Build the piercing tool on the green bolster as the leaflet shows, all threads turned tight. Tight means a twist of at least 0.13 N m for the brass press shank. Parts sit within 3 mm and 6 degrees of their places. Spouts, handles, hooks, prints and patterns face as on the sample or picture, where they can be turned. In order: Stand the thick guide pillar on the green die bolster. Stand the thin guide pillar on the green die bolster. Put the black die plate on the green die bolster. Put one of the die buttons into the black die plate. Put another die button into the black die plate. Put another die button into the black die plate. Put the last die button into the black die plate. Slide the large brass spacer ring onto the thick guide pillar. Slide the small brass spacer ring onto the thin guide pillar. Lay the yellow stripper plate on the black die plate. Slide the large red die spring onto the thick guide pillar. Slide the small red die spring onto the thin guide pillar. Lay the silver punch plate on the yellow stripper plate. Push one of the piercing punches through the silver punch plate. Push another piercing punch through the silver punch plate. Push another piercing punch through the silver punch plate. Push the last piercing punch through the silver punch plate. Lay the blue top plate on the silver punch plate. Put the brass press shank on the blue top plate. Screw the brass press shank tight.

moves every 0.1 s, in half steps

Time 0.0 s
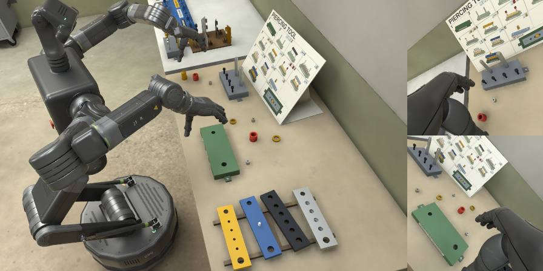C547 R485682432500600500584500554096t515488623i521606624m504606625r487607622l472604602e409637365 L473688541500600500416500446096t515512623i521394624m504394625r487393622l472396602e401661584

R498498501 L498498501
hold
Li501500500r500511501l500502501
Li502500500m501500500r500542494l502524507
Li502500500m502500500r502563467l506554496
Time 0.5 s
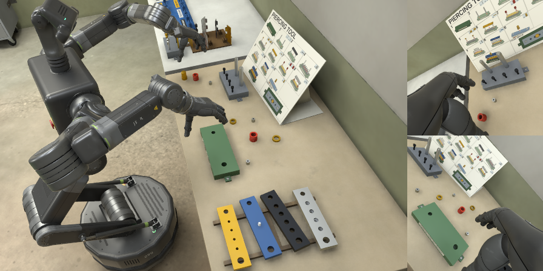C547 R485682432500600500584500554096t515488623i521606624m504606625r487607622l472604602e409637365 L473688541500600500416500446096t515512623i523395624m505394625r487425619l473413608e401661584

Lr503549448l507560468
Lr502521458l505536455
Ll501510466
Ll500499485
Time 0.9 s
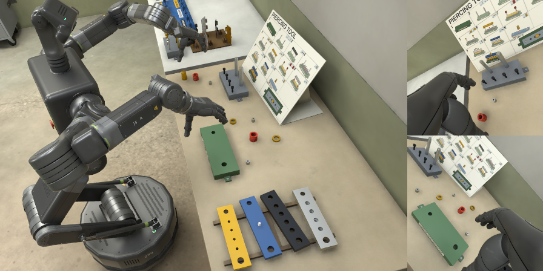C547 R485682432500600500584500554096t515488623i521606624m504606625r487607622l472604602e409637365 L473688541500600500416500446096t515512623i523394624m506394625r490461571l479462566e401661584

Lr500500498l500499496
Lr500500498l500499497 B500497497
Lr500500498 B498489491
Lr500500498 B496478482
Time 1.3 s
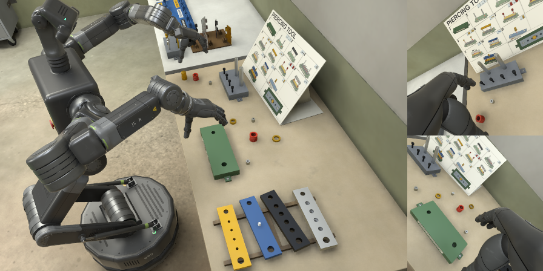C547 R485682430500600500585500553096t515488623i521606624m504606625r487607622l472604602e408637363 L474688539500600500415500447096t515512623i523394624m506394625r490461568l478461560e403661582

Ll501500500 B494467472
Lr500499499 B492457464
Lr500499499 B490450459
B489446456
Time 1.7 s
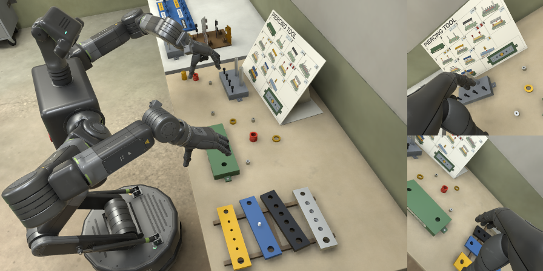C547 R486682397500600500590500543096t515488623i521606624m504606625r487607622l472604602e403637343 L488688506500600500410500457096t515512623i523394624m506394625r490460567l479461560e419661562

B489444453
B489445453
B489447455
B490451459
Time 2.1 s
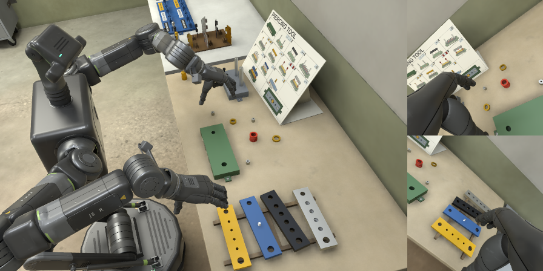C547 R482682358500600500595500530096t515488623i521606624m504606625r487607622l472604602e391637316 L498688466500600500405500470096t515512623i523394624m506394625r490460566l479461560e437661531

B492459466
B494467473
B497478481
B499489490
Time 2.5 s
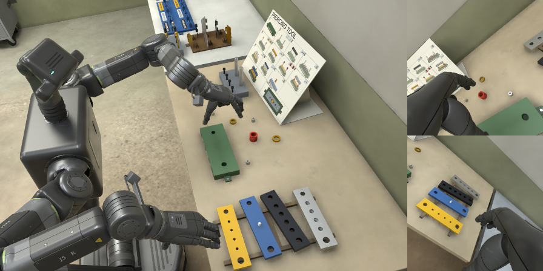C547 R477682337500600501597500523096t515488623i521606624m504606625r487607622l472604602e383637300 L501688444500600501403500477096t515512623i523394624m506394625r490460566l479461560e446661511

hold
hold
hold
hold
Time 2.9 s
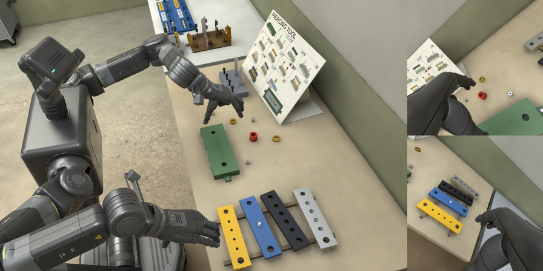C547 R477682339500600500597500523096t515488623i521606624m504606625r487607622l472604602e383637300 L501688445500600500403500477096t515512623i523394624m506394625r490460566l479461560e447661510

hold
hold
hold
hold
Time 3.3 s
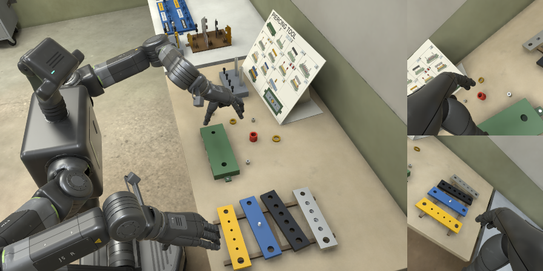C547 R477682338500600500597500523096t515488623i521606624m504606625r487607622l472604602e382637299 L501688444500600500403500477096t515512623i523394624m506394625r490460566l479461560e447661509

hold
hold
L503500521t500499500i500503501m500501500
L508504543t500494501i500510501m500507500
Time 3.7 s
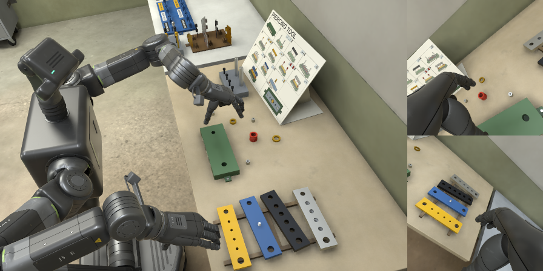C547 R477682338500600500597500523096t515488623i521606624m504606625r487607622l472604602e383637299 L502688445500600500403500477096t515512623i523395625m506394625r490460566l479461560e447661510

L512506570t500488501i500514501m500512500
L516508586t500486501i501512500m500512500
L519510598t500488500i501510500m500512500
L521512601t500489500i500511500m500512500
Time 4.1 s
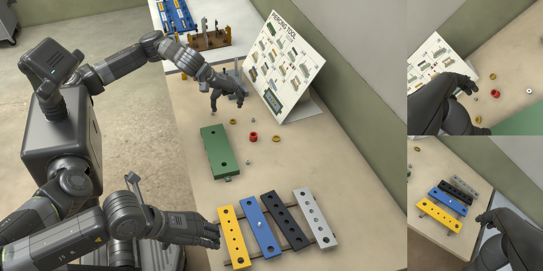C547 R477682338500600500597500523096t515488623i521606624m504606625r487607622l472604602e383637299 L506690463500600500403500477068t515495624i524413626m506411625r490460566l479461560e442664521

L522510603t500487500i500511500m500512500
L520510604t500488500i500511500m500512500
L519510607t500490500i500505500m500507500
L520510604500502500500t500498500i500504500m500505500
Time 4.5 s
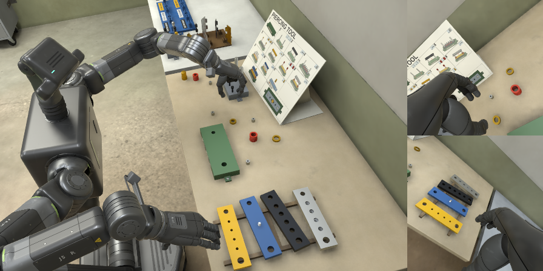C547 R477682338500600500597500523096t515488623i521606624m504606625r487607622l472604602e382637299 L510692484500600500403500477042t515482624i524425626m506424625r490460566l479461560e434667532

L521510606t500498500m500503500
L520510604t500497499i500504499m500503499r500500499
L521512606t501485497i499508498m500507498r500500497l500500498
L521510606t500498500i500501500m500501500r500500499l500500499
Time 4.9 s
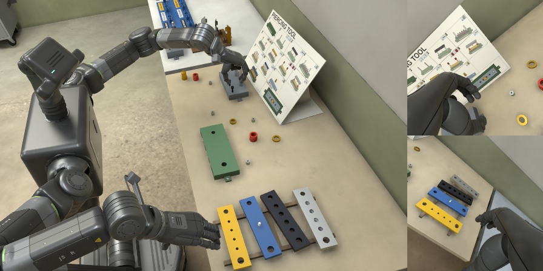C547 R477682338500600500597500523096t515488623i521606624m504606625r487607622l472604602e382637299 L514694501499600500402499478032t515476623i524430625m506428624r490460565l479461559e428669539

L520510604t500503501i500497501r500500501l500500501
L519510602l500500501
L520514604
L521516601
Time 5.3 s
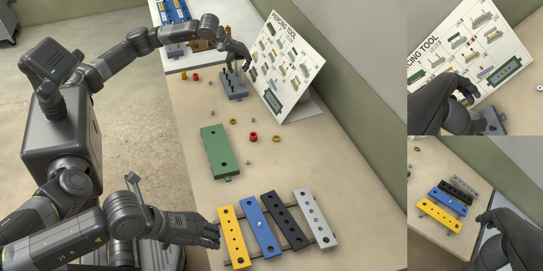C547 R477682338500600500597500523096t515488623i521606624m504606625r487607622l472604602e382637299 L520697525499600500402499478037t515479624i524427626m506427625r490460566l479461560e424671543

L518518591
L516518577
L511518559
L507518537
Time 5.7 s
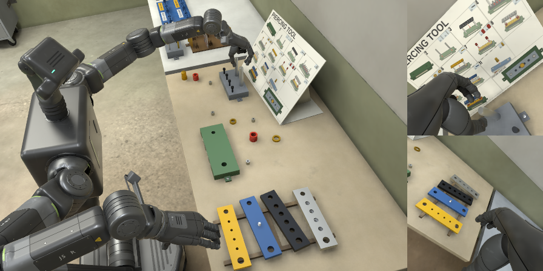C547 R477682338500600500597500523096t515488623i521606624m504606625r487607622l472604602e382637299 L523701539500600500402500478037t515479624i524427626m506427625r490460566l479461560e424672543

L502512517
hold
hold
hold
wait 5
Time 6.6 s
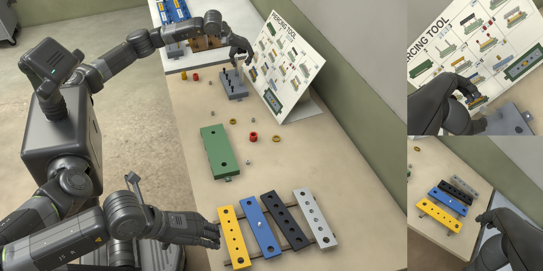C547 R477682338500600500597500523096t515488623i521606624m504606625r487607622l472604602e382637299 L523702540500600500402500478037t515479624i524427626m506427625r490460566l479461560e424673543

hold
Ri501500500r500492501l500499501
Ri502500500m501500500r500462496l502480507
Rm502500500r502438471l505448498
Ri502500500m502500500r502449450l507439471 L498498501
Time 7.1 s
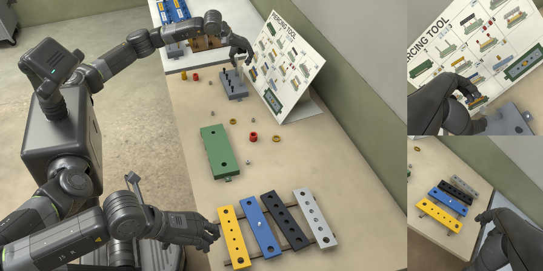C547 R477682338500600500597500523096t515488623i523605624m505606625r488551604l475563606e382637299 L523702540500600500402500478037t515479624i524427626m506427625r490460566l479461560e424673543

Rr503477452l505461452
Rl502488465
Rr500500492l500501484
Rr500500498l501500497
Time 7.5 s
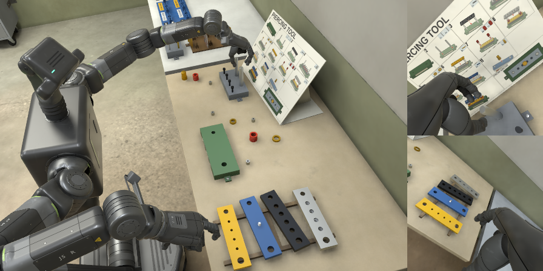C547 R477682338500600500597500523096t515488623i524605624m506606625r490540567l479538562e382637299 L523702540500600500402500478037t515479624i524427626m506427625r490460566l479461560e424673543

Rl501500498 L500508500
Rl500500498 L501528502
Rl500500499 L501550502
Rl500501499 L499562503
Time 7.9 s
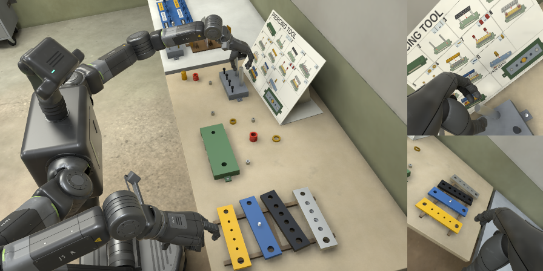C547 R477682338500600500597500523096t515488623i524605624m506606625r490540566l479538560e382637299 L523709540500600500402500478037t515479624i524427626m506427625r490460566l479461560e423675543

L498566501
L498566501
L498560501
L498550501
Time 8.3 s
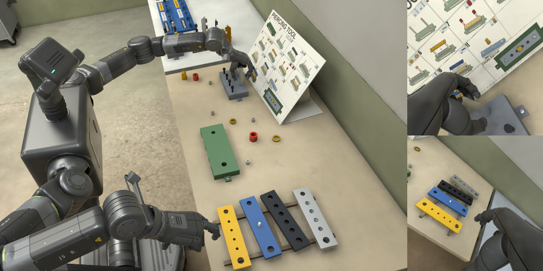C547 R477682338500600500597500523096t515488623i524605624m506606625r490540566l479539560e382637299 L523722540500600500402500478037t515479624i524427626m506427625r490460566l479461560e422681544

L498536501
L500516500
hold
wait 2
Rt500505501i500491501m500494500 L498498501t500494500i500506500m500504500
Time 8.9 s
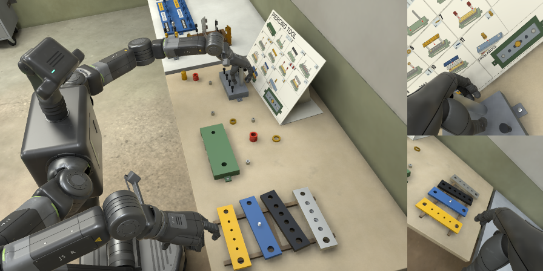C547 R477682338500600500597500523096t515488623i524605624m506606625r490540566l479539560e382637299 L523725540500600500402500478037t515479624i524427626m506427625r490460566l479461560e422683544

Rt500511501i500486501m500489500
Rt500511501i500487500m500488500 Lt500494500i500506500m501504500
Rt500512500i500496500m500488500 Lt500495500i500506500m501504500
Rt500505500i500497500m500495500 Lt500496500i500506500m500504500
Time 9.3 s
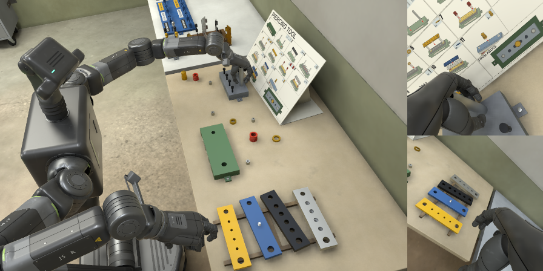C547 R477682338500600500597500523076t515501624i524591625m506592625r490540566l479539560e382637299 L523725540500600500402500478023t515472624i524435626m507432625r490460566l479461560e422683544

Rt500501500m501500500 Lt500496500i500506500m500505500
Rt500507501i500494500m500497500r500500499l500500499 Lt500496500i500506500m500505500
Rt500503500i500499500m500498500r500499500l501500500 Lt499496500i500506500m500505500
Rt500508500i500497500m500496500r500500499l500500499 Lt499500500i500502499m500505500
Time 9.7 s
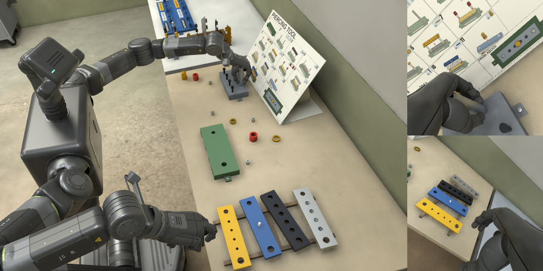C547 R477682338500600500597500523066t515507625i524587625m506589625r490540566l479539559e382637299 L523725540500600500402500478014t515469625i524441626m506439625r490460566l479461560e422683544

Rt500498500i500502500m500499500r500500501l500500501 Lm500505500
Lt501497499i500503499m499500500
Rm500501500 Lt502487496i499508498m499503498r500500499l500500499
Lt502480493i498511497m500507496r500500497l501500497
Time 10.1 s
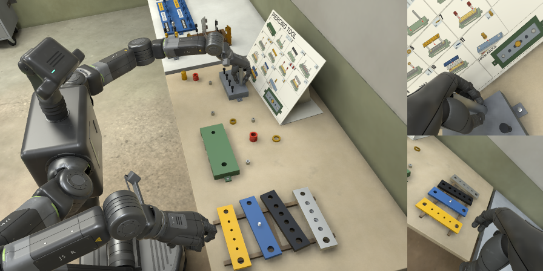C547 R477682338500600500597500523068t515506625i524588625m506588625r490540566l479539560e382637299 L523725540500600500402500478012t515468624i524442626m506441625r490460566l478461559e422683544

Lt502480493
Rl500500499 L498488501t502481494i497511496m500508496r500500497l501499497
L498470501r500500497
L500456500t503480493r500500497l500500498
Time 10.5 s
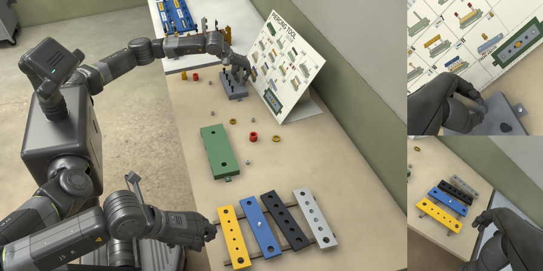C547 R477682338500600500597500523069t515505625i524588625m506588625r490540566l478539560e382637299 L523724540500600500402500478010t514467624i524443626m507441625r490460562l479460556e422682544

L499456498t503478492i497513495m499510495r500500497l500500498
L496462488t504475491i497514495m499511495r500500497l500500498
L492470470t504475490i497514494r500499497l500499498
L487476446l500499498
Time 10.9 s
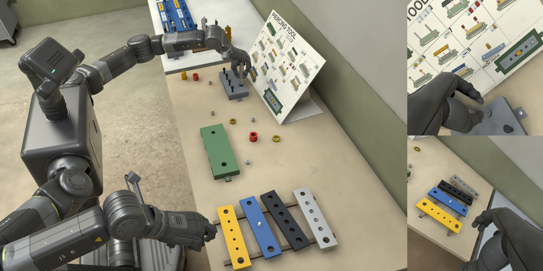C547 R477682338500600500597500523069t515505625i524588625m506588625r490540566l478539559e382637299 L523716538500600500402500478009t514466624i525443626m506441625r490460558l479460553e422679544

L482482419l500499498
L478488402r500499499
L476492389
L475496385
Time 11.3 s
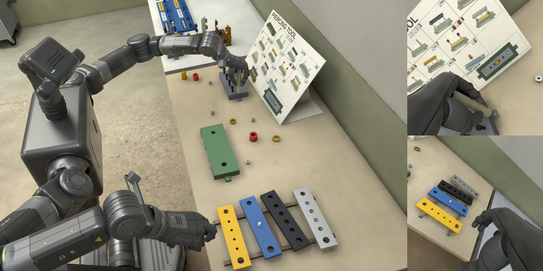C547 R477682338500600500597500523069t515505625i524588625m506588625r490540566l478539559e383637299 L519714522500600500402500478009t514466624i525443626m506441625r490459557l478459551e422679544

L476496383m500512494r499499499
L476498385
L477498386
L475498385e538508464
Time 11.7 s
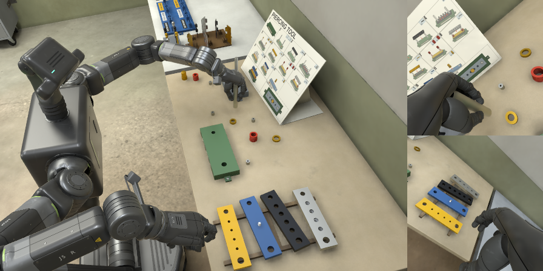C547 R477682338500600500597500523069t515505625i524588625m506588625r490540566l478539559e383637299 L514714496500600500402500478009t514466624i525443626m507441625r490458556l478459551e428679539

L475496385
L475498385
L475498387
L477498386
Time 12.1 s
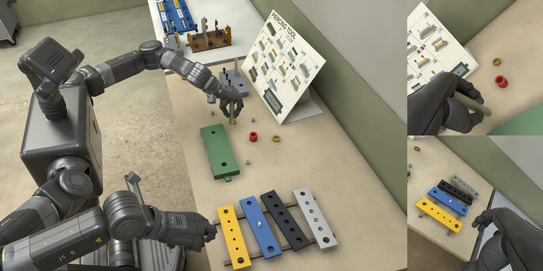C547 R477682338500600500597500523069t515505625i524588625m506588625r490540566l478539559e383637299 L509714473500600500402500478009t514466624i525443626m507441625r490458556l478459551e436679530

L475496387
L475498385498502501500t506476490i496514494r500499499
L475498385
L475502392
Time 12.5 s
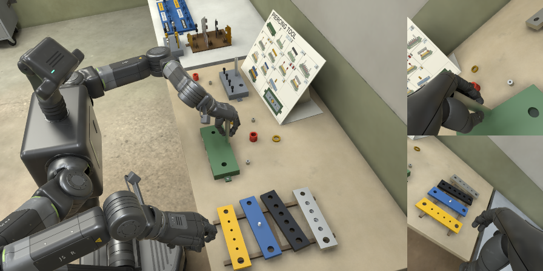C547 R477682338500600500597500523069t515505625i524588625m506588625r490540566l478539559e383637299 L504714450500600500402500479009t515466624i525443626m507441625r490457556l478459551e445679516

L477506400
L482510419
L487514442
L491514469e509514469
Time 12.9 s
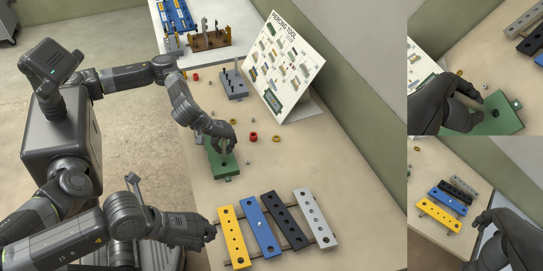C547 R477682338500600500597500523069t515505625i524588625m506588625r490540566l478539559e383637299 L500716433500600500402500479009t515466624i524443626m507441625r490457556l478459551e450679503

hold
hold
hold
L498498501
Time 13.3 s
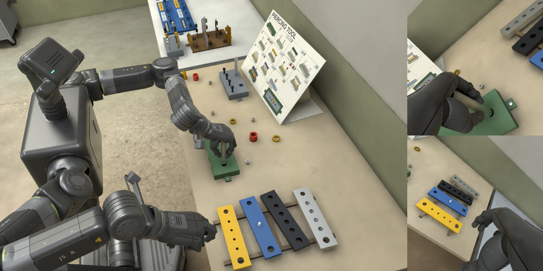C547 R477682338500600500597500523069t515505625i524588625m506588625r490540566l478539559e383637299 L499718431500600500402500479009t515466624i524443626m507441625r490457556l478459551e451680501

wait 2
R499496503
R497496504
R497496504
hold
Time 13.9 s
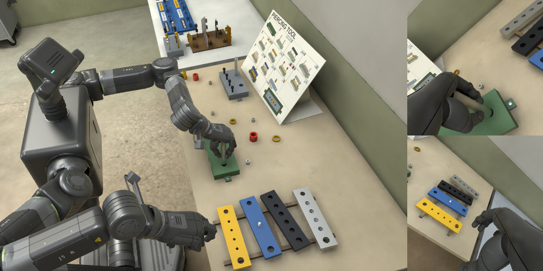C547 R477682338500600500597500523069t515505625i524588625m506588625r490540566l478539559e382637299 L499718431500600500402499479009t515466624i524443626m507441625r490457556l478459551e451680501

hold
L500502500
L499508498
L498516501
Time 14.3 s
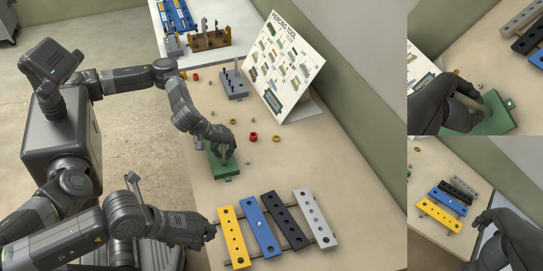C547 R477682338500600500597500523069t515505625i524588625m506588625r490540566l478539559e382637299 L499719431500600500402499479009t515466624i524443626m507441625r490457556l478459551e451681501

L499520503
L499524503
L496534502
L496546502t504477492i496516494m498513494
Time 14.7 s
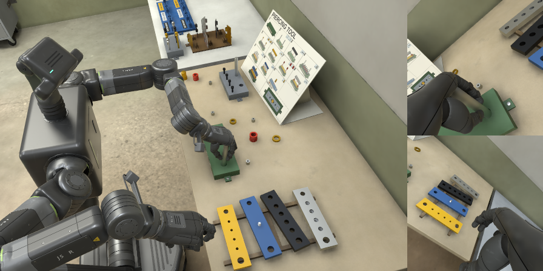C547 R476682338500600500597500523069t515505625i524588625m506588625r490540566l478539559e382636299 L500721431501600499402501478008t515465623i525442626m507440624r490457556l478459551e450682502

L496556502501500502500t503477491i496515494m498512495
L496566502
L495576503
L505502502500500500500
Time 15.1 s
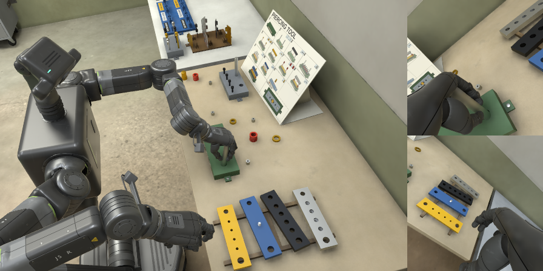C547 R476682338500600500597500523069t515505625i524588625m506588625r490540566l478539559e383636299 L500722431503600498402503478009t514466624i523444625m505442624r490457556l478459551e450683502

L505502502
hold
hold
R495496503 L496502502
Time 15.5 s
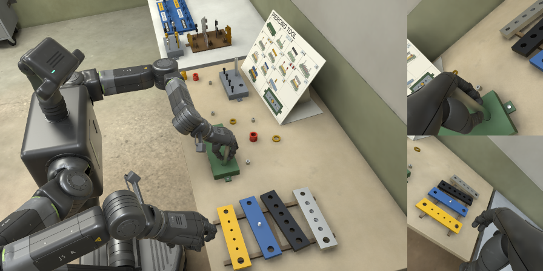C547 R477682338500600500597500523069t515505625i524588625m506588625r490540566l478539559e382637299 L501721431503600498402502478009t514466624i523443625m505441624r490457556l478459551e451682502

hold
L497502499500500496500
L493502499502500490500
L491502500502500486500
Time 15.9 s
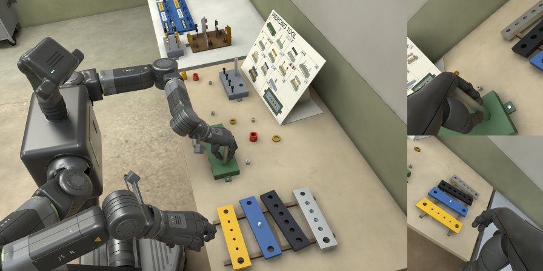C547 R477682338500600500597500523069t515505625i524588625m506588625r490540566l478539559e382637299 L501721431507600499403507478009t514466624i523443625m505441625r490457556l478459551e450682502

L491500500502500486500
L491500500502500486500
L491500500504500485500
L493500499504500485500
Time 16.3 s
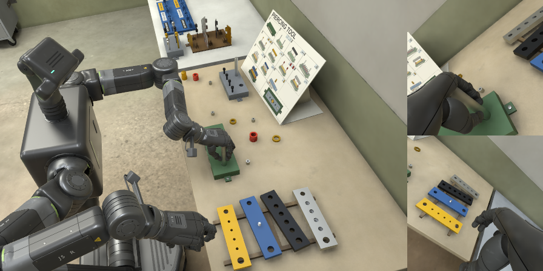C547 R477682338500600500597500523069t515505625i524588625m506588625r490540566l478539559e382637299 L499721431517599501404517479009t514466624i523443625m505441625r490457556l478459551e450682503

L493500499503500487500
L496500500500500491500e500494500
L498498501500500496500
hold
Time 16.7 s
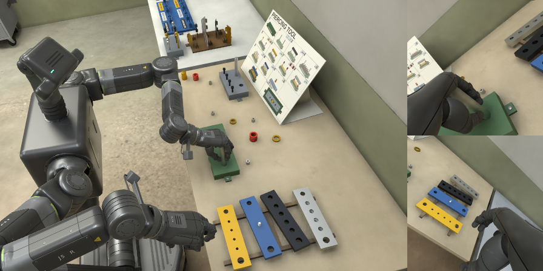C547 R477682338500600500597500523069t515505625i524588625m506588625r490540566l478539559e382636299 L499721430522598502405522479009t514466624i523443625m505441625r490457556l478459551e450681503

hold
L501500502
L502504504
L500510504
L500514504
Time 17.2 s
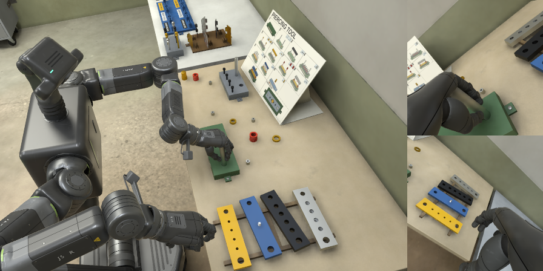C547 R477682338500600500597500523069t515505625i524588625m506588625r490540566l478539559e382636299 L499722431522597502405522479009t514466624i523443625m505441625r490457556l478459551e450681503

L502518504
L502520504
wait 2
L502514504
L502506504
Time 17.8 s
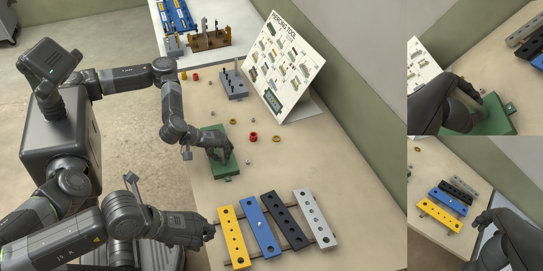C547 R476682338500600500597500523069t515505625i524588625m506588625r490540566l478539559e382636299 L499722431523597502405523479009t514466624i523443625m505441624r490457556l478459551e450681503

L502498504
L501496502
L501496502
hold
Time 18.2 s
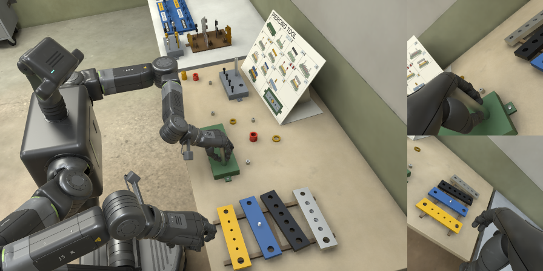C547 R477682338500600500597500523069t515505625i524588625m506588625r490540566l478539559e382636299 L499722431522598502405522479009t514466624i523443625m505442625r490457556l478459551e450681503

hold
L501500502
L501504502
L501508502
L501514502
L501518502
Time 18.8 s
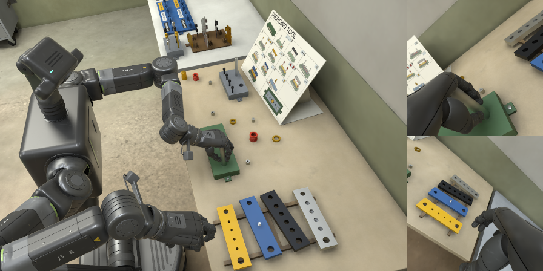C547 R476682338500600500597500523069t515505625i524588625m506588625r490540566l478539559e382636299 L499722431522597502405522479009t514466624i523443625m505442624r490457556l478459551e450681503

L501522502
L502528504
L502530504
L502530504
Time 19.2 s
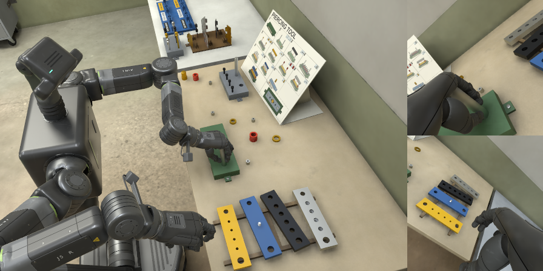C547 R476682338500600500597500523069t515505625i524588625m506588625r490540566l478539559e383636299 L499724431523597502405523479009t514466624i523443625m505442624r490457556l478459551e450682503

L502528504
hold
hold
hold
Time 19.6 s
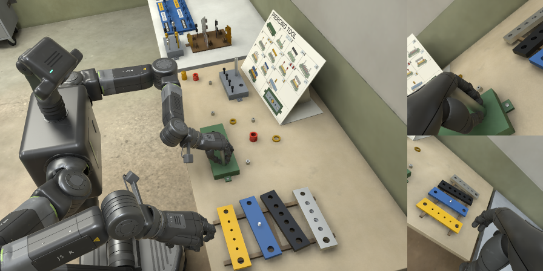C547 R476682338500600500597500523069t515505625i524588625m506588625r490540566l478539559e383636299 L499725431523597502405523479009t514466624i523443625m505442624r490457556l478459551e450683503

L502526504
L502534504
L502540504
L501542502
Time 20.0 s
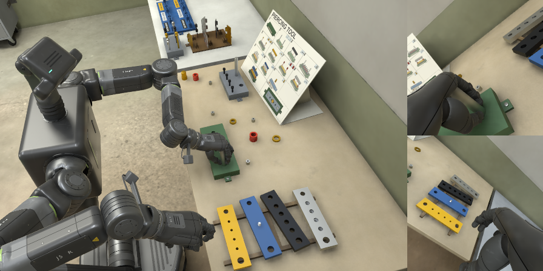C547 R476682338500600500597500523069t515505625i524588625m506588625r490540566l478539559e383636299 L499726431523597502405523479009t514466624i523444625m505442624r490457556l478459551e450683503

hold
hold
L501532502t503481494i499510497m500508497
R505500502 L501520502t501493498i500503499m500503499
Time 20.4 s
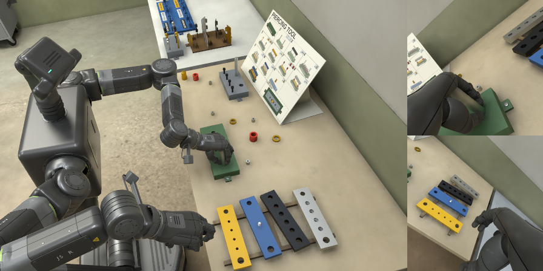C547 R476682338500600500597500523069t515505625i524588625m506588625r490540566l478539559e383636299 L499726431523597502405523478009t513466624i524444626m504441624r490457556l478459551e450683503

L501510502t500501500i499500500m500499500
L501498502t500501500i499498500
L499486503t500501500i499498500m500498500
L499472503t500502500i500498500m500498500
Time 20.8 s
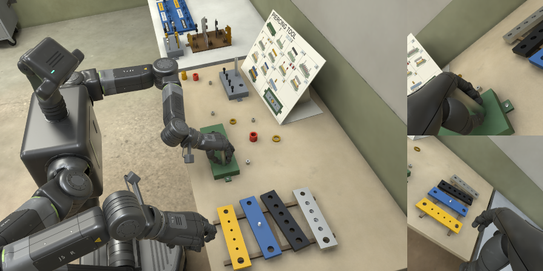C547 R477682338500600500597500523069t515505625i524588625m506588625r490540566l478539559e382637299 L499725430522598502405522479014t513469624i523441626m504439625r490457556l478459551e450682503

L499446503t501505500i500493500m500495500r500501501l500501501
L499426503t502511500i500487500m501489501r500501502l501502503e504440498
L498414501t502509500r500500505l501502505e502430499
L498416501t501504500i501493500r500501504
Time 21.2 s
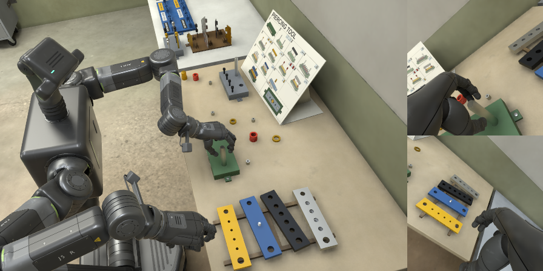C547 R477682338500600500597500523069t515505625i524588625m506588625r490540566l478539559e382637299 L499713431522597502405522479034t515478624i523430626m505429626r490458558l479461554e451672503

L500430500m501498500r500501506
L500448504r500501505l500500502
L502460513500498500500r500501504
L504464527498496501500r500500502l500500502
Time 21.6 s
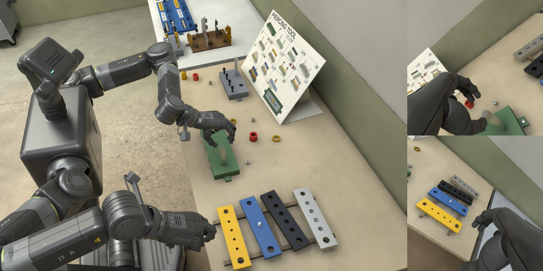C547 R477682338500600500597500523069t515505625i524588625m506588625r490540566l478539559e382637299 L499700432522598502405522478036t515479624i524427626m506427626r490460565l478461557e450666503

L509468554499490503500r500500501
L511474581497486504500l501500502
L515482602498482505500
L516490613498480505500
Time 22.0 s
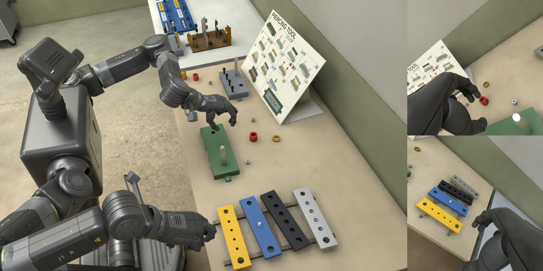C547 R477682338500600500597500523069t515505625i524588625m506588625r490540566l478539559e382637299 L502696448519598503407519468036t515479624i524427626m506427626r490460566l479461559e446663512

L516498617498480505500e466508566
L515500615498480505500e466514562
L516502615498480505500
L516502615496480506500
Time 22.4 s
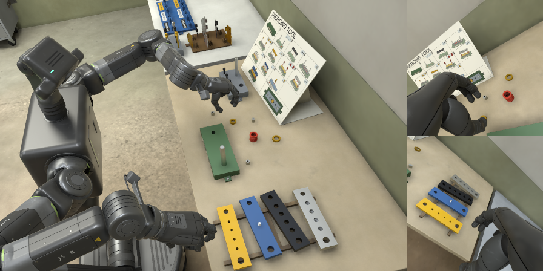C547 R477682338500600500597500523069t515505625i524588625m506588625r490540566l478539559e382636299 L506696470515599504412515456036t515479624i524427626m506427626r490460566l479461559e439665525

L517504616496480504500
L516502617497480504500
L516502617498478505500
L516502617498478505500
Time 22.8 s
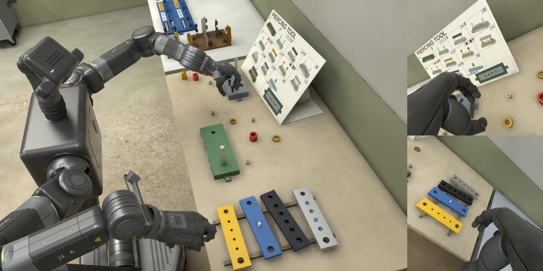C547 R477682338500600500597500523069t515505625i524588625m506588625r490540566l478539559e382637299 L509697493510599503419510443036t515479624i524427626m506427626r490460566l479461559e432666535

L516502615498480505500
L517504616498480505500
L516502617498480505500
L516502617497480504500
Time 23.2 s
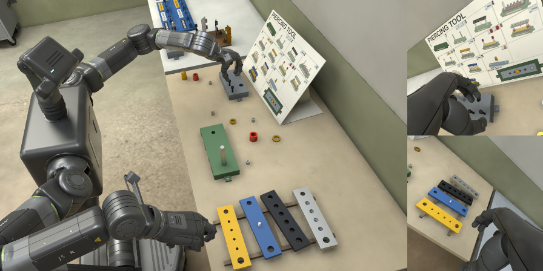C547 R477682338500600500597500523069t515505625i524588625m506588625r490540566l478539559e382637299 L512697513506600503426507433036t515479624i524427626m506427626r490460566l479461559e427667540

L516502617497480504500
L516504617497480504500
L516504615498480505500
L516504613498480505500
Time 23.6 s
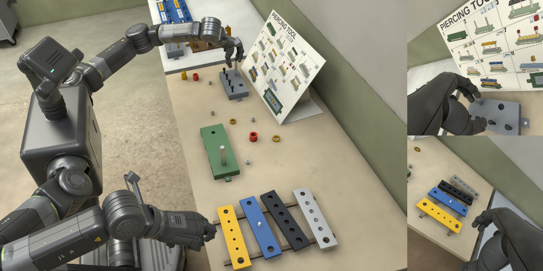C547 R477682338500600500597500523069t515505625i524588625m506588625r490540566l478539559e382637299 L516698539502600501437502423036t515479624i524427626m506427626r490460566l479461559e425667542

L516508604497480504500
L513512594499482503500
L510516569499488503500
L505518547501492502500
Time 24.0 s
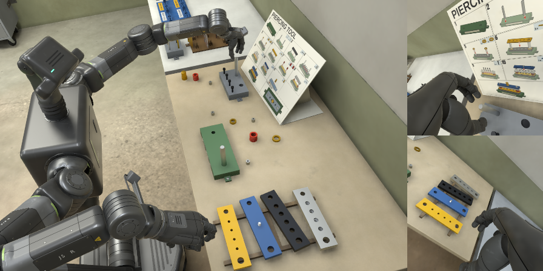C547 R477682338500600500597500523069t515505625i524588625m506588625r490540566l478539559e382637299 L519701556499600499445499416036t515479624i524427626m506427626r490460566l479461559e427667540

L502512521
L500504509
hold
hold
hold
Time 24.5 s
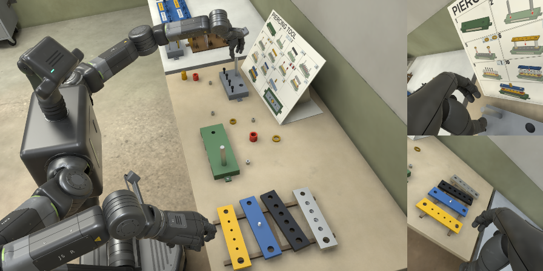C547 R477682338500600500597500523069t515505625i524588625m506588625r490540566l478539559e382637299 L519702558499600500446500416036t515479624i524427626m506427626r490460566l479461559e428667539

L500518500
L500540500
L498560501
L498564501
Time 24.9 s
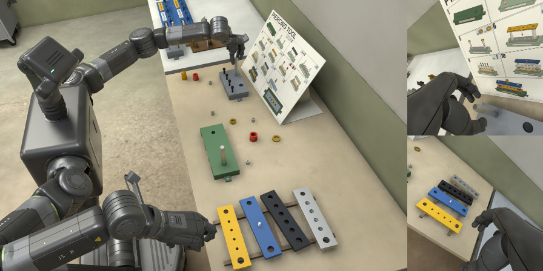C547 R477682338500600500597500523069t515505625i524588625m506588625r490540566l478539559e382637299 L519711558499600500446500416036t515479624i524427626m506427626r490460566l479461559e427670540

L498566501
L498564501
L498556501
L498544501
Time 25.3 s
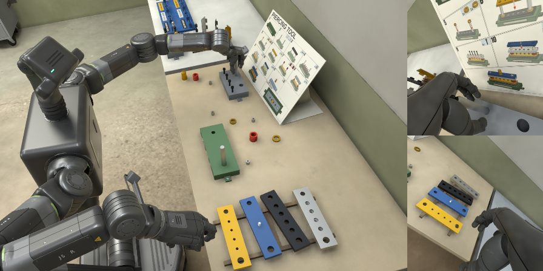C547 R477682338500600500597500523069t515505625i524588625m506588625r490540566l478539559e382637299 L519722558499600500446500416036t515479624i524427626m506427626r490460566l479461559e427676540

L498524501
hold
hold
L499498498
hold
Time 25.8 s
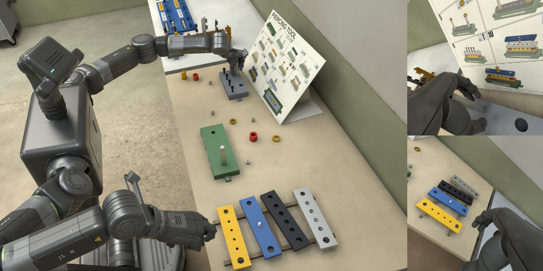C547 R477682338500600500597500523069t515505625i524588625m506588625r490540566l478539559e382637299 L519725558499600500446500416036t515479624i524427626m506427626r490460566l479461559e426678541

Lt500495500i500506500m500506500
hold
Li500507500m500506500
Lt500496500i500506500m500506500
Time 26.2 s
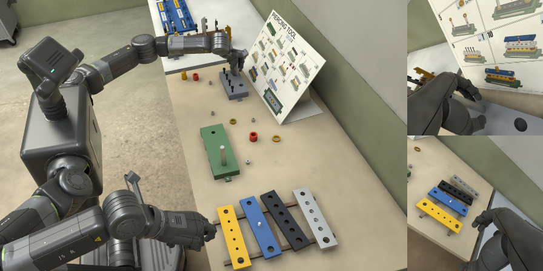C547 R477682338500600500597500523069t515505625i524588625m506588625r490540566l478539559e382637299 L519725558499600500446500416026t515474624i524434626m506433626r490460566l479461559e426678540

Lt500496500i500506500m500506500
Lt500496500i500507500m500506500
Lt500496500i500507500m500506500
Lt500496500i500507500m500506500
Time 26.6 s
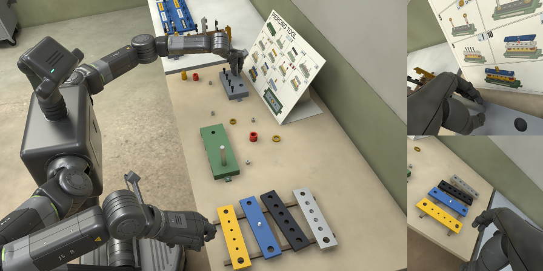C547 R477682338500600500597500523069t515505625i524588625m506588625r490540566l478539559e382637299 L519725558499600500446500416015t515470624i524441626m506440626r490460566l479461559e426678540

Lt500496500i500507499m500506499
Lt500495500i499502499m500500499
L498500501t500495499i499504499m500503499
Lt501488496i498507498m500506497r500500498l500500498
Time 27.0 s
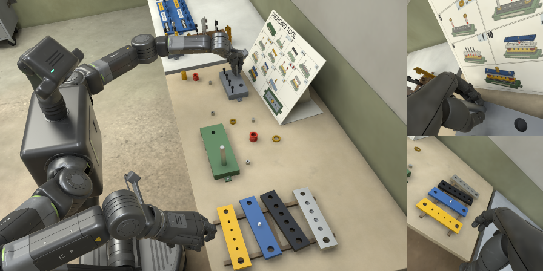C547 R477682338500600500597500523069t515505625i524588625m506588625r490540566l478539559e382637299 L519725558499600500446500416008t515467625i524445626m506443626r490460566l479461559e427678540

Lt501486495i498509497m499508496r500500497
Lr500500497l501500497
L498488501r500500497
L498472501m500507497r500500497l501499498
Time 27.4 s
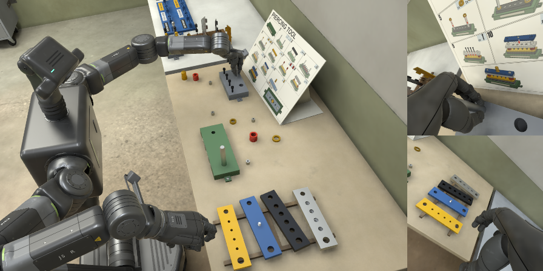C547 R477682338500600500597500523069t515505625i524588625m506588625r490540566l478539559e382637299 L519725558499600500446500416006t515466624i524446626m505444625r490460563l479461556e427677540

L498456501r500500497l500500498
L497456499r500500497l500500498
L491456495l500500498
L482458491t502485494i498508496m500508496r500499497l500499498
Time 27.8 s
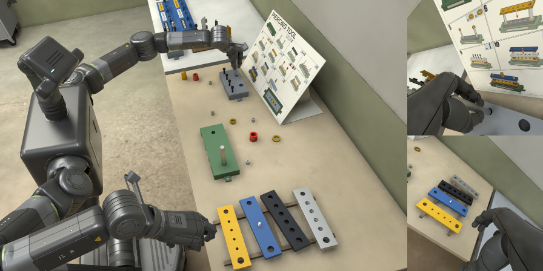C547 R477682338500600500597500523069t515505625i524588625m506588625r490540566l478539559e382637299 L519718557499600500446500416006t515466624i524446626m506444625r490460559l479460554e426674541

L472452476t502483494i497509496m500509496l500499498
L460446455t502482493i497510496m499510495
L456450428m499510495r500499499l500499499
L455462409
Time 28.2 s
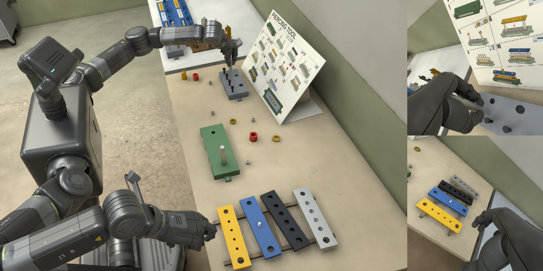C547 R477682338500600500597500523069t515505625i524588625m506588625r490540566l478539559e382637299 L512708549500600500446500416005t515465623i524446626m506444625r490459557l478459552e421670545

L459482395
L465496388t502483494r499499499
L471506387
L475510385
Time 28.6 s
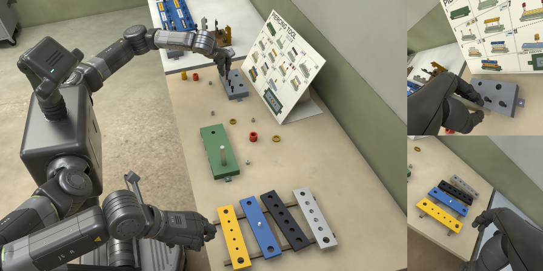C547 R477682338500600500597500523069t515505625i524588625m506588625r490540566l478539559e382637299 L504706528500600501446500416005t515465624i524446626m506444625r490458556l478459551e422670544

L475514385
L474514388
L473514386e540478463
L475514385e540456458
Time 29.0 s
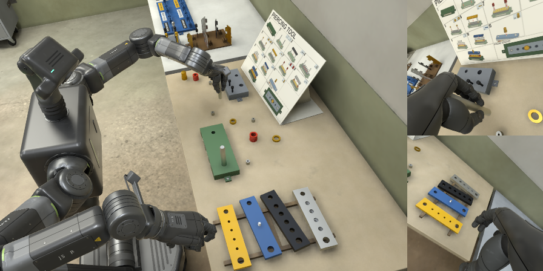C547 R477682338500600500597500523069t515505625i524588625m506588625r490540566l478539559e382637299 L499710505499600500446500416005t515465624i524446626m506444625r490458556l478459551e429669538

L474512388e539440452
L474516388e541438442
L475516396e539434434
L477520404e538450432
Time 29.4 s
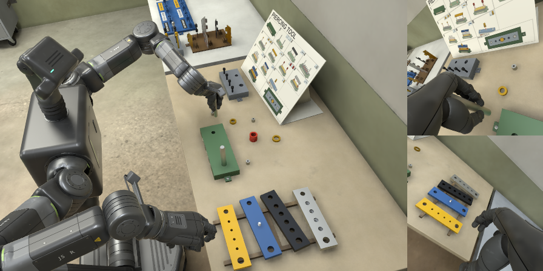C547 R477682338500600500597500523069t515505625i524588625m506588625r490540566l478539559e382636299 L494713483500600501446500416005t515465624i524446626m506444625r490458556l478459551e436657527

L480520423
L485522447e523498464
L492518470e514498475
L497510490e505494488
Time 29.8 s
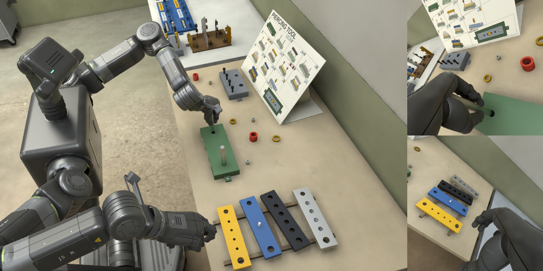C547 R477682338500600500597500523069t515505625i524588625m506588625r490540566l478539559e382636299 L491718471499600501446500416005t515465624i524446626m506444625r490458556l478459551e441654518

hold
hold
hold
hold
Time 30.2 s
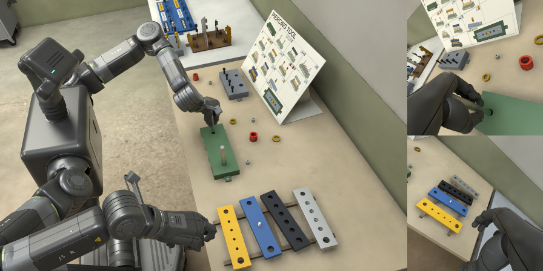C547 R477682338500600500597500523069t515505625i524588625m506588625r490540566l478539559e382637299 L491718471499600500446500416005t515465624i524446626m506444625r490458556l478459551e441654518

hold
L499498503
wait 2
L500504504
L501512506
L502516504
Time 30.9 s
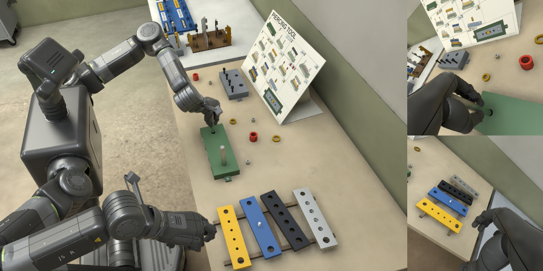C547 R477682338500600500597500523069t515505625i524588625m506588625r490540566l478539559e382637299 L491719471499600500446500416005t515465624i524446626m506444625r490458556l478459551e442655518

L500516500
L499518498
L497524499
L498534501
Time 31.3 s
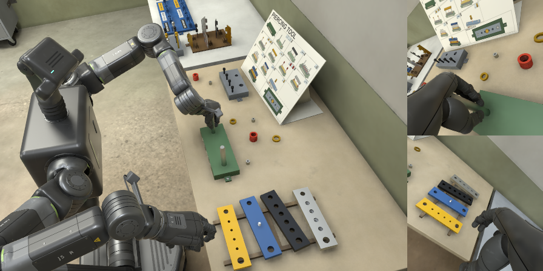C547 R477682338500600500597500523069t515505625i524588625m506588625r490540566l478539559e382637299 L491722471500600500446500416005t515465624i524447626m506444625r490458556l478459551e442656518

L498542501
L498548501
L496552502
L496552502
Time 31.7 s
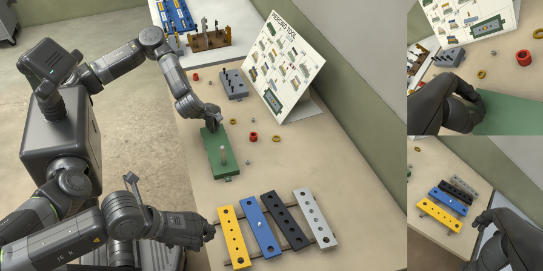C547 R476682338500600500597500523069t515505625i524588625m506588625r490540566l478539559e382637299 L491726471501600500447501415004t516465624i524449625m506444625r490458556l478459551e443659517

L496554502
L496544502
hold
hold
L496524502t501491497i499504498m500505498
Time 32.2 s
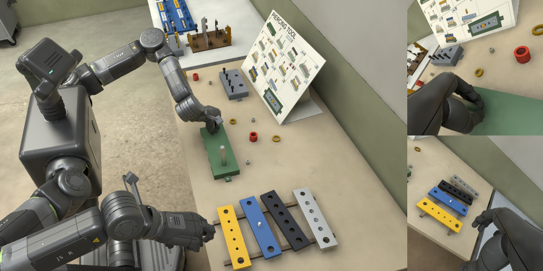C547 R476682338500600500597500523069t515505625i524588625m506588625r490540566l478539559e383637299 L491729471501600500446501416004t516465624i523449625m506444625r490458556l478459551e443660517

L496512502t500501500i500501500m500501500
L496502502i500499500m500499500
L496490502t500501500i500499500m500498500
L496474502t500502500i500498500m500498500
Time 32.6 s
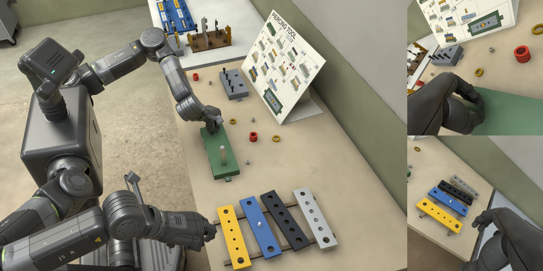C547 R477682338500600500597500523069t515505625i524588625m506588625r490540566l478539559e382637299 L491728471499600500446500416008t516467624i524447625m506442625r490458556l478459551e443660517

L496452502t500503500i500498500m500498500
L498426501t499509500i500487500m500491500r500500503l500501502
L498412501t499512500i499482499m500487500r500501504l501502505
L501412502t499508500i499483499r501503504e480434496
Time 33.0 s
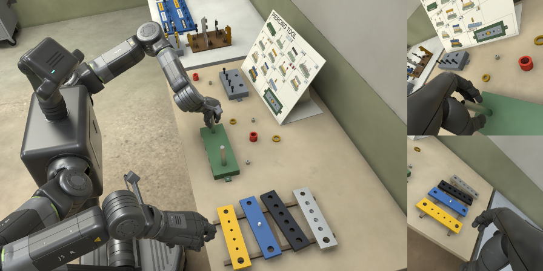C547 R477682338500600500597500523069t515505625i524588625m506588625r490540566l478539559e382637299 L491716471499600500446500416027t515476624i524435625m506433625r490458559l478460554e441653518

L501422502t500503500i500492500m501494500r500501505e479430493
L501440502i500499500r500500504l500500502e487454491
L500456504i500501501r500499503e490476498
L501468515500506500500r500500502l500500502
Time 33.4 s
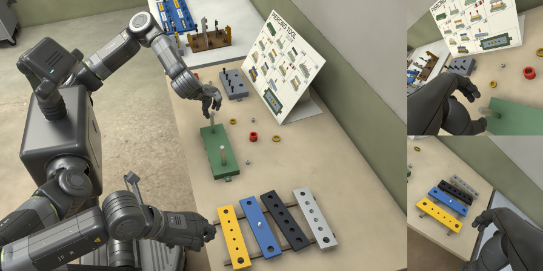C547 R477682338500600500597500523069t515505625i524588625m506588625r490540566l478539559e382637299 L491703471499600500446500416037t515479624i524427625m507427625r490459564l478461557e438643517

L503470530500514500500r500500502
L505484547500524500500l500500502
L506498562500532500500
L507514572498536501500
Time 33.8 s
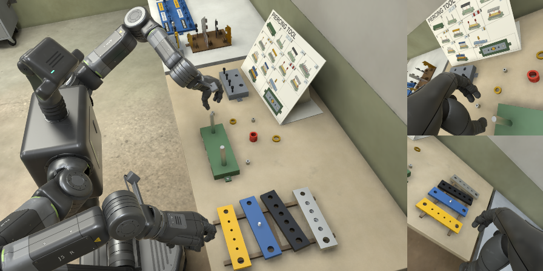C547 R477682338500600500597500523069t515505625i524588625m506588625r490540566l478539559e382637299 L492700479499600501435500424036t515479624i524427626m507427625r490459566l478461559e432643525

L509522576498540501500l501500500
L509526578500540500500e447542573
L508526579499540498500
L507526577499540498500
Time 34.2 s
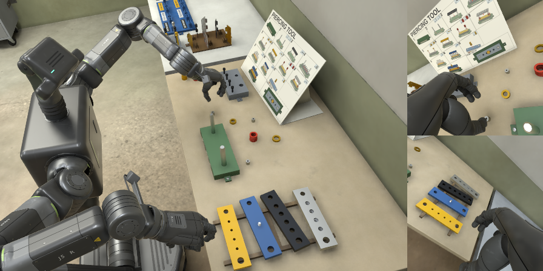C547 R477682338500600500597500523069t515505625i524588625m506588625r490540566l478539559e382637299 L494704494499600500417499445036t515479624i524427626m507427625r490459566l479461559e422650540

L509526576499540498500
L507526572500538500500
L507524568500534500500
L506518553500526500500
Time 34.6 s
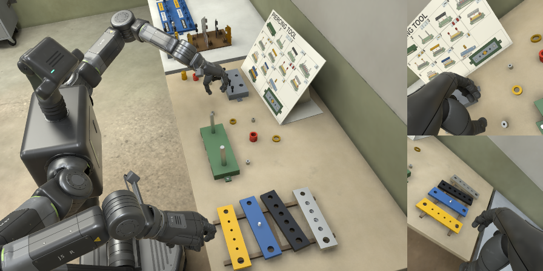C547 R477682338500600500597500523069t515505625i524588625m506588625r490540566l478539559e382637299 L496709506499600500406499466036t515479624i524427626m507427625r490459566l479461559e411657550

L505512538500520500500
L503506519
hold
hold
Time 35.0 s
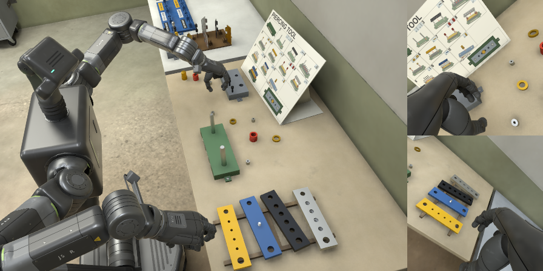C547 R477682338500600500597500523069t515505625i524588625m506588625r490540566l478539559e382637299 L497711513499600500403499477036t515479624i524427626m507427625r490459566l479461559e408659552

L498498501
hold
hold
R504502498502500499500
R511508495504502500500e509520487
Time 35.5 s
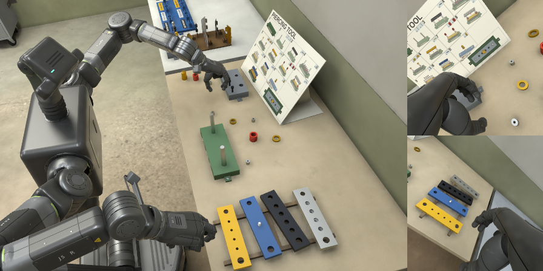C547 R477682338500600500597500523069t515505625i524588625m506588625r490540566l478539559e382637299 L497711513499600500403499477036t515479624i524427626m507427625r490459566l479461559e407659552

R518516491509504500500e520540477
R526526489513504500500e526556472
R536536491515502499500e536568469
R544544498516502501500e549578469
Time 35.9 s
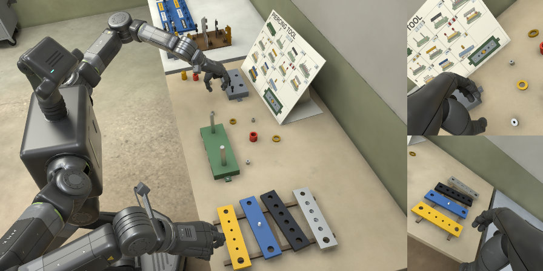C547 R483688336500599510598497521069t515505625i524588625m506588625r490540566l478539559e387647294 L497711513499600500403499477036t515479624i524427626m507427625r490459566l479461559e407659552

R554550509514500502500e565584473
R561556524513498503500e577586480
R566558539510496502500e589582490 L501500502
R571556554506492504500e600572500
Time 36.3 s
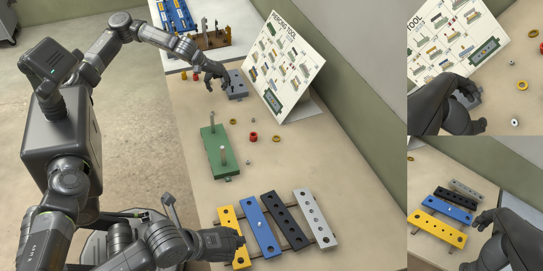C547 R495700341498598519597497522069t515505625i524588625m506588625r490540566l478539559e402664290 L497711513499600500403499477036t515479624i524427626m507427625r490459566l479461559e407659552

R572552569499490503500e613558511
R570542579494488501500
R566532583491488500500
R560522582487488497500e604522538
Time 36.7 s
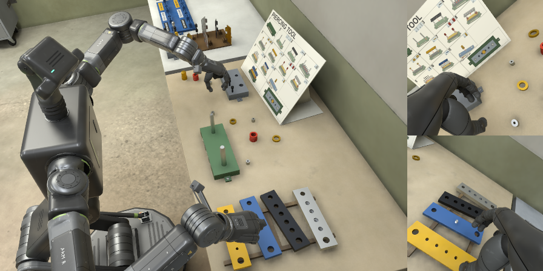C547 R510708356495599515595500530069t515505625i524588625m506588625r490540566l478539559e425674293 L497711513499600500403499477036t515479624i524427626m507427625r490459566l479461559e408659552

R553514576484488495500e592494542
R545502569483490493500e575482539
R536500558484492495500e562486536
R527498545486494494500e550486533
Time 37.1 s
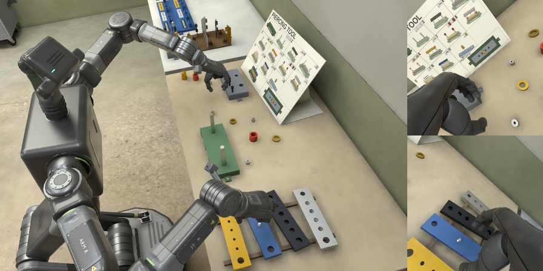C547 R519710369498600504593501537069t515505625i524588625m506588625r490540566l478539559e441673302 L497711513499600500403499477036t515479624i524427626m507427625r490459566l479461559e408659552

R518496531490496494500
R509494518496498496500
hold
hold
hold
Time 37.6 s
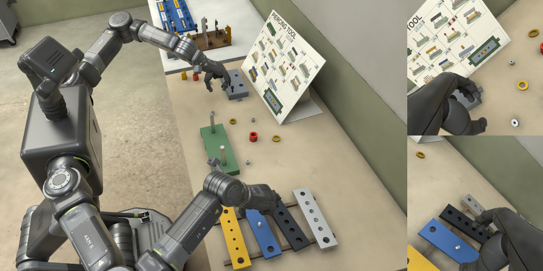C547 R521709372500600500593500538069t515505625i524588625m506588625r490540566l478539559e446672305 L497711513499600500403499477036t515479624i524427626m507427625r490459566l479461559e407659552

R498498501
Rt500498500m500499500
R508506503t500502500i500497500m500497500
R523516506
R544530512
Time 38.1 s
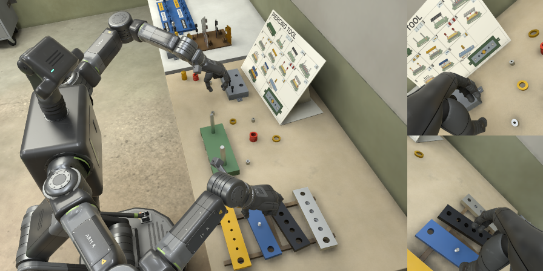C547 R524712373500600501593500538065t515506625i524586625m506586625r490540566l478539559e447672306 L497711513499600500403499477036t515479624i524427626m507427625r490459566l479461559e407659552

R561540515t500503500
R569546517499498498500i500498500m500498500r500500499
R569548517t500511499i499493500m500493499r500500497l501500498
R558540514t500500499i500499500m500499500r500500499l501500500e536508538
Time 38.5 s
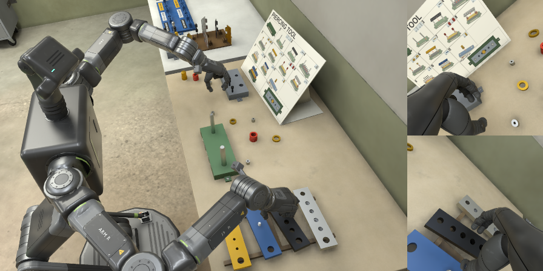C547 R536720375500600500592500539057t515511625i524583625m506583625r490540565l479539559e455675313 L497712513499600500403499477036t515479624i524427626m507427625r490459566l479461559e408659552

R543528510i500502500m500502500r500500501
R525514505
R511506504t500498500m500502500l500500501
hold
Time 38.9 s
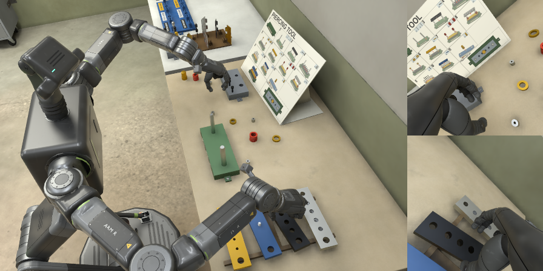C547 R543725377500600500592500539062t515508624i524585625m506585625r490540566l479539560e459676317 L497711513499600500403499477036t515479624i524427626m507427625r490459566l479461559e407659552

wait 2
Lt500501501i500498500m500501500
Lt500509502i499489502m499511494
Lt500520502i496478501m498524477
Lt500527499i495473498m499526458
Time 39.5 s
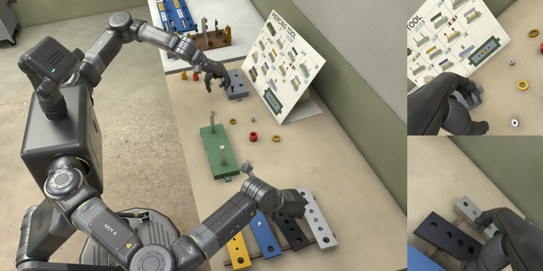C547 R543725377500600500592500539062t515508624i524585625m506585625r490540566l479539560e459676317 L497711513499600500403499477046t515489626i522415628m503442616r490459566l479461559e407659552

Lt500523497i494480496m503516462
Li495489497m501503477
Lm500500491
Lm500500496
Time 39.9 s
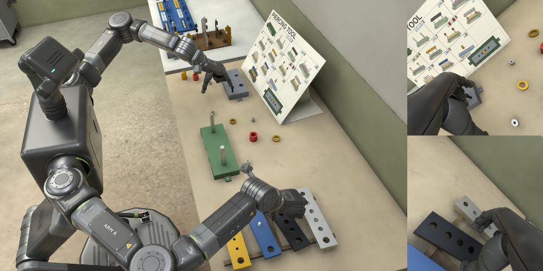C547 R543725377500600500592500539062t515508624i524585625m506585625r490540566l479539560e459676317 L497711513499600500403499477071t515511623i515394624m506456576r490459566l479461559e407659552

hold
R498506501
R498524501498502501500
R497536499
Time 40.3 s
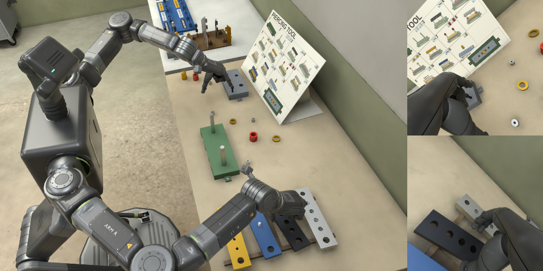C547 R543728377500600499593501538062t515508624i524585625m506585625r490540566l479539560e460677317 L497711513499600500403499477071t515512623i515394624m506457575r490459566l479461559e407659552

R497536499
R497524499
hold
R498500501
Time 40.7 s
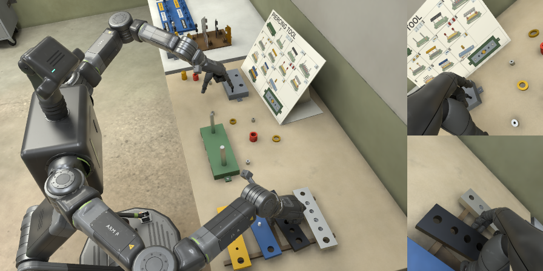C547 R543732376500600499593501538062t515508624i524585625m506585625r490540566l479539560e460679318 L497711513499600500403499477071t515512623i515394624m506457575r490459566l479461559e407659552

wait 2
Rt500505500i500497500m500497500 L498498501t500498501i500503501
Rt500506500i500495500m500495500 Lt500492501i500509502
Rt500506500i500495500m500495500 Lt500488501i500511501
Rt500505500i500495500m500495500 Lt500487501i500512500
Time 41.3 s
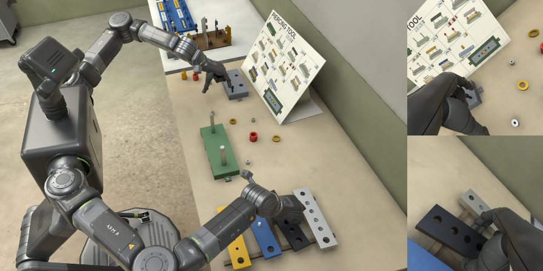C547 R543732377500600499593501538052t515514624i524580625m506581625r490540566l479539560e460679318 L497711513499600500403499477060t515505624i515403625m506457575r490459566l479461559e407659552

Rt500504500i500495500m500495500 Li500512492
Rt500499500i500499500m500499500 Li500513485
Rt501517498i499492499m500492498r500500498l500500499 Lt500499497i501511484
Rt503534492i499484497m499485496r500500497l500500497 Lt500495493i501509491
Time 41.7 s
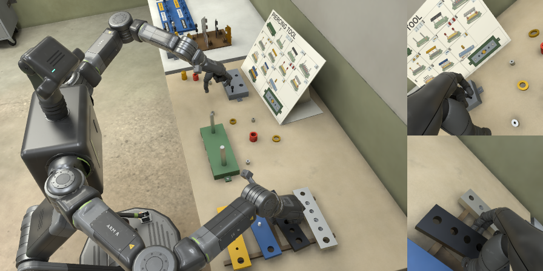C547 R543732377500600499593500538048t515515624i524578626m506579625r490540566l479539559e460679318 L497711513499600500403499477042t515496625i516421611m506457575r490459566l479461559e407659552

Rt504543485i498478495m499480493r500500497l501500497 Lt501490485i501503497
Rm499480493r500500497 Lt501490484i500503499
Rt504543484i498476494m499477492r500500497l501501498 Lt501491489
Rr500500497l500500498 Lt499500503i500505499m500500499
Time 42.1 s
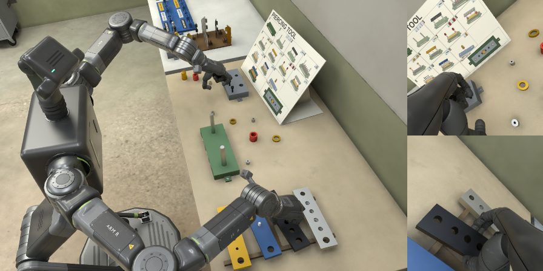C547 R543732377500600499593501538045t515518624i524578625m506578625r490540562l479539556e460679318 L497711513499600500403499477027t516483608i516426608m506457575r490459566l479461559e407659552

Rm500477493r500500497l500500498 Lt500492502i502511497m500500497r500500498l500500498
Rr500500497l500500498 Lt500499497i500499500m500499500r500501500l500500501
Lt500501495m500500501r500500501l500500501
Rr500501498l500501498 Lt500503497r500500501
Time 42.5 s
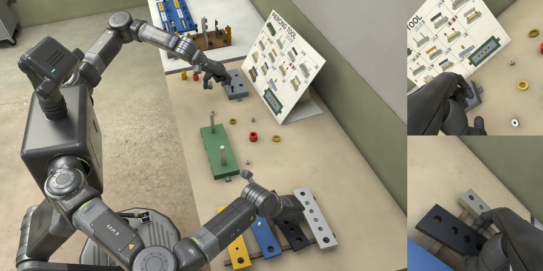C547 R543732376500600499593501538045t515518624i524578625m507578625r491540559l479540553e460679318 L497711513499600500403499477023t516481607i517428607m506456574r490460566l479461560e407659552

R498494501 Lt500499499i500500501
R498480501 Li500500501
R498464501r499501499l500501499
R498454501 Li500499500
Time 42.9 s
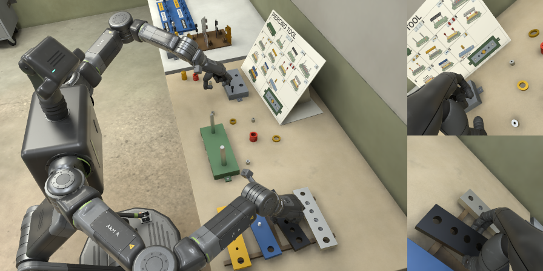C547 R543731376499600499593501538046t515518624i524578625m507578625r491541557l479541552e460678318 L497712513499600500403499477023t516480606i517427608m506456574r490460566l479461560e407659552

R496450504
R490440512r500501499
R483426524502502499500
R469424546
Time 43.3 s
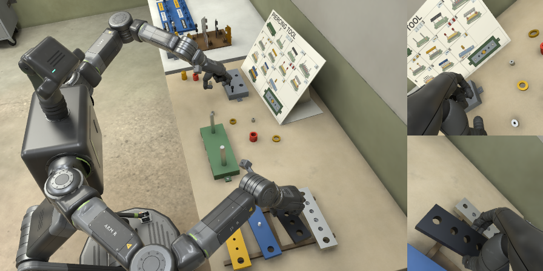C547 R542720378500600500593500537046t515518624i524578625m507578625r490542556l478541551e460675317 L497711513499600500403499477023t516480606i517426608m506457574r490460566l479461560e407659552

R455426567500504500500e512468516
R444438581500506500500e519472524
R440448586500506500500e521476530
R438460591500506500500e525478537
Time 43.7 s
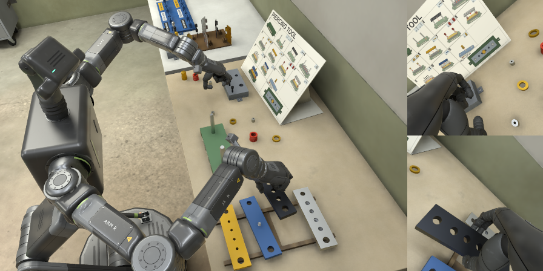C547 R532709393500600500594500534046t515518624i524578625m507578625r490542556l478541551e462670321 L497712513499600500403499477023t516480606i517426608m506457574r490460566l479461560e407659552

R438464591500506500500e528478544
R437470589500506500500e529476550
R436472592500506500500e531476558
R436468592500506500500
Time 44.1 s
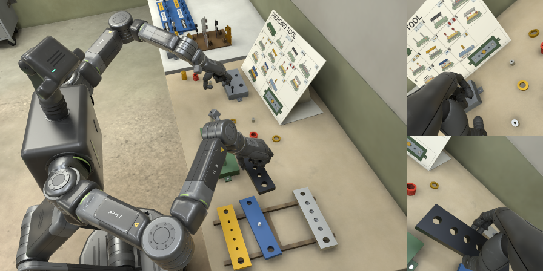C547 R521703411500600500595500530045t515518624i524578625m507578625r490542556l478541551e468665330 L497711513499600500403499477023t516480606i517426608m506457574r490460566l479461560e407659552

R434470593500506500500
R436470592500506500500
R436470592500506500500e526472585
R437476589500506500500e522474585
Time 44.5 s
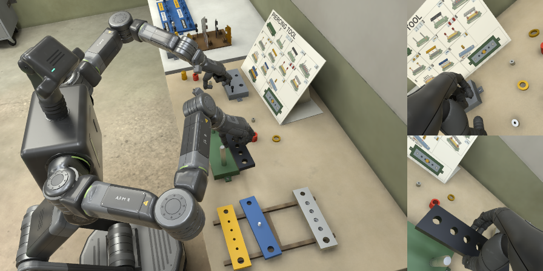C547 R508699430500600500597500526045t515518624i524578625m507578625r490542556l478541551e474661345 L497712513499600500403499477023t516480606i517426608m506457574r490460566l479461560e407659552

R437482589500504500500e517474594
R440492586500504500500e514484591
R449504572500504500500e509494578
R463518547501504502500e506504557
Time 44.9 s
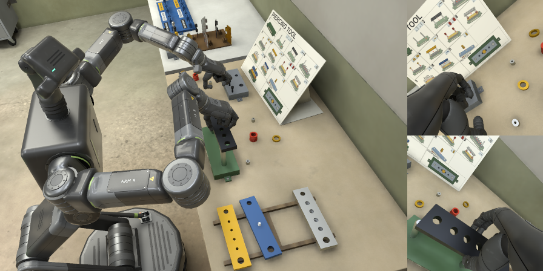C547 R497698447500600499597500523045t515518624i524578625m507578625r490542556l478541551e477658362 L497711513499600500403499477023t516480606i517426608m506457574r490460566l479461560e407659552

R480524523e503508530
R492516506
R497502499502500499500
hold
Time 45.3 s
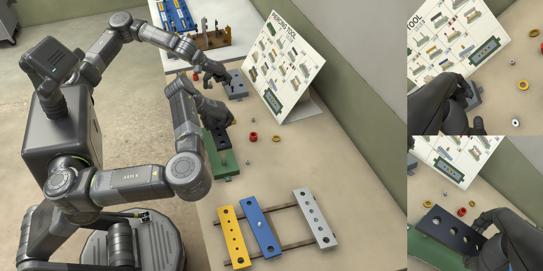C547 R495702451500600500598500522045t515518624i524578625m507578625r490542556l478541551e478659366 L497711513499600500403499477023t516480606i517426608m506457574r490460566l479461560e407659552

Rt505543483r500501500
hold
hold
hold
R497492495 L497496495
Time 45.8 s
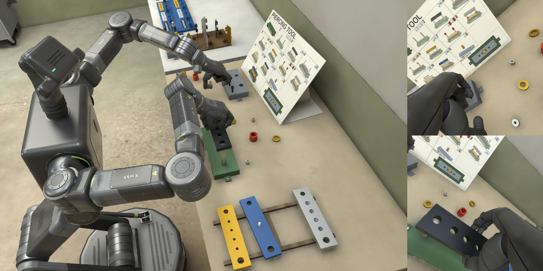C547 R495702451500600500598500522045t516518624i524578625m507578625r490543556l478541551e478659366 L497712513499600500403499477023t516480606i517426608m506457574r490460566l479461560e407659552

L496496493
hold
hold
hold
R501498497500502500500
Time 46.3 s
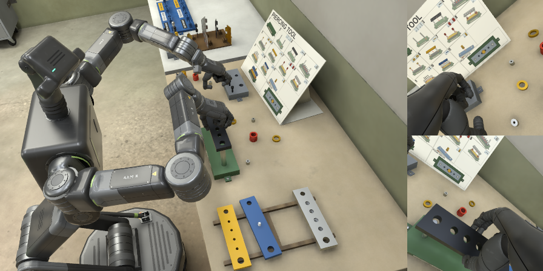C547 R495702451500600500598500522045t516518624i524578625m507578625r490543556l478541551e478659366 L497711513499600500403499477023t516480606i517426608m506457574r490460566l479461560e407659552

R501504497500504500500
R498510496
R498516496
R499528498500500500500
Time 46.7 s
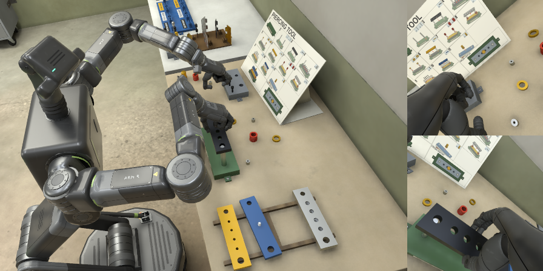C547 R495706451500600500598500520045t516518624i524578625m507578625r490543556l478541551e478660366 L497711513499600500403499477023t516480606i517426608m506457574r490460566l479461560e407659552

R499542498
R499554498
R499558498500498500500e504530498
R499562498e503532501
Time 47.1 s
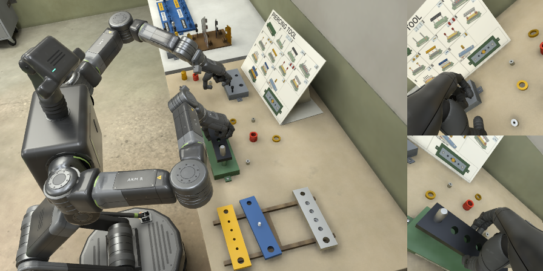C547 R495716451499600499598501520045t516518624i524578625m507578626r490543556l478541551e479666366 L497712513499600500403499477023t516480606i517426608m506457574r490460566l479461560e407659552

R499560498e503532501
R497548499e502528499
R499534498e501520502
R499516498e500510500
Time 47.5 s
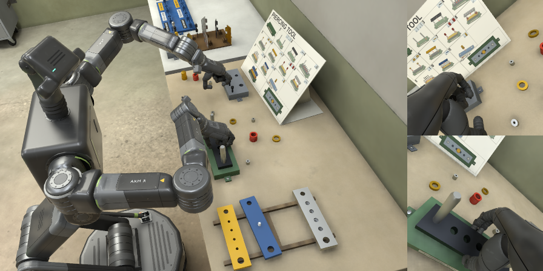C547 R495728451499600499598501521045t516518624i524578625m507578625r490543556l478541551e479672367 L497711513499600500403499477023t516480606i517426608m506457574r490460566l479461560e407659552

Re500504500
hold
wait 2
R498498496t502523495i498488498m499488497
Rt500501500i500500501m500499500
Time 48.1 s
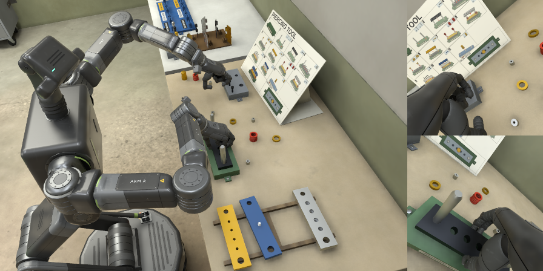C547 R495728451499600499598501521046t516517624i524578625m507578626r490543556l478541551e479673367 L497711513499600500403499477023t516480606i517426608m506457574r490460566l479461560e407659552

Rt500499500i500501500m500501500
Rt500499500i500501500m500501500
Rt500499500i500502500m500502500
Rt500498500i500502500m500502500
Rt500491499i500508499m500508499r500499502l500499501
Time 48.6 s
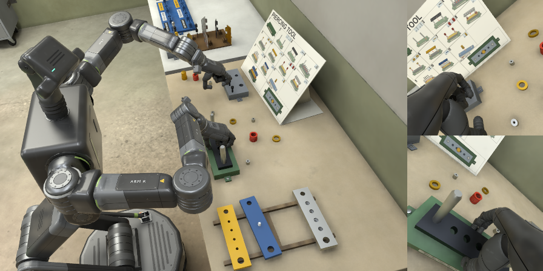C547 R495728451499600499598501521054t516513624i524582626m507582626r490543556l478541551e479673367 L497711513499600500403499477023t516480606i517426608m506457574r490460566l479461560e407659552

Rt499489500i500511500m500510500r500498506l500498505
Rt499492500i500507500m499507500r500499505
Rt499497500i499501500m499501500
Ri499498500r500500502l501500502
Rt500501500r500500502
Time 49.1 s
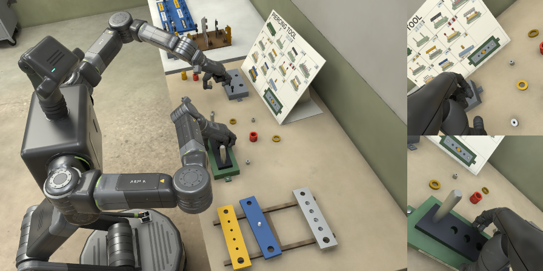C547 R495728451499600499598501521070t515504624i523589626m506589625r490541562l479539557e479673367 L497711513499600500403499477023t516480606i517426608m506457574r490460566l479461560e408659552

R499486498i500499500r500500502l500500502
R499468498r500500502l500500502
R499456498
R497458499r500499501
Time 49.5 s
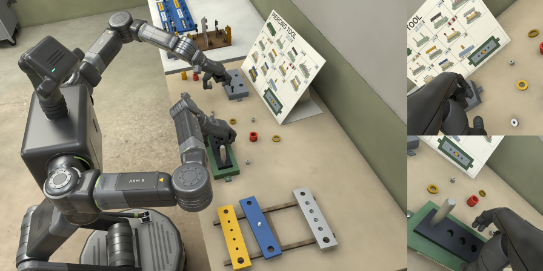C547 R495723451499600499598501521069t515505624i523588626m506589625r490541565l478539559e479671366 L497711513499600500403499477023t516480606i517426608m506457574r490460566l479461560e407659552

R497470499r500499501
R499484498r500499501
hold
hold
hold
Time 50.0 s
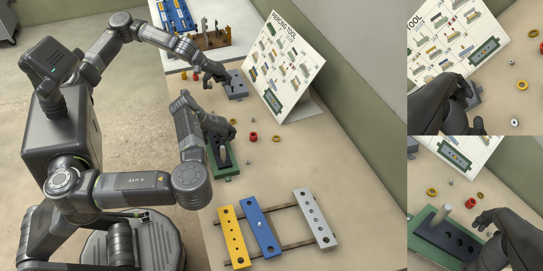C547 R495720451499600499598501521069t515505624i523588626m506589625r490540566l478539559e479669366 L497711513499600500403499477023t516480606i517426608m506457574r490460566l479461560e407659552

Ri500501500m500499500
Rt500496500i498505500m499487496
Rt500490500i495512500m499466481
Rt500485499i493514499m500461463
Rt500487499i494511498m501474459
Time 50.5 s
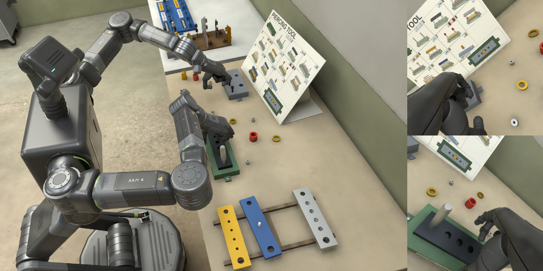C547 R495720451499600499598501521068t515498624i520598626m505562612r490540566l478539559e479669366 L497711513499600500403499477023t516480606i517426608m506457574r490460566l479461560e407659552

Rm501489474
hold
Rm500499494
hold
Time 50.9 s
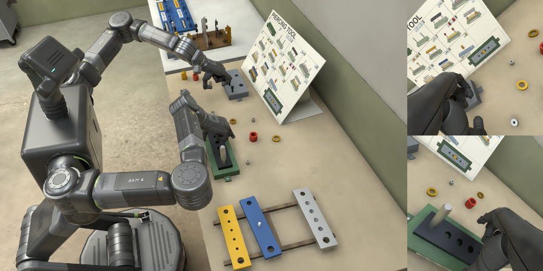C547 R495720451499600499598501521071t515488623i515605624m506544577r490540566l478539559e479669366 L497711513499600500403499477023t516480606i517426608m506457574r490460566l479461560e407659552

R498486496500498500500t500509501i500495501e499486498 Lt501495500i501505500
R498466496t500515501i500489501
R504444496500494500500t500514499i499488501 Li500505500
R510428493500488500500t500512493i499491498 Lt500498500
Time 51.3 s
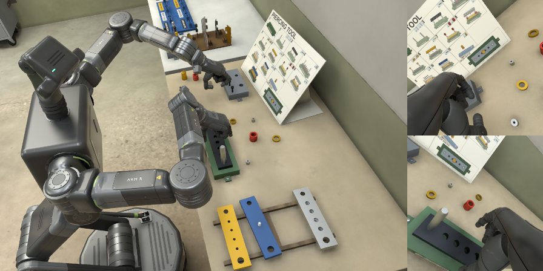C547 R495715451499600499597501523052t515502624i515593626m506544574r490540566l479539559e479665366 L497711513499600500403499477016t517475606i517431608m506457574r490460566l479461560e407659552

R516432488500480500500t501512485i500491490
R523450484502474499500t501510485i501489483 Lt499502500i500501500
R529470481502468499500t501509490i501490485 Lt500498499i501505498m500500499r500500499l500500499
R532484480502464499500t501511496i501490492 Lt500499500i500501500m499500500r499500500l500501500
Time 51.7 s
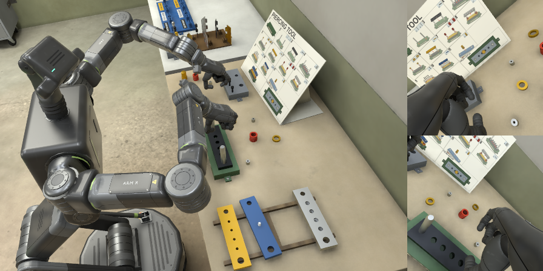C547 R500704448500600499592501539030t516516608i516578610m506544574r490540566l479539559e478662359 L497711513499600500403499477014t517475606i517434608m506457574r490460566l479461560e407659552

R532492480500462500500t501508498i502490498 Lt500497499i500502499m500500499r500500499l500500499
R531494480500462500500t501504499i501495499e494510461 Lt501500501i500498501m500500501r500500501l501500500
R531492480500462500500t500500499i501495500e493506463
R532492480502462499500t500499500i500497500 Ll500500501
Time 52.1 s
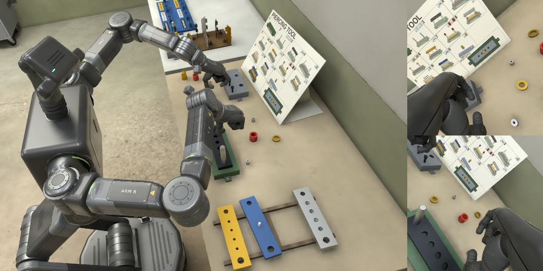C547 R506703445500600499579501561018t517524606i517569608m506544574r490540566l479539559e476664352 L497711513499600500403499477013t518473607i518434608m506457574r490460566l479461559e407659552

R532494480502462499500t500501500
R532496480500462500500t500503500
R532494480500462500500t500504499i501495498m500500499
R532492480500462500500t500501500i500499500m501500500
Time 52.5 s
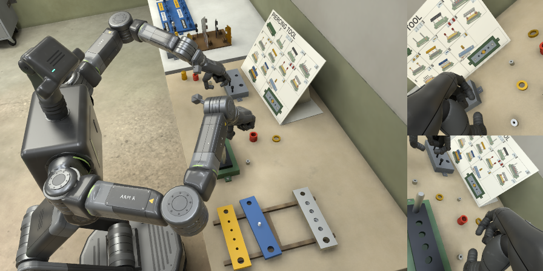C547 R513702441500600499560501580014t517526606i517566607m506544574r490540566l479539559e476667347 L497711513499600500403499477013t518473607i518433608m506457575r490460566l478461560e407659552

R531496480502464499500t500503499i500497499m501500500
R531502480502464499500t500500501i499502501m500500501
R527520482500466500500
R524542486499472498500
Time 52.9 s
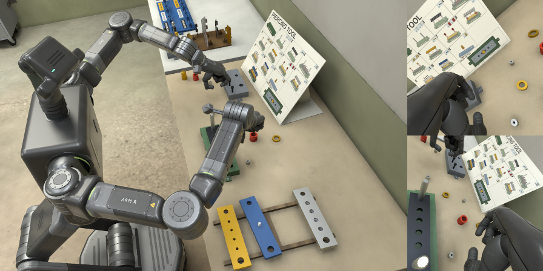C547 R520704437500600500539500592013t517527606i517566608m506544574r490540566l479539559e476671347 L497711513499600500403499477013t518473607i518433608m506457575r490460566l478461560e407659552

R515568490500480500500i500501500e501536502
R507590492500488500500e498542496
R502598495e496546496
R498594496e496546497
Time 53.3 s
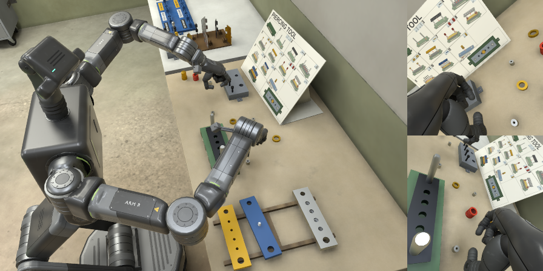C547 R522720436499600500530501595014t517527607i517567608m506544574r490540566l479539559e476679347 L497711513499600500403499477013t518473607i518433608m506457575r490460566l478461560e407659552

R497578499e496538500
R497560499
R497536499
R499516498
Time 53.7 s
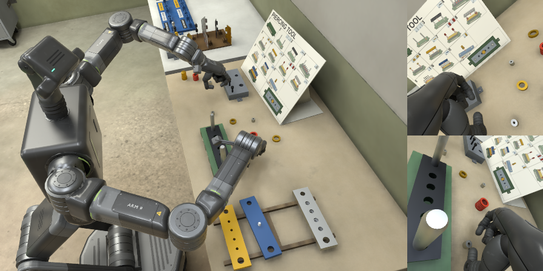C547 R522733436500600500530501595014t517527607i517567608m506544574r490540566l479539559e475685347 L497711513499600500403499477013t518473607i518433608m506457575r490460566l478461560e407659552

R499502498
hold
hold
hold
R499510498
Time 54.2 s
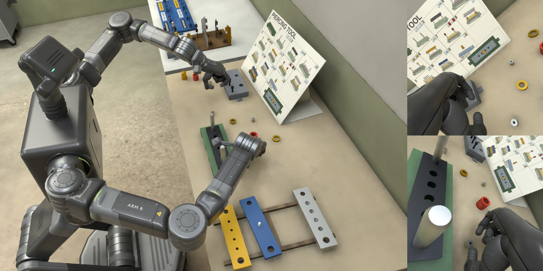C547 R522734436500600500530500595014t517527607i517567608m506544574r490540566l479539559e475685347 L497711513499600500403499477013t518473607i518433608m506457575r490460566l478461560e407659552

R499520498
R499526498
R499522498
R497514499
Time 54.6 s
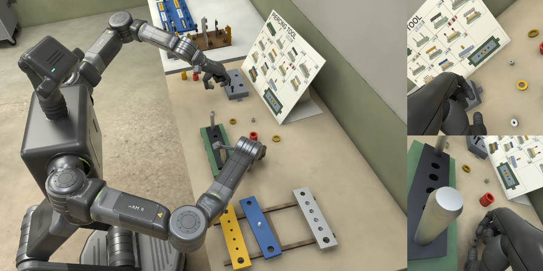C547 R522739436500600500530501595014t517527607i517567608m506544574r490540566l479539559e475688347 L497711513499600500403499477013t518473607i518433608m506457575r490460566l478461560e407659552

R497504499
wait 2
Rt500505500i500495500
hold
Ri501495500
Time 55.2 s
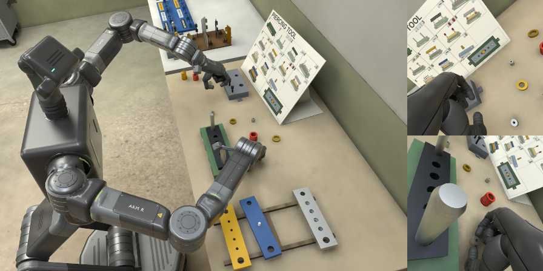C547 R522739436500600500530501595009t517530607i518564608m506544574r490540566l479539559e474688347 L497711513499600500403499477013t518473607i518433608m506457575r490460566l478461560e407659552

Ri501495500
Rt501501500i501495500
Rt500502500i500495500
Rt500499499i500499499
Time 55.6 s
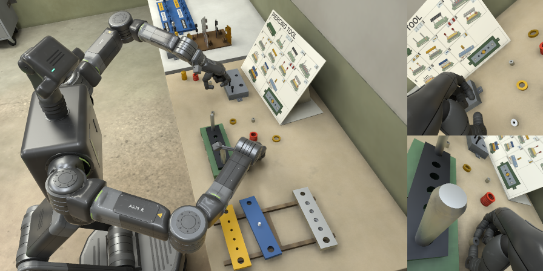C547 R522739436500600500530501595005t518532607i519559608m506544574r490540566l479539559e474688347 L497711513499600500403499477013t518473607i518433608m506457575r490460566l478461560e407659552

Rt500502498i500498498m500500499r500500499
Rt501504497i501496497m500500497r500500497l501500497
Rt501504498i501497498
R497492499t500504499i501495499m500500497r500500497
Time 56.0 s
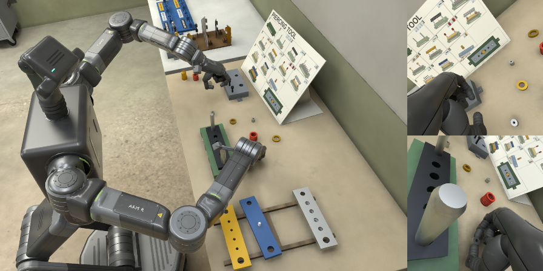C547 R522739436500600500530501595003t518533605i519559607m506544572r490540563l479539557e474688347 L497711513499600500403499477013t518473607i518433608m506457575r490460566l478461560e407659552

R497482499t500503499m500500497r500500497l500500498
R496468502m500500497l500500498
R494456505502504499500i501495497m500500497r500500497l500501498
R482450513502514499500
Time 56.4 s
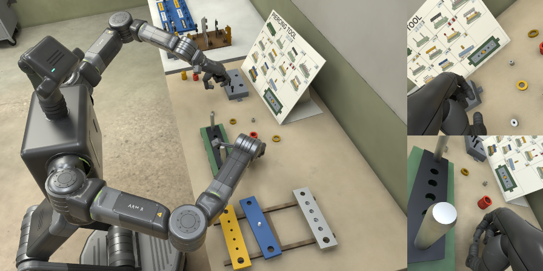C547 R522736436500600500530500595003t518533606i519558608m506544569r490540561l479539555e475686347 L497711513499600500403499477013t518473607i518433608m506457575r490460566l478461560e407659552

R469450524500524500500m500500497r500501497l500501498e504464500
R456458533498532501500
R452466539500534500500m500500497l500501498
R449476541500536500500r499501499
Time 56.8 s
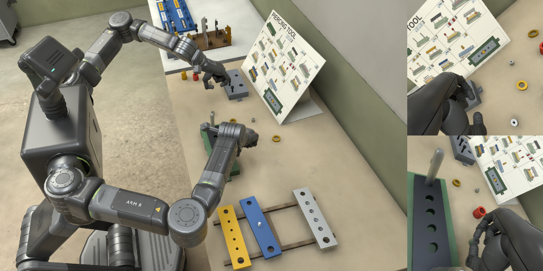C547 R516727441500600500546500589003t518533606i519558608m506544565r491541557l479541552e476680348 L497711513499600500403499477013t518473607i518433608m506457575r490460566l478461560e407659552

R450480543500538500500
R449482541500538500500m500501499r500501499
R451482540500538500500
R451484540500538500500
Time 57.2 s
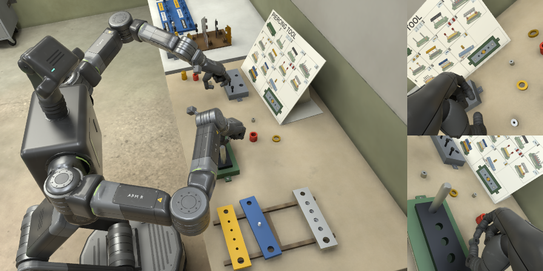C547 R506723450500600500567500574003t518533606i519558608m506544563r490542556l478541551e478677355 L497711513499600500403499477013t518473607i518433608m506457575r490460566l478461560e407659552

R449486541500538500500r499502499
R452494537500536500500e507490559
R459508534500532500500e504496558
R468522525500524500500e502506546
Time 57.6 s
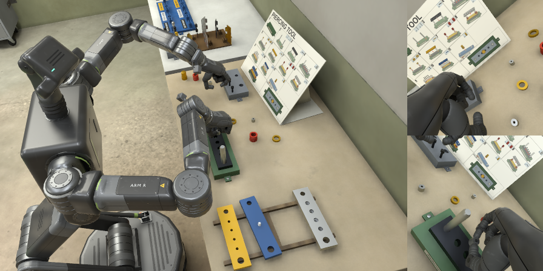C547 R496722459500600499585500553003t518533606i519558608m506545563r490543556l478542551e479675366 L497711513499600500403499477013t518473607i518433608m506457575r490460566l478461560e407659552

R480532514500516500500
R488530504
R496516500
hold
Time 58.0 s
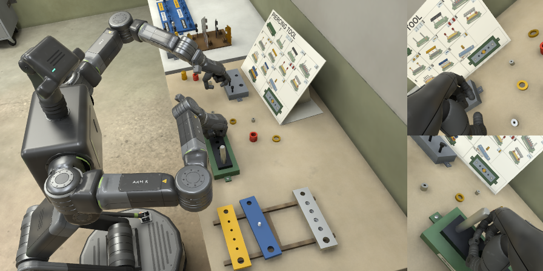C547 R493728461500600499588500547003t518533606i519558608m506545563r490543556l478542551e479678370 L497711513499600500403499477013t518473607i518433608m506457575r490460566l478461560e408659552

hold
hold
R501498497504500498500
R503500496504500496500
R502504495
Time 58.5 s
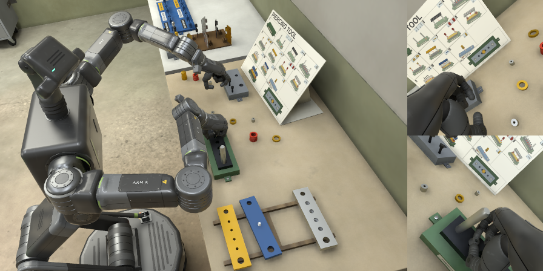C547 R494728462501600501588498547003t518533606i519558608m506545563r490543556l478542551e479678370 L497711513499600500403499477013t518473607i518433608m506457575r490460566l478461560e407659552

R500506496
R498506496
R497506499
hold
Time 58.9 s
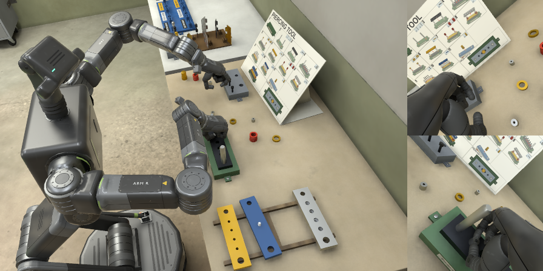C547 R494729461502600501588498547003t518533606i519558608m506545563r490543556l478542551e479679369 L497711513499600500403499477013t518473607i518433608m506457575r490460566l478461560e407659552

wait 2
Rt500501500i500497499
R499500498t500500501i500499500
Rt500499500i500501500
Rt500498500i500502500
Rt500497500i500502500
Rt500497500i500503500
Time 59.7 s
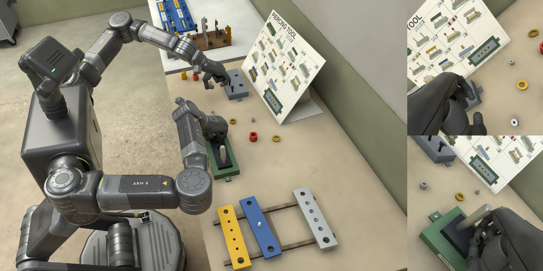C547 R494730461502600501588498547007t518531606i519561608m506545563r490543556l478542551e479680369 L497711513499600500403499477013t518473607i518433608m506457575r490460566l478461560e408659552

Rt500497500i500503500
Rt500499500
R496492497
R496484497i500501500m500499504r500499502l500499502
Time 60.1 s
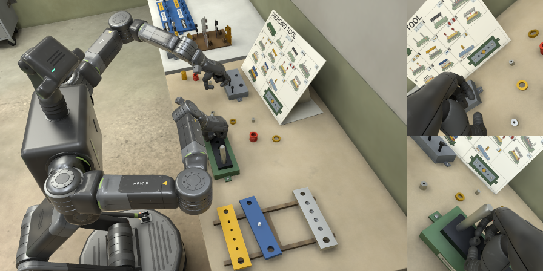C547 R494729461502600501588498547010t518529606i519563608m506545563r490543556l478542551e479679369 L497711513499600500403499477013t518473607i518433608m506457575r490460566l478461560e408659552

R496478497i499501500m500500506r500498506l500499503
R493478495497500504500m500500506r500499504l501497504
R493482495m500500506r501497504l501499505
Rm500499505r501498504
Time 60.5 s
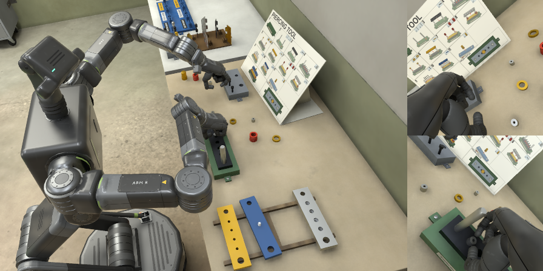C547 R493726461500600500588500547010t518529606i518564608m506544571r490541561l479539556e479677370 L497711513499600500403499477013t518473607i518433608m506457575r490460566l478461560e407659552

Rl500501503
Rr500500502l500500502
Rr499500502
Rt499503500i500497500m500500501r499501502
Rt500505500i501495500
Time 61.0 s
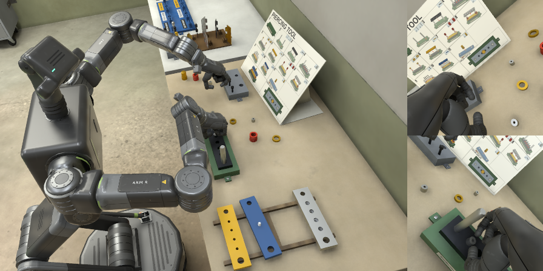C547 R493725461500600500588500547009t518530606i518564608m506543574r490540565l478539559e479677370 L497711513499600500403499477013t518473607i518433608m506457575r490460566l478461560e408659552

Ri501495500
Rt500503500i500495500
Ri500495500
Rt500502500i501495500
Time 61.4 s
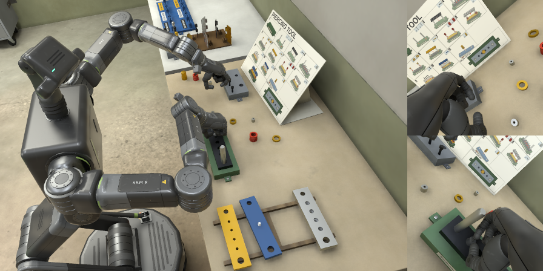C547 R493725461500600500588500547001t517534606i518557608m506543574r490540566l478539559e479677370 L497711513499600500403499477013t518473607i518433608m506457575r490460566l478461560e407659552

Rt500502500i501495500
Rt500503500i500495499
Rt500503500
Rt500503500i500498500
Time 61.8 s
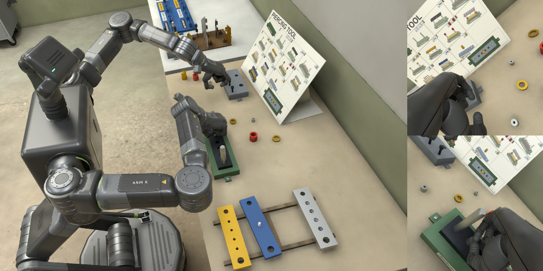C547 R493725461500600500588500547000t517537606i519552608m506543574r490540566l478539559e479677370 L497711513499600500403499477013t518473607i518433608m506457575r490460566l478461560e407659552

Rt500504500i500499500
Rt500505500
Rt500500499
Rt501502498i501497498m500500498r500500498l501500499
R498500496m500500497r500500497l501500498
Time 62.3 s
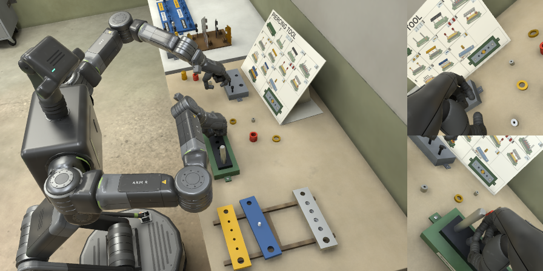C547 R493725461500600500588500547000t517539606i519552608m507543574r490540566l479539559e479677370 L497711513499600500403499477013t518473607i518433608m506457575r490460566l478461560e408659552

R498508496m500500497r500500497l500500497
R497518495t500502499m500500497r500500497
R498526496m500500497r500501498l500501498
R497532495t500504498i500496498
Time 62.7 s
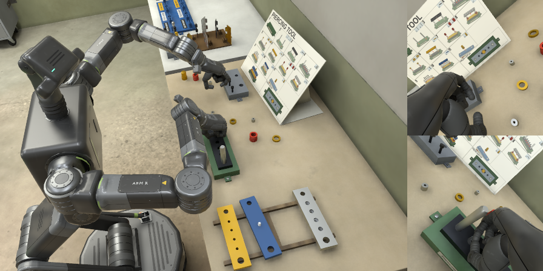C547 R493727461501600501588499547000t518540606i520551606m507543570r490540562l478540556e479679369 L497711513499600500403499477013t518473607i518433608m506457575r490460566l478461560e407659552

R497528495t501508496i501493496m500501498r500501498l501500499
Rt502512495i502490495m500500497r500501497l500500498e500502500
Rm500500497
Rm500500497r500501497l500501498
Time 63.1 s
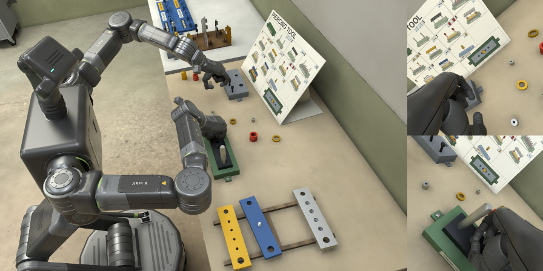C547 R493729461501600501588498547000t517540605i520550606m507544566r490542559l478540554e479679369 L497711513499600500403499477013t518473607i518433608m506457575r490460566l478461560e408659552

Rm500501497l501501498
R499516494r500501498
R500520491m500501498r500501498l500501498
R500526491
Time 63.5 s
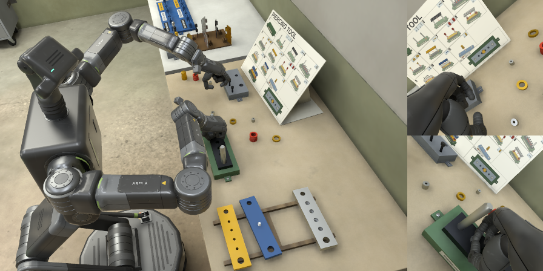C547 R493729461501600501588498547000t517540605i520550606m507545564r490543557l479541552e479679369 L497711513499600500403499477013t518473607i518433608m506457575r490460566l478461560e408659552

R498528492t502511494
R498526492
hold
R498516492
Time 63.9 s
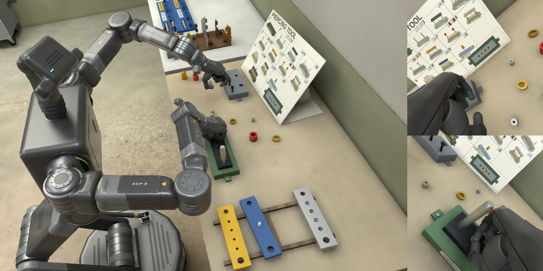C547 R493730461502600502588498547000t517540605i520550606m507545563r490543556l478542551e479680369 L496711513499600500403499477013t518473607i518433608m506457575r490460566l478461560e408659552

R499498494
R500482496
R501468497
R497464499
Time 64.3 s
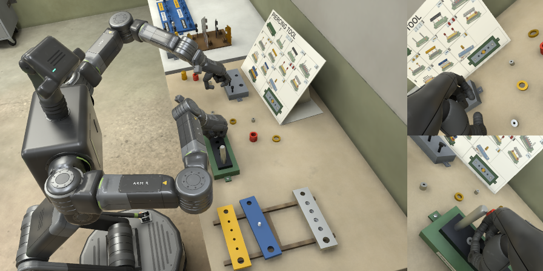C547 R493727460500600500588500547000t517540606i519550607m507545563r490543556l478542551e479678369 L497711513499600500403499477013t518473607i518433608m506457575r490460566l478461560e408659552

hold
hold
hold
hold
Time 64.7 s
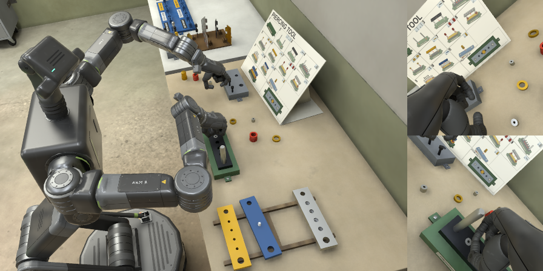C547 R493725461500600500588500547000t517540606i519550607m507545563r490543556l478542551e479677369 L497711513499600500403499477013t518473607i518433608m506457575r490460566l478461560e407659552

Rt502510495i502492495m500500499r499501499l500500499
R498494496t501504498i501497498m500501497r500501498l500501498 L498500496
R499474494t500501499i500500499m500500499r500501499l500500499 L494514492
R499448489500502500500m500499503r500499502l501499502 L488534484
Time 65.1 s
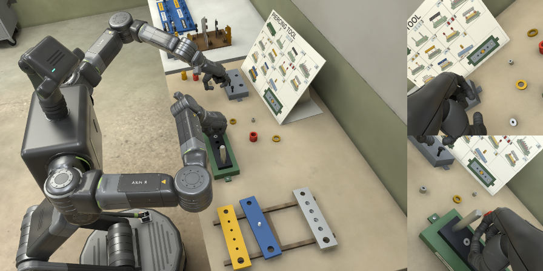C547 R493724460500600500588500547000t517540606i520551607m507546561r490544554l478543549e479676369 L497712512499600500403499477013t518473607i518433608m506457575r490460566l478461560e408659552

R502424472t500500499m500499505r500498504l501498504e499456480 L481554476500502500500
R503414452500504500500m500499505r500498504e497450462 L479568470
R508424422500506500500i501499500r500499503l501499503e493462432 L480570468
R511446401501508502500m500500502e487476410 L480568469
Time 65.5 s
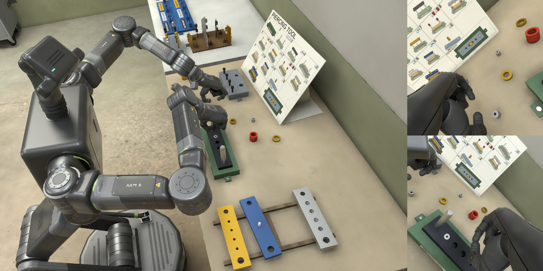C547 R494707449501600500590499544000t517539605i520551607m507544566r490541559l479540554e479668361 L492727507499600500403499478013t518473607i518433608m506457575r490460566l478461560e409664552

R514472384499508503500t500502500 L483556475
R514490379500508500500t501502500m500500501 L488540481500502500500
R512504380500508500500i500498499 L492520488
R512508380500508500500
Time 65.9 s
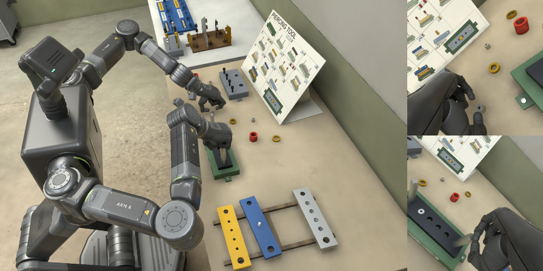C547 R497706426500600501592499539000t518539606i520551607m507544568r490541560l479540554e473668340 L490734504499600500402499479013t518473607i518433608m506457575r490460566l478461560e410667552

R512508380498508501500e447510392
R512510380498508501500e439508399
R512510380498510501500e432508402
R512512380500510500500e424510408
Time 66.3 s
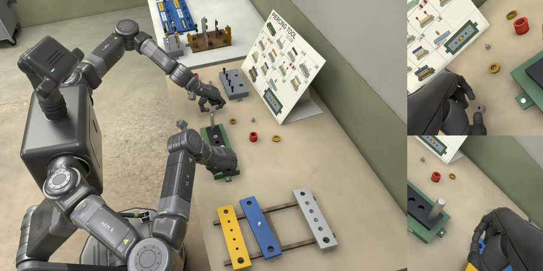C547 R499708402500600500594500533000t518539606i520551607m507544568r490541560l479540554e461670319 L490734504499600500402499478013t518473607i518433608m506457575r490460566l478461560e410667552

R512512380500508500500
R513510382500508500500
R514514384500508500500
R513518386500508500500
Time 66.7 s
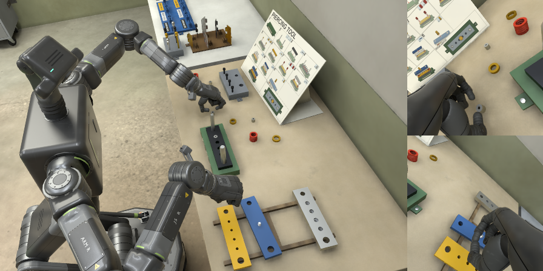C547 R502711378500600500596500528000t518539606i520551607m507544568r490541560l479540554e443672303 L491734504499600500402499478013t518473607i518433608m506457575r490460566l478461560e410667552

R511528392498508501500
R509534406497508499500
R506540435
R502540463500502500500
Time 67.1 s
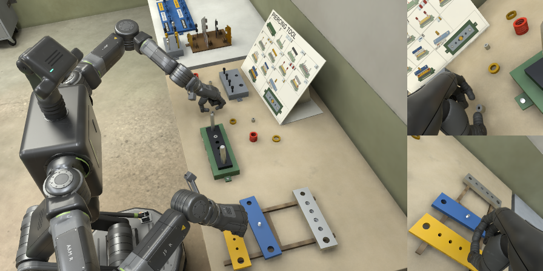C547 R503717362500600499597500524000t518539606i520551607m507544568r490541560l479540554e429674295 L490734504499600500402499478013t518473607i518433608m506457575r490460566l478461560e410667552

R500526487
hold
hold
hold
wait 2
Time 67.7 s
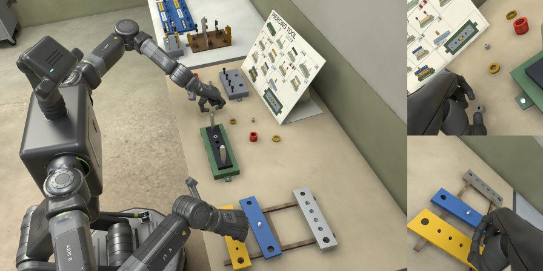C547 R503721360500600500597500523000t518539606i520551607m507544568r490541560l479540554e428674295 L490734504499600500402499478013t518473607i518433608m506457575r490460566l478461560e410667552

R498496505 L499498503
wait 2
L499498503
R498498501
hold
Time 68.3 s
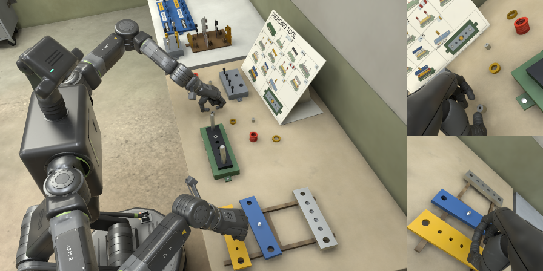C547 R503721361500600500597500523000t518539606i520551607m507544568r490541560l479540554e428674295 L491734504499600500402499478013t518473607i518433608m506457575r490460566l478461560e410667552

Rt500501500i500500501m500500501
Rt500495507i498510511m499499511r500500501
Rt499476517i499531519m498506533r500500502l500500501
Rt498458517i502544515m499532551r500498503l500500502
Rt499461509i504538504m499555542r500498504l501498503
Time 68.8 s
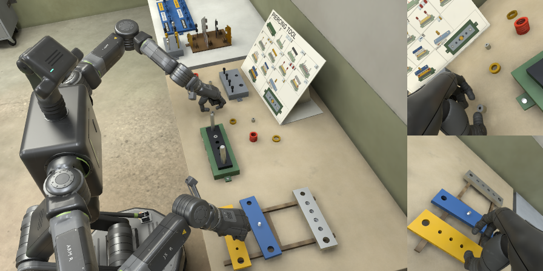C547 R503721361500600500597500523037t517515623i519583627m505551605r490541562l479540556e428674295 L491734504499600500402499478013t518473607i518433608m506457575r490460566l478461560e410667552

Rt499473500i505520499m501548521l500498503
Rt499488498i503508498m502527504r500500502
Rt499494499i501505499m501515500l500500501
Rr500501501l500501501
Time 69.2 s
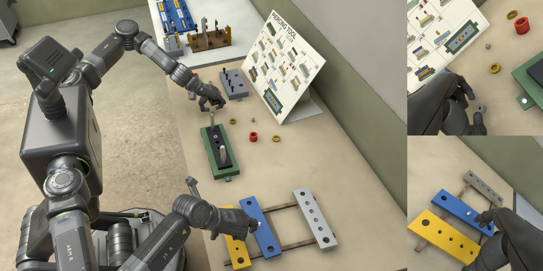C547 R503721361500600500597500523096t515489623i524604625m506602626r490540565l478538558e428674295 L491734504499600500402499478013t518473607i518433608m506457575r490460566l478461560e410667552

hold
L498504501
L498516501
L498526501
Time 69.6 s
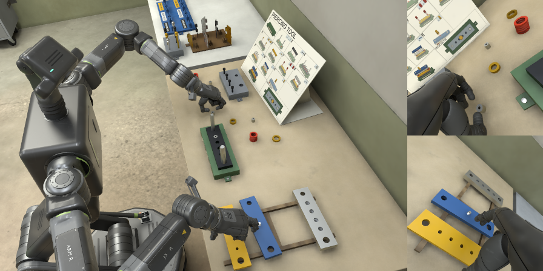C547 R503721361500600500597500523096t515488623i523606624m506607625r490540566l478539559e428674295 L491735504499600500402499478013t518473607i518433608m506457575r490460566l478461560e410668552

L497526499
L498518501
L498510501
R498498501
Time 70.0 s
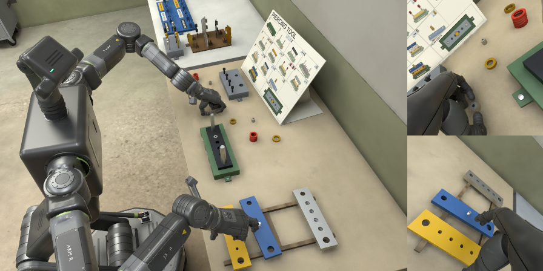C547 R503721361500600500597500523096t515488623i523606624m506607625r490540566l478539559e428674295 L491739504499600500402499479013t518473607i518433608m506457575r490460566l478461560e411670551

L498498501
hold
Rt500507502i500498501m500498500 Lt500497500i500503500
Rt500513502i500493501m500492500 Lt500494500i500505500
Rt500515501i500488501m500488500 Li501505500
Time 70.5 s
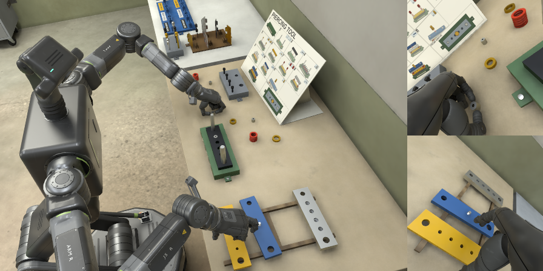C547 R503721361500600500597500523088t515497625i523599626m506601625r490540566l478539559e428674295 L491739504499600500402499478007t518469607i518437608m506457575r490460566l478461560e411670551

Rt500511500i500490500m500488500 Li501505500
Rt500502500m500490500 Li501505500
Rt500502500m500495500 Li500505500
Ri501497500m500497500 Lt500501499i500501499m500500499r500500499l500500499
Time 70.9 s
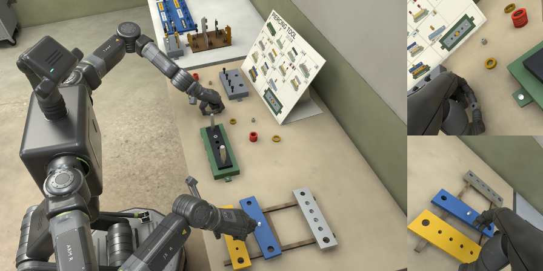C547 R503721361500600500597500523073t515503625i523592626m506590625r490540566l478539559e428674295 L491739504499600500402499478004t518468607i519441609m506457575r490460566l478461560e411670551

Ri501500500m500499500 Lt500498497i500502497m500500497r500500497l501500498
Rt500506500i500498500m500497500r500500498l501500498 Lt500497497i500503497l501500497
Rt500498500i500501500m501500500r499500500l501500500 Lt501496498i501505498m500500497r500500497
Rt500503500i500498500m500498500 Lm500500497r500500497l501500497
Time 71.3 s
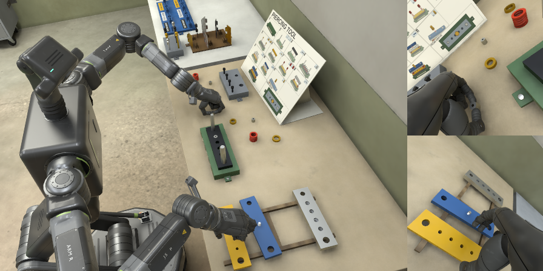C547 R503721361500600500597500523068t515506625i524590626m506588625r490540565l479539559e428674295 L491739504499600500402499478003t518467606i519441607m506457571r490460563l479461557e411670551

Rt500498500m500501500r500500501 L498488501t500497499m500500497r500500497
Rl500500501 L498474501m500500497r500500497l500500498
L499460498m500500497r500500497l500500498
L499450494
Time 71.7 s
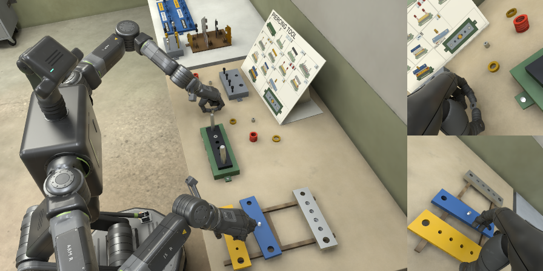C547 R503721361500600500597500523068t515506625i524589626m506589625r490540566l479539560e428674295 L491734504499600500402499478003t518467606i519441608m506456567r490460559l479461554e410668552

L500434487m500500497r500499497l500499498e501468497
L501420475e507458492
L505412455e523452480
L507412438m500499498r500499499l500499499
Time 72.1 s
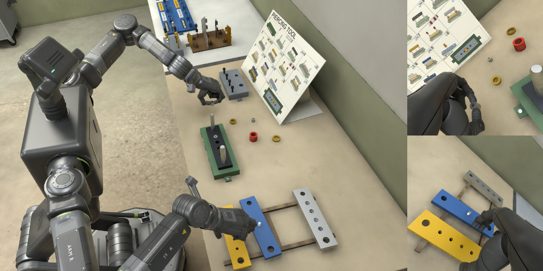C547 R503721361500600500597500523068t515506625i524589626m506589625r490540566l479539560e428675295 L491721499499600500402499478002t518466606i519441608m506456565r490459557l479460552e412661550

L508424422
L508436413
L509446406r499499499l500499499
L509456402
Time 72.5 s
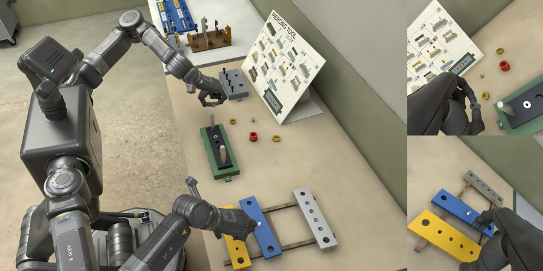C547 R503721361500600500597500523068t515506625i524589626m506589625r490540566l479539560e428674295 L493708482499600500402499478003t518466606i519441608m506455563r490458556l478459551e422653541

L509466397
L509474395e559470426
L509494400
L509516404
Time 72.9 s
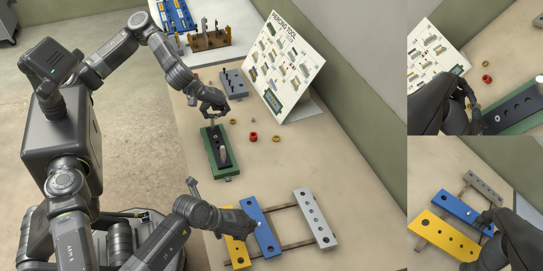C547 R503721361500600500597500523068t515506625i524589626m506589625r490540566l479539560e428675295 L495704459499600500402499478003t518466606i519441608m506455563r490458556l478458551e434648526

L507550423
L503574443
L502588468
L499586485
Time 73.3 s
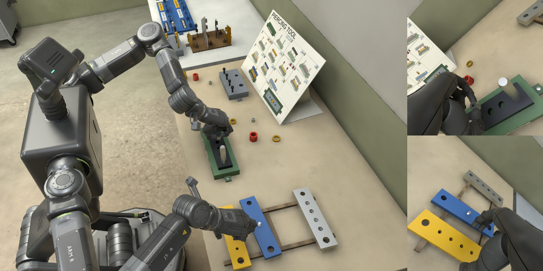C547 R503721361500600500597500523068t515506625i524589626m506589625r490540566l479539560e429675295 L496718448499600500402499478003t518466606i519441608m506455563r490458556l478458551e442653516

L498572496
L496552500
L496528502
hold
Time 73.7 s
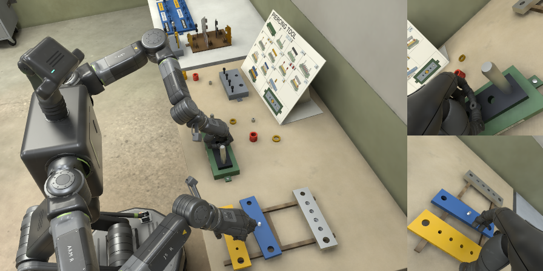C547 R503721361500600500597500523068t515506625i524589626m506589625r490540566l479539560e428675295 L496728448499600500402499478003t518466606i519441608m506455563r490458556l478458551e444660515

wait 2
L498498501
hold
L498498501500500496500
L498500501501500493500
L497502504502500495500
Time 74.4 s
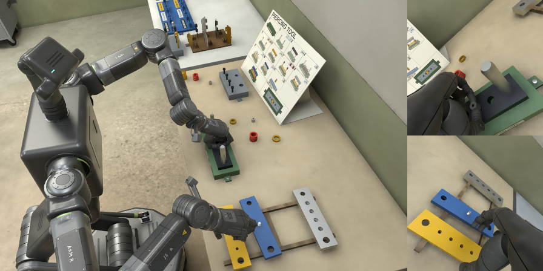C547 R503721361500600500597500523068t515506625i524589626m506589625r490540566l479539560e428675295 L496728448501600500402501479003t518466606i519441608m506455563r490458556l478458551e444660515

L496506502
L498506501
L498506501
Lt500498499r500499500
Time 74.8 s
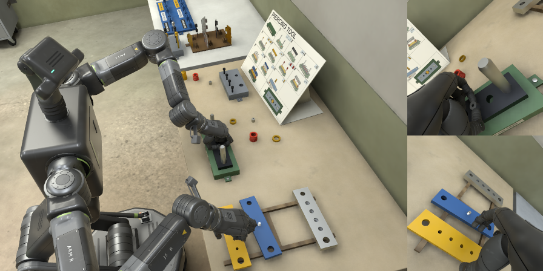C547 R503721361500600500597500523068t515506625i524589626m506589625r490540566l479539560e428675295 L496729448502600501402502479003t518466606i519441608m506455563r490458556l478458551e445661515

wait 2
Lt500499500i500503499
L499500503t500499500i500501500
L499492503t500501500i500499500
L498482501t500502500i500498500
L495476503499500503500t500503500i500498500
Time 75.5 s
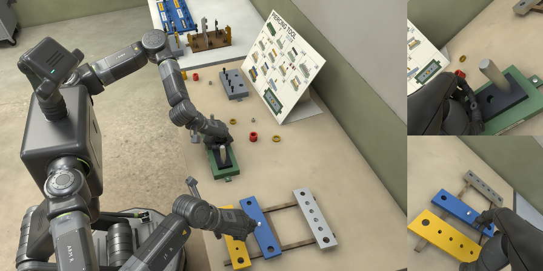C547 R503721361500600500597500523068t515506625i524589626m506589625r490540566l479539560e428675295 L496729448502600501402502478005t518467606i519440608m506455563r490457556l478458551e444660515

L492476502498500505500t500503500i500497500
L491486500t500502500i500496500m500501504r500502503l500501503
L496492500i499497500m500501507r500503504
Lm500501507r500502506l501502506
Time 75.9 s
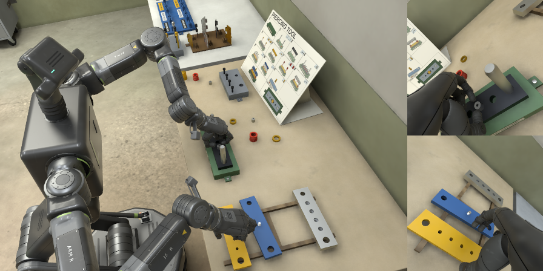C547 R503721361500600500597500523068t515506625i524589626m506589625r490540566l479539560e428675295 L495726448499600500402499478009t518471606i518436608m506457567r490459558l478459553e444658515

Lm500500506l501501503
Lm500500504l500500503
Lt500495501i501505500m500500503r500500504l501501503
Ll501501503
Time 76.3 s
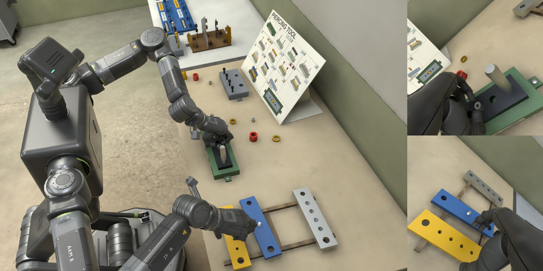C547 R503721361500600500597500523068t515506625i524589626m506589625r490540566l479539560e428675295 L495725448499600500402499478008t518470606i518436608m506457573r490460563l478460558e444658516

Lt500496500i501505500
Li500505500
Li500505500
Lt499498500i500505500
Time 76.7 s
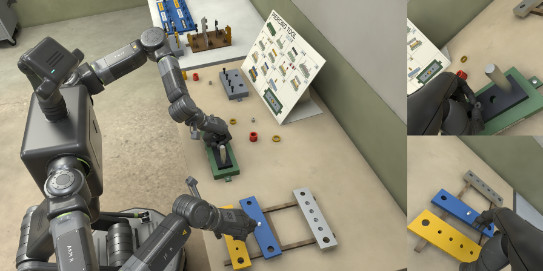C547 R503721361500600500597500523068t515506625i524589626m506589625r490540566l479539560e428675295 L495725448499600500402499478000t518465606i518443608m506457574r490460566l479461559e444658516

Lt500497500i501505499
Lt500497500i501504499
Lt500497500
Lt500497500
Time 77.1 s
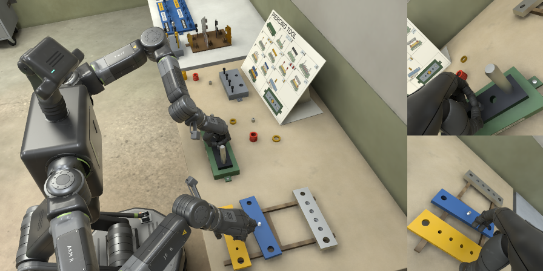C547 R503721361500600500597500523068t515506625i524589626m506589625r490540566l479539560e428675295 L495725448499600500402499478000t518462607i520448608m506457574r490460566l479461559e444658516

Lt500496500
L496500502t500495500
Lt500498498i500503499
Lt500498498m500500498r500499498l500500498
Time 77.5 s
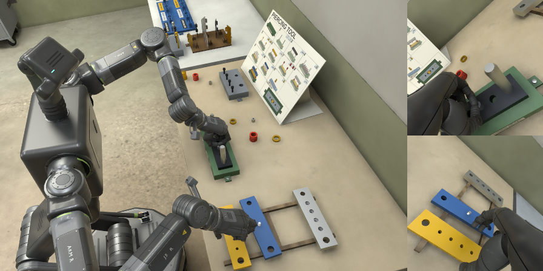C547 R503721361500600500597500523068t515506625i524589626m506589625r490540566l479539560e428675295 L495726448499600500402499478000t517460607i519448608m506457574r490460566l479461559e444659516

L496502502m500500497r500500497l500500497
L496510502m500500497r500500497
L496520502m500500497r500500497l500499498
L495526503r500499498
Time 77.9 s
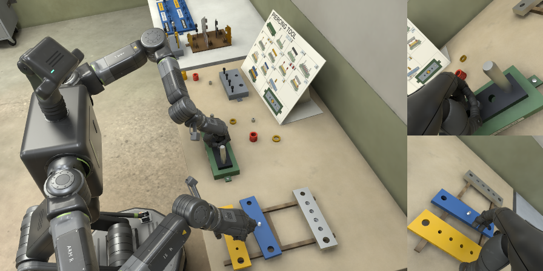C547 R503721361500600500597500523068t515506625i524589626m506589625r490540566l479539560e428675295 L495727448500600500402500478000t517460606i519449607m506457570r490460562l478460556e444659516

L495530503t501494497i501506497m500499498
Lt502490495i502509495m500499498r500499498l500499498
Lt502489495i502511495m500500497r500500497
L493520504t502489495m500500497r500499497l501499498
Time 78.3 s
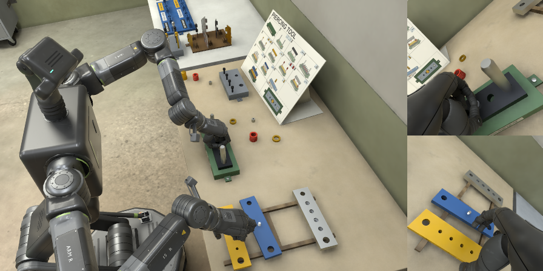C547 R503721361500600500597500523068t515506625i524589626m506589625r490540566l479539560e428675295 L495728448501600500402501478000t517460605i520449606m507456567r490459559l478459554e444660516

Lm500500497r500499497l501499498
Lm500500497l500499498
L493526504m500499498l500500498
L491532504i502510495r500499499
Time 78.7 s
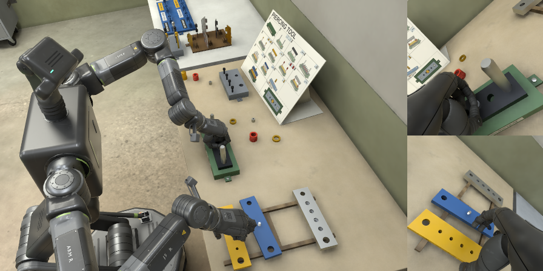C547 R503721361500600500597500523068t515506625i524589626m506589625r490540566l479539560e429675295 L495729448501600500402501478000t517460605i520449606m507455563r490458557l478458551e444660516

L491536504m500499499l500500499
L491538504
hold
L491526504
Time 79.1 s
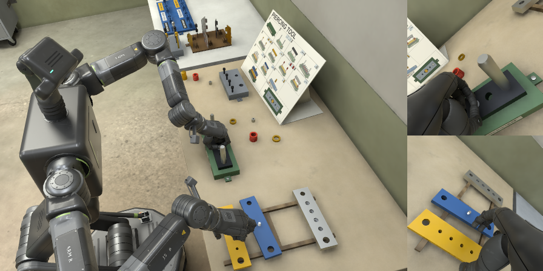C547 R503721361500600500597500523068t515506625i524589626m506589625r490540566l479539560e428675295 L495730448502600499402501478000t517460605i520449606m507455563r490457556l478458551e444662516

L493510504
L496492502
L496474502
L498462501
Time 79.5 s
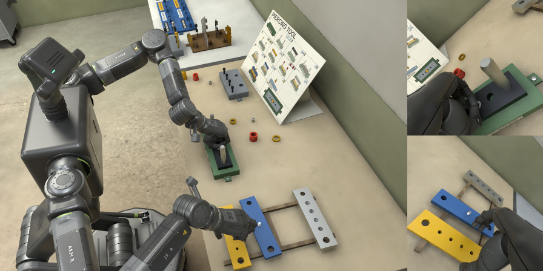C547 R504721361500600500597500523068t515506625i524589626m506589625r490540566l479539560e429675295 L495728448499600500402499478000t517460606i519450607m507455563r490457556l478458551e444660516

L498470501t502489493
L498486501
hold
hold
hold
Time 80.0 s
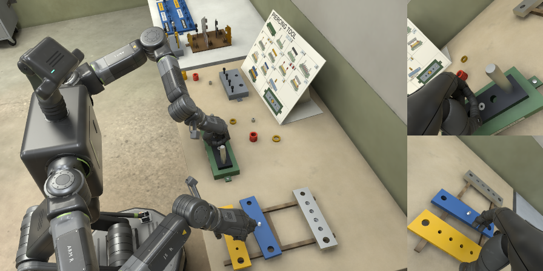C547 R503721361500600500597500523068t515506625i524589626m506589625r490540566l479539560e428675295 L495725448499600500402499478000t517460606i519450607m507455563r490457556l478458551e444658516

L511500517t502491495i502508495m500500501l500500501
L524502535t501500498i500497498m500502503r500502504
L540506554t500511501i498486500m500500506r500504505l501502504
L551506566t500515501i498483501m500501506r500501505l501503507
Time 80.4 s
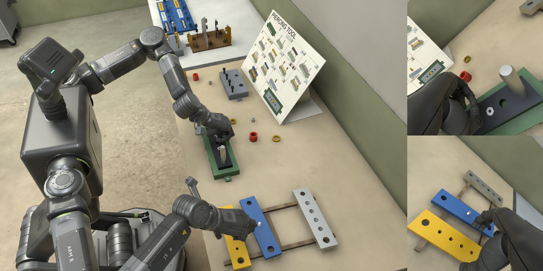C547 R503721361500600500597500523068t515506625i524589626m506589625r490540566l479539560e428675295 L498725452499600500402499478000t518460605i519448606m507456565r490459559l478458552e442659519

L559508574t499513502r500500503l501502506e486504525
L563508578t500506500m500500505r500500502e486508525
L565508582m500500505r500500502l500500502
L565510582t500500499r500500502
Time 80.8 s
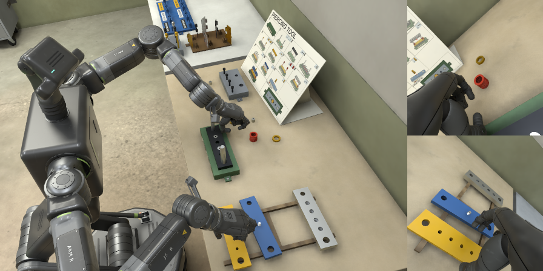C547 R503721361500600500597500523068t515506625i524589626m506589625r490540566l479539560e428675295 L513728468499600500402499479015t517474606i517432608m507456573r490460563l479461559e440661524

L565510582t500499500r500500502
L563512578i500501500r500500502
L556514573
L549516563
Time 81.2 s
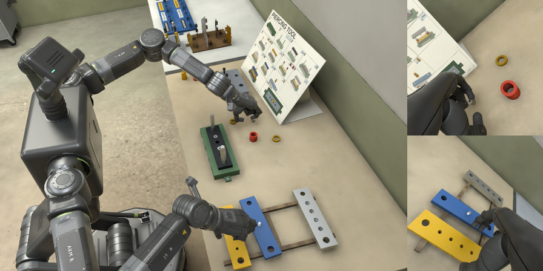C547 R503721361500600500597500523068t515506625i524589626m506589625r490540566l479539560e428675295 L526730484499600500402499478014t517474606i517433608m507456574r490460566l479461560e439665525

L533518544
L520518528
L509512513
hold
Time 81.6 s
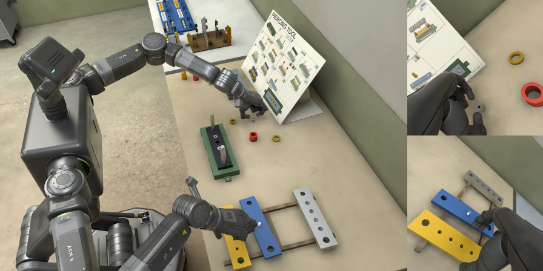C547 R503721361500600500597500523068t515506625i524589626m506589625r490540566l479539560e428675295 L531734490499600500402499479014t517473606i517433608m507456574r490460566l479461560e440669525

hold
hold
L498508501
L498520501
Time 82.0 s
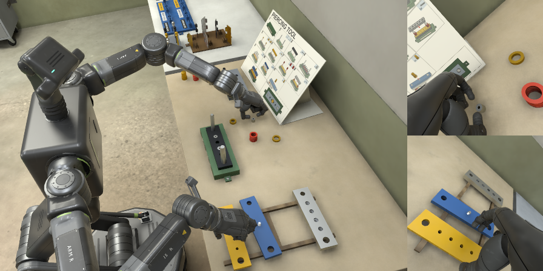C547 R503721361500600500597500523068t515506625i524589626m506589625r490540566l479539560e428675295 L531735490499600500402499478014t517473606i517433608m507456574r490460566l479461560e440669524

L498526501
L498522501
L498512501
hold
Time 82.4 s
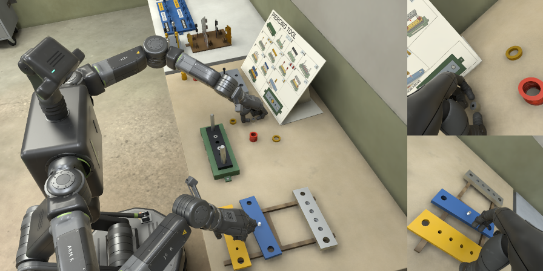C547 R503721361500600500597500523068t515506625i524589626m506589625r490540566l479539560e428675295 L532739490499600500402499478014t517473606i517433608m507456574r490460566l479461560e441672524

hold
Lt500498500i500503500
Lt500496500i500505500
Lt500496500
Lt500497500i500505500
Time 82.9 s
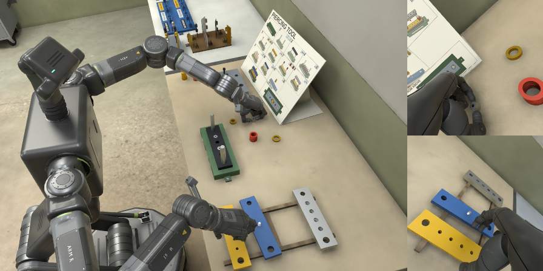C547 R503721361500600500597500523068t515506625i524589626m506589625r490540566l479539560e428675295 L531739490499600500402499478009t517471607i518436608m507456574r490460566l479461560e441672524

Lt500498500i500505500
Lt500498500i500505500
Lt500497500i500505500
Lt500500499i500501499
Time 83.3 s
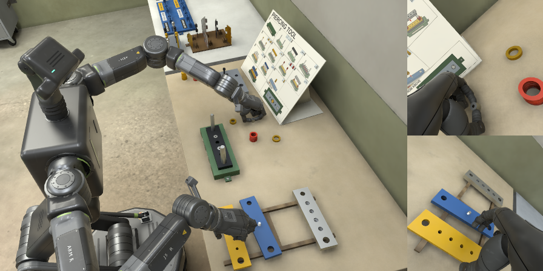C547 R503721361500600500597500523068t515506625i524589626m506589625r490540566l479539560e428675295 L531739490499600500402499478004t517468607i518442609m507456574r490460566l479461560e441672524

Lt501498498i501503498m500500498r500500498l500500498
Lt501496497i501504497m500500497r500500497l501500497
L498496501t501495498i501505498m500500497
L496488500t500496499m500500497r500500497l501499497
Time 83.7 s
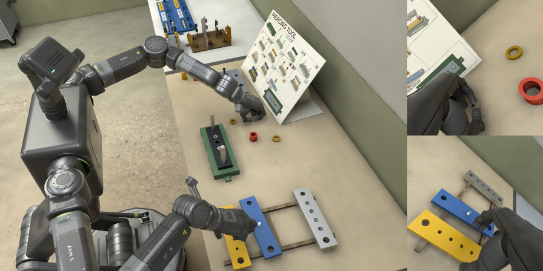C547 R503721361500600500597500523068t515506625i524589626m506589625r490540566l479539560e428675295 L531739490499600500402499478003t518467606i519442608m507456572r490460563l479461557e441672524

L489480496m500500497r500500497
L476474487m500500497l500500498
L461474475m500500497r500500497l500500498
L447470452
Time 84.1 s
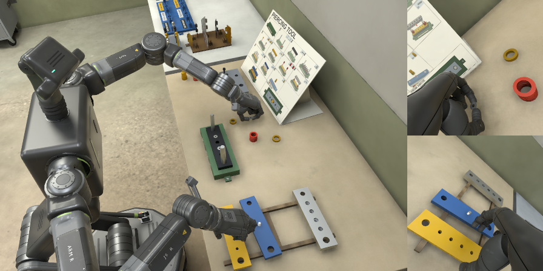C547 R503721361500600500597500523068t515506625i524589626m506589625r490540566l479539560e428675295 L527735488500600500402500478003t518467606i518442608m507456568r491460560l479460554e439669526

L439468436i501506497m500500497r499499497l500499498
L438464419
L440466411m500500497l500499498
L444466405m500499498r500499499e517468467
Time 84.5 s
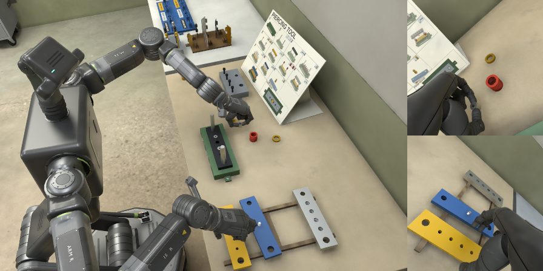C547 R503721361500600500597500523068t515506625i524589626m506589625r490540566l479539560e428675295 L517730475500600500402500478003t518467606i518442608m507456565r490459557l479459552e439663525

L446468404
L446470404
L445476402r500499499l500499500
L449488409
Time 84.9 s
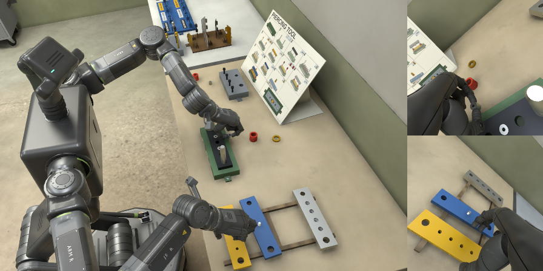C547 R503721361500600500597500523068t515506625i524589626m506589625r490540566l479539560e428674295 L506724456500600500402500478003t518467606i518442608m507455563r490458557l478459551e443658517

L455500417
L466516441
L480526468
L490522489
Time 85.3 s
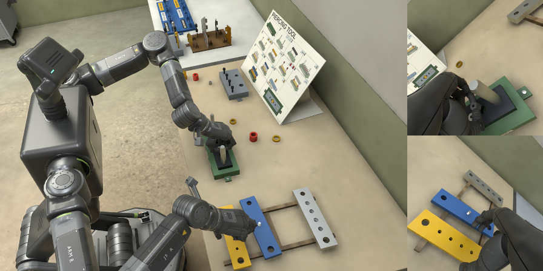C547 R503721361500600500597500523068t515506625i524589626m506589625r490540566l479539560e429674295 L498726441500600500402500478003t518467606i518442608m507455563r490458556l478458551e447659509

hold
hold
hold
hold
L498498501501500497500
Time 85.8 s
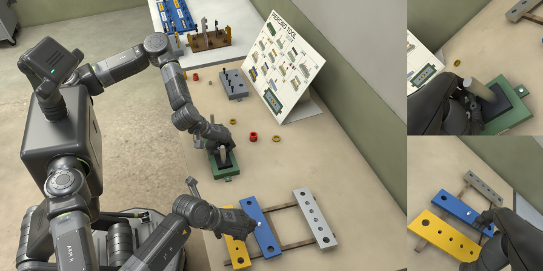C547 R503721361500600500597500523068t515506625i524589626m506589625r490540566l479539560e428674295 L498728441499600500402499478003t518467606i518442608m507455563r490458556l478458551e447660508

L498500501502500495500
L496504502
L496506502
L499508503
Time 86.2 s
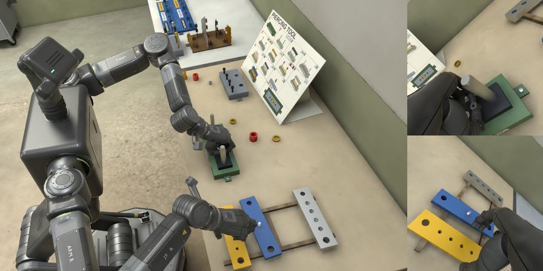C547 R503721361500600500597500523068t515506625i524589626m506589625r490540566l479539560e428674295 L498728440502600501402502478003t518467606i518442608m507455563r490458556l478458551e447660508

L499506503
hold
hold
Lt500498499i500503498
Lt500500501i500501500
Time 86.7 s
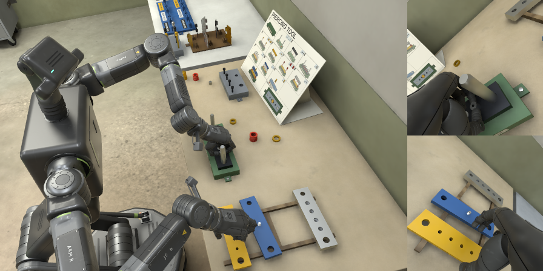C547 R503721361500600500597500523068t515506625i524589626m506589625r490540566l479539560e428674295 L498729441502600501402502478003t518467606i518442608m507455563r490458556l478458551e448660508

Lt500501500i500499500
L498498501t500502500i500498500
Lt500503501i500498500
Lt500504501i500497500
Lt500503500i500496500m500500501r500500501
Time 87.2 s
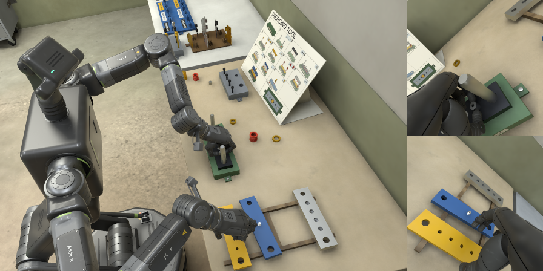C547 R503721361500600500597500523068t515506625i524589626m506589625r490540566l479539560e429674295 L498729441502600501402502478008t518470607i518439608m507455563r490458556l478458551e448660508

Lt500500499m500501505r500502503l500500503
Lm500500506r500502506l501502505
Lm500500506r500501504l501503504
L496494502m499500506l500502504
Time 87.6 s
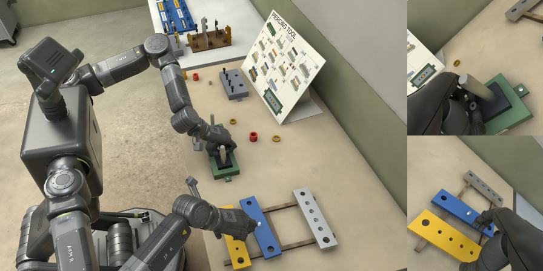C547 R503721361500600500597500523068t515506625i524589626m506589625r490540566l479539560e428674295 L498729441502600501402502478010t518471606i518436608m507456568r490460561l479460555e448660508

L496486502r500500502l500501504
L495478503498500501500l500500503
L492476502497500504500m500500501r500500502
L491482500498500505500i499500499r500500502
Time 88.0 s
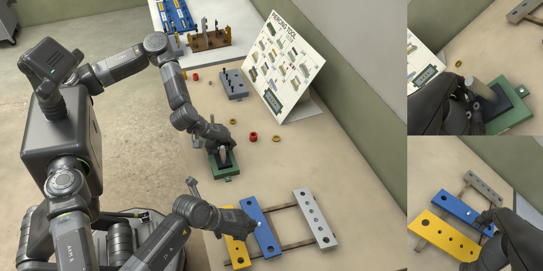C547 R503721361500600500597500523068t515506625i524589626m506589625r490540566l479539560e428674295 L497726441501600500402501478010t518470606i518436608m506456573r490460563l478461559e447659509

L494490501r500500502
Lr500500502
hold
hold
Lt500495500i501505500
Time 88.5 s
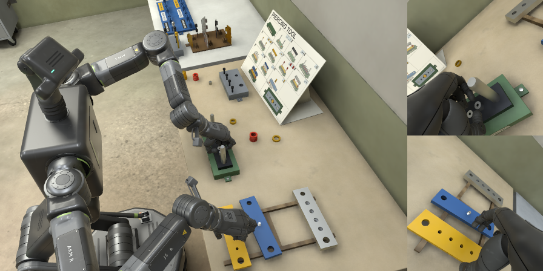C547 R503721361500600500597500523068t515506625i524589626m506589625r490540566l479539560e428674295 L497725441499600500402499478009t518470606i518436608m506456574r490460566l478461559e447658509

hold
Li501505500
Li500505500
Lt500499500i500505500
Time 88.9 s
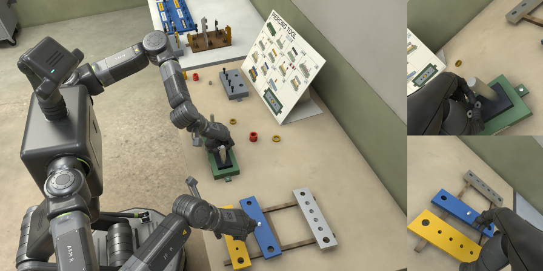C547 R503721361500600500597500523068t515506625i524589626m506589625r490540566l479539560e428674295 L497725441499600500402499478002t518465606i519441608m506456574r490460566l478461559e447658509

Lt500498500i500505500
Lt500497500i501505500
Lt500497500i501505500
Lt500497500
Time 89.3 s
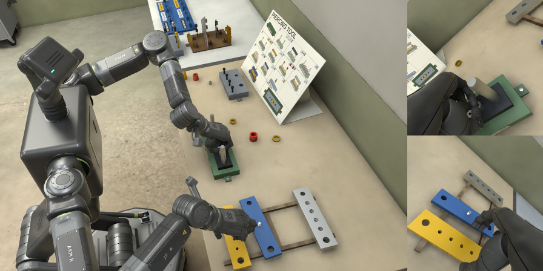C547 R503721361500600500597500523068t515506625i524589626m506589625r490540566l479539560e428674295 L497725441499600500402499478000t518462607i519448608m506456574r490460566l478461559e447658509

Lt500496500
Lt500496500
L496500502t500498499
Lt500498498i500503498m500500499r500500499l501500499
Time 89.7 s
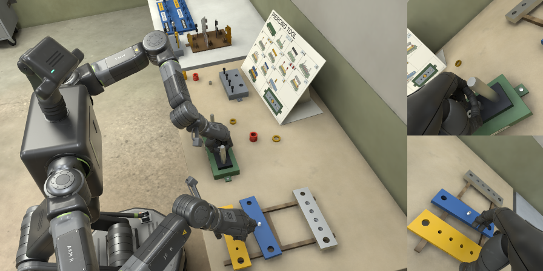C547 R503721361500600500597500523068t515506625i524589626m506589625r490540566l479539560e428674295 L497725441499600500402499478000t518460607i519448609m506456574r490460566l478461559e447658509

Lm500500497r500500497l501500498
L498502501l501500497
L496508502m500500497r500500497
L496514502m500500497l500499498
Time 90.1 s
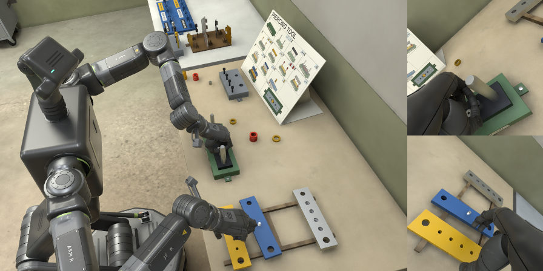C547 R503721361500600500597500523068t515506625i524589626m506589625r490540566l479539560e428674295 L497727441499600500402499478000t517460606i519449608m506456571r490460563l479461556e447659509

L496516502r500499498
L495520503
L495524503
L496524504t501494497i501505498
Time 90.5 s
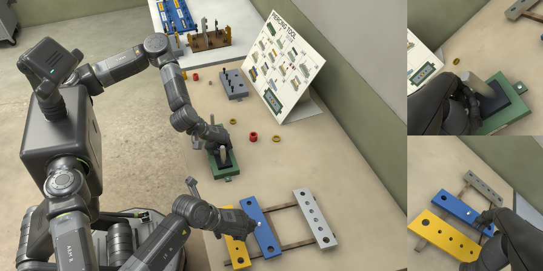C547 R503721361500600500597500523068t515506625i524589626m506589625r490540566l479539560e428674295 L496729441500600500402500478000t517461606i519450606m506456568r490459561l479460555e447660509

Lt502489494i502509495m500500498r500500498l500500499
Li502510494m500500497r500500497l500500498
Lt501492497i501507497m500500497
Lt501492497r499499498l500499498
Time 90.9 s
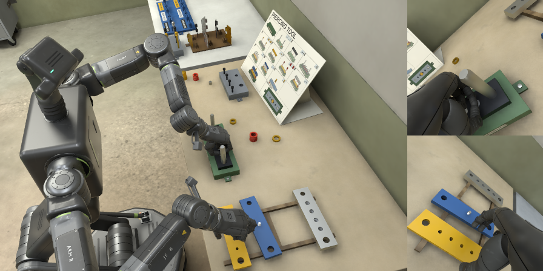C547 R503721361500600500597500523068t515506625i524589626m506589625r490540566l479539560e429674295 L497730441500600500402500478000t518460605i520450606m506456566r490459559l479460553e447661509

Lt501491496i501507496
L496512502i500508496
L495518503t501491495
L493522504t501490495i501509495m500499499r500499499
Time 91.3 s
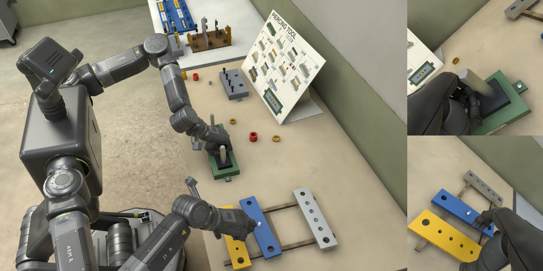C547 R503721361500600500597500523068t515506625i524589626m506589625r490540566l479539560e428674295 L496730441500600500402500478000t518460605i520450606m506456565r490458558l478459552e447661509

L493526504l500500499
L493526504t502489495m500499499
L493524504m500500499
L496508502i501510495m500500499r500500499
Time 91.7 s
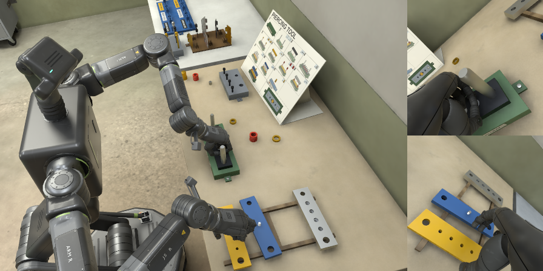C547 R503721361500600500597500523068t515506625i524589626m506589625r490540566l479539560e428674295 L496730441501600499402501478000t517460605i520450606m506455564r490457557l478459551e447661509

L498490501
L498474501
L500462500t502489494
L498468501l500499500
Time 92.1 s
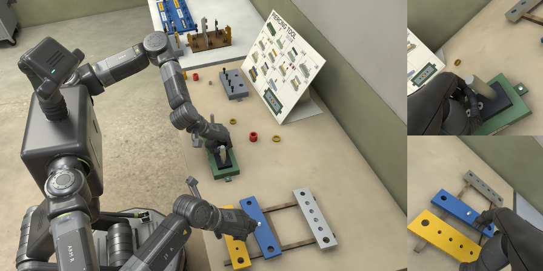C547 R504721361500600500597500523068t515506625i524589626m506589625r490540566l479539560e429675295 L497726441499600500402499478000t517460606i520450607m506455563r490457556l478459551e447659509

hold
hold
hold
L498476501t501491495i501508495m500500499r500499499l500500499
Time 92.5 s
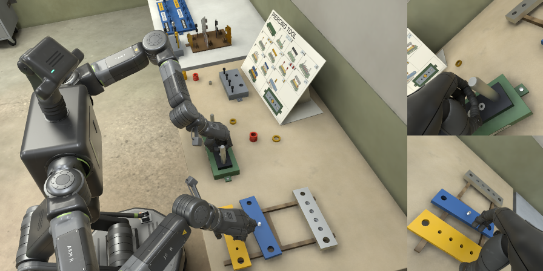C547 R503721361500600500597500523068t515506625i524589626m506589625r490540566l479539560e428674295 L496725441499600500402499478000t517460606i520450607m506455563r490457556l478458551e447658509

L497450504t501497497i500502497m500500501r500500501l501501501
L497422508499498498500t500506500i499490500m500502507r500503504l501503503
L496410515500496500500t500513501i498482501m500500508r500502509l501503506
L496406533500492500500t500512500m500500505r500501505l501502507
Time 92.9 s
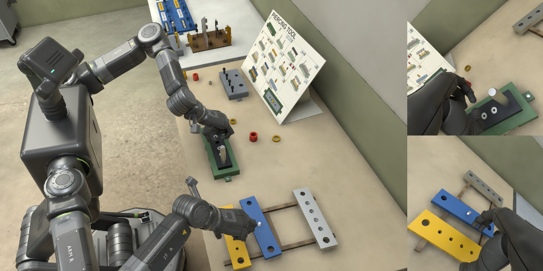C547 R503721361500600500597500523068t515506625i524589626m506589625r490540566l479539560e428674295 L496710443499600500403499477007t517468606i518437608m506456570r490460562l478461556e444651511

L493414555500486500500t500509501m500500505
L491438580500480500500t500504500m500501504r500500502
L489468599500474500500
L489498608500472500500r500500502
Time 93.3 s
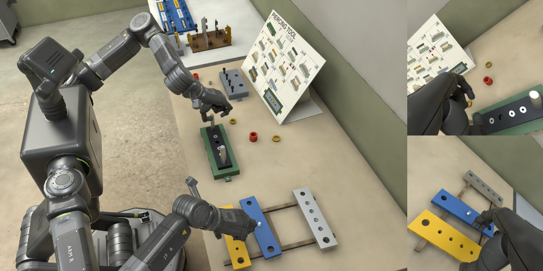C547 R503721361500600500597500523068t515506625i524589626m506589625r490540566l479539560e429674295 L495700459499600500407499462015t517474606i518432608m506457574r490459565l479461559e438645520

L490516610500472500500t500499500i500501499r500500502e461506557
L489528608501472502500
L488532606503472501500
L488534606502472499500
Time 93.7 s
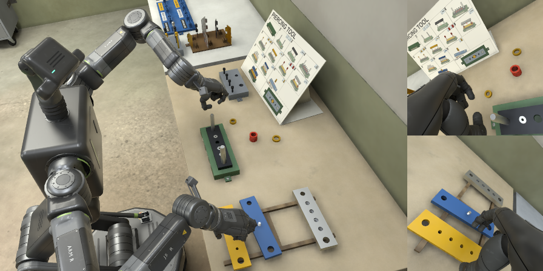C547 R503721361500600500597500523068t515506625i524589626m506589625r490540566l479539560e428675295 L494704478499600500415499447014t517473606i518433607m506457574r490459566l479461559e430648531

L488534606500472500500
L489534608500472500500
L489534608500472500500
L489534608502472499500
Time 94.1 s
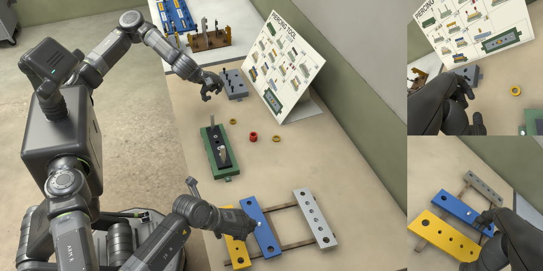C547 R503721361500600500597500523068t515506625i524589626m506589625r490540566l479539560e428675295 L492712502499600499428499430013t517473606i518433607m506457574r490459566l479461559e422653541

L488534606502472499500e462518532
L488532606500472500500
L488534606500472500500
L488534606500472500500
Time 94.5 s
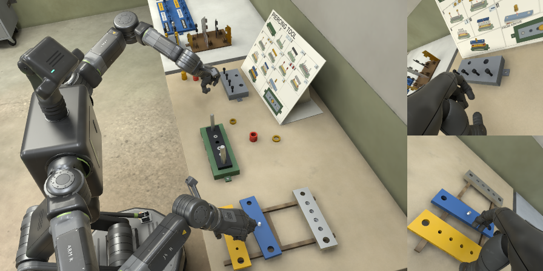C547 R503721361500600500597500523068t515506625i524589626m506589625r490540566l479539560e428675295 L490720523499600500443499418013t517473606i518433607m506457574r490459566l479461559e414657548

L488534606502472499500
L489534608502472499500
L489536604500472500500
L489538595500474500500
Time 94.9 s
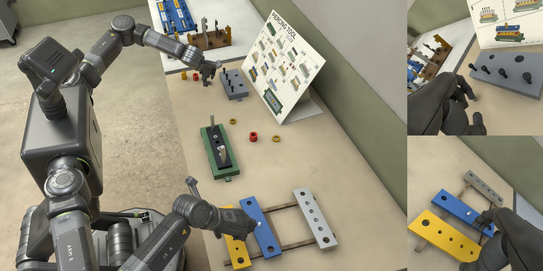C547 R503721361500600500597500523068t515506625i524589626m506589625r490540566l479539560e428675295 L489727544499600499460499408013t517473606i518433607m506457574r490459566l479461559e408662552

L492536582502478499500
L494532561502484499500e495508503
L494528538500490500500
L497514517500496500500
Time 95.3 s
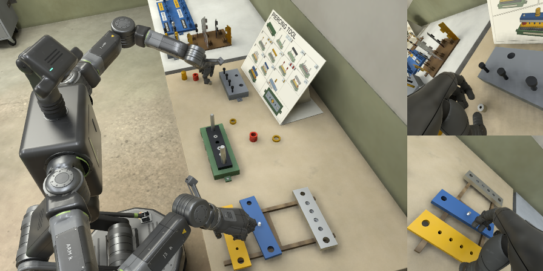C547 R503721361500600500597500523068t515506625i524589626m506589625r490540566l479539560e428674295 L488733554500600499469499405013t517473606i518433607m506457574r490459566l479461559e406665553

hold
L500498500
hold
hold
L499510498
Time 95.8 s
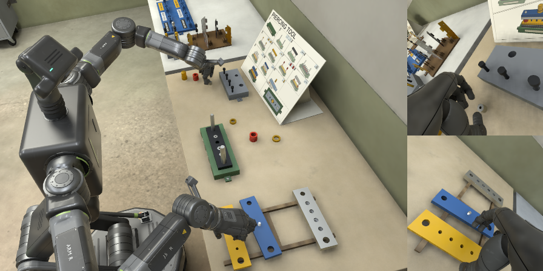C547 R503721361500600500597500523068t515506625i524589626m506589625r490540566l479539560e428674295 L488734555499600500470499405013t517473606i518433607m506457574r490459566l479461559e407665553

L501520497
L500526500
L500524500
L498514501
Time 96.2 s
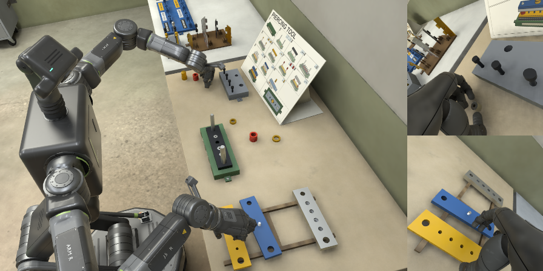C547 R503721361500600500597500523068t515506625i524589626m506589625r490540566l479539560e428674295 L488739555499600500470499405013t517473606i518433607m506457574r490459566l479461559e408667553

hold
hold
Lt500498500i500502500
Lt500496500i500504501
Lt500496500i500504501
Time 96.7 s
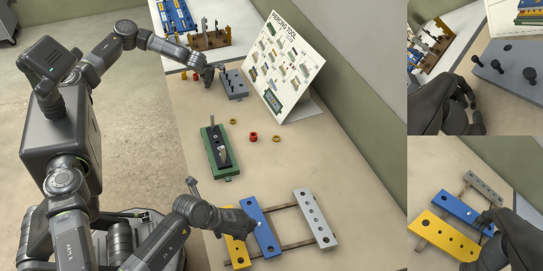C547 R503721361500600500597500523068t515506625i524589626m506589625r490540566l479539560e428674295 L488739555499600500470500405010t517471606i518435608m506457574r490459566l479461559e408668553

Lt500497500i500505500
Lt500498500i500505500
Lt500498500i501505500
Lt500498500i501505500
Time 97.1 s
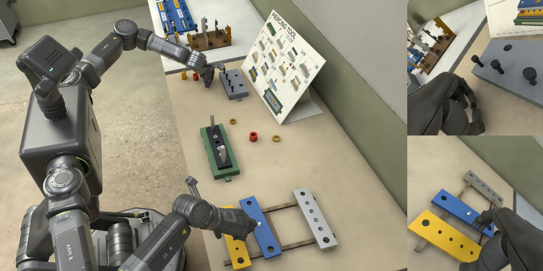C547 R503721361500600500597500523068t515506625i524589626m506589625r490540566l479539560e428674295 L488739555499600500470500405004t517468606i518441608m506457574r490459566l479461559e408668553

Lt500501500i500501500
Lt500499499i500502498m500500499r500500499l500499499
Lt501496498i501504497m500500497r500500497l501500497
Ll501500497
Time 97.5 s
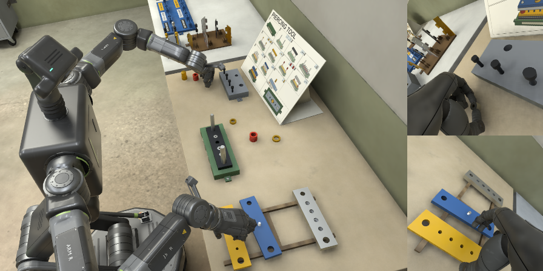C547 R503721361500600500597500523068t515506625i524589626m506589625r490540566l479539560e428674295 L488739555499600500470499405003t518467606i519442608m506457572r490459564l479461557e408668553

L499488498t501496498i501505498m500500497r500500497l501500497
L499476494m500500497r500500497l501500497
L500464478t500496499m500500497r500500497
L501460457m500500497r500500497l500500498
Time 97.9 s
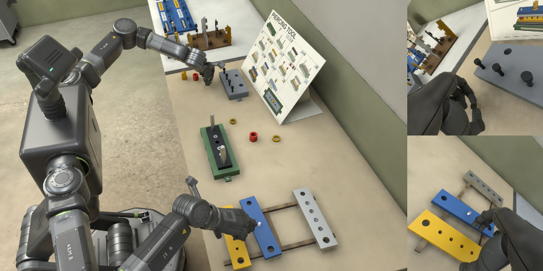C547 R503721361500600500597500523068t515506625i524589626m506589625r490540566l479539560e428674295 L488735552499600500470499405003t518467606i519442608m506456568r490460560l480461554e408666553

L504456431
L506454412m500500497r500499497l500499498
L508450398
L505452393m500500497l500499499
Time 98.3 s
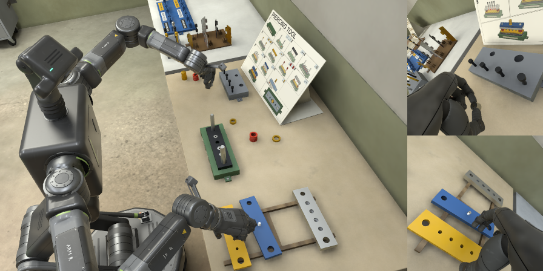C547 R503721361500600500597500523068t515506625i524589626m506589625r490540566l479539560e428674295 L490726535499600500470500405003t518467606i519442608m506456565r490459558l479460552e413662549

L506454390m500499498r499499499l500499499e554468460
L506456390
L507458392
L507454392m500499499r500499499l500499500
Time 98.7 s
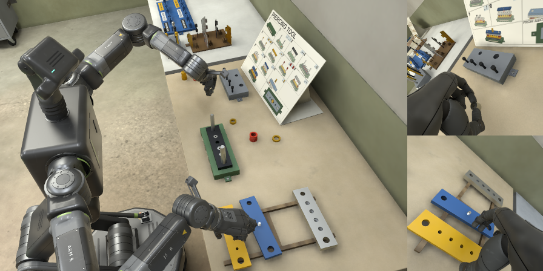C547 R503721361500600500597500523068t515506625i524589626m506589625r490540566l479539560e428675295 L491717513499600500470500405003t518467606i519442608m506455563r490458557l478459551e423657541

L506456390
L506456390e551450428
L507456392e547432414
L507456392e540424404
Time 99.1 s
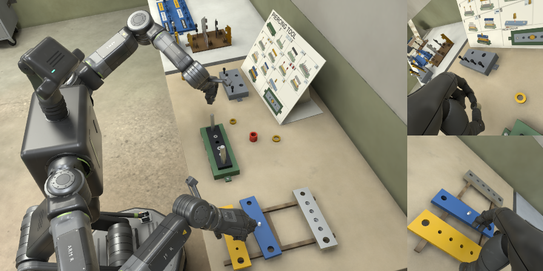C547 R503721361500600500597500523068t515506625i524589626m506589625r490540566l479539560e428675295 L492709490499600500470500405003t518467606i519442608m506455562r490457556l478458551e433647527

L504458391e535438404
L505462393e531450404
L507480392e531464400
L506504394e533486404
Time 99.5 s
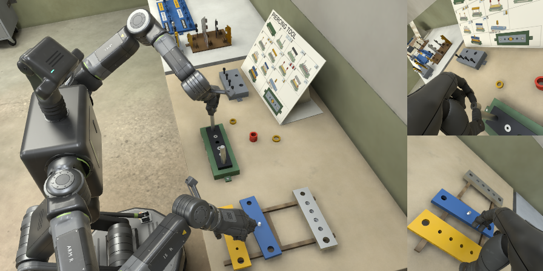C547 R503721361500600500597500523068t515506625i524589626m506589625r490540566l479539560e428674295 L494704468499600500470500405003t518467606i519442608m506455562r490457556l478458551e439637508

L504538409500500500500
L501568430
L502588459
L499592480e528558480
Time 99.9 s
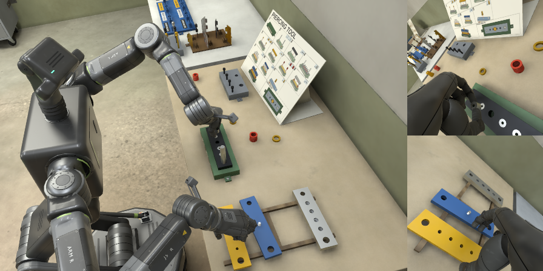C547 R503721361500600500597500523068t515506625i524589626m506589625r490540566l479539560e429675295 L494715456499600501470500405003t518467606i519442608m506455562r490457556l478458551e446643494

L497578495e522554491
L496556500e516540496
L498526501
hold
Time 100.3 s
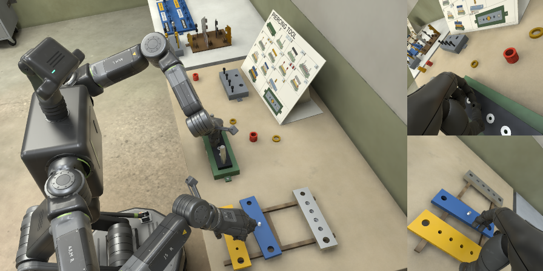C547 R503721361500600500597500523068t515506625i524589626m506589625r490540566l479539560e429675295 L494728455499600500470500405003t518467606i519442608m506455562r490457556l478458551e449651493

hold
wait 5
L496498504
L494500505
L493502504
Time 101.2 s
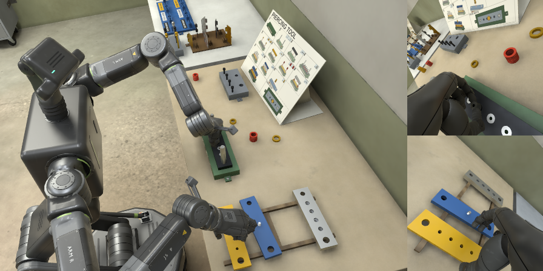C547 R503721361500600500597500523068t515506625i524589626m506589625r490540566l479539560e429675295 L494728455499600500470500405003t518467606i519442608m506455562r490457556l478458551e449651494

L495506503
L496508502
L498506501
hold
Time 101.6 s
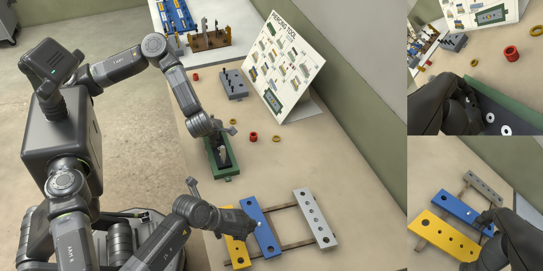C547 R503721361500600500597500523068t515506625i524589626m506589625r490540566l479539560e429675295 L494729455499600500470500405003t518467606i519442608m506455562r490457556l478458551e449651494

L496502502
hold
hold
hold
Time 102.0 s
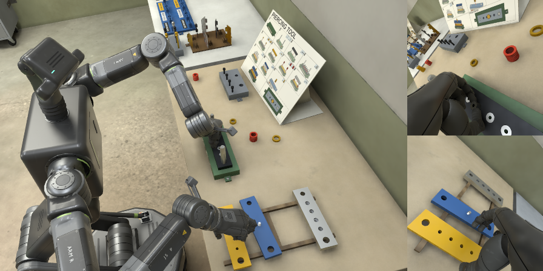C547 R503721361500600500597500523068t515506625i524589626m506589625r490540566l479539560e429675295 L494729455499600500470500405003t518467606i519442608m506455562r490457556l478458551e449651494

L498498501
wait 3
Lt500498499i500503499
Lt500499500i500501500
L496500502t500501500i500499500
Lt500502500i500499500
L497500504t500503501i500498500
Lt500503501i500497500
Lt500503500i500497500
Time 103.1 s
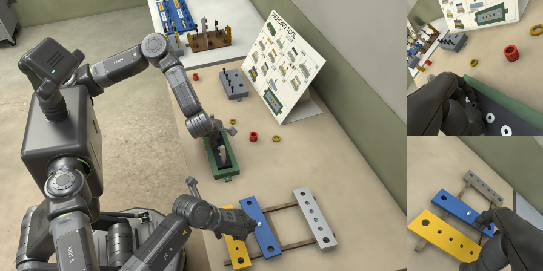C547 R503721361500600500597500523068t515506625i524589626m506589625r490540566l479539560e429675295 L494730456499600500470500405008t518470607i518439608m506455562r490457556l478458551e449652494

Li500497499m500501503r500501502l500501501
Lt500500499m500501506r500501504l500501503
Li499499500r500501503l500501503
L498494501m500500506r500501506l501501506
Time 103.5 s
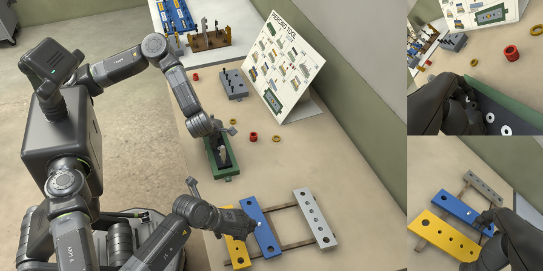C547 R503721361500600500597500523068t515506625i524589626m506589625r490540566l479539560e429675295 L493730456499600500470500405010t518471606i518436608m506456568r490459560l478459554e449652494

L498488501m500500505
L497480499m500501505r500501505l501501504
L496476496m500500502r500500502
L495480494m500500502r500500501
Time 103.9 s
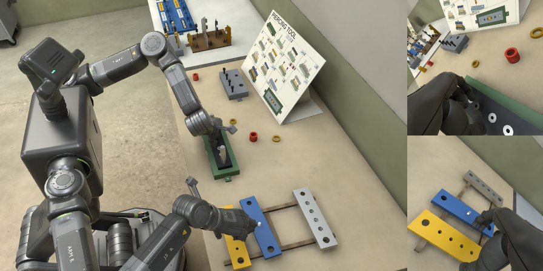C547 R503721361500600500597500523068t515506625i524589626m506589625r490540566l479539560e429675295 L493727455499600500470500405010t518471606i517436608m506457573r490460565l479461559e449650494

L496488496
hold
hold
Lt499499501i500502500
Lt500495501i501505500
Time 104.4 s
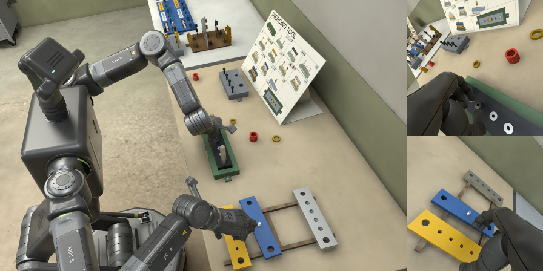C547 R503721361500600500597500523068t515506625i524589626m506589625r490540566l479539560e429675295 L493725454499600500470500405009t518471606i518436608m506456574r490460566l479461559e449649494

Lt500495500i501505500
L498500501i501505500
Li501505500
Lt499499500i500505500
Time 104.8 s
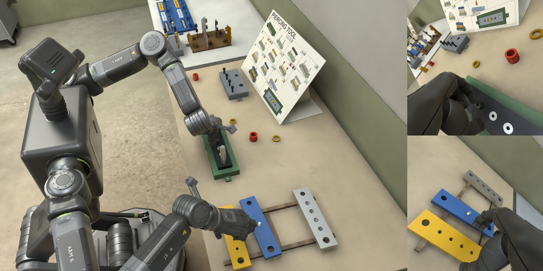C547 R503721361500600500597500523068t515506625i524589626m506589625r490540566l479539560e429675295 L493726454499600500470500405001t518466606i519443608m506456574r490460566l479461559e449649494

Lt500498500i500505499
Lt500497500i500505499
Lt500497500
Lt500497500i500502500
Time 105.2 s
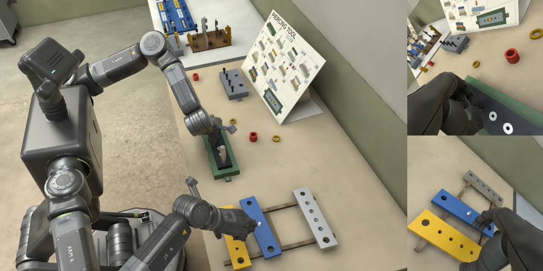C547 R503721361500600500597500523068t515506625i524589626m506589625r490540566l479539560e429675295 L493726454499600500470500405000t518463606i519448608m506456574r490460566l479461559e449649494

Lt500496500
Lt500496500
Lt500498500
Lt501498498i501503498m500500499r500500499l500500499
Lm500500497r500500498l500500498
L498504501t500498498r500500497l500500498
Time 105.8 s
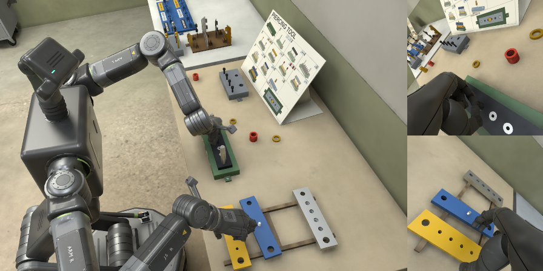C547 R503721361500600500597500523068t515506625i524589626m506589625r490540566l479539560e429675295 L493726454499600500470500405000t518460606i520449608m507456573r490460565l479461558e449649494

L496510500t500498499m500500497r500500497l500499498
L496516500m500500497r500499498l500499498
L496518500m500500497r500499498
L496522500t500497498i500503499
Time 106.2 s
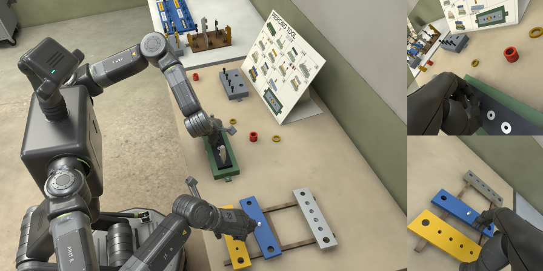C547 R503721361500600500597500523068t515506625i524589626m506589625r490540566l479539560e429675295 L493728454500600500470500405000t518461606i520449606m507456569r490459561l478460556e449651493

L494526501t500496498i500504499
L495524503
Lt501495498
Lt501494498i501505499l501500499
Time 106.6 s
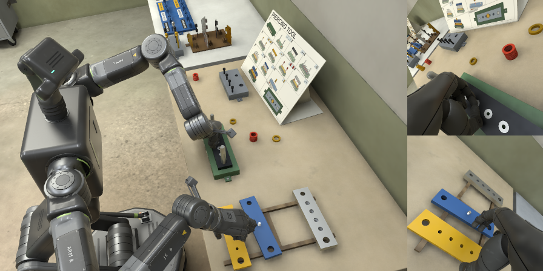C547 R503721361500600500597500523068t515506625i524589626m506589625r490540566l479539560e429675295 L493730454500600500470500405000t517461605i520450606m507456568r490459561l478460555e450652493

Lt501493497i501505498m500500499r500500499
Li501506498
L497512499i501506497m500500499r500499499l500499499
L495518498t500495498i500504499
L495524498t500496499i499503499
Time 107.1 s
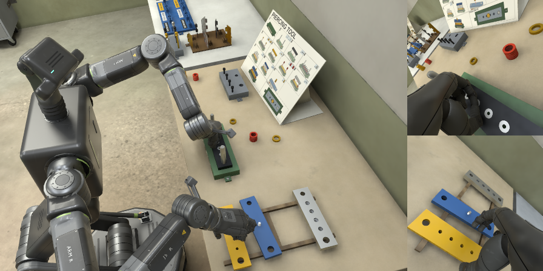C547 R503721361500600500597500523068t515506625i524589626m506589625r490540566l479539560e429675295 L493730454500600500470501405000t518460605i521450606m507456567r490458560l479459554e450652493

Li499503500m500500501r500500501l500501501
L494516501
L496498502t501495499i501504500
L499482503t501494499i501505499
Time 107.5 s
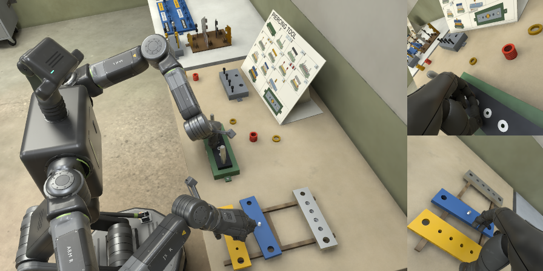C547 R503721361500600500597500523068t515506625i524589626m506589625r490540566l479539560e429675295 L493730454501600501470501405000t517460605i520450606m507456568r490458560l478460555e450652493

L499466503t501494498i501506498m500500499r500500499l501500499
L499460503t501493496i500506496
L496472502t501493496m500499498r500500498l500499498
Lt501498499i500501499m500500497r499499497l500499498
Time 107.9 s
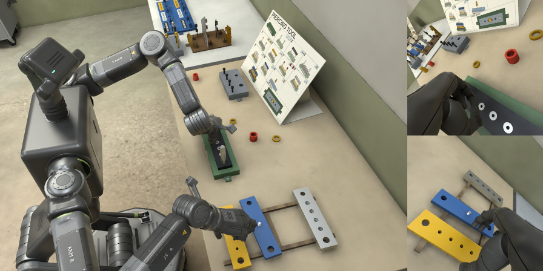C547 R503721361500600500597500523068t515506625i524589626m506589625r490540566l479539560e429675295 L493725454499600500470500405000t517460606i519450607m507456567r490458559l479460554e449649494

Lt501499499m500500499r499499499l500499499
Li500501499m500500501r500500501l500500501
hold
Lm500500502r500501502
Ll501501501
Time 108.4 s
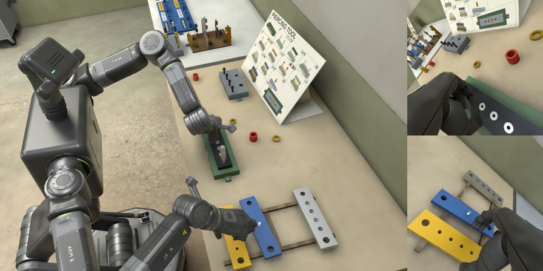C547 R503721361500600500597500523068t515506625i524589626m506589625r490540566l479539560e429675295 L493724454499600500470500405000t518461606i519449607m507456567r490459560l478459554e449649494

L497500499
Li501501499
hold
hold
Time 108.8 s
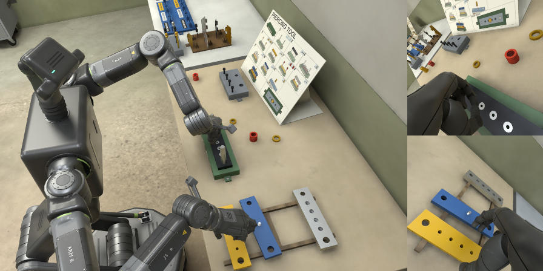C547 R503721361500600500597500523068t515506625i524589626m506589625r490540566l479539560e429675295 L493725454499600500470500405000t518461606i520449607m507456568r490459560l479460555e449649493

L511492504498504496500t500500499i499500500m500500501
L527486505495508494500t499507501i498491501m500500503r500500502l500500502
L553490507492516488500t499518501i497479501m500500505r500502503
L573500508489522483500t497521501i497477500m499500505r500502504
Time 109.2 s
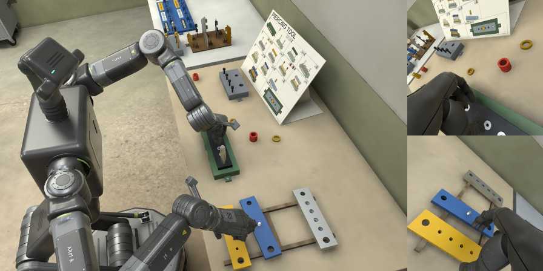C547 R503721361500600500597500523068t515506625i524589626m506589625r490540566l479539560e429675295 L501723454504600496463498407013t517473607i517434608m507456572r490460563l478460556e448649495

L591510508488526479500t498515500i498484500r500501503l500500502
L600516509487528478500t500507499m500500502
L606520512486530476500i500498500r500499501l500500502
L607522514486532476500r500499501
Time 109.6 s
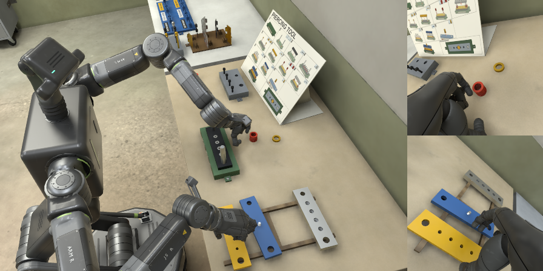C547 R503721361500600500597500523068t515506625i524589626m506589625r490540566l479539560e429675295 L521727455516598485445497416028t516483607i516423608m506456574r490460565l478460558e449654498

L609524518486532476500t500499500i500501500
L606526521487530478500
L601528528488526479500l501501501
L588528533489520483500
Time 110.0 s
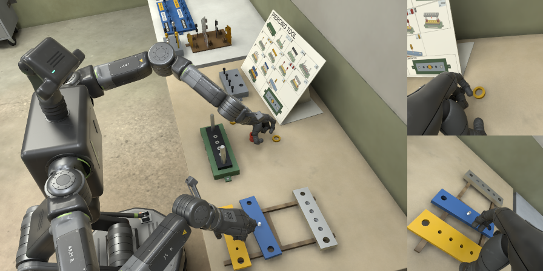C547 R503721361500600500597500523068t515506625i524589626m506589625r490540566l479539560e428675295 L540731458524594474431498428027t516482606i516424608m506456574r490460566l478461559e451664500

L566524534492514488500t500501500
L544518530496508491500
L520508519
hold
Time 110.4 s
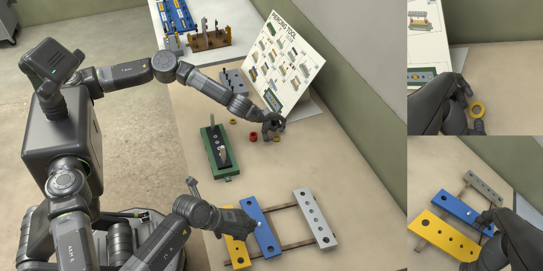C547 R503721361500600500597500523068t515506625i524589626m506589625r490540566l479539560e428675295 L551735463528591469426499433028t516483607i516424608m506456574r490460566l479461560e452672499

L498498501
hold
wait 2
L498508501
L498518501
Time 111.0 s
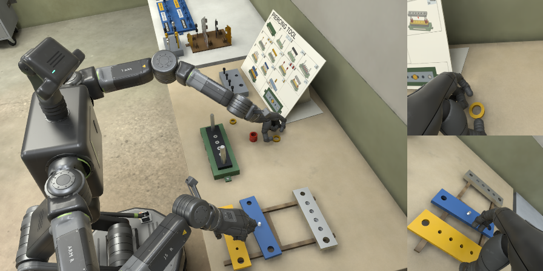C547 R503721361500600500597500523068t515506625i524589626m506589625r490540566l479539560e428675295 L551736463528591469426500432028t516483607i516424608m506456574r490460566l479461560e452672499

L498524501
L498520501
L498512501
hold
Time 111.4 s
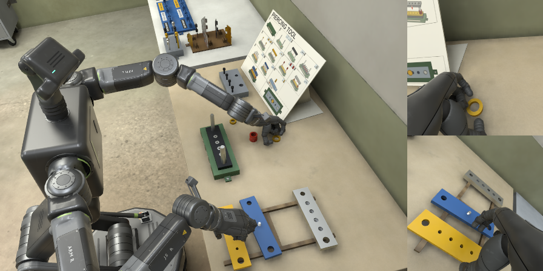C547 R503721361500600500597500523068t515506625i524589626m506589625r490540566l479539560e428675295 L551740463528591469426500432028t516483607i516424608m506456574r490460566l479461560e452675498

Li500499500
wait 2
Lt501495500i501505500
hold
Li500505500
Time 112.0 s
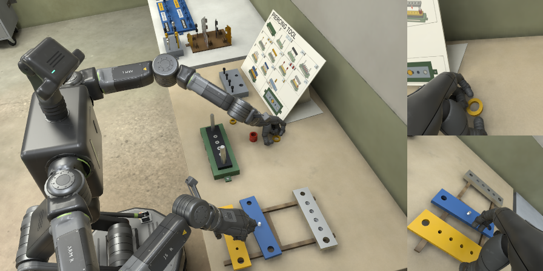C547 R503721361500600500597500523068t515506625i524589626m506589625r490540566l479539560e428675295 L551740463528591469426500432023t517480606i517427607m506456574r490460566l479461560e452675497

Lt500497500i500505500
Li500505500
Li501505500
Lt500497500i501505500
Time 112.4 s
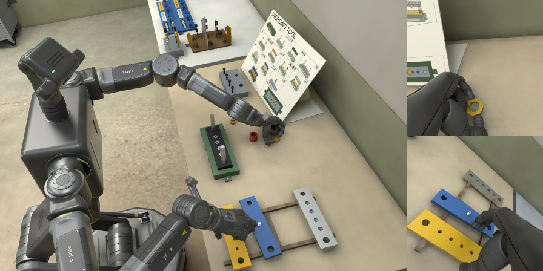C547 R503721361500600500597500523068t515506625i524589626m506589625r490540566l479539560e428675295 L551740463528591469426500432017t517477606i517433607m506456574r490460566l479461560e452675497

Lt500496500i501505500
Lt500499500i499500500
Lt499498499i500502499m500500499r500500499l500500499
Lt500496499i501504498m500500497r500500497l500500497
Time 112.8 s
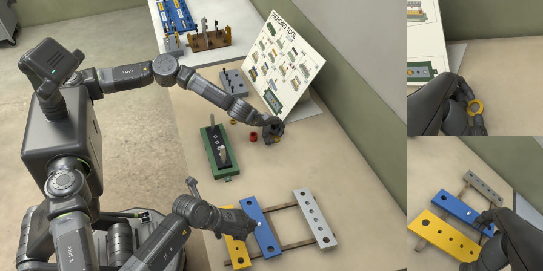C547 R503721361500600500597500523068t515506625i524589626m506589625r490540566l479539560e428675295 L551740463528591469426500432015t518476607i517435608m506456574r490460566l479461560e452675497

Ll501500497
L498492501t500496499i501506498m500500497r500500497
L497480499m500500497r500500497l501499497
L496466491i500505498m500500497
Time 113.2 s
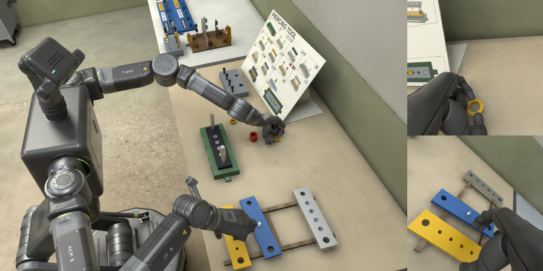C547 R503721361500600500597500523068t515506625i524589626m506589625r490540566l479539560e428675295 L551740463528591469426500432014t518474607i518435608m506456571r490460563l479461556e452674498

L491454482t499499499i500504499m500500497r500500497l500500498
L480444469m500500497r500499498l500499499
L468432458i501504498m500500499
L451424451r500499500e493434504
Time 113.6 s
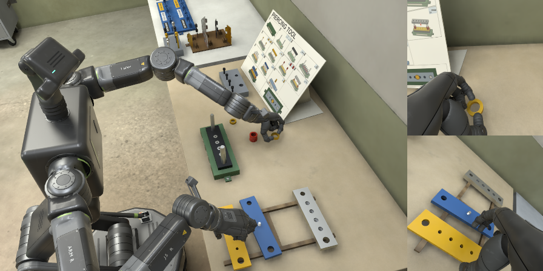C547 R503721361500600500597500523068t515506625i524589626m506589625r490540566l479539560e428675295 L548729457528591469426500432014t517475607i517435608m507456567r490459559l479459554e451667498

L436424447
L423432449
L414438449
L409442451t499498498i500505498
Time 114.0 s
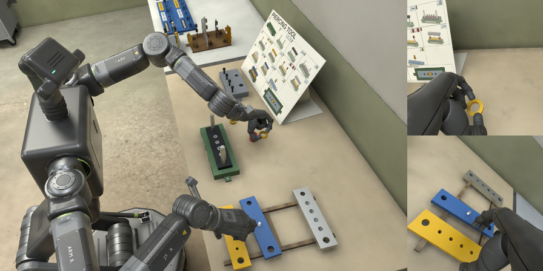C547 R503721361500600500597500523068t515506625i524589626m506589625r490540566l479539560e428675295 L534716447529591469426500432014t517475607i518435608m506456567r490459560l479459554e448653501

L405446453i501505498m500500499r499499499
L404452454t500497499i501506498m500500498r499499498l500500499
L402456455l500499498
L405464456m500499498r500499498
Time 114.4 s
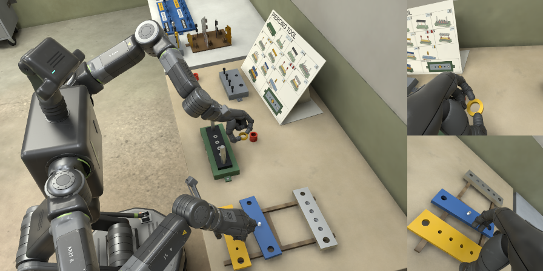C547 R503721361500600500597500523068t515506625i524589626m506589625r490540566l479539560e428675295 L515706438529591469426500432014t518474607i518435608m507456565r490458558l479459553e444643502

L411476459t500496498m500499498r500499498
L428496467m500499498l500500499
L451516477
L474522488e505500487
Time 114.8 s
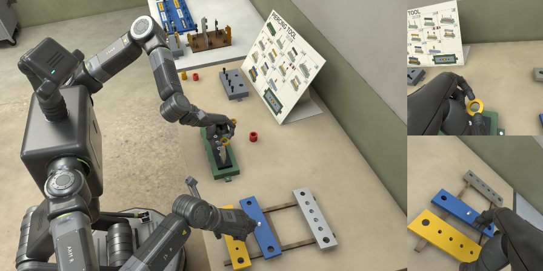C547 R503721361500600500597500523068t515506625i524589626m506589625r490540566l479539560e429675295 L501705431528591469426500432014t518474607i517435608m507455563r490457556l478458551e443639500

Lt499498498i501505498
Lt499500498i501504498m500501502r500500501l501501501
Lm500501503r500501502l501501502
Lt499499499m500501503r500501503l501501503
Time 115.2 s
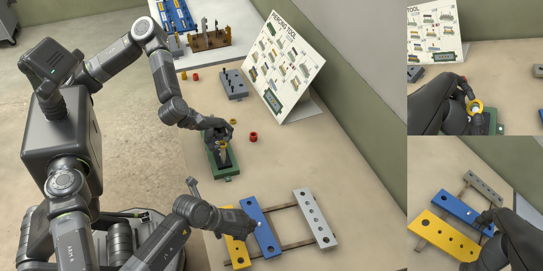C547 R503721361500600500597500523068t515506625i524589626m506589625r490540566l479539560e429675295 L500707430528591469426500432015t517475606i518435608m507456565r490458558l479459552e443639499

L498500501m500500503
L496506502
L495512503
L495514503499500498500
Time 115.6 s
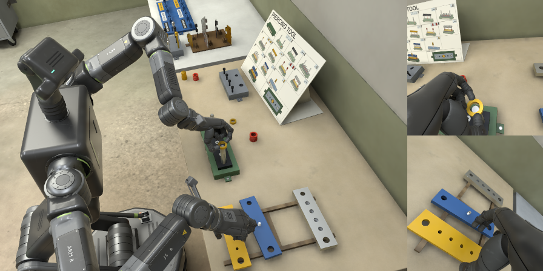C547 R503721361500600500597500523068t515506625i524589626m506589625r490540566l479539560e429675295 L500708430528591469426500432015t517475607i518435608m506456568r490458560l479460554e444640499

L497518504
L497528504
L499538503
L498550501
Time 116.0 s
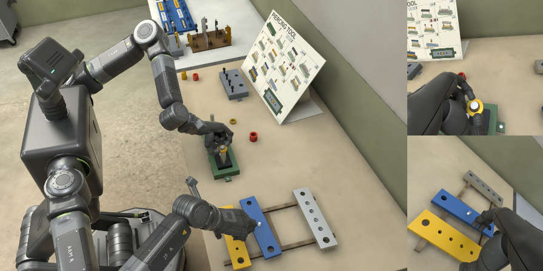C547 R503721361500600500597500523068t515506625i524589626m506589625r490540566l479539560e429675295 L500714431529591469426500432015t517475607i518435608m506456568r490458560l479460554e445643499

L498556501
L497560504
L497554504
L497544504
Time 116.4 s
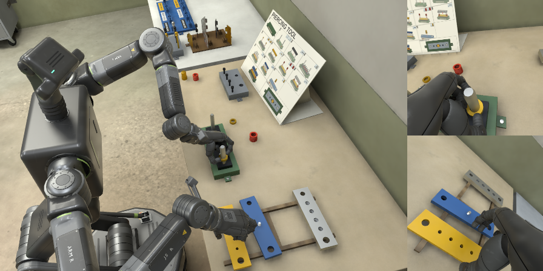C547 R503721361500600500597500523068t515506625i524589626m506589625r490540566l479539560e429675295 L500725431529591469426500432015t517475607i518435608m506456568r490458560l479460554e448650498

L496530502
L496516502
hold
hold
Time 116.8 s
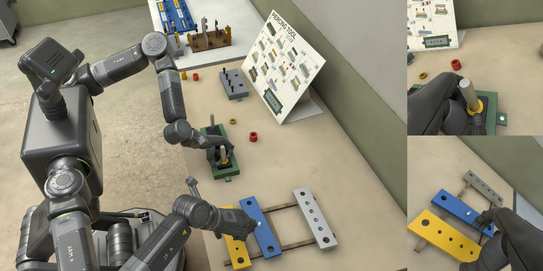C547 R503721361500600500597500523068t515506625i524589626m506589625r490540566l479539560e429675295 L500730431529591469426500432014t517475606i518435608m506456568r490458560l479460554e449652497

Lt500499500i500503499r500500501
Lt500499500i500501500r500500501
L498498501t500501500i500499500r500500499
Lt499502500i500499500r500500499
Lt499503500i500498500
Lt499503500i500498500
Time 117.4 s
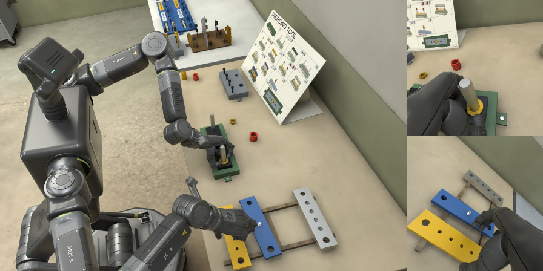C547 R503721361500600500597500523068t515506625i524589626m506589625r490540566l479539560e429675295 L500730431528591469426500432017t517476606i518433608m506456568r490458560l479460554e449652497

Lt499506501i499492500m500500501r500500501l500500501
Lt497507500i499491499m500501504r500500502l500500502
Lt497506500i498492499m500501505
Lt499504500i499497500r500500502l500500502
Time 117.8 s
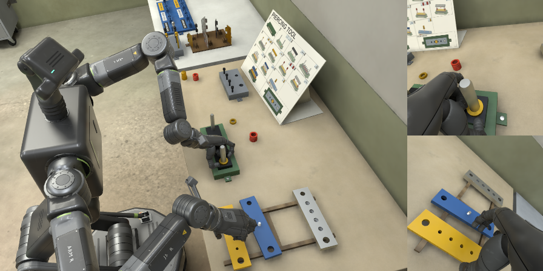C547 R503721361500600500597500523068t515506625i524589626m506589625r490540566l479539560e429675295 L500729431529591469426500432027t515482606i516424607m506457571r490458561l479460556e449652497

L496496502t500503500i500501500m500500502r500500502
L495484503m500500502r500500502l500500502
L494470505i500502500r500500502
L491460509t501498499
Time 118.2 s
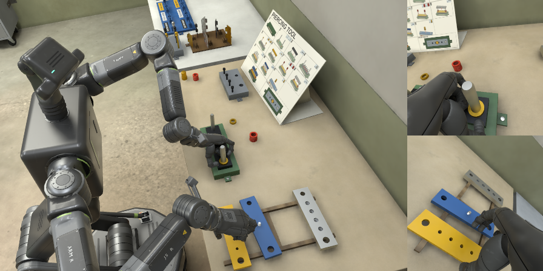C547 R503721361500600500597500523068t515506625i524589626m506589625r490540566l479539560e429675295 L500727431528591469426500432029t515485607i516425607m506457574r490458564l478460558e448651498

L488458512t502497499r500501501l500501501
L490456512r500501501
L493452508t501498500
L496452504r500501501l501500501e486468507
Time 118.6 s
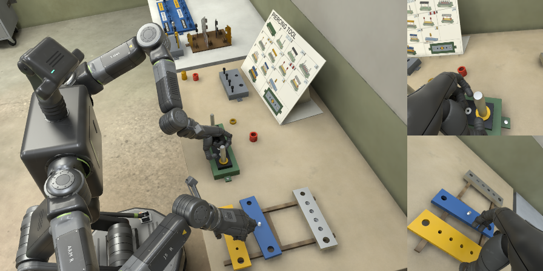C547 R503721361500600500597500523068t515506625i524589626m506589625r490540566l479539560e429675295 L498719433529591469426500432025t517481606i516425607m506457574r490459565l478461559e446646501

L498450505e485468505
L501436511500502500500t499500500e479464512
L502420521500506500500
L508410543500512500500
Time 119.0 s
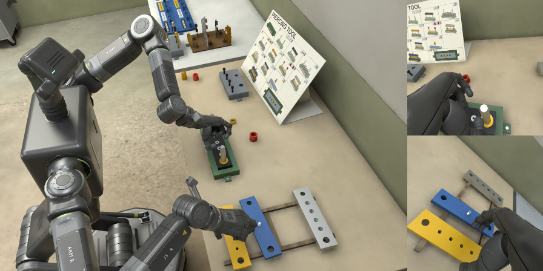C547 R503721361500600500597500523068t515506625i524589626m506589625r490540566l479539560e429675295 L498706435528591468425500434025t517481606i516425607m506457574r490460566l479461560e441638505

L513420567500518500500
L519444593500524500500
L522472607498528501500
L524498615498530501500
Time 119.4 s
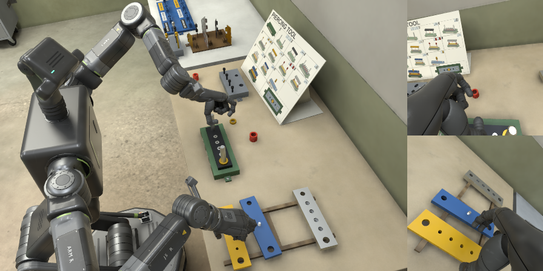C547 R503721361500600500597500523068t515506625i524589626m506589625r490540566l479539560e429675295 L502695451523591464416500446025t516481606i516425607m506457574r490460566l479461560e431637523

L524516615500530500500e444542590
L525532613502528499500e450546576
L524540607502528499500e457546562
L520556599500526500500
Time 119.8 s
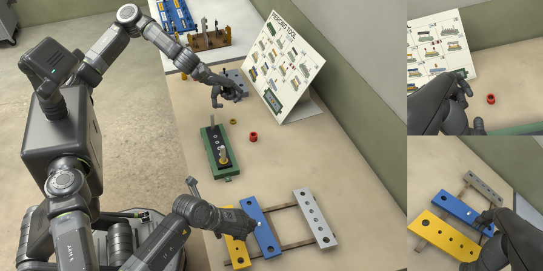C547 R503721361500600500597500523068t515506625i524589626m506589625r490540566l479539560e428675295 L507700473515591461407499463025t516481606i516425607m506457574r490460566l479461560e421646539

L517572590500524500500
L513590572500518500500
L509600554500514500500
L503602532500508500500
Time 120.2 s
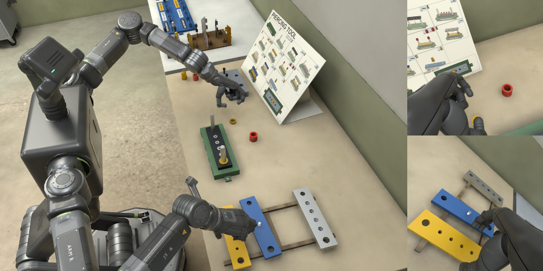C547 R503721361500600500597500523068t515506625i524589626m506589625r490540566l479539560e428675295 L511717488509591459403499476025t516481606i516425607m506457574r490460566l479461560e418658545

L500594518e510542502
L499576507501502497500e513528496
L499554503e508526498
L497528499e503518501
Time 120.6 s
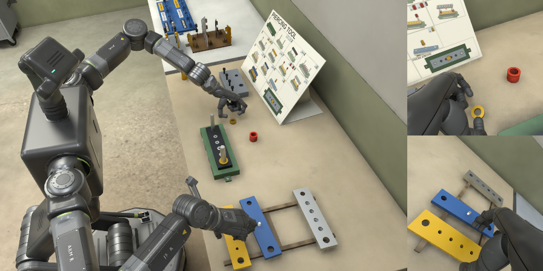C547 R503721361500600500597500523068t515506625i524589626m506589625r490540566l479539560e428675295 L511733490508591459402499479025t516481606i516425607m506457574r490460566l479461560e420665545

Le504506498
L498498501
hold
hold
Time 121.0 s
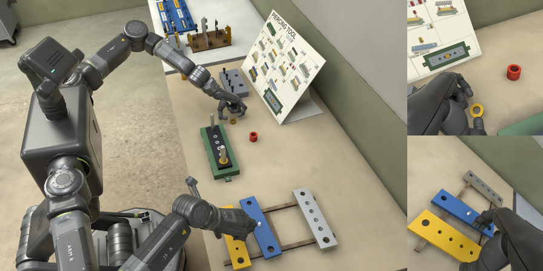C547 R503721361500600500597500523068t515506625i524589626m506589625r490540566l479539560e428675295 L511735490509591459402500479025t516481606i516425607m506457574r490460566l479461560e420666545

hold
L498510501
L500520500
L500526500
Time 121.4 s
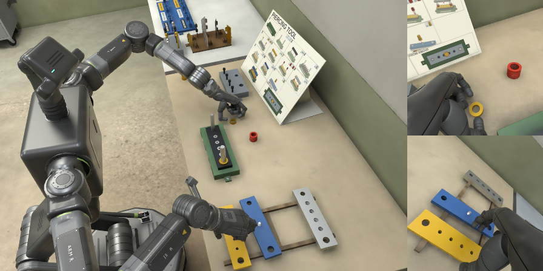C547 R503721361500600500597500523068t515506625i524589626m506589625r490540566l479539560e428675295 L511736490508591459402499479025t516481606i516425607m506457574r490460566l479461560e420667545

L500520500
L498512501
L496504502
hold
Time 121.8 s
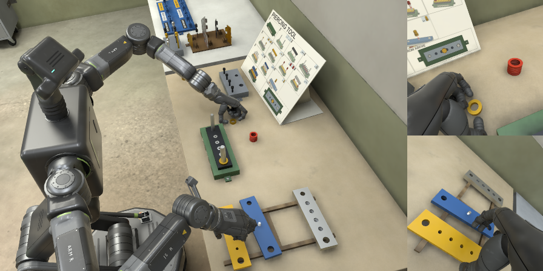C547 R503721361500600500597500523068t515506625i524589626m506589625r490540566l479539560e428675295 L511740490509591459402500479025t516481606i516426607m506457574r490460566l479461560e421669545

hold
Lt501496500i501505500
hold
Li500505500
Li500504500
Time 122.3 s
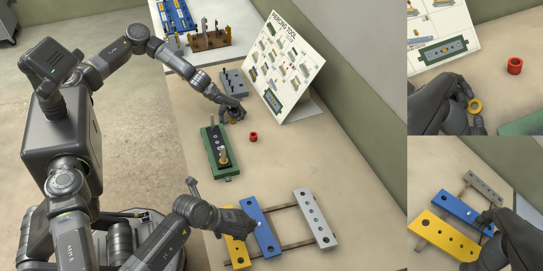C547 R503721361500600500597500523068t515506625i524589626m506589625r490540566l479539560e428675295 L511740490509591459402499479019t517478606i517430607m506457574r490460566l479461560e421669545

Li500504500
Lt500497500i501504500
Lt500496500i501504500
Lt500496500i501504500
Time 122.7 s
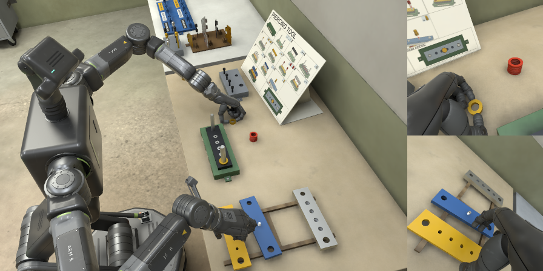C547 R503721361500600500597500523068t515506625i524589626m506589625r490540566l479539560e428675295 L511740490508591459402499479014t518475606i518435607m506457574r490460566l479461560e421669545

Lt500496500i500504500
Lt500499500i500501500m500500499l500500499
Lt499497498i500503498m500500497r500499498l500500498
Lr500500497l501500497
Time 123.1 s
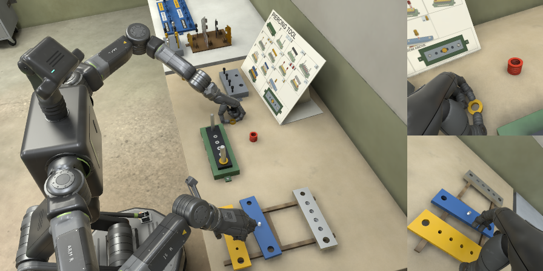C547 R503721361500600500597500523068t515506625i524589626m506589625r490540566l479539560e428675295 L511740490509591459402499479012t518473606i518436608m507457572r490460565l479461558e421669545

L498492501t500496499i501505498m500500497r500500497
L498480501t500498500i501504499m500500497r500500497l500500497
L500462500t500499500m500500497r500500497
L500444500m500500497r500499498l500499498
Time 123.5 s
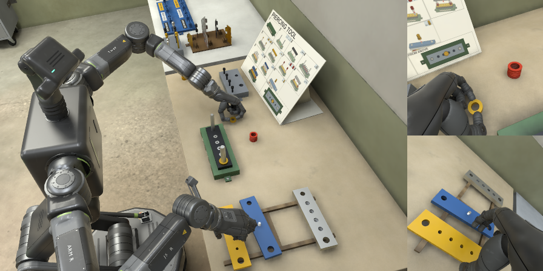C547 R503721361500600500597500523068t515506625i524589626m506589625r490540566l479539560e428675295 L511736490509591459402499478011t518473607i518436608m507457569r490460561l479461555e421667545

L496424497
L490404494
L479396479e481446503
L463396465
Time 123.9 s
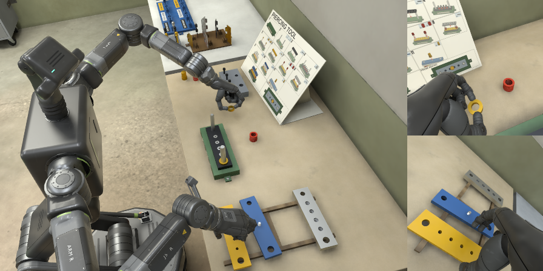C547 R503721361500600500597500523068t515506625i524589626m506589625r490540566l479539560e428675295 L509718487509591459402500478011t518473607i518436608m507457567r491459560l479460554e417659546

L447408446
L437422435
L437442435
L440466442t499498498
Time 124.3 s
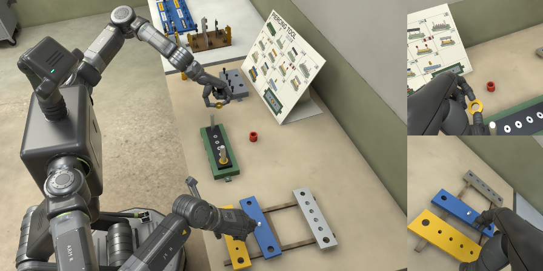C547 R503721361500600500597500523068t515506625i524589626m506589625r490540566l479539560e428675295 L497704475509591459402500478011t518473607i518436608m507457567r491459560l479460554e413651546

L454492456i500505498m500499499r499499499l500500499
L471518472i500504498r499499498e506498495
L485526487t500499499r500499499
L494518496m500500501l500500501
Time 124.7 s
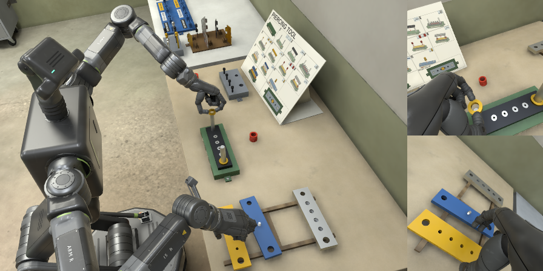C547 R503721361500600500597500523068t515506625i524589626m506589625r490540566l479539560e428675295 L492707470509591459402500478012t517473607i518436608m507456566r490458559l478460554e414650545

L498502501498500501500r500500501
L498498501i501504499
hold
hold
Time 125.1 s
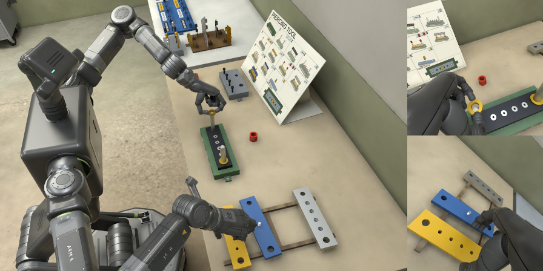C547 R503721361500600500597500523068t515506625i524589626m506589625r490540566l479539560e428675295 L492707470508591458402499478012t518473607i518436608m507456567r490458560l478460555e414650546

L496504502499500498500
L497508504498500496500
L496514504
L497518504
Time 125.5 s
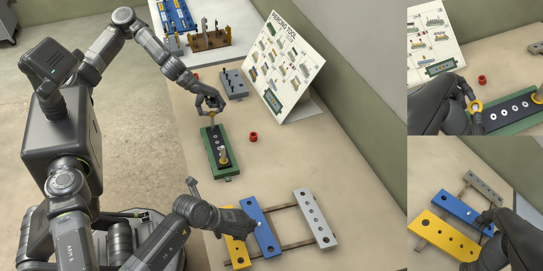C547 R503721361500600500597500523068t515506625i524589626m506589625r490540566l479539560e428675295 L491709470510590458402500478012t518473607i518436608m507456567r490458560l478460555e414651546

L496528502499500498500
L499538503
L496550502
L496558502
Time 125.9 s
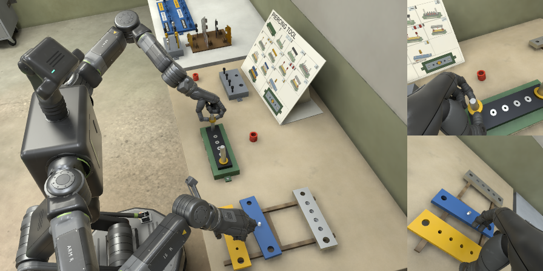C547 R503721361500600500597500523068t515506625i524589626m506589625r490540566l479539560e428675295 L491718470510590458402501478012t518473607i518436608m507456567r490458560l478460555e415656547

L495562503e510532502
L497558504e511530499
L496546502e507526501
L496530502e506522499
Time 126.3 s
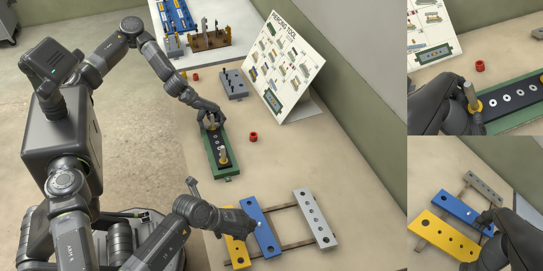C547 R503721361500600500597500523068t515506625i524589626m506589625r490540566l479539560e428675295 L491728470510590457402501478012t518473607i518436608m507456567r490458560l478460555e417662547

L496516502e501508502
Le502504499
hold
L498500501
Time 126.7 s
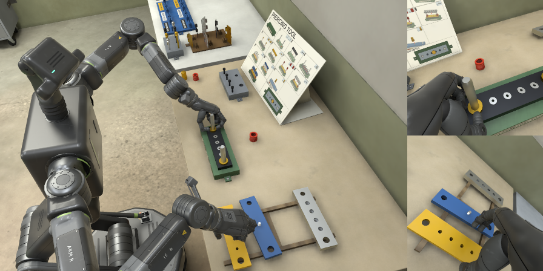C547 R503721361500600500597500523068t515506625i524589626m506589625r490540566l479539560e428675295 L491730471510590457402501478012t518473606i518436608m507456567r490458560l478460555e417663547

hold
R496502506500502500500 Li500502499
R496512515 L498498501t500500499i500500501
R495522521500502500500 L499490503t500501500i500499500
R495522521 L498476505t500502500i500498500
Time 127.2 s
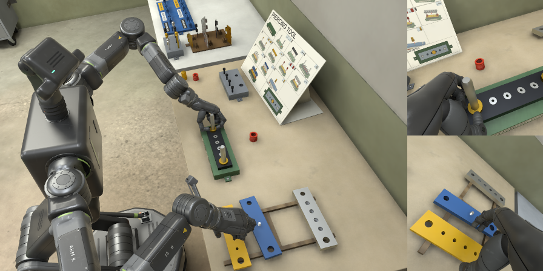C547 R503723363500600500597500522068t515506625i524589626m506589625r490540566l479539560e430676296 L491730471510590458402501478012t518473606i518435609m507456567r490458560l478460555e417663547

R495514516 L496466511t500503500i500498499
L495464513t499506500i499493499m500500502r500500502l500500501
R496500504 L495456513t499504500m500501504l501501503
L495440512m500501505r500500502
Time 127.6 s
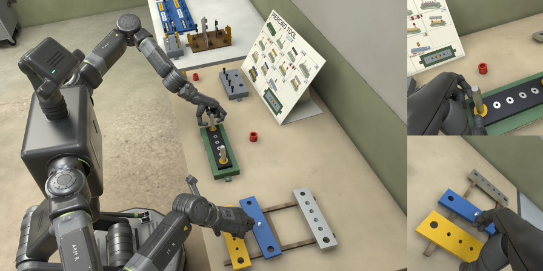C547 R503726365500600500598500522068t515506625i524589626m506589625r490540566l479539560e431676296 L491723473510590457402501478021t517479606i517429608m507456569r490458562l478460556e414659548

L495418509m500500504r500500502l501501503e478452500
L498402505r500500502l500500502
L504398503r500500502
L509410505503502501500m500500501l500500501
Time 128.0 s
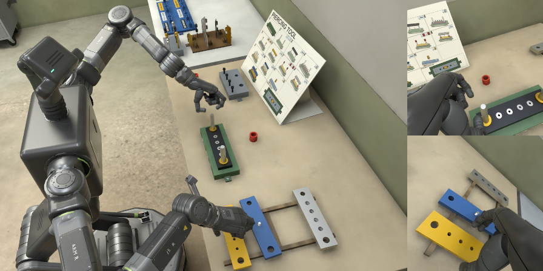C547 R502726365500600500598500522068t515506625i524589626m506589625r490540566l479539560e431676296 L491705474511590458402501478022t517479606i517428608m506456573r490459564l479461559e410650548

L521436510505506502500r500501501
L533470517510510502500r500501501
L547506523513512503500
L556540528515514504500e539506479
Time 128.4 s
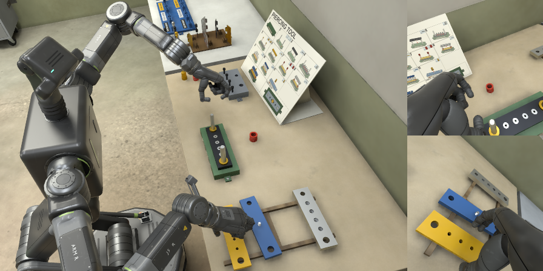C547 R502726365500600500598500522068t515506625i524589626m506589625r490540566l479539560e431676296 L496697476508592462402501483021t517479606i517428608m506456574r490459565l479461559e412647546

L565562533517516503500
L566572534519516502500
L565572533521516501500
L560568531519516502500
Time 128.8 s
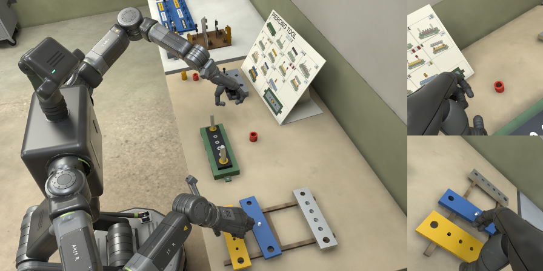C547 R503726365500600500598500522068t515506625i524589626m506589625r490540566l479539560e431676296 L510712483501597474400500495022t517479606i517428608m506456574r490459566l479461560e422651541

R498498501 L548556525516514501500
L537542520511510499500
L522524514506506499500
L508510507
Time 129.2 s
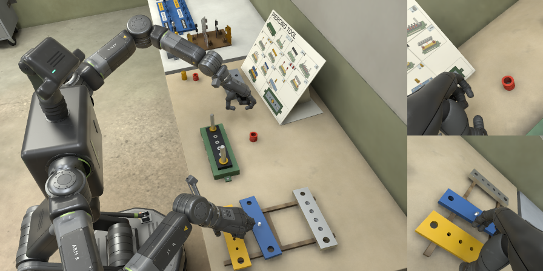C547 R503726365500600500598500522068t515506625i524589626m506589625r490540566l479539560e431676296 L519721487498598482400499503022t517479606i517428608m506456574r490459566l479461560e428657537

L501500502
hold
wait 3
Lt500501501i500499502m500500501
Lt501505509i500492511m499499512
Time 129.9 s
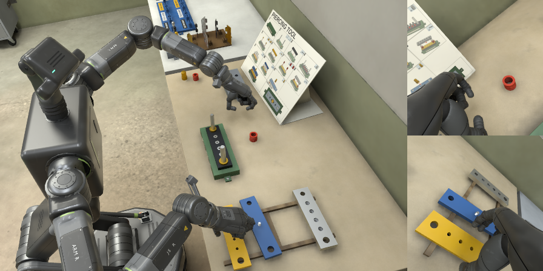C547 R503726365500600500598500522068t515506625i524589626m506589625r490540566l479539560e431676296 L519722487498598482400499503023t517479607i517427609m506457575r490459566l479461560e429657536

Lt501516517i501480517m498486535
Lt499526515i504474513m499463546
Lt500526507i505478504m501443535
Lt499516501i506489500m502454515
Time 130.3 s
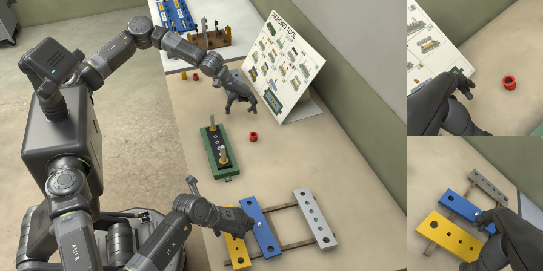C547 R503726365500600500598500522068t515506625i524589626m506589625r490540566l479539560e431676296 L519721487498598482400499503090t517508624i521396625m506410626r490459566l479461560e429657536

Lt498507499i504496499m501473501
Li502499500
hold
hold
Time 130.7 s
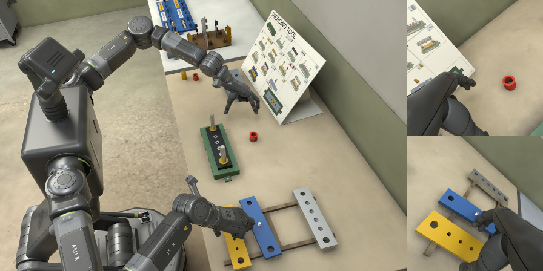C547 R503726365500600500598500522068t515506625i524589626m506589625r490540566l479539560e431676296 L519721487498598482400499503096t515512623i524395624m506394625r490459566l479461560e429657536

R498514501499502498500
R497530499
R496540500500502500500
R497534499
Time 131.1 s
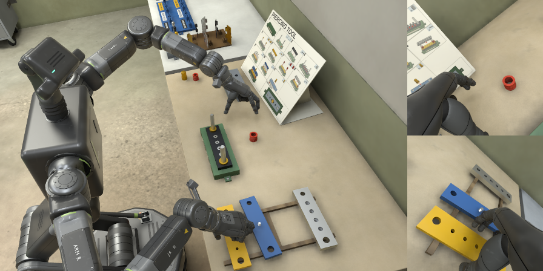C547 R502732365500600500598500521068t515506625i524589626m506589625r490540566l479539560e431677296 L519721487498598482400499503096t515512623i524394624m506393625r490459566l479461560e429657536

R498520501
hold
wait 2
Rt500503500i500496500m500495500 Lt500495501i500508501m500506500
Lt500490501i500514501m500512500
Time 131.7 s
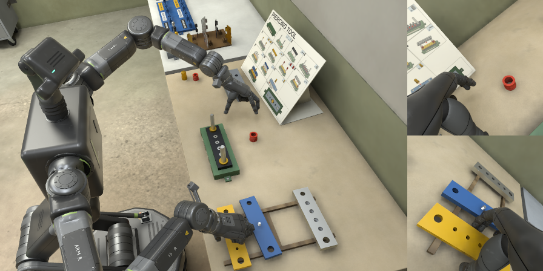C547 R503734365500600500598500521067t515506625i524588626m506587626r490540566l479539560e431677296 L519721487498598482400499503096t515510624i524397625m506395625r490459566l479461560e429657536

Ri500496500m500495500 Lt500488501i500513500m500512500
Rt500503500i500496500m500495500 Lt500487500i500511500m500512500
Ri500496500m500495500 Lt500488500i500512500m500512500
Rt500503500i500495500m500500499 Lt500488500i500512500m500512500
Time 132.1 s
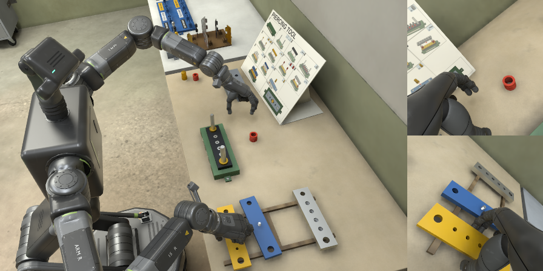C547 R503734365500600500598500521059t515509625i524583626m506582626r490540566l479539560e431677296 L519721487498598482400499503070t515496624i524412625m506410625r490459566l479461560e429657536

Rt500503500i500500499 Lt500490500i500505500m500511500
Rt500503500i500501500m500501500 Lt500496500i500504500m500505500
Rt500504500 Lt500497500i500502500m500503500
Lt500497500i500503500m500502500
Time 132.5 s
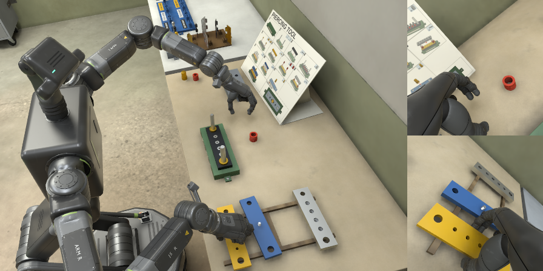C547 R503734365500600500598500521055t515513625i524583626m506583625r490540566l479539560e431677296 L519721487498598482400499503049t515486625i524422625m506421625r490459566l479461560e429657536

Rt500504500 Lt501485498i499508499m500508498r500500498l500500498
Rt500504500 Lt500497500i500502500m500502500r500500501l501500500
Rt500504500 Lt500503500i500498500m500498500r500500501l500500501
Rt500504500 Lm500496501l500500501
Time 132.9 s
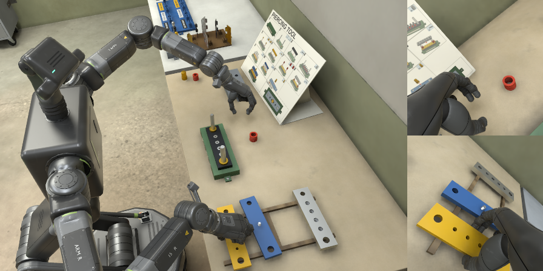C547 R503734365500600500598500521051t515517625i524583626m506583625r490540566l479539560e431677296 L519721487498598482400499503037t516478624i523426625m506426625r490460565l479461559e429657536

Rt500500499m500499500
Rt501516496i499492499m500491498r500500499l500500499 Li500499500
Rt502532491i498483498m500483496r500500497l500500497
Rt504541484i498478496m499479494l501500497
R499488503r500500497l501501497
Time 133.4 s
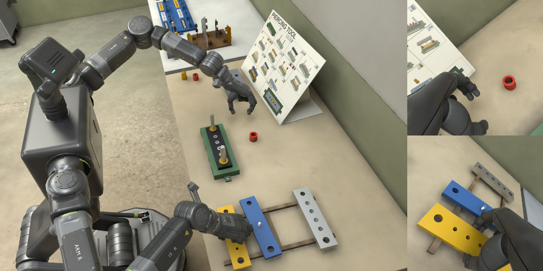C547 R503734365500600500598500521046t515520624i523581625m506581625r490540564l478539558e431677296 L519721487498598482400499503045t515483624i524423625m506423625r490460566l479461560e429657536

R499472503t504542484i498477496m499478494r500500497l501501498
R499458503r500500497l500500498
R496454502r500500497l500500498
R496444506
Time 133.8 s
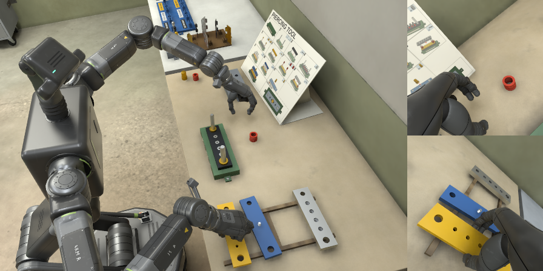C547 R503728365500600500598500521046t515520624i523581625m505581625r490540560l479540554e431677296 L519721487498598482400499503045t515483624i524423625m506423625r490460566l479461560e428657536

R496434511t504542483r500501497l500501498
R497420526
R495412545
R492414569r500501499l500501498e562482534
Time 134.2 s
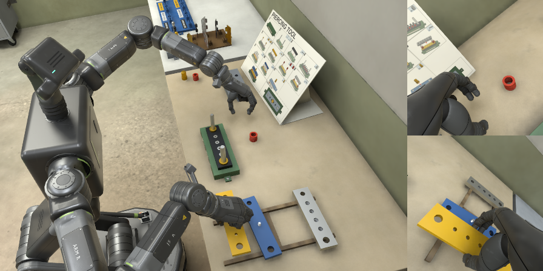C547 R502715369500600500598500521046t515520624i523581626m505581625r490541557l478541552e435675298 L519721487499598482400499503045t515483624i524423625m506423625r490460566l479461560e428657536

R488426588
R486444603
R487460609r499501499
R488470611
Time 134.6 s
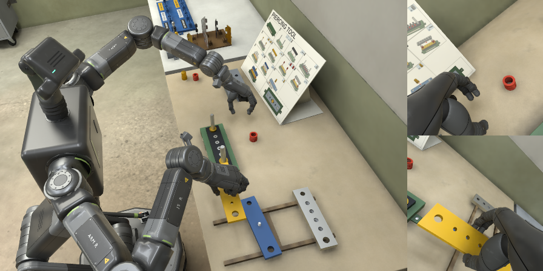C547 R501704388500600500598500521046t515520624i523581626m505581625r490542556l478542551e452672309 L519722488498598482400499503045t515483624i524423625m506423625r490460566l479461560e428657536

R486476612e581480592
R485478614e575478597
R485480614e567478599
R485482614e559480607
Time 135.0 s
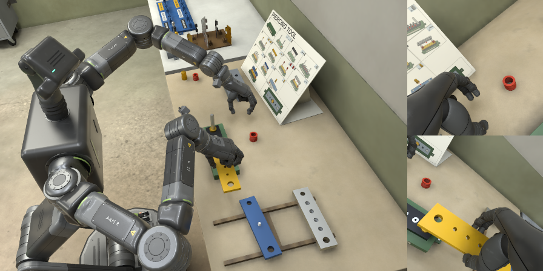C547 R499700408500600500598500521046t515520624i523581626m505581625r490542556l478542551e467668328 L519721487498598482400499503045t515483624i524423625m506423625r490460566l479461560e428657536

R485482614499498498500e551482613
R485482614e542482613
R485486614e533480611
R486494607502500499500
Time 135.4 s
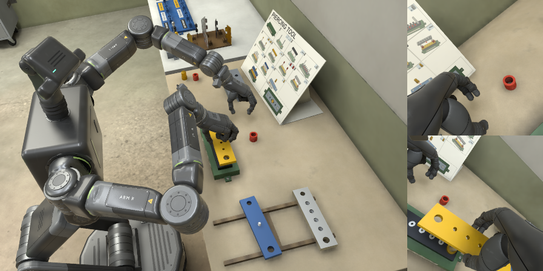C547 R497698434500600499598500521046t515520624i523581626m505581625r490542556l478542551e476664350 L519722488498598482400499503045t515483624i524423625m506423625r490460566l479461560e428657536

R487504600
R489518577
R493528548t503542483r500501500
R497526521
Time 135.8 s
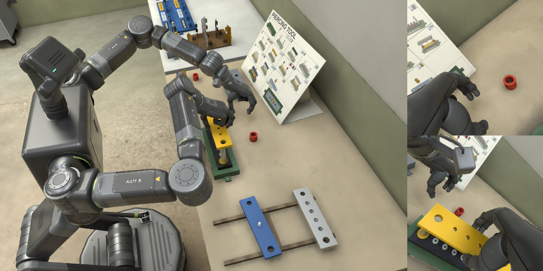C547 R495701449500600499598500521045t515521624i523581626m505581625r490542556l478542551e479665366 L519722488499598482400499503045t515483624i524423625m506423625r490460566l479461560e428657536

hold
hold
R496494497
hold
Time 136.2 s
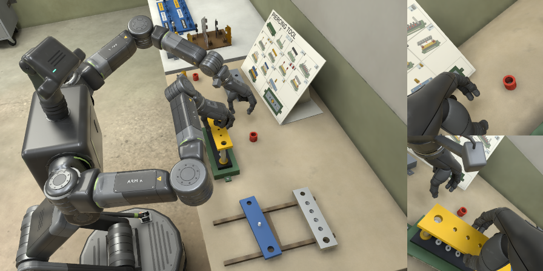C547 R495704451500600500598500521045t515521624i523581626m505581625r490543556l478542551e479666367 L519721488499598482400499503045t515483624i524423625m506423625r490460566l479461560e428657536

L497498499
hold
R498494496
R497494495 L498498496
hold
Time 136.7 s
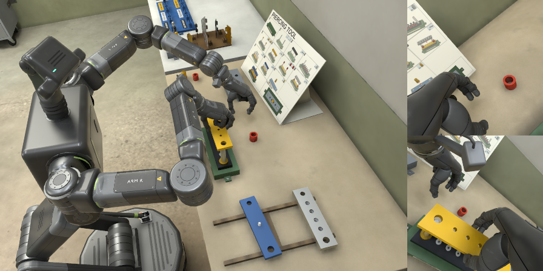C547 R495704451500600500598500521045t515521624i523581626m505581625r490543556l478542551e479666367 L519722488499598482400499503045t515483624i524423625m506423625r490460566l479461560e428657536

hold
hold
R496500497500502500500
R495504498500504500500
R495510498
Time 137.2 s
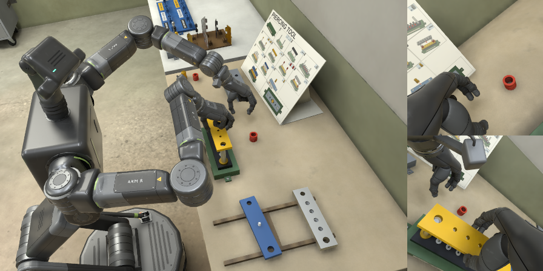C547 R495705451500600500598500520046t515521624i523581626m505581625r490543556l478542551e479667367 L519722488499598482400499503045t515483624i524423625m506423625r490460566l479461560e428657536

R497512499
R499520498
R499526498
R499540498500498500500e501518497
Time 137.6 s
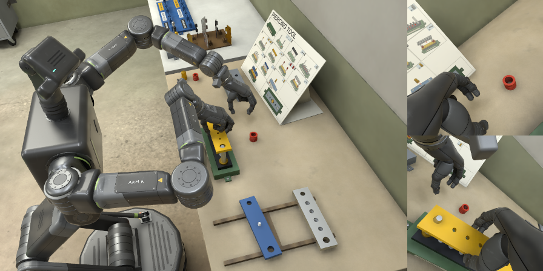C547 R494709451500600500598500520046t515521624i523581626m505581625r490543556l478542551e479669367 L519722488499598482400499503045t515483624i524423625m506423625r490460566l479461560e428657536

R499548498e501522493
R497552499e501528497
R497550499500498500500e500530500
R497540499e500524500
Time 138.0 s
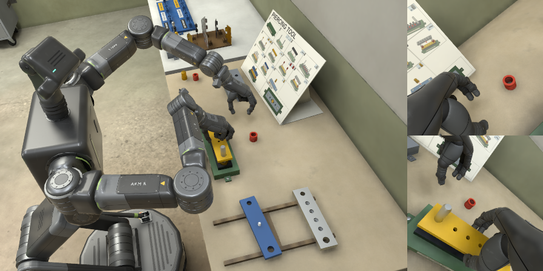C547 R494719451500600500598500521046t515521624i523581626m505581625r490543556l478542551e479674367 L519722488499598482400499503045t515483624i524423625m506423625r490460566l479461560e428657536

R497528499e499516498
R499512498
hold
hold
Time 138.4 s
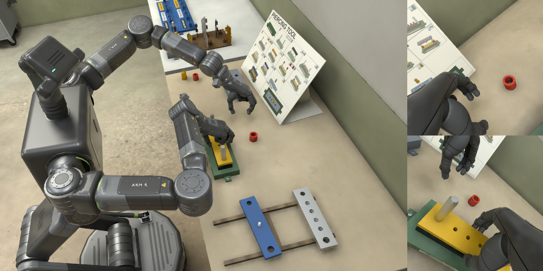C547 R494724451500600500598500521046t515521624i523581626m505581625r490543556l478542551e479677366 L519722488499598482400499503045t515483624i524423625m506423625r490460566l479461560e428657536

hold
hold
R499496498
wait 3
R497498499t501527493i500486498m500486497
Rt500505500i500498500m500498500
R497500499t500499500i500501500m500501500
Rt500499500i500502500m500501500
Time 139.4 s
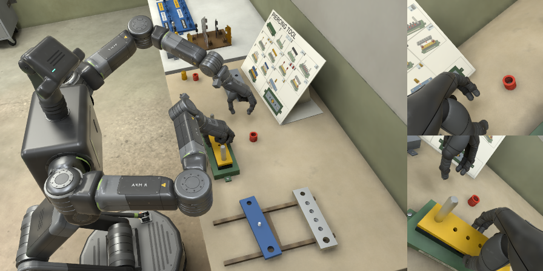C547 R495724451500600500598500521049t514518625i523582626m505582626r490543556l478542551e479677366 L519722488499598482400499503045t515483624i524423625m506423625r490460566l479461560e429657536

Rt500499500i500502500m500502500
Rt500498500i500502500m500502500
Rt500491499i500506500m500507500r500498502l500499502
Rt500487499i500510500m500510500r500498504l500499503
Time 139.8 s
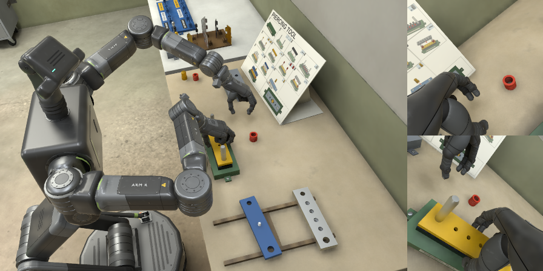C547 R494725451500600500598500521061t514512624i523587626m505588626r490542557l478541552e479677367 L519722488499598482400499503045t515483624i524423625m506423625r490460566l479461560e428657536

Ri500507500m501506500r500497504l501498506
Rt501495500i500501500m501501500r500499506l500500504
Ri500497500m501497500l500500502
Ri500496500m500497500r500501503l500500502
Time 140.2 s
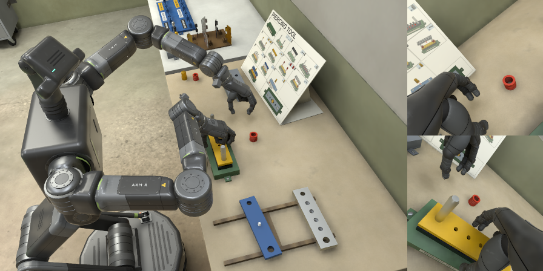C547 R494725451500600500598500521071t515505624i523591626m506591626r490540563l478540556e479677367 L519722488499598482400499503045t515483624i524423625m506423625r490460566l479461560e428657536

R499488498r500500502
R499468498m500499500r500500502
R499454498l501500501
R498454496
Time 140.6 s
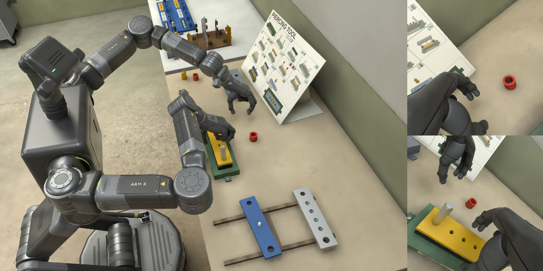C547 R494720451500600500598500522069t515505624i523588626m506589626r490540566l478540558e479674367 L519722488499598482400499503045t515483624i524423625m506423625r490460566l479461560e428657536

R498456496
R502454495l500499501
R509444487 L502496490
R521432470e496462473 L509498473
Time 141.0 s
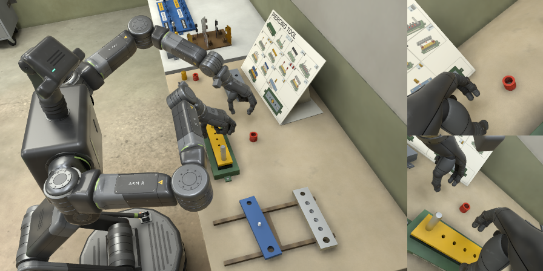C547 R496709449500600500598500522069t515505624i523588626m506589626r490540566l478539559e479670366 L519721487499598482400499503045t515483624i524423625m506423625r490460566l479461560e429657536

R536430451 L519498453
R552444430 L530498434
R562466414 L534502421502502499500
R568488406 L534506421
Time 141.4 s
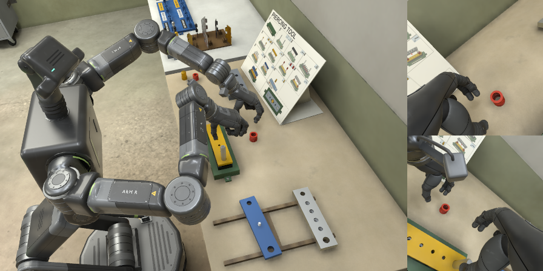C547 R506700435500600500598500521069t515505624i523588626m506589626r490540566l478539559e477665354 L525722474498598483400499504045t515483624i524423625m506423625r490460566l479461560e436657528

R570500407 L529510432
R568508408500498500500e477514422 L520516454
R567510409e475508432 L510518475
R568512408 L503510492
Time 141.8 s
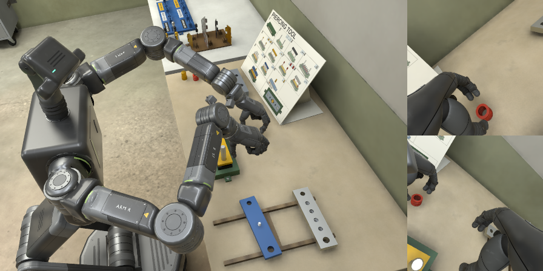C547 R520702417499600500597501522069t515505624i523588626m506589626r490540566l478539559e472668338 L529726465498599483400499504045t515483624i524423625m506423625r490460566l479461560e442660519

R568510411
R568514411
R567518414
R567530414
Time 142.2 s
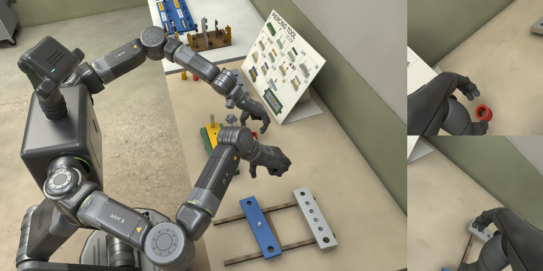C547 R534705398499600500597501523069t515505624i523588626m506589626r490540566l478539559e468671329 L529726465499599483400499504045t515483624i524423625m506423625r490460566l479461560e442660519

R559542422 L498498501
R549556436e488518479
R534562452e490520485
R518558473499498498500
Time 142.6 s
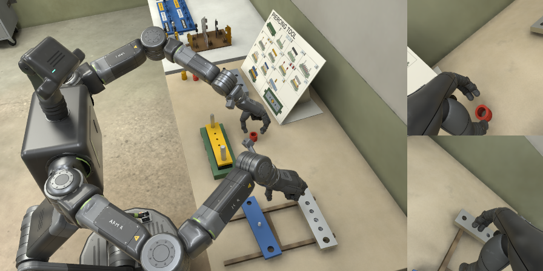C547 R543715387499600500597501523069t515505624i523588626m506589626r490540566l478539559e465675324 L529726465499599483400499504045t515483624i524423625m506423625r490460566l479461560e442660519

R506540490
R499520498
hold
hold
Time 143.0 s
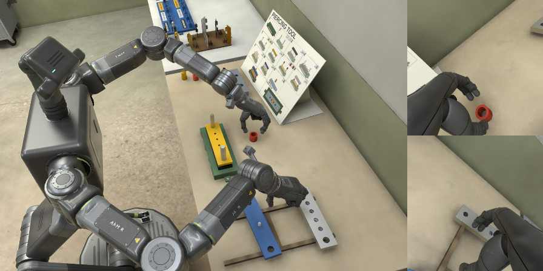C547 R544721385500600500597500523069t515505624i523588626m506589626r490540566l478539559e464678323 L529726465499599483400499504045t515483624i524423625m506423625r490460566l479461560e442660519

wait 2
R497496504
R498496505 L496498502
R498496505 L497498504
R497496504 L497498504
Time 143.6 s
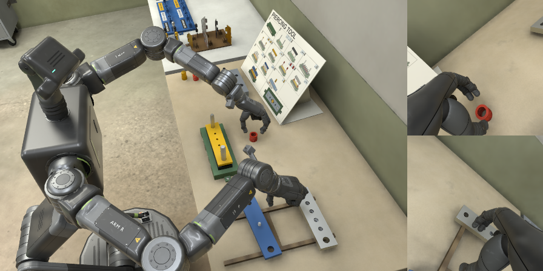C547 R544721386500600500597500523069t515505624i523588626m506589626r490540566l478539559e464678324 L529726465499599483400499504045t515483624i524423625m506423625r490460566l479461560e442660519

hold
hold
hold
L496514502
L496530502
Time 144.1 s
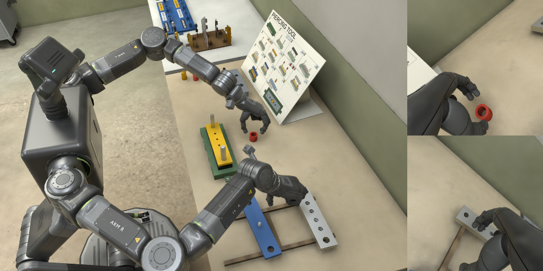C547 R544721386500600500597500523069t515505624i523588626m506589626r490540566l478539559e464678324 L529728465499599483400499504045t515483624i524423625m506423625r490460566l479461560e442660519

L496538502
L498530501
L496518502
hold
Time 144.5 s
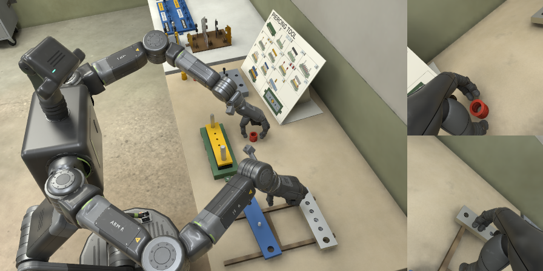C547 R544721386500600500597500523069t515505624i523588626m506589626r490540566l478539559e464678324 L529733465499599483400499504045t515483624i524423625m506423625r490460566l479461560e443663519

hold
L498496501
hold
Lt500495500i500505500m500505500
hold
Lt500495500i500505500m500505500
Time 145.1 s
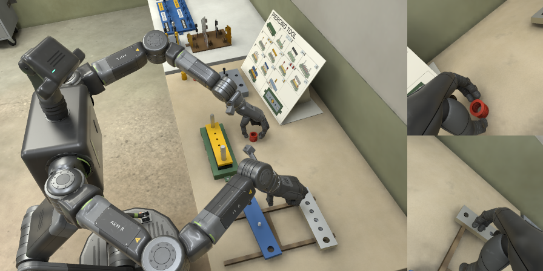C547 R544721386500600500597500523069t515505624i523588626m506589626r490540566l478539559e464678324 L529733465499599483400499504037t515479624i524427625m506427625r490460566l479461560e443663519

Lt500496500i500504500m500505500
Lt500497500i500504500m500505500
Lt499497500i500504500m500505500
Lt499496500i500504500m500505500
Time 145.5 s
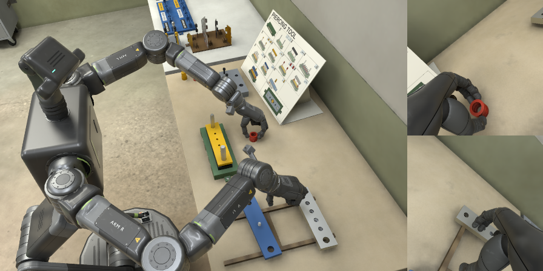C547 R544721386500600500597500523069t515505624i523588626m506589626r490540566l478539559e464678324 L529733465499599483400499504028t515476624i524432625m506433625r490460566l479461560e443663519

Lt500496500i500504500m500505500
Lt500501500i500504500m500502500
Lt500501500i500505500m500499500
Lt500495499i500501500m500502499
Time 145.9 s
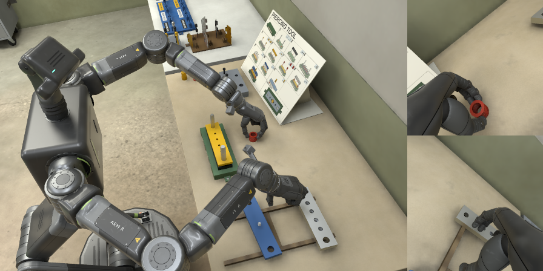C547 R544721386500600500597500523069t515505624i523588626m506589626r490540566l478539559e464678324 L529733465499599483400499504026t515476625i524436626m506435626r490460566l479461560e443663519

Lt501487497i499502499m500505498r500500498l500500498
Lt501485497i499503499m500506498r500500497l501500497
Lt501488497i499504498r500500497
L494488496i500505499m500507498r500500497l501499497
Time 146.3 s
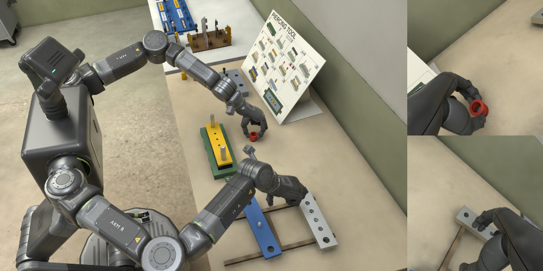C547 R544721386500600500597500523069t515505624i523588626m506589626r490540566l478539559e464678324 L529733465499599483400499504023t515473624i523435625m506435625r490460563l479461557e443663519

L488472488r500500497e498478496
L476452474r500500497l500500498
L462438459i499506498r500500497l500500498
L451430446t501487497m500508497l500500498
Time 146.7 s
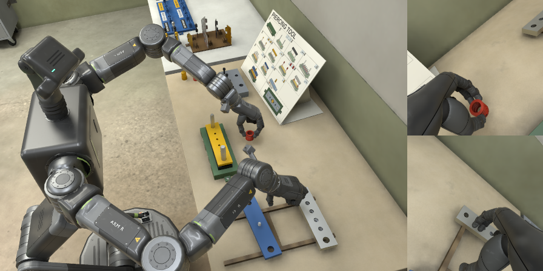C547 R544721386500600500597500523069t515505624i523588626m506589626r490540566l478539559e464678324 L524724459499599483400500504022t515473624i524436625m506435626r490460559l479460554e442657519

L447422442t501485497i499507498m500509497r500499497l500499498
L444420436t501485496l500499498
L443418434
L443420434m499509496r499499499l500499499e491444473
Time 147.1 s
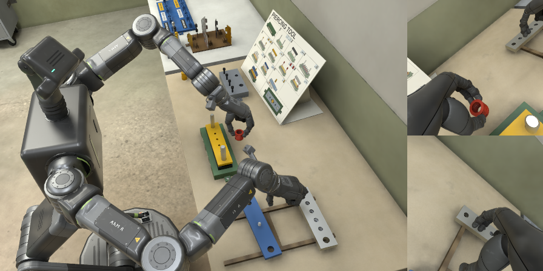C547 R544721386500600500597500523069t515505624i523588626m506589626r490540566l478539559e464678324 L514710448499599483400500504022t515473624i524436625m507435626r490459557l478459552e439646517

L444422436e489444472
L446428440e491450469
L450436444e491458473
L460456455e495470476
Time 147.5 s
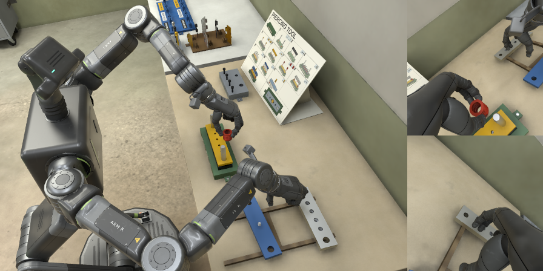C547 R544721386500600500597500523069t515505624i523588626m506589626r490540566l478539559e464678324 L503695435499599483400500504022t515473624i524436625m506436625r490458556l478458551e437636512

L471476468e497480481
L482492482
L490498494m500508497r500499499
hold
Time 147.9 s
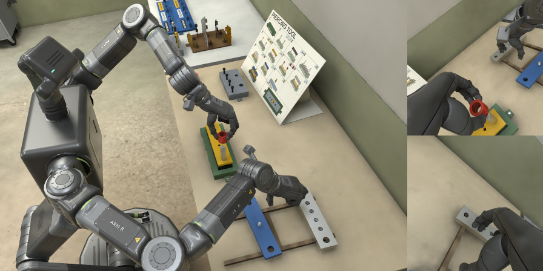C547 R544721386500600500597500523069t515505624i523588626m506589626r490540566l478539559e464678324 L500694431499599483400499504022t515473624i524436625m506436625r490458556l478458551e436633509

hold
hold
L496504502
L496512502
L496516502502502499500
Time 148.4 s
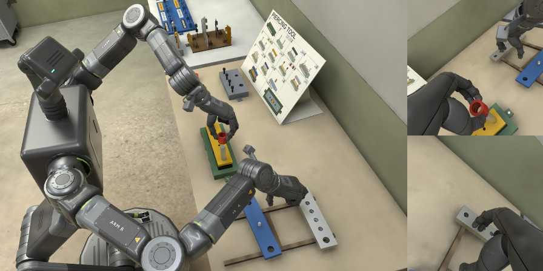C547 R544721386500600500597500523069t515505624i523588626m506589626r490540566l478539559e464678324 L500695431499599483400499504022t515473624i524436625m506436625r490457556l478458551e437633509

L496516502
L496516500502500499500
L496516500
L497516499502500499500
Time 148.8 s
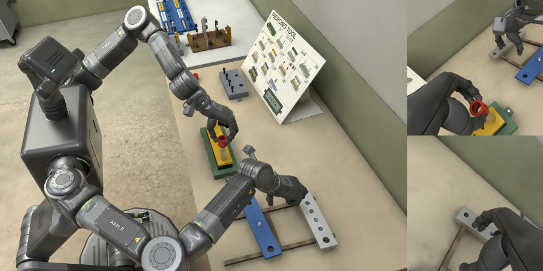C547 R544721386500600500597500523069t515505624i523588626m506589626r490540566l478539559e464678324 L500699431499599484400500504022t515473624i524436625m506436625r490457556l478458551e438634509

L496516502
L496518502
L496520502
L496532502
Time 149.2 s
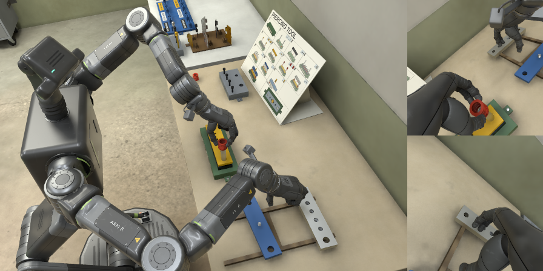C547 R544721386500600500597500523069t515505624i523588626m506589626r490540566l478539559e464678324 L499703431499599485400500504022t515473624i524436625m506436625r490457556l478458551e439636508

L496544502
L497556504
L496558502
L496550502
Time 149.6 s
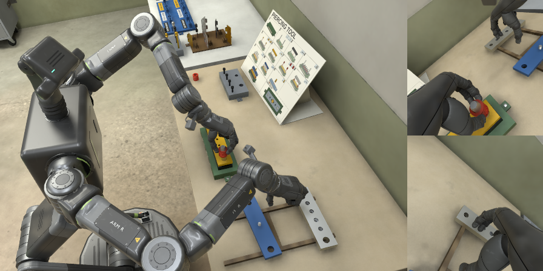C547 R544721386500600500597500523069t515505624i523588626m506589626r490540566l478539559e464678324 L499712431499599485400500504022t515473624i524436625m506436625r490457556l478458551e441641508

L496534502
L496516502
hold
hold
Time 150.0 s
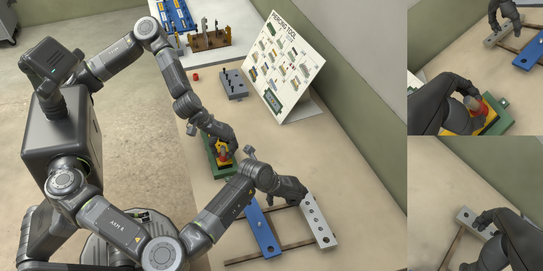C547 R544721386500600500597500523069t515505624i523588626m506589626r490540566l478539559e464678324 L499718431499599485400500504022t515473624i524436625m506436625r490457556l478458551e443644508

Lt502488497i499505498m500507497
Lt501496499i500502499m500502499
Lt500501500i500499500m500499500
Lt499501500i500499500m500499500
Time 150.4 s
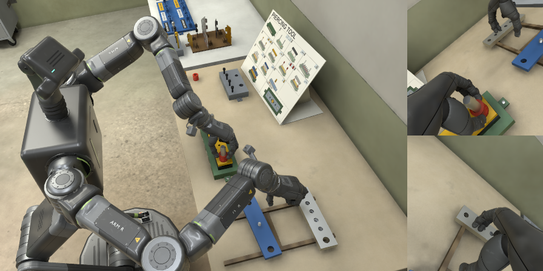C547 R544721386500600500597500523069t515505624i523588626m506589626r490540566l478539559e464678324 L499718431499599485400500504023t516474624i524436625m506435625r490457556l478458551e443644508

Lt500502500i500498500m500498500
L498498501t500502500i500498500m500498500
Lt500505500i500494500m500494500r500501501l500501501
Lt500507500i500491500m500492500r500503503l500500503
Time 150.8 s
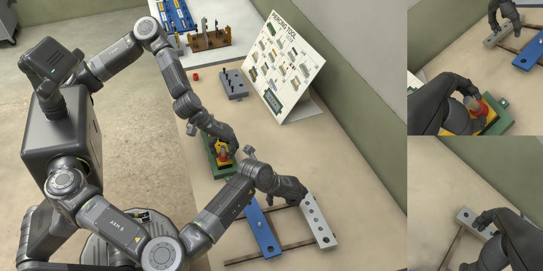C547 R544721386500600500597500523069t515505624i523588626m506589626r490540566l478539559e464678324 L499718431499599485400500504029t515476624i524433625m506432626r490457556l478458551e443644508

Lt500505500i499493500r500502506l500501503
Ll501503504
Lr500500503l501502504
Lr500500502l500500503
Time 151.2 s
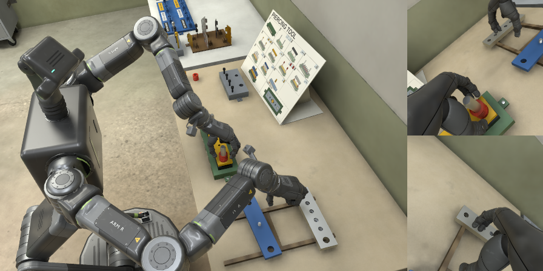C547 R544721386500600500597500523069t515505624i523588626m506589626r490540566l478539559e464678324 L499718431499599485400500504042t515482624i524425625m506425626r490460562l478461555e443644508

L497494504r500500502l500499503
L497474508r500500502l501500502e493484499
L497452513r500500502l501500501e483470506
L499436521r500500502l501500501
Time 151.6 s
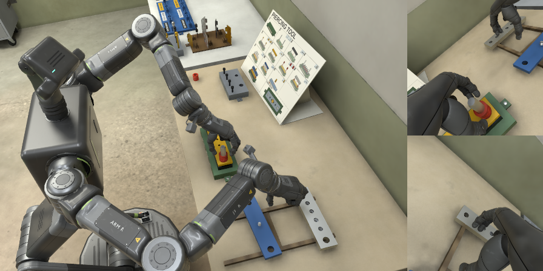C547 R544721386500600500597500523069t515505624i523588626m506589626r490540566l478539559e464678324 L499714432499599485400500504042t515482624i523425625m506425626r490460564l479461559e441640508

L498436523l500500501
L499446521
L497460517500498500500
L492466529500494500500
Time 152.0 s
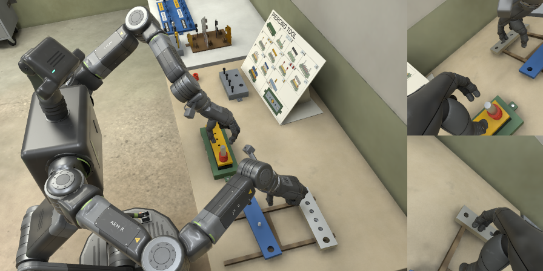C547 R544721386500600500597500523069t515505624i523588626m506589626r490540566l478539559e464678324 L500704436499599485400500504042t515482624i523425625m506425626r490460566l479461560e437636512

L486470549500490500500
L480478577500482500500
L474492600500476500500
L471502613500474500500e446496567
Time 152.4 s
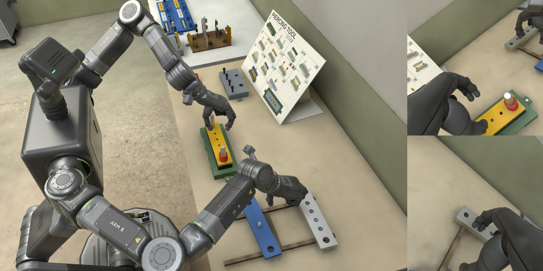C547 R544721386500600500597500523069t515505624i523588626m506589626r490540566l478539559e464678324 L497700450501599485400500493042t515482624i523425625m506425626r490460566l479461560e430634521

L470508615500474500500e443500566
L472514614500474500500e442508567
L472516614500474500500e441516565
L472516614500474500500e441522561
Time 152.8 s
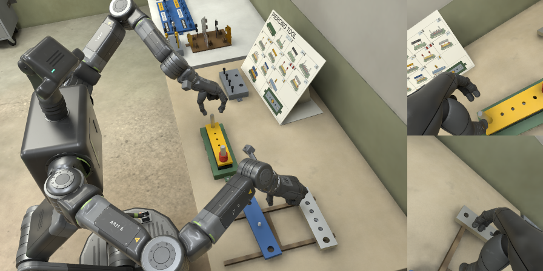C547 R544721386500600500597500523069t515505624i523588626m506589626r490540566l478539559e464678324 L492702472504599485403500475042t515482624i523425625m506425626r490460566l479461560e418635535

L470514615500474500500e438522555
L470516615500474500500e436524552
L469516613500474500500
L472516614500472500500e435542550
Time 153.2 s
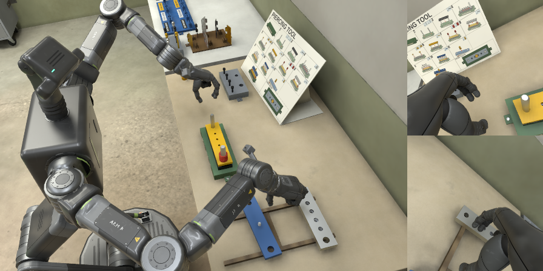C547 R544721386500600500597500523069t515505624i523588626m506589626r490540566l478539559e464678324 L487706495507599485409500458042t515482624i523425625m506425626r490460566l479461560e405640547

L471514613500474500500e436554547
L471516613501474502500
L471516613500474500500e435554536
L471516613500474500500e437556531
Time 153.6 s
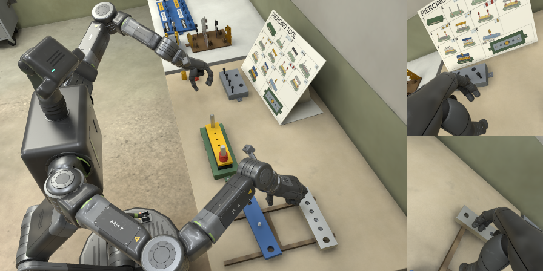C547 R544721386500600500597500523069t515505624i523588626m506589626r490540566l478539559e464678324 L482709515509599486417500444042t515482624i523425625m506425626r490460566l479461560e392651556

L471516613502474499500e438546524
L472516614503472501500
L473516612500472500500
L473518612500474500500
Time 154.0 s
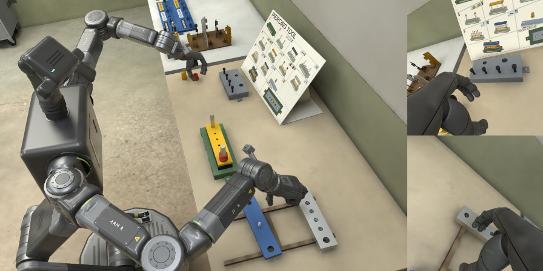C547 R544721386500600500597500523069t515505624i523588626m506589626r490540566l478539559e464678324 L477713541512599488431500428042t515482624i523425625m506425626r490460566l479461560e380659560

L472526610500474500500
L474534600500476500500
L477540585500480500500
L485542559502486499500
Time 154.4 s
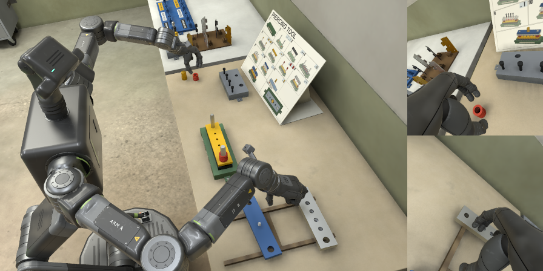C547 R544721386500600500597500523069t515505624i523588626m506589626r490540566l478539559e464678324 L472720561513599489443499418042t515482624i523425625m506425626r490460566l479461560e373665561

L490540534502492499500
L495524512
hold
hold
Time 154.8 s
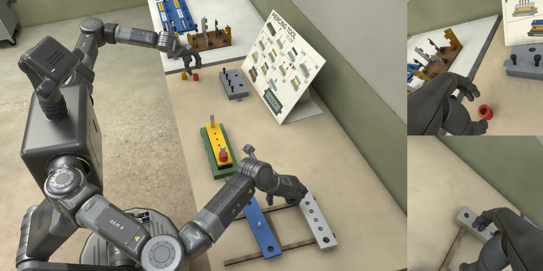C547 R544721386500600499597500523069t515505624i523588626m506589626r490540566l478539559e464678324 L471725566514599490446500416042t515482624i523425625m506425626r490460566l479461560e372667561

hold
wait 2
L500496496
hold
hold
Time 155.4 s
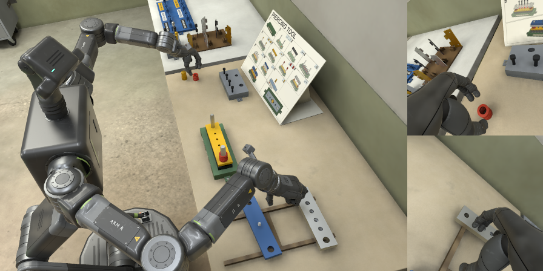C547 R544721386500600499597500523069t515505624i523588626m506589626r490540566l478539559e464678324 L471725566514599491446500416042t515482624i523425625m506425626r490460566l479461560e372667561

hold
L500514500
L502530499
L502538499
L502532499
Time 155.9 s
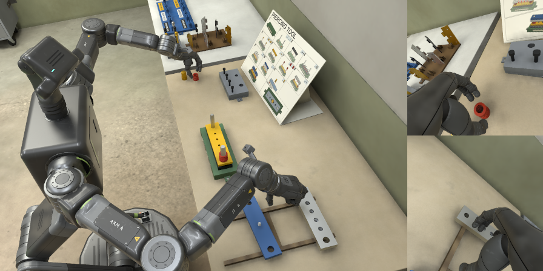C547 R544721386500600499597500523069t515505624i523588626m506589626r490540566l478539559e464678324 L471729566514599490446500416042t515482624i523425625m506425626r490460566l479461560e374667561

L499520498
hold
hold
hold
Lt500495500i500504500m500505500
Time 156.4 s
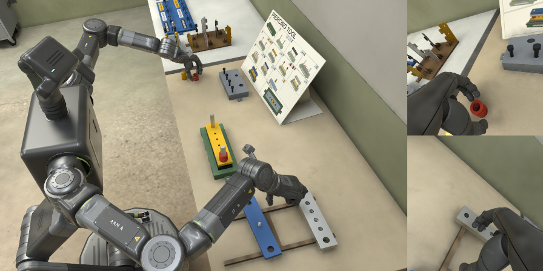C547 R544721386500600499597500523069t515505624i523588626m506589626r490540566l478539559e464678324 L472733566514599491446500416042t515482624i523425625m506425626r490460566l479461560e374668561

hold
Lt500495500i500504500m500506500
Lt500496500i500504500m500506500
Lt500496500i500504500m500506500
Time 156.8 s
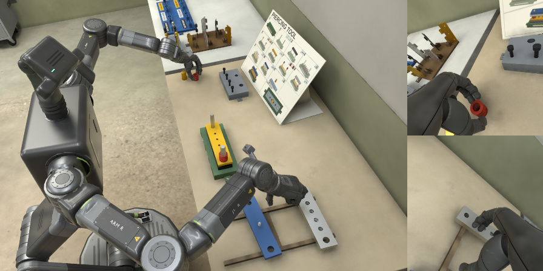C547 R544721386500600499597500523069t515505624i523588626m506589626r490540566l478539559e464678324 L472733566514599491446500416032t515477624i523429625m506431626r490460566l479461560e374668561

Lt500496500i500504500m500506500
Lt500496500i500504500m500506500
Lt500496500i500504500m500506500
Lt499500500i500504500m500500499
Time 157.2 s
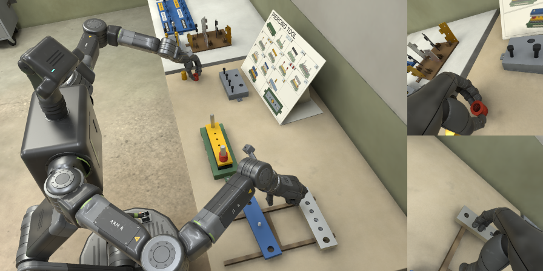C547 R544721386500600499597500523069t515505624i523588626m506589626r490540566l478539559e464678324 L472733566514599491446500416022t515474625i523435625m506438626r490460566l479461560e374668561

Li500505500
L497498499i500505500
Lt500495499i500501500m500502499
Lt501489498i499502499m500505499r500500499l500500498
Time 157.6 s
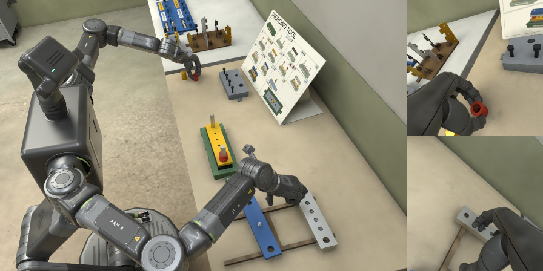C547 R544721386500600499597500523069t515505624i523588626m506589626r490540566l478539559e464678324 L472733566514599491446500416022t514474625i524439626m506437625r490460566l479461560e374668561

Lt502484496i499504498m500507498r500500497
L499492498t502484496i499506498l501500497
L499482498t501489497i499505498r500500497
L501470488r500500497l501499497
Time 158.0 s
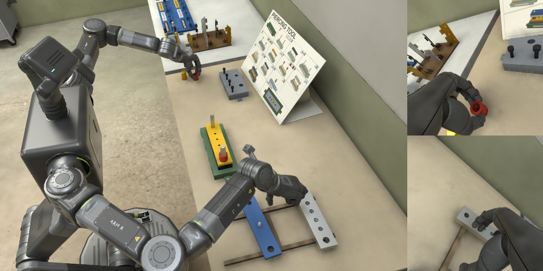C547 R544721386500600499597500523069t515505624i523588626m506589626r490540566l478539559e464678324 L472732566514599491446500416019t515472624i523438625m507437625r490460563l479461557e374668561

L505464473r500500497
L509462451r500500497l500500498
L515458430r500499497l500500498
L518454415
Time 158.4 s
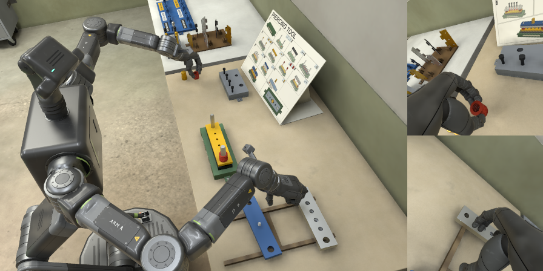C547 R543721386500600499597500523069t515505624i523588626m506589626r490540566l478539559e464678324 L473726560514599491446500416019t515472624i523438625m507438625r490460559l479460554e376666561

L520454405r500499498l500499498
L522456400
L521458398t502488497m499507497r500499499l500499498
L521458398t502486497i499505499m499508497r500499499
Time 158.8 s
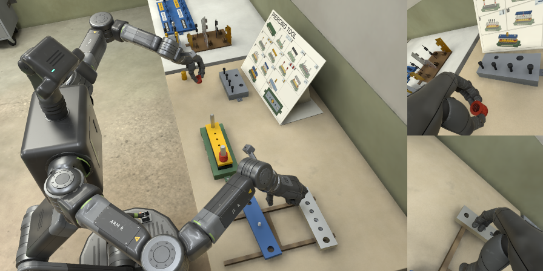C547 R544721386500600499597500523069t515505624i523588626m506589626r490540566l478539559e464678324 L477718541514599491446500416019t515472624i523438625m507438625r490459557l478459552e387660559

L520458396t502485496i499506498l500499499
L521458398t501484496i499507498r499499499e575456467
L521458398t501487496i500506498e578452459
L521456398t501485496i499507498
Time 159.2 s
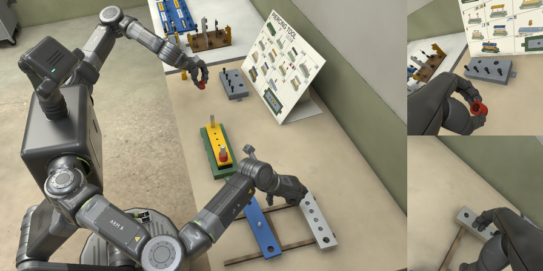C547 R544721386500600499597500523069t515505624i523588626m506589626r490540566l478539559e464678324 L482709518514599491446500416019t516472624i523438625m506438625r490458556l478458551e401652553

L519458399i499507498m500509496r500499500
L519458399
L522458400
L522460400
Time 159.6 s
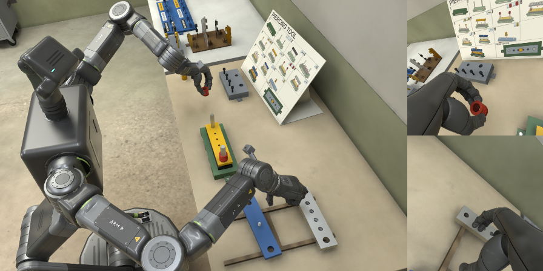C547 R544721386500600499597500523069t515505624i523588626m506589626r490540566l478539559e464678324 L486701498514599491446500416018t516472624i524438625m506438625r490457556l478458551e416644542

L520462401e563462429
L519464403
L517470412t500486496i499506498m500508497
L514482429t500485495
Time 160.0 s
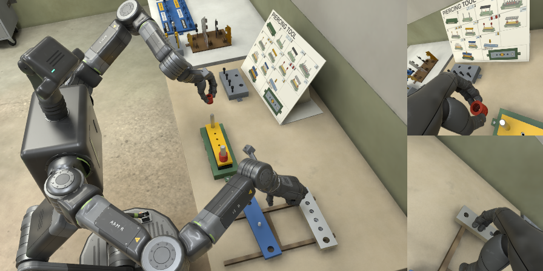C547 R544721386500600500597500523069t515505624i523588626m506589626r490540566l478539559e464678324 L490694478514599491446500416018t516472624i524438625m506438625r490457556l478458551e427638528

L508496449
L504504471t500489497i499504499m499507497
L501502488
hold
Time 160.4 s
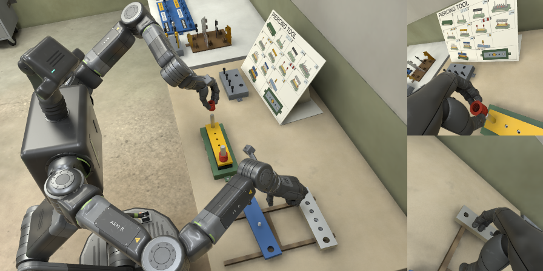C547 R544721386500600500597500523069t515505624i523588626m506589626r490540566l478539559e464678324 L491694471514599491446500416019t515472624i523438625m506438625r490457556l478458551e432637522

hold
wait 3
L496498504
hold
L496498504
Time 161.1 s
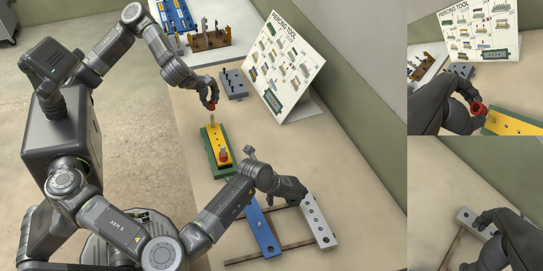C547 R544721386500600500597500523069t515505624i523588626m506589626r490540566l478539559e464678324 L491694471514599491446500416019t515472624i523438625m506438625r490457556l478458551e432637522

hold
hold
hold
L498506501
L498512501503500501500
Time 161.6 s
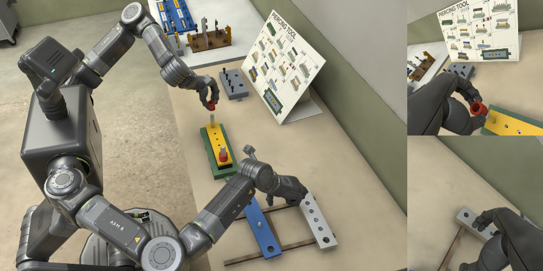C547 R544721386500600500597500523069t515505624i523588626m506589626r490540566l478539559e464678324 L491695471514599491446500416019t515472624i523438625m506438625r490457556l478458551e432637522

L498518501
L498516501503500501500
L496516502
L496516502503500501500
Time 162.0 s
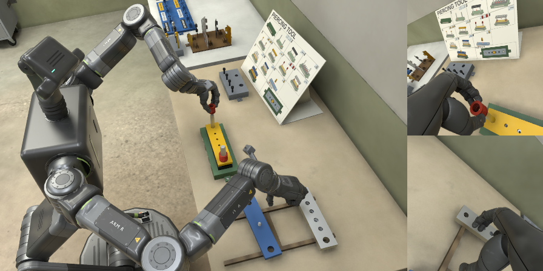C547 R544721386500600500597500523069t515505624i523588626m506589626r490540566l478539559e464678324 L491698471513599492446501416019t515472624i523438625m506438625r490457556l478458551e433639521

L496516502
L498516501504500500500
L498518501502500499500
L498522501
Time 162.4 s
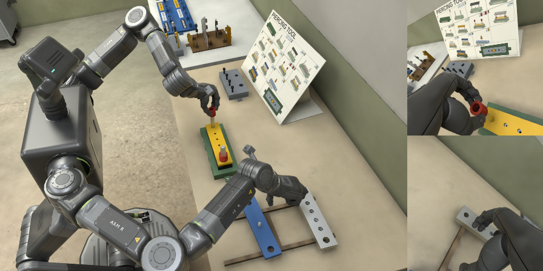C547 R544721386500600500597500523069t515505624i523588626m506589626r490540566l478539559e464678324 L491703471513599494446502416019t515472624i523438625m506438625r490457556l478458551e434640521

L496532502
L496544502
L496556502
L496558502
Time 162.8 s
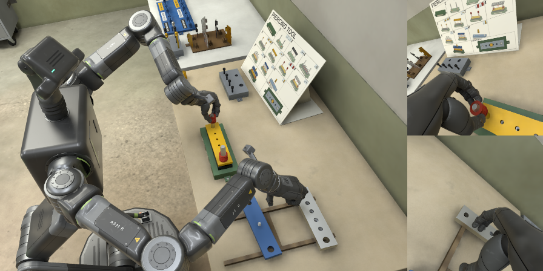C547 R544721386500600500597500523069t515505624i523588626m506589626r490540566l478539559e464678324 L491710471513599494446502416019t515472624i523438625m506438625r490457556l478458551e436645521

L495550503
L496534502e507512496
L496516502
L496504502
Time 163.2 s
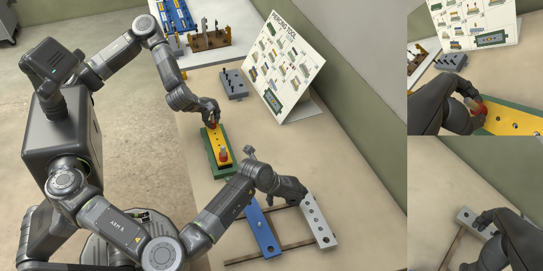C547 R544721386500600500597500523069t515505624i523588626m506589626r490540566l478539559e464678324 L491718471513599494446503416019t515472624i523438625m506438625r490457556l478458551e438648520

Lm500508497
Lt500490498i500504499m500507497
hold
R508498498 Lt500495499i500502499m500504498
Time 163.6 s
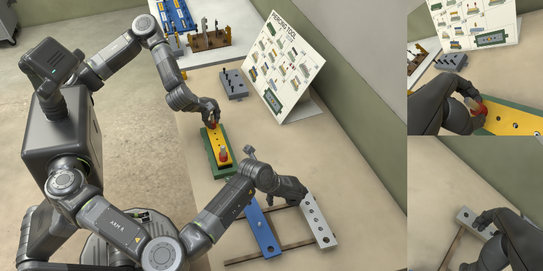C547 R544721386500600500597500523069t515505624i523588626m506589626r490540566l478539559e464678324 L491718471513599494446502416019t515472624i524439625m506438625r490457556l478458551e438648520

R525496492500502500500 Lt500499500i499500500m499500500
R547496483 L496488504t500501500i499499500m500499500
R566496476 L492466506t500501500i500498500m500498500
R573498473 L487446509t500502500i500498500m500498500
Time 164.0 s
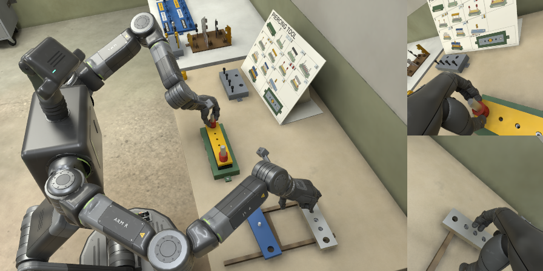C547 R554721382499600500597501523069t515505624i523588626m506589626r490540566l478539559e467678328 L490715472513599494446502416024t515475625i523436625m506436625r490457556l478458551e437646521

R572500474501502497500 L479434512t500502500i500497500m500497500
R558508478 L479438512t500505499i500493500m500493500r500502503l500502503
R539516485 L487452509t500503500r500503504l500501503
R521516492 L499464512501504502500r500502507l501502506
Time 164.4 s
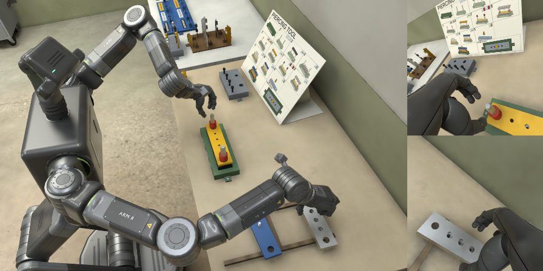C547 R565724378500600500598500522069t515505624i523588626m506589626r490540566l478539559e471679336 L487704474513599494446502416034t515478624i523429625m506429625r490459560l478459554e432641524

L509468522501510502500m500498500l501500503
L520476541504520503500r500500504l500500503
L529490559504528503500l500500502
L538504573504534504500r500500502
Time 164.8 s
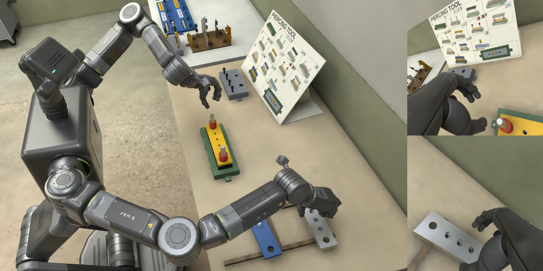C547 R566724377500600500598500522069t515505624i523588626m506589626r490540566l478539559e472680336 L492701482510599495434503425035t515478625i523429625m506428625r490460565l478460558e428641530

L542514575504538504500
L543520577505540506500l501500501
L542522580504540504500
L541522578504538504500l500501501
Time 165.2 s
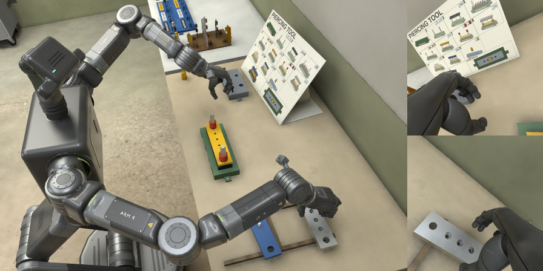C547 R566724377500600500598500522069t515505624i523588626m506589626r490540566l478539559e472680336 L501705497505600496416501445035t515478625i523429625m506428625r490460566l479460559e421647539

L541524578506538504500l500501501e478524527
L542524575506538504500
L539522570504536504500
L531518558504530504500
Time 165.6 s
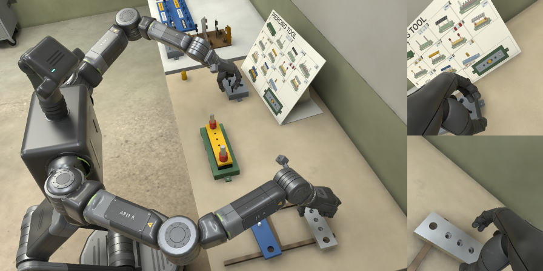C547 R566724377500600500598500522069t515505624i523588626m506589626r490540566l478539559e471680336 L510710512500600498405499468035t515478625i523429625m506428625r490460566l478461560e417652544

L522512545504524503500
L513506527503516501500
L504502513
hold
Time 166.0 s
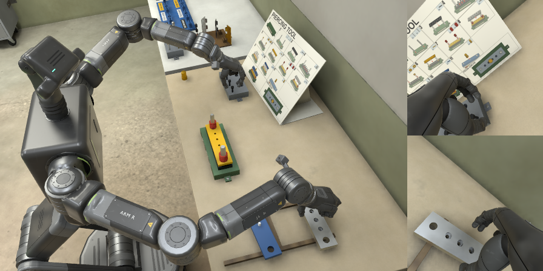C547 R566724377500600500598500522069t515505624i523588626m506589626r490540566l478539559e471680336 L513712517499600500403499477035t515478625i523429625m506428625r490460566l478461560e417655545

hold
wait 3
L498496496
R497498499
hold
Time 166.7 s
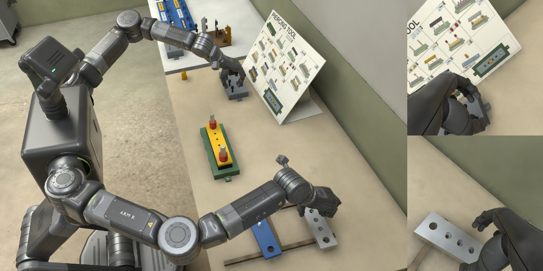C547 R566724377500600500598500522069t515505624i523588626m506589626r490540566l478539559e471680336 L513711517499600500403499477035t515478625i523429625m506428625r490460566l478461560e417655545

hold
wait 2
Lt500503500i500495501m500504498
Lt500514501i498483502m499517487
Lt500525501i496475501m499524471
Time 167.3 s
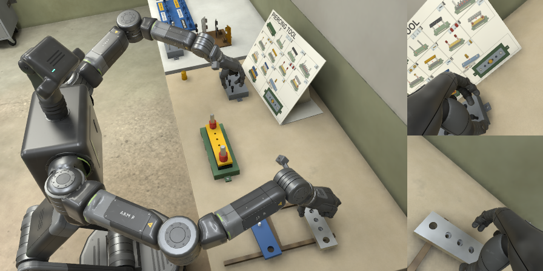C547 R566724377500600500598500522069t515505624i523588626m506589626r490540566l478539559e471680336 L513711517499600500403499477040t515483625i523421627m506435620r490460566l478461560e417655545

Lt500528498i495474497m500522457
Lt500520497i494484496m501511469
hold
Lm501501494
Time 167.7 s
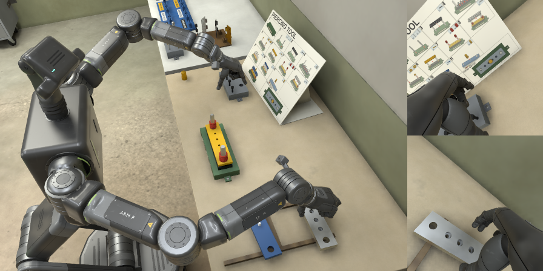C547 R566724377500600500598500522069t515505624i523588626m506589626r490540566l478539559e471680336 L513711517499600500403499477069t515512623i516398625m506457579r490460566l478461560e417655545

Lm500499495
R498500501
R498514501
R497530499
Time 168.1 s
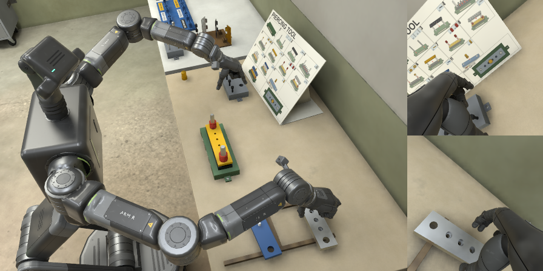C547 R566725377500600500598500522069t515505624i523588626m506589626r490540566l478539559e471680336 L513711517499600500403499477071t515513623i516398625m506456574r490460566l478461560e417655545

R497538499
R497532499
R498518501
hold
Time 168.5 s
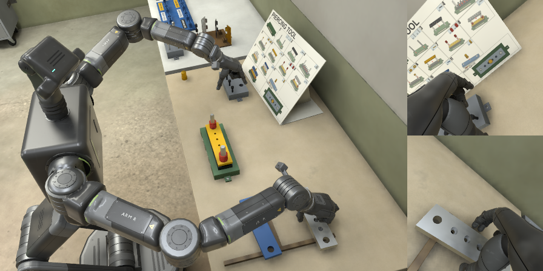C547 R566732377500600500598500522069t515505624i523588626m506589626r490540566l478539559e471683337 L513711517499600500403499477071t515513623i516398625m506456574r490460566l478461560e417655545

hold
hold
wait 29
Rt500506501i500496500m500495500 Lt500490502i499506501
Lt500484501i499511500
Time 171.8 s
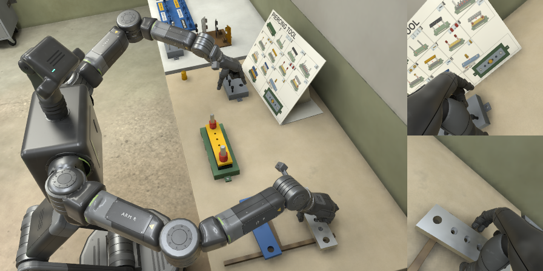C547 R566732377500600500598500522064t515508625i523586626m506586626r490540566l478539559e471683337 L513711517499600500403499477062t515507624i515403626m506456574r490460566l478461560e417655545

Rt500505500i500496500m500495500 Lt500485499i500509500
Ri500496500m500495500 Lt500490493i500506497
Rt500503500i500496500m500495500 Lt500490487i500507489
Rt500504500i501496500m500495500 Lt501490485i501511482
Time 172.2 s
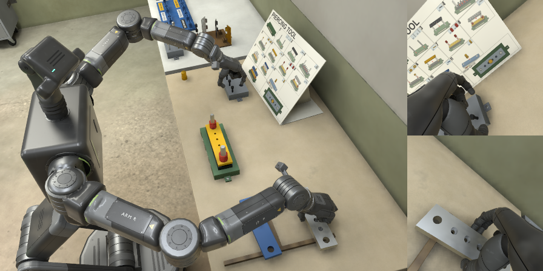C547 R566732377500600500598500522054t515512625i523581626m506580626r490540566l478539559e471683337 L513711517499600500403499477038t515489615i515416619m506456574r490460566l478461560e417655545

Ri501495500m500494500 Lt501489489i501510485
Rt500504500i500495500m500494500 Lt500494495i501509493
Rt500499500i500495500m500500499 Li500504499
R496498500t501515498i499493499m500492498r500500499l501500499 Lt500499499i500501500
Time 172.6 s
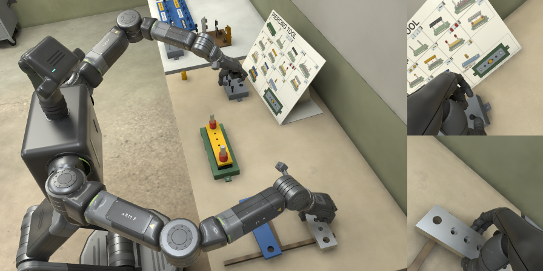C547 R566732377500600500598500522050t515513625i524578626m506578626r490540566l478539559e471683337 L513711517499600500403499477025t516481607i516426608m506456574r490460566l478461560e417655545

Rt502532492i498485497m499484495r500500497l501501497 Lt501493498i501504498m500500499r500500499l500500499
Rt504544485i498479494m499478492 Lt500499500i500502500m500501500r500500501l501500500
Rt504542486i498478495r500500497l501500497 Lt500498499i500504499r501500500
Rt504543485i498476494m500476492r500500497l500500498 Lt501493498i501509497m500500498r500500498l500499498
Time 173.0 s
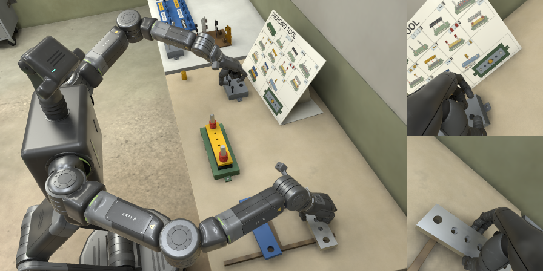C547 R566732377500600500598500522046t515517624i524577625m506577625r490540563l479540556e471683336 L513711517499600500403499477020t516478606i517429607m506457574r490460566l479461559e417655545

R497488499l500500498 Lt501500500i500501500m500499500r499500500l500499500
R497472499m499476492r500500497l500500498e503484501 Li499496502m500500501r500500501l500500501
R495458503e504476500 Li499494502
R491450509t504544484r500501497l500501498
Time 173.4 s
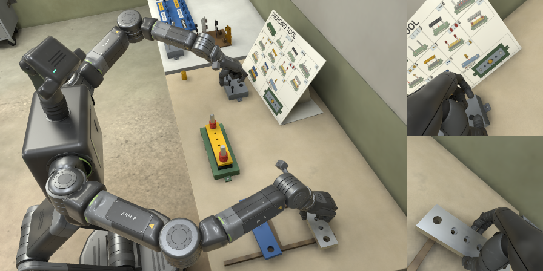C547 R565729377500600500598500522045t515516625i524576625m506576625r490540559l479540553e471681336 L513711516499600500403499477020t517478606i517428608m506457574r490460566l479461560e417655545

R478448522
R461450539
R443448557500500500500r500501498l500501499
R428454571
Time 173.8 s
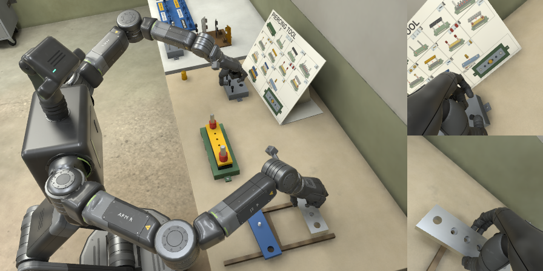C547 R557721386500600500598500522045t515516625i524576625m506576625r490542557l478541552e470678333 L513711516499600500403499477021t517478606i517428608m506457574r490460566l479461560e417655545

R421454579
R418456583i498477494r499501499l500501499e502480504
R416456584e505480511
R416458584e510480520
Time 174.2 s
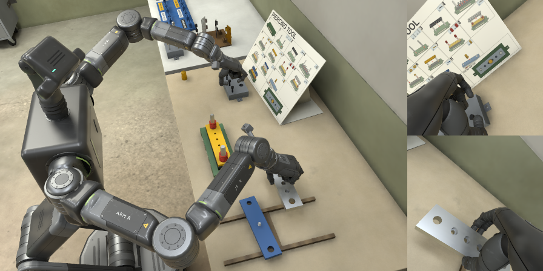C547 R542713402500600500598500522045t515516625i524576625m506576625r490542556l478542551e470675333 L513711517499600500403499477021t517478606i517428608m506457574r490460566l479461560e417654545

R418458583e513482527
R419460580e515480535
R417460581e518480540
R417458581e518480545
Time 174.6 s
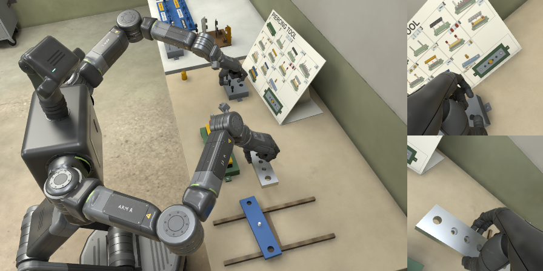C547 R528707416501600500598500522045t515516625i524576625m506576625r489542556l478542551e473671338 L513711517499600500403499477021t517478606i517428608m506457574r490460566l479461560e417654545

R417460581e519476557
R418458583e518472563
R416460582e517470570
R416464582e516476577
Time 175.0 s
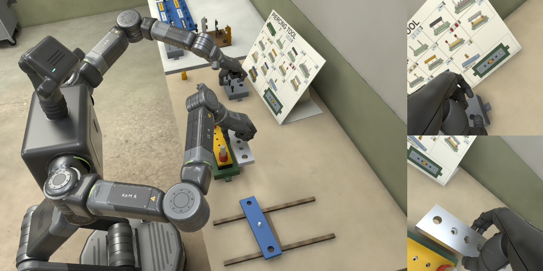C547 R510700435500600500598500522045t515516625i524576625m506576625r489542556l478542551e476666350 L513712517499600500403499477021t517478606i517428608m506457574r490460566l479461560e417655545

R421472579e512478579
R425484575e509484576
R437500558e506496562
R456516537e504508540
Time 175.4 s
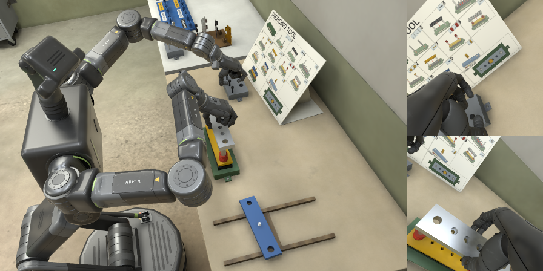C547 R497699449500600500598500522045t515516625i524576625m506576625r489542556l478542551e478663364 L513712517499600500403499477021t517478606i517428608m506457574r490460566l479461560e417655545

R479522517e503510519
R493510504e501504506
Re500500500
hold
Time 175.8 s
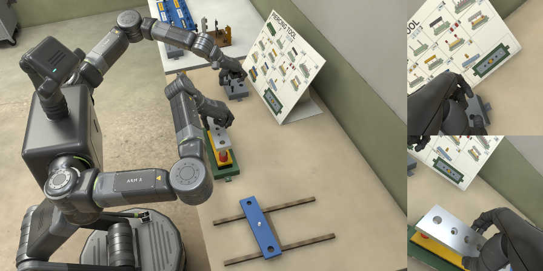C547 R495702451500600500598500522045t515516625i524576625m506576625r489542556l478542551e479665367 L513711517499600500403499477021t517478606i517428608m506457574r490460566l479461560e417655545

hold
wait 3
R498494496
hold
hold
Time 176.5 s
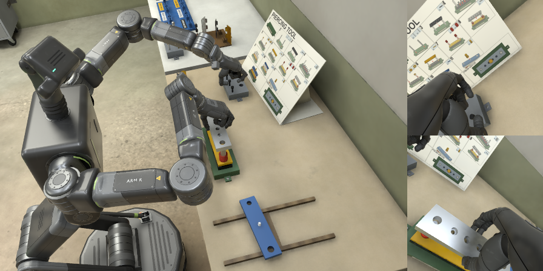C547 R495702451500600500598500522045t515516625i524576625m506576625r489542556l478542551e479665367 L513712517499600500403499477021t517478606i517428608m506457574r490460566l479461560e417655545

R498492496
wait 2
R499498498
R502506499500502500500
R502512499
R499514498
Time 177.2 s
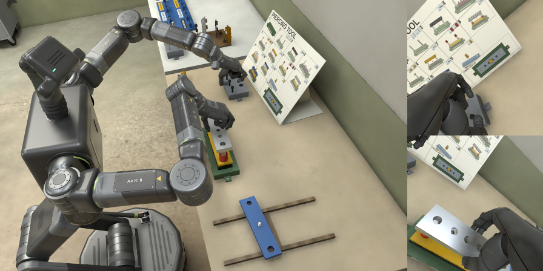C547 R496705451500600499598500521045t515516625i524576625m506576625r489542556l478542551e479666367 L513711517499600500403499477021t517478606i517428608m506457574r490460566l479461560e417655545

R499524498
R497532499500498500500
R497534499
R497524499
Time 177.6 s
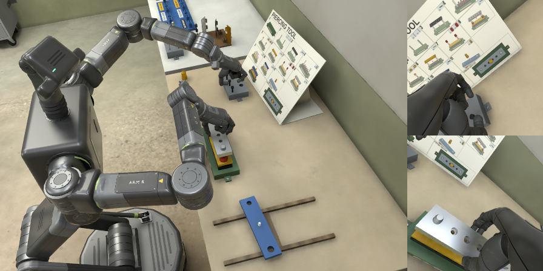C547 R496712451500600499598501522045t515516625i524576625m506576625r489542556l478542551e479670367 L513712517499600500403499477021t517478606i517428608m506457574r490460566l479461560e417655545

R496510497
hold
hold
hold
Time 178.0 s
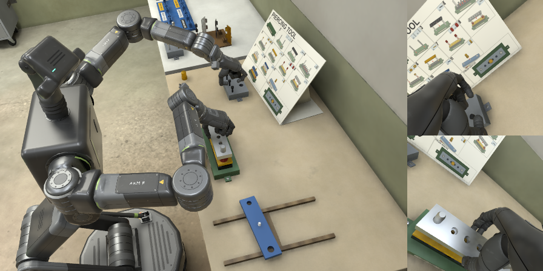C547 R496713451500600499598500522045t515516625i524576625m506576625r489542556l478542551e479671367 L513711517499600500403499477021t517478606i517428608m506457574r490460566l479461560e417655545

R499500498t501524495i499488498m500488497 L500512513t500495500i501505500
Rt500501500i500500501m500499500 L499526530
Rt500499500i500501500m500501500 L497542548500502500500i500505500
R498496496t500499500i500501500m500501500 L498546555i500503500
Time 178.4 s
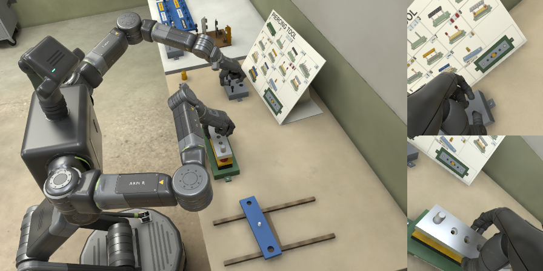C547 R496713451500600500598500522050t515513625i524578626m506578626r489542556l478542551e479671367 L513718524499600500403499478013t517473606i517433608m506457574r490460566l479461560e416658546

R498480496t500499500i500502500m500502500e499484498 L499542547t500499500
R498462496t500498500i500503500m500502500e498474501 L500530536t500501500
R498454496t500492499i500508499m500508499r500500503l501498503 L498514519t500498499i501505498m500500499r500500499l500500499
R498460496t500490499i500511499m500511499r500499503l500499503 L498504505t500499500i500501500m500499500r499500500l501500500
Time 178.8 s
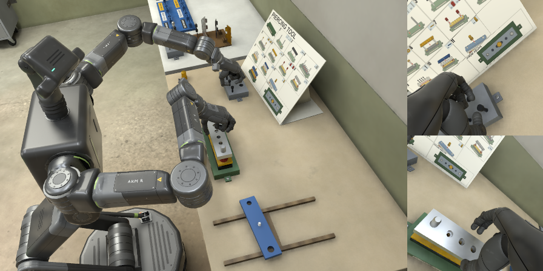C547 R496707451500600499598500522061t515508624i524584625m506584625r490542557l478541552e479668367 L513723530499600500402499478010t517472606i518436607m506457574r490460566l479461559e415661548

R502458490t500493500i500507500m500508500r500498507l500499503 Lt500496499i500503499m500500499r500500499l500500499
R508456480t500498500i500502500m500502500r500500504l501497504 Lt500500501i499498501m500500501r500500501l500500501
R523462455500498500500t500501500r500500504l501498504 Li500498501
R533476432l501499503
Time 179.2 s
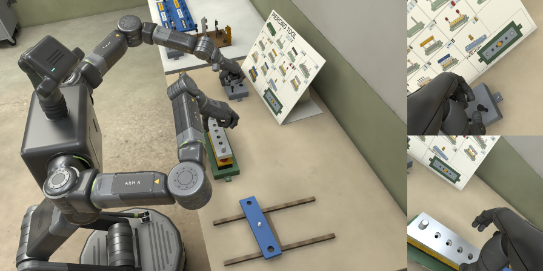C547 R498700446500600499597501523069t515505624i524588625m506588625r490541563l478539557e478664363 L513724530499600500402499478010t517471606i518435608m506457574r490460567l479461560e415661548

R541496411502496499500r500500502e487506410
R544512405502496499500r500500502l501500502 Lr500500499l500500499
R545526402500496500500
R546532404r500499501
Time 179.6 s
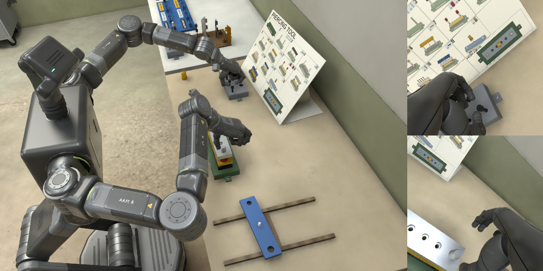C547 R507703427500600500597500525069t515505624i524588625m506588625r490541565l479539559e475667345 L513723530499600500402499478011t517472607i518434608m506457574r490460566l479461559e415661548

R545536406500496500500
R547536405500496500500
R546536404500496500500e461520426
R546536404e459516431
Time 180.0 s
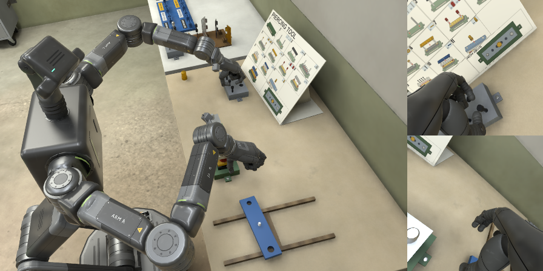C547 R517711408500600500596501528069t515505624i524588625m506588625r490540566l479539559e468673329 L513723530499600500402499478011t517472607i518434608m506457574r490460566l478461559e415661548

R545536406500496500500e461516439
R545536406e458516443
R543534412499496498500
R539528421
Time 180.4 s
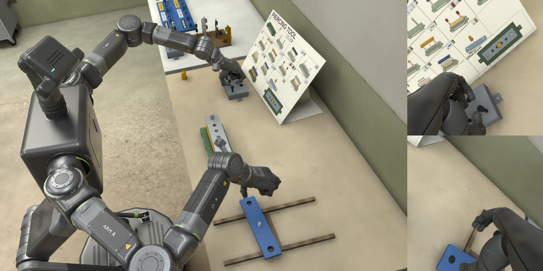C547 R526718390500600500595500530069t515505624i524588625m506588625r490540566l479539559e459676317 L513723530499600500402499478011t517472607i518434608m506457574r490460566l478461559e415661548

R529524437500498500500
R520516454
R511508477
hold
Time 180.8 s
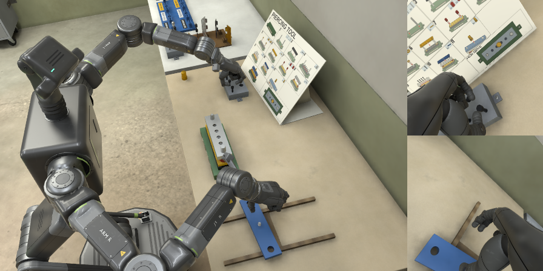C547 R529721382500600500595500531069t515505624i524588625m506588625r490540566l479539559e456677313 L513723530499600500402499478011t517472607i518434608m506457574r490460566l478461559e415661548

hold
hold
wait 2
R496496502
hold
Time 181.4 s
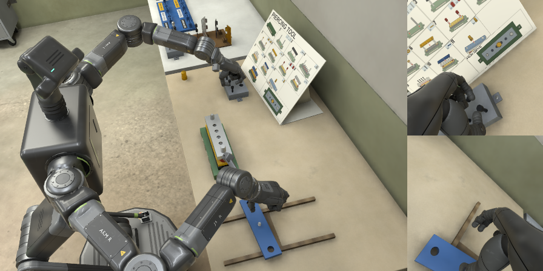C547 R529721382500600500595500530069t515505624i524588625m506588625r490540566l479539559e456677314 L513723530499600500402499478011t517472607i518434608m506457574r490460566l478461559e415661548

hold
hold
R498498501 L498510501
L498522501
R498498501 L497528499
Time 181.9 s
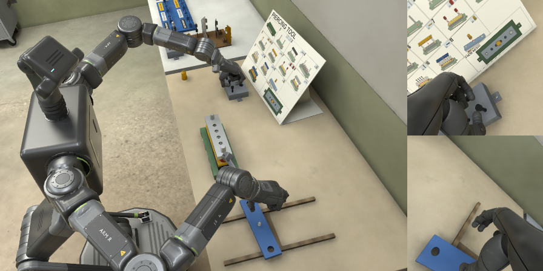C547 R529721382500600500595500531069t515505624i524588625m506588625r490540566l479539559e456677314 L513726530499600500402499478011t517472607i518434608m506457574r490460566l478461559e415662548

L497522499
L497512499
hold
hold
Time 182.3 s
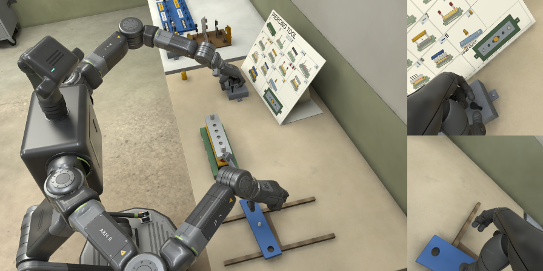C547 R529721382500600500595500531069t515505624i524588625m506588625r490540566l479539559e456677314 L513729530499600500402499478011t517472607i518434608m506457574r490460566l478461559e415664548

hold
Lt500495500i500505500
hold
Li500505500
Li501506500
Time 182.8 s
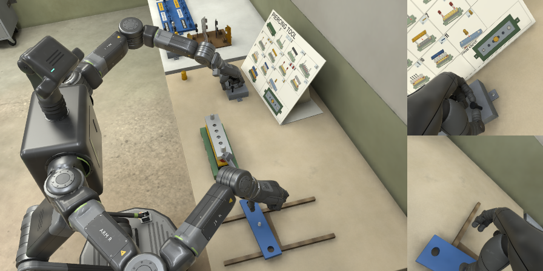C547 R529721382500600500595500530069t515505624i524588625m506588625r490540566l479539559e456677314 L513729530499600500402499478004t517467607i518439608m506457574r490460566l478461559e415664548

hold
Li500501499
Lt501500498i500502498m500500499
Lt501497497i501504497m500500497r500500497l500500498
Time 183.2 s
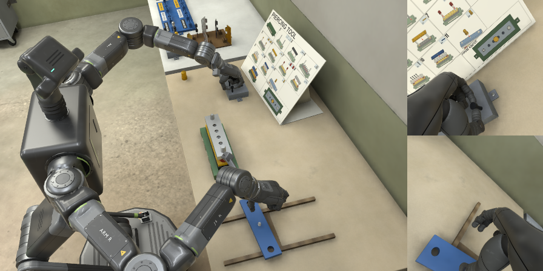C547 R529721382500600500595500530069t515505624i524588625m506588625r490540566l479539559e456677314 L513729530499600500402499478003t517467606i518442608m506457574r490460566l478461559e415664548

Lt501495497i501505497l501500497
Lm500500497r500500497
L498488501t500495499i501506498m500500497r500500497l501499497
L498470501m500500497r500500497
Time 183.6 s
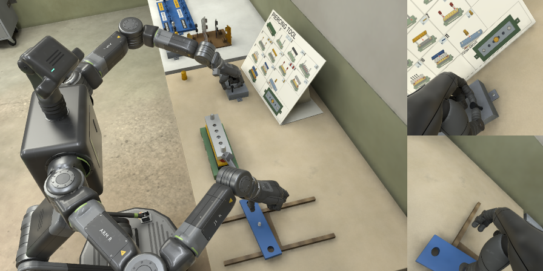C547 R529721382500600500595500530069t515505624i524588625m506588625r490540566l479539559e456677314 L513728530499600500402499478001t518466606i519443608m506457569r490460561l479460555e415664548

L498458501t500495498m500500497r500500497l500500498
L497460499m500500497r500500497l500500498
L496466488t501496498m500500497l500500498
L494468474t500498499i500503498m500500497r500499498l500499498
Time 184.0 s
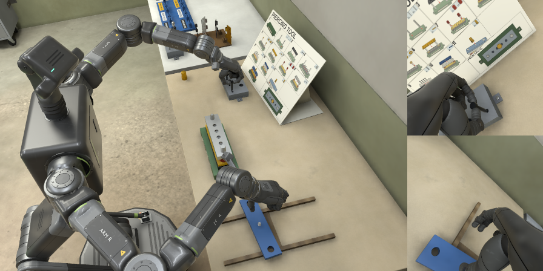C547 R529721382500600500595500531069t515505624i524588625m506588625r490540566l479539559e456677314 L513721529499600500402499478001t518466606i519443608m506457566r491460558l479460553e415661548

L491466451i500503499m500499498r499498499l500499499
L487464428m500499500r499498500l500499501e510472488
L486464409t500499499m500500502r500499501e517470480
L483464399m500500502e522472478
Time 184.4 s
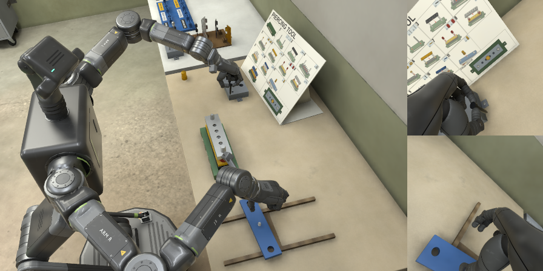C547 R529721382500600500595500530069t515505624i524588625m506588625r490540566l479539559e456678314 L510714514499600500402499478002t518466606i518442609m506456566r490458558l478459553e416656546

L481468393t500498499i501504497r500500501e529474472
L480468392i501505497e530472470
L482468391t500497499i501506497m500499498r500499499l500500499e535470463
L481470393t500496498r500499498l500500498e537468457
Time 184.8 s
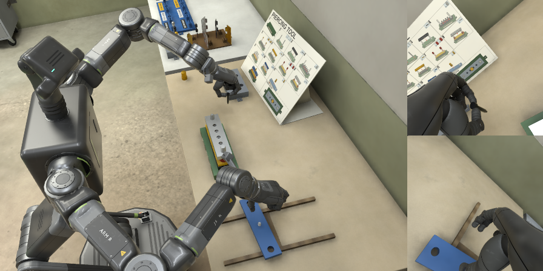C547 R529721382500600500595500531069t515505624i524588625m506588625r490540566l479539559e456677314 L507708493499600500402499478002t518466606i518443608m506455565r490458558l478459553e422650540

L481472393m500499498r500499498
L480470392t500495498i501506497m500500498
L483468393r500500499l500499499
L482470391
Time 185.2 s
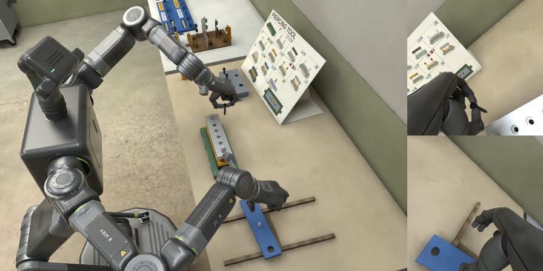C547 R529721382500600500595500530069t515505624i524588625m506588625r490540566l479539559e456678314 L503703471499600500402499478002t517466606i518443608m506455563r490457556l478458551e430645530

L480472392
L480476392
L480484396e534476425
L482496404
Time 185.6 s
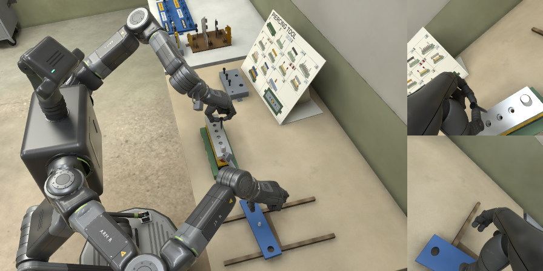C547 R529721382500600500595500530069t515505624i524588625m506588625r490540566l479539559e456678314 L499699450499600500402499478002t517466606i518443608m506455563r490457556l478458551e437640516

L484510423
L489522452
L494524479
L497514495
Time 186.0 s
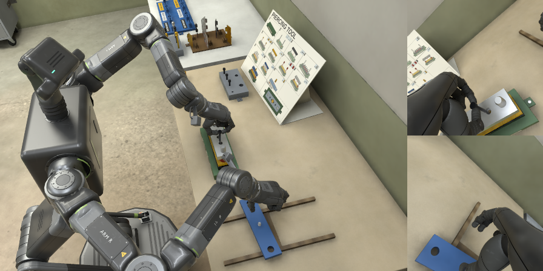C547 R529721382500600500595500530069t515505624i524588625m506588625r490540566l479539559e456678314 L498703441499600500403499478002t517466606i518443608m506455563r490457556l478458551e441640507

hold
hold
hold
L497498499498502496500
L497500499497502495500
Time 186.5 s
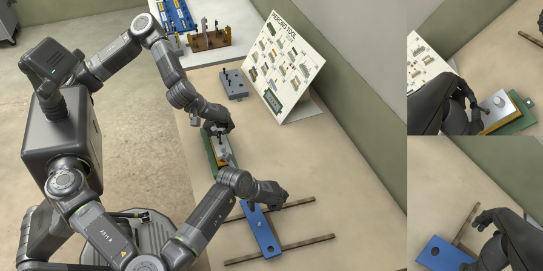C547 R529721382500600500595500531069t515505624i524588625m506588625r490540566l479539559e456678314 L498703440500600500402500479002t517466606i518443608m506455563r490457556l478458551e441640507

L498500501497500495500
L499500503499500494500
L498504501
L496508502
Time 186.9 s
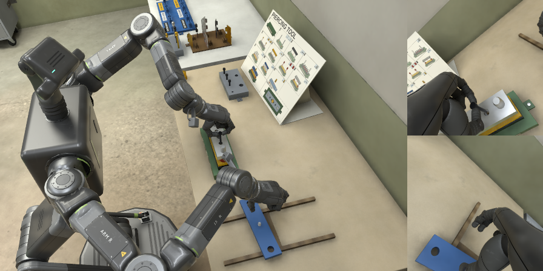C547 R529721382500600500595500530069t515505624i524588625m506588625r490540566l479539559e456678314 L498704440503600499402503479002t517466606i518443608m506455563r490457556l478458551e441640508

L496510502
L498508501
L498508501
L498506501
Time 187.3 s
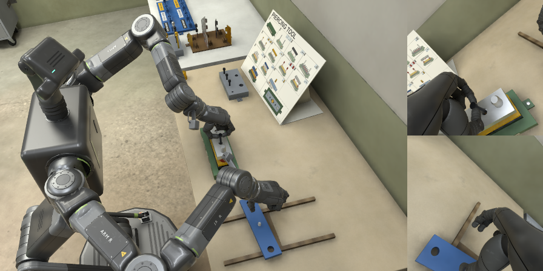C547 R529721382500600500595500530069t515505624i524588625m506588625r490540566l479539559e456678314 L498707440503600499402503479002t517466606i518443608m506455563r490457556l478458551e442642508

hold
L496500502
hold
hold
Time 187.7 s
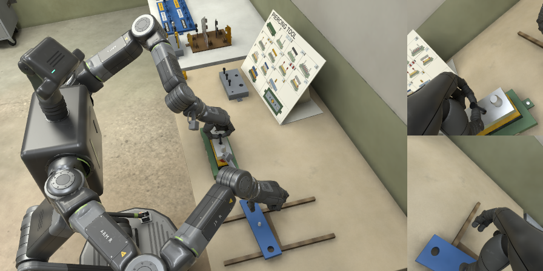C547 R529721382500600500595500530069t515505624i524588625m506588625r490540566l479539559e456678314 L498707440503600499402503479002t517466606i518443608m506455563r490457556l478458551e442642508

hold
Lt501498499i501503498
Lt500500501i500501500
Lt500501500i500499500
Lt500502500i500499500
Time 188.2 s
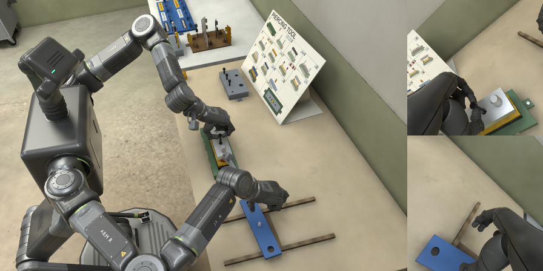C547 R529721382500600500595500530069t515505624i524588625m506588625r490540566l479539559e456678314 L498707440503600499402503479003t518467606i518442608m506455563r490457556l478458551e442642508

Lt500503500i500498500
Lt500503500i500497500
L498496501
Lt500499500i500497500m500501504r500501502l501502503
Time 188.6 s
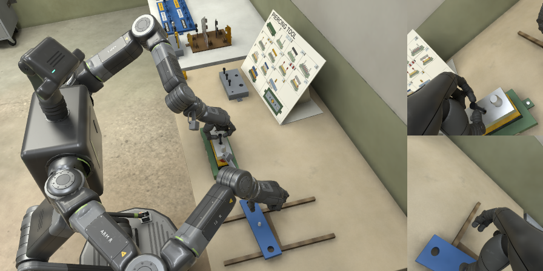C547 R529721382500600500595500531069t515505624i524588625m506588625r490540566l479539559e456678314 L498707440503600499402503479008t518470606i518438608m506455563r490457556l478458551e442642508

L498494501t500499500m500501506r500502506l500501503
L496492502m500500506r500500505l500501503
L495484503501498502500m500500506r500501503l501503503
L487474506501498506500m500500505r500500502l501502504
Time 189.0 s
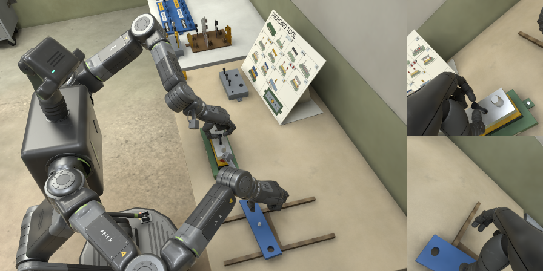C547 R529721382500600500595500531069t515505624i524588625m506588625r490540566l479539559e456678314 L498705440502600499402502478007t518469606i518437608m506456571r490459562l479461555e442641508

L487474504502500508500m500500504r500500502
L489484505m500500502r500500502
L495494503r500500502l500500502
hold
Lr500501501
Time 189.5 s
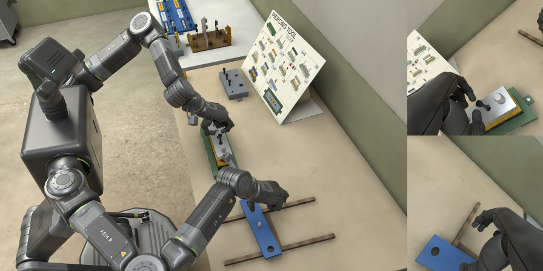C547 R529721382500600500595500530069t515505624i524588625m506588625r490540566l479539559e456678314 L496703441499600500402499478007t518469606i518437608m506456574r490459565l479461558e441640508

Lr500501501
hold
hold
L497498504
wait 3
L497498499t500497500i500503499
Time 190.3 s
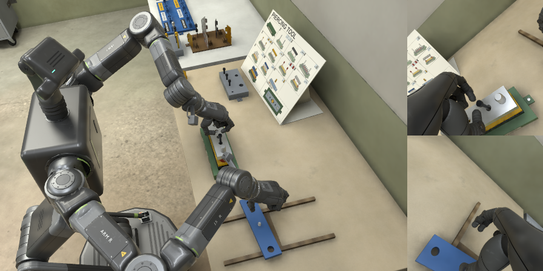C547 R529721382500600500595500531069t515505624i524588625m506588625r490540566l479539559e456678314 L496703441499600500402499478007t518469606i518437608m506456574r490460566l478461559e441640508

Lt500495500i500506499
Li500505500
L498500501i500505500
L498504501i501505500
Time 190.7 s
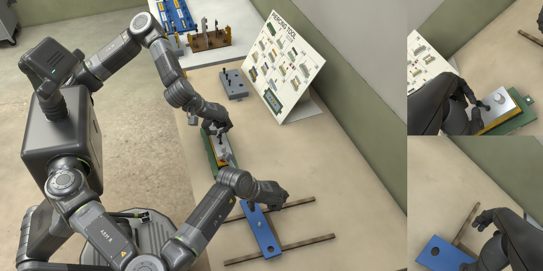C547 R529721382500600500595500531069t515505624i524588625m506588625r490540566l479539559e456678314 L496703441499600500402499478000t518464606i518442608m506456574r490460566l478461559e441640508

L498510501t500499500i501505500
L497516504t500498500i501505500
L496520504t500497500i500503500
L494530505t500497500
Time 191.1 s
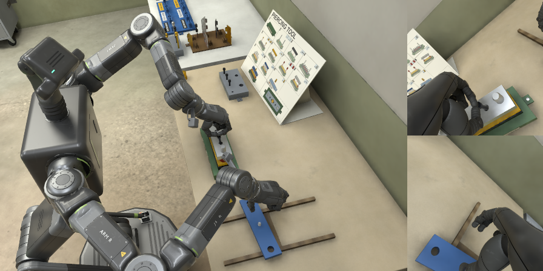C547 R529721382500600500595500530069t515505624i524588625m506588625r490540566l479539559e456678314 L496705441500600500402500478000t518462606i520450606m506456574r490460566l478461559e441641508

L496536504t500496500
L497540504t500496500
L497540504t500498500i499498502
L495528503t501496498i501503499m500500499r500500499
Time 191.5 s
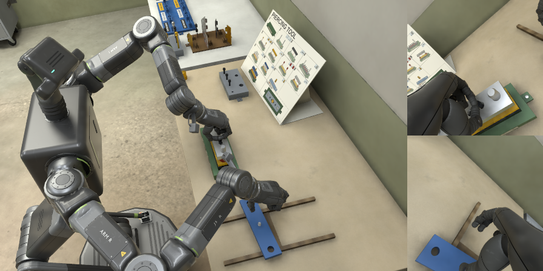C547 R529721382500600500595500531069t515505624i524588625m506588625r490540566l479539559e456678314 L496711441500600500402500478000t517460607i519449607m506456574r490460566l479461559e443644508

L495516503t501492495i501507496m500500497r500500497l501499498
Lt502489493i502510494
Lm500500497r500500497l501499497
Lm500500497r500500497
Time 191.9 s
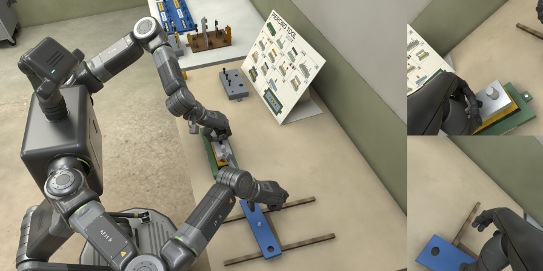C547 R529721382500600500595500530069t515505624i524588625m506588625r490540566l479539559e456678314 L496712441500600500402500478000t517459605i519449606m506456570r490460562l479460556e443644508

Li502510495m500500497l500500498
L496508502m500500497r500500497l500500498
L496514502m500500497l500500498
L495522503m500500497r500499497l500499498
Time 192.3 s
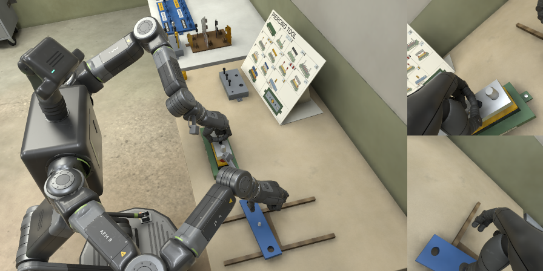C547 R529721382500600500595500530069t515505624i524588625m506588625r490540566l479539559e456678314 L496713441500600500402500478000t517459605i519449606m507456566r491460559l479460554e443644508

L496526504m500500497l500499498
L495524503t501494497i501506497m500500497r499499497l500499498
L495516503t500500499i500501500m500500497l500499498
Li500500501m500499499r499498499l500499499
Li500500501m500500502r500499502l500500501
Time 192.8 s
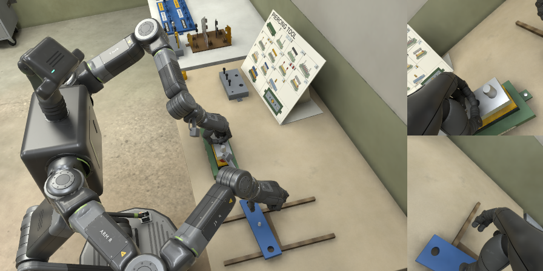C547 R529721382500600500595500530069t515505624i524588625m506588625r490540566l479539559e456678314 L496715441500600500402500478000t517461605i520449606m507456562r490458556l478458551e443646508

Lt500499500i500500501m500500504r500500503l501501502
L495508503m500500502
L496496502t500502501i499496502m500500504r500500502l500500502
L496484502t500508501i498489502m500501505r500500504l500500503
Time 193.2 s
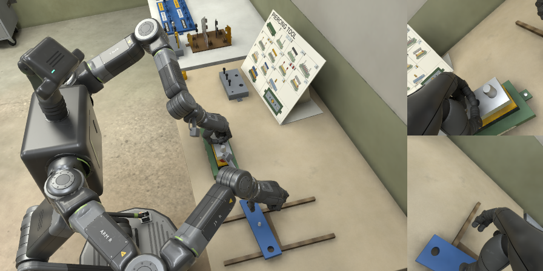C547 R529721382500600500595500531069t515505624i524588625m506588625r490540566l479539559e456678314 L496715441500600500402499478000t517461605i520449606m507456566r490458559l478459553e443646508

L498474501t500511501i498485502m500500504r500501504l500501503
L499464503t500509501l501502504
L499458507t500505500m500500502r500500502
L500452518m500500504r500500502l501501502
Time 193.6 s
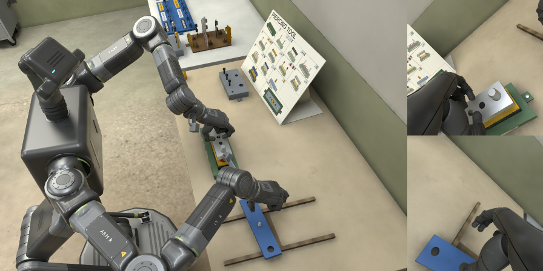C547 R529721382500600500595500530069t515505624i524588625m506588625r490540566l479539559e456678314 L496709442499600500402499478012t517472606i518434608m507456570r490459563l479461558e442643508

L503452543r500500502l500500502e475476530
L507458572
L510474598t500499500i500501499r500501501
L510494611r500501501
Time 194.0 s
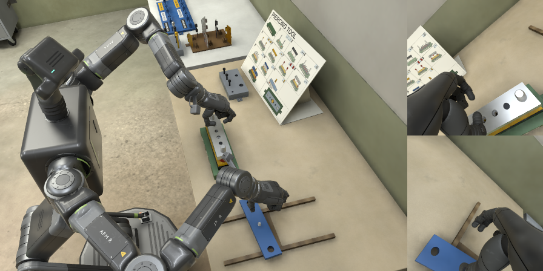C547 R529721382500600500595500531069t515505624i524588625m506588625r490540566l479539559e456678314 L498701454499600500402499478012t517473606i518434608m507456574r490459565l478461560e436640518

L512510615i500501500
L512520615
L512524615
L512524615
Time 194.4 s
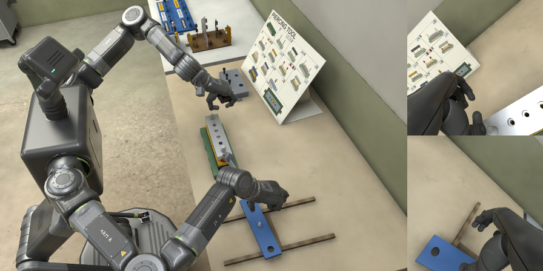C547 R529721382500600500595500531069t515505624i524588625m506588625r490540566l479539559e456678314 L501704474499600500402499478011t517472606i518435608m507456574r490460566l479461560e427645533

L511522613e456524551
L511524613
L511522613
L512524615
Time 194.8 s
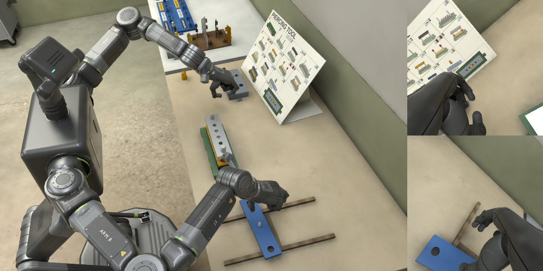C547 R529721382500600500595500530069t515505624i524588625m506588625r490540566l479539559e456678314 L504710499499600500402499478011t517472606i518435608m507456574r490460566l479461560e418651543

L513524612
L513526612
L511526613
L509526609e478520518
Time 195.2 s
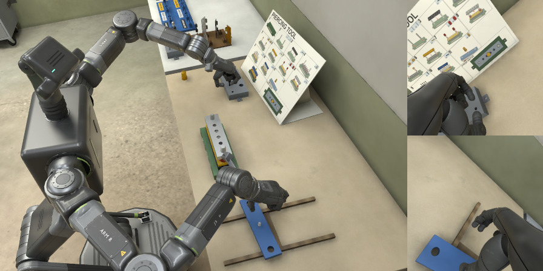C547 R529721382500600500595500530069t515505624i524588625m506588625r490540566l479539559e456678314 L507715521499600500402499479011t517472606i518435608m507456574r490460566l479461560e412657549

L510528602
L509528591
L507528564
L504524540
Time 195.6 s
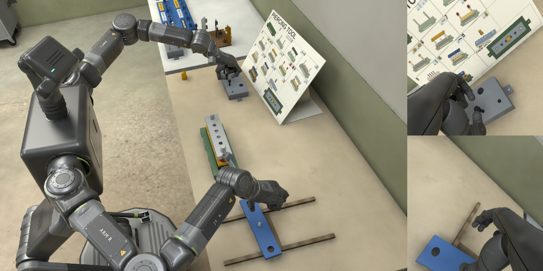C547 R529721382500600500595500530069t515505624i524588625m506588625r490540566l479539559e456678314 L510721538499600500402499478011t517472606i518435608m507456574r490460566l479461560e410661551

L501514520
hold
hold
hold
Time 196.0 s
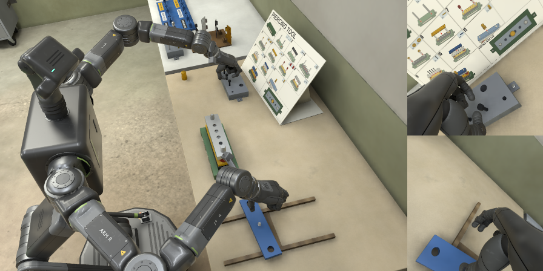C547 R529721382500600500595500531069t515505624i524588625m506588625r490540566l479539559e456678314 L510723542499600500402499478011t517472606i518435608m507456574r490460566l479461560e410662551

L499498498
hold
L500498496
hold
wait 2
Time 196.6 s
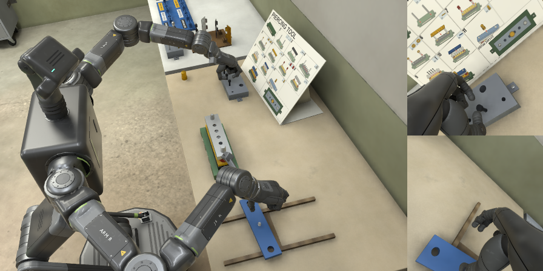C547 R529721382500600500595500530069t515505624i524588625m506588625r490540566l479539559e456678314 L510723541499600500402499478011t517472606i518435608m507456574r490460566l479461560e410662551

L498510501
L498522501
L498528501
L499522498
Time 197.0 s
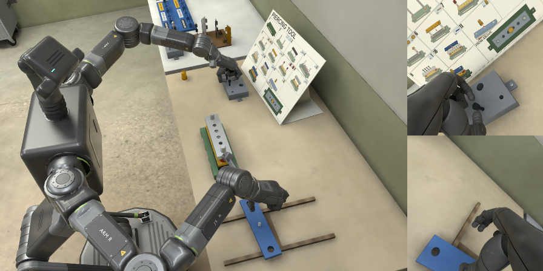C547 R529721382500600500595500530069t515505624i524588625m506588625r490540566l479539559e456678314 L510728541499600500402499478011t517472606i518435608m507456574r490460566l479461560e411664551

L497512499
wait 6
L498496501
hold
hold
hold
Lt500498500i500503500
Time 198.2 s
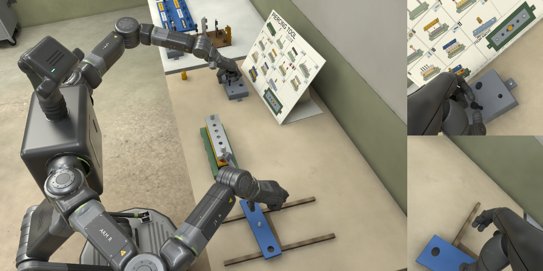C547 R529721382500600500595500530069t515505624i524588625m506588625r490540566l479539559e456678314 L510729542499600500402499478011t517472606i518435608m507456574r490460566l479461560e411664551

Lt500496500i500505500
Lt500496500
Lt500497500i501505500
Lt500498500i501505500
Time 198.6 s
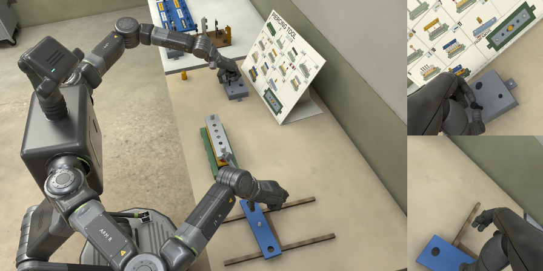C547 R529721382500600500595500530069t515505624i524588625m506588625r490540566l479539559e456678314 L510729542499600500402499478005t517468606i518440608m507456574r490460566l479461560e411664551

Lt500498500i501505500
Lt500501499i500501499
Lt500498499i500502498m500500499r500500499l500500499
Lt501496498i501504497m500500497r500500497l501500497
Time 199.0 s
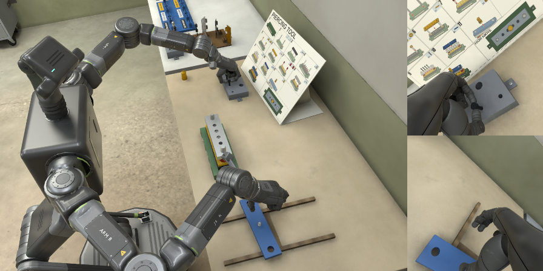C547 R529721382500600500595500530069t515505624i524588625m506588625r490540566l479539559e456678314 L510729542499600500402499478004t517468606i519442608m507456574r490460566l478461560e411664551

Lt501495498
L497496499t501494498i501506498m500500497r500500497l501499497
L497480499m500500497r500500497l501499497
L498464501m500500497r500500497
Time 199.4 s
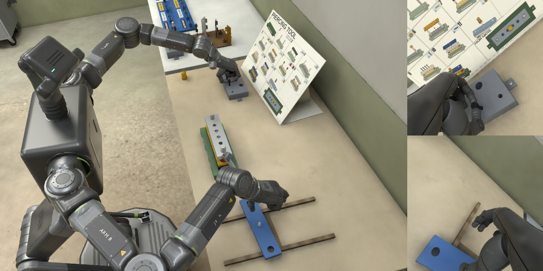C547 R529721382500600500595500531069t515505624i524588625m506588625r490540566l479539559e456678314 L510728542499600500402499478002t518466606i519443608m507456570r490460562l479460556e410664551

L499456498i501506497m500500497r500500497l500500498
L497460495t500496498i500504498m500500497r500499497l500500498
L495466480t500498499i500503499m500500497l500499498
L494466461r500498499l500499499
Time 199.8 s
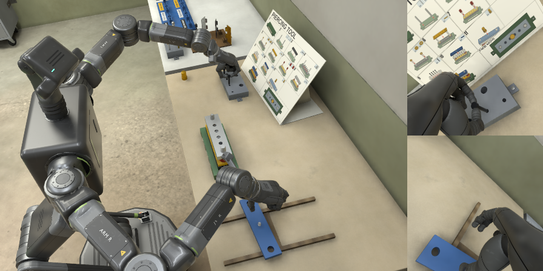C547 R529721382500600500595500531069t515505624i524588625m506588625r490540566l479539559e456678314 L510720540499600500402499478002t518466606i518443608m507456566r490459558l479460553e410662551

L490466434m499500500l500499500e505472493
L487464410m500500501r499499501l500500501
L484464396
L484466390i501504498
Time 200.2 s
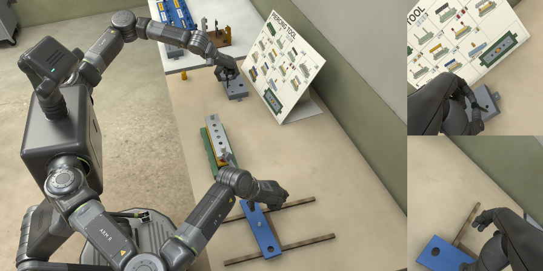C547 R529721382500600500595500530069t515505624i524588625m506588625r490540566l479539559e456677314 L508714524499600500402500478002t518466606i518443609m507456566r490458559l478459553e411656549

L483468388t500497498i501505497
L483470388t500496498m500499499r500499499l500500499
L483470388t500495498i501506497m500499498r500499498l500499498e536464464
L483470388i501506497
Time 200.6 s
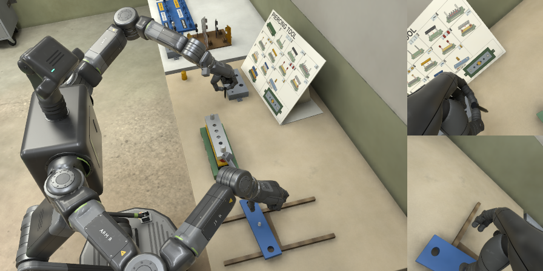C547 R529721382500600500595500530069t515505624i524588625m506588625r490540566l479539559e456678314 L505708502500600500402500478002t517466606i518443608m507455565r490457558l478459552e417651544

L483470388t501494497m500500498r500500498
L483470388t501495498
L483468388t501495497
L481470389t501496498r500499499
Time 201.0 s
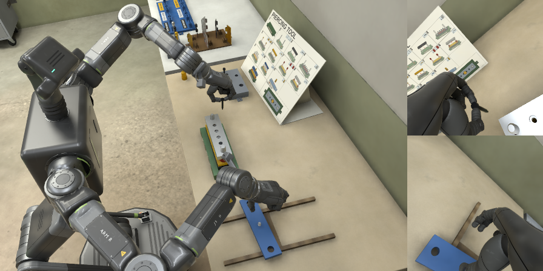C547 R529721382500600500595500530069t515505624i524588625m506588625r490540566l479539559e456678314 L501703480500600500402500478002t518466606i518443608m507455563r490457556l478458551e425644534

L483474388i501505497
L484478390t500499499i501503498m500500501r500500501e542468428
L483490397t500498499m500500502l501501501
L483502408r500501502
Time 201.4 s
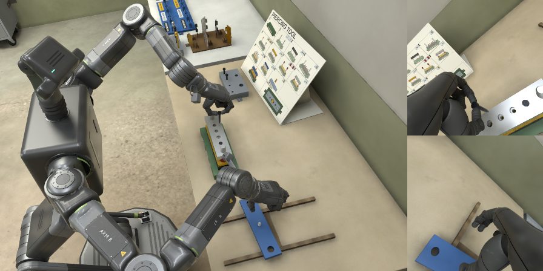C547 R529721382500600500595500530069t515505624i524588625m506588625r490540566l479539559e456678314 L498699458499600500402500478002t518466606i519442608m507455564r490457557l478459552e433638520

L488518435m500501502r500501502l501501502
L492526462
L496520487m500500502
L496508497
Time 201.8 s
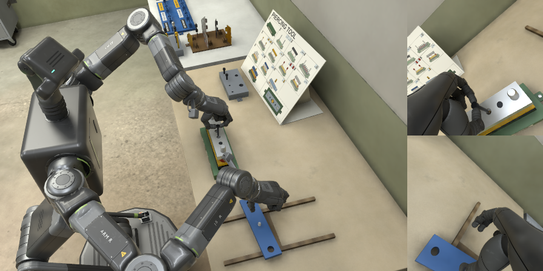C547 R529721382500600500595500530069t515505624i524588625m506588625r490540566l479539559e456678314 L496703448499600500402499478002t518466606i519442608m507456566r490458559l479460553e438639513

hold
L496498502
hold
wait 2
L497498504
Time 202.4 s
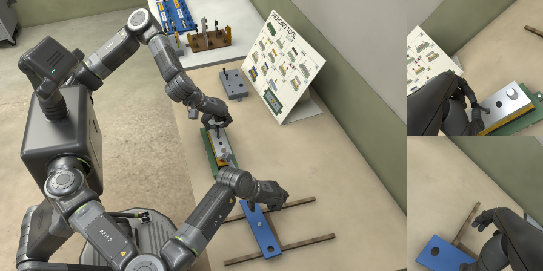C547 R529721382500600500595500531069t515505624i524588625m506588625r490540566l479539559e456678314 L496703448499600500402499478002t518466606i519442608m507456567r490458559l479460554e438639513

hold
hold
hold
L499498503500500496500
L497500504499500494500
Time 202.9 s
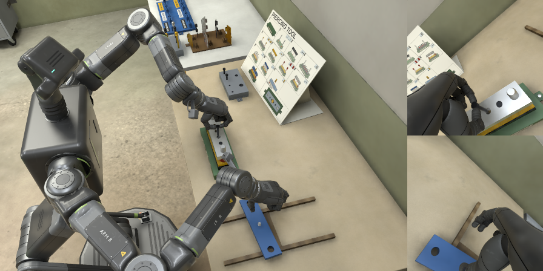C547 R529721382500600500595500530069t515505624i524588625m506588625r490540566l479539559e456678314 L496703448499600500402499478002t518466606i519442608m507456567r490458559l479460554e438639514

L497504504499500494500
L497510504
L499510503
L498510501
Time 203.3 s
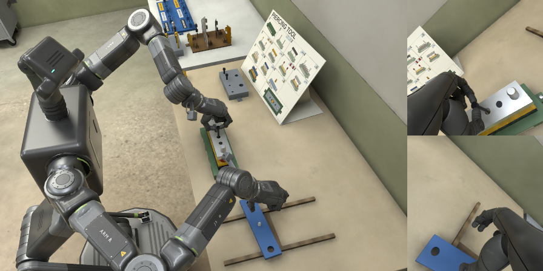C547 R529721382500600500595500530069t515505624i524588625m506588625r490540566l479539559e456678314 L496705449503600500402503478002t518466606i519442608m507456567r490458559l479460554e438640514

L498508501
L496508502
hold
hold
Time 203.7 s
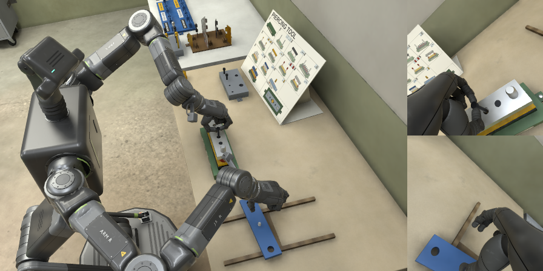C547 R529721382500600500595500530069t515505624i524588625m506588625r490540566l479539559e456678314 L496707449503600500402503478002t518466606i519443608m507456567r490458559l479460554e438641514

Li500505498
L498500501m500500499
Lt500497499i501506497m500500498r500499499l500499499
Lt500498500i501503499m500500499r500500499l500500499
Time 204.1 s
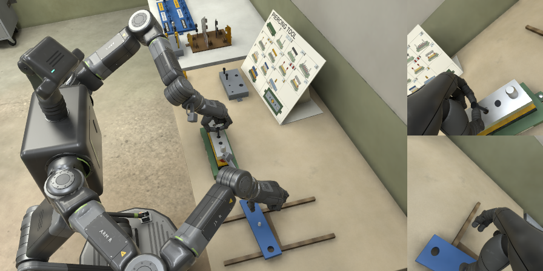C547 R529721382500600500595500530069t515505624i524588625m506588625r490540566l479539559e456678314 L496707449503600500402503478002t518466606i518443608m507455566r490458558l478459553e438641514

L496498502t501500500i500499500m500500501r500501500l500501500
L496496502t500501500r500501501l500501501
L498492501t500502500i500498500
L494484501501500502500t500503500i500498500
L487474502500500504500t500503500
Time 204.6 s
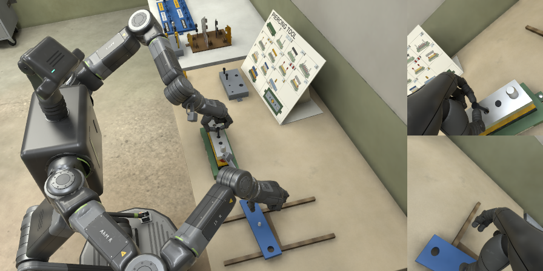C547 R529721382500600500595500531069t515505624i524588625m506588625r490540566l479539559e456678314 L496706448502600500402502478005t518468606i519440608m507455567r490459559l478460554e438640514

L486476503501500506500t500501500
L490484503t500499500i500499500
Li500498500m500501503r500500502l501500502
Lm500501505l501501503
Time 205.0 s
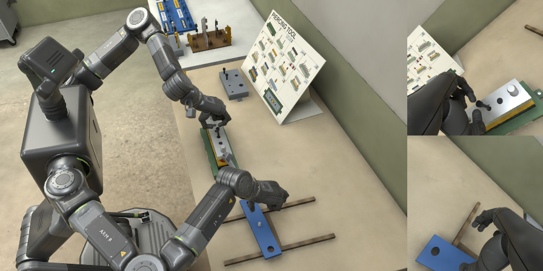C547 R529721382500600500595500531069t515505624i524588625m506588625r490540566l479539559e456678314 L494703449499600500402499478007t518469606i518439608m507456567r490459559l478460554e437639514

Lm500500505
Lt500498501i500503500m499500505r500501505l500500504
Lt499495501i500505500r500501505
L496500502i500505500
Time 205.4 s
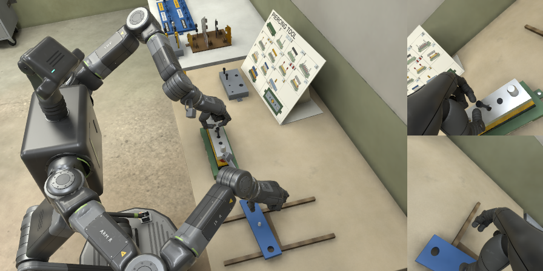C547 R529721382500600500595500530069t515505624i524588625m506588625r490540566l479539559e456678314 L494703449499600500402499478004t518467606i518439608m506456574r490460564l479461558e437639514

Li500505500
Li500506500
Lt500499499i501506499
Lt501498499
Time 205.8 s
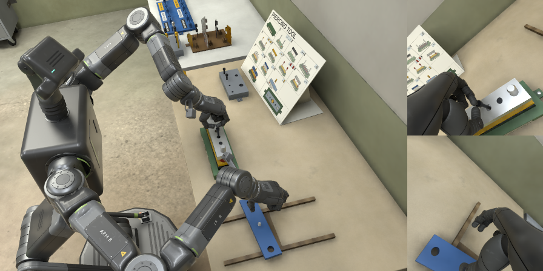C547 R529721382500600500595500531069t515505624i524588625m506588625r490540566l479539559e456678314 L494703449499600500402499478000t517463607i519446608m506457574r490460566l478461559e437639514

Lt500497500
Lt500496500
Lt500496500i500501500
Lt500499499i500502499
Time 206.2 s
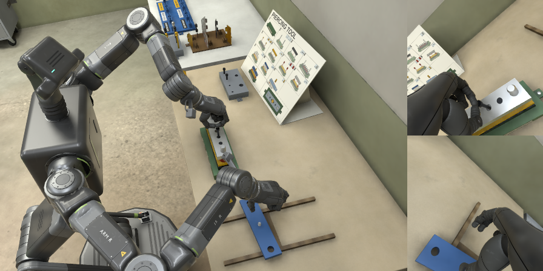C547 R529721382500600500595500531069t515505624i524588625m506588625r490540566l479539559e456678314 L494703449499600500402499478000t517460607i519448608m506457574r490460566l478461559e437639514

L498502501t500498498i500503498m500500498r500500498l500500498
L496508502m500500497r500500497
L496516502m500500497r500500497l501500497
L498520501m500500497r500500497
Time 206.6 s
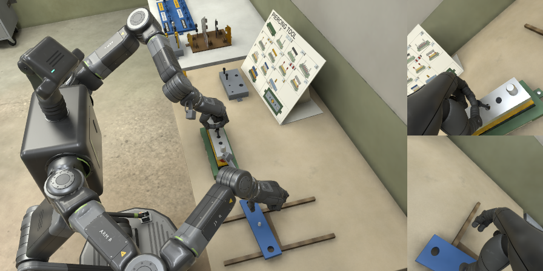C547 R529721382500600500595500530069t515505624i524588625m506588625r490540566l479539559e456678314 L494704449500600500402500478000t517460606i519449607m506457572r490460563l479461557e438639515

L498528501i500502500m500500497r500499498l500499498
L496536502
L495544503r500499499
L495546503t501494498i501505499
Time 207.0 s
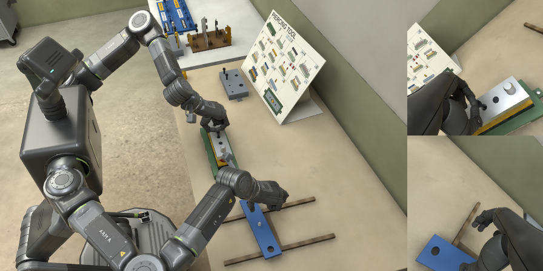C547 R529721382500600500595500531069t515505624i524588625m506588625r490540566l479539559e456678314 L495708448501600500402501478000t517460605i520449606m506457569r490459561l478460555e439641514

L495536503t502490495i502509496m500499498r500499498l501500499
L493524504t502488494i502510495m500500497r499500497l500499498
Lm500500497r499500497
L493516504m500500497r500499497l500499498
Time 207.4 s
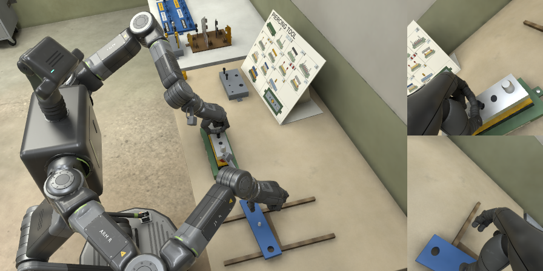C547 R529721382500600500595500531069t515505624i524588625m506588625r490540566l479539559e456678314 L495710448501600500402501478000t517460605i520450606m506456566r490459558l478459553e439643514

Lr500499498l500499498
L493518504m500499498r500499498
L493524504
L493530504m500499499
L493534504t501491496i501508496m500499498r500499499l500500499
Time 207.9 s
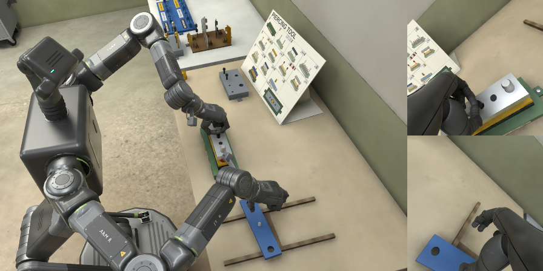C547 R529721382500600500595500531069t515505624i524588625m506588625r490540566l479539559e456678314 L495711449501600500402501478000t517460605i520450606m506455563r490457556l478458551e439643515

L493536504t501496498i501504499m500499497r500499498l500499498
L490538503t500499500i500501501m500500499r500499499l500500499
L490536503t501495498i500504499m500501503r500501502l501501502
Lt501491496i501508497
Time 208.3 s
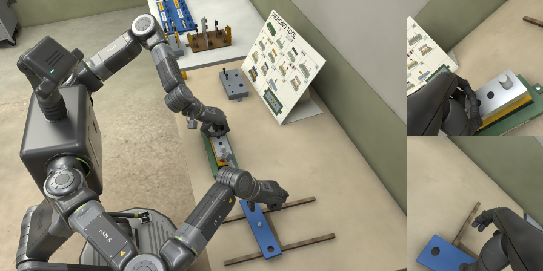C547 R529721382500600500595500531069t515505624i524588625m506588625r490540566l479539559e456678314 L495715449501600500402501478000t518460605i520450605m506455562r490457555l478458551e440645515

Lt501489495i501510496m500500502l501501501
L495520503m500500499r500499500
Lt502489495r500499499l500500499
L495518503
L496506502t501494497i501504498m500500502r500501501l500500501
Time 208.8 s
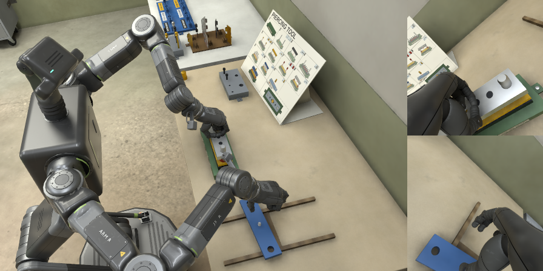C547 R529721382500600500595500530069t515505624i524588625m506588625r490540566l479539559e456678314 L495715449501600500402501478000t517460605i520450606m506455563r490457556l478458551e440645515

L496492502t500504500i499493501m500500504r500502506l501502503
L498480501t500511502i498485502m500503509l501502507
L498468501t500512502i498485502m500502508e492478497
L497464508m500501504r500500502
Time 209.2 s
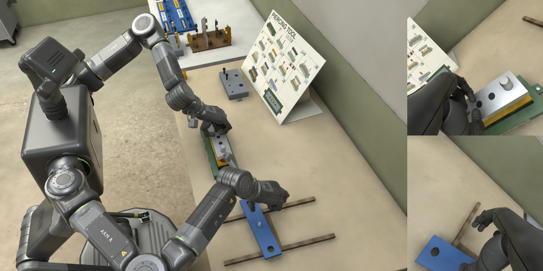C547 R530721382500600500595501531069t515505624i524588625m506588625r490540566l479539559e456678314 L495712449499600500402499478007t517469606i518437608m506458571r490459562l479461557e440643514

L497462521500498500500t500503500i499498500m500499503r500500502l500500502
L501466551500496500500
L504472581500494500500r500500502
L507486604500494500500
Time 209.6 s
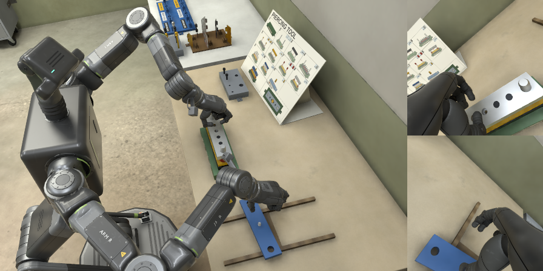C547 R529721382500600500595500530069t515505624i524588625m506588625r490540566l479539559e456678314 L495706455499600501403500477011t517472606i517434608m506457574r490459564l479461559e435641521

L508496615500492500500r500501501
L507504619500492500500r500501501
L507508617500492500500
L507510617500492500500e448518557
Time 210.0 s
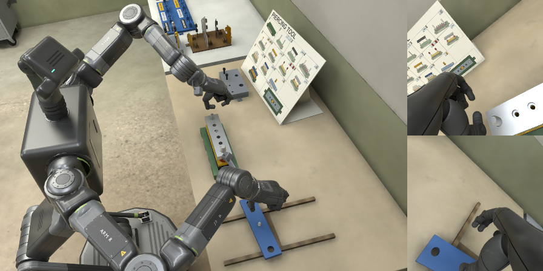C547 R529721382500600500595500531069t515505624i524588625m506588625r490540566l479539559e456678314 L498706480499600500404499471011t517472606i517434608m506457574r490460566l479461559e425644535

L507510617500492500500e446518553
L507508617500492500500e448520548
L507510617500494500500e453522541
L507510619500492500500
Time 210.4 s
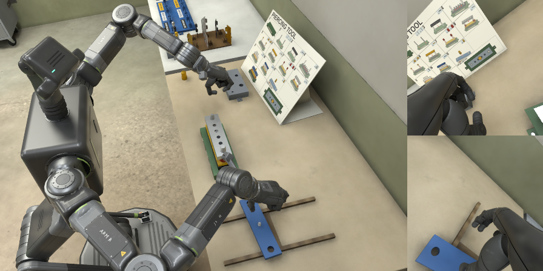C547 R529721382500600500595500530069t515505624i524588625m506588625r490540566l479539559e456678314 L499708500499600500406499467011t517472606i517434608m506457574r490460566l479461559e415648545

L507510617502492499500
L507510617502492499500
L507510617500492500500
L506510615500492500500
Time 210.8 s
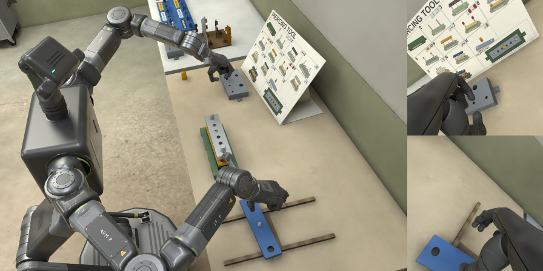C547 R529721382500600500595500531069t515505624i524588625m506588625r490540566l479539559e456678314 L502711527499600500408499461011t517472606i517434608m506457574r490460566l479461559e407653550

L508510615502492499500
L508516615502492499500e489518510
L508518615501492497500e490514507
L507528604499494498500
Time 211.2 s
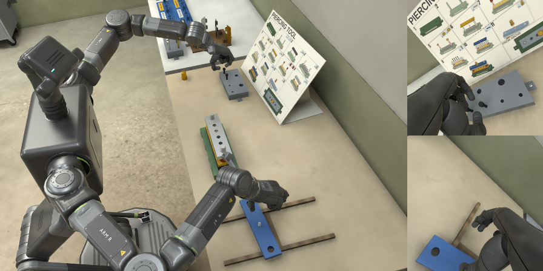C547 R529721382500600500595500531069t515505624i524588625m506588625r490540566l479539559e456677314 L504714550499600500410499456011t517472606i517434608m506457574r490460566l479461559e404657553

L504536589500494500500
L503540561
L501538533502498499500
L500524513
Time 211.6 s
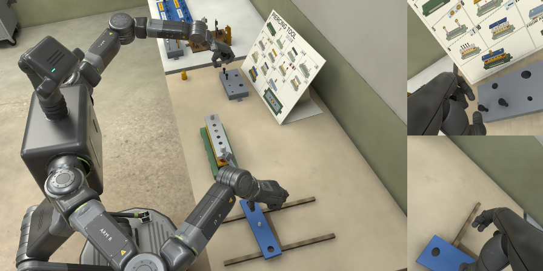C547 R529721383500600500595500531069t515505624i524588625m506588625r490540566l479539559e456678314 L505722564499600500411499454011t517472606i517434608m506457574r490460566l479461559e405661553

hold
hold
hold
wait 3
L498496496
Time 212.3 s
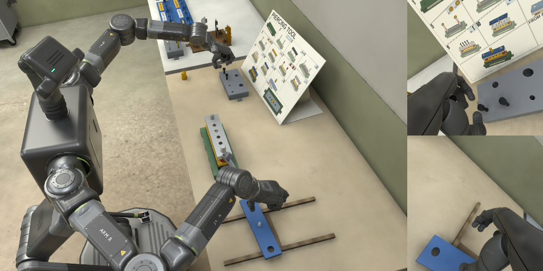C547 R529721382500600500595500530069t515505624i524588625m506588625r490540566l479539559e456678314 L505723564499600500411499454011t517472606i517434608m506457574r490460566l479461559e406662553

hold
L498496496
hold
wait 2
L500510500
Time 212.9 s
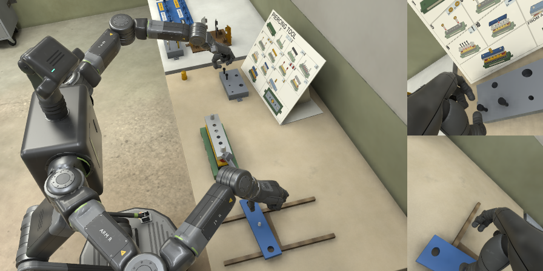C547 R529721382500600500595500531069t515505624i524588625m506588625r490540566l479539559e456678314 L505723564499600500411499454011t517472606i517434608m506457574r490460566l479461559e406662553

L502522499
L500528500
L497524499
L497512499
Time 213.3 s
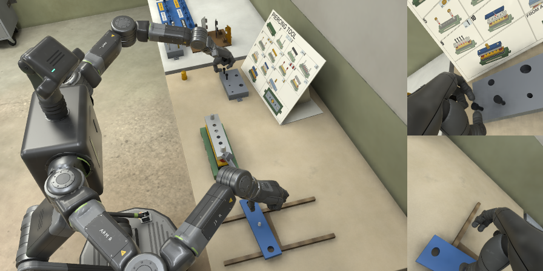C547 R529721382500600500595500530069t515505624i524588625m506588625r490540566l479539559e456678314 L506728564499600500411499454011t517472606i517434608m506457574r490460566l479461559e406664553

hold
hold
Lt500497500i500503500
Lt500495500i501505500
Li501505500
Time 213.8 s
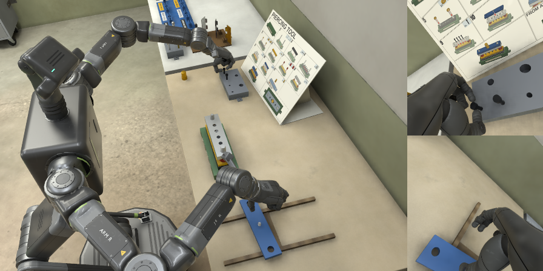C547 R529721382500600500595500531069t515505624i524588625m506588625r490540566l479539559e456678314 L506729564499600500411499454008t517470606i518437608m506457574r490460566l479461559e406664553

Lt500497500i501505500
Li500505500
Lt500498500i500505500
Lt500501499i500501499
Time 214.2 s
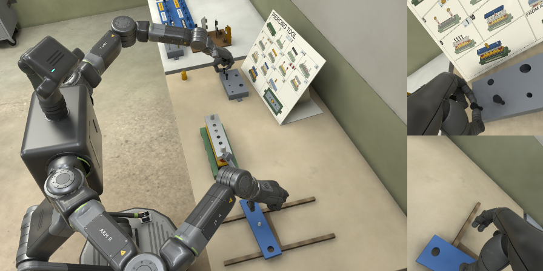C547 R529721382500600500595500530069t515505624i524588625m506588625r490540566l479539559e456678314 L506729564499600500411499454003t517467607i518442609m506457574r490460566l479461559e407664553

Lt501498498i501502498m500500498r500500499l500500499
Lt501496497i501504497m500500497r500500497l501500497
Lt501495498m500500497
L497494499t500495498i501506497m500500497r500500497l501499497
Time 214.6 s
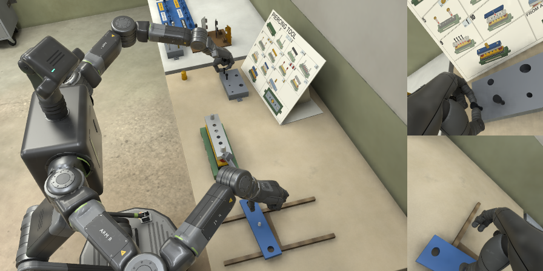C547 R529721382500600500595500530069t515505624i524588625m506588625r490540566l479539559e456678314 L506729564499600500411499454001t518466605i519442607m506457571r490460563l479461557e407664553

L497480499m500500497r500500497
L499462498t500495498m500500497r500500497l500500498
L499456498i501506498m500500497r500500497l500500498
L498458496m500500497r500500497l500500498
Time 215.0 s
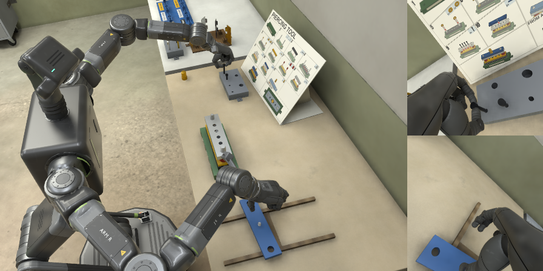C547 R529721382500600500595500531069t515505624i524588625m506588625r490540566l479539559e456678314 L506723564499600500411499454001t518466606i519443608m506457567r491460559l479460554e406662553

L497458486500504500500
L497452470500508500500i501506497m500500497r499499498l500499498
L494446443500516500500
L489448419500524500500e487476500
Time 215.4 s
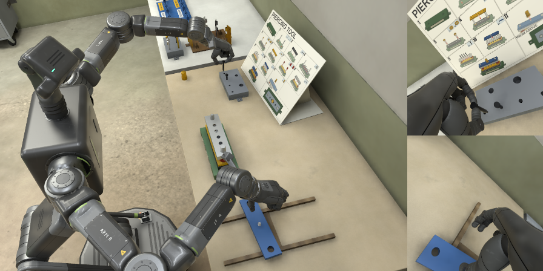C547 R529721383500600500595500530069t515505624i524588625m506588625r490540566l479539559e456678314 L505713556499600500408499461001t518466606i519443608m506457564r490459557l479459552e404659553

L488452399500530500500m500499499r500498499l500499499e490474498
L485458389500532500500
L488464385498534501500
L487468384498534501500
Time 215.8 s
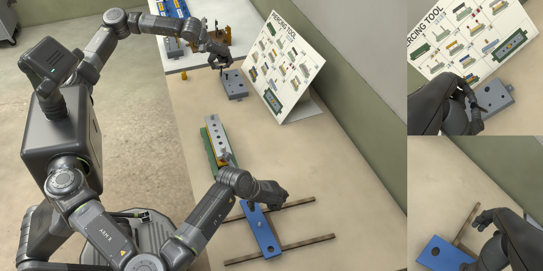C547 R529721382500600500595500530069t515505624i524588625m506588625r490540566l479539559e456678314 L503706537499600501402500479001t518466606i519443608m506456563r490458556l478458551e403655553

L488472385498534501500
L487470384498534501500e516480488
L485470385500536500500e520480486
L486468386499534498500e521476483
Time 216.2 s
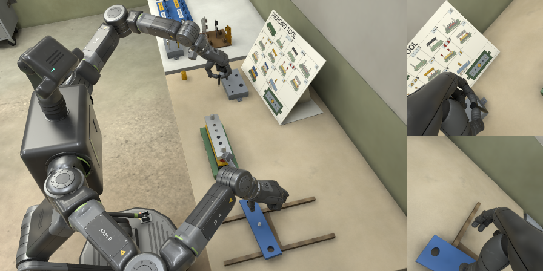C547 R529721382500600500595500531069t515505624i524588625m506588625r490540566l479539559e456677314 L500700511499600501400499506001t518466606i519443608m506456563r490458556l478458551e405651551

L486470386498534501500
L486470386498534501500
L488470385498534501500
L486474386498534501500
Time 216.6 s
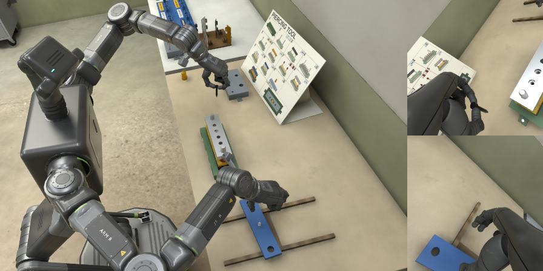C547 R529721382500600500595500531069t515505624i524588625m506588625r490540566l479539559e456678314 L497695489499600500404499529001t518466606i519443608m506456563r490458556l478458551e412648546

L485482385500534500500
L486494386499534498500e546486462
L488516399497530499500
L490536420498524501500
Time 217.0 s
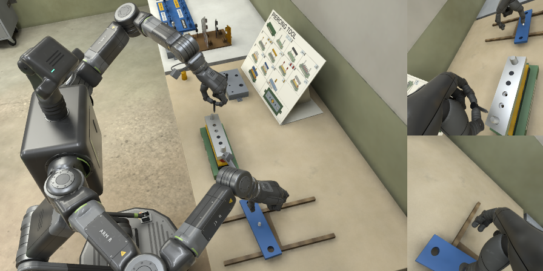C547 R529721382500600500595500530069t515505624i524588625m506588625r490540566l479539559e456678314 L495696467499600500413499549001t518466606i519443608m506456563r490458556l478458551e421645539

L491548451498514501500
L493546477499508498500
L496528496
hold
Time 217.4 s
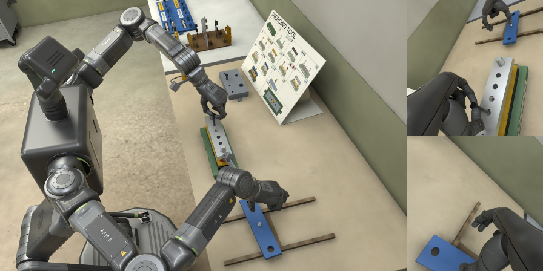C547 R529721382500600500595500531069t515505624i524588625m506588625r490540566l479539559e456678314 L494703462499600500416499554001t518466606i519443608m506456563r490458556l478458551e425649537

hold
hold
Li501507496
hold
L497498504
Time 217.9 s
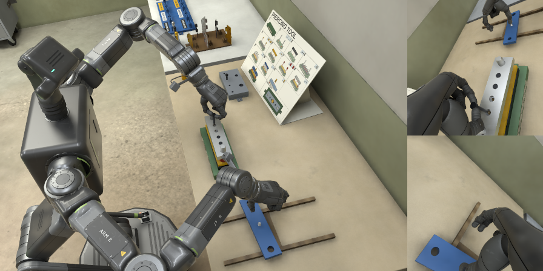C547 R529721382500600500595500530069t515505624i524588625m506588625r490540566l479539559e456678314 L494703462499600500416500554001t518466606i519443608m506456563r490458556l478458551e425649537

L498498505
hold
hold
hold
L496500500499500498500
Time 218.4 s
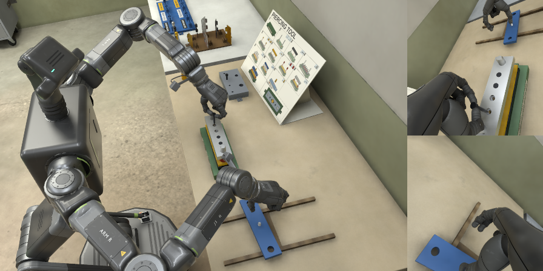C547 R529721382500600500595500530069t515505624i524588625m506588625r490540566l479539559e456678314 L494703463500600500416500554001t518466606i519443608m506456563r490458556l478458551e424649537

L496500500498500496500
L496500502497500495500
L496500502497500495500
L496504502
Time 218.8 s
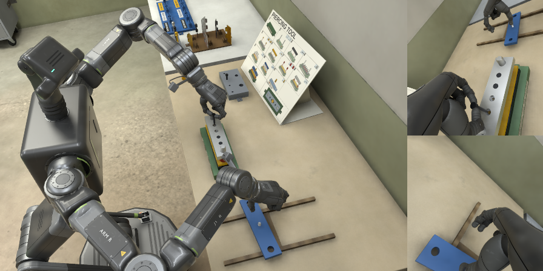C547 R529721382500600500595500531069t515505624i524588625m506588625r490540566l479539559e456678314 L494704463502600499416503554001t518466606i519443608m506456563r490458556l478458551e423649538

L496508502
L498510501
L498510501
L498508501
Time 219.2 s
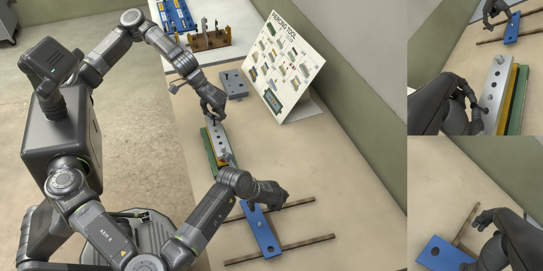C547 R529721382500600500595500530069t515505624i524588625m506588625r490540566l479539559e456678314 L494706463503600498416503554001t518466606i519443608m506456563r490458556l478458551e424650539

L496506502
hold
Lt501496499
L498500501
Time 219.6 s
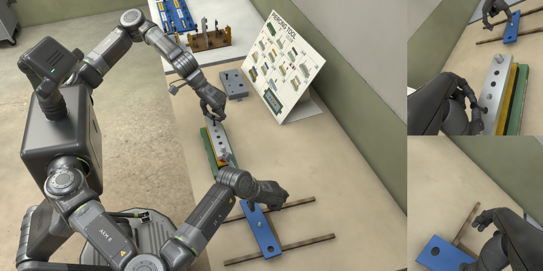C547 R529721382500600500595500530069t515505624i524588625m506588625r490540566l479539559e456678314 L494707463503600498416503554001t518466606i519443608m506456563r490458556l478458551e424651539

hold
hold
Lt500498499i500503498
L498498501t499500500i500501500
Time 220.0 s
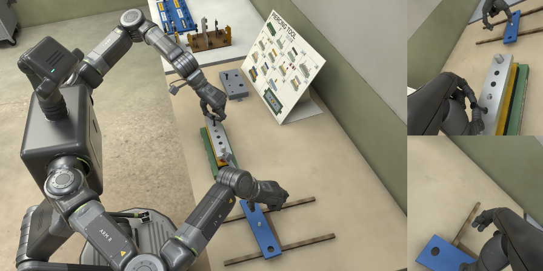C547 R529721382500600500595500530069t515505624i524588625m506588625r490540566l479539559e456678314 L494707463503600498416503554001t518466606i519443608m506456563r490458556l478458551e424651539

L498494501t500501500i500499500
L496490502t500502500i500499500
L493480508502500504500t500503500i500498499
L489472514504500507500t500503500i500498499e491480500
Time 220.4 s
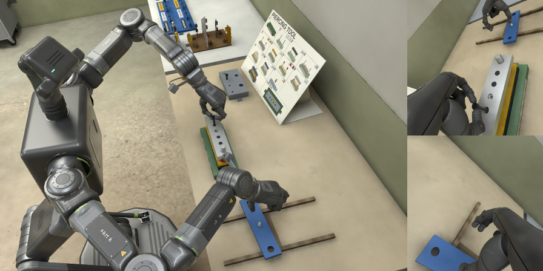C547 R529721382500600500595500531069t515505624i524588625m506588625r490540566l479539559e456678314 L493705463501600499416501554006t518469606i519440608m506456563r490458556l478458551e423650539

L491476513
Lt500499500i500498500m500500501r500500501l500500501
Lt500499500m500501505r500500503l501502503
Li499498500m500500506r500501503l501503504
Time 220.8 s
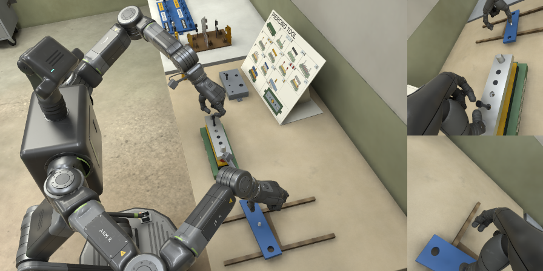C547 R529721382500600500595500530069t515505624i524588625m506588625r490540566l479539559e456677314 L492703465499600500416499554007t518469606i519438607m506456566r490458558l479459553e422648539

Lm500500506r500502506l500501504
Lt500495500i500504500m500500507r500502507l500501506
L496498502
L496498504i501504500
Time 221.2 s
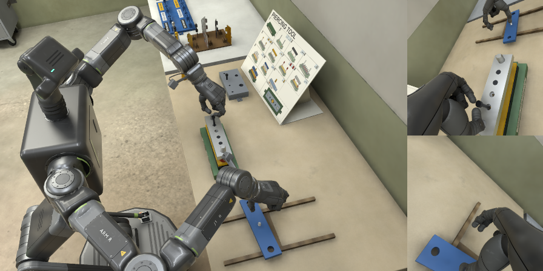C547 R529721382500600500595500531069t515505624i524588625m506588625r490540566l479539559e456677314 L492703465499600500416499554002t518466606i518441608m507457574r490460565l478461559e422648539

Li501505500
L496500502
L498506501t500498500i500505500
L498512501t500498500i500504500
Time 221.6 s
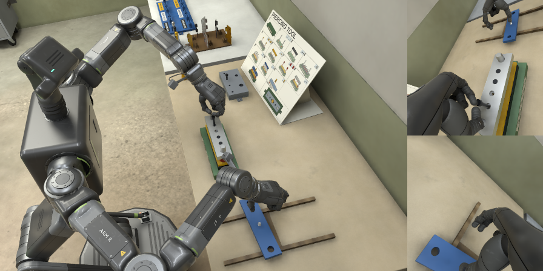C547 R529721382500600500595500531069t515505624i524588625m506588625r490540566l479539559e456677314 L492704465499600500416499554000t518463606i519447608m507456574r490460566l478461560e422648539

L498514501t500497500i500503500
L498518501t500496500
L498526501t500496500
L498534501t500495500
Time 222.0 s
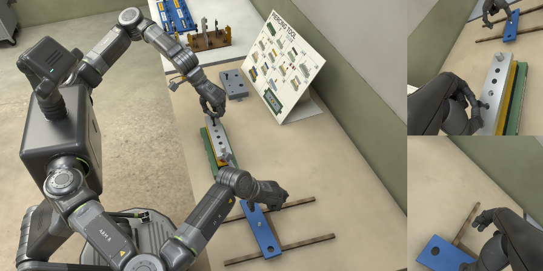C547 R529721382500600500595500530069t515505624i524588625m506588625r490540566l479539559e456677314 L493706465500600500416500554000t518461607i520449606m507456574r490460566l478461560e423649539

L496540502t500499499
L495542503t501495496i501504499m500500498r500499498l500500498
L493542504t501490493i501508496m500500497r500500497l501500497
L494536505t501488493i501509496m500500497r500500497
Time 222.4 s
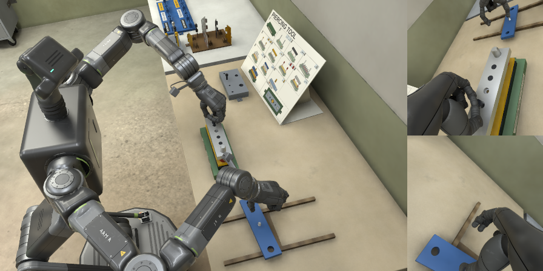C547 R529721382500600500595500531069t515505624i524588625m506588625r490540566l479539559e456678314 L493711464500600499416500554000t518460605i521450605m507456572r490460564l479461557e424652539

L496524504m500500497r500500497l501499497
Li500508496m500500497r500500497
Lm500500497r500500497l500499498
Lm500500497r500500497l500500498
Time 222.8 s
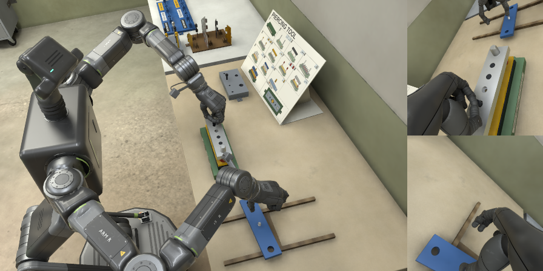C547 R529721382500600500595500531069t515505624i524588625m506588625r490540566l479539559e456678314 L492712464500600499416500554000t517460605i520450606m507456568r490460560l479460554e424653539

Lm500500497l500500498
Lm500500497r500499497l500499498
Lt502492496i501507497m500500497l500499498
L497518504t501497499i500502500m500500497r500499497l500499498
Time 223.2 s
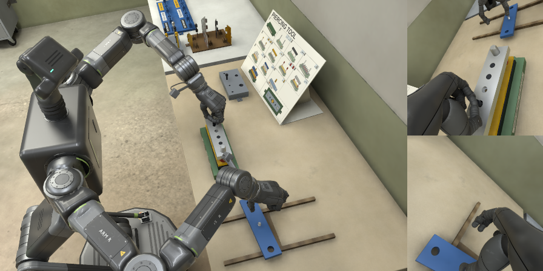C547 R529721382500600500595500530069t515505624i524588625m506588625r490540566l479539559e456677314 L492712464500600499416500554000t517460605i520450606m507456565r490459557l478459552e424653539

L497524504t501500500i500499501m500499498r499499499
L497532504m500499500r499499501l500500501
L497532504m500500503r500499503l501500502
L496528504t500499500r500500503l501501503
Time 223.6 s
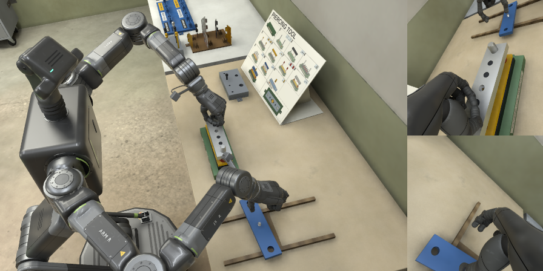C547 R529721382500600500595500530069t515505624i524588625m506588625r490540566l479539559e456677314 L493715464500600499416500554000t518461605i520450605m507456565r490458558l479459553e424654539

L496518506m500501503
Lt500497499i500500501m500500502r500501502l500501502
Lt501493497i501504499r500500501l500500501
Lt501490495i501507497m500500499r500499499l500499499
L495508503t501492496i500506498m500500499l500500499
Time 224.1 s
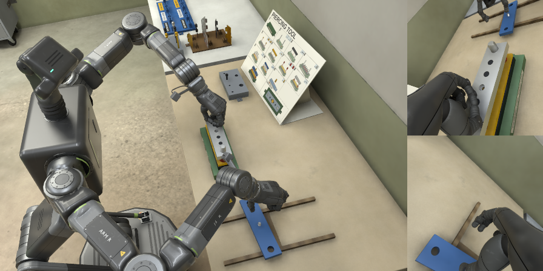C547 R529721382500600500595500530069t515505624i524588625m506588625r490540566l479539559e456678314 L493715464500600499416500554000t518460604i521450604m507456567r490459560l478460555e424654539

L496494500t500501500i499498501m500500502r500501502l500500501
L498480501t500510502i498486503r500500502e499482494
L498462501t500513503i498483503m500502505r500503504l501502504
L496442502t500511503m500500506r500502504
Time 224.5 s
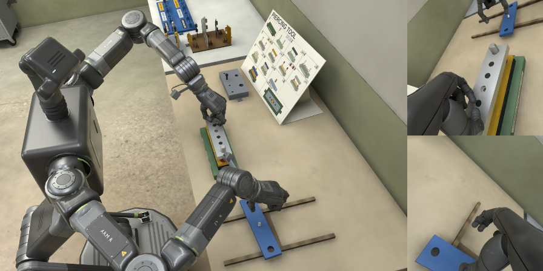C547 R529721382499600500595501531069t515505624i524588625m506588625r490540566l479539559e456678314 L493712464499600500416499554006t517468606i518438608m507457570r490459562l478460556e424652539

L497420504t500505500i499495500l501501503
L500406513500496500500
L503400530500492500500i500501500r500499501
L508416552500486500500t500499500r500499501l500500501
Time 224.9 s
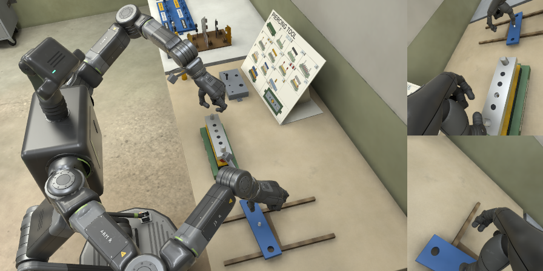C547 R529721382500600500595500530069t515505624i524588625m506588625r490540566l479539559e456678314 L493695467499600500414499552014t517473606i517433608m507456574r490461565l479461559e421646539

L511442577500480500500e465484520
L513478598500476500500i500501500e461496526
L514508609500474500500
L514532609500474500500
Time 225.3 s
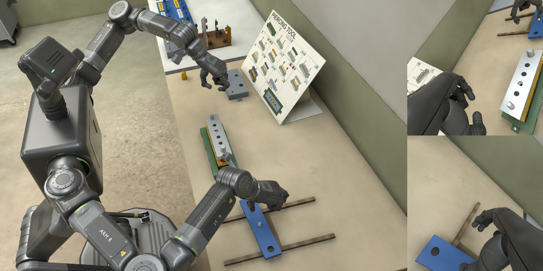C547 R529721382500600500595500531069t515505624i524588625m506588625r490540566l479539559e456678314 L496689484499600500407500538012t517472606i518434608m507456574r490460566l479461560e413645544

L515542607500474500500
L514546605500472500500
L514546605502472499500
L514546605502474499500e481520516
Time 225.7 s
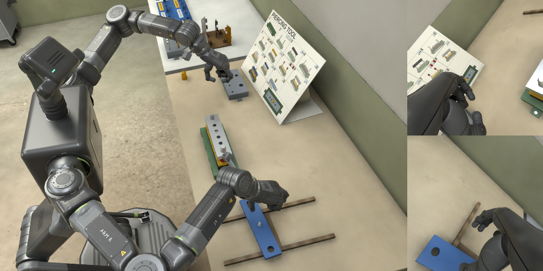C547 R529721382500600500595500531069t515505624i524588625m506588625r490540566l479539559e456678314 L500698505499600500402499520012t517472606i518434608m507456574r490460566l479461560e408651550

L515546607502474499500
L514546605500474500500
L516546604500472500500
L516548604502472499500
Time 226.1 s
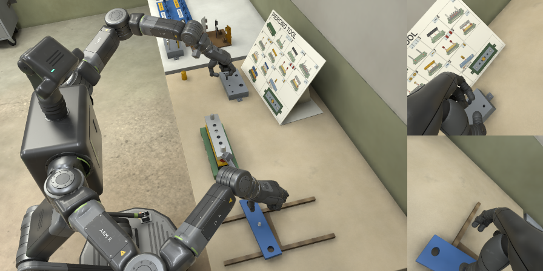C547 R529721382500600500595500530069t515505624i524588625m506588625r490540566l479539559e456678314 L503708526499600499400499502012t517472606i518434608m507456574r490460566l479461560e405656552

L515546602502474499500
L513548598502476499500
L510546589500478500500
L508544570500482500500e514514497
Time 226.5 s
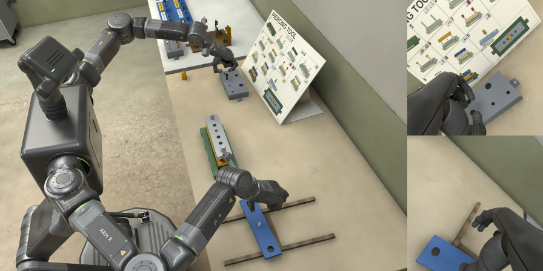C547 R529721382500600500595500530069t515505624i524588625m506588625r490540566l479539559e456678314 L507718546499600500401499485012t517472606i518434608m507456574r490460566l479461560e405661553

L506536548502486499500
L504524527
L500512509
L498502501
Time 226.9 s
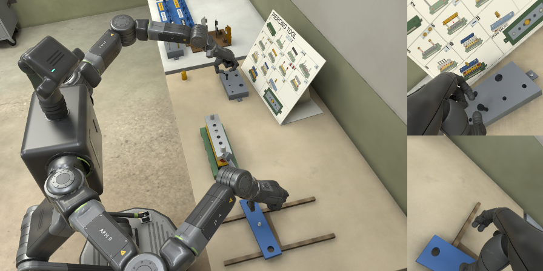C547 R529721382500600500595500530069t515505624i524588625m506588625r490540566l479539559e456678314 L508724553499600500402499479012t517472606i518434608m507456574r490460566l479461560e407663553

hold
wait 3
L498496496
hold
L498496496
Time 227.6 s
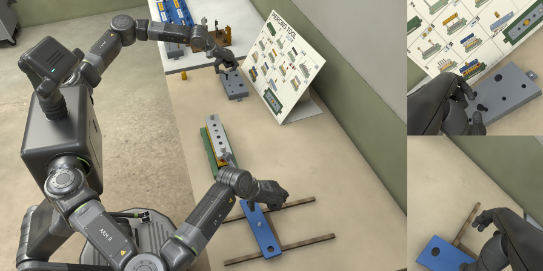C547 R529721382500600500595500530069t515505624i524588625m506588625r490540566l479539559e456678314 L508723553499600500402499479012t517472606i518434608m507456574r490460566l479461560e406663553

hold
hold
L500510500
L502522499
L500526500
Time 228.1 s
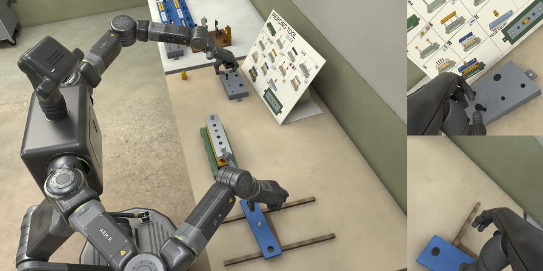C547 R529721382500600500595500530069t515505624i524588625m506588625r490540566l479539559e456678314 L508725553499600500402499479012t517472606i518434608m507456574r490460566l479461560e407663553

L500522500
hold
L497504499
hold
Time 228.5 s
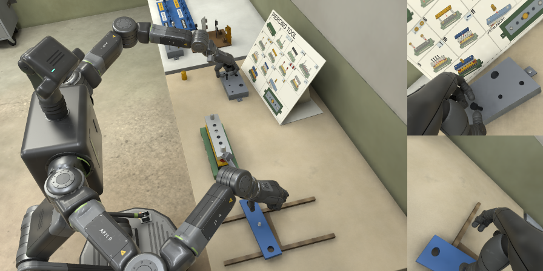C547 R529721383500600500595500531069t515505624i524588625m506588625r490540566l479539559e456678314 L508729553499600500402499479012t517472606i518434608m507456574r490460566l479461560e408665553

hold
hold
Lt500496500i500505500
hold
Lt500496500i500505500
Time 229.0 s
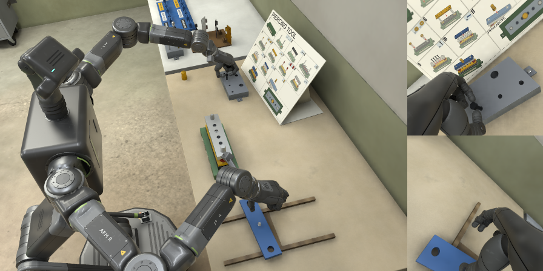C547 R529721382500600500595500530069t515505624i524588625m506588625r490540566l479539559e456678314 L508729553499600500402499479007t517469606i518438608m507456574r490460566l479461560e407665553

Li501505500
Lt500498500i501505500
Lt500498500i501505500
Lt500500499i500501499
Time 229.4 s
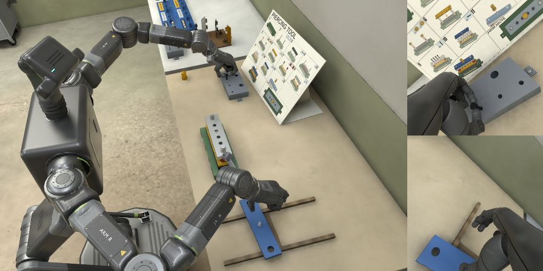C547 R529721382500600500595500530069t515505624i524588625m506588625r490540566l479539559e456678314 L508729553499600500402499479003t517467607i519442609m507456574r490460566l479461560e407665553

Lt500498498i500503497m500500498r500500498l500499498
Lt501495497i501505496m500500497r500500497l501500497
Lm500500497r500500497l501500497
L499486498t501495498i501506498m500500497r500500497l501500497
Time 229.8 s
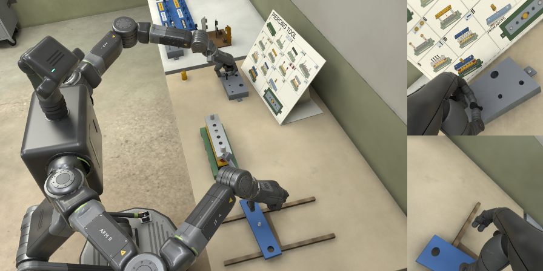C547 R529721382500600500595500530069t515505624i524588625m506588625r490540566l479539559e456678314 L508729553499600500402499479002t518466605i519443607m507456572r490460563l479461557e407665553

L499470498m500500497r500500497
L499458498m500500497r500500497l500500498
L496458497m500500497r500500497l500500498
L496464487
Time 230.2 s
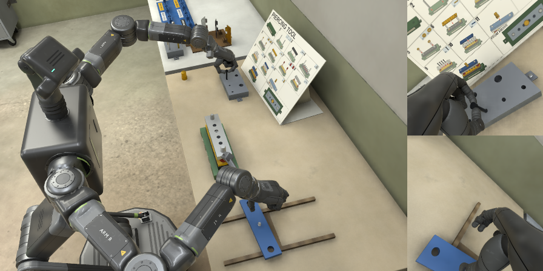C547 R529721382500600500595500531069t515505624i524588625m506588625r490540566l479539559e456678314 L508723552499600500402500479001t518466606i518443608m507456568r491460560l479461554e407663553

L495466467500502500500m500500497r500499498l500499498
L493466441500504500500
L490464416500506500500m500500497r499499498
L485464398500508500500e503472492
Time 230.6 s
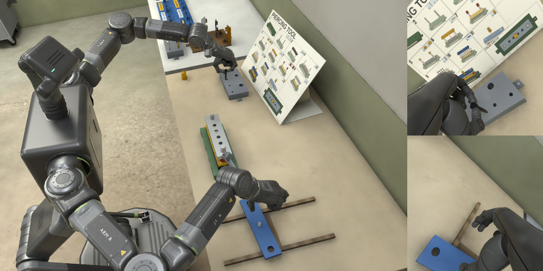C547 R529721382500600500595500530069t515505624i524588625m506588625r490540566l479539559e456678314 L507716542500600500402500481001t518466606i518443608m507456565r490459557l479460552e406660553

L484464387498510501500i501507496m500499498r499499499l500499499e506470490
L484468385498508501500e513472487
L484470383498508501500e522474482
L484472383500510500500r500498499l500499499e529472477
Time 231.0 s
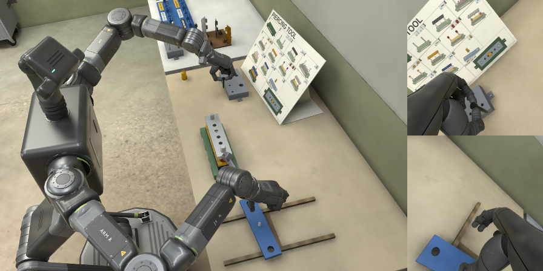C547 R529721382500600500595500530069t515505624i524588625m506588625r490540566l479539559e456678314 L504711522500600500401500486002t518466606i518443608m507455563r490459556l478459551e408654550

L485468385500510500500
L484470385500510500500
L484468385500508500500
L484470385498508501500
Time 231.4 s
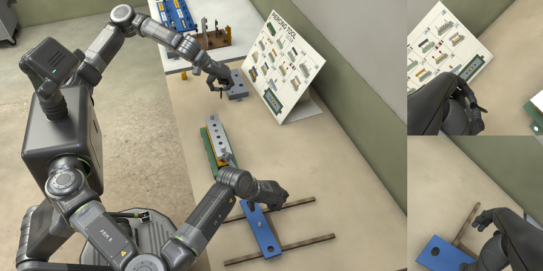C547 R529721382500600500595500531069t515505624i524588625m506588625r490540566l479539559e456678314 L501704497500600500400500493002t518466606i518443608m507455563r490457556l478458551e414648545

L484470385498510501500
L485472385500510500500e545468451
L484476385500510500500e544464445
L484484387500508500500
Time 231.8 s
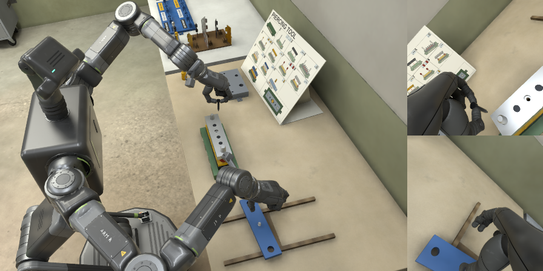C547 R529721382500600500595500531069t515505624i524588625m506588625r490540566l479539559e456678314 L498700477499600501400499499002t518466606i518443608m507455563r490457556l478458551e423642535

L484496394498508501500
L487510415498506501500
L491524446
L494526474499502498500
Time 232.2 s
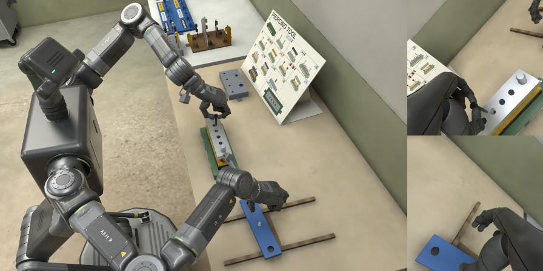C547 R529721382500600500595500530069t515505624i524588625m506588625r490540566l479539559e456678314 L495701456499600500400499504002t518466606i518443608m507455563r490457556l478458551e431640525

L496514493499502498500
hold
L496498502
hold
hold
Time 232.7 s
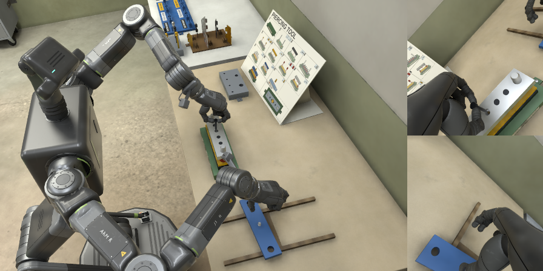C547 R529721382500600500595500531069t515505624i524588625m506588625r490540566l479539559e456678314 L495703455499600500400499504002t518466606i518443608m507455563r490457556l478458551e432641525

L497498504499500498500
L497498504500500496500
L496500502499500494500
L496500502499500494500
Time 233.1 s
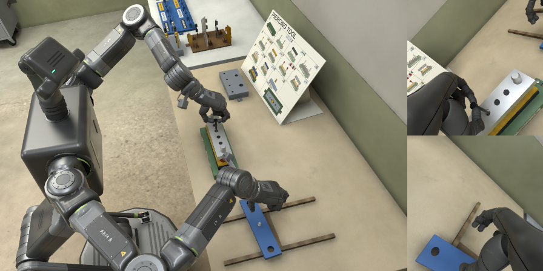C547 R529721382500600500595500530069t515505624i524588625m506588625r490540566l479539559e456678314 L495703455502600500400502505002t518466606i518443608m507455563r490457556l478458551e431641525

L496504502
L496508502
L496512502
L496512502
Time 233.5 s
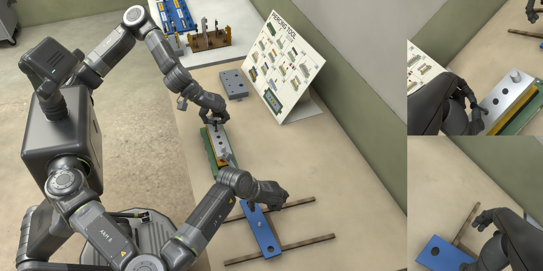C547 R529721382500600500595500530069t515505624i524588625m506588625r490540566l479539559e456678314 L495705455503600499400503504002t518466606i518443608m507455563r490457556l478458551e431642526

L498510501t499496498
L498506501
L498504501
hold
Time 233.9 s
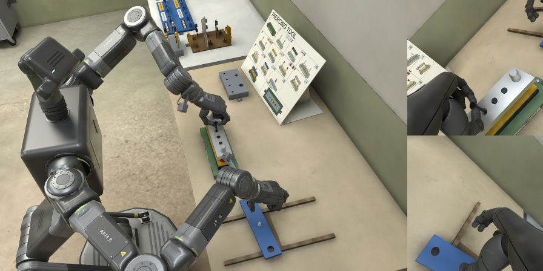C547 R529721382500600500595500530069t515505624i524588625m506588625r490540566l479539559e456678314 L495707455503600499400503504002t517466605i518443608m507455563r490457556l478458551e432643526

hold
L496500502
hold
Lt500498499i501504498
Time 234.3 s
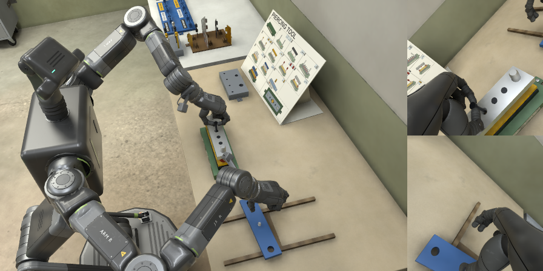C547 R529721382500600500595500530069t515505624i524588625m506588625r490540566l479539559e456678314 L495707455503600499400503504002t517466605i518443608m507455563r490457556l478458551e432643526

L496498502t500501500i500501500
Li500499500
Lt500502500i500499500
Lt500502500i500498499
Lt500503501i500498500
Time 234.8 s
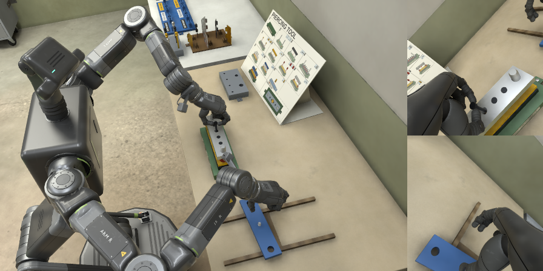C547 R529721382500600500595500531069t515505624i524588625m506588625r490540566l479539559e456678314 L495707455503600499400503504005t517468606i518441608m507455563r490457556l478458551e432643526

Lt500502500i500498500
Lt501500500i499497500m500501503r500501502l500501501
L499496503t500499500m500501506r500504504l501503503
L499492503i500499500r500501505l500501504
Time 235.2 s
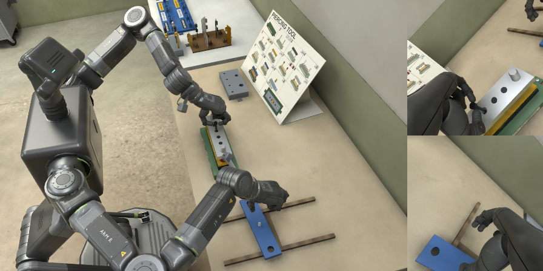C547 R529721382500600500595500531069t515505624i524588625m506588625r490540566l479539559e456678314 L495707455503600499400503504007t517469606i518438608m507456566r490459558l478459552e432643526

L496484504501500502500m499500506r500501503l501502504
L487474509501500506500m499500505r500499504l501501505
L486474512502500508500m500500505r500499504
L488482508m500500502r500499503l500499503
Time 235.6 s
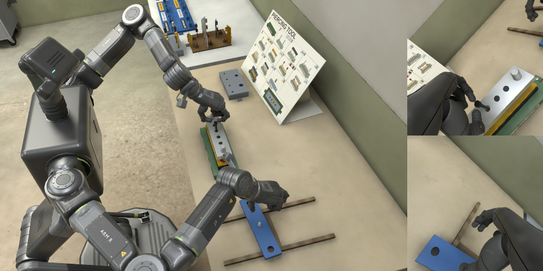C547 R529721382500600500595500531069t515505624i524588625m506588625r490540566l479539559e456678314 L493703456500600500400500504007t517469606i518437608m506456573r490459563l479461558e430641527

L495494503m500500502r500500502l500500502
L498498501m500500501
Lr500501501
hold
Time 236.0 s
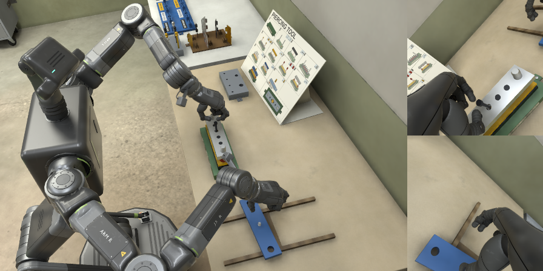C547 R529721382500600500595500530069t515505624i524588625m506588625r490540566l479539559e456678314 L493703457499600500400499504007t517469606i518437608m506456574r490459566l478461560e430640526

hold
L497498504
L496500504
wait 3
L500498500t500495500i500505500
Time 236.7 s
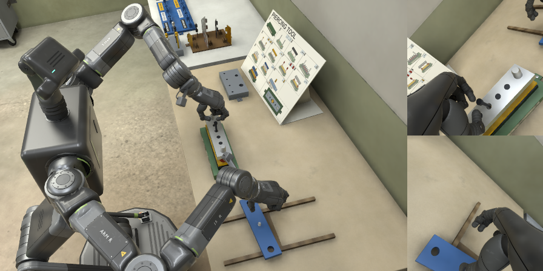C547 R529721382500600500595500531069t515505624i524588625m506588625r490540566l479539559e456678314 L493703457499600500400499504007t517469606i518437608m506456574r490459566l478461560e430641527

hold
Li500505500
Li501505500
L496502502i500505500
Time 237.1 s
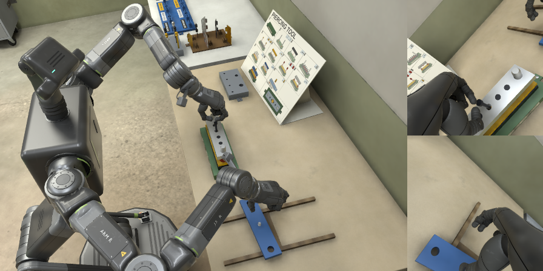C547 R529721382500600500595500531069t515505624i524588625m506588625r490540566l479539559e456678314 L493703457499600500400499504000t517464606i519443608m506456574r490459566l478461560e430641527

L496508502t501499500i501505499
L496516502t500498500i500504499
L496522502t500497500i500502500e503504501
L495532503t500496500
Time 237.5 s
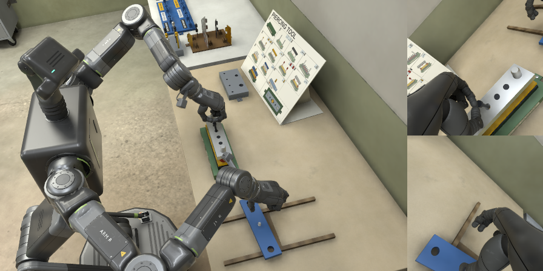C547 R529721382500600500595500530069t515505624i524588625m506588625r490540566l479539559e456678314 L493704457500600500400500504000t517463606i520450605m506456574r490459566l478461560e430641527

L496540504t500496500
L496548504t500495500
L495548503t500500499i499497503
L495540503t501495497i500501501m500500499r500500499l501499499
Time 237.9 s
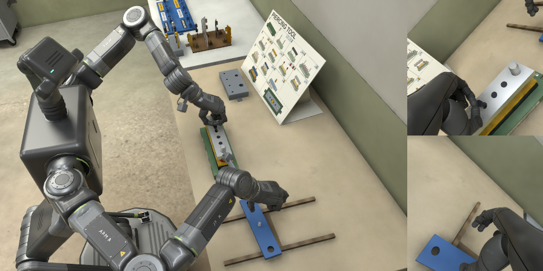C547 R529721382500600500595500531069t515505624i524588625m506588625r490540566l479539559e456678314 L493709457501600500400501504000t517461607i520449605m506456574r490459566l478461560e431643527

Lt502491495i501505499m500500497r500500497l501500497
Lt502488493i501508498l501500497
Lm500500497r500500497l501500497
Lm500500497r500500497l501500497
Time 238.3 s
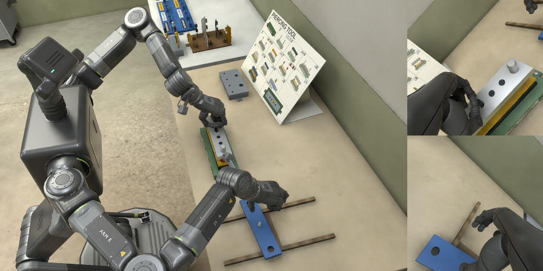C547 R529721382500600500595500531069t515505624i524588625m506588625r490540566l479539559e456678314 L493711457500600500400500505000t518460605i521450605m506456571r490459562l479461556e432644527

Lm500500497r500500497
L495516503m500500497r500500497l500500498
L496522504m500500497r500499497l500500498
L496528504m500500497l500499498
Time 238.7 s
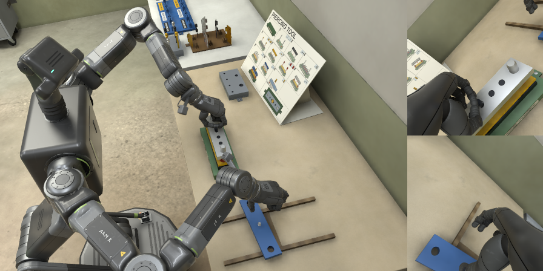C547 R529721382500600500595500531069t515505624i524588625m506588625r490540566l479539559e456678314 L493711457500600500400500505000t518460605i521450605m506456567r490459559l479461553e432644527

L494532505t501491496i500506498m500500497r500499497l500499498
L494534505t500497499i499501501m500500497l500499498
L493534504t499500500i499498502m500500497r499499498l500499499
L493532504t499500500m500499500r499499501l500499501
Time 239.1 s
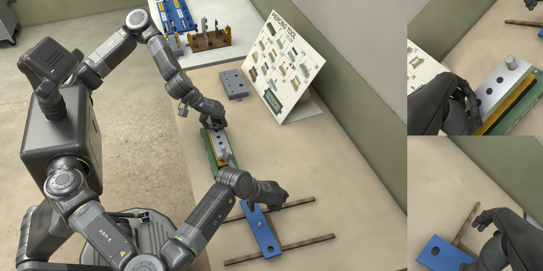C547 R529721382500600500595500530069t515505624i524588625m506588625r490540566l479539559e456678314 L493715457500600500400500505000t517461605i520450604m506456563r490458556l479460551e433646527

Lt500499500i499498503m500500502r500500502l500500502
L494520505m500500504r500500503l500500503
Lt501495498i500501501
Lt502491496i501505499m500500501l501500501
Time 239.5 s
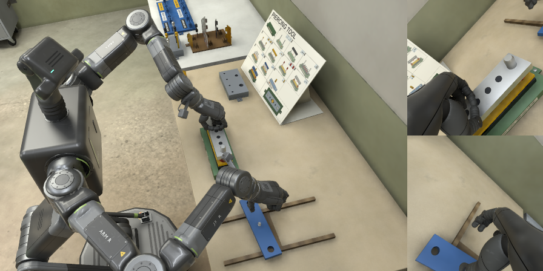C547 R529721382500600500595500530069t515505624i524588625m506588625r490540566l479539559e456678314 L493715457501600500400501505000t517461605i520449604m506456566r490458559l478459554e433647527

R498498501 L496518504t502490495i501506498m500500499r500500499l500500499
R491498487 L496504502t501495497i500502500m500500501r500501501l501500500
R483498470 L495490498t500504501i498495503m500501505r500501504l500500502
R476500456 L495478503t500509502i498489504m500501507l501502504
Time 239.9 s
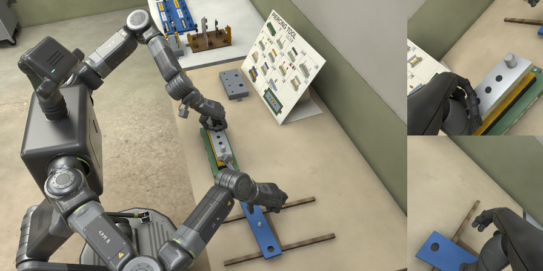C547 R528721380500600500595500531069t515505624i524588625m506588625r490540566l479539559e454678312 L493715457499600500400499504000t518460604i521448604m506456568r490459560l478459554e433646527

R474504452500502500500 L491466509500498500500t500509502i498488504m500500506
R478512464 L479462530500492500500i498493502r500500502l501501503
R486518480 L467462550500488500500r500500502l500500502
R495514494 L457458570500484500500r500500502e441476547
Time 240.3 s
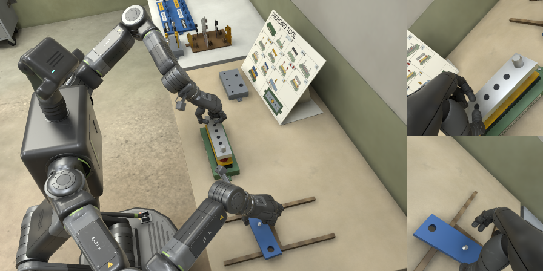C547 R524723372500600500595500530069t515505624i524588625m506588625r490540566l479539559e448678306 L491709460499600500400499501007t518469606i518437608m506456574r490459564l479461558e428643531

L449452581500482500500t500500501l500500501e428478553
L444448586500480500500t500499500r500501501e418480556
L441448585500482500500t500499500
L446450580501482502500
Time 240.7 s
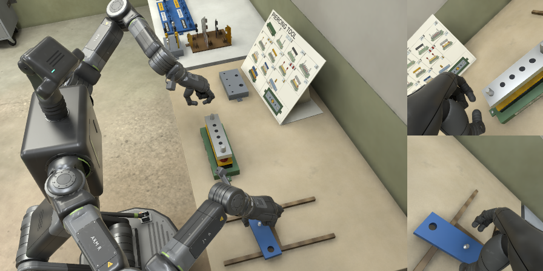C547 R524724372500600500595500530069t515505624i524588625m506588625r490540566l479539559e448678306 L481700476500600500401500489007t518469606i518437608m506456574r490460566l479461559e412639542

L452456575501484502500
R498498501 L462464559501486502500
L472474543500490500500
L485484523
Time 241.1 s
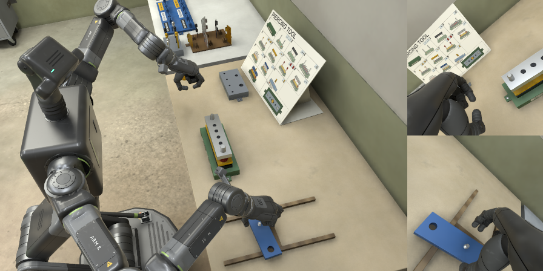C547 R524724372500600500595501530069t515505624i524588625m506588625r490540566l479539559e448678306 L472692490500600500402499478006t518468606i518437608m506456574r490460566l479461559e400641549

hold
hold
hold
hold
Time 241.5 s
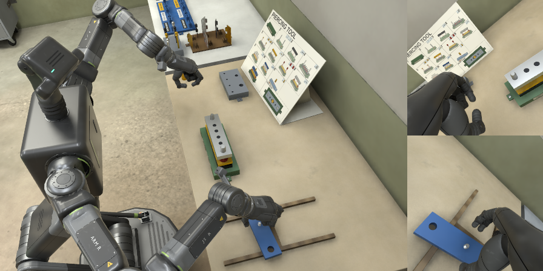C547 R524724372500600500595501530069t515505624i524588625m506588625r490540566l479539559e448678306 L472691491500600500403499477006t518468606i518437608m506456574r490460566l479461559e399641549

hold
Lt500502504i499496506
Lt500514514i497483515
Lt500528518i497467516
Lt500534512i499468508
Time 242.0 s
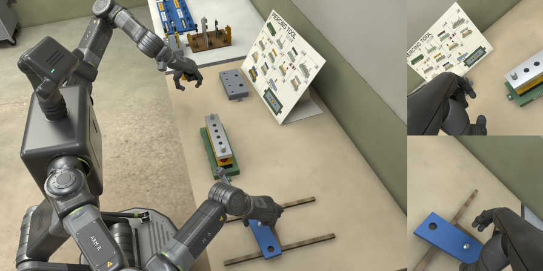C547 R524724372500600500595500530069t515505624i524588625m506588625r490540566l479539559e448678306 L472691491499600500403499477022t518477617i515424621m506456574r490460566l479461559e399641549

Lt499528503i501478499
Lt498515498
Lt498507498
hold
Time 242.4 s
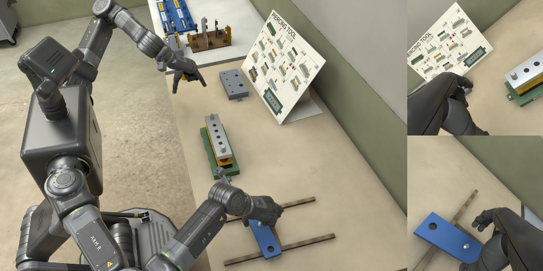C547 R524724372500600500595500530069t515505624i524588625m506588625r490540566l479539559e448678306 L472691491499600500403499477070t516510623i515395624m506456574r490460566l479461559e399641549

hold
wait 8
R498500501
R498516501500502500500
R497532499
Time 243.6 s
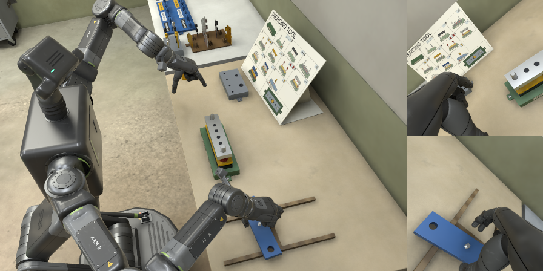C547 R524727372499600500596501529069t515505624i524588625m506588625r490540566l479539559e448679306 L472691491499600500403499477071t516512623i515395624m506456574r490460566l479461559e399641549

R497540499
R497536499e500502500
R498522501
hold
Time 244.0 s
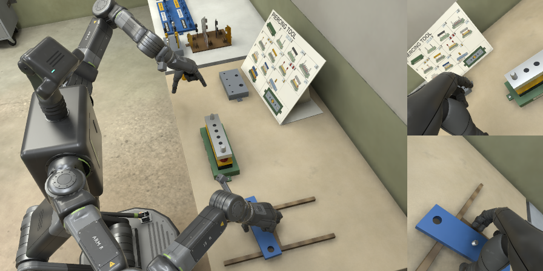C547 R524733372499600500596501529069t515505624i524588625m506588625r490540566l479539559e448680306 L472691491499600500403499477071t516512623i515395624m506456574r490460566l479461559e399641549

R498498501
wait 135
Rt500504500i500496500m500497500 L495498513t500493501i500507501
R498496501t500506500i500494500m500495500 L495498527t500487501i500513501e481504507
R498482501t500506500i500494500m500495500 L494498537t499485501i499516501
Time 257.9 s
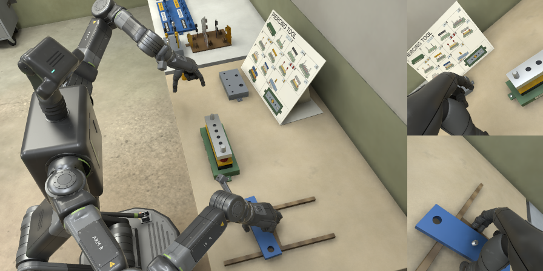C547 R524733372499600500596501529062t515508624i524585625m506585625r490540566l479539559e448680306 L472691494499600500403499477060t516505624i516403625m506456574r490460566l479461559e397642550

R498466501t500505500i500494500m500495500 L494498537t499487500i499513500
R498458501t500505500i500495500m500495500 L493498535t500487500i500513500
R497456504t500504500i500495500m500495500 L494498534t500486500i500512500
R496450506t500504500i500495500m500495500 L494498534t500487500i500511500
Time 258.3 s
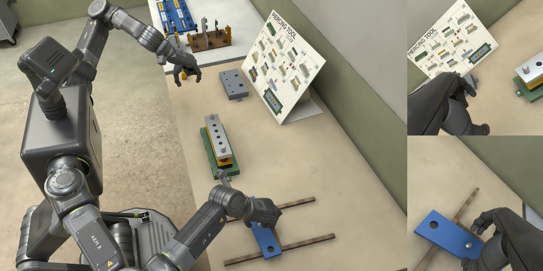C547 R524727372500600500596500529051t515514624i524579625m506580625r490540566l479539559e448678306 L471691500499600500403499477037t515490624i515419625m506456574r490460566l479461559e392645553

R494436514t500504500i500495500m500495500 L494498534t500496500i500504500
R488422530t500504500i500495500m500495500 L494498534t501484497i502517497m500500498r500499498l500499498
R480416550500502500500t500504500i500495500m500495500 L494498534t500499500i500502500m500500501r500499500l501500500
R472422570t499504500i500496500m500495500 L494500534t500495499i500506499m500500501
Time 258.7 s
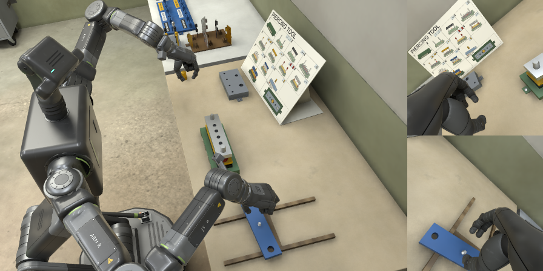C547 R523714376500600500596500529040t516518624i524572625m506573625r490540566l479539559e451675309 L470691507499600500403499477015t515475623i516434624m506456573r490460565l478461558e388648556

R466436584500502500500t499504500i500496500m500495500 L495500531t500504501i499494501r500500501l500500501
R461454597500502500500t500504500i500496500m500495500e547474550 L496498520
R460468600500504500500t500504500i500496500m500495500 Lt500503501
R459476603t500504500i500496500m500495500
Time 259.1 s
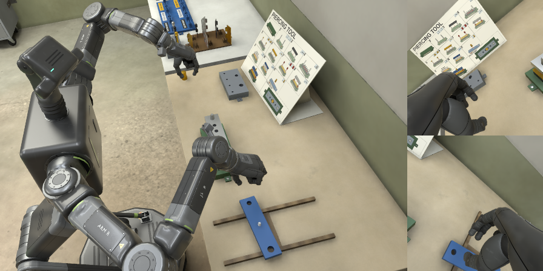C547 R515702396500600500596500527028t515524624i524566625m506566625r490540566l479539559e460670318 L470691512500600499403499477020t515478624i515428625m506456574r490459566l478461559e385650557

R458482605500502500500t500504500i500496500m500495500 L497500499
R458482605500502500500t500504500i500495500m500495500
R459484603t500504500i500495500m500495500e545476587
R459484603500504500500t500504500i500495500m500495500
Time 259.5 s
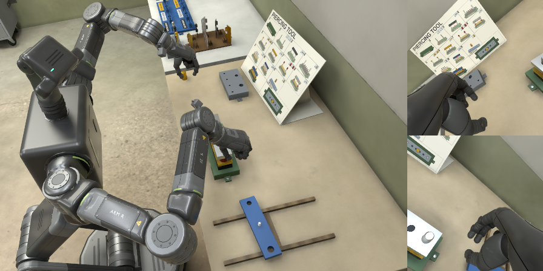C547 R508699417500600500597500525017t515528624i524561625m506560625r490540566l479539559e470667334 L470691512499600500403499477021t515479625i515428625m506456574r490459566l478461559e385650557

R457484604t500504500i500495500m500495500
R458486605t500504500i500495500m500495500
R459492603502502499500t500505500i500495500m500495500
R462504595t500505500i500495500m500495500
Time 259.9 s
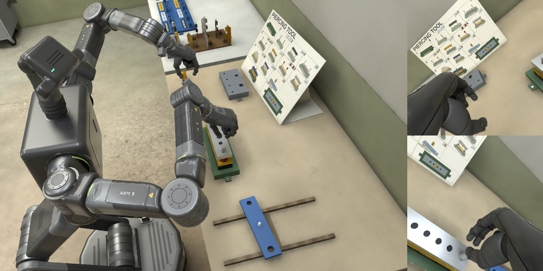C547 R501697435500600499597500524007t515533624i524555625m506554625r490540566l479539559e477663354 L470691512499600500403499477021t515479625i515428625m506456574r490459566l478461559e385650557

R465516582500502500500t500505500i500496500m500497500e511496586
R476528556500502500500t500505500e506504562
R486530529t500505500e503510530
R494520510t500505500
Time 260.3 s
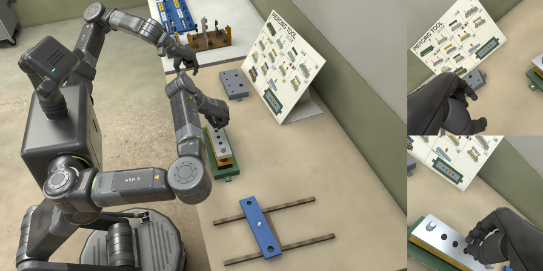C547 R496701451500600499598500522000t515539624i524551626m506551625r490540566l479539559e479664367 L470691512499600499403499477021t515479625i515428625m506456574r490459566l478461559e385650557

R496508500t500505499i499497499m500497499
Rt501517493i497491496m499492495r500500498l500501498
Rt502519492i497490496m499491495r500500497l501500497
Rt501512495i498494498m499495497r500500497l501500497
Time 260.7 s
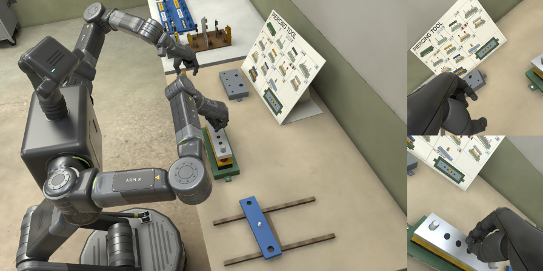C547 R495703451500600500598500522000t515543624i524549625m506549624r490540564l479539557e479664367 L470691512500600500403499477021t515479625i515428625m506456574r490459566l478461559e385650557

Rt500503499i499498499m500499499r500500497l501500497
Rt500501499i499499499m500499500r500500497
R502498495m500499500r500500497l500501498 L499496494
Rr500501498
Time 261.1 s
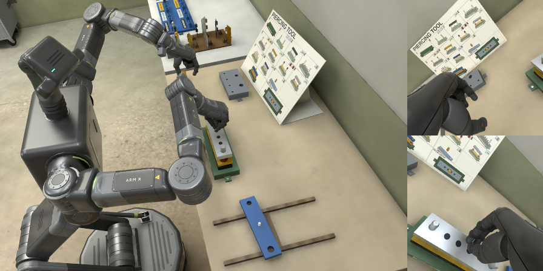C547 R495703451500600500598500522000t515542624i524550625m506550625r490540561l479539555e479665367 L470691512499600499403499477021t515479625i515428625m506456574r490459566l478461559e385650557

R500498496
Rr500501500l500500501
hold
Rr500500501
R502498490t500499500i500502501m500503500
R505502475t500485502i502516503m501517502r500500502l500500502
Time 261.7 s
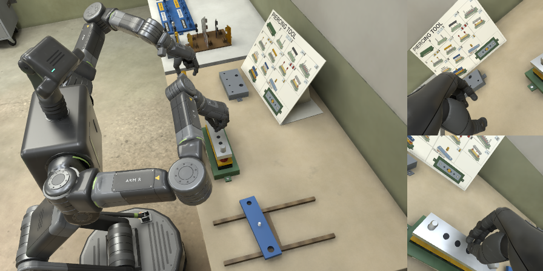C547 R496703451500600500598500522000t515541624i524551625m506550625r490541560l479540555e479665366 L470691512499600499403499477021t515479625i515428625m506456574r490459566l478461559e385650557

R513504458t500470502i501527502m501531502r500499505
R519506444500498500500t500468500i500530500m500531500 L500498496
R523508433i498519498m499521498l500500502
R526510422500498500500i499512498r500500502
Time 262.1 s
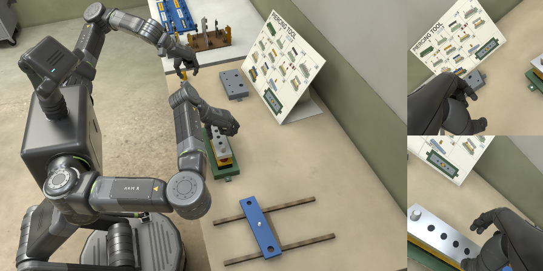C547 R499705441500600500597500523060t515509625i524582627m506585626r490540565l478540557e478667356 L470691511500600499403499477021t515479625i515428625m506456574r490459566l478461559e385650557

R529510419500498500500r500500501l500500502e482510418
R529510419e477508418
R528510417500498500500t500499500e473510418
R528512417500498500500l501499501e470512426
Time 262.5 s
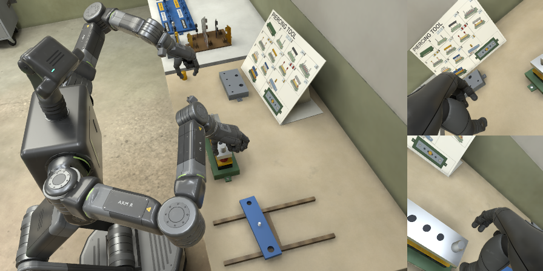C547 R505707425500600500597500524068t515505624i524588626m506588625r490540566l478540559e473669340 L470691511500600499403499477021t515479625i515428625m506456574r490459566l478461559e385650557

R528512417500498500500
R529510419500498500500
R529510419500498500500
R529510419500498500500
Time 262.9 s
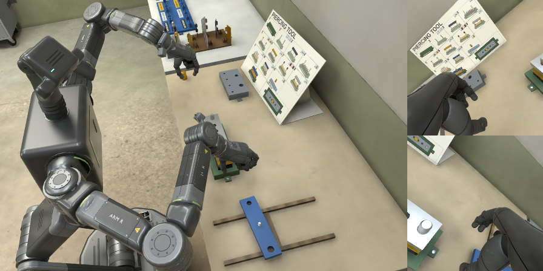C547 R511710408500600500597500526068t515505624i524588626m506588625r490540566l479539560e466672326 L470691511500600499403499477021t515479625i515428625m506456574r490459566l478461559e385650557

R529512419500498500500
R528512417500496500500
R529514419
R529514419e456502452
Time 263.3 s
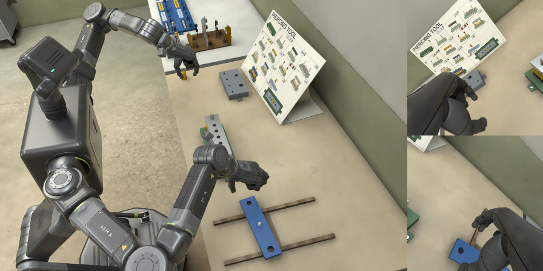C547 R517713392500600500596500528068t515505624i524588626m506588625r490540566l479539560e457674315 L470691511499600500403499477021t515479625i515428625m506456574r490459566l478461559e385650557

R528520421500498500500
R527522424
R523530433500498500500
R519532444
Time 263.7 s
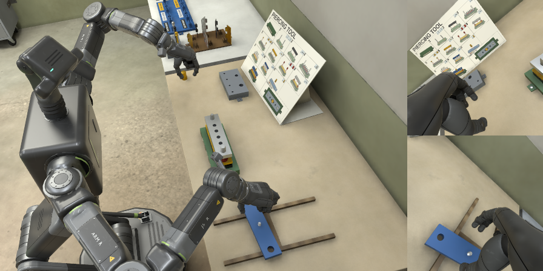C547 R522718377499600500596501529068t515505624i524588626m506588625r490540566l479539560e450675308 L470691511499600500403499477021t515479625i515428625m506456574r490459566l478461559e385650557

R513534462
R507532479
R502522490
R498510496
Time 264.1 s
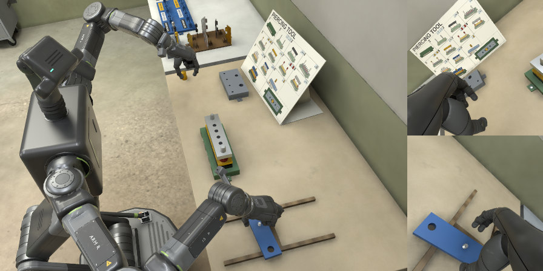C547 R524724371499600500596501529068t515505624i524588626m506588625r490540566l479539560e447677306 L470691511499600500403499477021t515479625i515428625m506456574r490459566l478461559e385650557

hold
hold
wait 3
R499496503
R500496504
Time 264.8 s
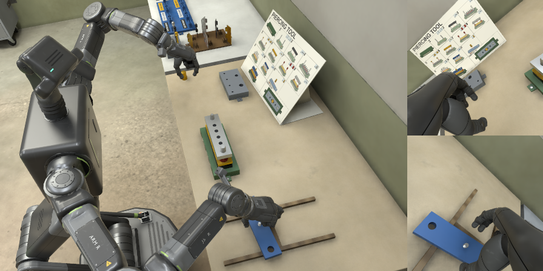C547 R524724372500600500596500529068t515505624i524588626m506588625r490540566l479539560e447677306 L470691511499600500403499477021t515479625i515428625m506456574r490459566l478461559e385650557

hold
R498498501
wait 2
R497516499
R497534499
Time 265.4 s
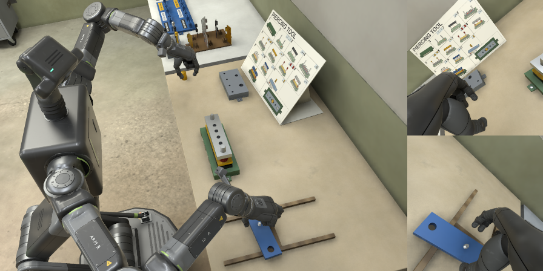C547 R524725372500600500596500529068t515505624i524588626m506588625r490540566l479539560e447677306 L470691511499600500403499477021t515479625i515428625m506456574r490459566l478461559e385650557

R497544499
R498538501
R498522501
hold
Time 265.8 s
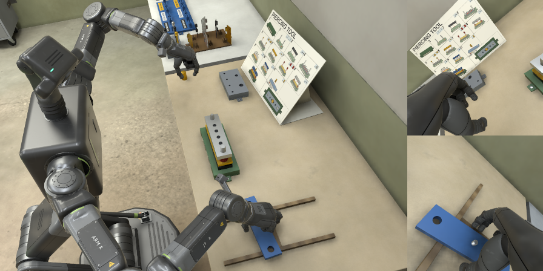C547 R524733372499600500596501529068t515505624i524588626m506588625r490540566l479539560e447680306 L470691511499600500403499477021t515479625i515428625m506456574r490459566l478461559e385650557

R498498501499498498500
R497498499
hold
hold
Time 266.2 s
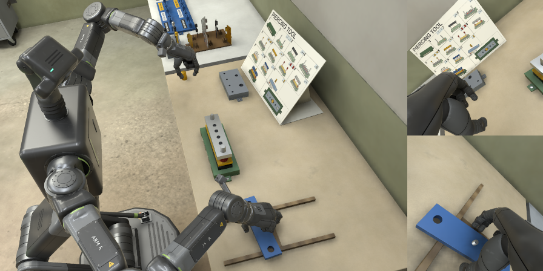C547 R524733372500600499595500530068t515505624i524588626m506588625r490540566l479539560e447680306 L470691511499600500403499477021t515479625i515428625m506456574r490459566l478461559e385650557

hold
Rt500503500i500498500m500497500
Rt500506500i500496500m500495500
Ri500496500m500495500
Rt500505500i500496500m500495500
Rt500505500i500495500m500495500
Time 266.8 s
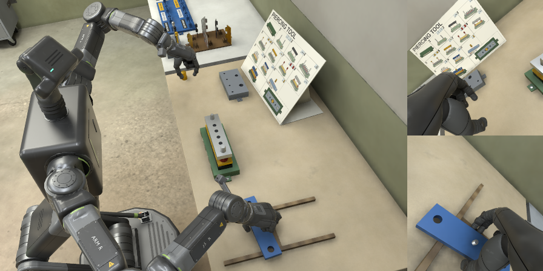C547 R524733372500600500595500530057t515511624i524583626m506582625r490540566l479539560e447680306 L470691511499600500403499477021t515479625i515428625m506456574r490459566l478461559e385650557

Ri500495500m500495500
Rt500504500i500495500m500495500
Rt500504500i500495500m501500500
Rt500501500i500499500m500499500
Rt501516498i499492499m500492498r500500498l500500499
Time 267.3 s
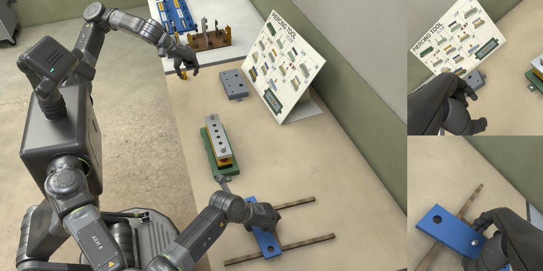C547 R524733372500600500595500530050t515515624i524579626m506579625r490540566l479539560e447680306 L470691511499600500403499477021t515479625i515428625m506456574r490459566l478461559e385650557

Rt503532492i498484497m499483495r500500497l500500497
Rt504543486i498478495m499478493r500500497l501500497
R498494501t504541486r500500497
R500480500t504543484i498476494m500477492r500500497l501501497
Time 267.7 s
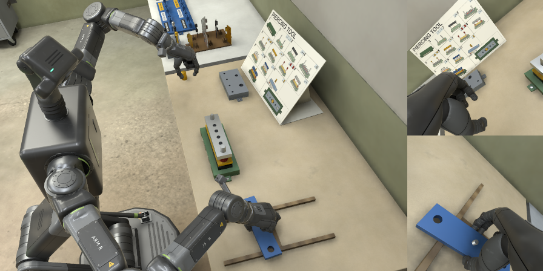C547 R524733372500600499595500530046t515517624i523578625m506578625r490540562l479539556e447680306 L470691511499600500403499477021t515479625i515428625m506456574r490459566l478461559e385650557

R500466500r500500497
R501452502r500500497l500500498
R497450504r500500497l500500498
R495438507e502478499
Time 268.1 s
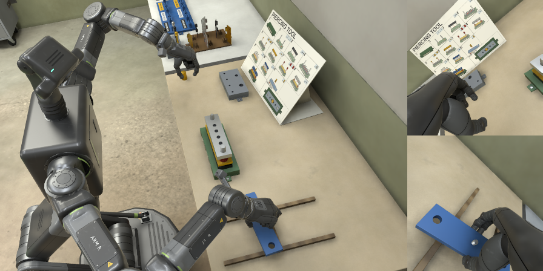C547 R524726372500600499595500530045t515517624i523578625m506578625r491540559l479540553e447678306 L470691511499600500403499477021t515479625i515428625m506456574r490459566l478461559e385650557

R494426514
R486412531500502500500r499501499l500501499
R478410551
R471416572500502500500
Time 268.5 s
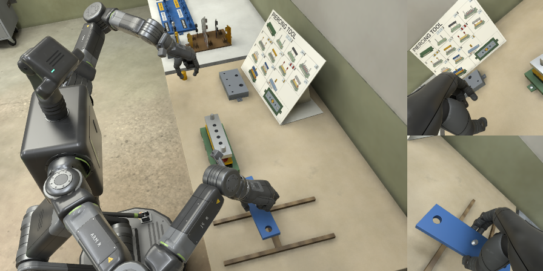C547 R522712377500600500596500529045t515517624i523578625m506578625r490540558l479541552e450674308 L470691511499600500403499477021t515479625i515428625m506456574r490459566l478461559e385650557

R467430586500502500500r500501499l500501499
R463450596500502500500e550478551
R461464602500504500500e552476559 Le499496498
R457474604r500502499e552476568
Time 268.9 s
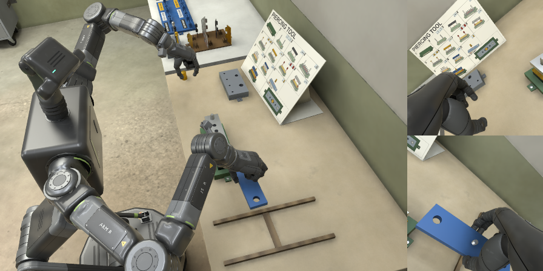C547 R515702398500600499596500527045t515517624i523578625m506578625r490541557l478542551e460670318 L470691511499600500403499477021t515479625i515428625m506456574r490459566l478461559e385650557

R458474605500504500500e552480573
R457478604e550480583
R458482605500502500500e546480584
R460478604502502499500e540476590
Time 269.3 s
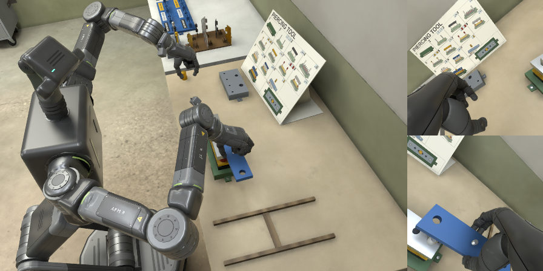C547 R507699419500600499597500525045t515517624i524578625m506578625r490543556l478542551e470665333 L470691511499600500403499477021t515479625i515428625m506456574r490459566l478461559e385649557

R459480603502504499500e536480596
R457482604e531480603
R457488604500504500500e525484606
R462500595e517488598
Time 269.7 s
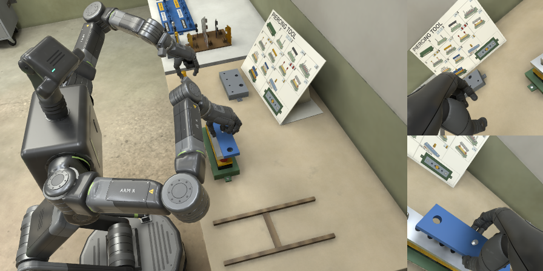C547 R500697438500600500597500523045t515517624i524578625m506578625r490543556l478542551e477662353 L470691511499600500403499477021t515479625i515428625m506456574r490459566l478461559e385649557

R465512582e511496586
R476522554e506506557
R486526529502502499500e503512534
R495516509502502499500e502510513
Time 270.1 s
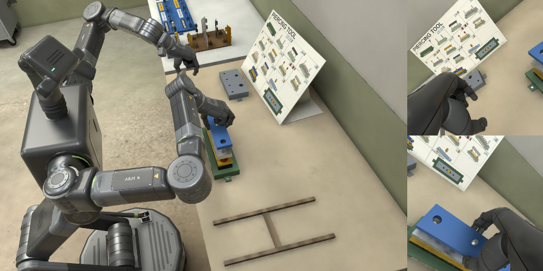C547 R495702451500600499598500521045t515517624i524578625m507578625r490543556l478542551e478662366 L470691512500600499403499477021t515479625i515428625m506456574r490459566l478461559e385649557

Re501504506
R497494499
hold
hold
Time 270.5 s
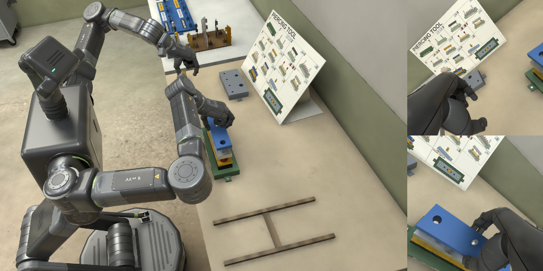C547 R495703451500600500598500522045t515517624i524578625m507578625r490543556l478542551e479663367 L470691511499600499403499477021t515479625i515428625m506456574r490459566l478461559e385649557

hold
hold
R499494494
hold
hold
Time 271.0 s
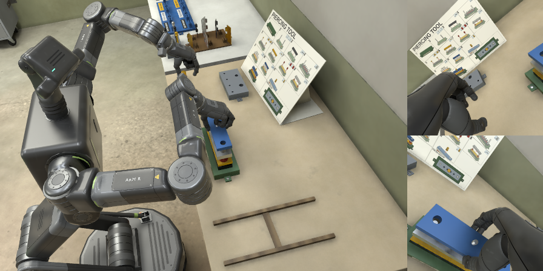C547 R495703451500600500598500522045t515517624i524578625m507578625r490543556l478542551e479663366 L470691511499600499403499477021t515479625i515428625m506456574r490459566l478461559e385649557

hold
R498500496
R498508496500502500500
R498516496
R496518497500500500500
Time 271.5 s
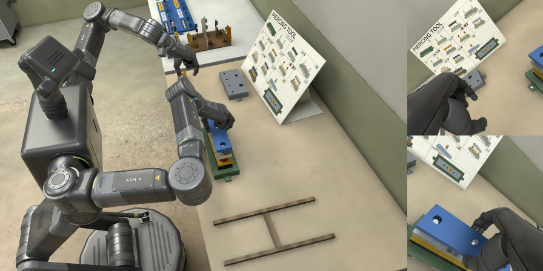C547 R495705451500600500598500521045t515517624i524578625m507578625r490543556l478542551e479665366 L470691511499600499403499477021t515479625i515428625m506456574r490459566l478461559e385649557

R496520497
R496520497500498500500
R497512499
hold
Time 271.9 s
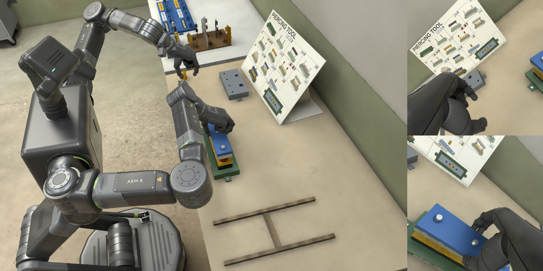C547 R495710451500600500598500522045t515517624i523578625m506578625r490543556l478542551e479667366 L470691511499600499403499477021t515479625i515428625m506456574r490459566l478461559e385649557

hold
hold
R499494498
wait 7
Rt505541485i499478495m499478493
R498498496t502521496i500489499m499489498
R496500497t499500500i499500500m500499500
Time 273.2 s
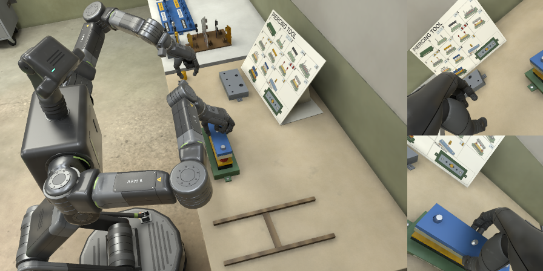C547 R495710451500600500598500522046t516517624i524578625m506578625r490543556l478542551e479667366 L470691511499600499403499477021t515479625i515428625m506456574r490459566l478461559e385649557

Rt500499500i499501500m500501500
Rt500499500i499501500m500501500
Rt500499500i500502500m500502500
Rt500497500i500503500m500503500
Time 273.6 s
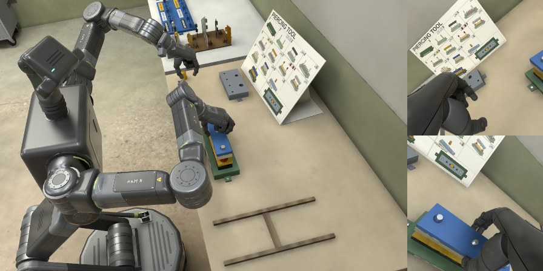C547 R495710451500600500598500522051t515515625i523580626m506580625r490543556l478542551e479667366 L470691511499600499403499477021t515479625i515428625m506456574r490459566l478461559e385649557

R499500498t500490499i500509499m500509499r500498503l500499503
Rt500489500i500510500m500510500r500498506
Rt500493500i500506500m500506500r500499504l501497504
Rt500498500i501500500m500501500r500500502l501499504
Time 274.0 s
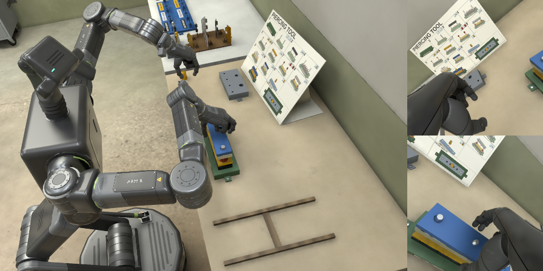C547 R495710451500600500598500522071t515504624i523590625m506590625r490541561l479539555e479668366 L470691511499600499403499477021t515479625i515428625m506456574r490459566l478461559e385649557

Rt500501500i500498500m500498500r500500502l501499504
Rl500500503
R498486496m500499500r500500502
R498468496r500500502l500500502
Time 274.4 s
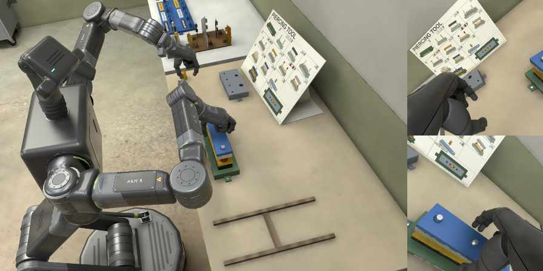C547 R495709451500600500598500522069t515505624i523588625m506588625r490541563l478539559e479667366 L470691511499600499403499477021t515479625i515428625m506456574r490459566l478461559e385649557

R497460495r500500502
R498466492r500500502
R501474475
R504480454r500499501
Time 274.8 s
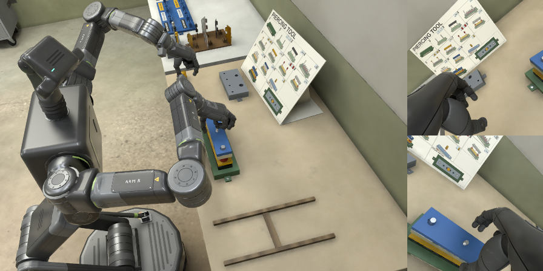C547 R495703448500600500598500522069t515505624i523588625m506588625r490541566l479539560e479664365 L470691512500600499403499477021t515479625i515428625m506456574r490459566l478461559e385649557

R504484427
R506488408e485498411
R506492394e477500395
R505496388
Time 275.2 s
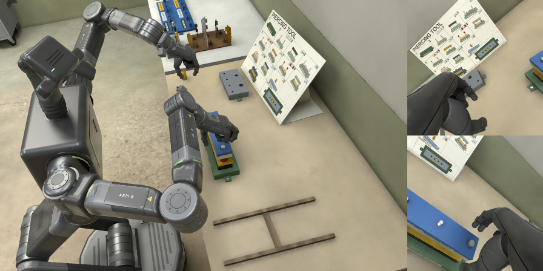C547 R496701430500600500598500522069t515505624i523588625m506588625r490540566l479539560e476664348 L470691511500600499403499477021t515479625i515428625m506456574r490459566l478461559e385649557

R505498388
R508498389
R508498389
R507498387
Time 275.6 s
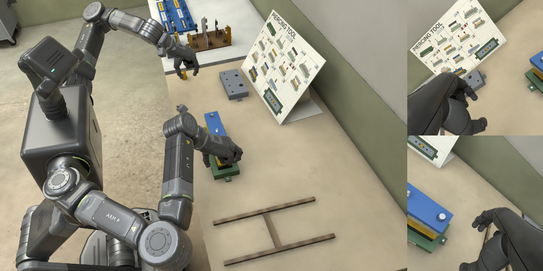C547 R498701408500600500598500522069t515505624i523588625m506588625r490540566l479539560e466667327 L470691511500600499403499477021t515479625i515428625m506456574r490459566l478461559e385649557

R505498388e429506406
R507498387
R506496394
R505498402
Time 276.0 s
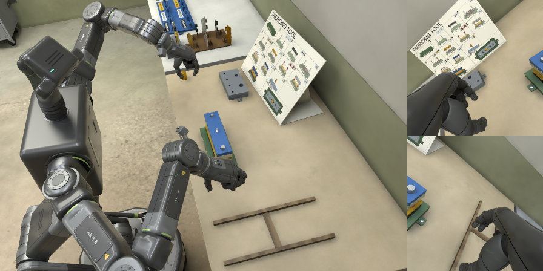C547 R499701386500600500598500522069t515505624i523588625m506588625r490540566l479539560e451669309 L470691511500600500403499477021t515479625i515428625m506456574r490459566l478461559e385649557

R505498420
R503498438
R502498463
R501498484
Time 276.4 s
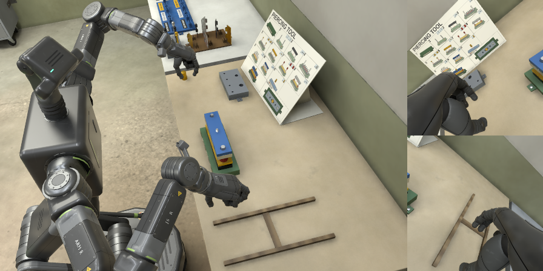C547 R499701375500600500598500522069t515505624i523588625m506588625r490540566l479539560e440671301 L470691511500600500403499477021t515479625i515428625m506456574r490459566l478461559e385649557

hold
hold
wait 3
R499500503
hold
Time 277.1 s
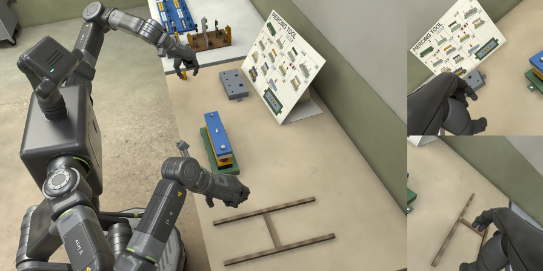C547 R500701375500600500598500522069t515505624i523588625m506588625r490540566l479539560e440671301 L470691511500600500403499477021t515479625i515428625m506456574r490459566l478461559e385649557

R499500503
hold
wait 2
B503496506
B510485520
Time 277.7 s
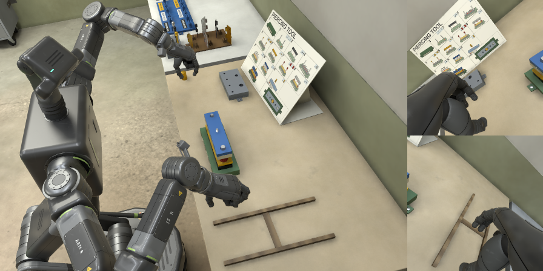C547 R500701375500600500598500522069t515505624i523588625m506588625r490540566l479539560e442671301 L470691511500600500403499477021t515479625i515428625m506456574r490459566l478461559e385649556

B519472538
B527461553
B531457560
L507500496501500502500 B531458558
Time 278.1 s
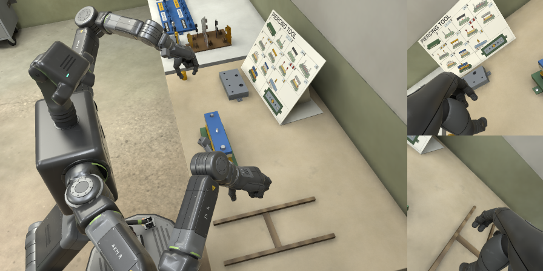C547 R519701381500600500594500535069t515505624i523588625m506588625r490540566l479539560e471671300 L470691511500600500407500464021t515479625i515428625m506456574r490459566l478461559e381649545

B526465549
B516477532
B507491514
R487490504
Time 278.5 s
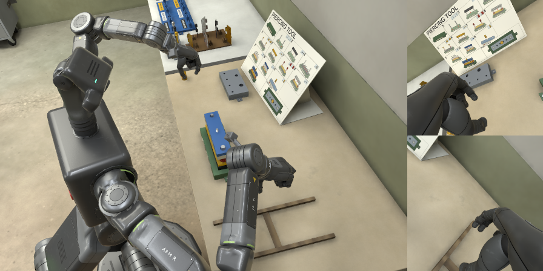C547 R534702388499600500589501545069t515505624i523588625m506588625r490540566l479539560e494671302 L472691512499600500411499454021t515479625i515428625m506456574r490459566l478461559e377650536

hold
hold
hold
hold
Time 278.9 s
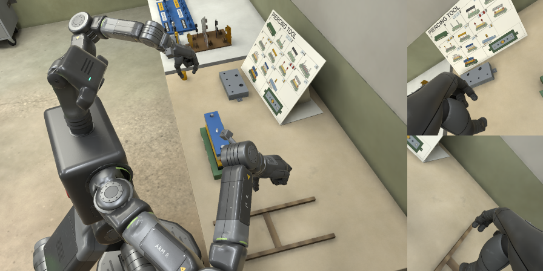C547 R532701389500600500589500545069t515505624i523588625m506588625r490540566l479539560e493671302 L470691513499600500411499454021t515479625i515428625m506456574r490459566l478461559e377649537

hold
hold
hold
L492510520500498500500
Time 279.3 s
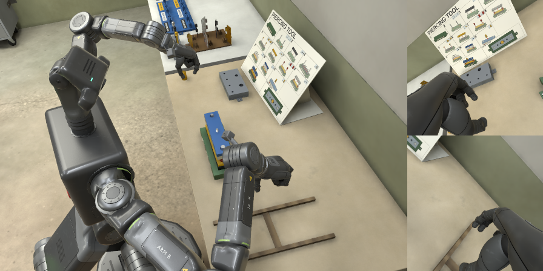C547 R532701388500600500589500545069t515505624i523588625m506588625r490540566l479539560e493671302 L471691513499600500411499454021t515479625i515428625m506456574r490459566l478461559e378649536

L489522541500494500500
L484538566500490500500
L479546584500488500500
L475552593500488500500
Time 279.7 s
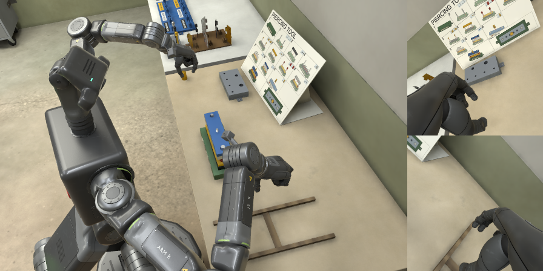C547 R532701388500600500589500545069t515505624i523588625m506588625r490540566l479539560e493671302 L468698524499600500414499449021t515479625i515428625m506456574r490459566l478461559e372655538

L474554597502488499500
L476554596501486497500
L476556596502486499500
L474554597502486499500
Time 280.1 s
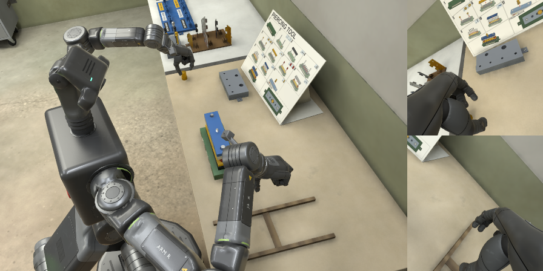C547 R532701388500600500589500545069t515505624i523588625m506588625r490540566l479539560e493671302 L464707542500600499418499443021t515479625i515428625m506456574r490459566l478461559e365663538

L474554597502486499500e479516495
L476550592500488500500
L479546584500488500500
L483536564502490499500
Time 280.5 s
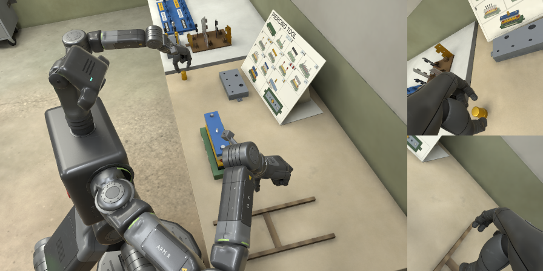C547 R532701389500600500589500545069t515505624i523588625m506588625r490540566l479539560e493671302 L460718561500600499423499436021t515479625i515428625m506456574r490459566l478461559e362666538

L487526546502492499500
L494512523
hold
hold
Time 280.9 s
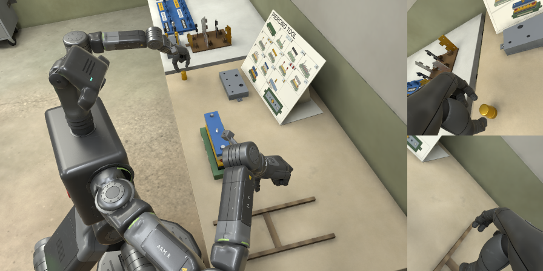C547 R532701389500600500589500545069t515505624i523588625m506588625r490540566l479539560e493671302 L458723569500600500426500432021t515479625i515428625m506456574r490459566l478461559e362667538

hold
hold
L502512499
L503528496
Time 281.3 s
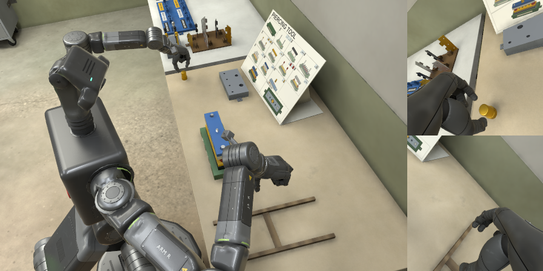C547 R532701389500600500589500545069t515505624i523588625m506588625r490540566l479539560e493671302 L458723569500600500426500432021t515479625i515428625m506456574r490459566l478461559e362667538

L501536497
L501530497
L499516498
hold
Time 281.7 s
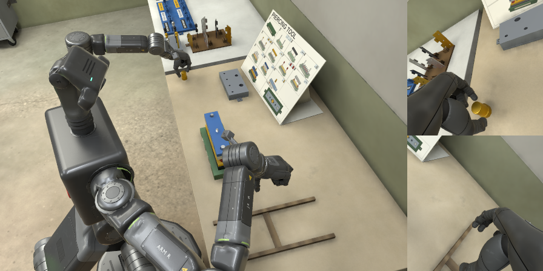C547 R532701389500600500589500545069t515505624i523588625m506588625r490540566l479539560e493671302 L458730569500600500426500432021t515479625i515428625m506456574r490459566l478461559e363668538

L499498498
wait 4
L501498502
hold
hold
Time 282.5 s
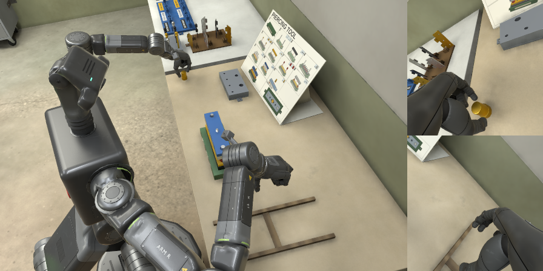C547 R532701389500600500589500545069t515505624i523588625m506588625r490540566l479539560e493671302 L458730569500600500426500432021t515479625i515428625m506456574r490459566l478461559e363668538

hold
Lt500496500i500502500
Lt500494500i500504500
Lt500494500i500504500
Lt500495500i500504500
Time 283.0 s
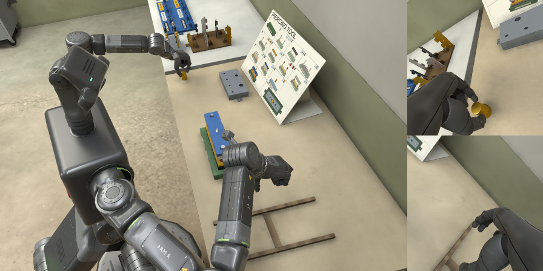C547 R532701389500600500589500545069t515505624i523588625m506588625r490540566l479539560e493671302 L458730569500600500426500432014t515473625i515432625m507456574r490459566l478461559e363668538

Lt500495500i500504500
Lt500500499i500504500
Li500504500
Lt500502500i500505500
Lt500496499i500503499
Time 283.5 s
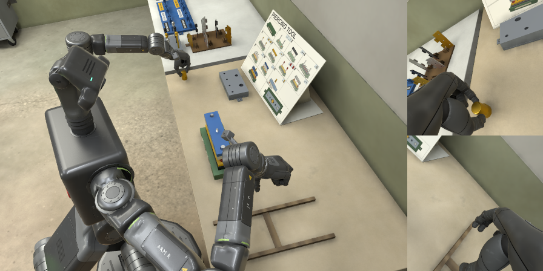C547 R532701389500600500589500545069t515505624i523588625m506588625r490540566l479539560e493671302 L458730569500600500426500432011t515473624i515437626m507456574r490459566l478461559e363668538

Lt500490498i501507497m500500497r500500498l501500498
Lt501485496i502512496r500500497
Lm500500497r500500497l501500497
L501496497m500500497r500500497
L501486497i502512496m500500497r500500497l500500498
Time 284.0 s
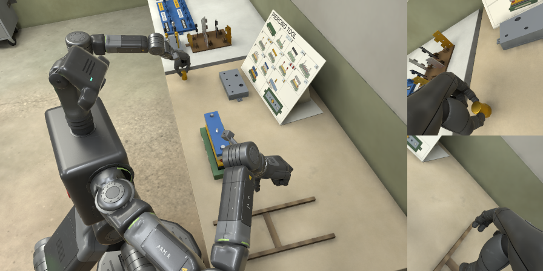C547 R532701389500600500589500545069t515505624i523588625m506588625r490540566l479539560e493671302 L458730569500600500426500432008t515470624i515437625m507456571r490459562l479461556e363668538

L500474496m500500497r500500497l500500498
L504460489500496500500m500500497r500500497l500499498
L507450474500490500500
L516446452500480500500m500500497r500499497l500499498
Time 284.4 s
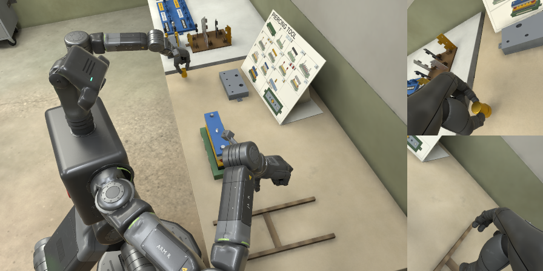C547 R532701389500600500589500545069t515505624i523588625m506588625r490540566l479539560e493671302 L459724567500600500428500430008t515470624i515437625m507456567r490460559l479460554e363667538

L523446429500472500500
L530452412500466500500m500500497l500499498
L531460404500462500500m500499498r499499499
L532466402500460500500e573454504
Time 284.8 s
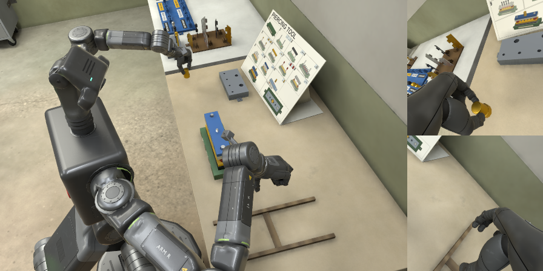C547 R532701389500600500589500545069t515505624i523588625m506588625r490540566l479539560e493671302 L464715551500600500445500416008t515470624i515437625m507456564r490458557l478459551e371662539

L532470402500460500500e589448499
L533472404500460500500e595446493
L532472402498460501500
L532472402498460501500
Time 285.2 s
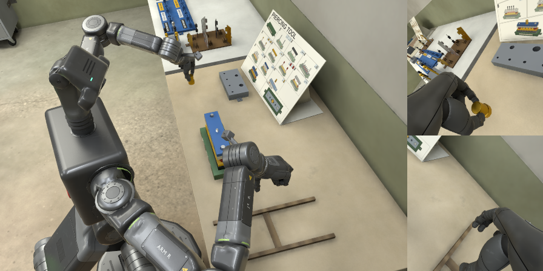C547 R532701389500600500589500545069t515505624i523588625m506588625r490540566l479539560e493671302 L469710534501600500467501406009t515470624i515437625m507455563r490458556l478459551e389652537

L530472403498462501500
L531472404500462500500
L530472403500460500500e608448447
L530472403498460501500e601428428
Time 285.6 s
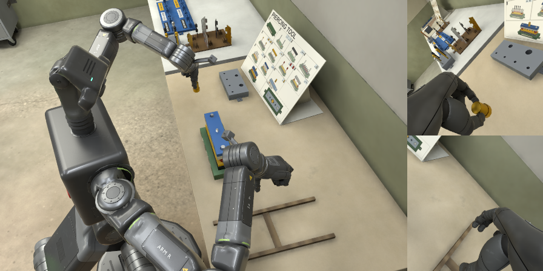C547 R532701388500600500589500545069t515505624i523588625m506588625r490540566l479539560e493671302 L476705512500600500497500400009t515470624i515437625m507455563r490458556l478459551e411644530

L530472403498460501500e592414410
L530470403500460500500e585428405
L528470404500460500500e576442402
L529472405500460500500e570456403
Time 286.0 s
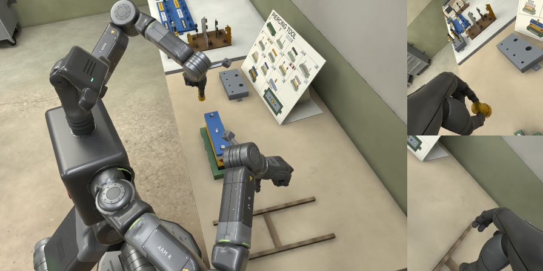C547 R532701388500600500589500545069t515505624i523588625m506588625r490540566l479539560e493671302 L482700492500600501524501403009t515470624i515437625m507455563r490458556l478459551e428630511

L530472407499462498500e565472410
L529472405499462498500e561488416
L527474406498462501500e559502420
L529478405498462501500e556508419
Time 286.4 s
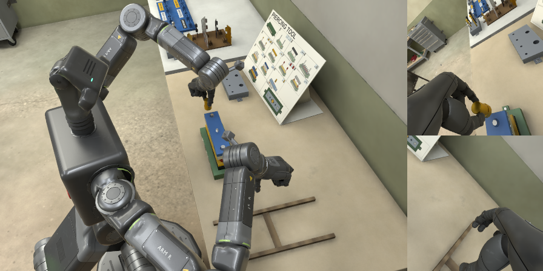C547 R532701388500600500589500545069t515505624i523588625m506588625r490540566l479539560e493671302 L488694473500600501549501413009t515470624i515437625m507455563r490458556l478459551e440626494

L529482405499462498500e556522428
L526492409499464498500e555538439
L522506422500468500500e548540443
L516520447500476500500t503487497i502511497r500499499e535536458
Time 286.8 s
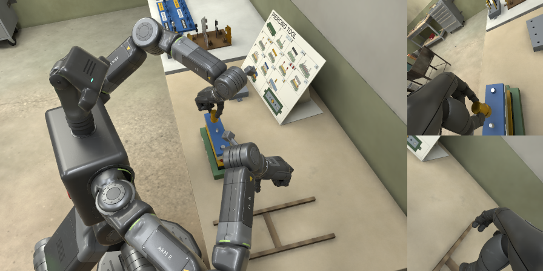C547 R532701388500600500589500545069t515505624i523588625m506588625r490540566l479539560e493671302 L494693455500600501569501428009t515470624i515437625m507455563r490458556l478459551e450632480

L509528469499486498500e523530480
L501520488
hold
hold
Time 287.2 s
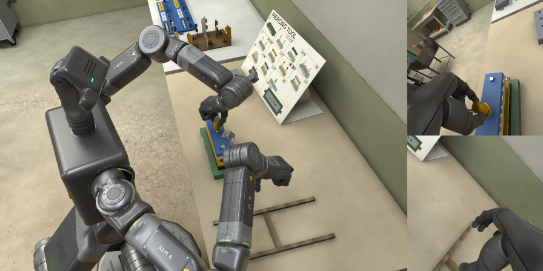C547 R532701388500600500589500545069t515505624i523588625m506588625r490540566l479539560e493671302 L495697451500600500574500432008t517469624i516437625m507455563r490457556l478458551e453636478

Lt500488496i502513496
hold
hold
L496498502
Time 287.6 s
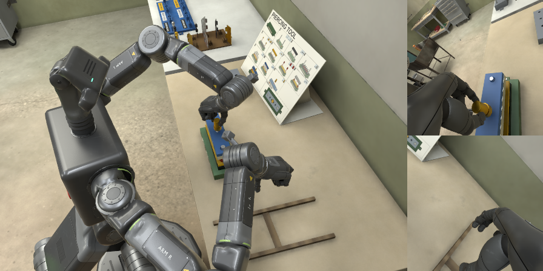C547 R532701388500600500589500545069t515505624i523588625m506588625r490540566l479539560e493671302 L495697451500600500574500432008t516469624i516437625m507455563r490457556l478458551e453636478

L495498503
hold
hold
hold
L496502500
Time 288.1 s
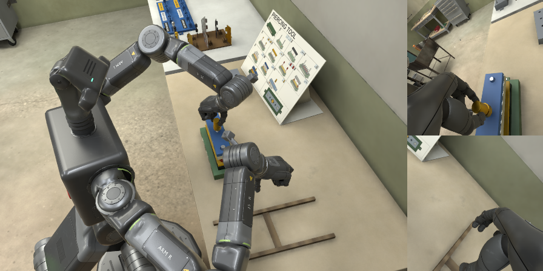C547 R532701388500600500589500545069t515505624i523588625m506588625r490540566l479539560e493671302 L495697451500600500574500432008t516469624i516437625m507455563r490457556l478458551e453636478

L495508498e506514504
L495514498e508520507
L496512500
L496506502
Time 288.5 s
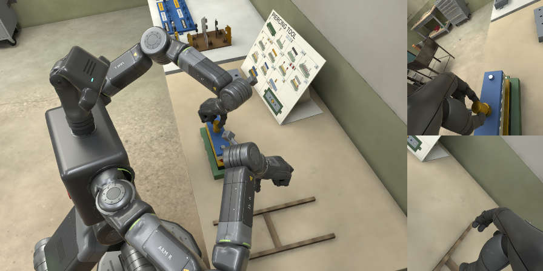C547 R532701388500600500589500545069t515505624i523588625m506588625r490540566l479539560e493671302 L495700451500600500573500432009t516470624i516437625m507455563r490457556l478458551e454638479

hold
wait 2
L499502503500508500500
L500502504500524500500t500486496i501513496
L500502504500562500500e497502513
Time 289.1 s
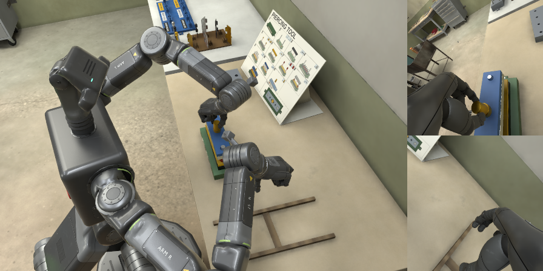C547 R532701388500600500589500545069t515505624i523588625m506588625r490540566l479539560e493671302 L495700451500600500571500430009t516470624i516437625m507455563r490457556l478458551e454638479

L498502505500596500500e494508532
L499502503500614500500e480488537
L499500503500620500500e461450528
L496500502500622500500
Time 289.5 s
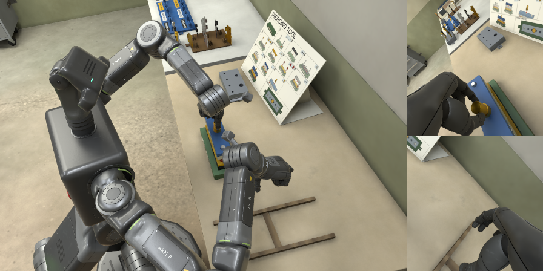C547 R532701388500600500589500545069t515505624i523588625m506588625r490540566l479539560e493671302 L495700451500600500505500400008t515470624i515437625m507455563r490457556l478458551e450634486

L496502502500622500500
L496502502500620500500
L498502501500620500500
L498502501500620500500
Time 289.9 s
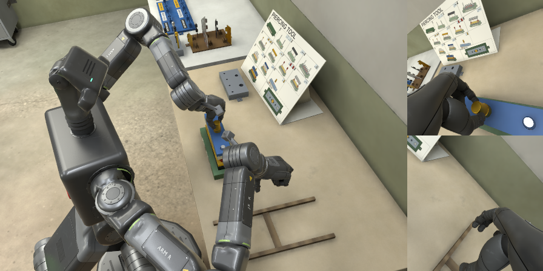C547 R532701388500600500589500545069t515505624i523588625m506588625r490540566l479539560e493671302 L495700451500600500430500428008t516470624i515437625m507455563r490457556l478458551e440632501

L498502501500620500500
L496502500500618500500
L496502500500616500500
L496502502497608499500
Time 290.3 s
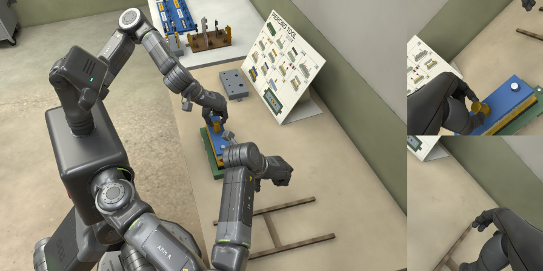C547 R532701388500600500589500545069t515505624i523588625m506588625r490540566l479539560e493671302 L495700451500600501400500501008t516469624i515437625m507455563r490457556l478458551e429641518

L498500501497600499500
L498500501497580499500
L498500501499546498500
hold
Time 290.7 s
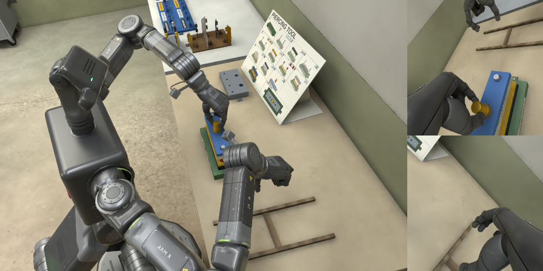C547 R532701388500600500589500545069t515505624i523588625m506588625r490540566l479539560e493671302 L495700451501600500415501552008t516469624i515437625m507455563r490457556l478458551e425650525

hold
L496500502498500501500
hold
hold
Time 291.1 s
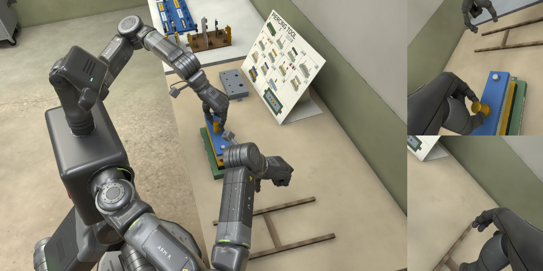C547 R532701388500600500589500545069t515505624i523588625m506588625r490540566l479539560e493671302 L495700451501600500416501553008t516469624i515437625m507455563r490457556l478458551e424651525

L496498502
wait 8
L498500501500498500500t500493498i501508498
L497502499501496502500t500499500i500501500
L497502499501488502500t500501500i500499500
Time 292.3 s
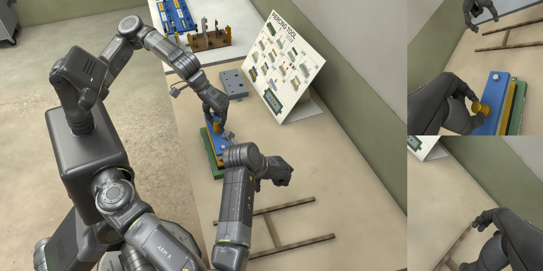C547 R532701388500600500589500545069t515505624i523588625m506588625r490540566l479539560e493671302 L495700451500600500415500552009t515470624i515436625m507455563r490457556l478458551e425650525

L496502502500476500500t500501500i500499500
L496502502502450499500t500502500i500498500
L497498499502424499500t500503500i500498500e522468473
L497496499500404500500i500497500
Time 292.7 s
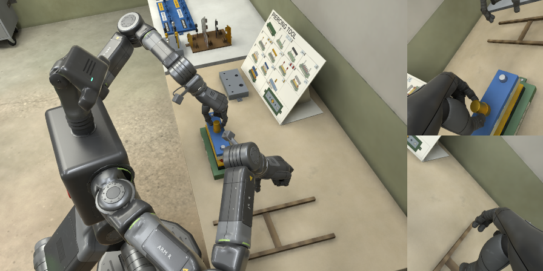C547 R532701388500600500589500545069t515505624i523588625m506588625r490540566l479539560e493671302 L495701451500600501403499523013t515472624i515433625m507455563r490457556l478458551e426646522

L497496499499392498500i500498500m500500501r500500501l500500501
L498496501500382500500t500502500m500501505r500500503
L497498499500380500500m500502507r500501503l501502505
L498498501500378500500m499501507r500502507l500501503e566462398
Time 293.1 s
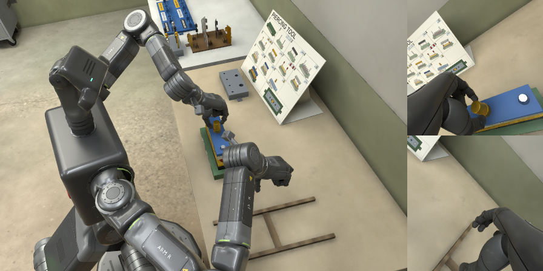C547 R532701388500600500589500545069t515505624i523588625m506588625r490540566l479539560e493671302 L495700451500600499414499449016t515475624i515431625m507456568r490458558l478459553e437638508

L498498501502380499500m500501504r500501504l501503504
L498498501501382502500m500500502r500500504l501502503e552480403
L496500500501380502500m500500502r500500502l501501503e538472401
L497496499500380500500r500500502e540502422
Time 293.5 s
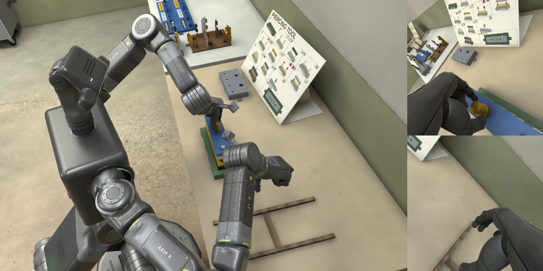C547 R532701388500600500589500545069t515505624i523588625m506588625r490540566l479539560e493671302 L495701451500600500469500405016t515475624i515431626m507457572r490459564l479462557e447633489

L497496499500380500500m500499502r500500502e547548455
L496500502498382501500l500499501e540548467
L497502504500382500500r500501501e524522463
L498498501502406499500e509500469
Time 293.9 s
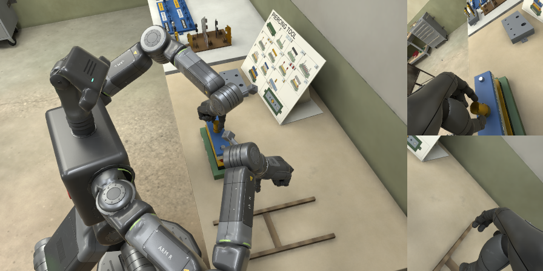C547 R532701388500600500589500545069t515505624i523588625m506588625r490540566l479539560e493671302 L495701451500600500548500412016t515475624i515431626m507456574r490459566l479461559e454639481

L497496499500450500500
hold
hold
hold
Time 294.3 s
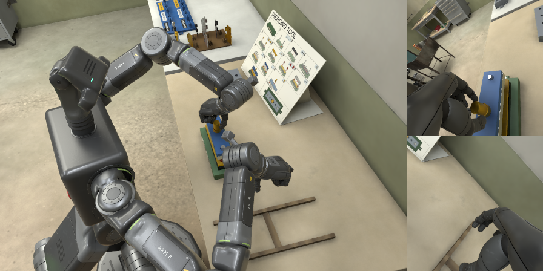C547 R532701388500600500589500545069t515505624i523588625m506588625r490540566l479539560e493671302 L495700451500600500574500433016t515475624i515431626m507456574r490460566l479461559e454639479

L496500502500502500500t500499501i500503500
L496500502500504500500t500496501i500505500
L496498502500508500500t500496500i500505500
L496498502500512500500t500494500i500506500
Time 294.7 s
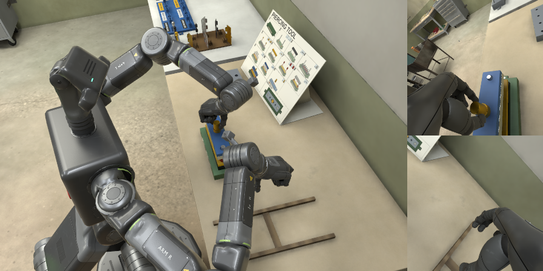C547 R532701388500600500589500545069t515505624i523588625m506588625r490540566l479539560e493671302 L495701451500600500571500430011t515472625i515436626m507456574r490460566l479461559e454639479

L496498502500518500500t500494500i501506500
L498498501500530500500t500497499i500503499e497498504
L498498501499562498500t500492497i501508497m500500499r500500498l500500499e497508521
L496500502499594498500t501486495i502514495m500500497r500500497l501500497
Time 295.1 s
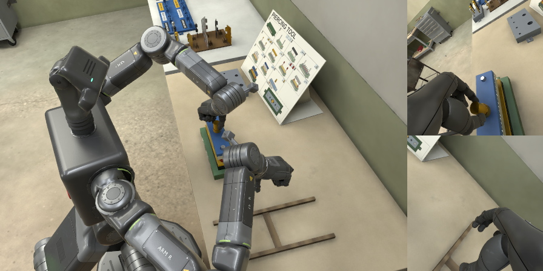C547 R532701388500600500589500545069t515505624i523588625m506588625r490540566l479539560e493671302 L495701451500600500554500416009t515471625i515437626m507456574r490460566l478461559e454639481

L496498502499612498500t501484495i503516494r500500497e470466530
L498496501502616499500m500500497r500500497l501499497e458446528
L498496501502616499500m500500497r500500497
L496496502500616500500t501484495i502515495m500500497r500500497l500500498
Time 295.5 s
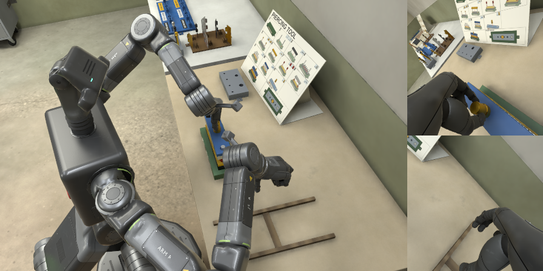C547 R532701388500600500589500545069t515505624i523588625m506588625r490540566l479539560e493671302 L495701451500600500478500402008t516471624i516438625m507456570r490460562l479460555e447632489

L496498502500616500500m500500497r500500497l500500498
L496498502500616500500
L496496502500616500500m500500497r500499497l500499498
L496496502500616500500
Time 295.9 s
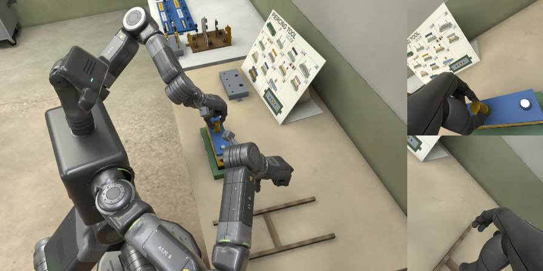C547 R532701388500600500589500545069t515505624i523588625m506588625r490540566l479539560e493671302 L495701451500600500410500457008t517470624i515438625m507456566r490460558l479459553e437634506

L496498502500614500500t499485496m500500497l500499498
L496498502498610501500
L496498502497604499500m500499498r500499499l500499499
L497498504497596499500
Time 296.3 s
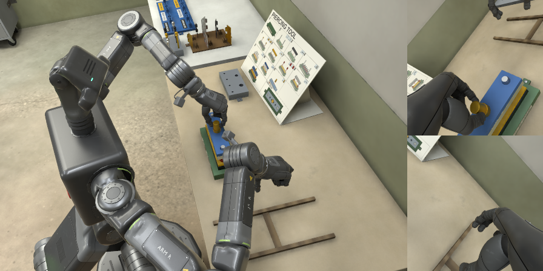C547 R532701388500600500589500545069t515505624i523588625m506588625r490540566l479539560e493671302 L495701451500600501402500521008t516470624i515437625m507456563r490459557l478458551e426645522

L499498503497578499500
L499496503498544501500r499498499
L499496503498516501500
hold
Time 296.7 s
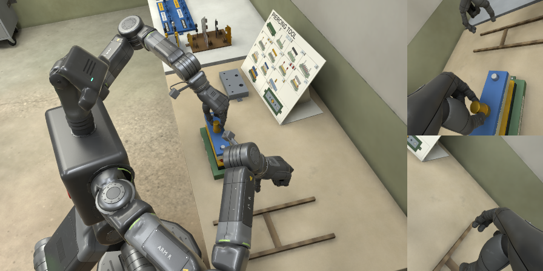C547 R532701388500600500589500545069t515505624i523588625m506588625r490540566l479539560e493671302 L495701451501600500416501555008t516470624i515437625m507455563r490457556l478458551e425651525

hold
L497498504499496503500t499488496i502514495
L496498502501494502500t500495499i501506499
L496498502500486500500t500501500i500499500
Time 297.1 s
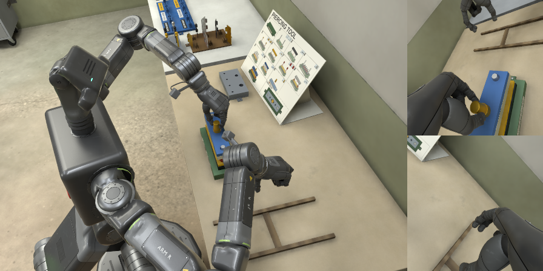C547 R532701388500600500589500545069t515505624i523588625m506588625r490540566l479539560e493671302 L495701451500600500415500553009t516470624i515436626m507455563r490457556l478458551e425651525

L496498502500474500500t500501500e500476491
L496498502500448500500t500502500i500499500
L498498501500426500500t500502500i500499500e522466471
L497498499500406500500t500504500i500496500m500500501
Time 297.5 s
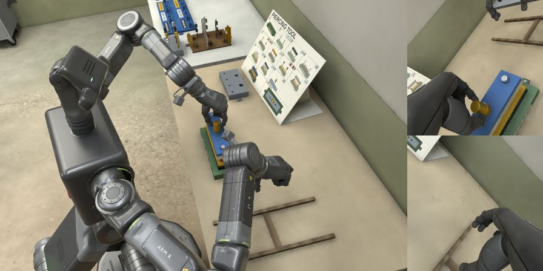C547 R532701388500600500589500545069t515505624i523588625m506588625r490540566l479539560e493671302 L495701451500600500401500517013t516472624i515434626m507455563r490457556l478458551e426645522

L497498499498394501500i500496499m500501505r500501502l500501501
L498498501500384500500t499503500m500502507r500502506l501502505
L498498501500380500500i500499500m499501507r500501504l500502504
L498498501500378500500m499500506r500503504l501501505e567464400
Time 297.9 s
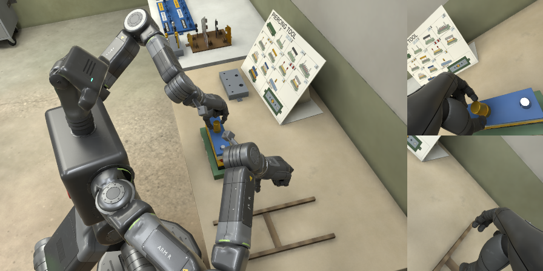C547 R532701388500600500589500545069t515505624i523588625m506588625r490540566l479539560e493671302 L495701451500600499418500442017t515476624i515430625m506457571r490459560l478460555e437637509

L497498499500380500500m500500502r500501505l501501504
L496498502501380502500m500500502l501501504e555484404
L496498500501378502500m500500502r500499503l500500502e544482405
L496498500501380502500l500500501e542506423
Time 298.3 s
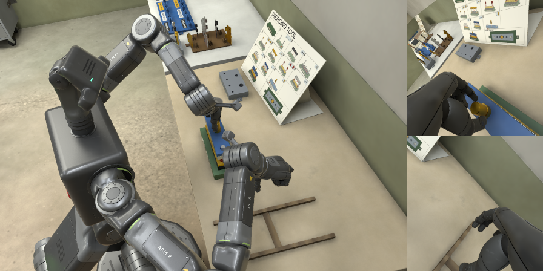C547 R532701388500600500589500545069t515505624i523588625m506588625r490540566l479539560e493671302 L495701451500600500477500403017t515476624i515430625m506457573r490460565l479461559e447633490

L497498499500380500500r500500501e547544450
L496500502500380500500
L497500504500380500500e527522460
L498498501500402500500e510498466
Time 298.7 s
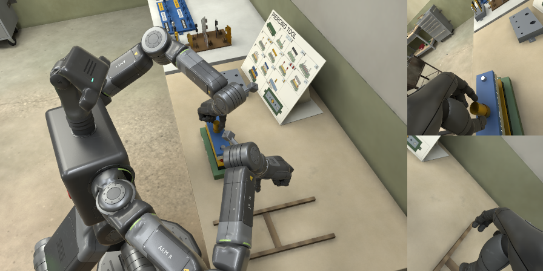C547 R533701388500600500589500545069t515505624i523588625m506588625r490540566l479539560e493671302 L495701451500600500564500423017t515476624i515430625m506457574r490460566l479461560e454640482

L497496499500444500500
hold
hold
hold
L498498501499502498500t500498500i500503500
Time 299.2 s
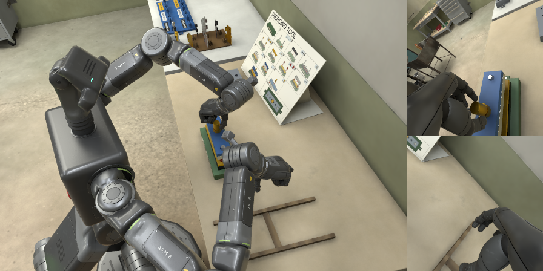C547 R532701388500600500589500545069t515505624i523588625m506588625r490540566l479539560e493671302 L495701451500600500575500433017t515476624i515430625m506457574r490460566l479461560e454639479

L498498501499504498500t500495500i500505500
L498498501500508500500i500505500
L496498502500512500500t500495500i500506500
L496498502500518500500t500496500i500506500
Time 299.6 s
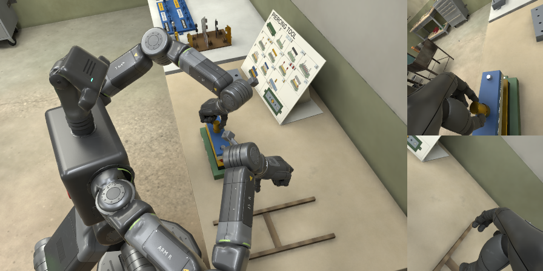C547 R532701388500600500589500545069t515505624i523588625m506588625r490540566l479539560e493671302 L495701451500600500571500430010t515471625i515435626m506457574r490460566l479461560e454639479

L496498502500530500500t499500500i500502500
L496498502500562500500t500494498i501506498m500500499r500500499l500500499e498508519
L497498499500594500500t501488496i502512496m500500497r500500497l501500497
L497498499499612498500t501483495i502515495e477480534
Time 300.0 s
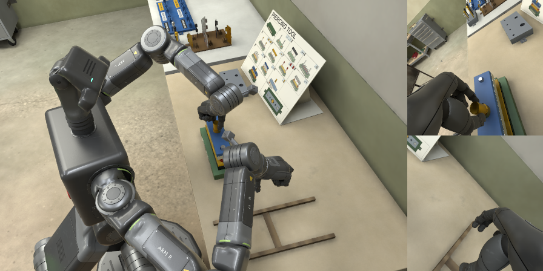C547 R532701388500600500589500545069t515505624i523588625m506588625r490540566l479539560e493671302 L495701451500600500547500412009t516471624i515437626m506457574r490460565l478461559e453639483

L498498501499616498500m500500497r500500497l501499497e459448529
L496498502500618500500i503516495m500500497r500500497
L496498502500616500500m500500497l500500498
L496498502500616500500m500500497r500500497l500500498
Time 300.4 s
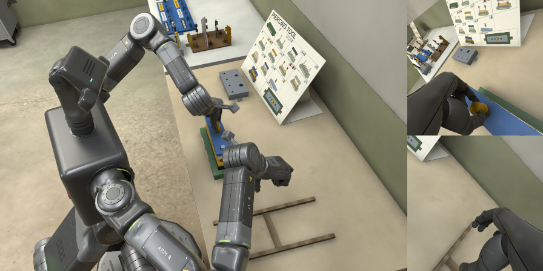C547 R532701388500600500589500545069t515505624i523588625m506588625r490540566l479539560e493671302 L495701451500600500460500408008t516470624i516438626m506456569r490460561l479460555e445632492

L496498502500618500500
L496498502500618500500i502515495m500500497r500499497l500499498
L496498502497616499500
L496498502497614499500m500500497r500499498l500499498
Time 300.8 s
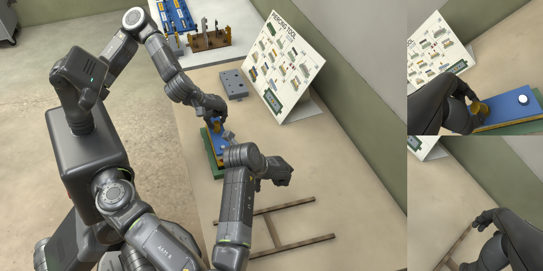C547 R532701388500600500589500545069t515505624i523588625m506588625r490540566l479539560e493671302 L495701451500600500406500466008t516470624i516438626m507456566r490459558l478459553e434637511

L496498502500610500500
L496498502500604500500
L499498503498596501500m500499498r500499499l500499499
L499498503497578499500
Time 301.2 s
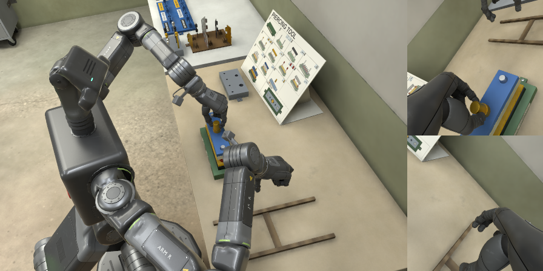C547 R532701388500600500589500545069t515505624i523588625m506588625r490540566l479539560e493671302 L495701451500600501404500529008t516470624i516437626m507456564r490459557l478459551e425647523

L499498503497546499500
Lr499498500
hold
hold
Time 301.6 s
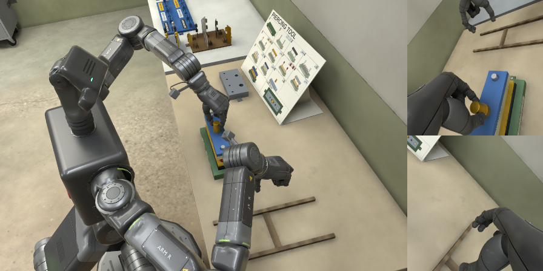C547 R532701388500600500589500545069t515505624i523588625m506588625r490540566l479539560e493671302 L495701451501600500416500555008t516470624i516437626m507455562r490457556l478458551e425651525

L497498504498496501500t500487496i502514495
L497498504498494501500t500495499i501506499e498488496
L497498504500486500500t500501500i500499500e499482494
L498498501500476500500
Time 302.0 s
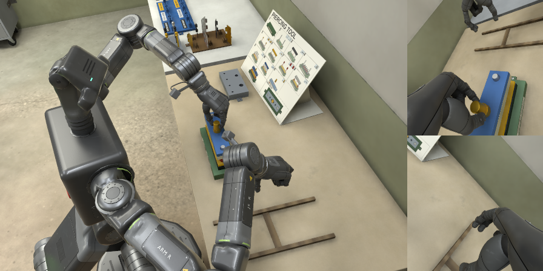C547 R532701388500600500589500545069t515505624i523588625m506588625r490540566l479539560e493671302 L495701451500600500414501551010t516470624i516436626m507455562r490457556l478458551e424649525

L496498502501450502500t500502500i500499500
L498498501501426502500t500502500i500498500e522470473
L497498499500406500500t500504500i500496500m500500501r500501500
L497498499499394498500i499496499m500501505r500502503l500501501
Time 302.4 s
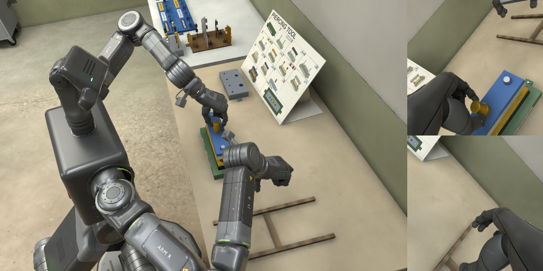C547 R532701388500600500589500545069t515505624i523588625m506588625r490540566l479539560e493671302 L495701451499600500401499517013t516472624i516434626m507455562r490457556l478458551e428644520

L497496499500384500500t499502500m500502507r501504504l501502505
L497498499500380500500t499501500m500501507r500502506l500501504
L498498501502380499500m500500506l501501505e567464400
L496498502503380501500m500500502l501501504
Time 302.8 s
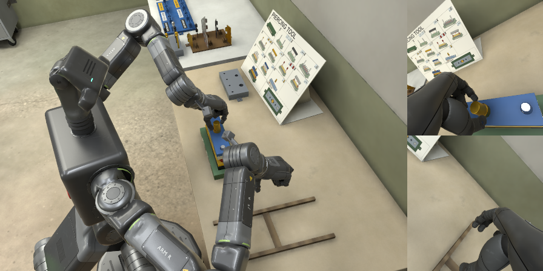C547 R532701388500600500589500545069t515505624i523588625m506588625r490540566l479539560e493671302 L495701451500600499425500434017t515475624i515430625m507457571r490460562l478460556e440636504

L496498502501380502500i500501500m500500502r500500502
L496500500499380503500m500500502r500500502l500500502e543484407
L497500499500380500500r500500502e541504424
L497496499502380499500r500500502l500500501e546546453
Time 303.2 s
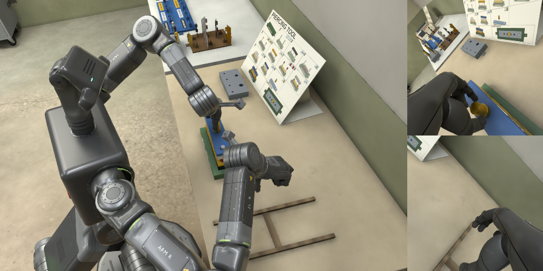C547 R532701388500600500589500545069t515505624i523588625m506588625r490540566l479539560e493671302 L495701451500600500487500401017t515475624i515431625m507457573r490460565l478461559e449633486

L496500500500382500500e540546463
L497500504500382500500e524518459
L499496503500402500500e510498466
L497496499500444500500
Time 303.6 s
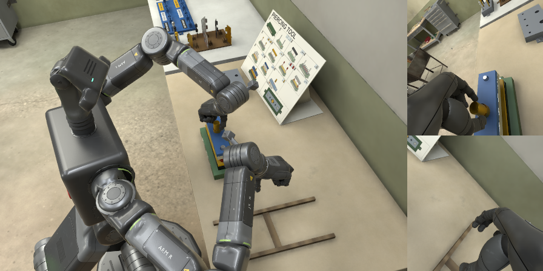C547 R532701388500600500589500545069t515505624i523588625m506588625r490540566l479539560e493671302 L495701451500600500569500427016t515475624i515431625m507457574r490460566l478461560e454639480

hold
L496498502499498498500
hold
hold
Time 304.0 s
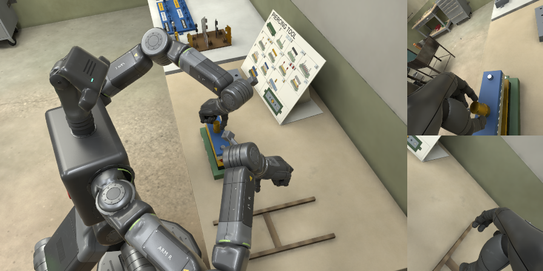C547 R532701388500600500589500545069t515505624i523588625m506588625r490540566l479539560e493671302 L495701451500600500574500433016t515475624i515431625m507457574r490460566l478461560e454639480

L498498501500502500500t500498500i500501500
L496498500500504500500t500495500i500504500
L496498500500508500500
L496498502500512500500t500496500i500504500
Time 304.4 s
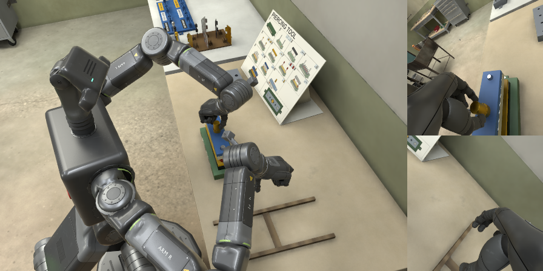C547 R532701388500600500589500545069t515505624i523588625m506588625r490540566l479539560e493671302 L495701451500600500573500432012t515472624i515433625m507457574r490460566l478461560e454639480

L498498501500518500500t500499500i500504500
L496498502500530500500t500501500i500504500
L496498502500562500500t500499500i500501500e496506520
L496498502500594500500t500493498i501505498r500500499l501500499
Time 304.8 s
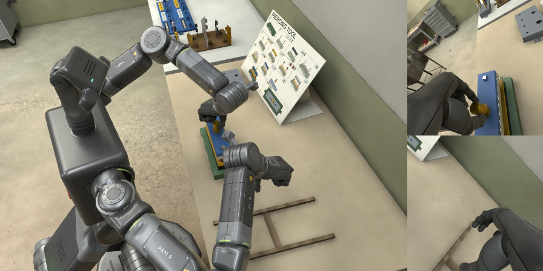C547 R532701388500600500589500545069t515505624i523588625m506588625r490540566l479539560e493671302 L495701451500600500555500416011t516472625i515436626m507457574r490460566l478461560e454639481

L498498501500612500500t501486496i502510496m500500497r500500497l501500497e477480534
L498498501499618498500t500483495i502514496e459448529
L496496502500618500500i502513496m500500497r500500497l501500497
L496496502500618500500m500500497r500500497
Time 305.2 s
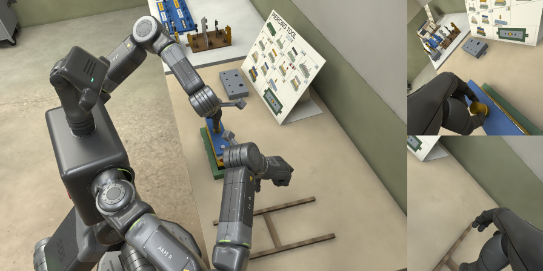C547 R532701388500600500589500545069t515505624i523588625m506588625r490540566l479539560e493671302 L496701451500600500489500401008t516470624i516438625m507457571r490460563l479461557e447632489

L496498502500616500500m500500497l500500498
L496498502499616498500m500500497r500500497l500500498
L496498502500616500500m500500497l500500498
L496498502500618500500m500500497r500499497l500499498
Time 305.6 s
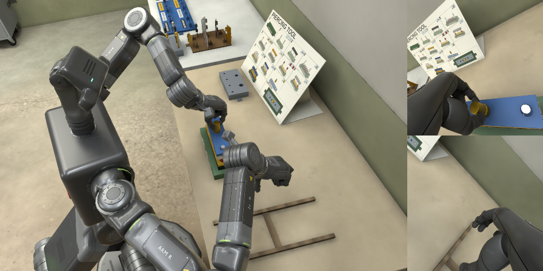C547 R532701388500600500589500545069t515505624i523588625m506588625r490540566l479539560e493671302 L495701451500600500415500447008t516470624i516437625m507457567r490460559l479461554e437634506

L497498504500616500500
L497498504498612501500m500499498r500499498l500499498
L497498504497604499500
L497498504497596499500
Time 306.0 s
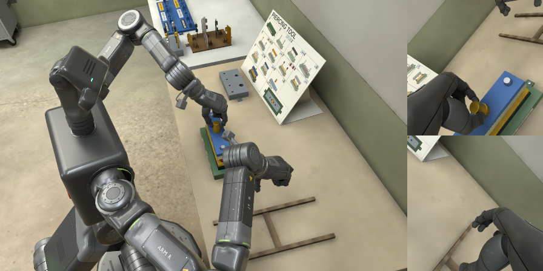C547 R532701388500600500589500545069t515505624i523588625m506588625r490540566l479539560e493671302 L495701451500600501401499513008t516469624i516437625m507456564r490459557l478459552e427644521

L500496504497578499500t501486496i502514496m500499498r500498499l500499499
L502496504498544501500
L499498503498516501500
hold
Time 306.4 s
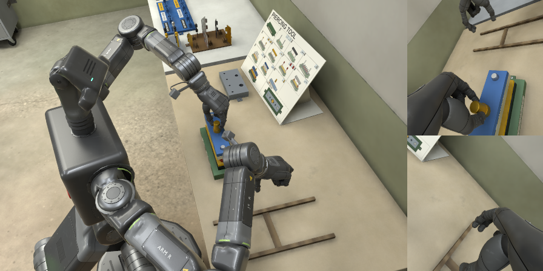C547 R532701388500600500589500545069t515505624i523588625m506588625r490540566l479539560e493671302 L495701451501600501416500555008t517469624i516437625m507455562r490458556l478458551e425651525

hold
L499498503498496501500t499488496i501513496
L499498503498494501500t500495499i501505499
L498498501500486500500t500501500i500499500
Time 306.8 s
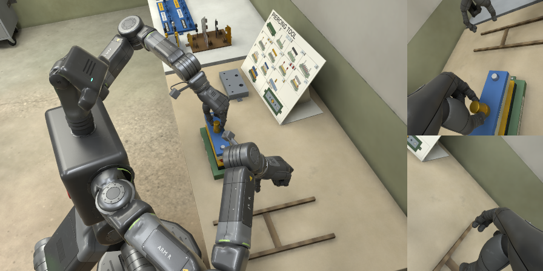C547 R532701388500600500589500545069t515505624i523588625m506588625r490540566l479539560e493671302 L495701451500600500415500553008t516469624i516436625m507455562r490457556l478458551e425651525

L496498502500476500500e500476491
L496498502500450500500t500501500i500498500e505466484
L498498501500426500500t500502500i500498500e519466475
L497498499500408500500t500504500i500497500
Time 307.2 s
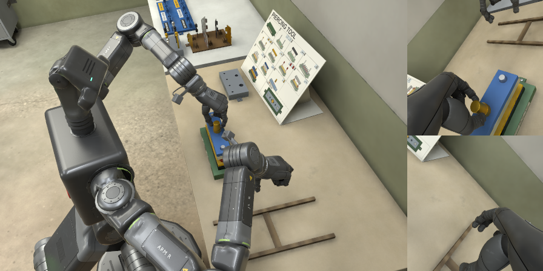C547 R532701388500600500589500545069t515505624i523588625m506588625r490540566l479539560e493671302 L495701451500600500403500524012t516471624i516434626m507455562r490457556l478458551e426645522

L497498499500394500500
L498498501500384500500m500501504r500502502l500501501
L498498501500380500500t499502500i499499500m500501506r500502506l501502505
L498498501501380502500t499501500m500500506l500501504e567464400
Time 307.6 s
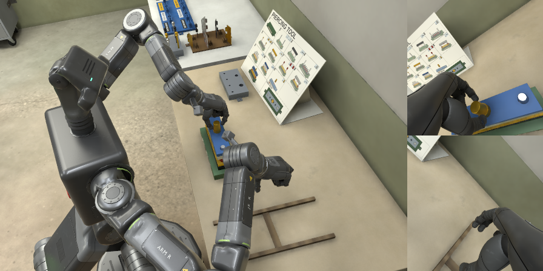C547 R532701388500600500589500545069t515505624i523588625m506588625r490540566l479539560e493671302 L495701451500600499413500451016t516475624i516431626m507456566r491459559l478460553e437638509

L497498499501378502500m499500506l500501503
L496498500501378502500m499500506r500500502l501502503
L496498500501380502500m500500502r500500502e543486407
L496498502500380500500m500500502l501501502e542506423
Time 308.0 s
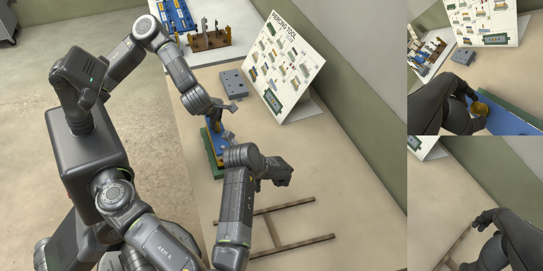C547 R532701388500600500589500545069t515505624i523588625m506588625r490540566l479539560e493671302 L495701451500600499477499403017t515475624i515431626m506456572r491460563l479462557e447634490

L498496501502380499500m500500502r500500502e546546453
L496500500500380500500r500500502l500500501e540546463
L496502502501382502500e524520459
L498496501500400500500l500499501e510498466
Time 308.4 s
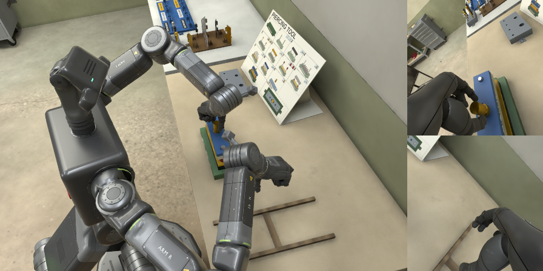C547 R532701388500600500589500545069t515505624i523588625m506588625r490540566l479539560e493671302 L495701451500600500556500417017t515475624i515431626m506456574r491460565l479462558e454640481

L498496501499444498500
L496498502499482498500l500499501
L496498502
hold
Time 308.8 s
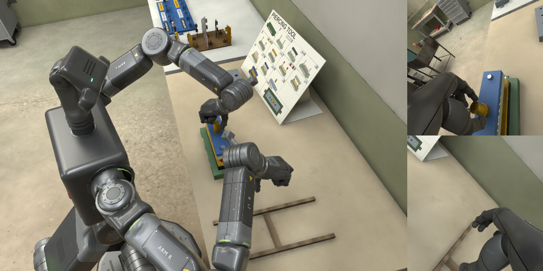C547 R532701388500600500589500545069t515505624i523588625m506588625r490540566l479539560e493671302 L495701451500600500574500433017t515475624i515431626m506456574r491460565l479461560e454639480

Lt500498500i500503500
L497498499500502500500t500495500i500505500
L496498500500504500500i500506500
L496498502500506500500t499496500i500506500
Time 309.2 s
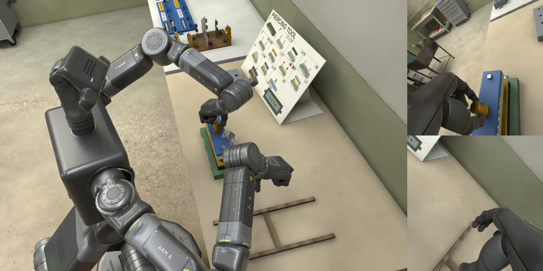C547 R532701388500600500589500545069t515505624i523588625m506588625r490540566l479539560e493671302 L495701451500600500573500432011t516472624i515435626m506456574r491460565l479461560e454639479

L496498502500510500500t499496500i500506500
L496498502500518500500t500496499i500505499
L497500499500528500500t501490497i502510496m500500497r499500498l500500498
L498500501500558500500t502484495i503516494r500500497e497506517
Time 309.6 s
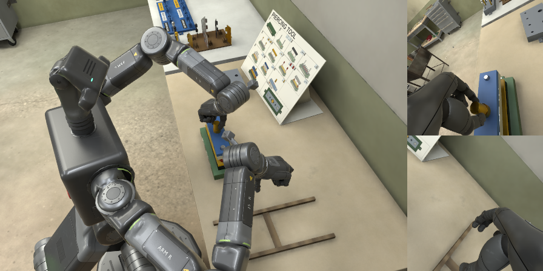C547 R532701388500600500589500545069t515505624i523588625m506588625r490540566l479539560e493671302 L495701451500600500562500421009t516470624i515437625m506456573r490460564l479461558e454639480

L498498501500592500500t501485495m500500497r500500497l501500497
L496498502499612498500t500487496i502514496m500500497r500500497
L496498500499616498500t500486496i502515495m500500497r500500497l501499498e460450531
L496498502500618500500t501485496i502516495m500500497r500500497l500500498
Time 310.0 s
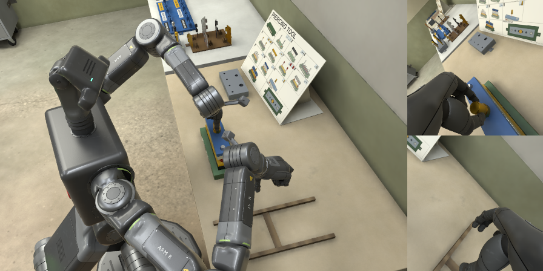C547 R532701388500600500589500545069t515505624i523588625m506588625r490540566l479539560e493670302 L495701451501600500491500400008t516470624i515438625m506456569r490460561l479460555e450635487

L496498502501618502500m500500497r500500497l500500498
L498498501500616500500t501484495m500500497l500500498
L498498501500616500500t500484495m500500497r500499498l500499498
L496498502500616500500
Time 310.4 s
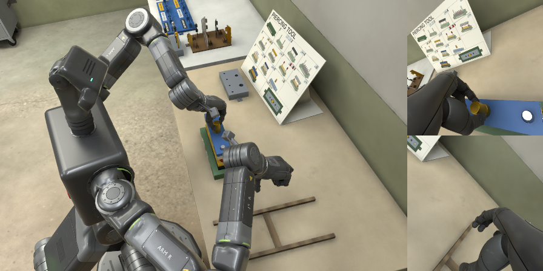C547 R532701388500600500589500545069t515505624i523588625m506588625r490540566l479539560e493671302 L495701451500600500429500430008t516470624i515438625m506456566r490460558l479460553e440633501

L496498502500616500500m500500497r499499498l500499498
L496498502498614501500
L496498502498612501500
L496498502497606499500m500499499r500498499l500499499
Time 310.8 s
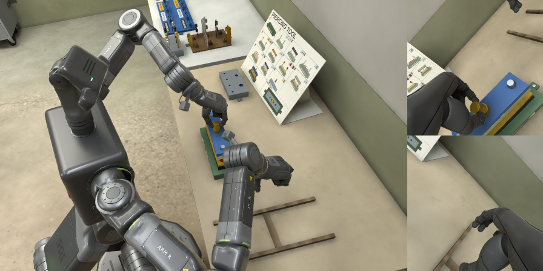C547 R532701388500600500589500545069t515505624i523588625m506588625r490540566l479539560e493671302 L495701451500600501401500511008t516469624i515437626m507456563r490459556l478459551e429642518

L497498504497596499500
L499498503497580499500
L499498503498548501500
L499498503498518501500
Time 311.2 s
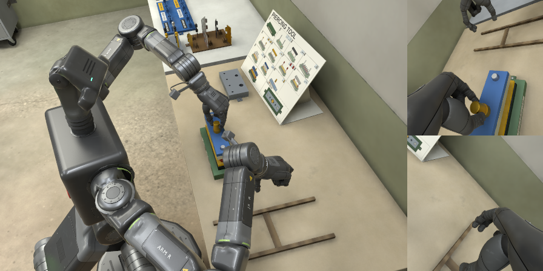C547 R532701388500600500589500545069t515505624i523588625m506588625r490540566l479539560e493671302 L495701451500600501416500554008t516469624i515437626m507455562r490457556l478458551e425650525

Lt499487496i502515495
hold
Lt499492498i502510497
L496498502500498500500t500496499i501505499
L496498502500496500500t501500500i500499500e500490496
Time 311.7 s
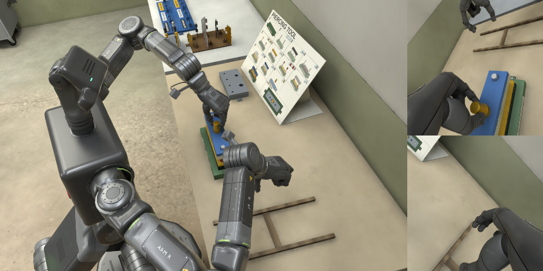C547 R532701388500600500589500545069t515505624i523588625m506588625r490540566l479539560e493671302 L495701451500600500416500554009t516470624i515437626m507455562r490457556l478458551e425651525

L496498502500488500500t500501500
L496498502500480500500t500502500i500499500
L496498502500458500500t500502500i500499500
L498498501500432500500t500504500i500497500e518472478
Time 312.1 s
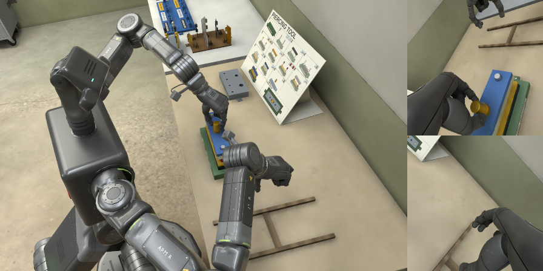C547 R532701388500600500589500545069t515505624i523588625m506588625r490540566l479539560e493671302 L495701451500600500409500541013t516472624i515434626m507455562r490457556l478458551e425647524

L497498499500412500500t499503500i499495499m500501505r500502504l501502504
L497498499500398500500i500497499m500502507r500501504l500501503
L497498499500386500500t499501500m500501508r500502507l501502505
L498498501500380500500m500500506l500501503
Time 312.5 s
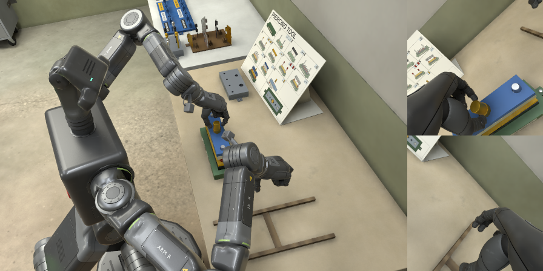C547 R532701388500600500589500545069t515505624i523588625m506588625r490540566l479539560e493671302 L495701451500600500403500476016t515475624i515430625m507457569r490459560l478460554e433640514

L498498501500380500500m500500505r500500504l500500503e568464402
L498498501500380500500m500500502r500500502l500500503
L496498502500378500500m500500502r500500502l501500502
L496498500501378502500e547480401
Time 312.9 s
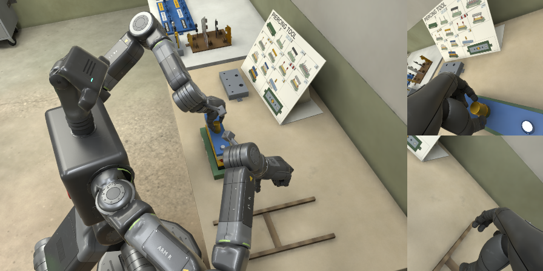C547 R532701388500600500589500545069t515505624i523588625m506588625r490540566l479539560e493671302 L495701451501600499443500418017t515475624i515430625m507457573r490459564l478460558e445635496

L496498500501380502500r500500501l501500501
L497496499500382500500e545532442
L496500502500380500500
L497502504500380500500e531532463
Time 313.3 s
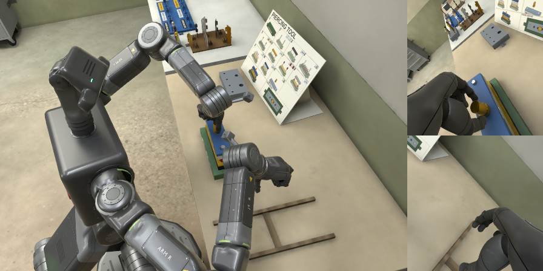C547 R532701388500600500589500545069t515505624i523588625m506588625r490540566l479539560e493671302 L495701451500600500531500405017t515475624i515430625m507457574r490460566l479460559e453639484

L499498503500390500500e515506463
L497496499500430500500
hold
hold
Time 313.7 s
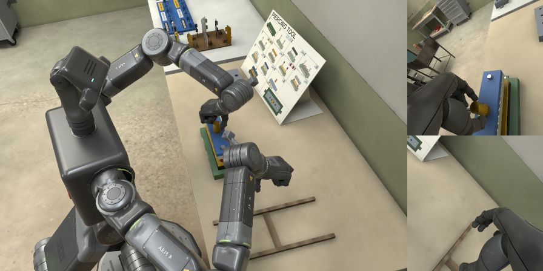C547 R532701388500600500589500545069t515505624i523588625m506588625r490540566l479539560e493671302 L495701451500600500574500433017t515475624i515430625m507457574r490460566l479460559e455640479

hold
Li500499500
L498500501500502500500t500495500i500503500
L498498501500504500500
L496498502500508500500t500495500i500504500
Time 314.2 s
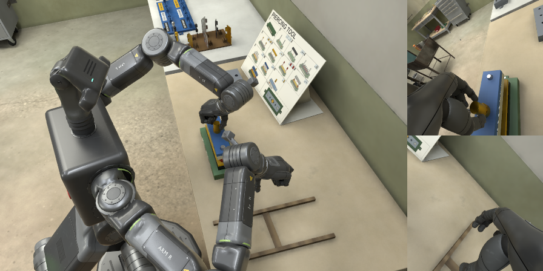C547 R532701388500600500589500545069t515505624i523588625m506588625r490540566l479539560e493671302 L495701451500600500573500432012t515472624i515432625m507457574r490460566l479460559e455640479

L496498502500510500500t500496500i500504500
L496498502500518500500t500501500i500504500
L496498502499530498500i500504500
L496498502499562498500t500498500i499500500e496504520
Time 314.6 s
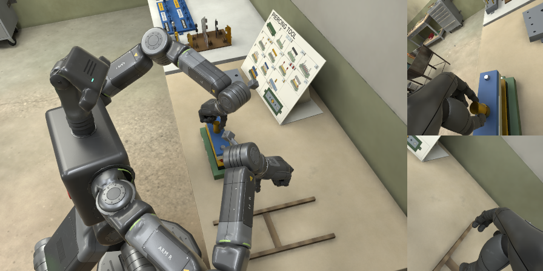C547 R532701388500600500589500545069t515505624i523588625m506588625r490540566l479539560e493671302 L495701451500600500564500423011t516472625i515436625m507457574r490460566l479460559e454639480

L498498501500594500500t500491498i501504499m500500499r500500499l500500499
L497498499500614500500t500487497i501509497m500500497r500500497l500500497e477480534
L496498500500616500500t500487496i502511496e461450528
L496498502500618500500t500486496i502512496m500500497r500500497l501500497
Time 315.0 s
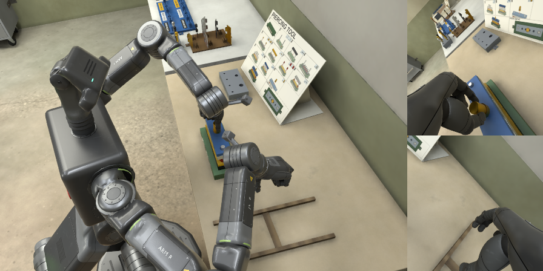C547 R532701388500600500589500545069t515505624i523588625m506588625r490540566l479539560e493671302 L496701451500600500510500400008t516469624i515437625m507457572r490460564l479460557e450635487

L495496503500618500500t500485495i502513496m500500497r500500497
L496496502500616500500m500500497l500500498
L497498504499616498500m500500497r500500497l500500498
L497498504499618498500m500500497l500500498
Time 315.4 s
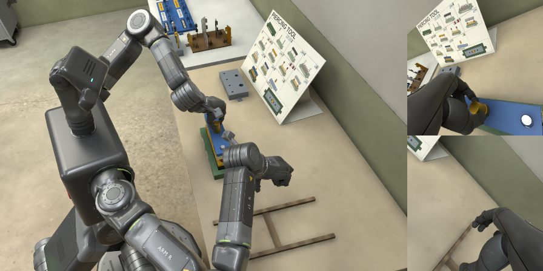C547 R532701388500600500589500545069t515505624i523588625m506588625r490540566l479539560e493671302 L495701451500600500428500431007t517469624i515437625m507456568r490460560l479460554e440633501

L496496504499618498500m500500497r500499497l500499498
L497498504500616500500
L497498504500612500500t498486496i502514496m500500497l500499498
L497498504498604501500r499499499
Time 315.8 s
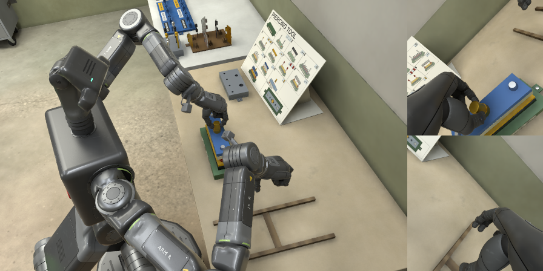C547 R532701388500600500589500545069t515505624i523588625m506588625r490540566l479539560e493671302 L495701451500600501400500503007t517469624i515437625m507456565r490459557l478459552e429642519

L497496504497596499500
L500496504497578499500m499499499r500499499l500499500
L500496504497544499500
L500498504497516499500
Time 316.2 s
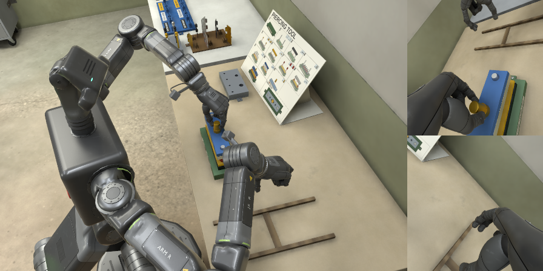C547 R532701388500600500589500545069t515505624i523588625m506588625r490540566l479539560e493671302 L495701451500600501415500553007t517468624i515436625m506456563r490458556l478458551e425651525

Le497494499
L499496503
hold
Lt498489497i502513496r499499499
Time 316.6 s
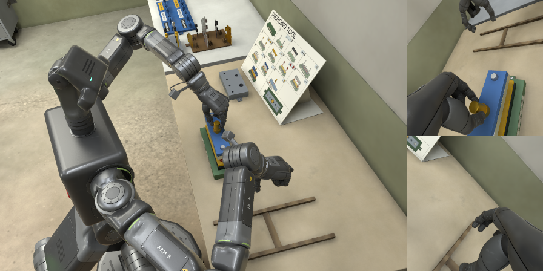C547 R532701388500600500589500545069t515505624i523588625m506588625r490540566l479539560e493670302 L495701451501600500416501554007t517468624i515436625m506455563r490458556l478458551e424650525

Lt499495499i501505499r500499500
L499498503501496502500t500501500i500499500r500501500
L499498503501488502500i500499500r500501500
L499498503500478500500t500501500i500498500
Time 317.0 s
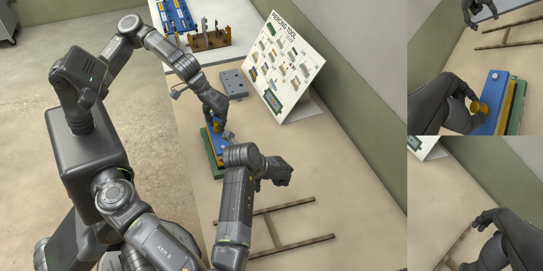C547 R532701388500600500589500545069t515505624i523588625m506588625r490540566l479539560e493670302 L495701451500600501414500552010t517470624i515434625m506455563r490458556l478458551e425649525

L496498502500454500500t500502500i500498500
L496498500500430500500t500504500i500496500e518474478
L497498499500410500500i500498500
L499498498500394500500t499503500m500501504r500501504l501502502
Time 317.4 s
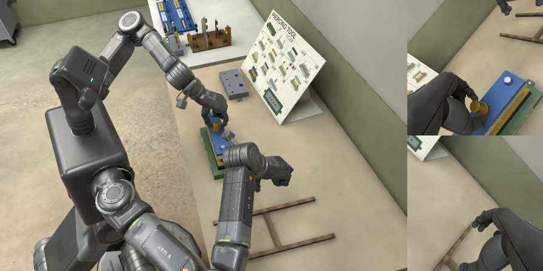C547 R532701388500600500589500545069t515505624i523588625m506588625r490540566l479539560e493671302 L495701451500600500400500503016t517474624i515431625m506455563r490458556l478458551e428644521

L500496500499386498500m500502507l500501502
L497498499499382498500t499501500m500501507l500502505
L496498502500380500500t499501500m500502504r500501505e566464403
L496498502501378502500t499501500m500500502
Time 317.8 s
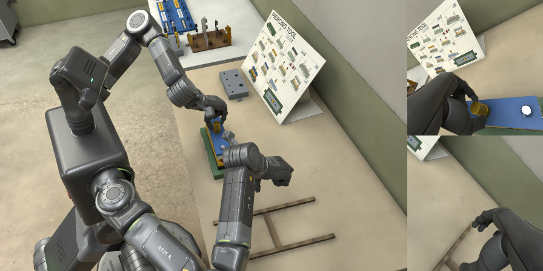C547 R532701388500600500589500545069t515505624i523588625m506588625r490540566l479539560e493671302 L495701451500600499429500430016t516475624i515431625m506458570r490460563l478461556e439636505

L496498502501378502500m500500502r500500504l501500502
L496500500501380502500r500500502e546482404
L497500499500380500500m500500502r500500502l501500502
L497496499500380500500m500499502l500500502e546536444
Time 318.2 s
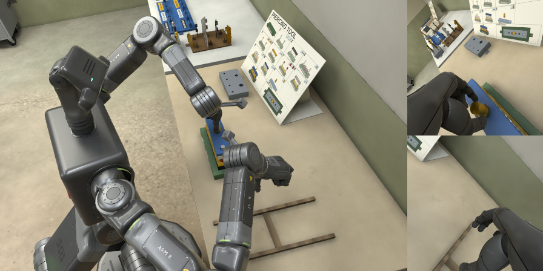C547 R532701388500600500589500545069t515505624i523588625m506588625r490540566l479539560e493671302 L495701451501600500504500400016t515476624i515431625m506458572r490460566l479461559e449633487

L496500500500380500500
L497502504498382501500e528530466
L499498503500394500500m500499501e514502464
L498496501500434500500
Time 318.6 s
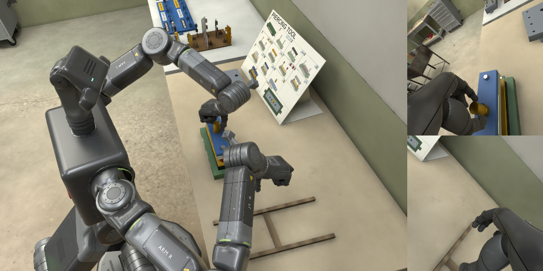C547 R532701388500600500589500545069t515505624i523588625m506588625r490540566l479539560e493671302 L496701451500600500571500430017t515476624i515431625m506457574r490460566l478461560e454639480

hold
hold
L496498502
Lt500499500i500501500
L498498501500502500500t500495500i500505500
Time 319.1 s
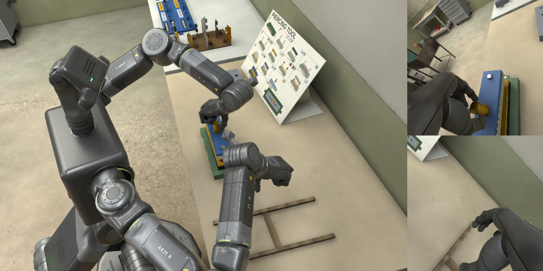C547 R532701388500600500589500545069t515505624i523588625m506588625r490540566l479539560e493670302 L495701451500600500574500433017t515476624i515431625m506457574r490460566l478461560e455640480

L498498501500504500500
L496498502500506500500t500495500i500505500
L496498500500508500500t499496500i500505500
L496498500500516500500t500499499i500502499
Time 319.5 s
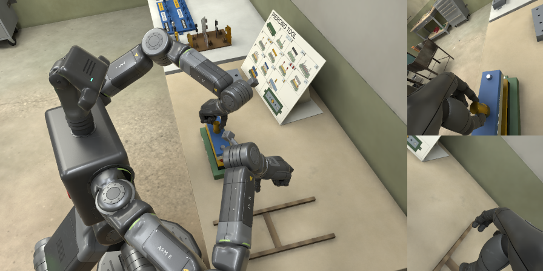C547 R532701388500600500589500545069t515505624i523588625m506588625r490540566l479539560e493670302 L495701451500600500573500431010t516471625i515436626m506457574r490460566l478461560e455640480

L497498499500526500500t500493498i501507498m500500499r500500499l501500499
L496498502499552498500t500487496i502513496m500500497r500500497l501500497e496502515
L496498502499586498500t500485495i502516495e491504531
L496498502499610498500t500486496i502514495m500500497r500500497l501500497
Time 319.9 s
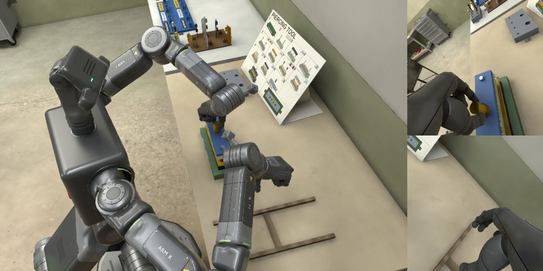C547 R532701388500600500589500545069t515505624i523588625m506588625r490540566l479539560e493671302 L495701451500600500544500410008t516470624i515437625m506456572r490460564l479461557e453639483

L497496499500616500500m500500497r500500497e462452528
L497496499500618500500t500485495i503515495m500500497r500500497l500500498e453444532
L496496500502616499500m500500497r500500497l500500498
L496498502500616500500m500500497r500500497l500500498e456504582
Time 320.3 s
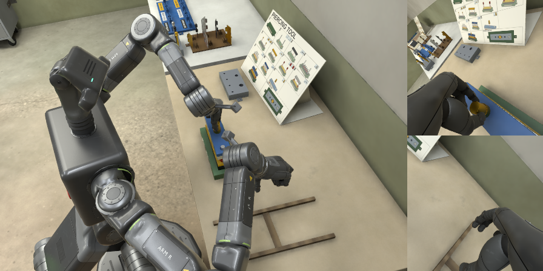C547 R532701388500600500589500545069t515505624i523588625m506588625r490540566l479539560e493671302 L495701451500600500466500406008t516470624i516437625m506456568r490460560l479461554e446632491

L496498502500616500500t500485496m500500497r500499497l500499498
L496498502500618500500
L496496502500616500500m500500497l500499498
L496498502498614501500r499499499
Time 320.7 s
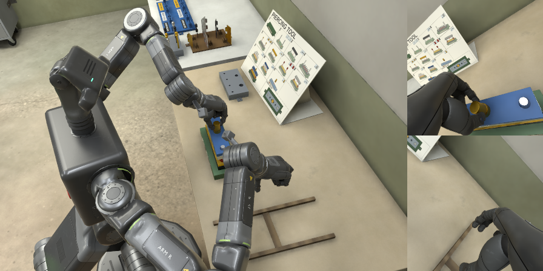C547 R532701388500600500589500545069t515505624i523588625m506588625r490540566l479539560e493671302 L495701451500600501408500460008t516469624i516437625m506456565r491460558l479460552e435637510

L496498502498612501500e441548578
L497498504497608499500m500499499r500499499l500499499
L499498503497598499500
L499498503497586499500
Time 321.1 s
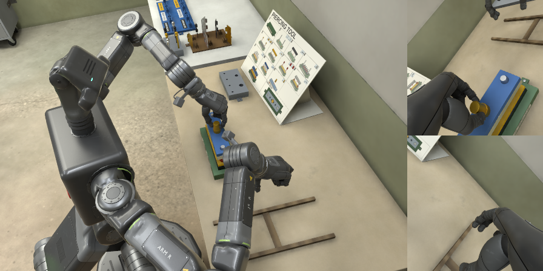C547 R532701388500600500589500545069t515505624i523588625m506588625r490540566l479539560e493671302 L495702451500600501405500532008t516469624i516437625m506455563r490459556l478458551e426646523

L499496503497556499500r499498499
hold
L499496503500504500500
Lt500488497i501513496
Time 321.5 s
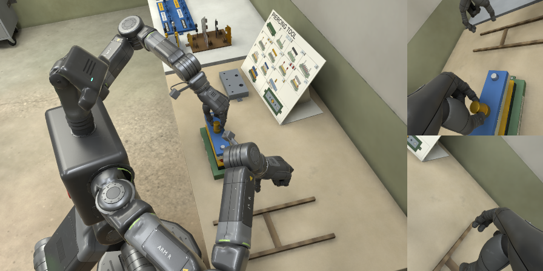C547 R532701388500600500589500545069t515505624i523588625m506588625r490540566l479539560e493671302 L495701451501600500416501554008t516469624i516437625m506455563r490457556l478458550e425651525

Lt499493498i500509498
Lt499496499i500504499
L496498502500496500500t500499500i501500500
L496498502500490500500t500501500i501500500
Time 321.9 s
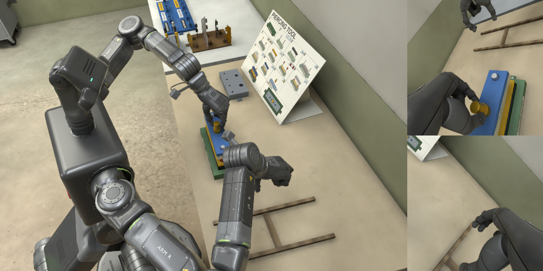C547 R532701388500600500589500545069t515505624i523588625m506588625r490540566l479539560e493671302 L495701451500600500415500553010t516470624i516435626m506455563r490457556l478458550e425651525

L498498501500484500500t500501500i500499500
L498498501500464500500t500502500i500499500e503470487
L498498501500438500500t500503500i500498500e515468477
L496498500500416500500t500504500i500497500
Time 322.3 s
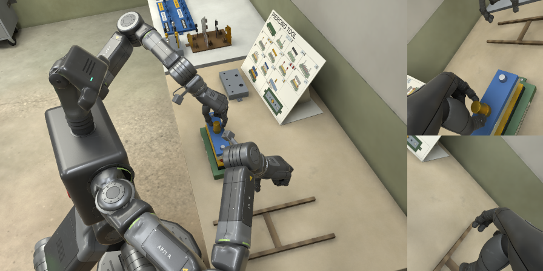C547 R532701388500600500589500545069t515505624i523588625m506588625r490540566l479539560e493671302 L495701451500600500403500525014t516473625i516433626m506455563r490457556l478458550e425646523

L496500500500400500500m500501502r500501502l500501501
L497498499500388500500t499502500m500501506r500502504l500501503
L499498498500382500500i499499500r501503505l501502506
L498498501500378500500m500500506r500501506l500500504
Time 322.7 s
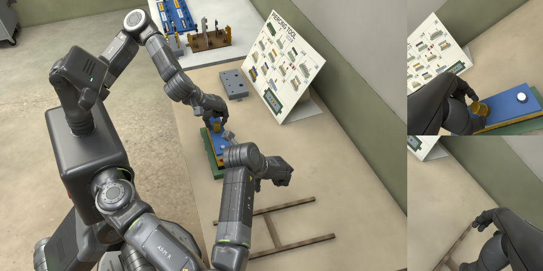C547 R532701388500600500589500545069t515505624i523588625m506588625r490540566l479539560e493671302 L495701451500600500412500452017t515476625i516431626m507456568r490460560l478460555e435638511

L498498501500378500500m500500506l500500502e565472401
L496498502500378500500r500500504l500500502
L496498500501380502500r500500502e549484405
L496498500501380502500r500500502e541488411
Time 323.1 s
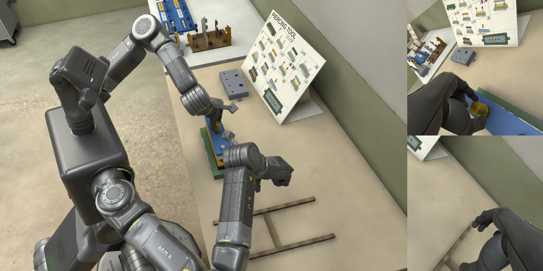C547 R532701388500600500589500545069t515505624i523588625m506588625r490540566l479539560e493671302 L495701451500600499467500406017t515476625i515431626m507456573r490460565l478460557e446634493

L497498499500380500500l501500502e546530439
L498498501500380500500
L496502502498380501500m500500501e534540465
L497498504500386500500l500501501e517508463
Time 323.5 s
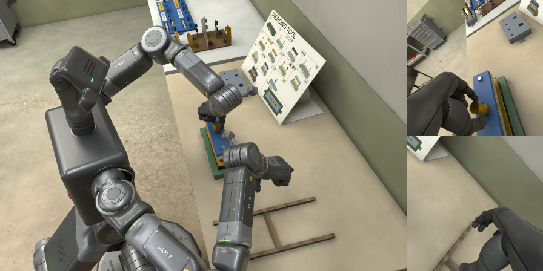C547 R532701388500600500589500545069t515505624i523588625m506588625r490540566l479539560e493671302 L495701451500600500555500417017t515476625i515431626m507456574r490459566l479460559e454640483

L496498502500422500500
L496498500500466500500
L496498500
hold
hold
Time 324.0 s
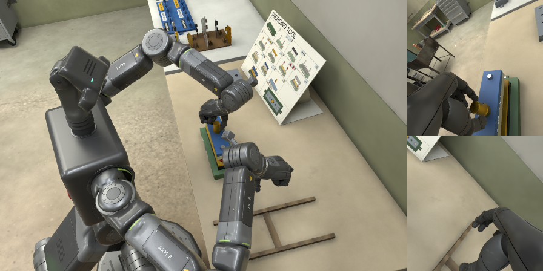C547 R532701388500600500589500545069t515505624i523588625m506588625r490540566l479539560e493671302 L495701451500600500574500433017t515476625i515431626m507456574r490460566l478461560e455640480

L498498501500502500500t500494500i500507500
L498498501500504500500
L496498502500508500500t500495500i501508500
L496498500500512500500t499495500i500503499
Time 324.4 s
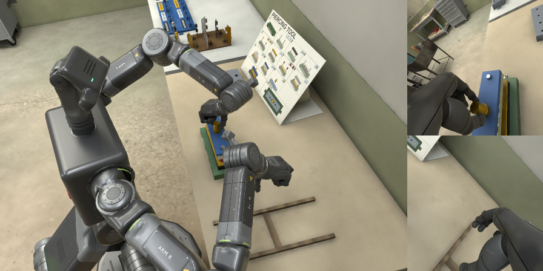C547 R532701388500600500589500545069t515505624i523588625m506588625r490540566l479539560e493671302 L495701451500600500572500431010t515471625i515436626m507456574r490460566l478461560e455640480

L496498500500518500500t501487496i503516495m500500499r500500499l501500499
L497498499500528500500t502472489i505529487m500500497r500500497l501500497
L496498500500542500500t504462481i507538479e496500511
L496498500499558498500t504464482m500500497r500500497l501500497e495506522
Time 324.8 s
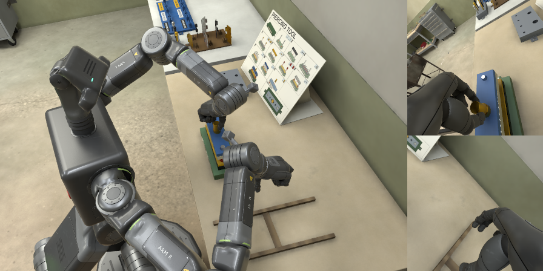C547 R532701388500600500589500545069t515505624i523588625m506588625r490540566l479539560e493671302 L495701451500600500558500418007t516469624i516438626m507456572r490460563l479461557e454639481

L496498502499574498500t504463482i507539479m500500497r500500497e494506528
L496498502500588500500m500500497l501499498e483488529
L498496501500592500500i507538479m500500497r500500497l500500498e466450517
L496498502500594500500e457442521
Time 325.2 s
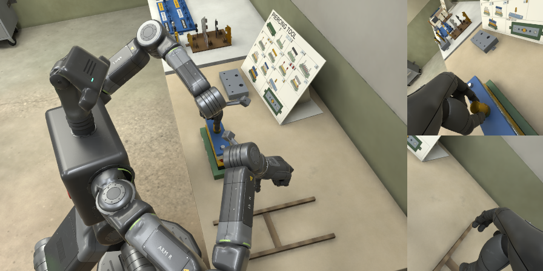C547 R532701388500600500589500545069t515505624i523588625m506588625r490540566l479539560e493671302 L495701451500600500498500400007t516469624i516438626m507456568r490460560l479461554e451636486

L496498502500594500500m500500497r500499497l500500498
L496498502500594500500
L496498502500592500500m500500497r500499498l500499498e466510570
L496498502499592498500
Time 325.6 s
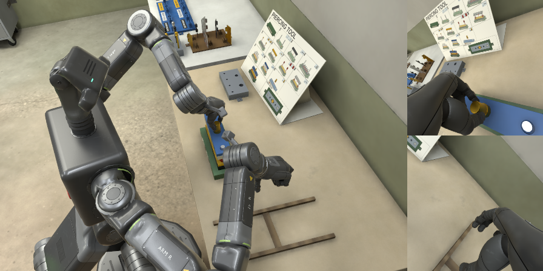C547 R532701388500600500589500545069t515505624i523588625m506588625r490540566l479539560e493671302 L495702451500600501444500417007t516469624i516438626m507456565r490459558l479460552e443632496

L497498504498594501500m500499498r500499499l500499499
L497498504498594501500
L499498503500594500500
L498498501499592498500m500500499r499499499l500499499e447536573
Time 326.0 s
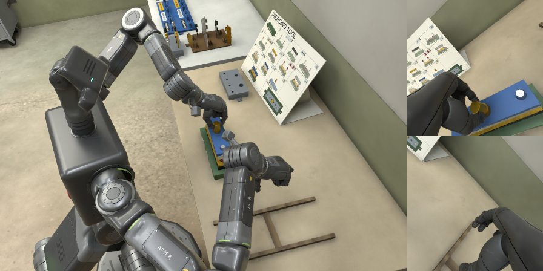C547 R532701388500600500589500545069t515505624i523588625m506588625r490540566l479539560e493671302 L495702451500600501405500468007t516469624i516438626m507455563r490458557l478459551e434638512

L499498503498594501500
L499498503498594501500
L499498503498592501500
L499498503497586499500
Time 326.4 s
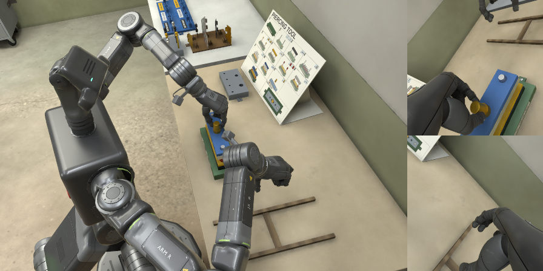C547 R532701388500600500589500545069t515505624i523588625m506588625r490540566l479539560e493671302 L495702451500600501408500539007t516469624i516438626m507455563r490457556l478458551e426646523

L499498503497558499500
hold
hold
hold
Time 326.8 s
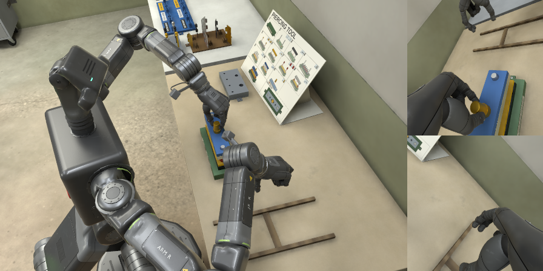C547 R532701388500600500589500545069t515505624i523588625m506588625r490540566l479539560e493671302 L495702451501600500416500555007t516469624i516438626m507455563r490457556l478458551e425651525

Lt502478492i504523491
L498498501500494500500t500498500i500502500
L497498499500486500500t500501500i499499500e500486496
L496498500500476500500t500501500i498499500
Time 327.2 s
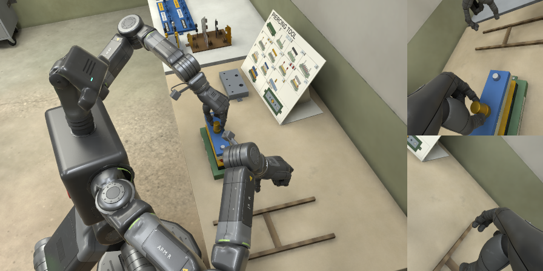C547 R532701388500600500589500545069t515505624i523588625m506588625r490540566l479539560e493671302 L495702451500600500414500551010t516471625i516436626m507455563r490457556l478458551e425650525

L496498500500450500500t501501499i499498499
L496498500500426500500t501502499e521470474
L497498499500406500500t500506499i499494499m500501504r500502502l500501501
L498498501500394500500t499505500m500502507r500502506l501502505
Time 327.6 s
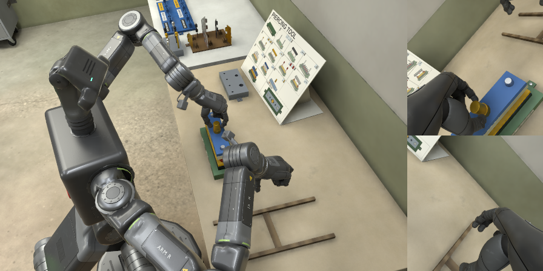C547 R532701388500600500589500545069t515505624i523588625m506588625r490540566l479539560e493671302 L495702451500600500400500500016t516475624i515432625m507456565r490459557l478459551e428644520

L498498501500384500500t499502501i500497500m499501508r500500505l501501504e562448418
L498498501500380500500m499500506r500500503l500500504
L498498501500380500500i500501500m500499504r500500502l500501504
L498498501500378500500m500500502r500500502l501501504
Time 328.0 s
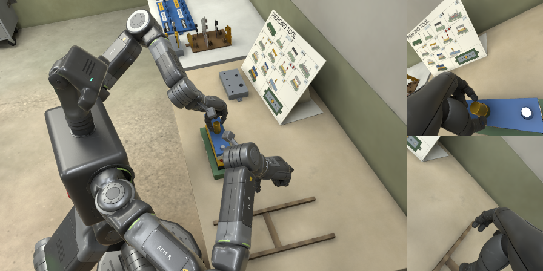C547 R532701388500600500589500545069t515505624i523588625m506588625r490540566l479539560e493671302 L495702451500600499431500427018t515476625i515430625m506457572r490459562l478461557e440636504

L496498500501378502500m500500502r500500502e556488405
L496498500501380502500r500500502e544484405
L497498499500380500500r500500502l500500501
L497498499500382500500e547548455
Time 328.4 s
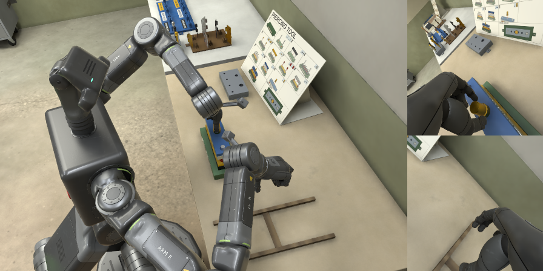C547 R532701388500600500589500545069t515505624i523588625m506588625r490540566l479539560e493671302 L495701451501600500507500400017t515476625i515430625m506457574r490459565l479461560e449634486

L496498502500380500500r500501501e541552466
L497500504501382502500r500501501e525528465
L499498503500400500500e512500465
L497496499500446500500
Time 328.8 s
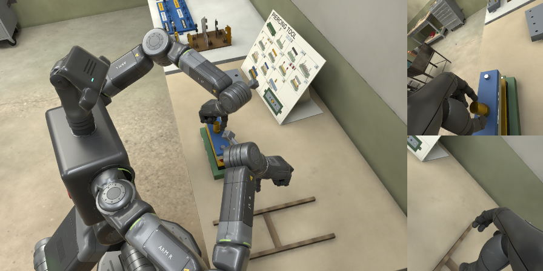C547 R533701388500600500589500545069t515505624i523588625m506588625r490540566l479539560e493671302 L496701451500600500572500431017t515476625i515430625m506457574r490460566l479461560e455640480

L496498500499482498500
hold
hold
hold
hold
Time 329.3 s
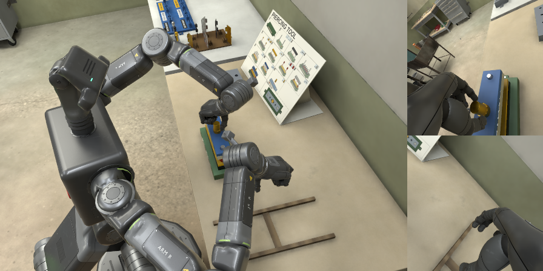C547 R532701388500600500589500545069t515505624i523588625m506588625r490540566l479539560e493671302 L495702451500600500574500433017t515476625i515430625m506457574r490460566l479461560e455640480

L496498502500502500500t500494500i500504500
L496498502500506500500
L496498502500508500500t500494500i500504500
L497498499500510500500t500495500i500504500
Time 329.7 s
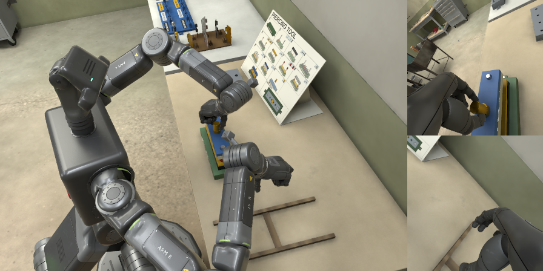C547 R532701388500600500589500545069t515505624i523588625m506588625r490540566l479539560e493671302 L495702451500600500571500430010t515471625i515434625m506457574r490460566l479461560e455640480

L497498499500518500500t500500499i500504500
L496498500500528500500i500502500
L496498500500542500500t501485496i502514496m500500499r500500499l500500499e499506512
L496498502500558500500t502470489i504526489m500500497r500500497l501500497
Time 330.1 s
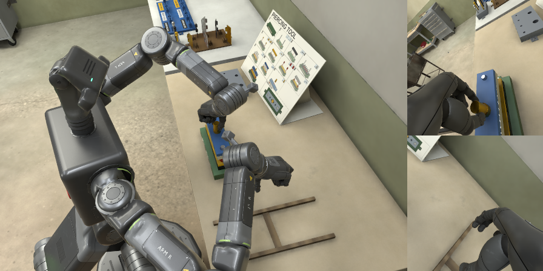C547 R532701388500600500589500545069t515505624i523588625m506588625r490540566l479539560e493671302 L495702451500600500554500416007t516469624i515436625m506457573r490460565l478461559e454639481

L496498502500574500500t504461482i507535482e493508530
L496496502500588500500m500500497r500500497l501499497e480486532
L496498502499592498500m500500497r500500497e465450520
L497498504499592498500i507535482m500500497l500500498
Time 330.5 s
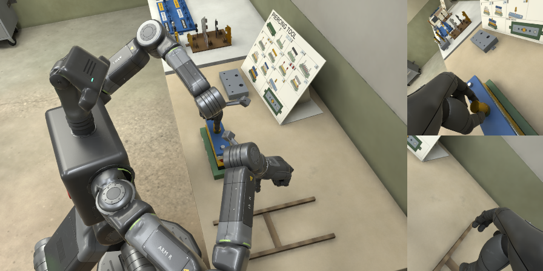C547 R532701388500600500589500545069t515505624i523588625m506588625r490540566l479539560e493671302 L495702451500600500497500400006t516468624i515437625m506457569r490460561l479460556e450636486

L496498502500594500500m500500497r500500497l500500498e460462536
L497498504500594500500
L499498503500594500500m500500497r500499497l500499498e464506567
L499498503500594500500
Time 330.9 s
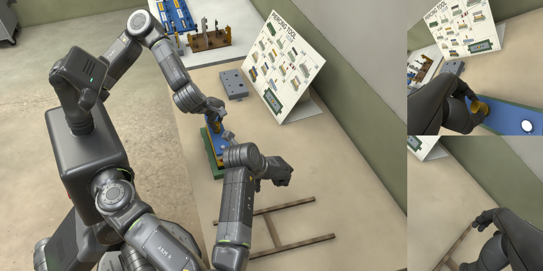C547 R532701388500600500589500545069t515505624i523588625m506588625r490540566l479539560e493671302 L495702451500600500444500417006t516468624i515437625m506457566r490460559l479460553e443632496

L499498503500592500500m500500497r500499498l500499498
L499498503499592498500
L499498503499592498500
L499498503500594500500m500499499r500499499l500499499
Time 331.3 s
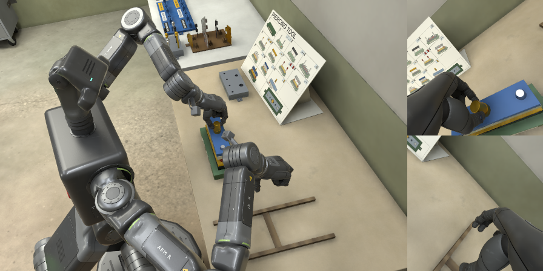C547 R532701388500600500589500545069t515505624i523588625m506588625r490540566l479539560e493671302 L495702451500600500403500475006t516468624i515437625m507456563r490459557l478459552e434637512

L500498500500594500500
L500498500500594500500
L500498500497592499500m500499500r499498499
L501498502497586499500
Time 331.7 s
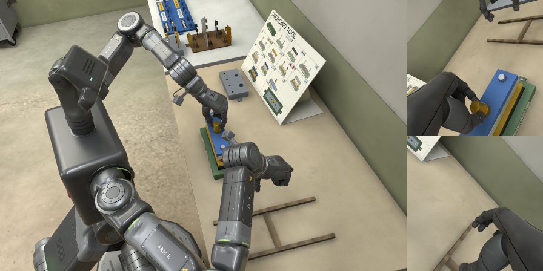C547 R532701388500600500589500545069t515505624i523588625m506588625r490540566l479539560e493671302 L495702451500600500407500537007t516468624i515437625m507455563r490457556l478458551e426646523

L500498500499558498500e488524517
hold
L497498499500506500500
hold
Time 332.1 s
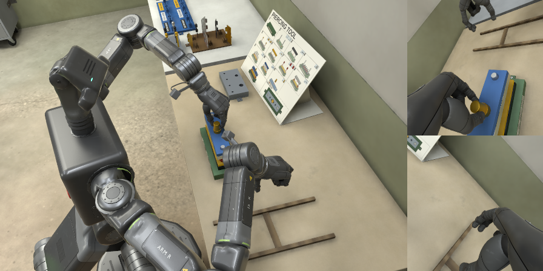C547 R532701388500600500589500545069t515505624i523588625m506588625r490540566l479539560e493671302 L495702451500600500416500554007t516468624i515437625m507455563r489457555l478458551e424650525

hold
hold
L500498500500498500500t502478492i504521492
L497498499502494499500t500498500i500502500
L497498499502486499500t500501500i499499500
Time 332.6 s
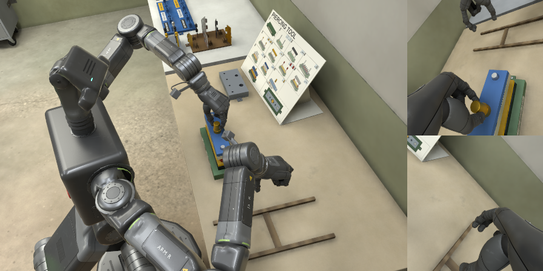C547 R532701388500600500589500545069t515505624i523588625m506588625r490540566l479539560e493671302 L495702451500600500415500553008t515469624i517436625m507455563r489457555l478458551e424649525

L496498497500476500500t500501500i499499500
L497500499500450500500t501501499i500498499
L498498501500426500500t501501500i500498500e521470474
L497498499500406500500t501506500i500495500m500501504r500501502l500501501
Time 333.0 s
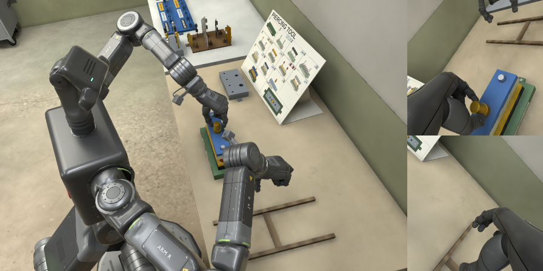C547 R532701388500600500589500545069t515505624i523588625m506588625r490540566l479539560e493671302 L495702451500600500403500525012t515472624i516434625m507455563r489457555l478458551e426645522

L497498499500392500500t500505500m500502507r500502506l501502505
L498498501502384499500i500498500m500502507r500501504l500501503
L498498501502380499500m500500506r501503504l501501505
L498498501503380501500m500500504r501502504l501501504e566466403
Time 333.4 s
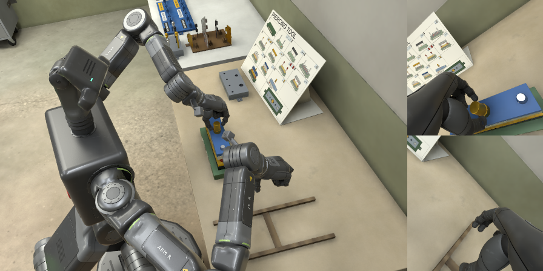C547 R532701388500600500589500545069t515505624i523588625m506588625r490540566l479539560e493671302 L496702451500600499413500451018t515476624i516430625m507457571r490459561l478460555e437637508

L496498502501380502500t500499500
L496496502501380502500m500500502r500500502l500500502
L495498503501380502500r499500502e544488409
L496500502501380502500l500500501e543506421
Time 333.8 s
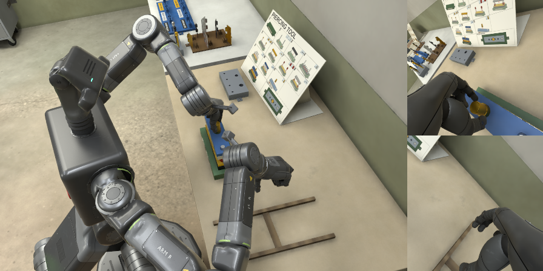C547 R532701388500600500589500545069t515505624i523588625m506588625r490540566l479539560e493671302 L495702451500600499476499403017t515476624i516430625m507457574r490461564l478460559e448634490

L498496501502380499500r500499501e546546453
L496500500500380500500r500499501e541552466
L496500502500382500500e523520462
L498498501500402500500e510498466
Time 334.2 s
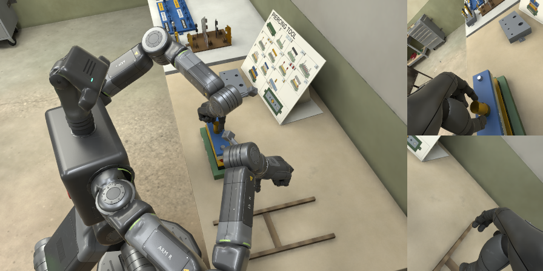C547 R532701388500600500589500545069t515505624i523588625m506588625r490540566l479539560e493671302 L495702451500600500555500416017t515475624i516430625m507457574r490460566l478461559e454640482

L498496501500444500500
L496496502500482500500
hold
hold
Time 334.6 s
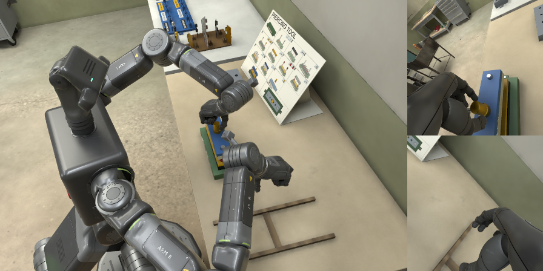C547 R532701388500600500589500545069t515505624i523588625m506588625r490540566l479539560e493671302 L495702451500600500574500432017t515475624i516430625m507457574r490460566l478461559e455640480

Lt499498500i499501500
L497500499500504500500t499495500i499504500
L496500500500508500500
L496498500500512500500t500496500i500505500
L496496502500518500500t500496500i500505500
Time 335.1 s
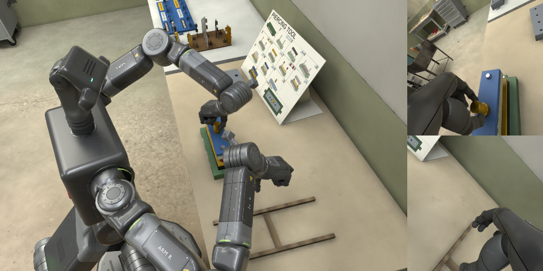C547 R532701388500600500589500545069t515505624i523588625m506588625r490540566l479539560e493671302 L495702451500600500571500430011t515471624i515433625m507457574r490460566l478461559e455640480

L496498502500526500500t500501500i500505500
L496498500500542500500t501494498i501507498e496502511
L496498500499558498500t502479493i504520493m500500498r500500498l501500498e496506520
L496498502499576498500t503465485i506531485m500500497r500500497e494510532
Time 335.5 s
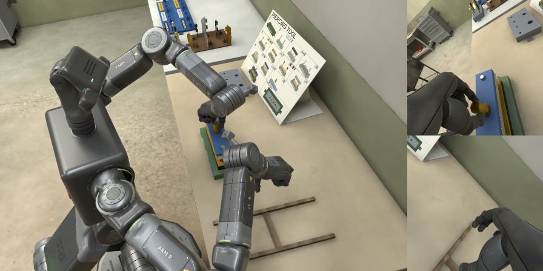C547 R532701388500600500589500545069t515505624i523588625m506588625r490540566l479539560e493671302 L495702451500600500549500413008t516470624i516437625m507457574r490460565l479461559e454640482

L498498501500586500500t504463482i507535481m500500497r500500497l501500497e482484527
L498498501500592500500t504463482i506536481m500500497r500500497e467448514
L496496502500592500500m500500497r500500497l501500498e459442520
L496498502500594500500m500500497r500500497l500500498
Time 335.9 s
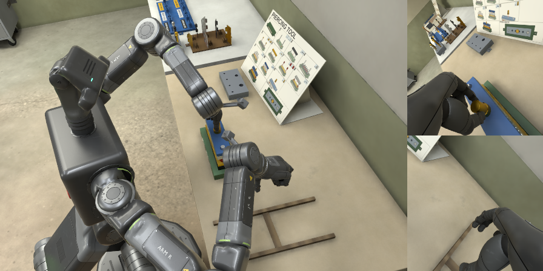C547 R532701388500600500589500545069t515505624i523588625m506588625r490540566l479539560e493671302 L495702451500600500498500400006t517468624i515437625m507457570r490460562l479460556e448633487

L498498501500594500500m500500497r500500497l500500498
L501498502499594498500e465510569
L498498501500482500500t498465483m500500497r500499497l500499498e508500485
hold
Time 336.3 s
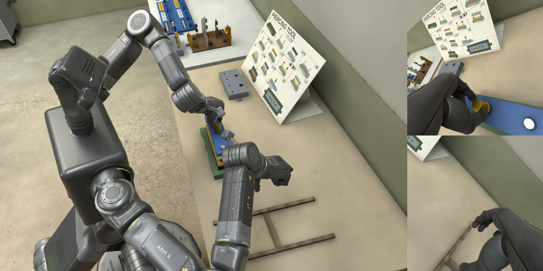C547 R532701389500600499589500545069t515505624i523588625m506588625r490540566l479539560e493671302 L494702452500600499449499414005t523468624i515438625m507456566r490460558l479460553e444632495

Lt493464483m500500497l500499498
hold
Lt499465483m500499498r500499499l500499499
Lt499475490i505527488m500499499
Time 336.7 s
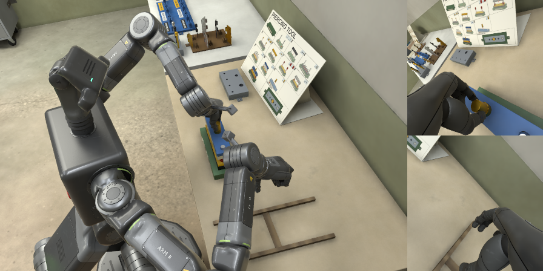C547 R532701388500600500589500545069t515505624i523588625m506588625r490540566l479539560e493671302 L495702451499600500466500406006t518468624i515437625m507456563r490459557l478459551e446632491

L500498500500496500500t499492498i501508498m500500501
L500498500500494500500t500500499i500499500r500501501l500501501
L500498500500492500500t500501500i500499500
L500498500500492500500t500501500i500499500
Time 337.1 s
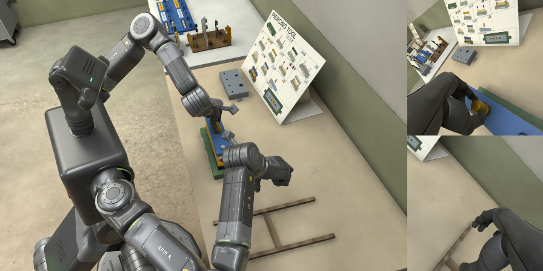C547 R532701388500600500589500545069t515505624i523588625m506588625r490540566l479539560e493671302 L495702451499600500468500405009t518469624i515435626m507456564r490459557l478459552e446632490

Lt500501500i500498500
Lt500506500i500495500m500500502r500500502l501500501
Lt498506500m500501505
Lt498504500i500498499m499500506r500499504l501502503
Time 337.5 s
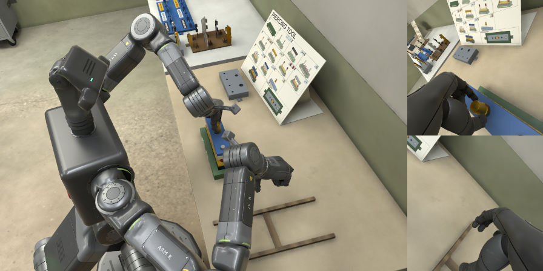C547 R532701388500600500589500545069t515505624i523588625m506588625r490540566l479539560e493671302 L495702451499600500471500404016t517475624i515430626m507457566r490460559l479459553e447632489

Lt498500500i500502499m499500508r500500507l500501505
Lt499495500i500505500l500501506
Li500504500
Li500504500
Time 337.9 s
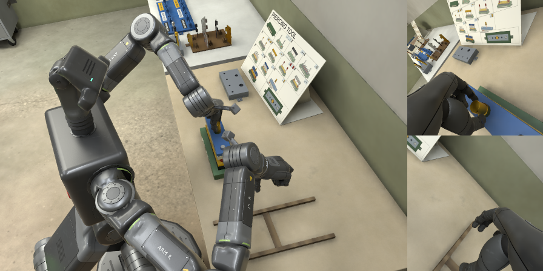C547 R532701388500600500589500545069t515505624i523588625m506588625r490540566l479539560e493671302 L495702451499600500471500404012t515472624i515433625m506457574r491460566l479461559e447632490

Lt500497500i500505500
Lt500497500
Lt500499500i500499500
Lt501485495i503516494m500500498r500500499l500500499
Lt503470487i506531486m500500497r500500497l501500497
Lt505461480i508539478m500500497
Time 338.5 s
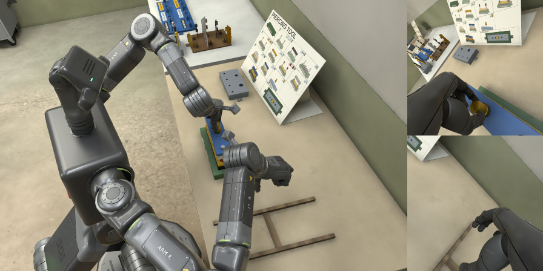C547 R532701388500600500589500545069t515505624i523588625m506588625r490540566l479539560e493671302 L495702451499600500471500404007t516469624i515437625m506457573r491460564l479461558e447632490

Li508538479m500500497r499500497l501499497
Li508539479m500500497r499500497l501500497
Lm500500497r500500497l500500498
L496496502499506498500t504463481m500500497r500499497l500500498
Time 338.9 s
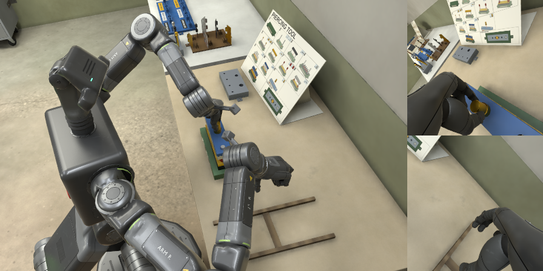C547 R532701388500600500589500545069t515505624i523588625m506588625r490540566l479539560e493671302 L495702451499600501471500404006t516467623i515436625m506456569r490460561l479461555e447632489

L496496502499516498500
L495496503500522500500m500500497r500499497l500499498
L495496503500522500500
L495496503500520500500m500500497r500499498l500499498
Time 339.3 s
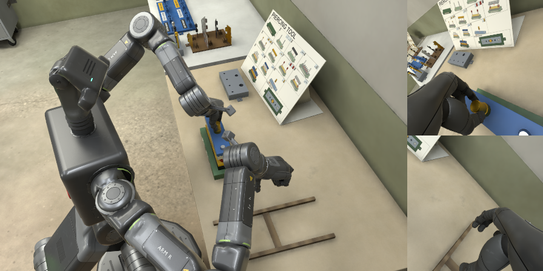C547 R532701388500600500589500545069t515505624i523588625m506588625r490540566l479539560e493671302 L495702451499600501460500409006t517467624i515436625m506456565r490459557l479460552e445632492

L496496502500520500500
L496496502500520500500
L498496501500518500500t501463481m500499499r499499499l500499499
L498496501499516498500
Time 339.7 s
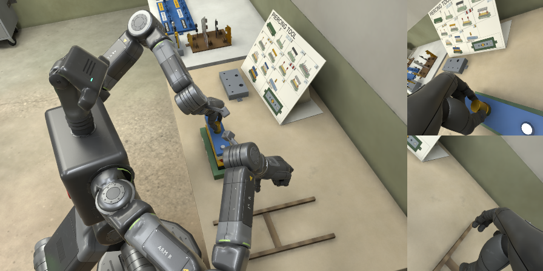C547 R532701388500600500589500545069t515505624i523588625m506588625r490540566l479539560e493671302 L495702451499600501448500415006t520467623i515436625m506456563r490458556l478459551e443632495

L498496501499514498500
L498496501500516500500
L498496501500516500500t497464481i508540478
L498496501500514500500
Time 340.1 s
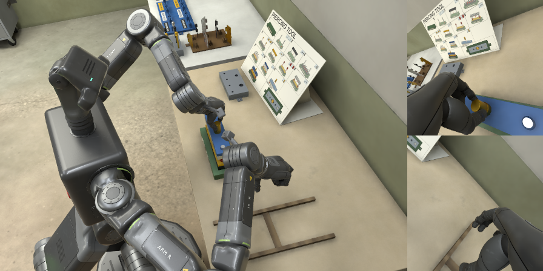C547 R532701388500600500589500545069t515505624i523588625m506588625r490540566l479539560e493671302 L495702451499600501440500420006t521466623i515436625m506455563r490457556l478458551e442632497

L498496501499510498500
hold
L500496500497506499500
L500496500498506501500t494465482
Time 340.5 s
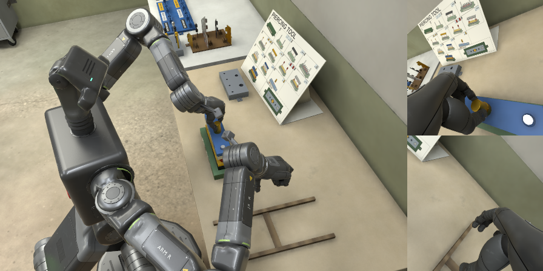C547 R532701388500600500589500545069t515505624i523588625m506588625r490540566l479539560e493671302 L495702451500600500436500423005t522466623i515436625m506455563r490457556l478458551e441632498

L498498501500498500500
hold
hold
hold
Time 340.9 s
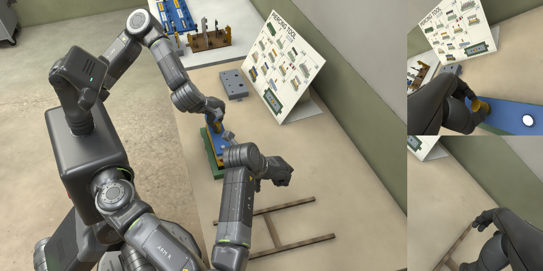C547 R532701388500600500589500545069t515505624i523588625m506588625r490540566l479539560e493671302 L495702451499600501437500422005t522466623i515436625m506455563r490457556l478458551e442632498

Lt493465482i508541477
Lt495473488i506532485
L498498501500498500500t497490497i502512497
L498498501500494500500t500501500i500499500
L496498502500488500500t500501500i500499500
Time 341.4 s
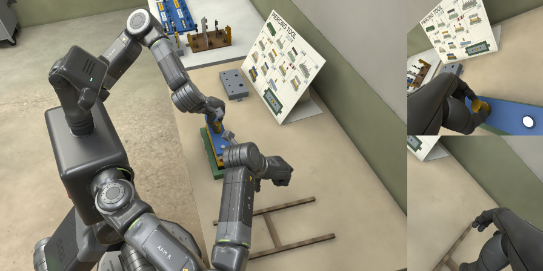C547 R532701388500600500589500545069t515505624i523588625m506588625r490540566l479539560e493671302 L495702451499600501440500420008t522468624i515435625m506455563r490457556l478458551e442632497

L496496502499484498500t500501500i500498500
L498482501t499501500i500498500
L498466501500496500500t498506500i500495500m500500502r500501501l500501501
L496454502t496514500i500489500m500501506r501503503
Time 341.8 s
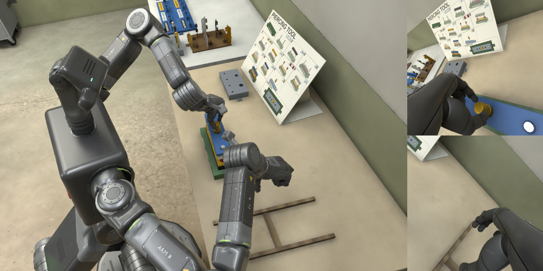C547 R532701388500600500589500545069t515505624i523588625m506588625r490540566l479539560e493671302 L495699451500600500445500417013t521471624i515432625m506455563r490458556l478459551e442631496

L495454503t495517500i500485500m500500506r500502506l500501504
L494462505t496515500i500487500m500500506l501502505
L492472511t497509500i500493500m500500505r500500503l501501506
L481478525m500501504r500500502
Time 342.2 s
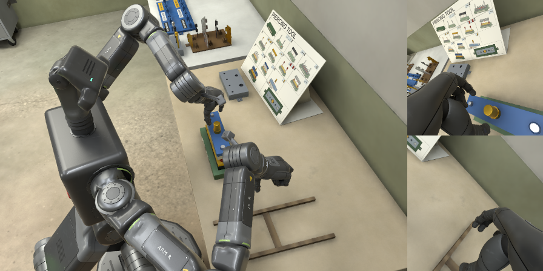C547 R532701388500600500589500545069t515505624i523588625m506588625r490540566l479539560e493671302 L494691453500600501445500417039t516490624i515416625m506456572r490460562l478461557e439628497

L468480543r500500502
L453484563m500500501r500500502l500500502
L445486578m500500501r500500502
L440488586r500500502l501500501e423500569
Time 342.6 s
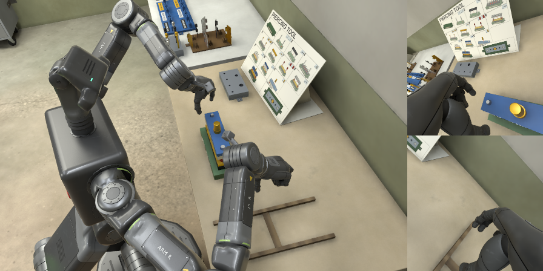C547 R532701388500600500589500545069t515505624i523588625m506588625r490540566l479539560e493671302 L485688466500600500445500417040t515491624i515416625m506457574r490460565l478461559e430627508

L438490586e417504566
L441492580r500500501
L450494570
L460494555
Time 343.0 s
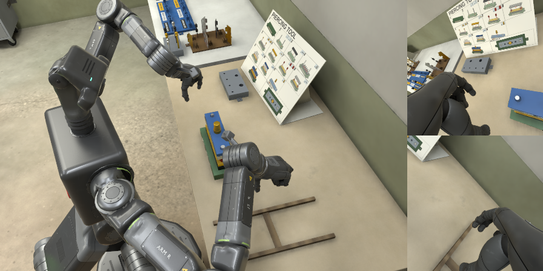C547 R532701388500600500589500545069t515505624i523588625m506588625r490540566l479539560e493671302 L475687481500600500444500417040t515491624i515416625m506457574r490460566l479461560e414629520

L471496541
L482498522
hold
L498498501
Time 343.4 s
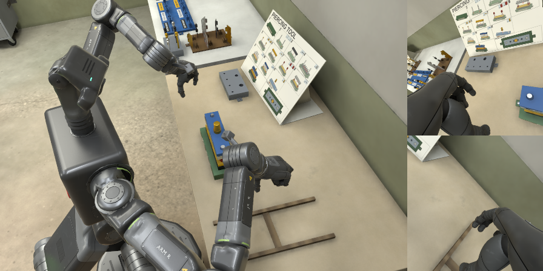C547 R532701388500600500589500545069t515505624i523588625m506588625r490540566l479539560e493671302 L472687485500600500444500417040t515491624i515416625m506457574r490460566l479461560e408631524

hold
hold
hold
hold
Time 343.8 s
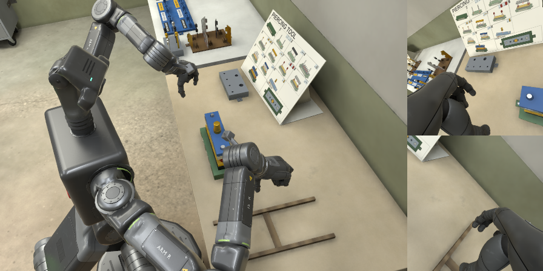C547 R532701388500600500589500545069t515505624i523588625m506588625r490540566l479539560e493671302 L472687485499600501445500417040t515491624i515416625m506457574r490460566l479461560e408631524

hold
hold
hold
hold
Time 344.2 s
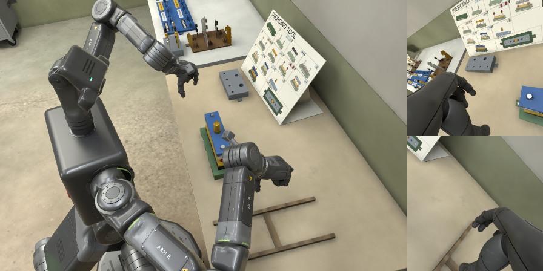C547 R532701388500600500589500545069t515505624i523588625m506588625r490540566l479539560e493671302 L472687485499600501445500417040t515491624i515416625m506457574r490460566l479461560e408631524

done
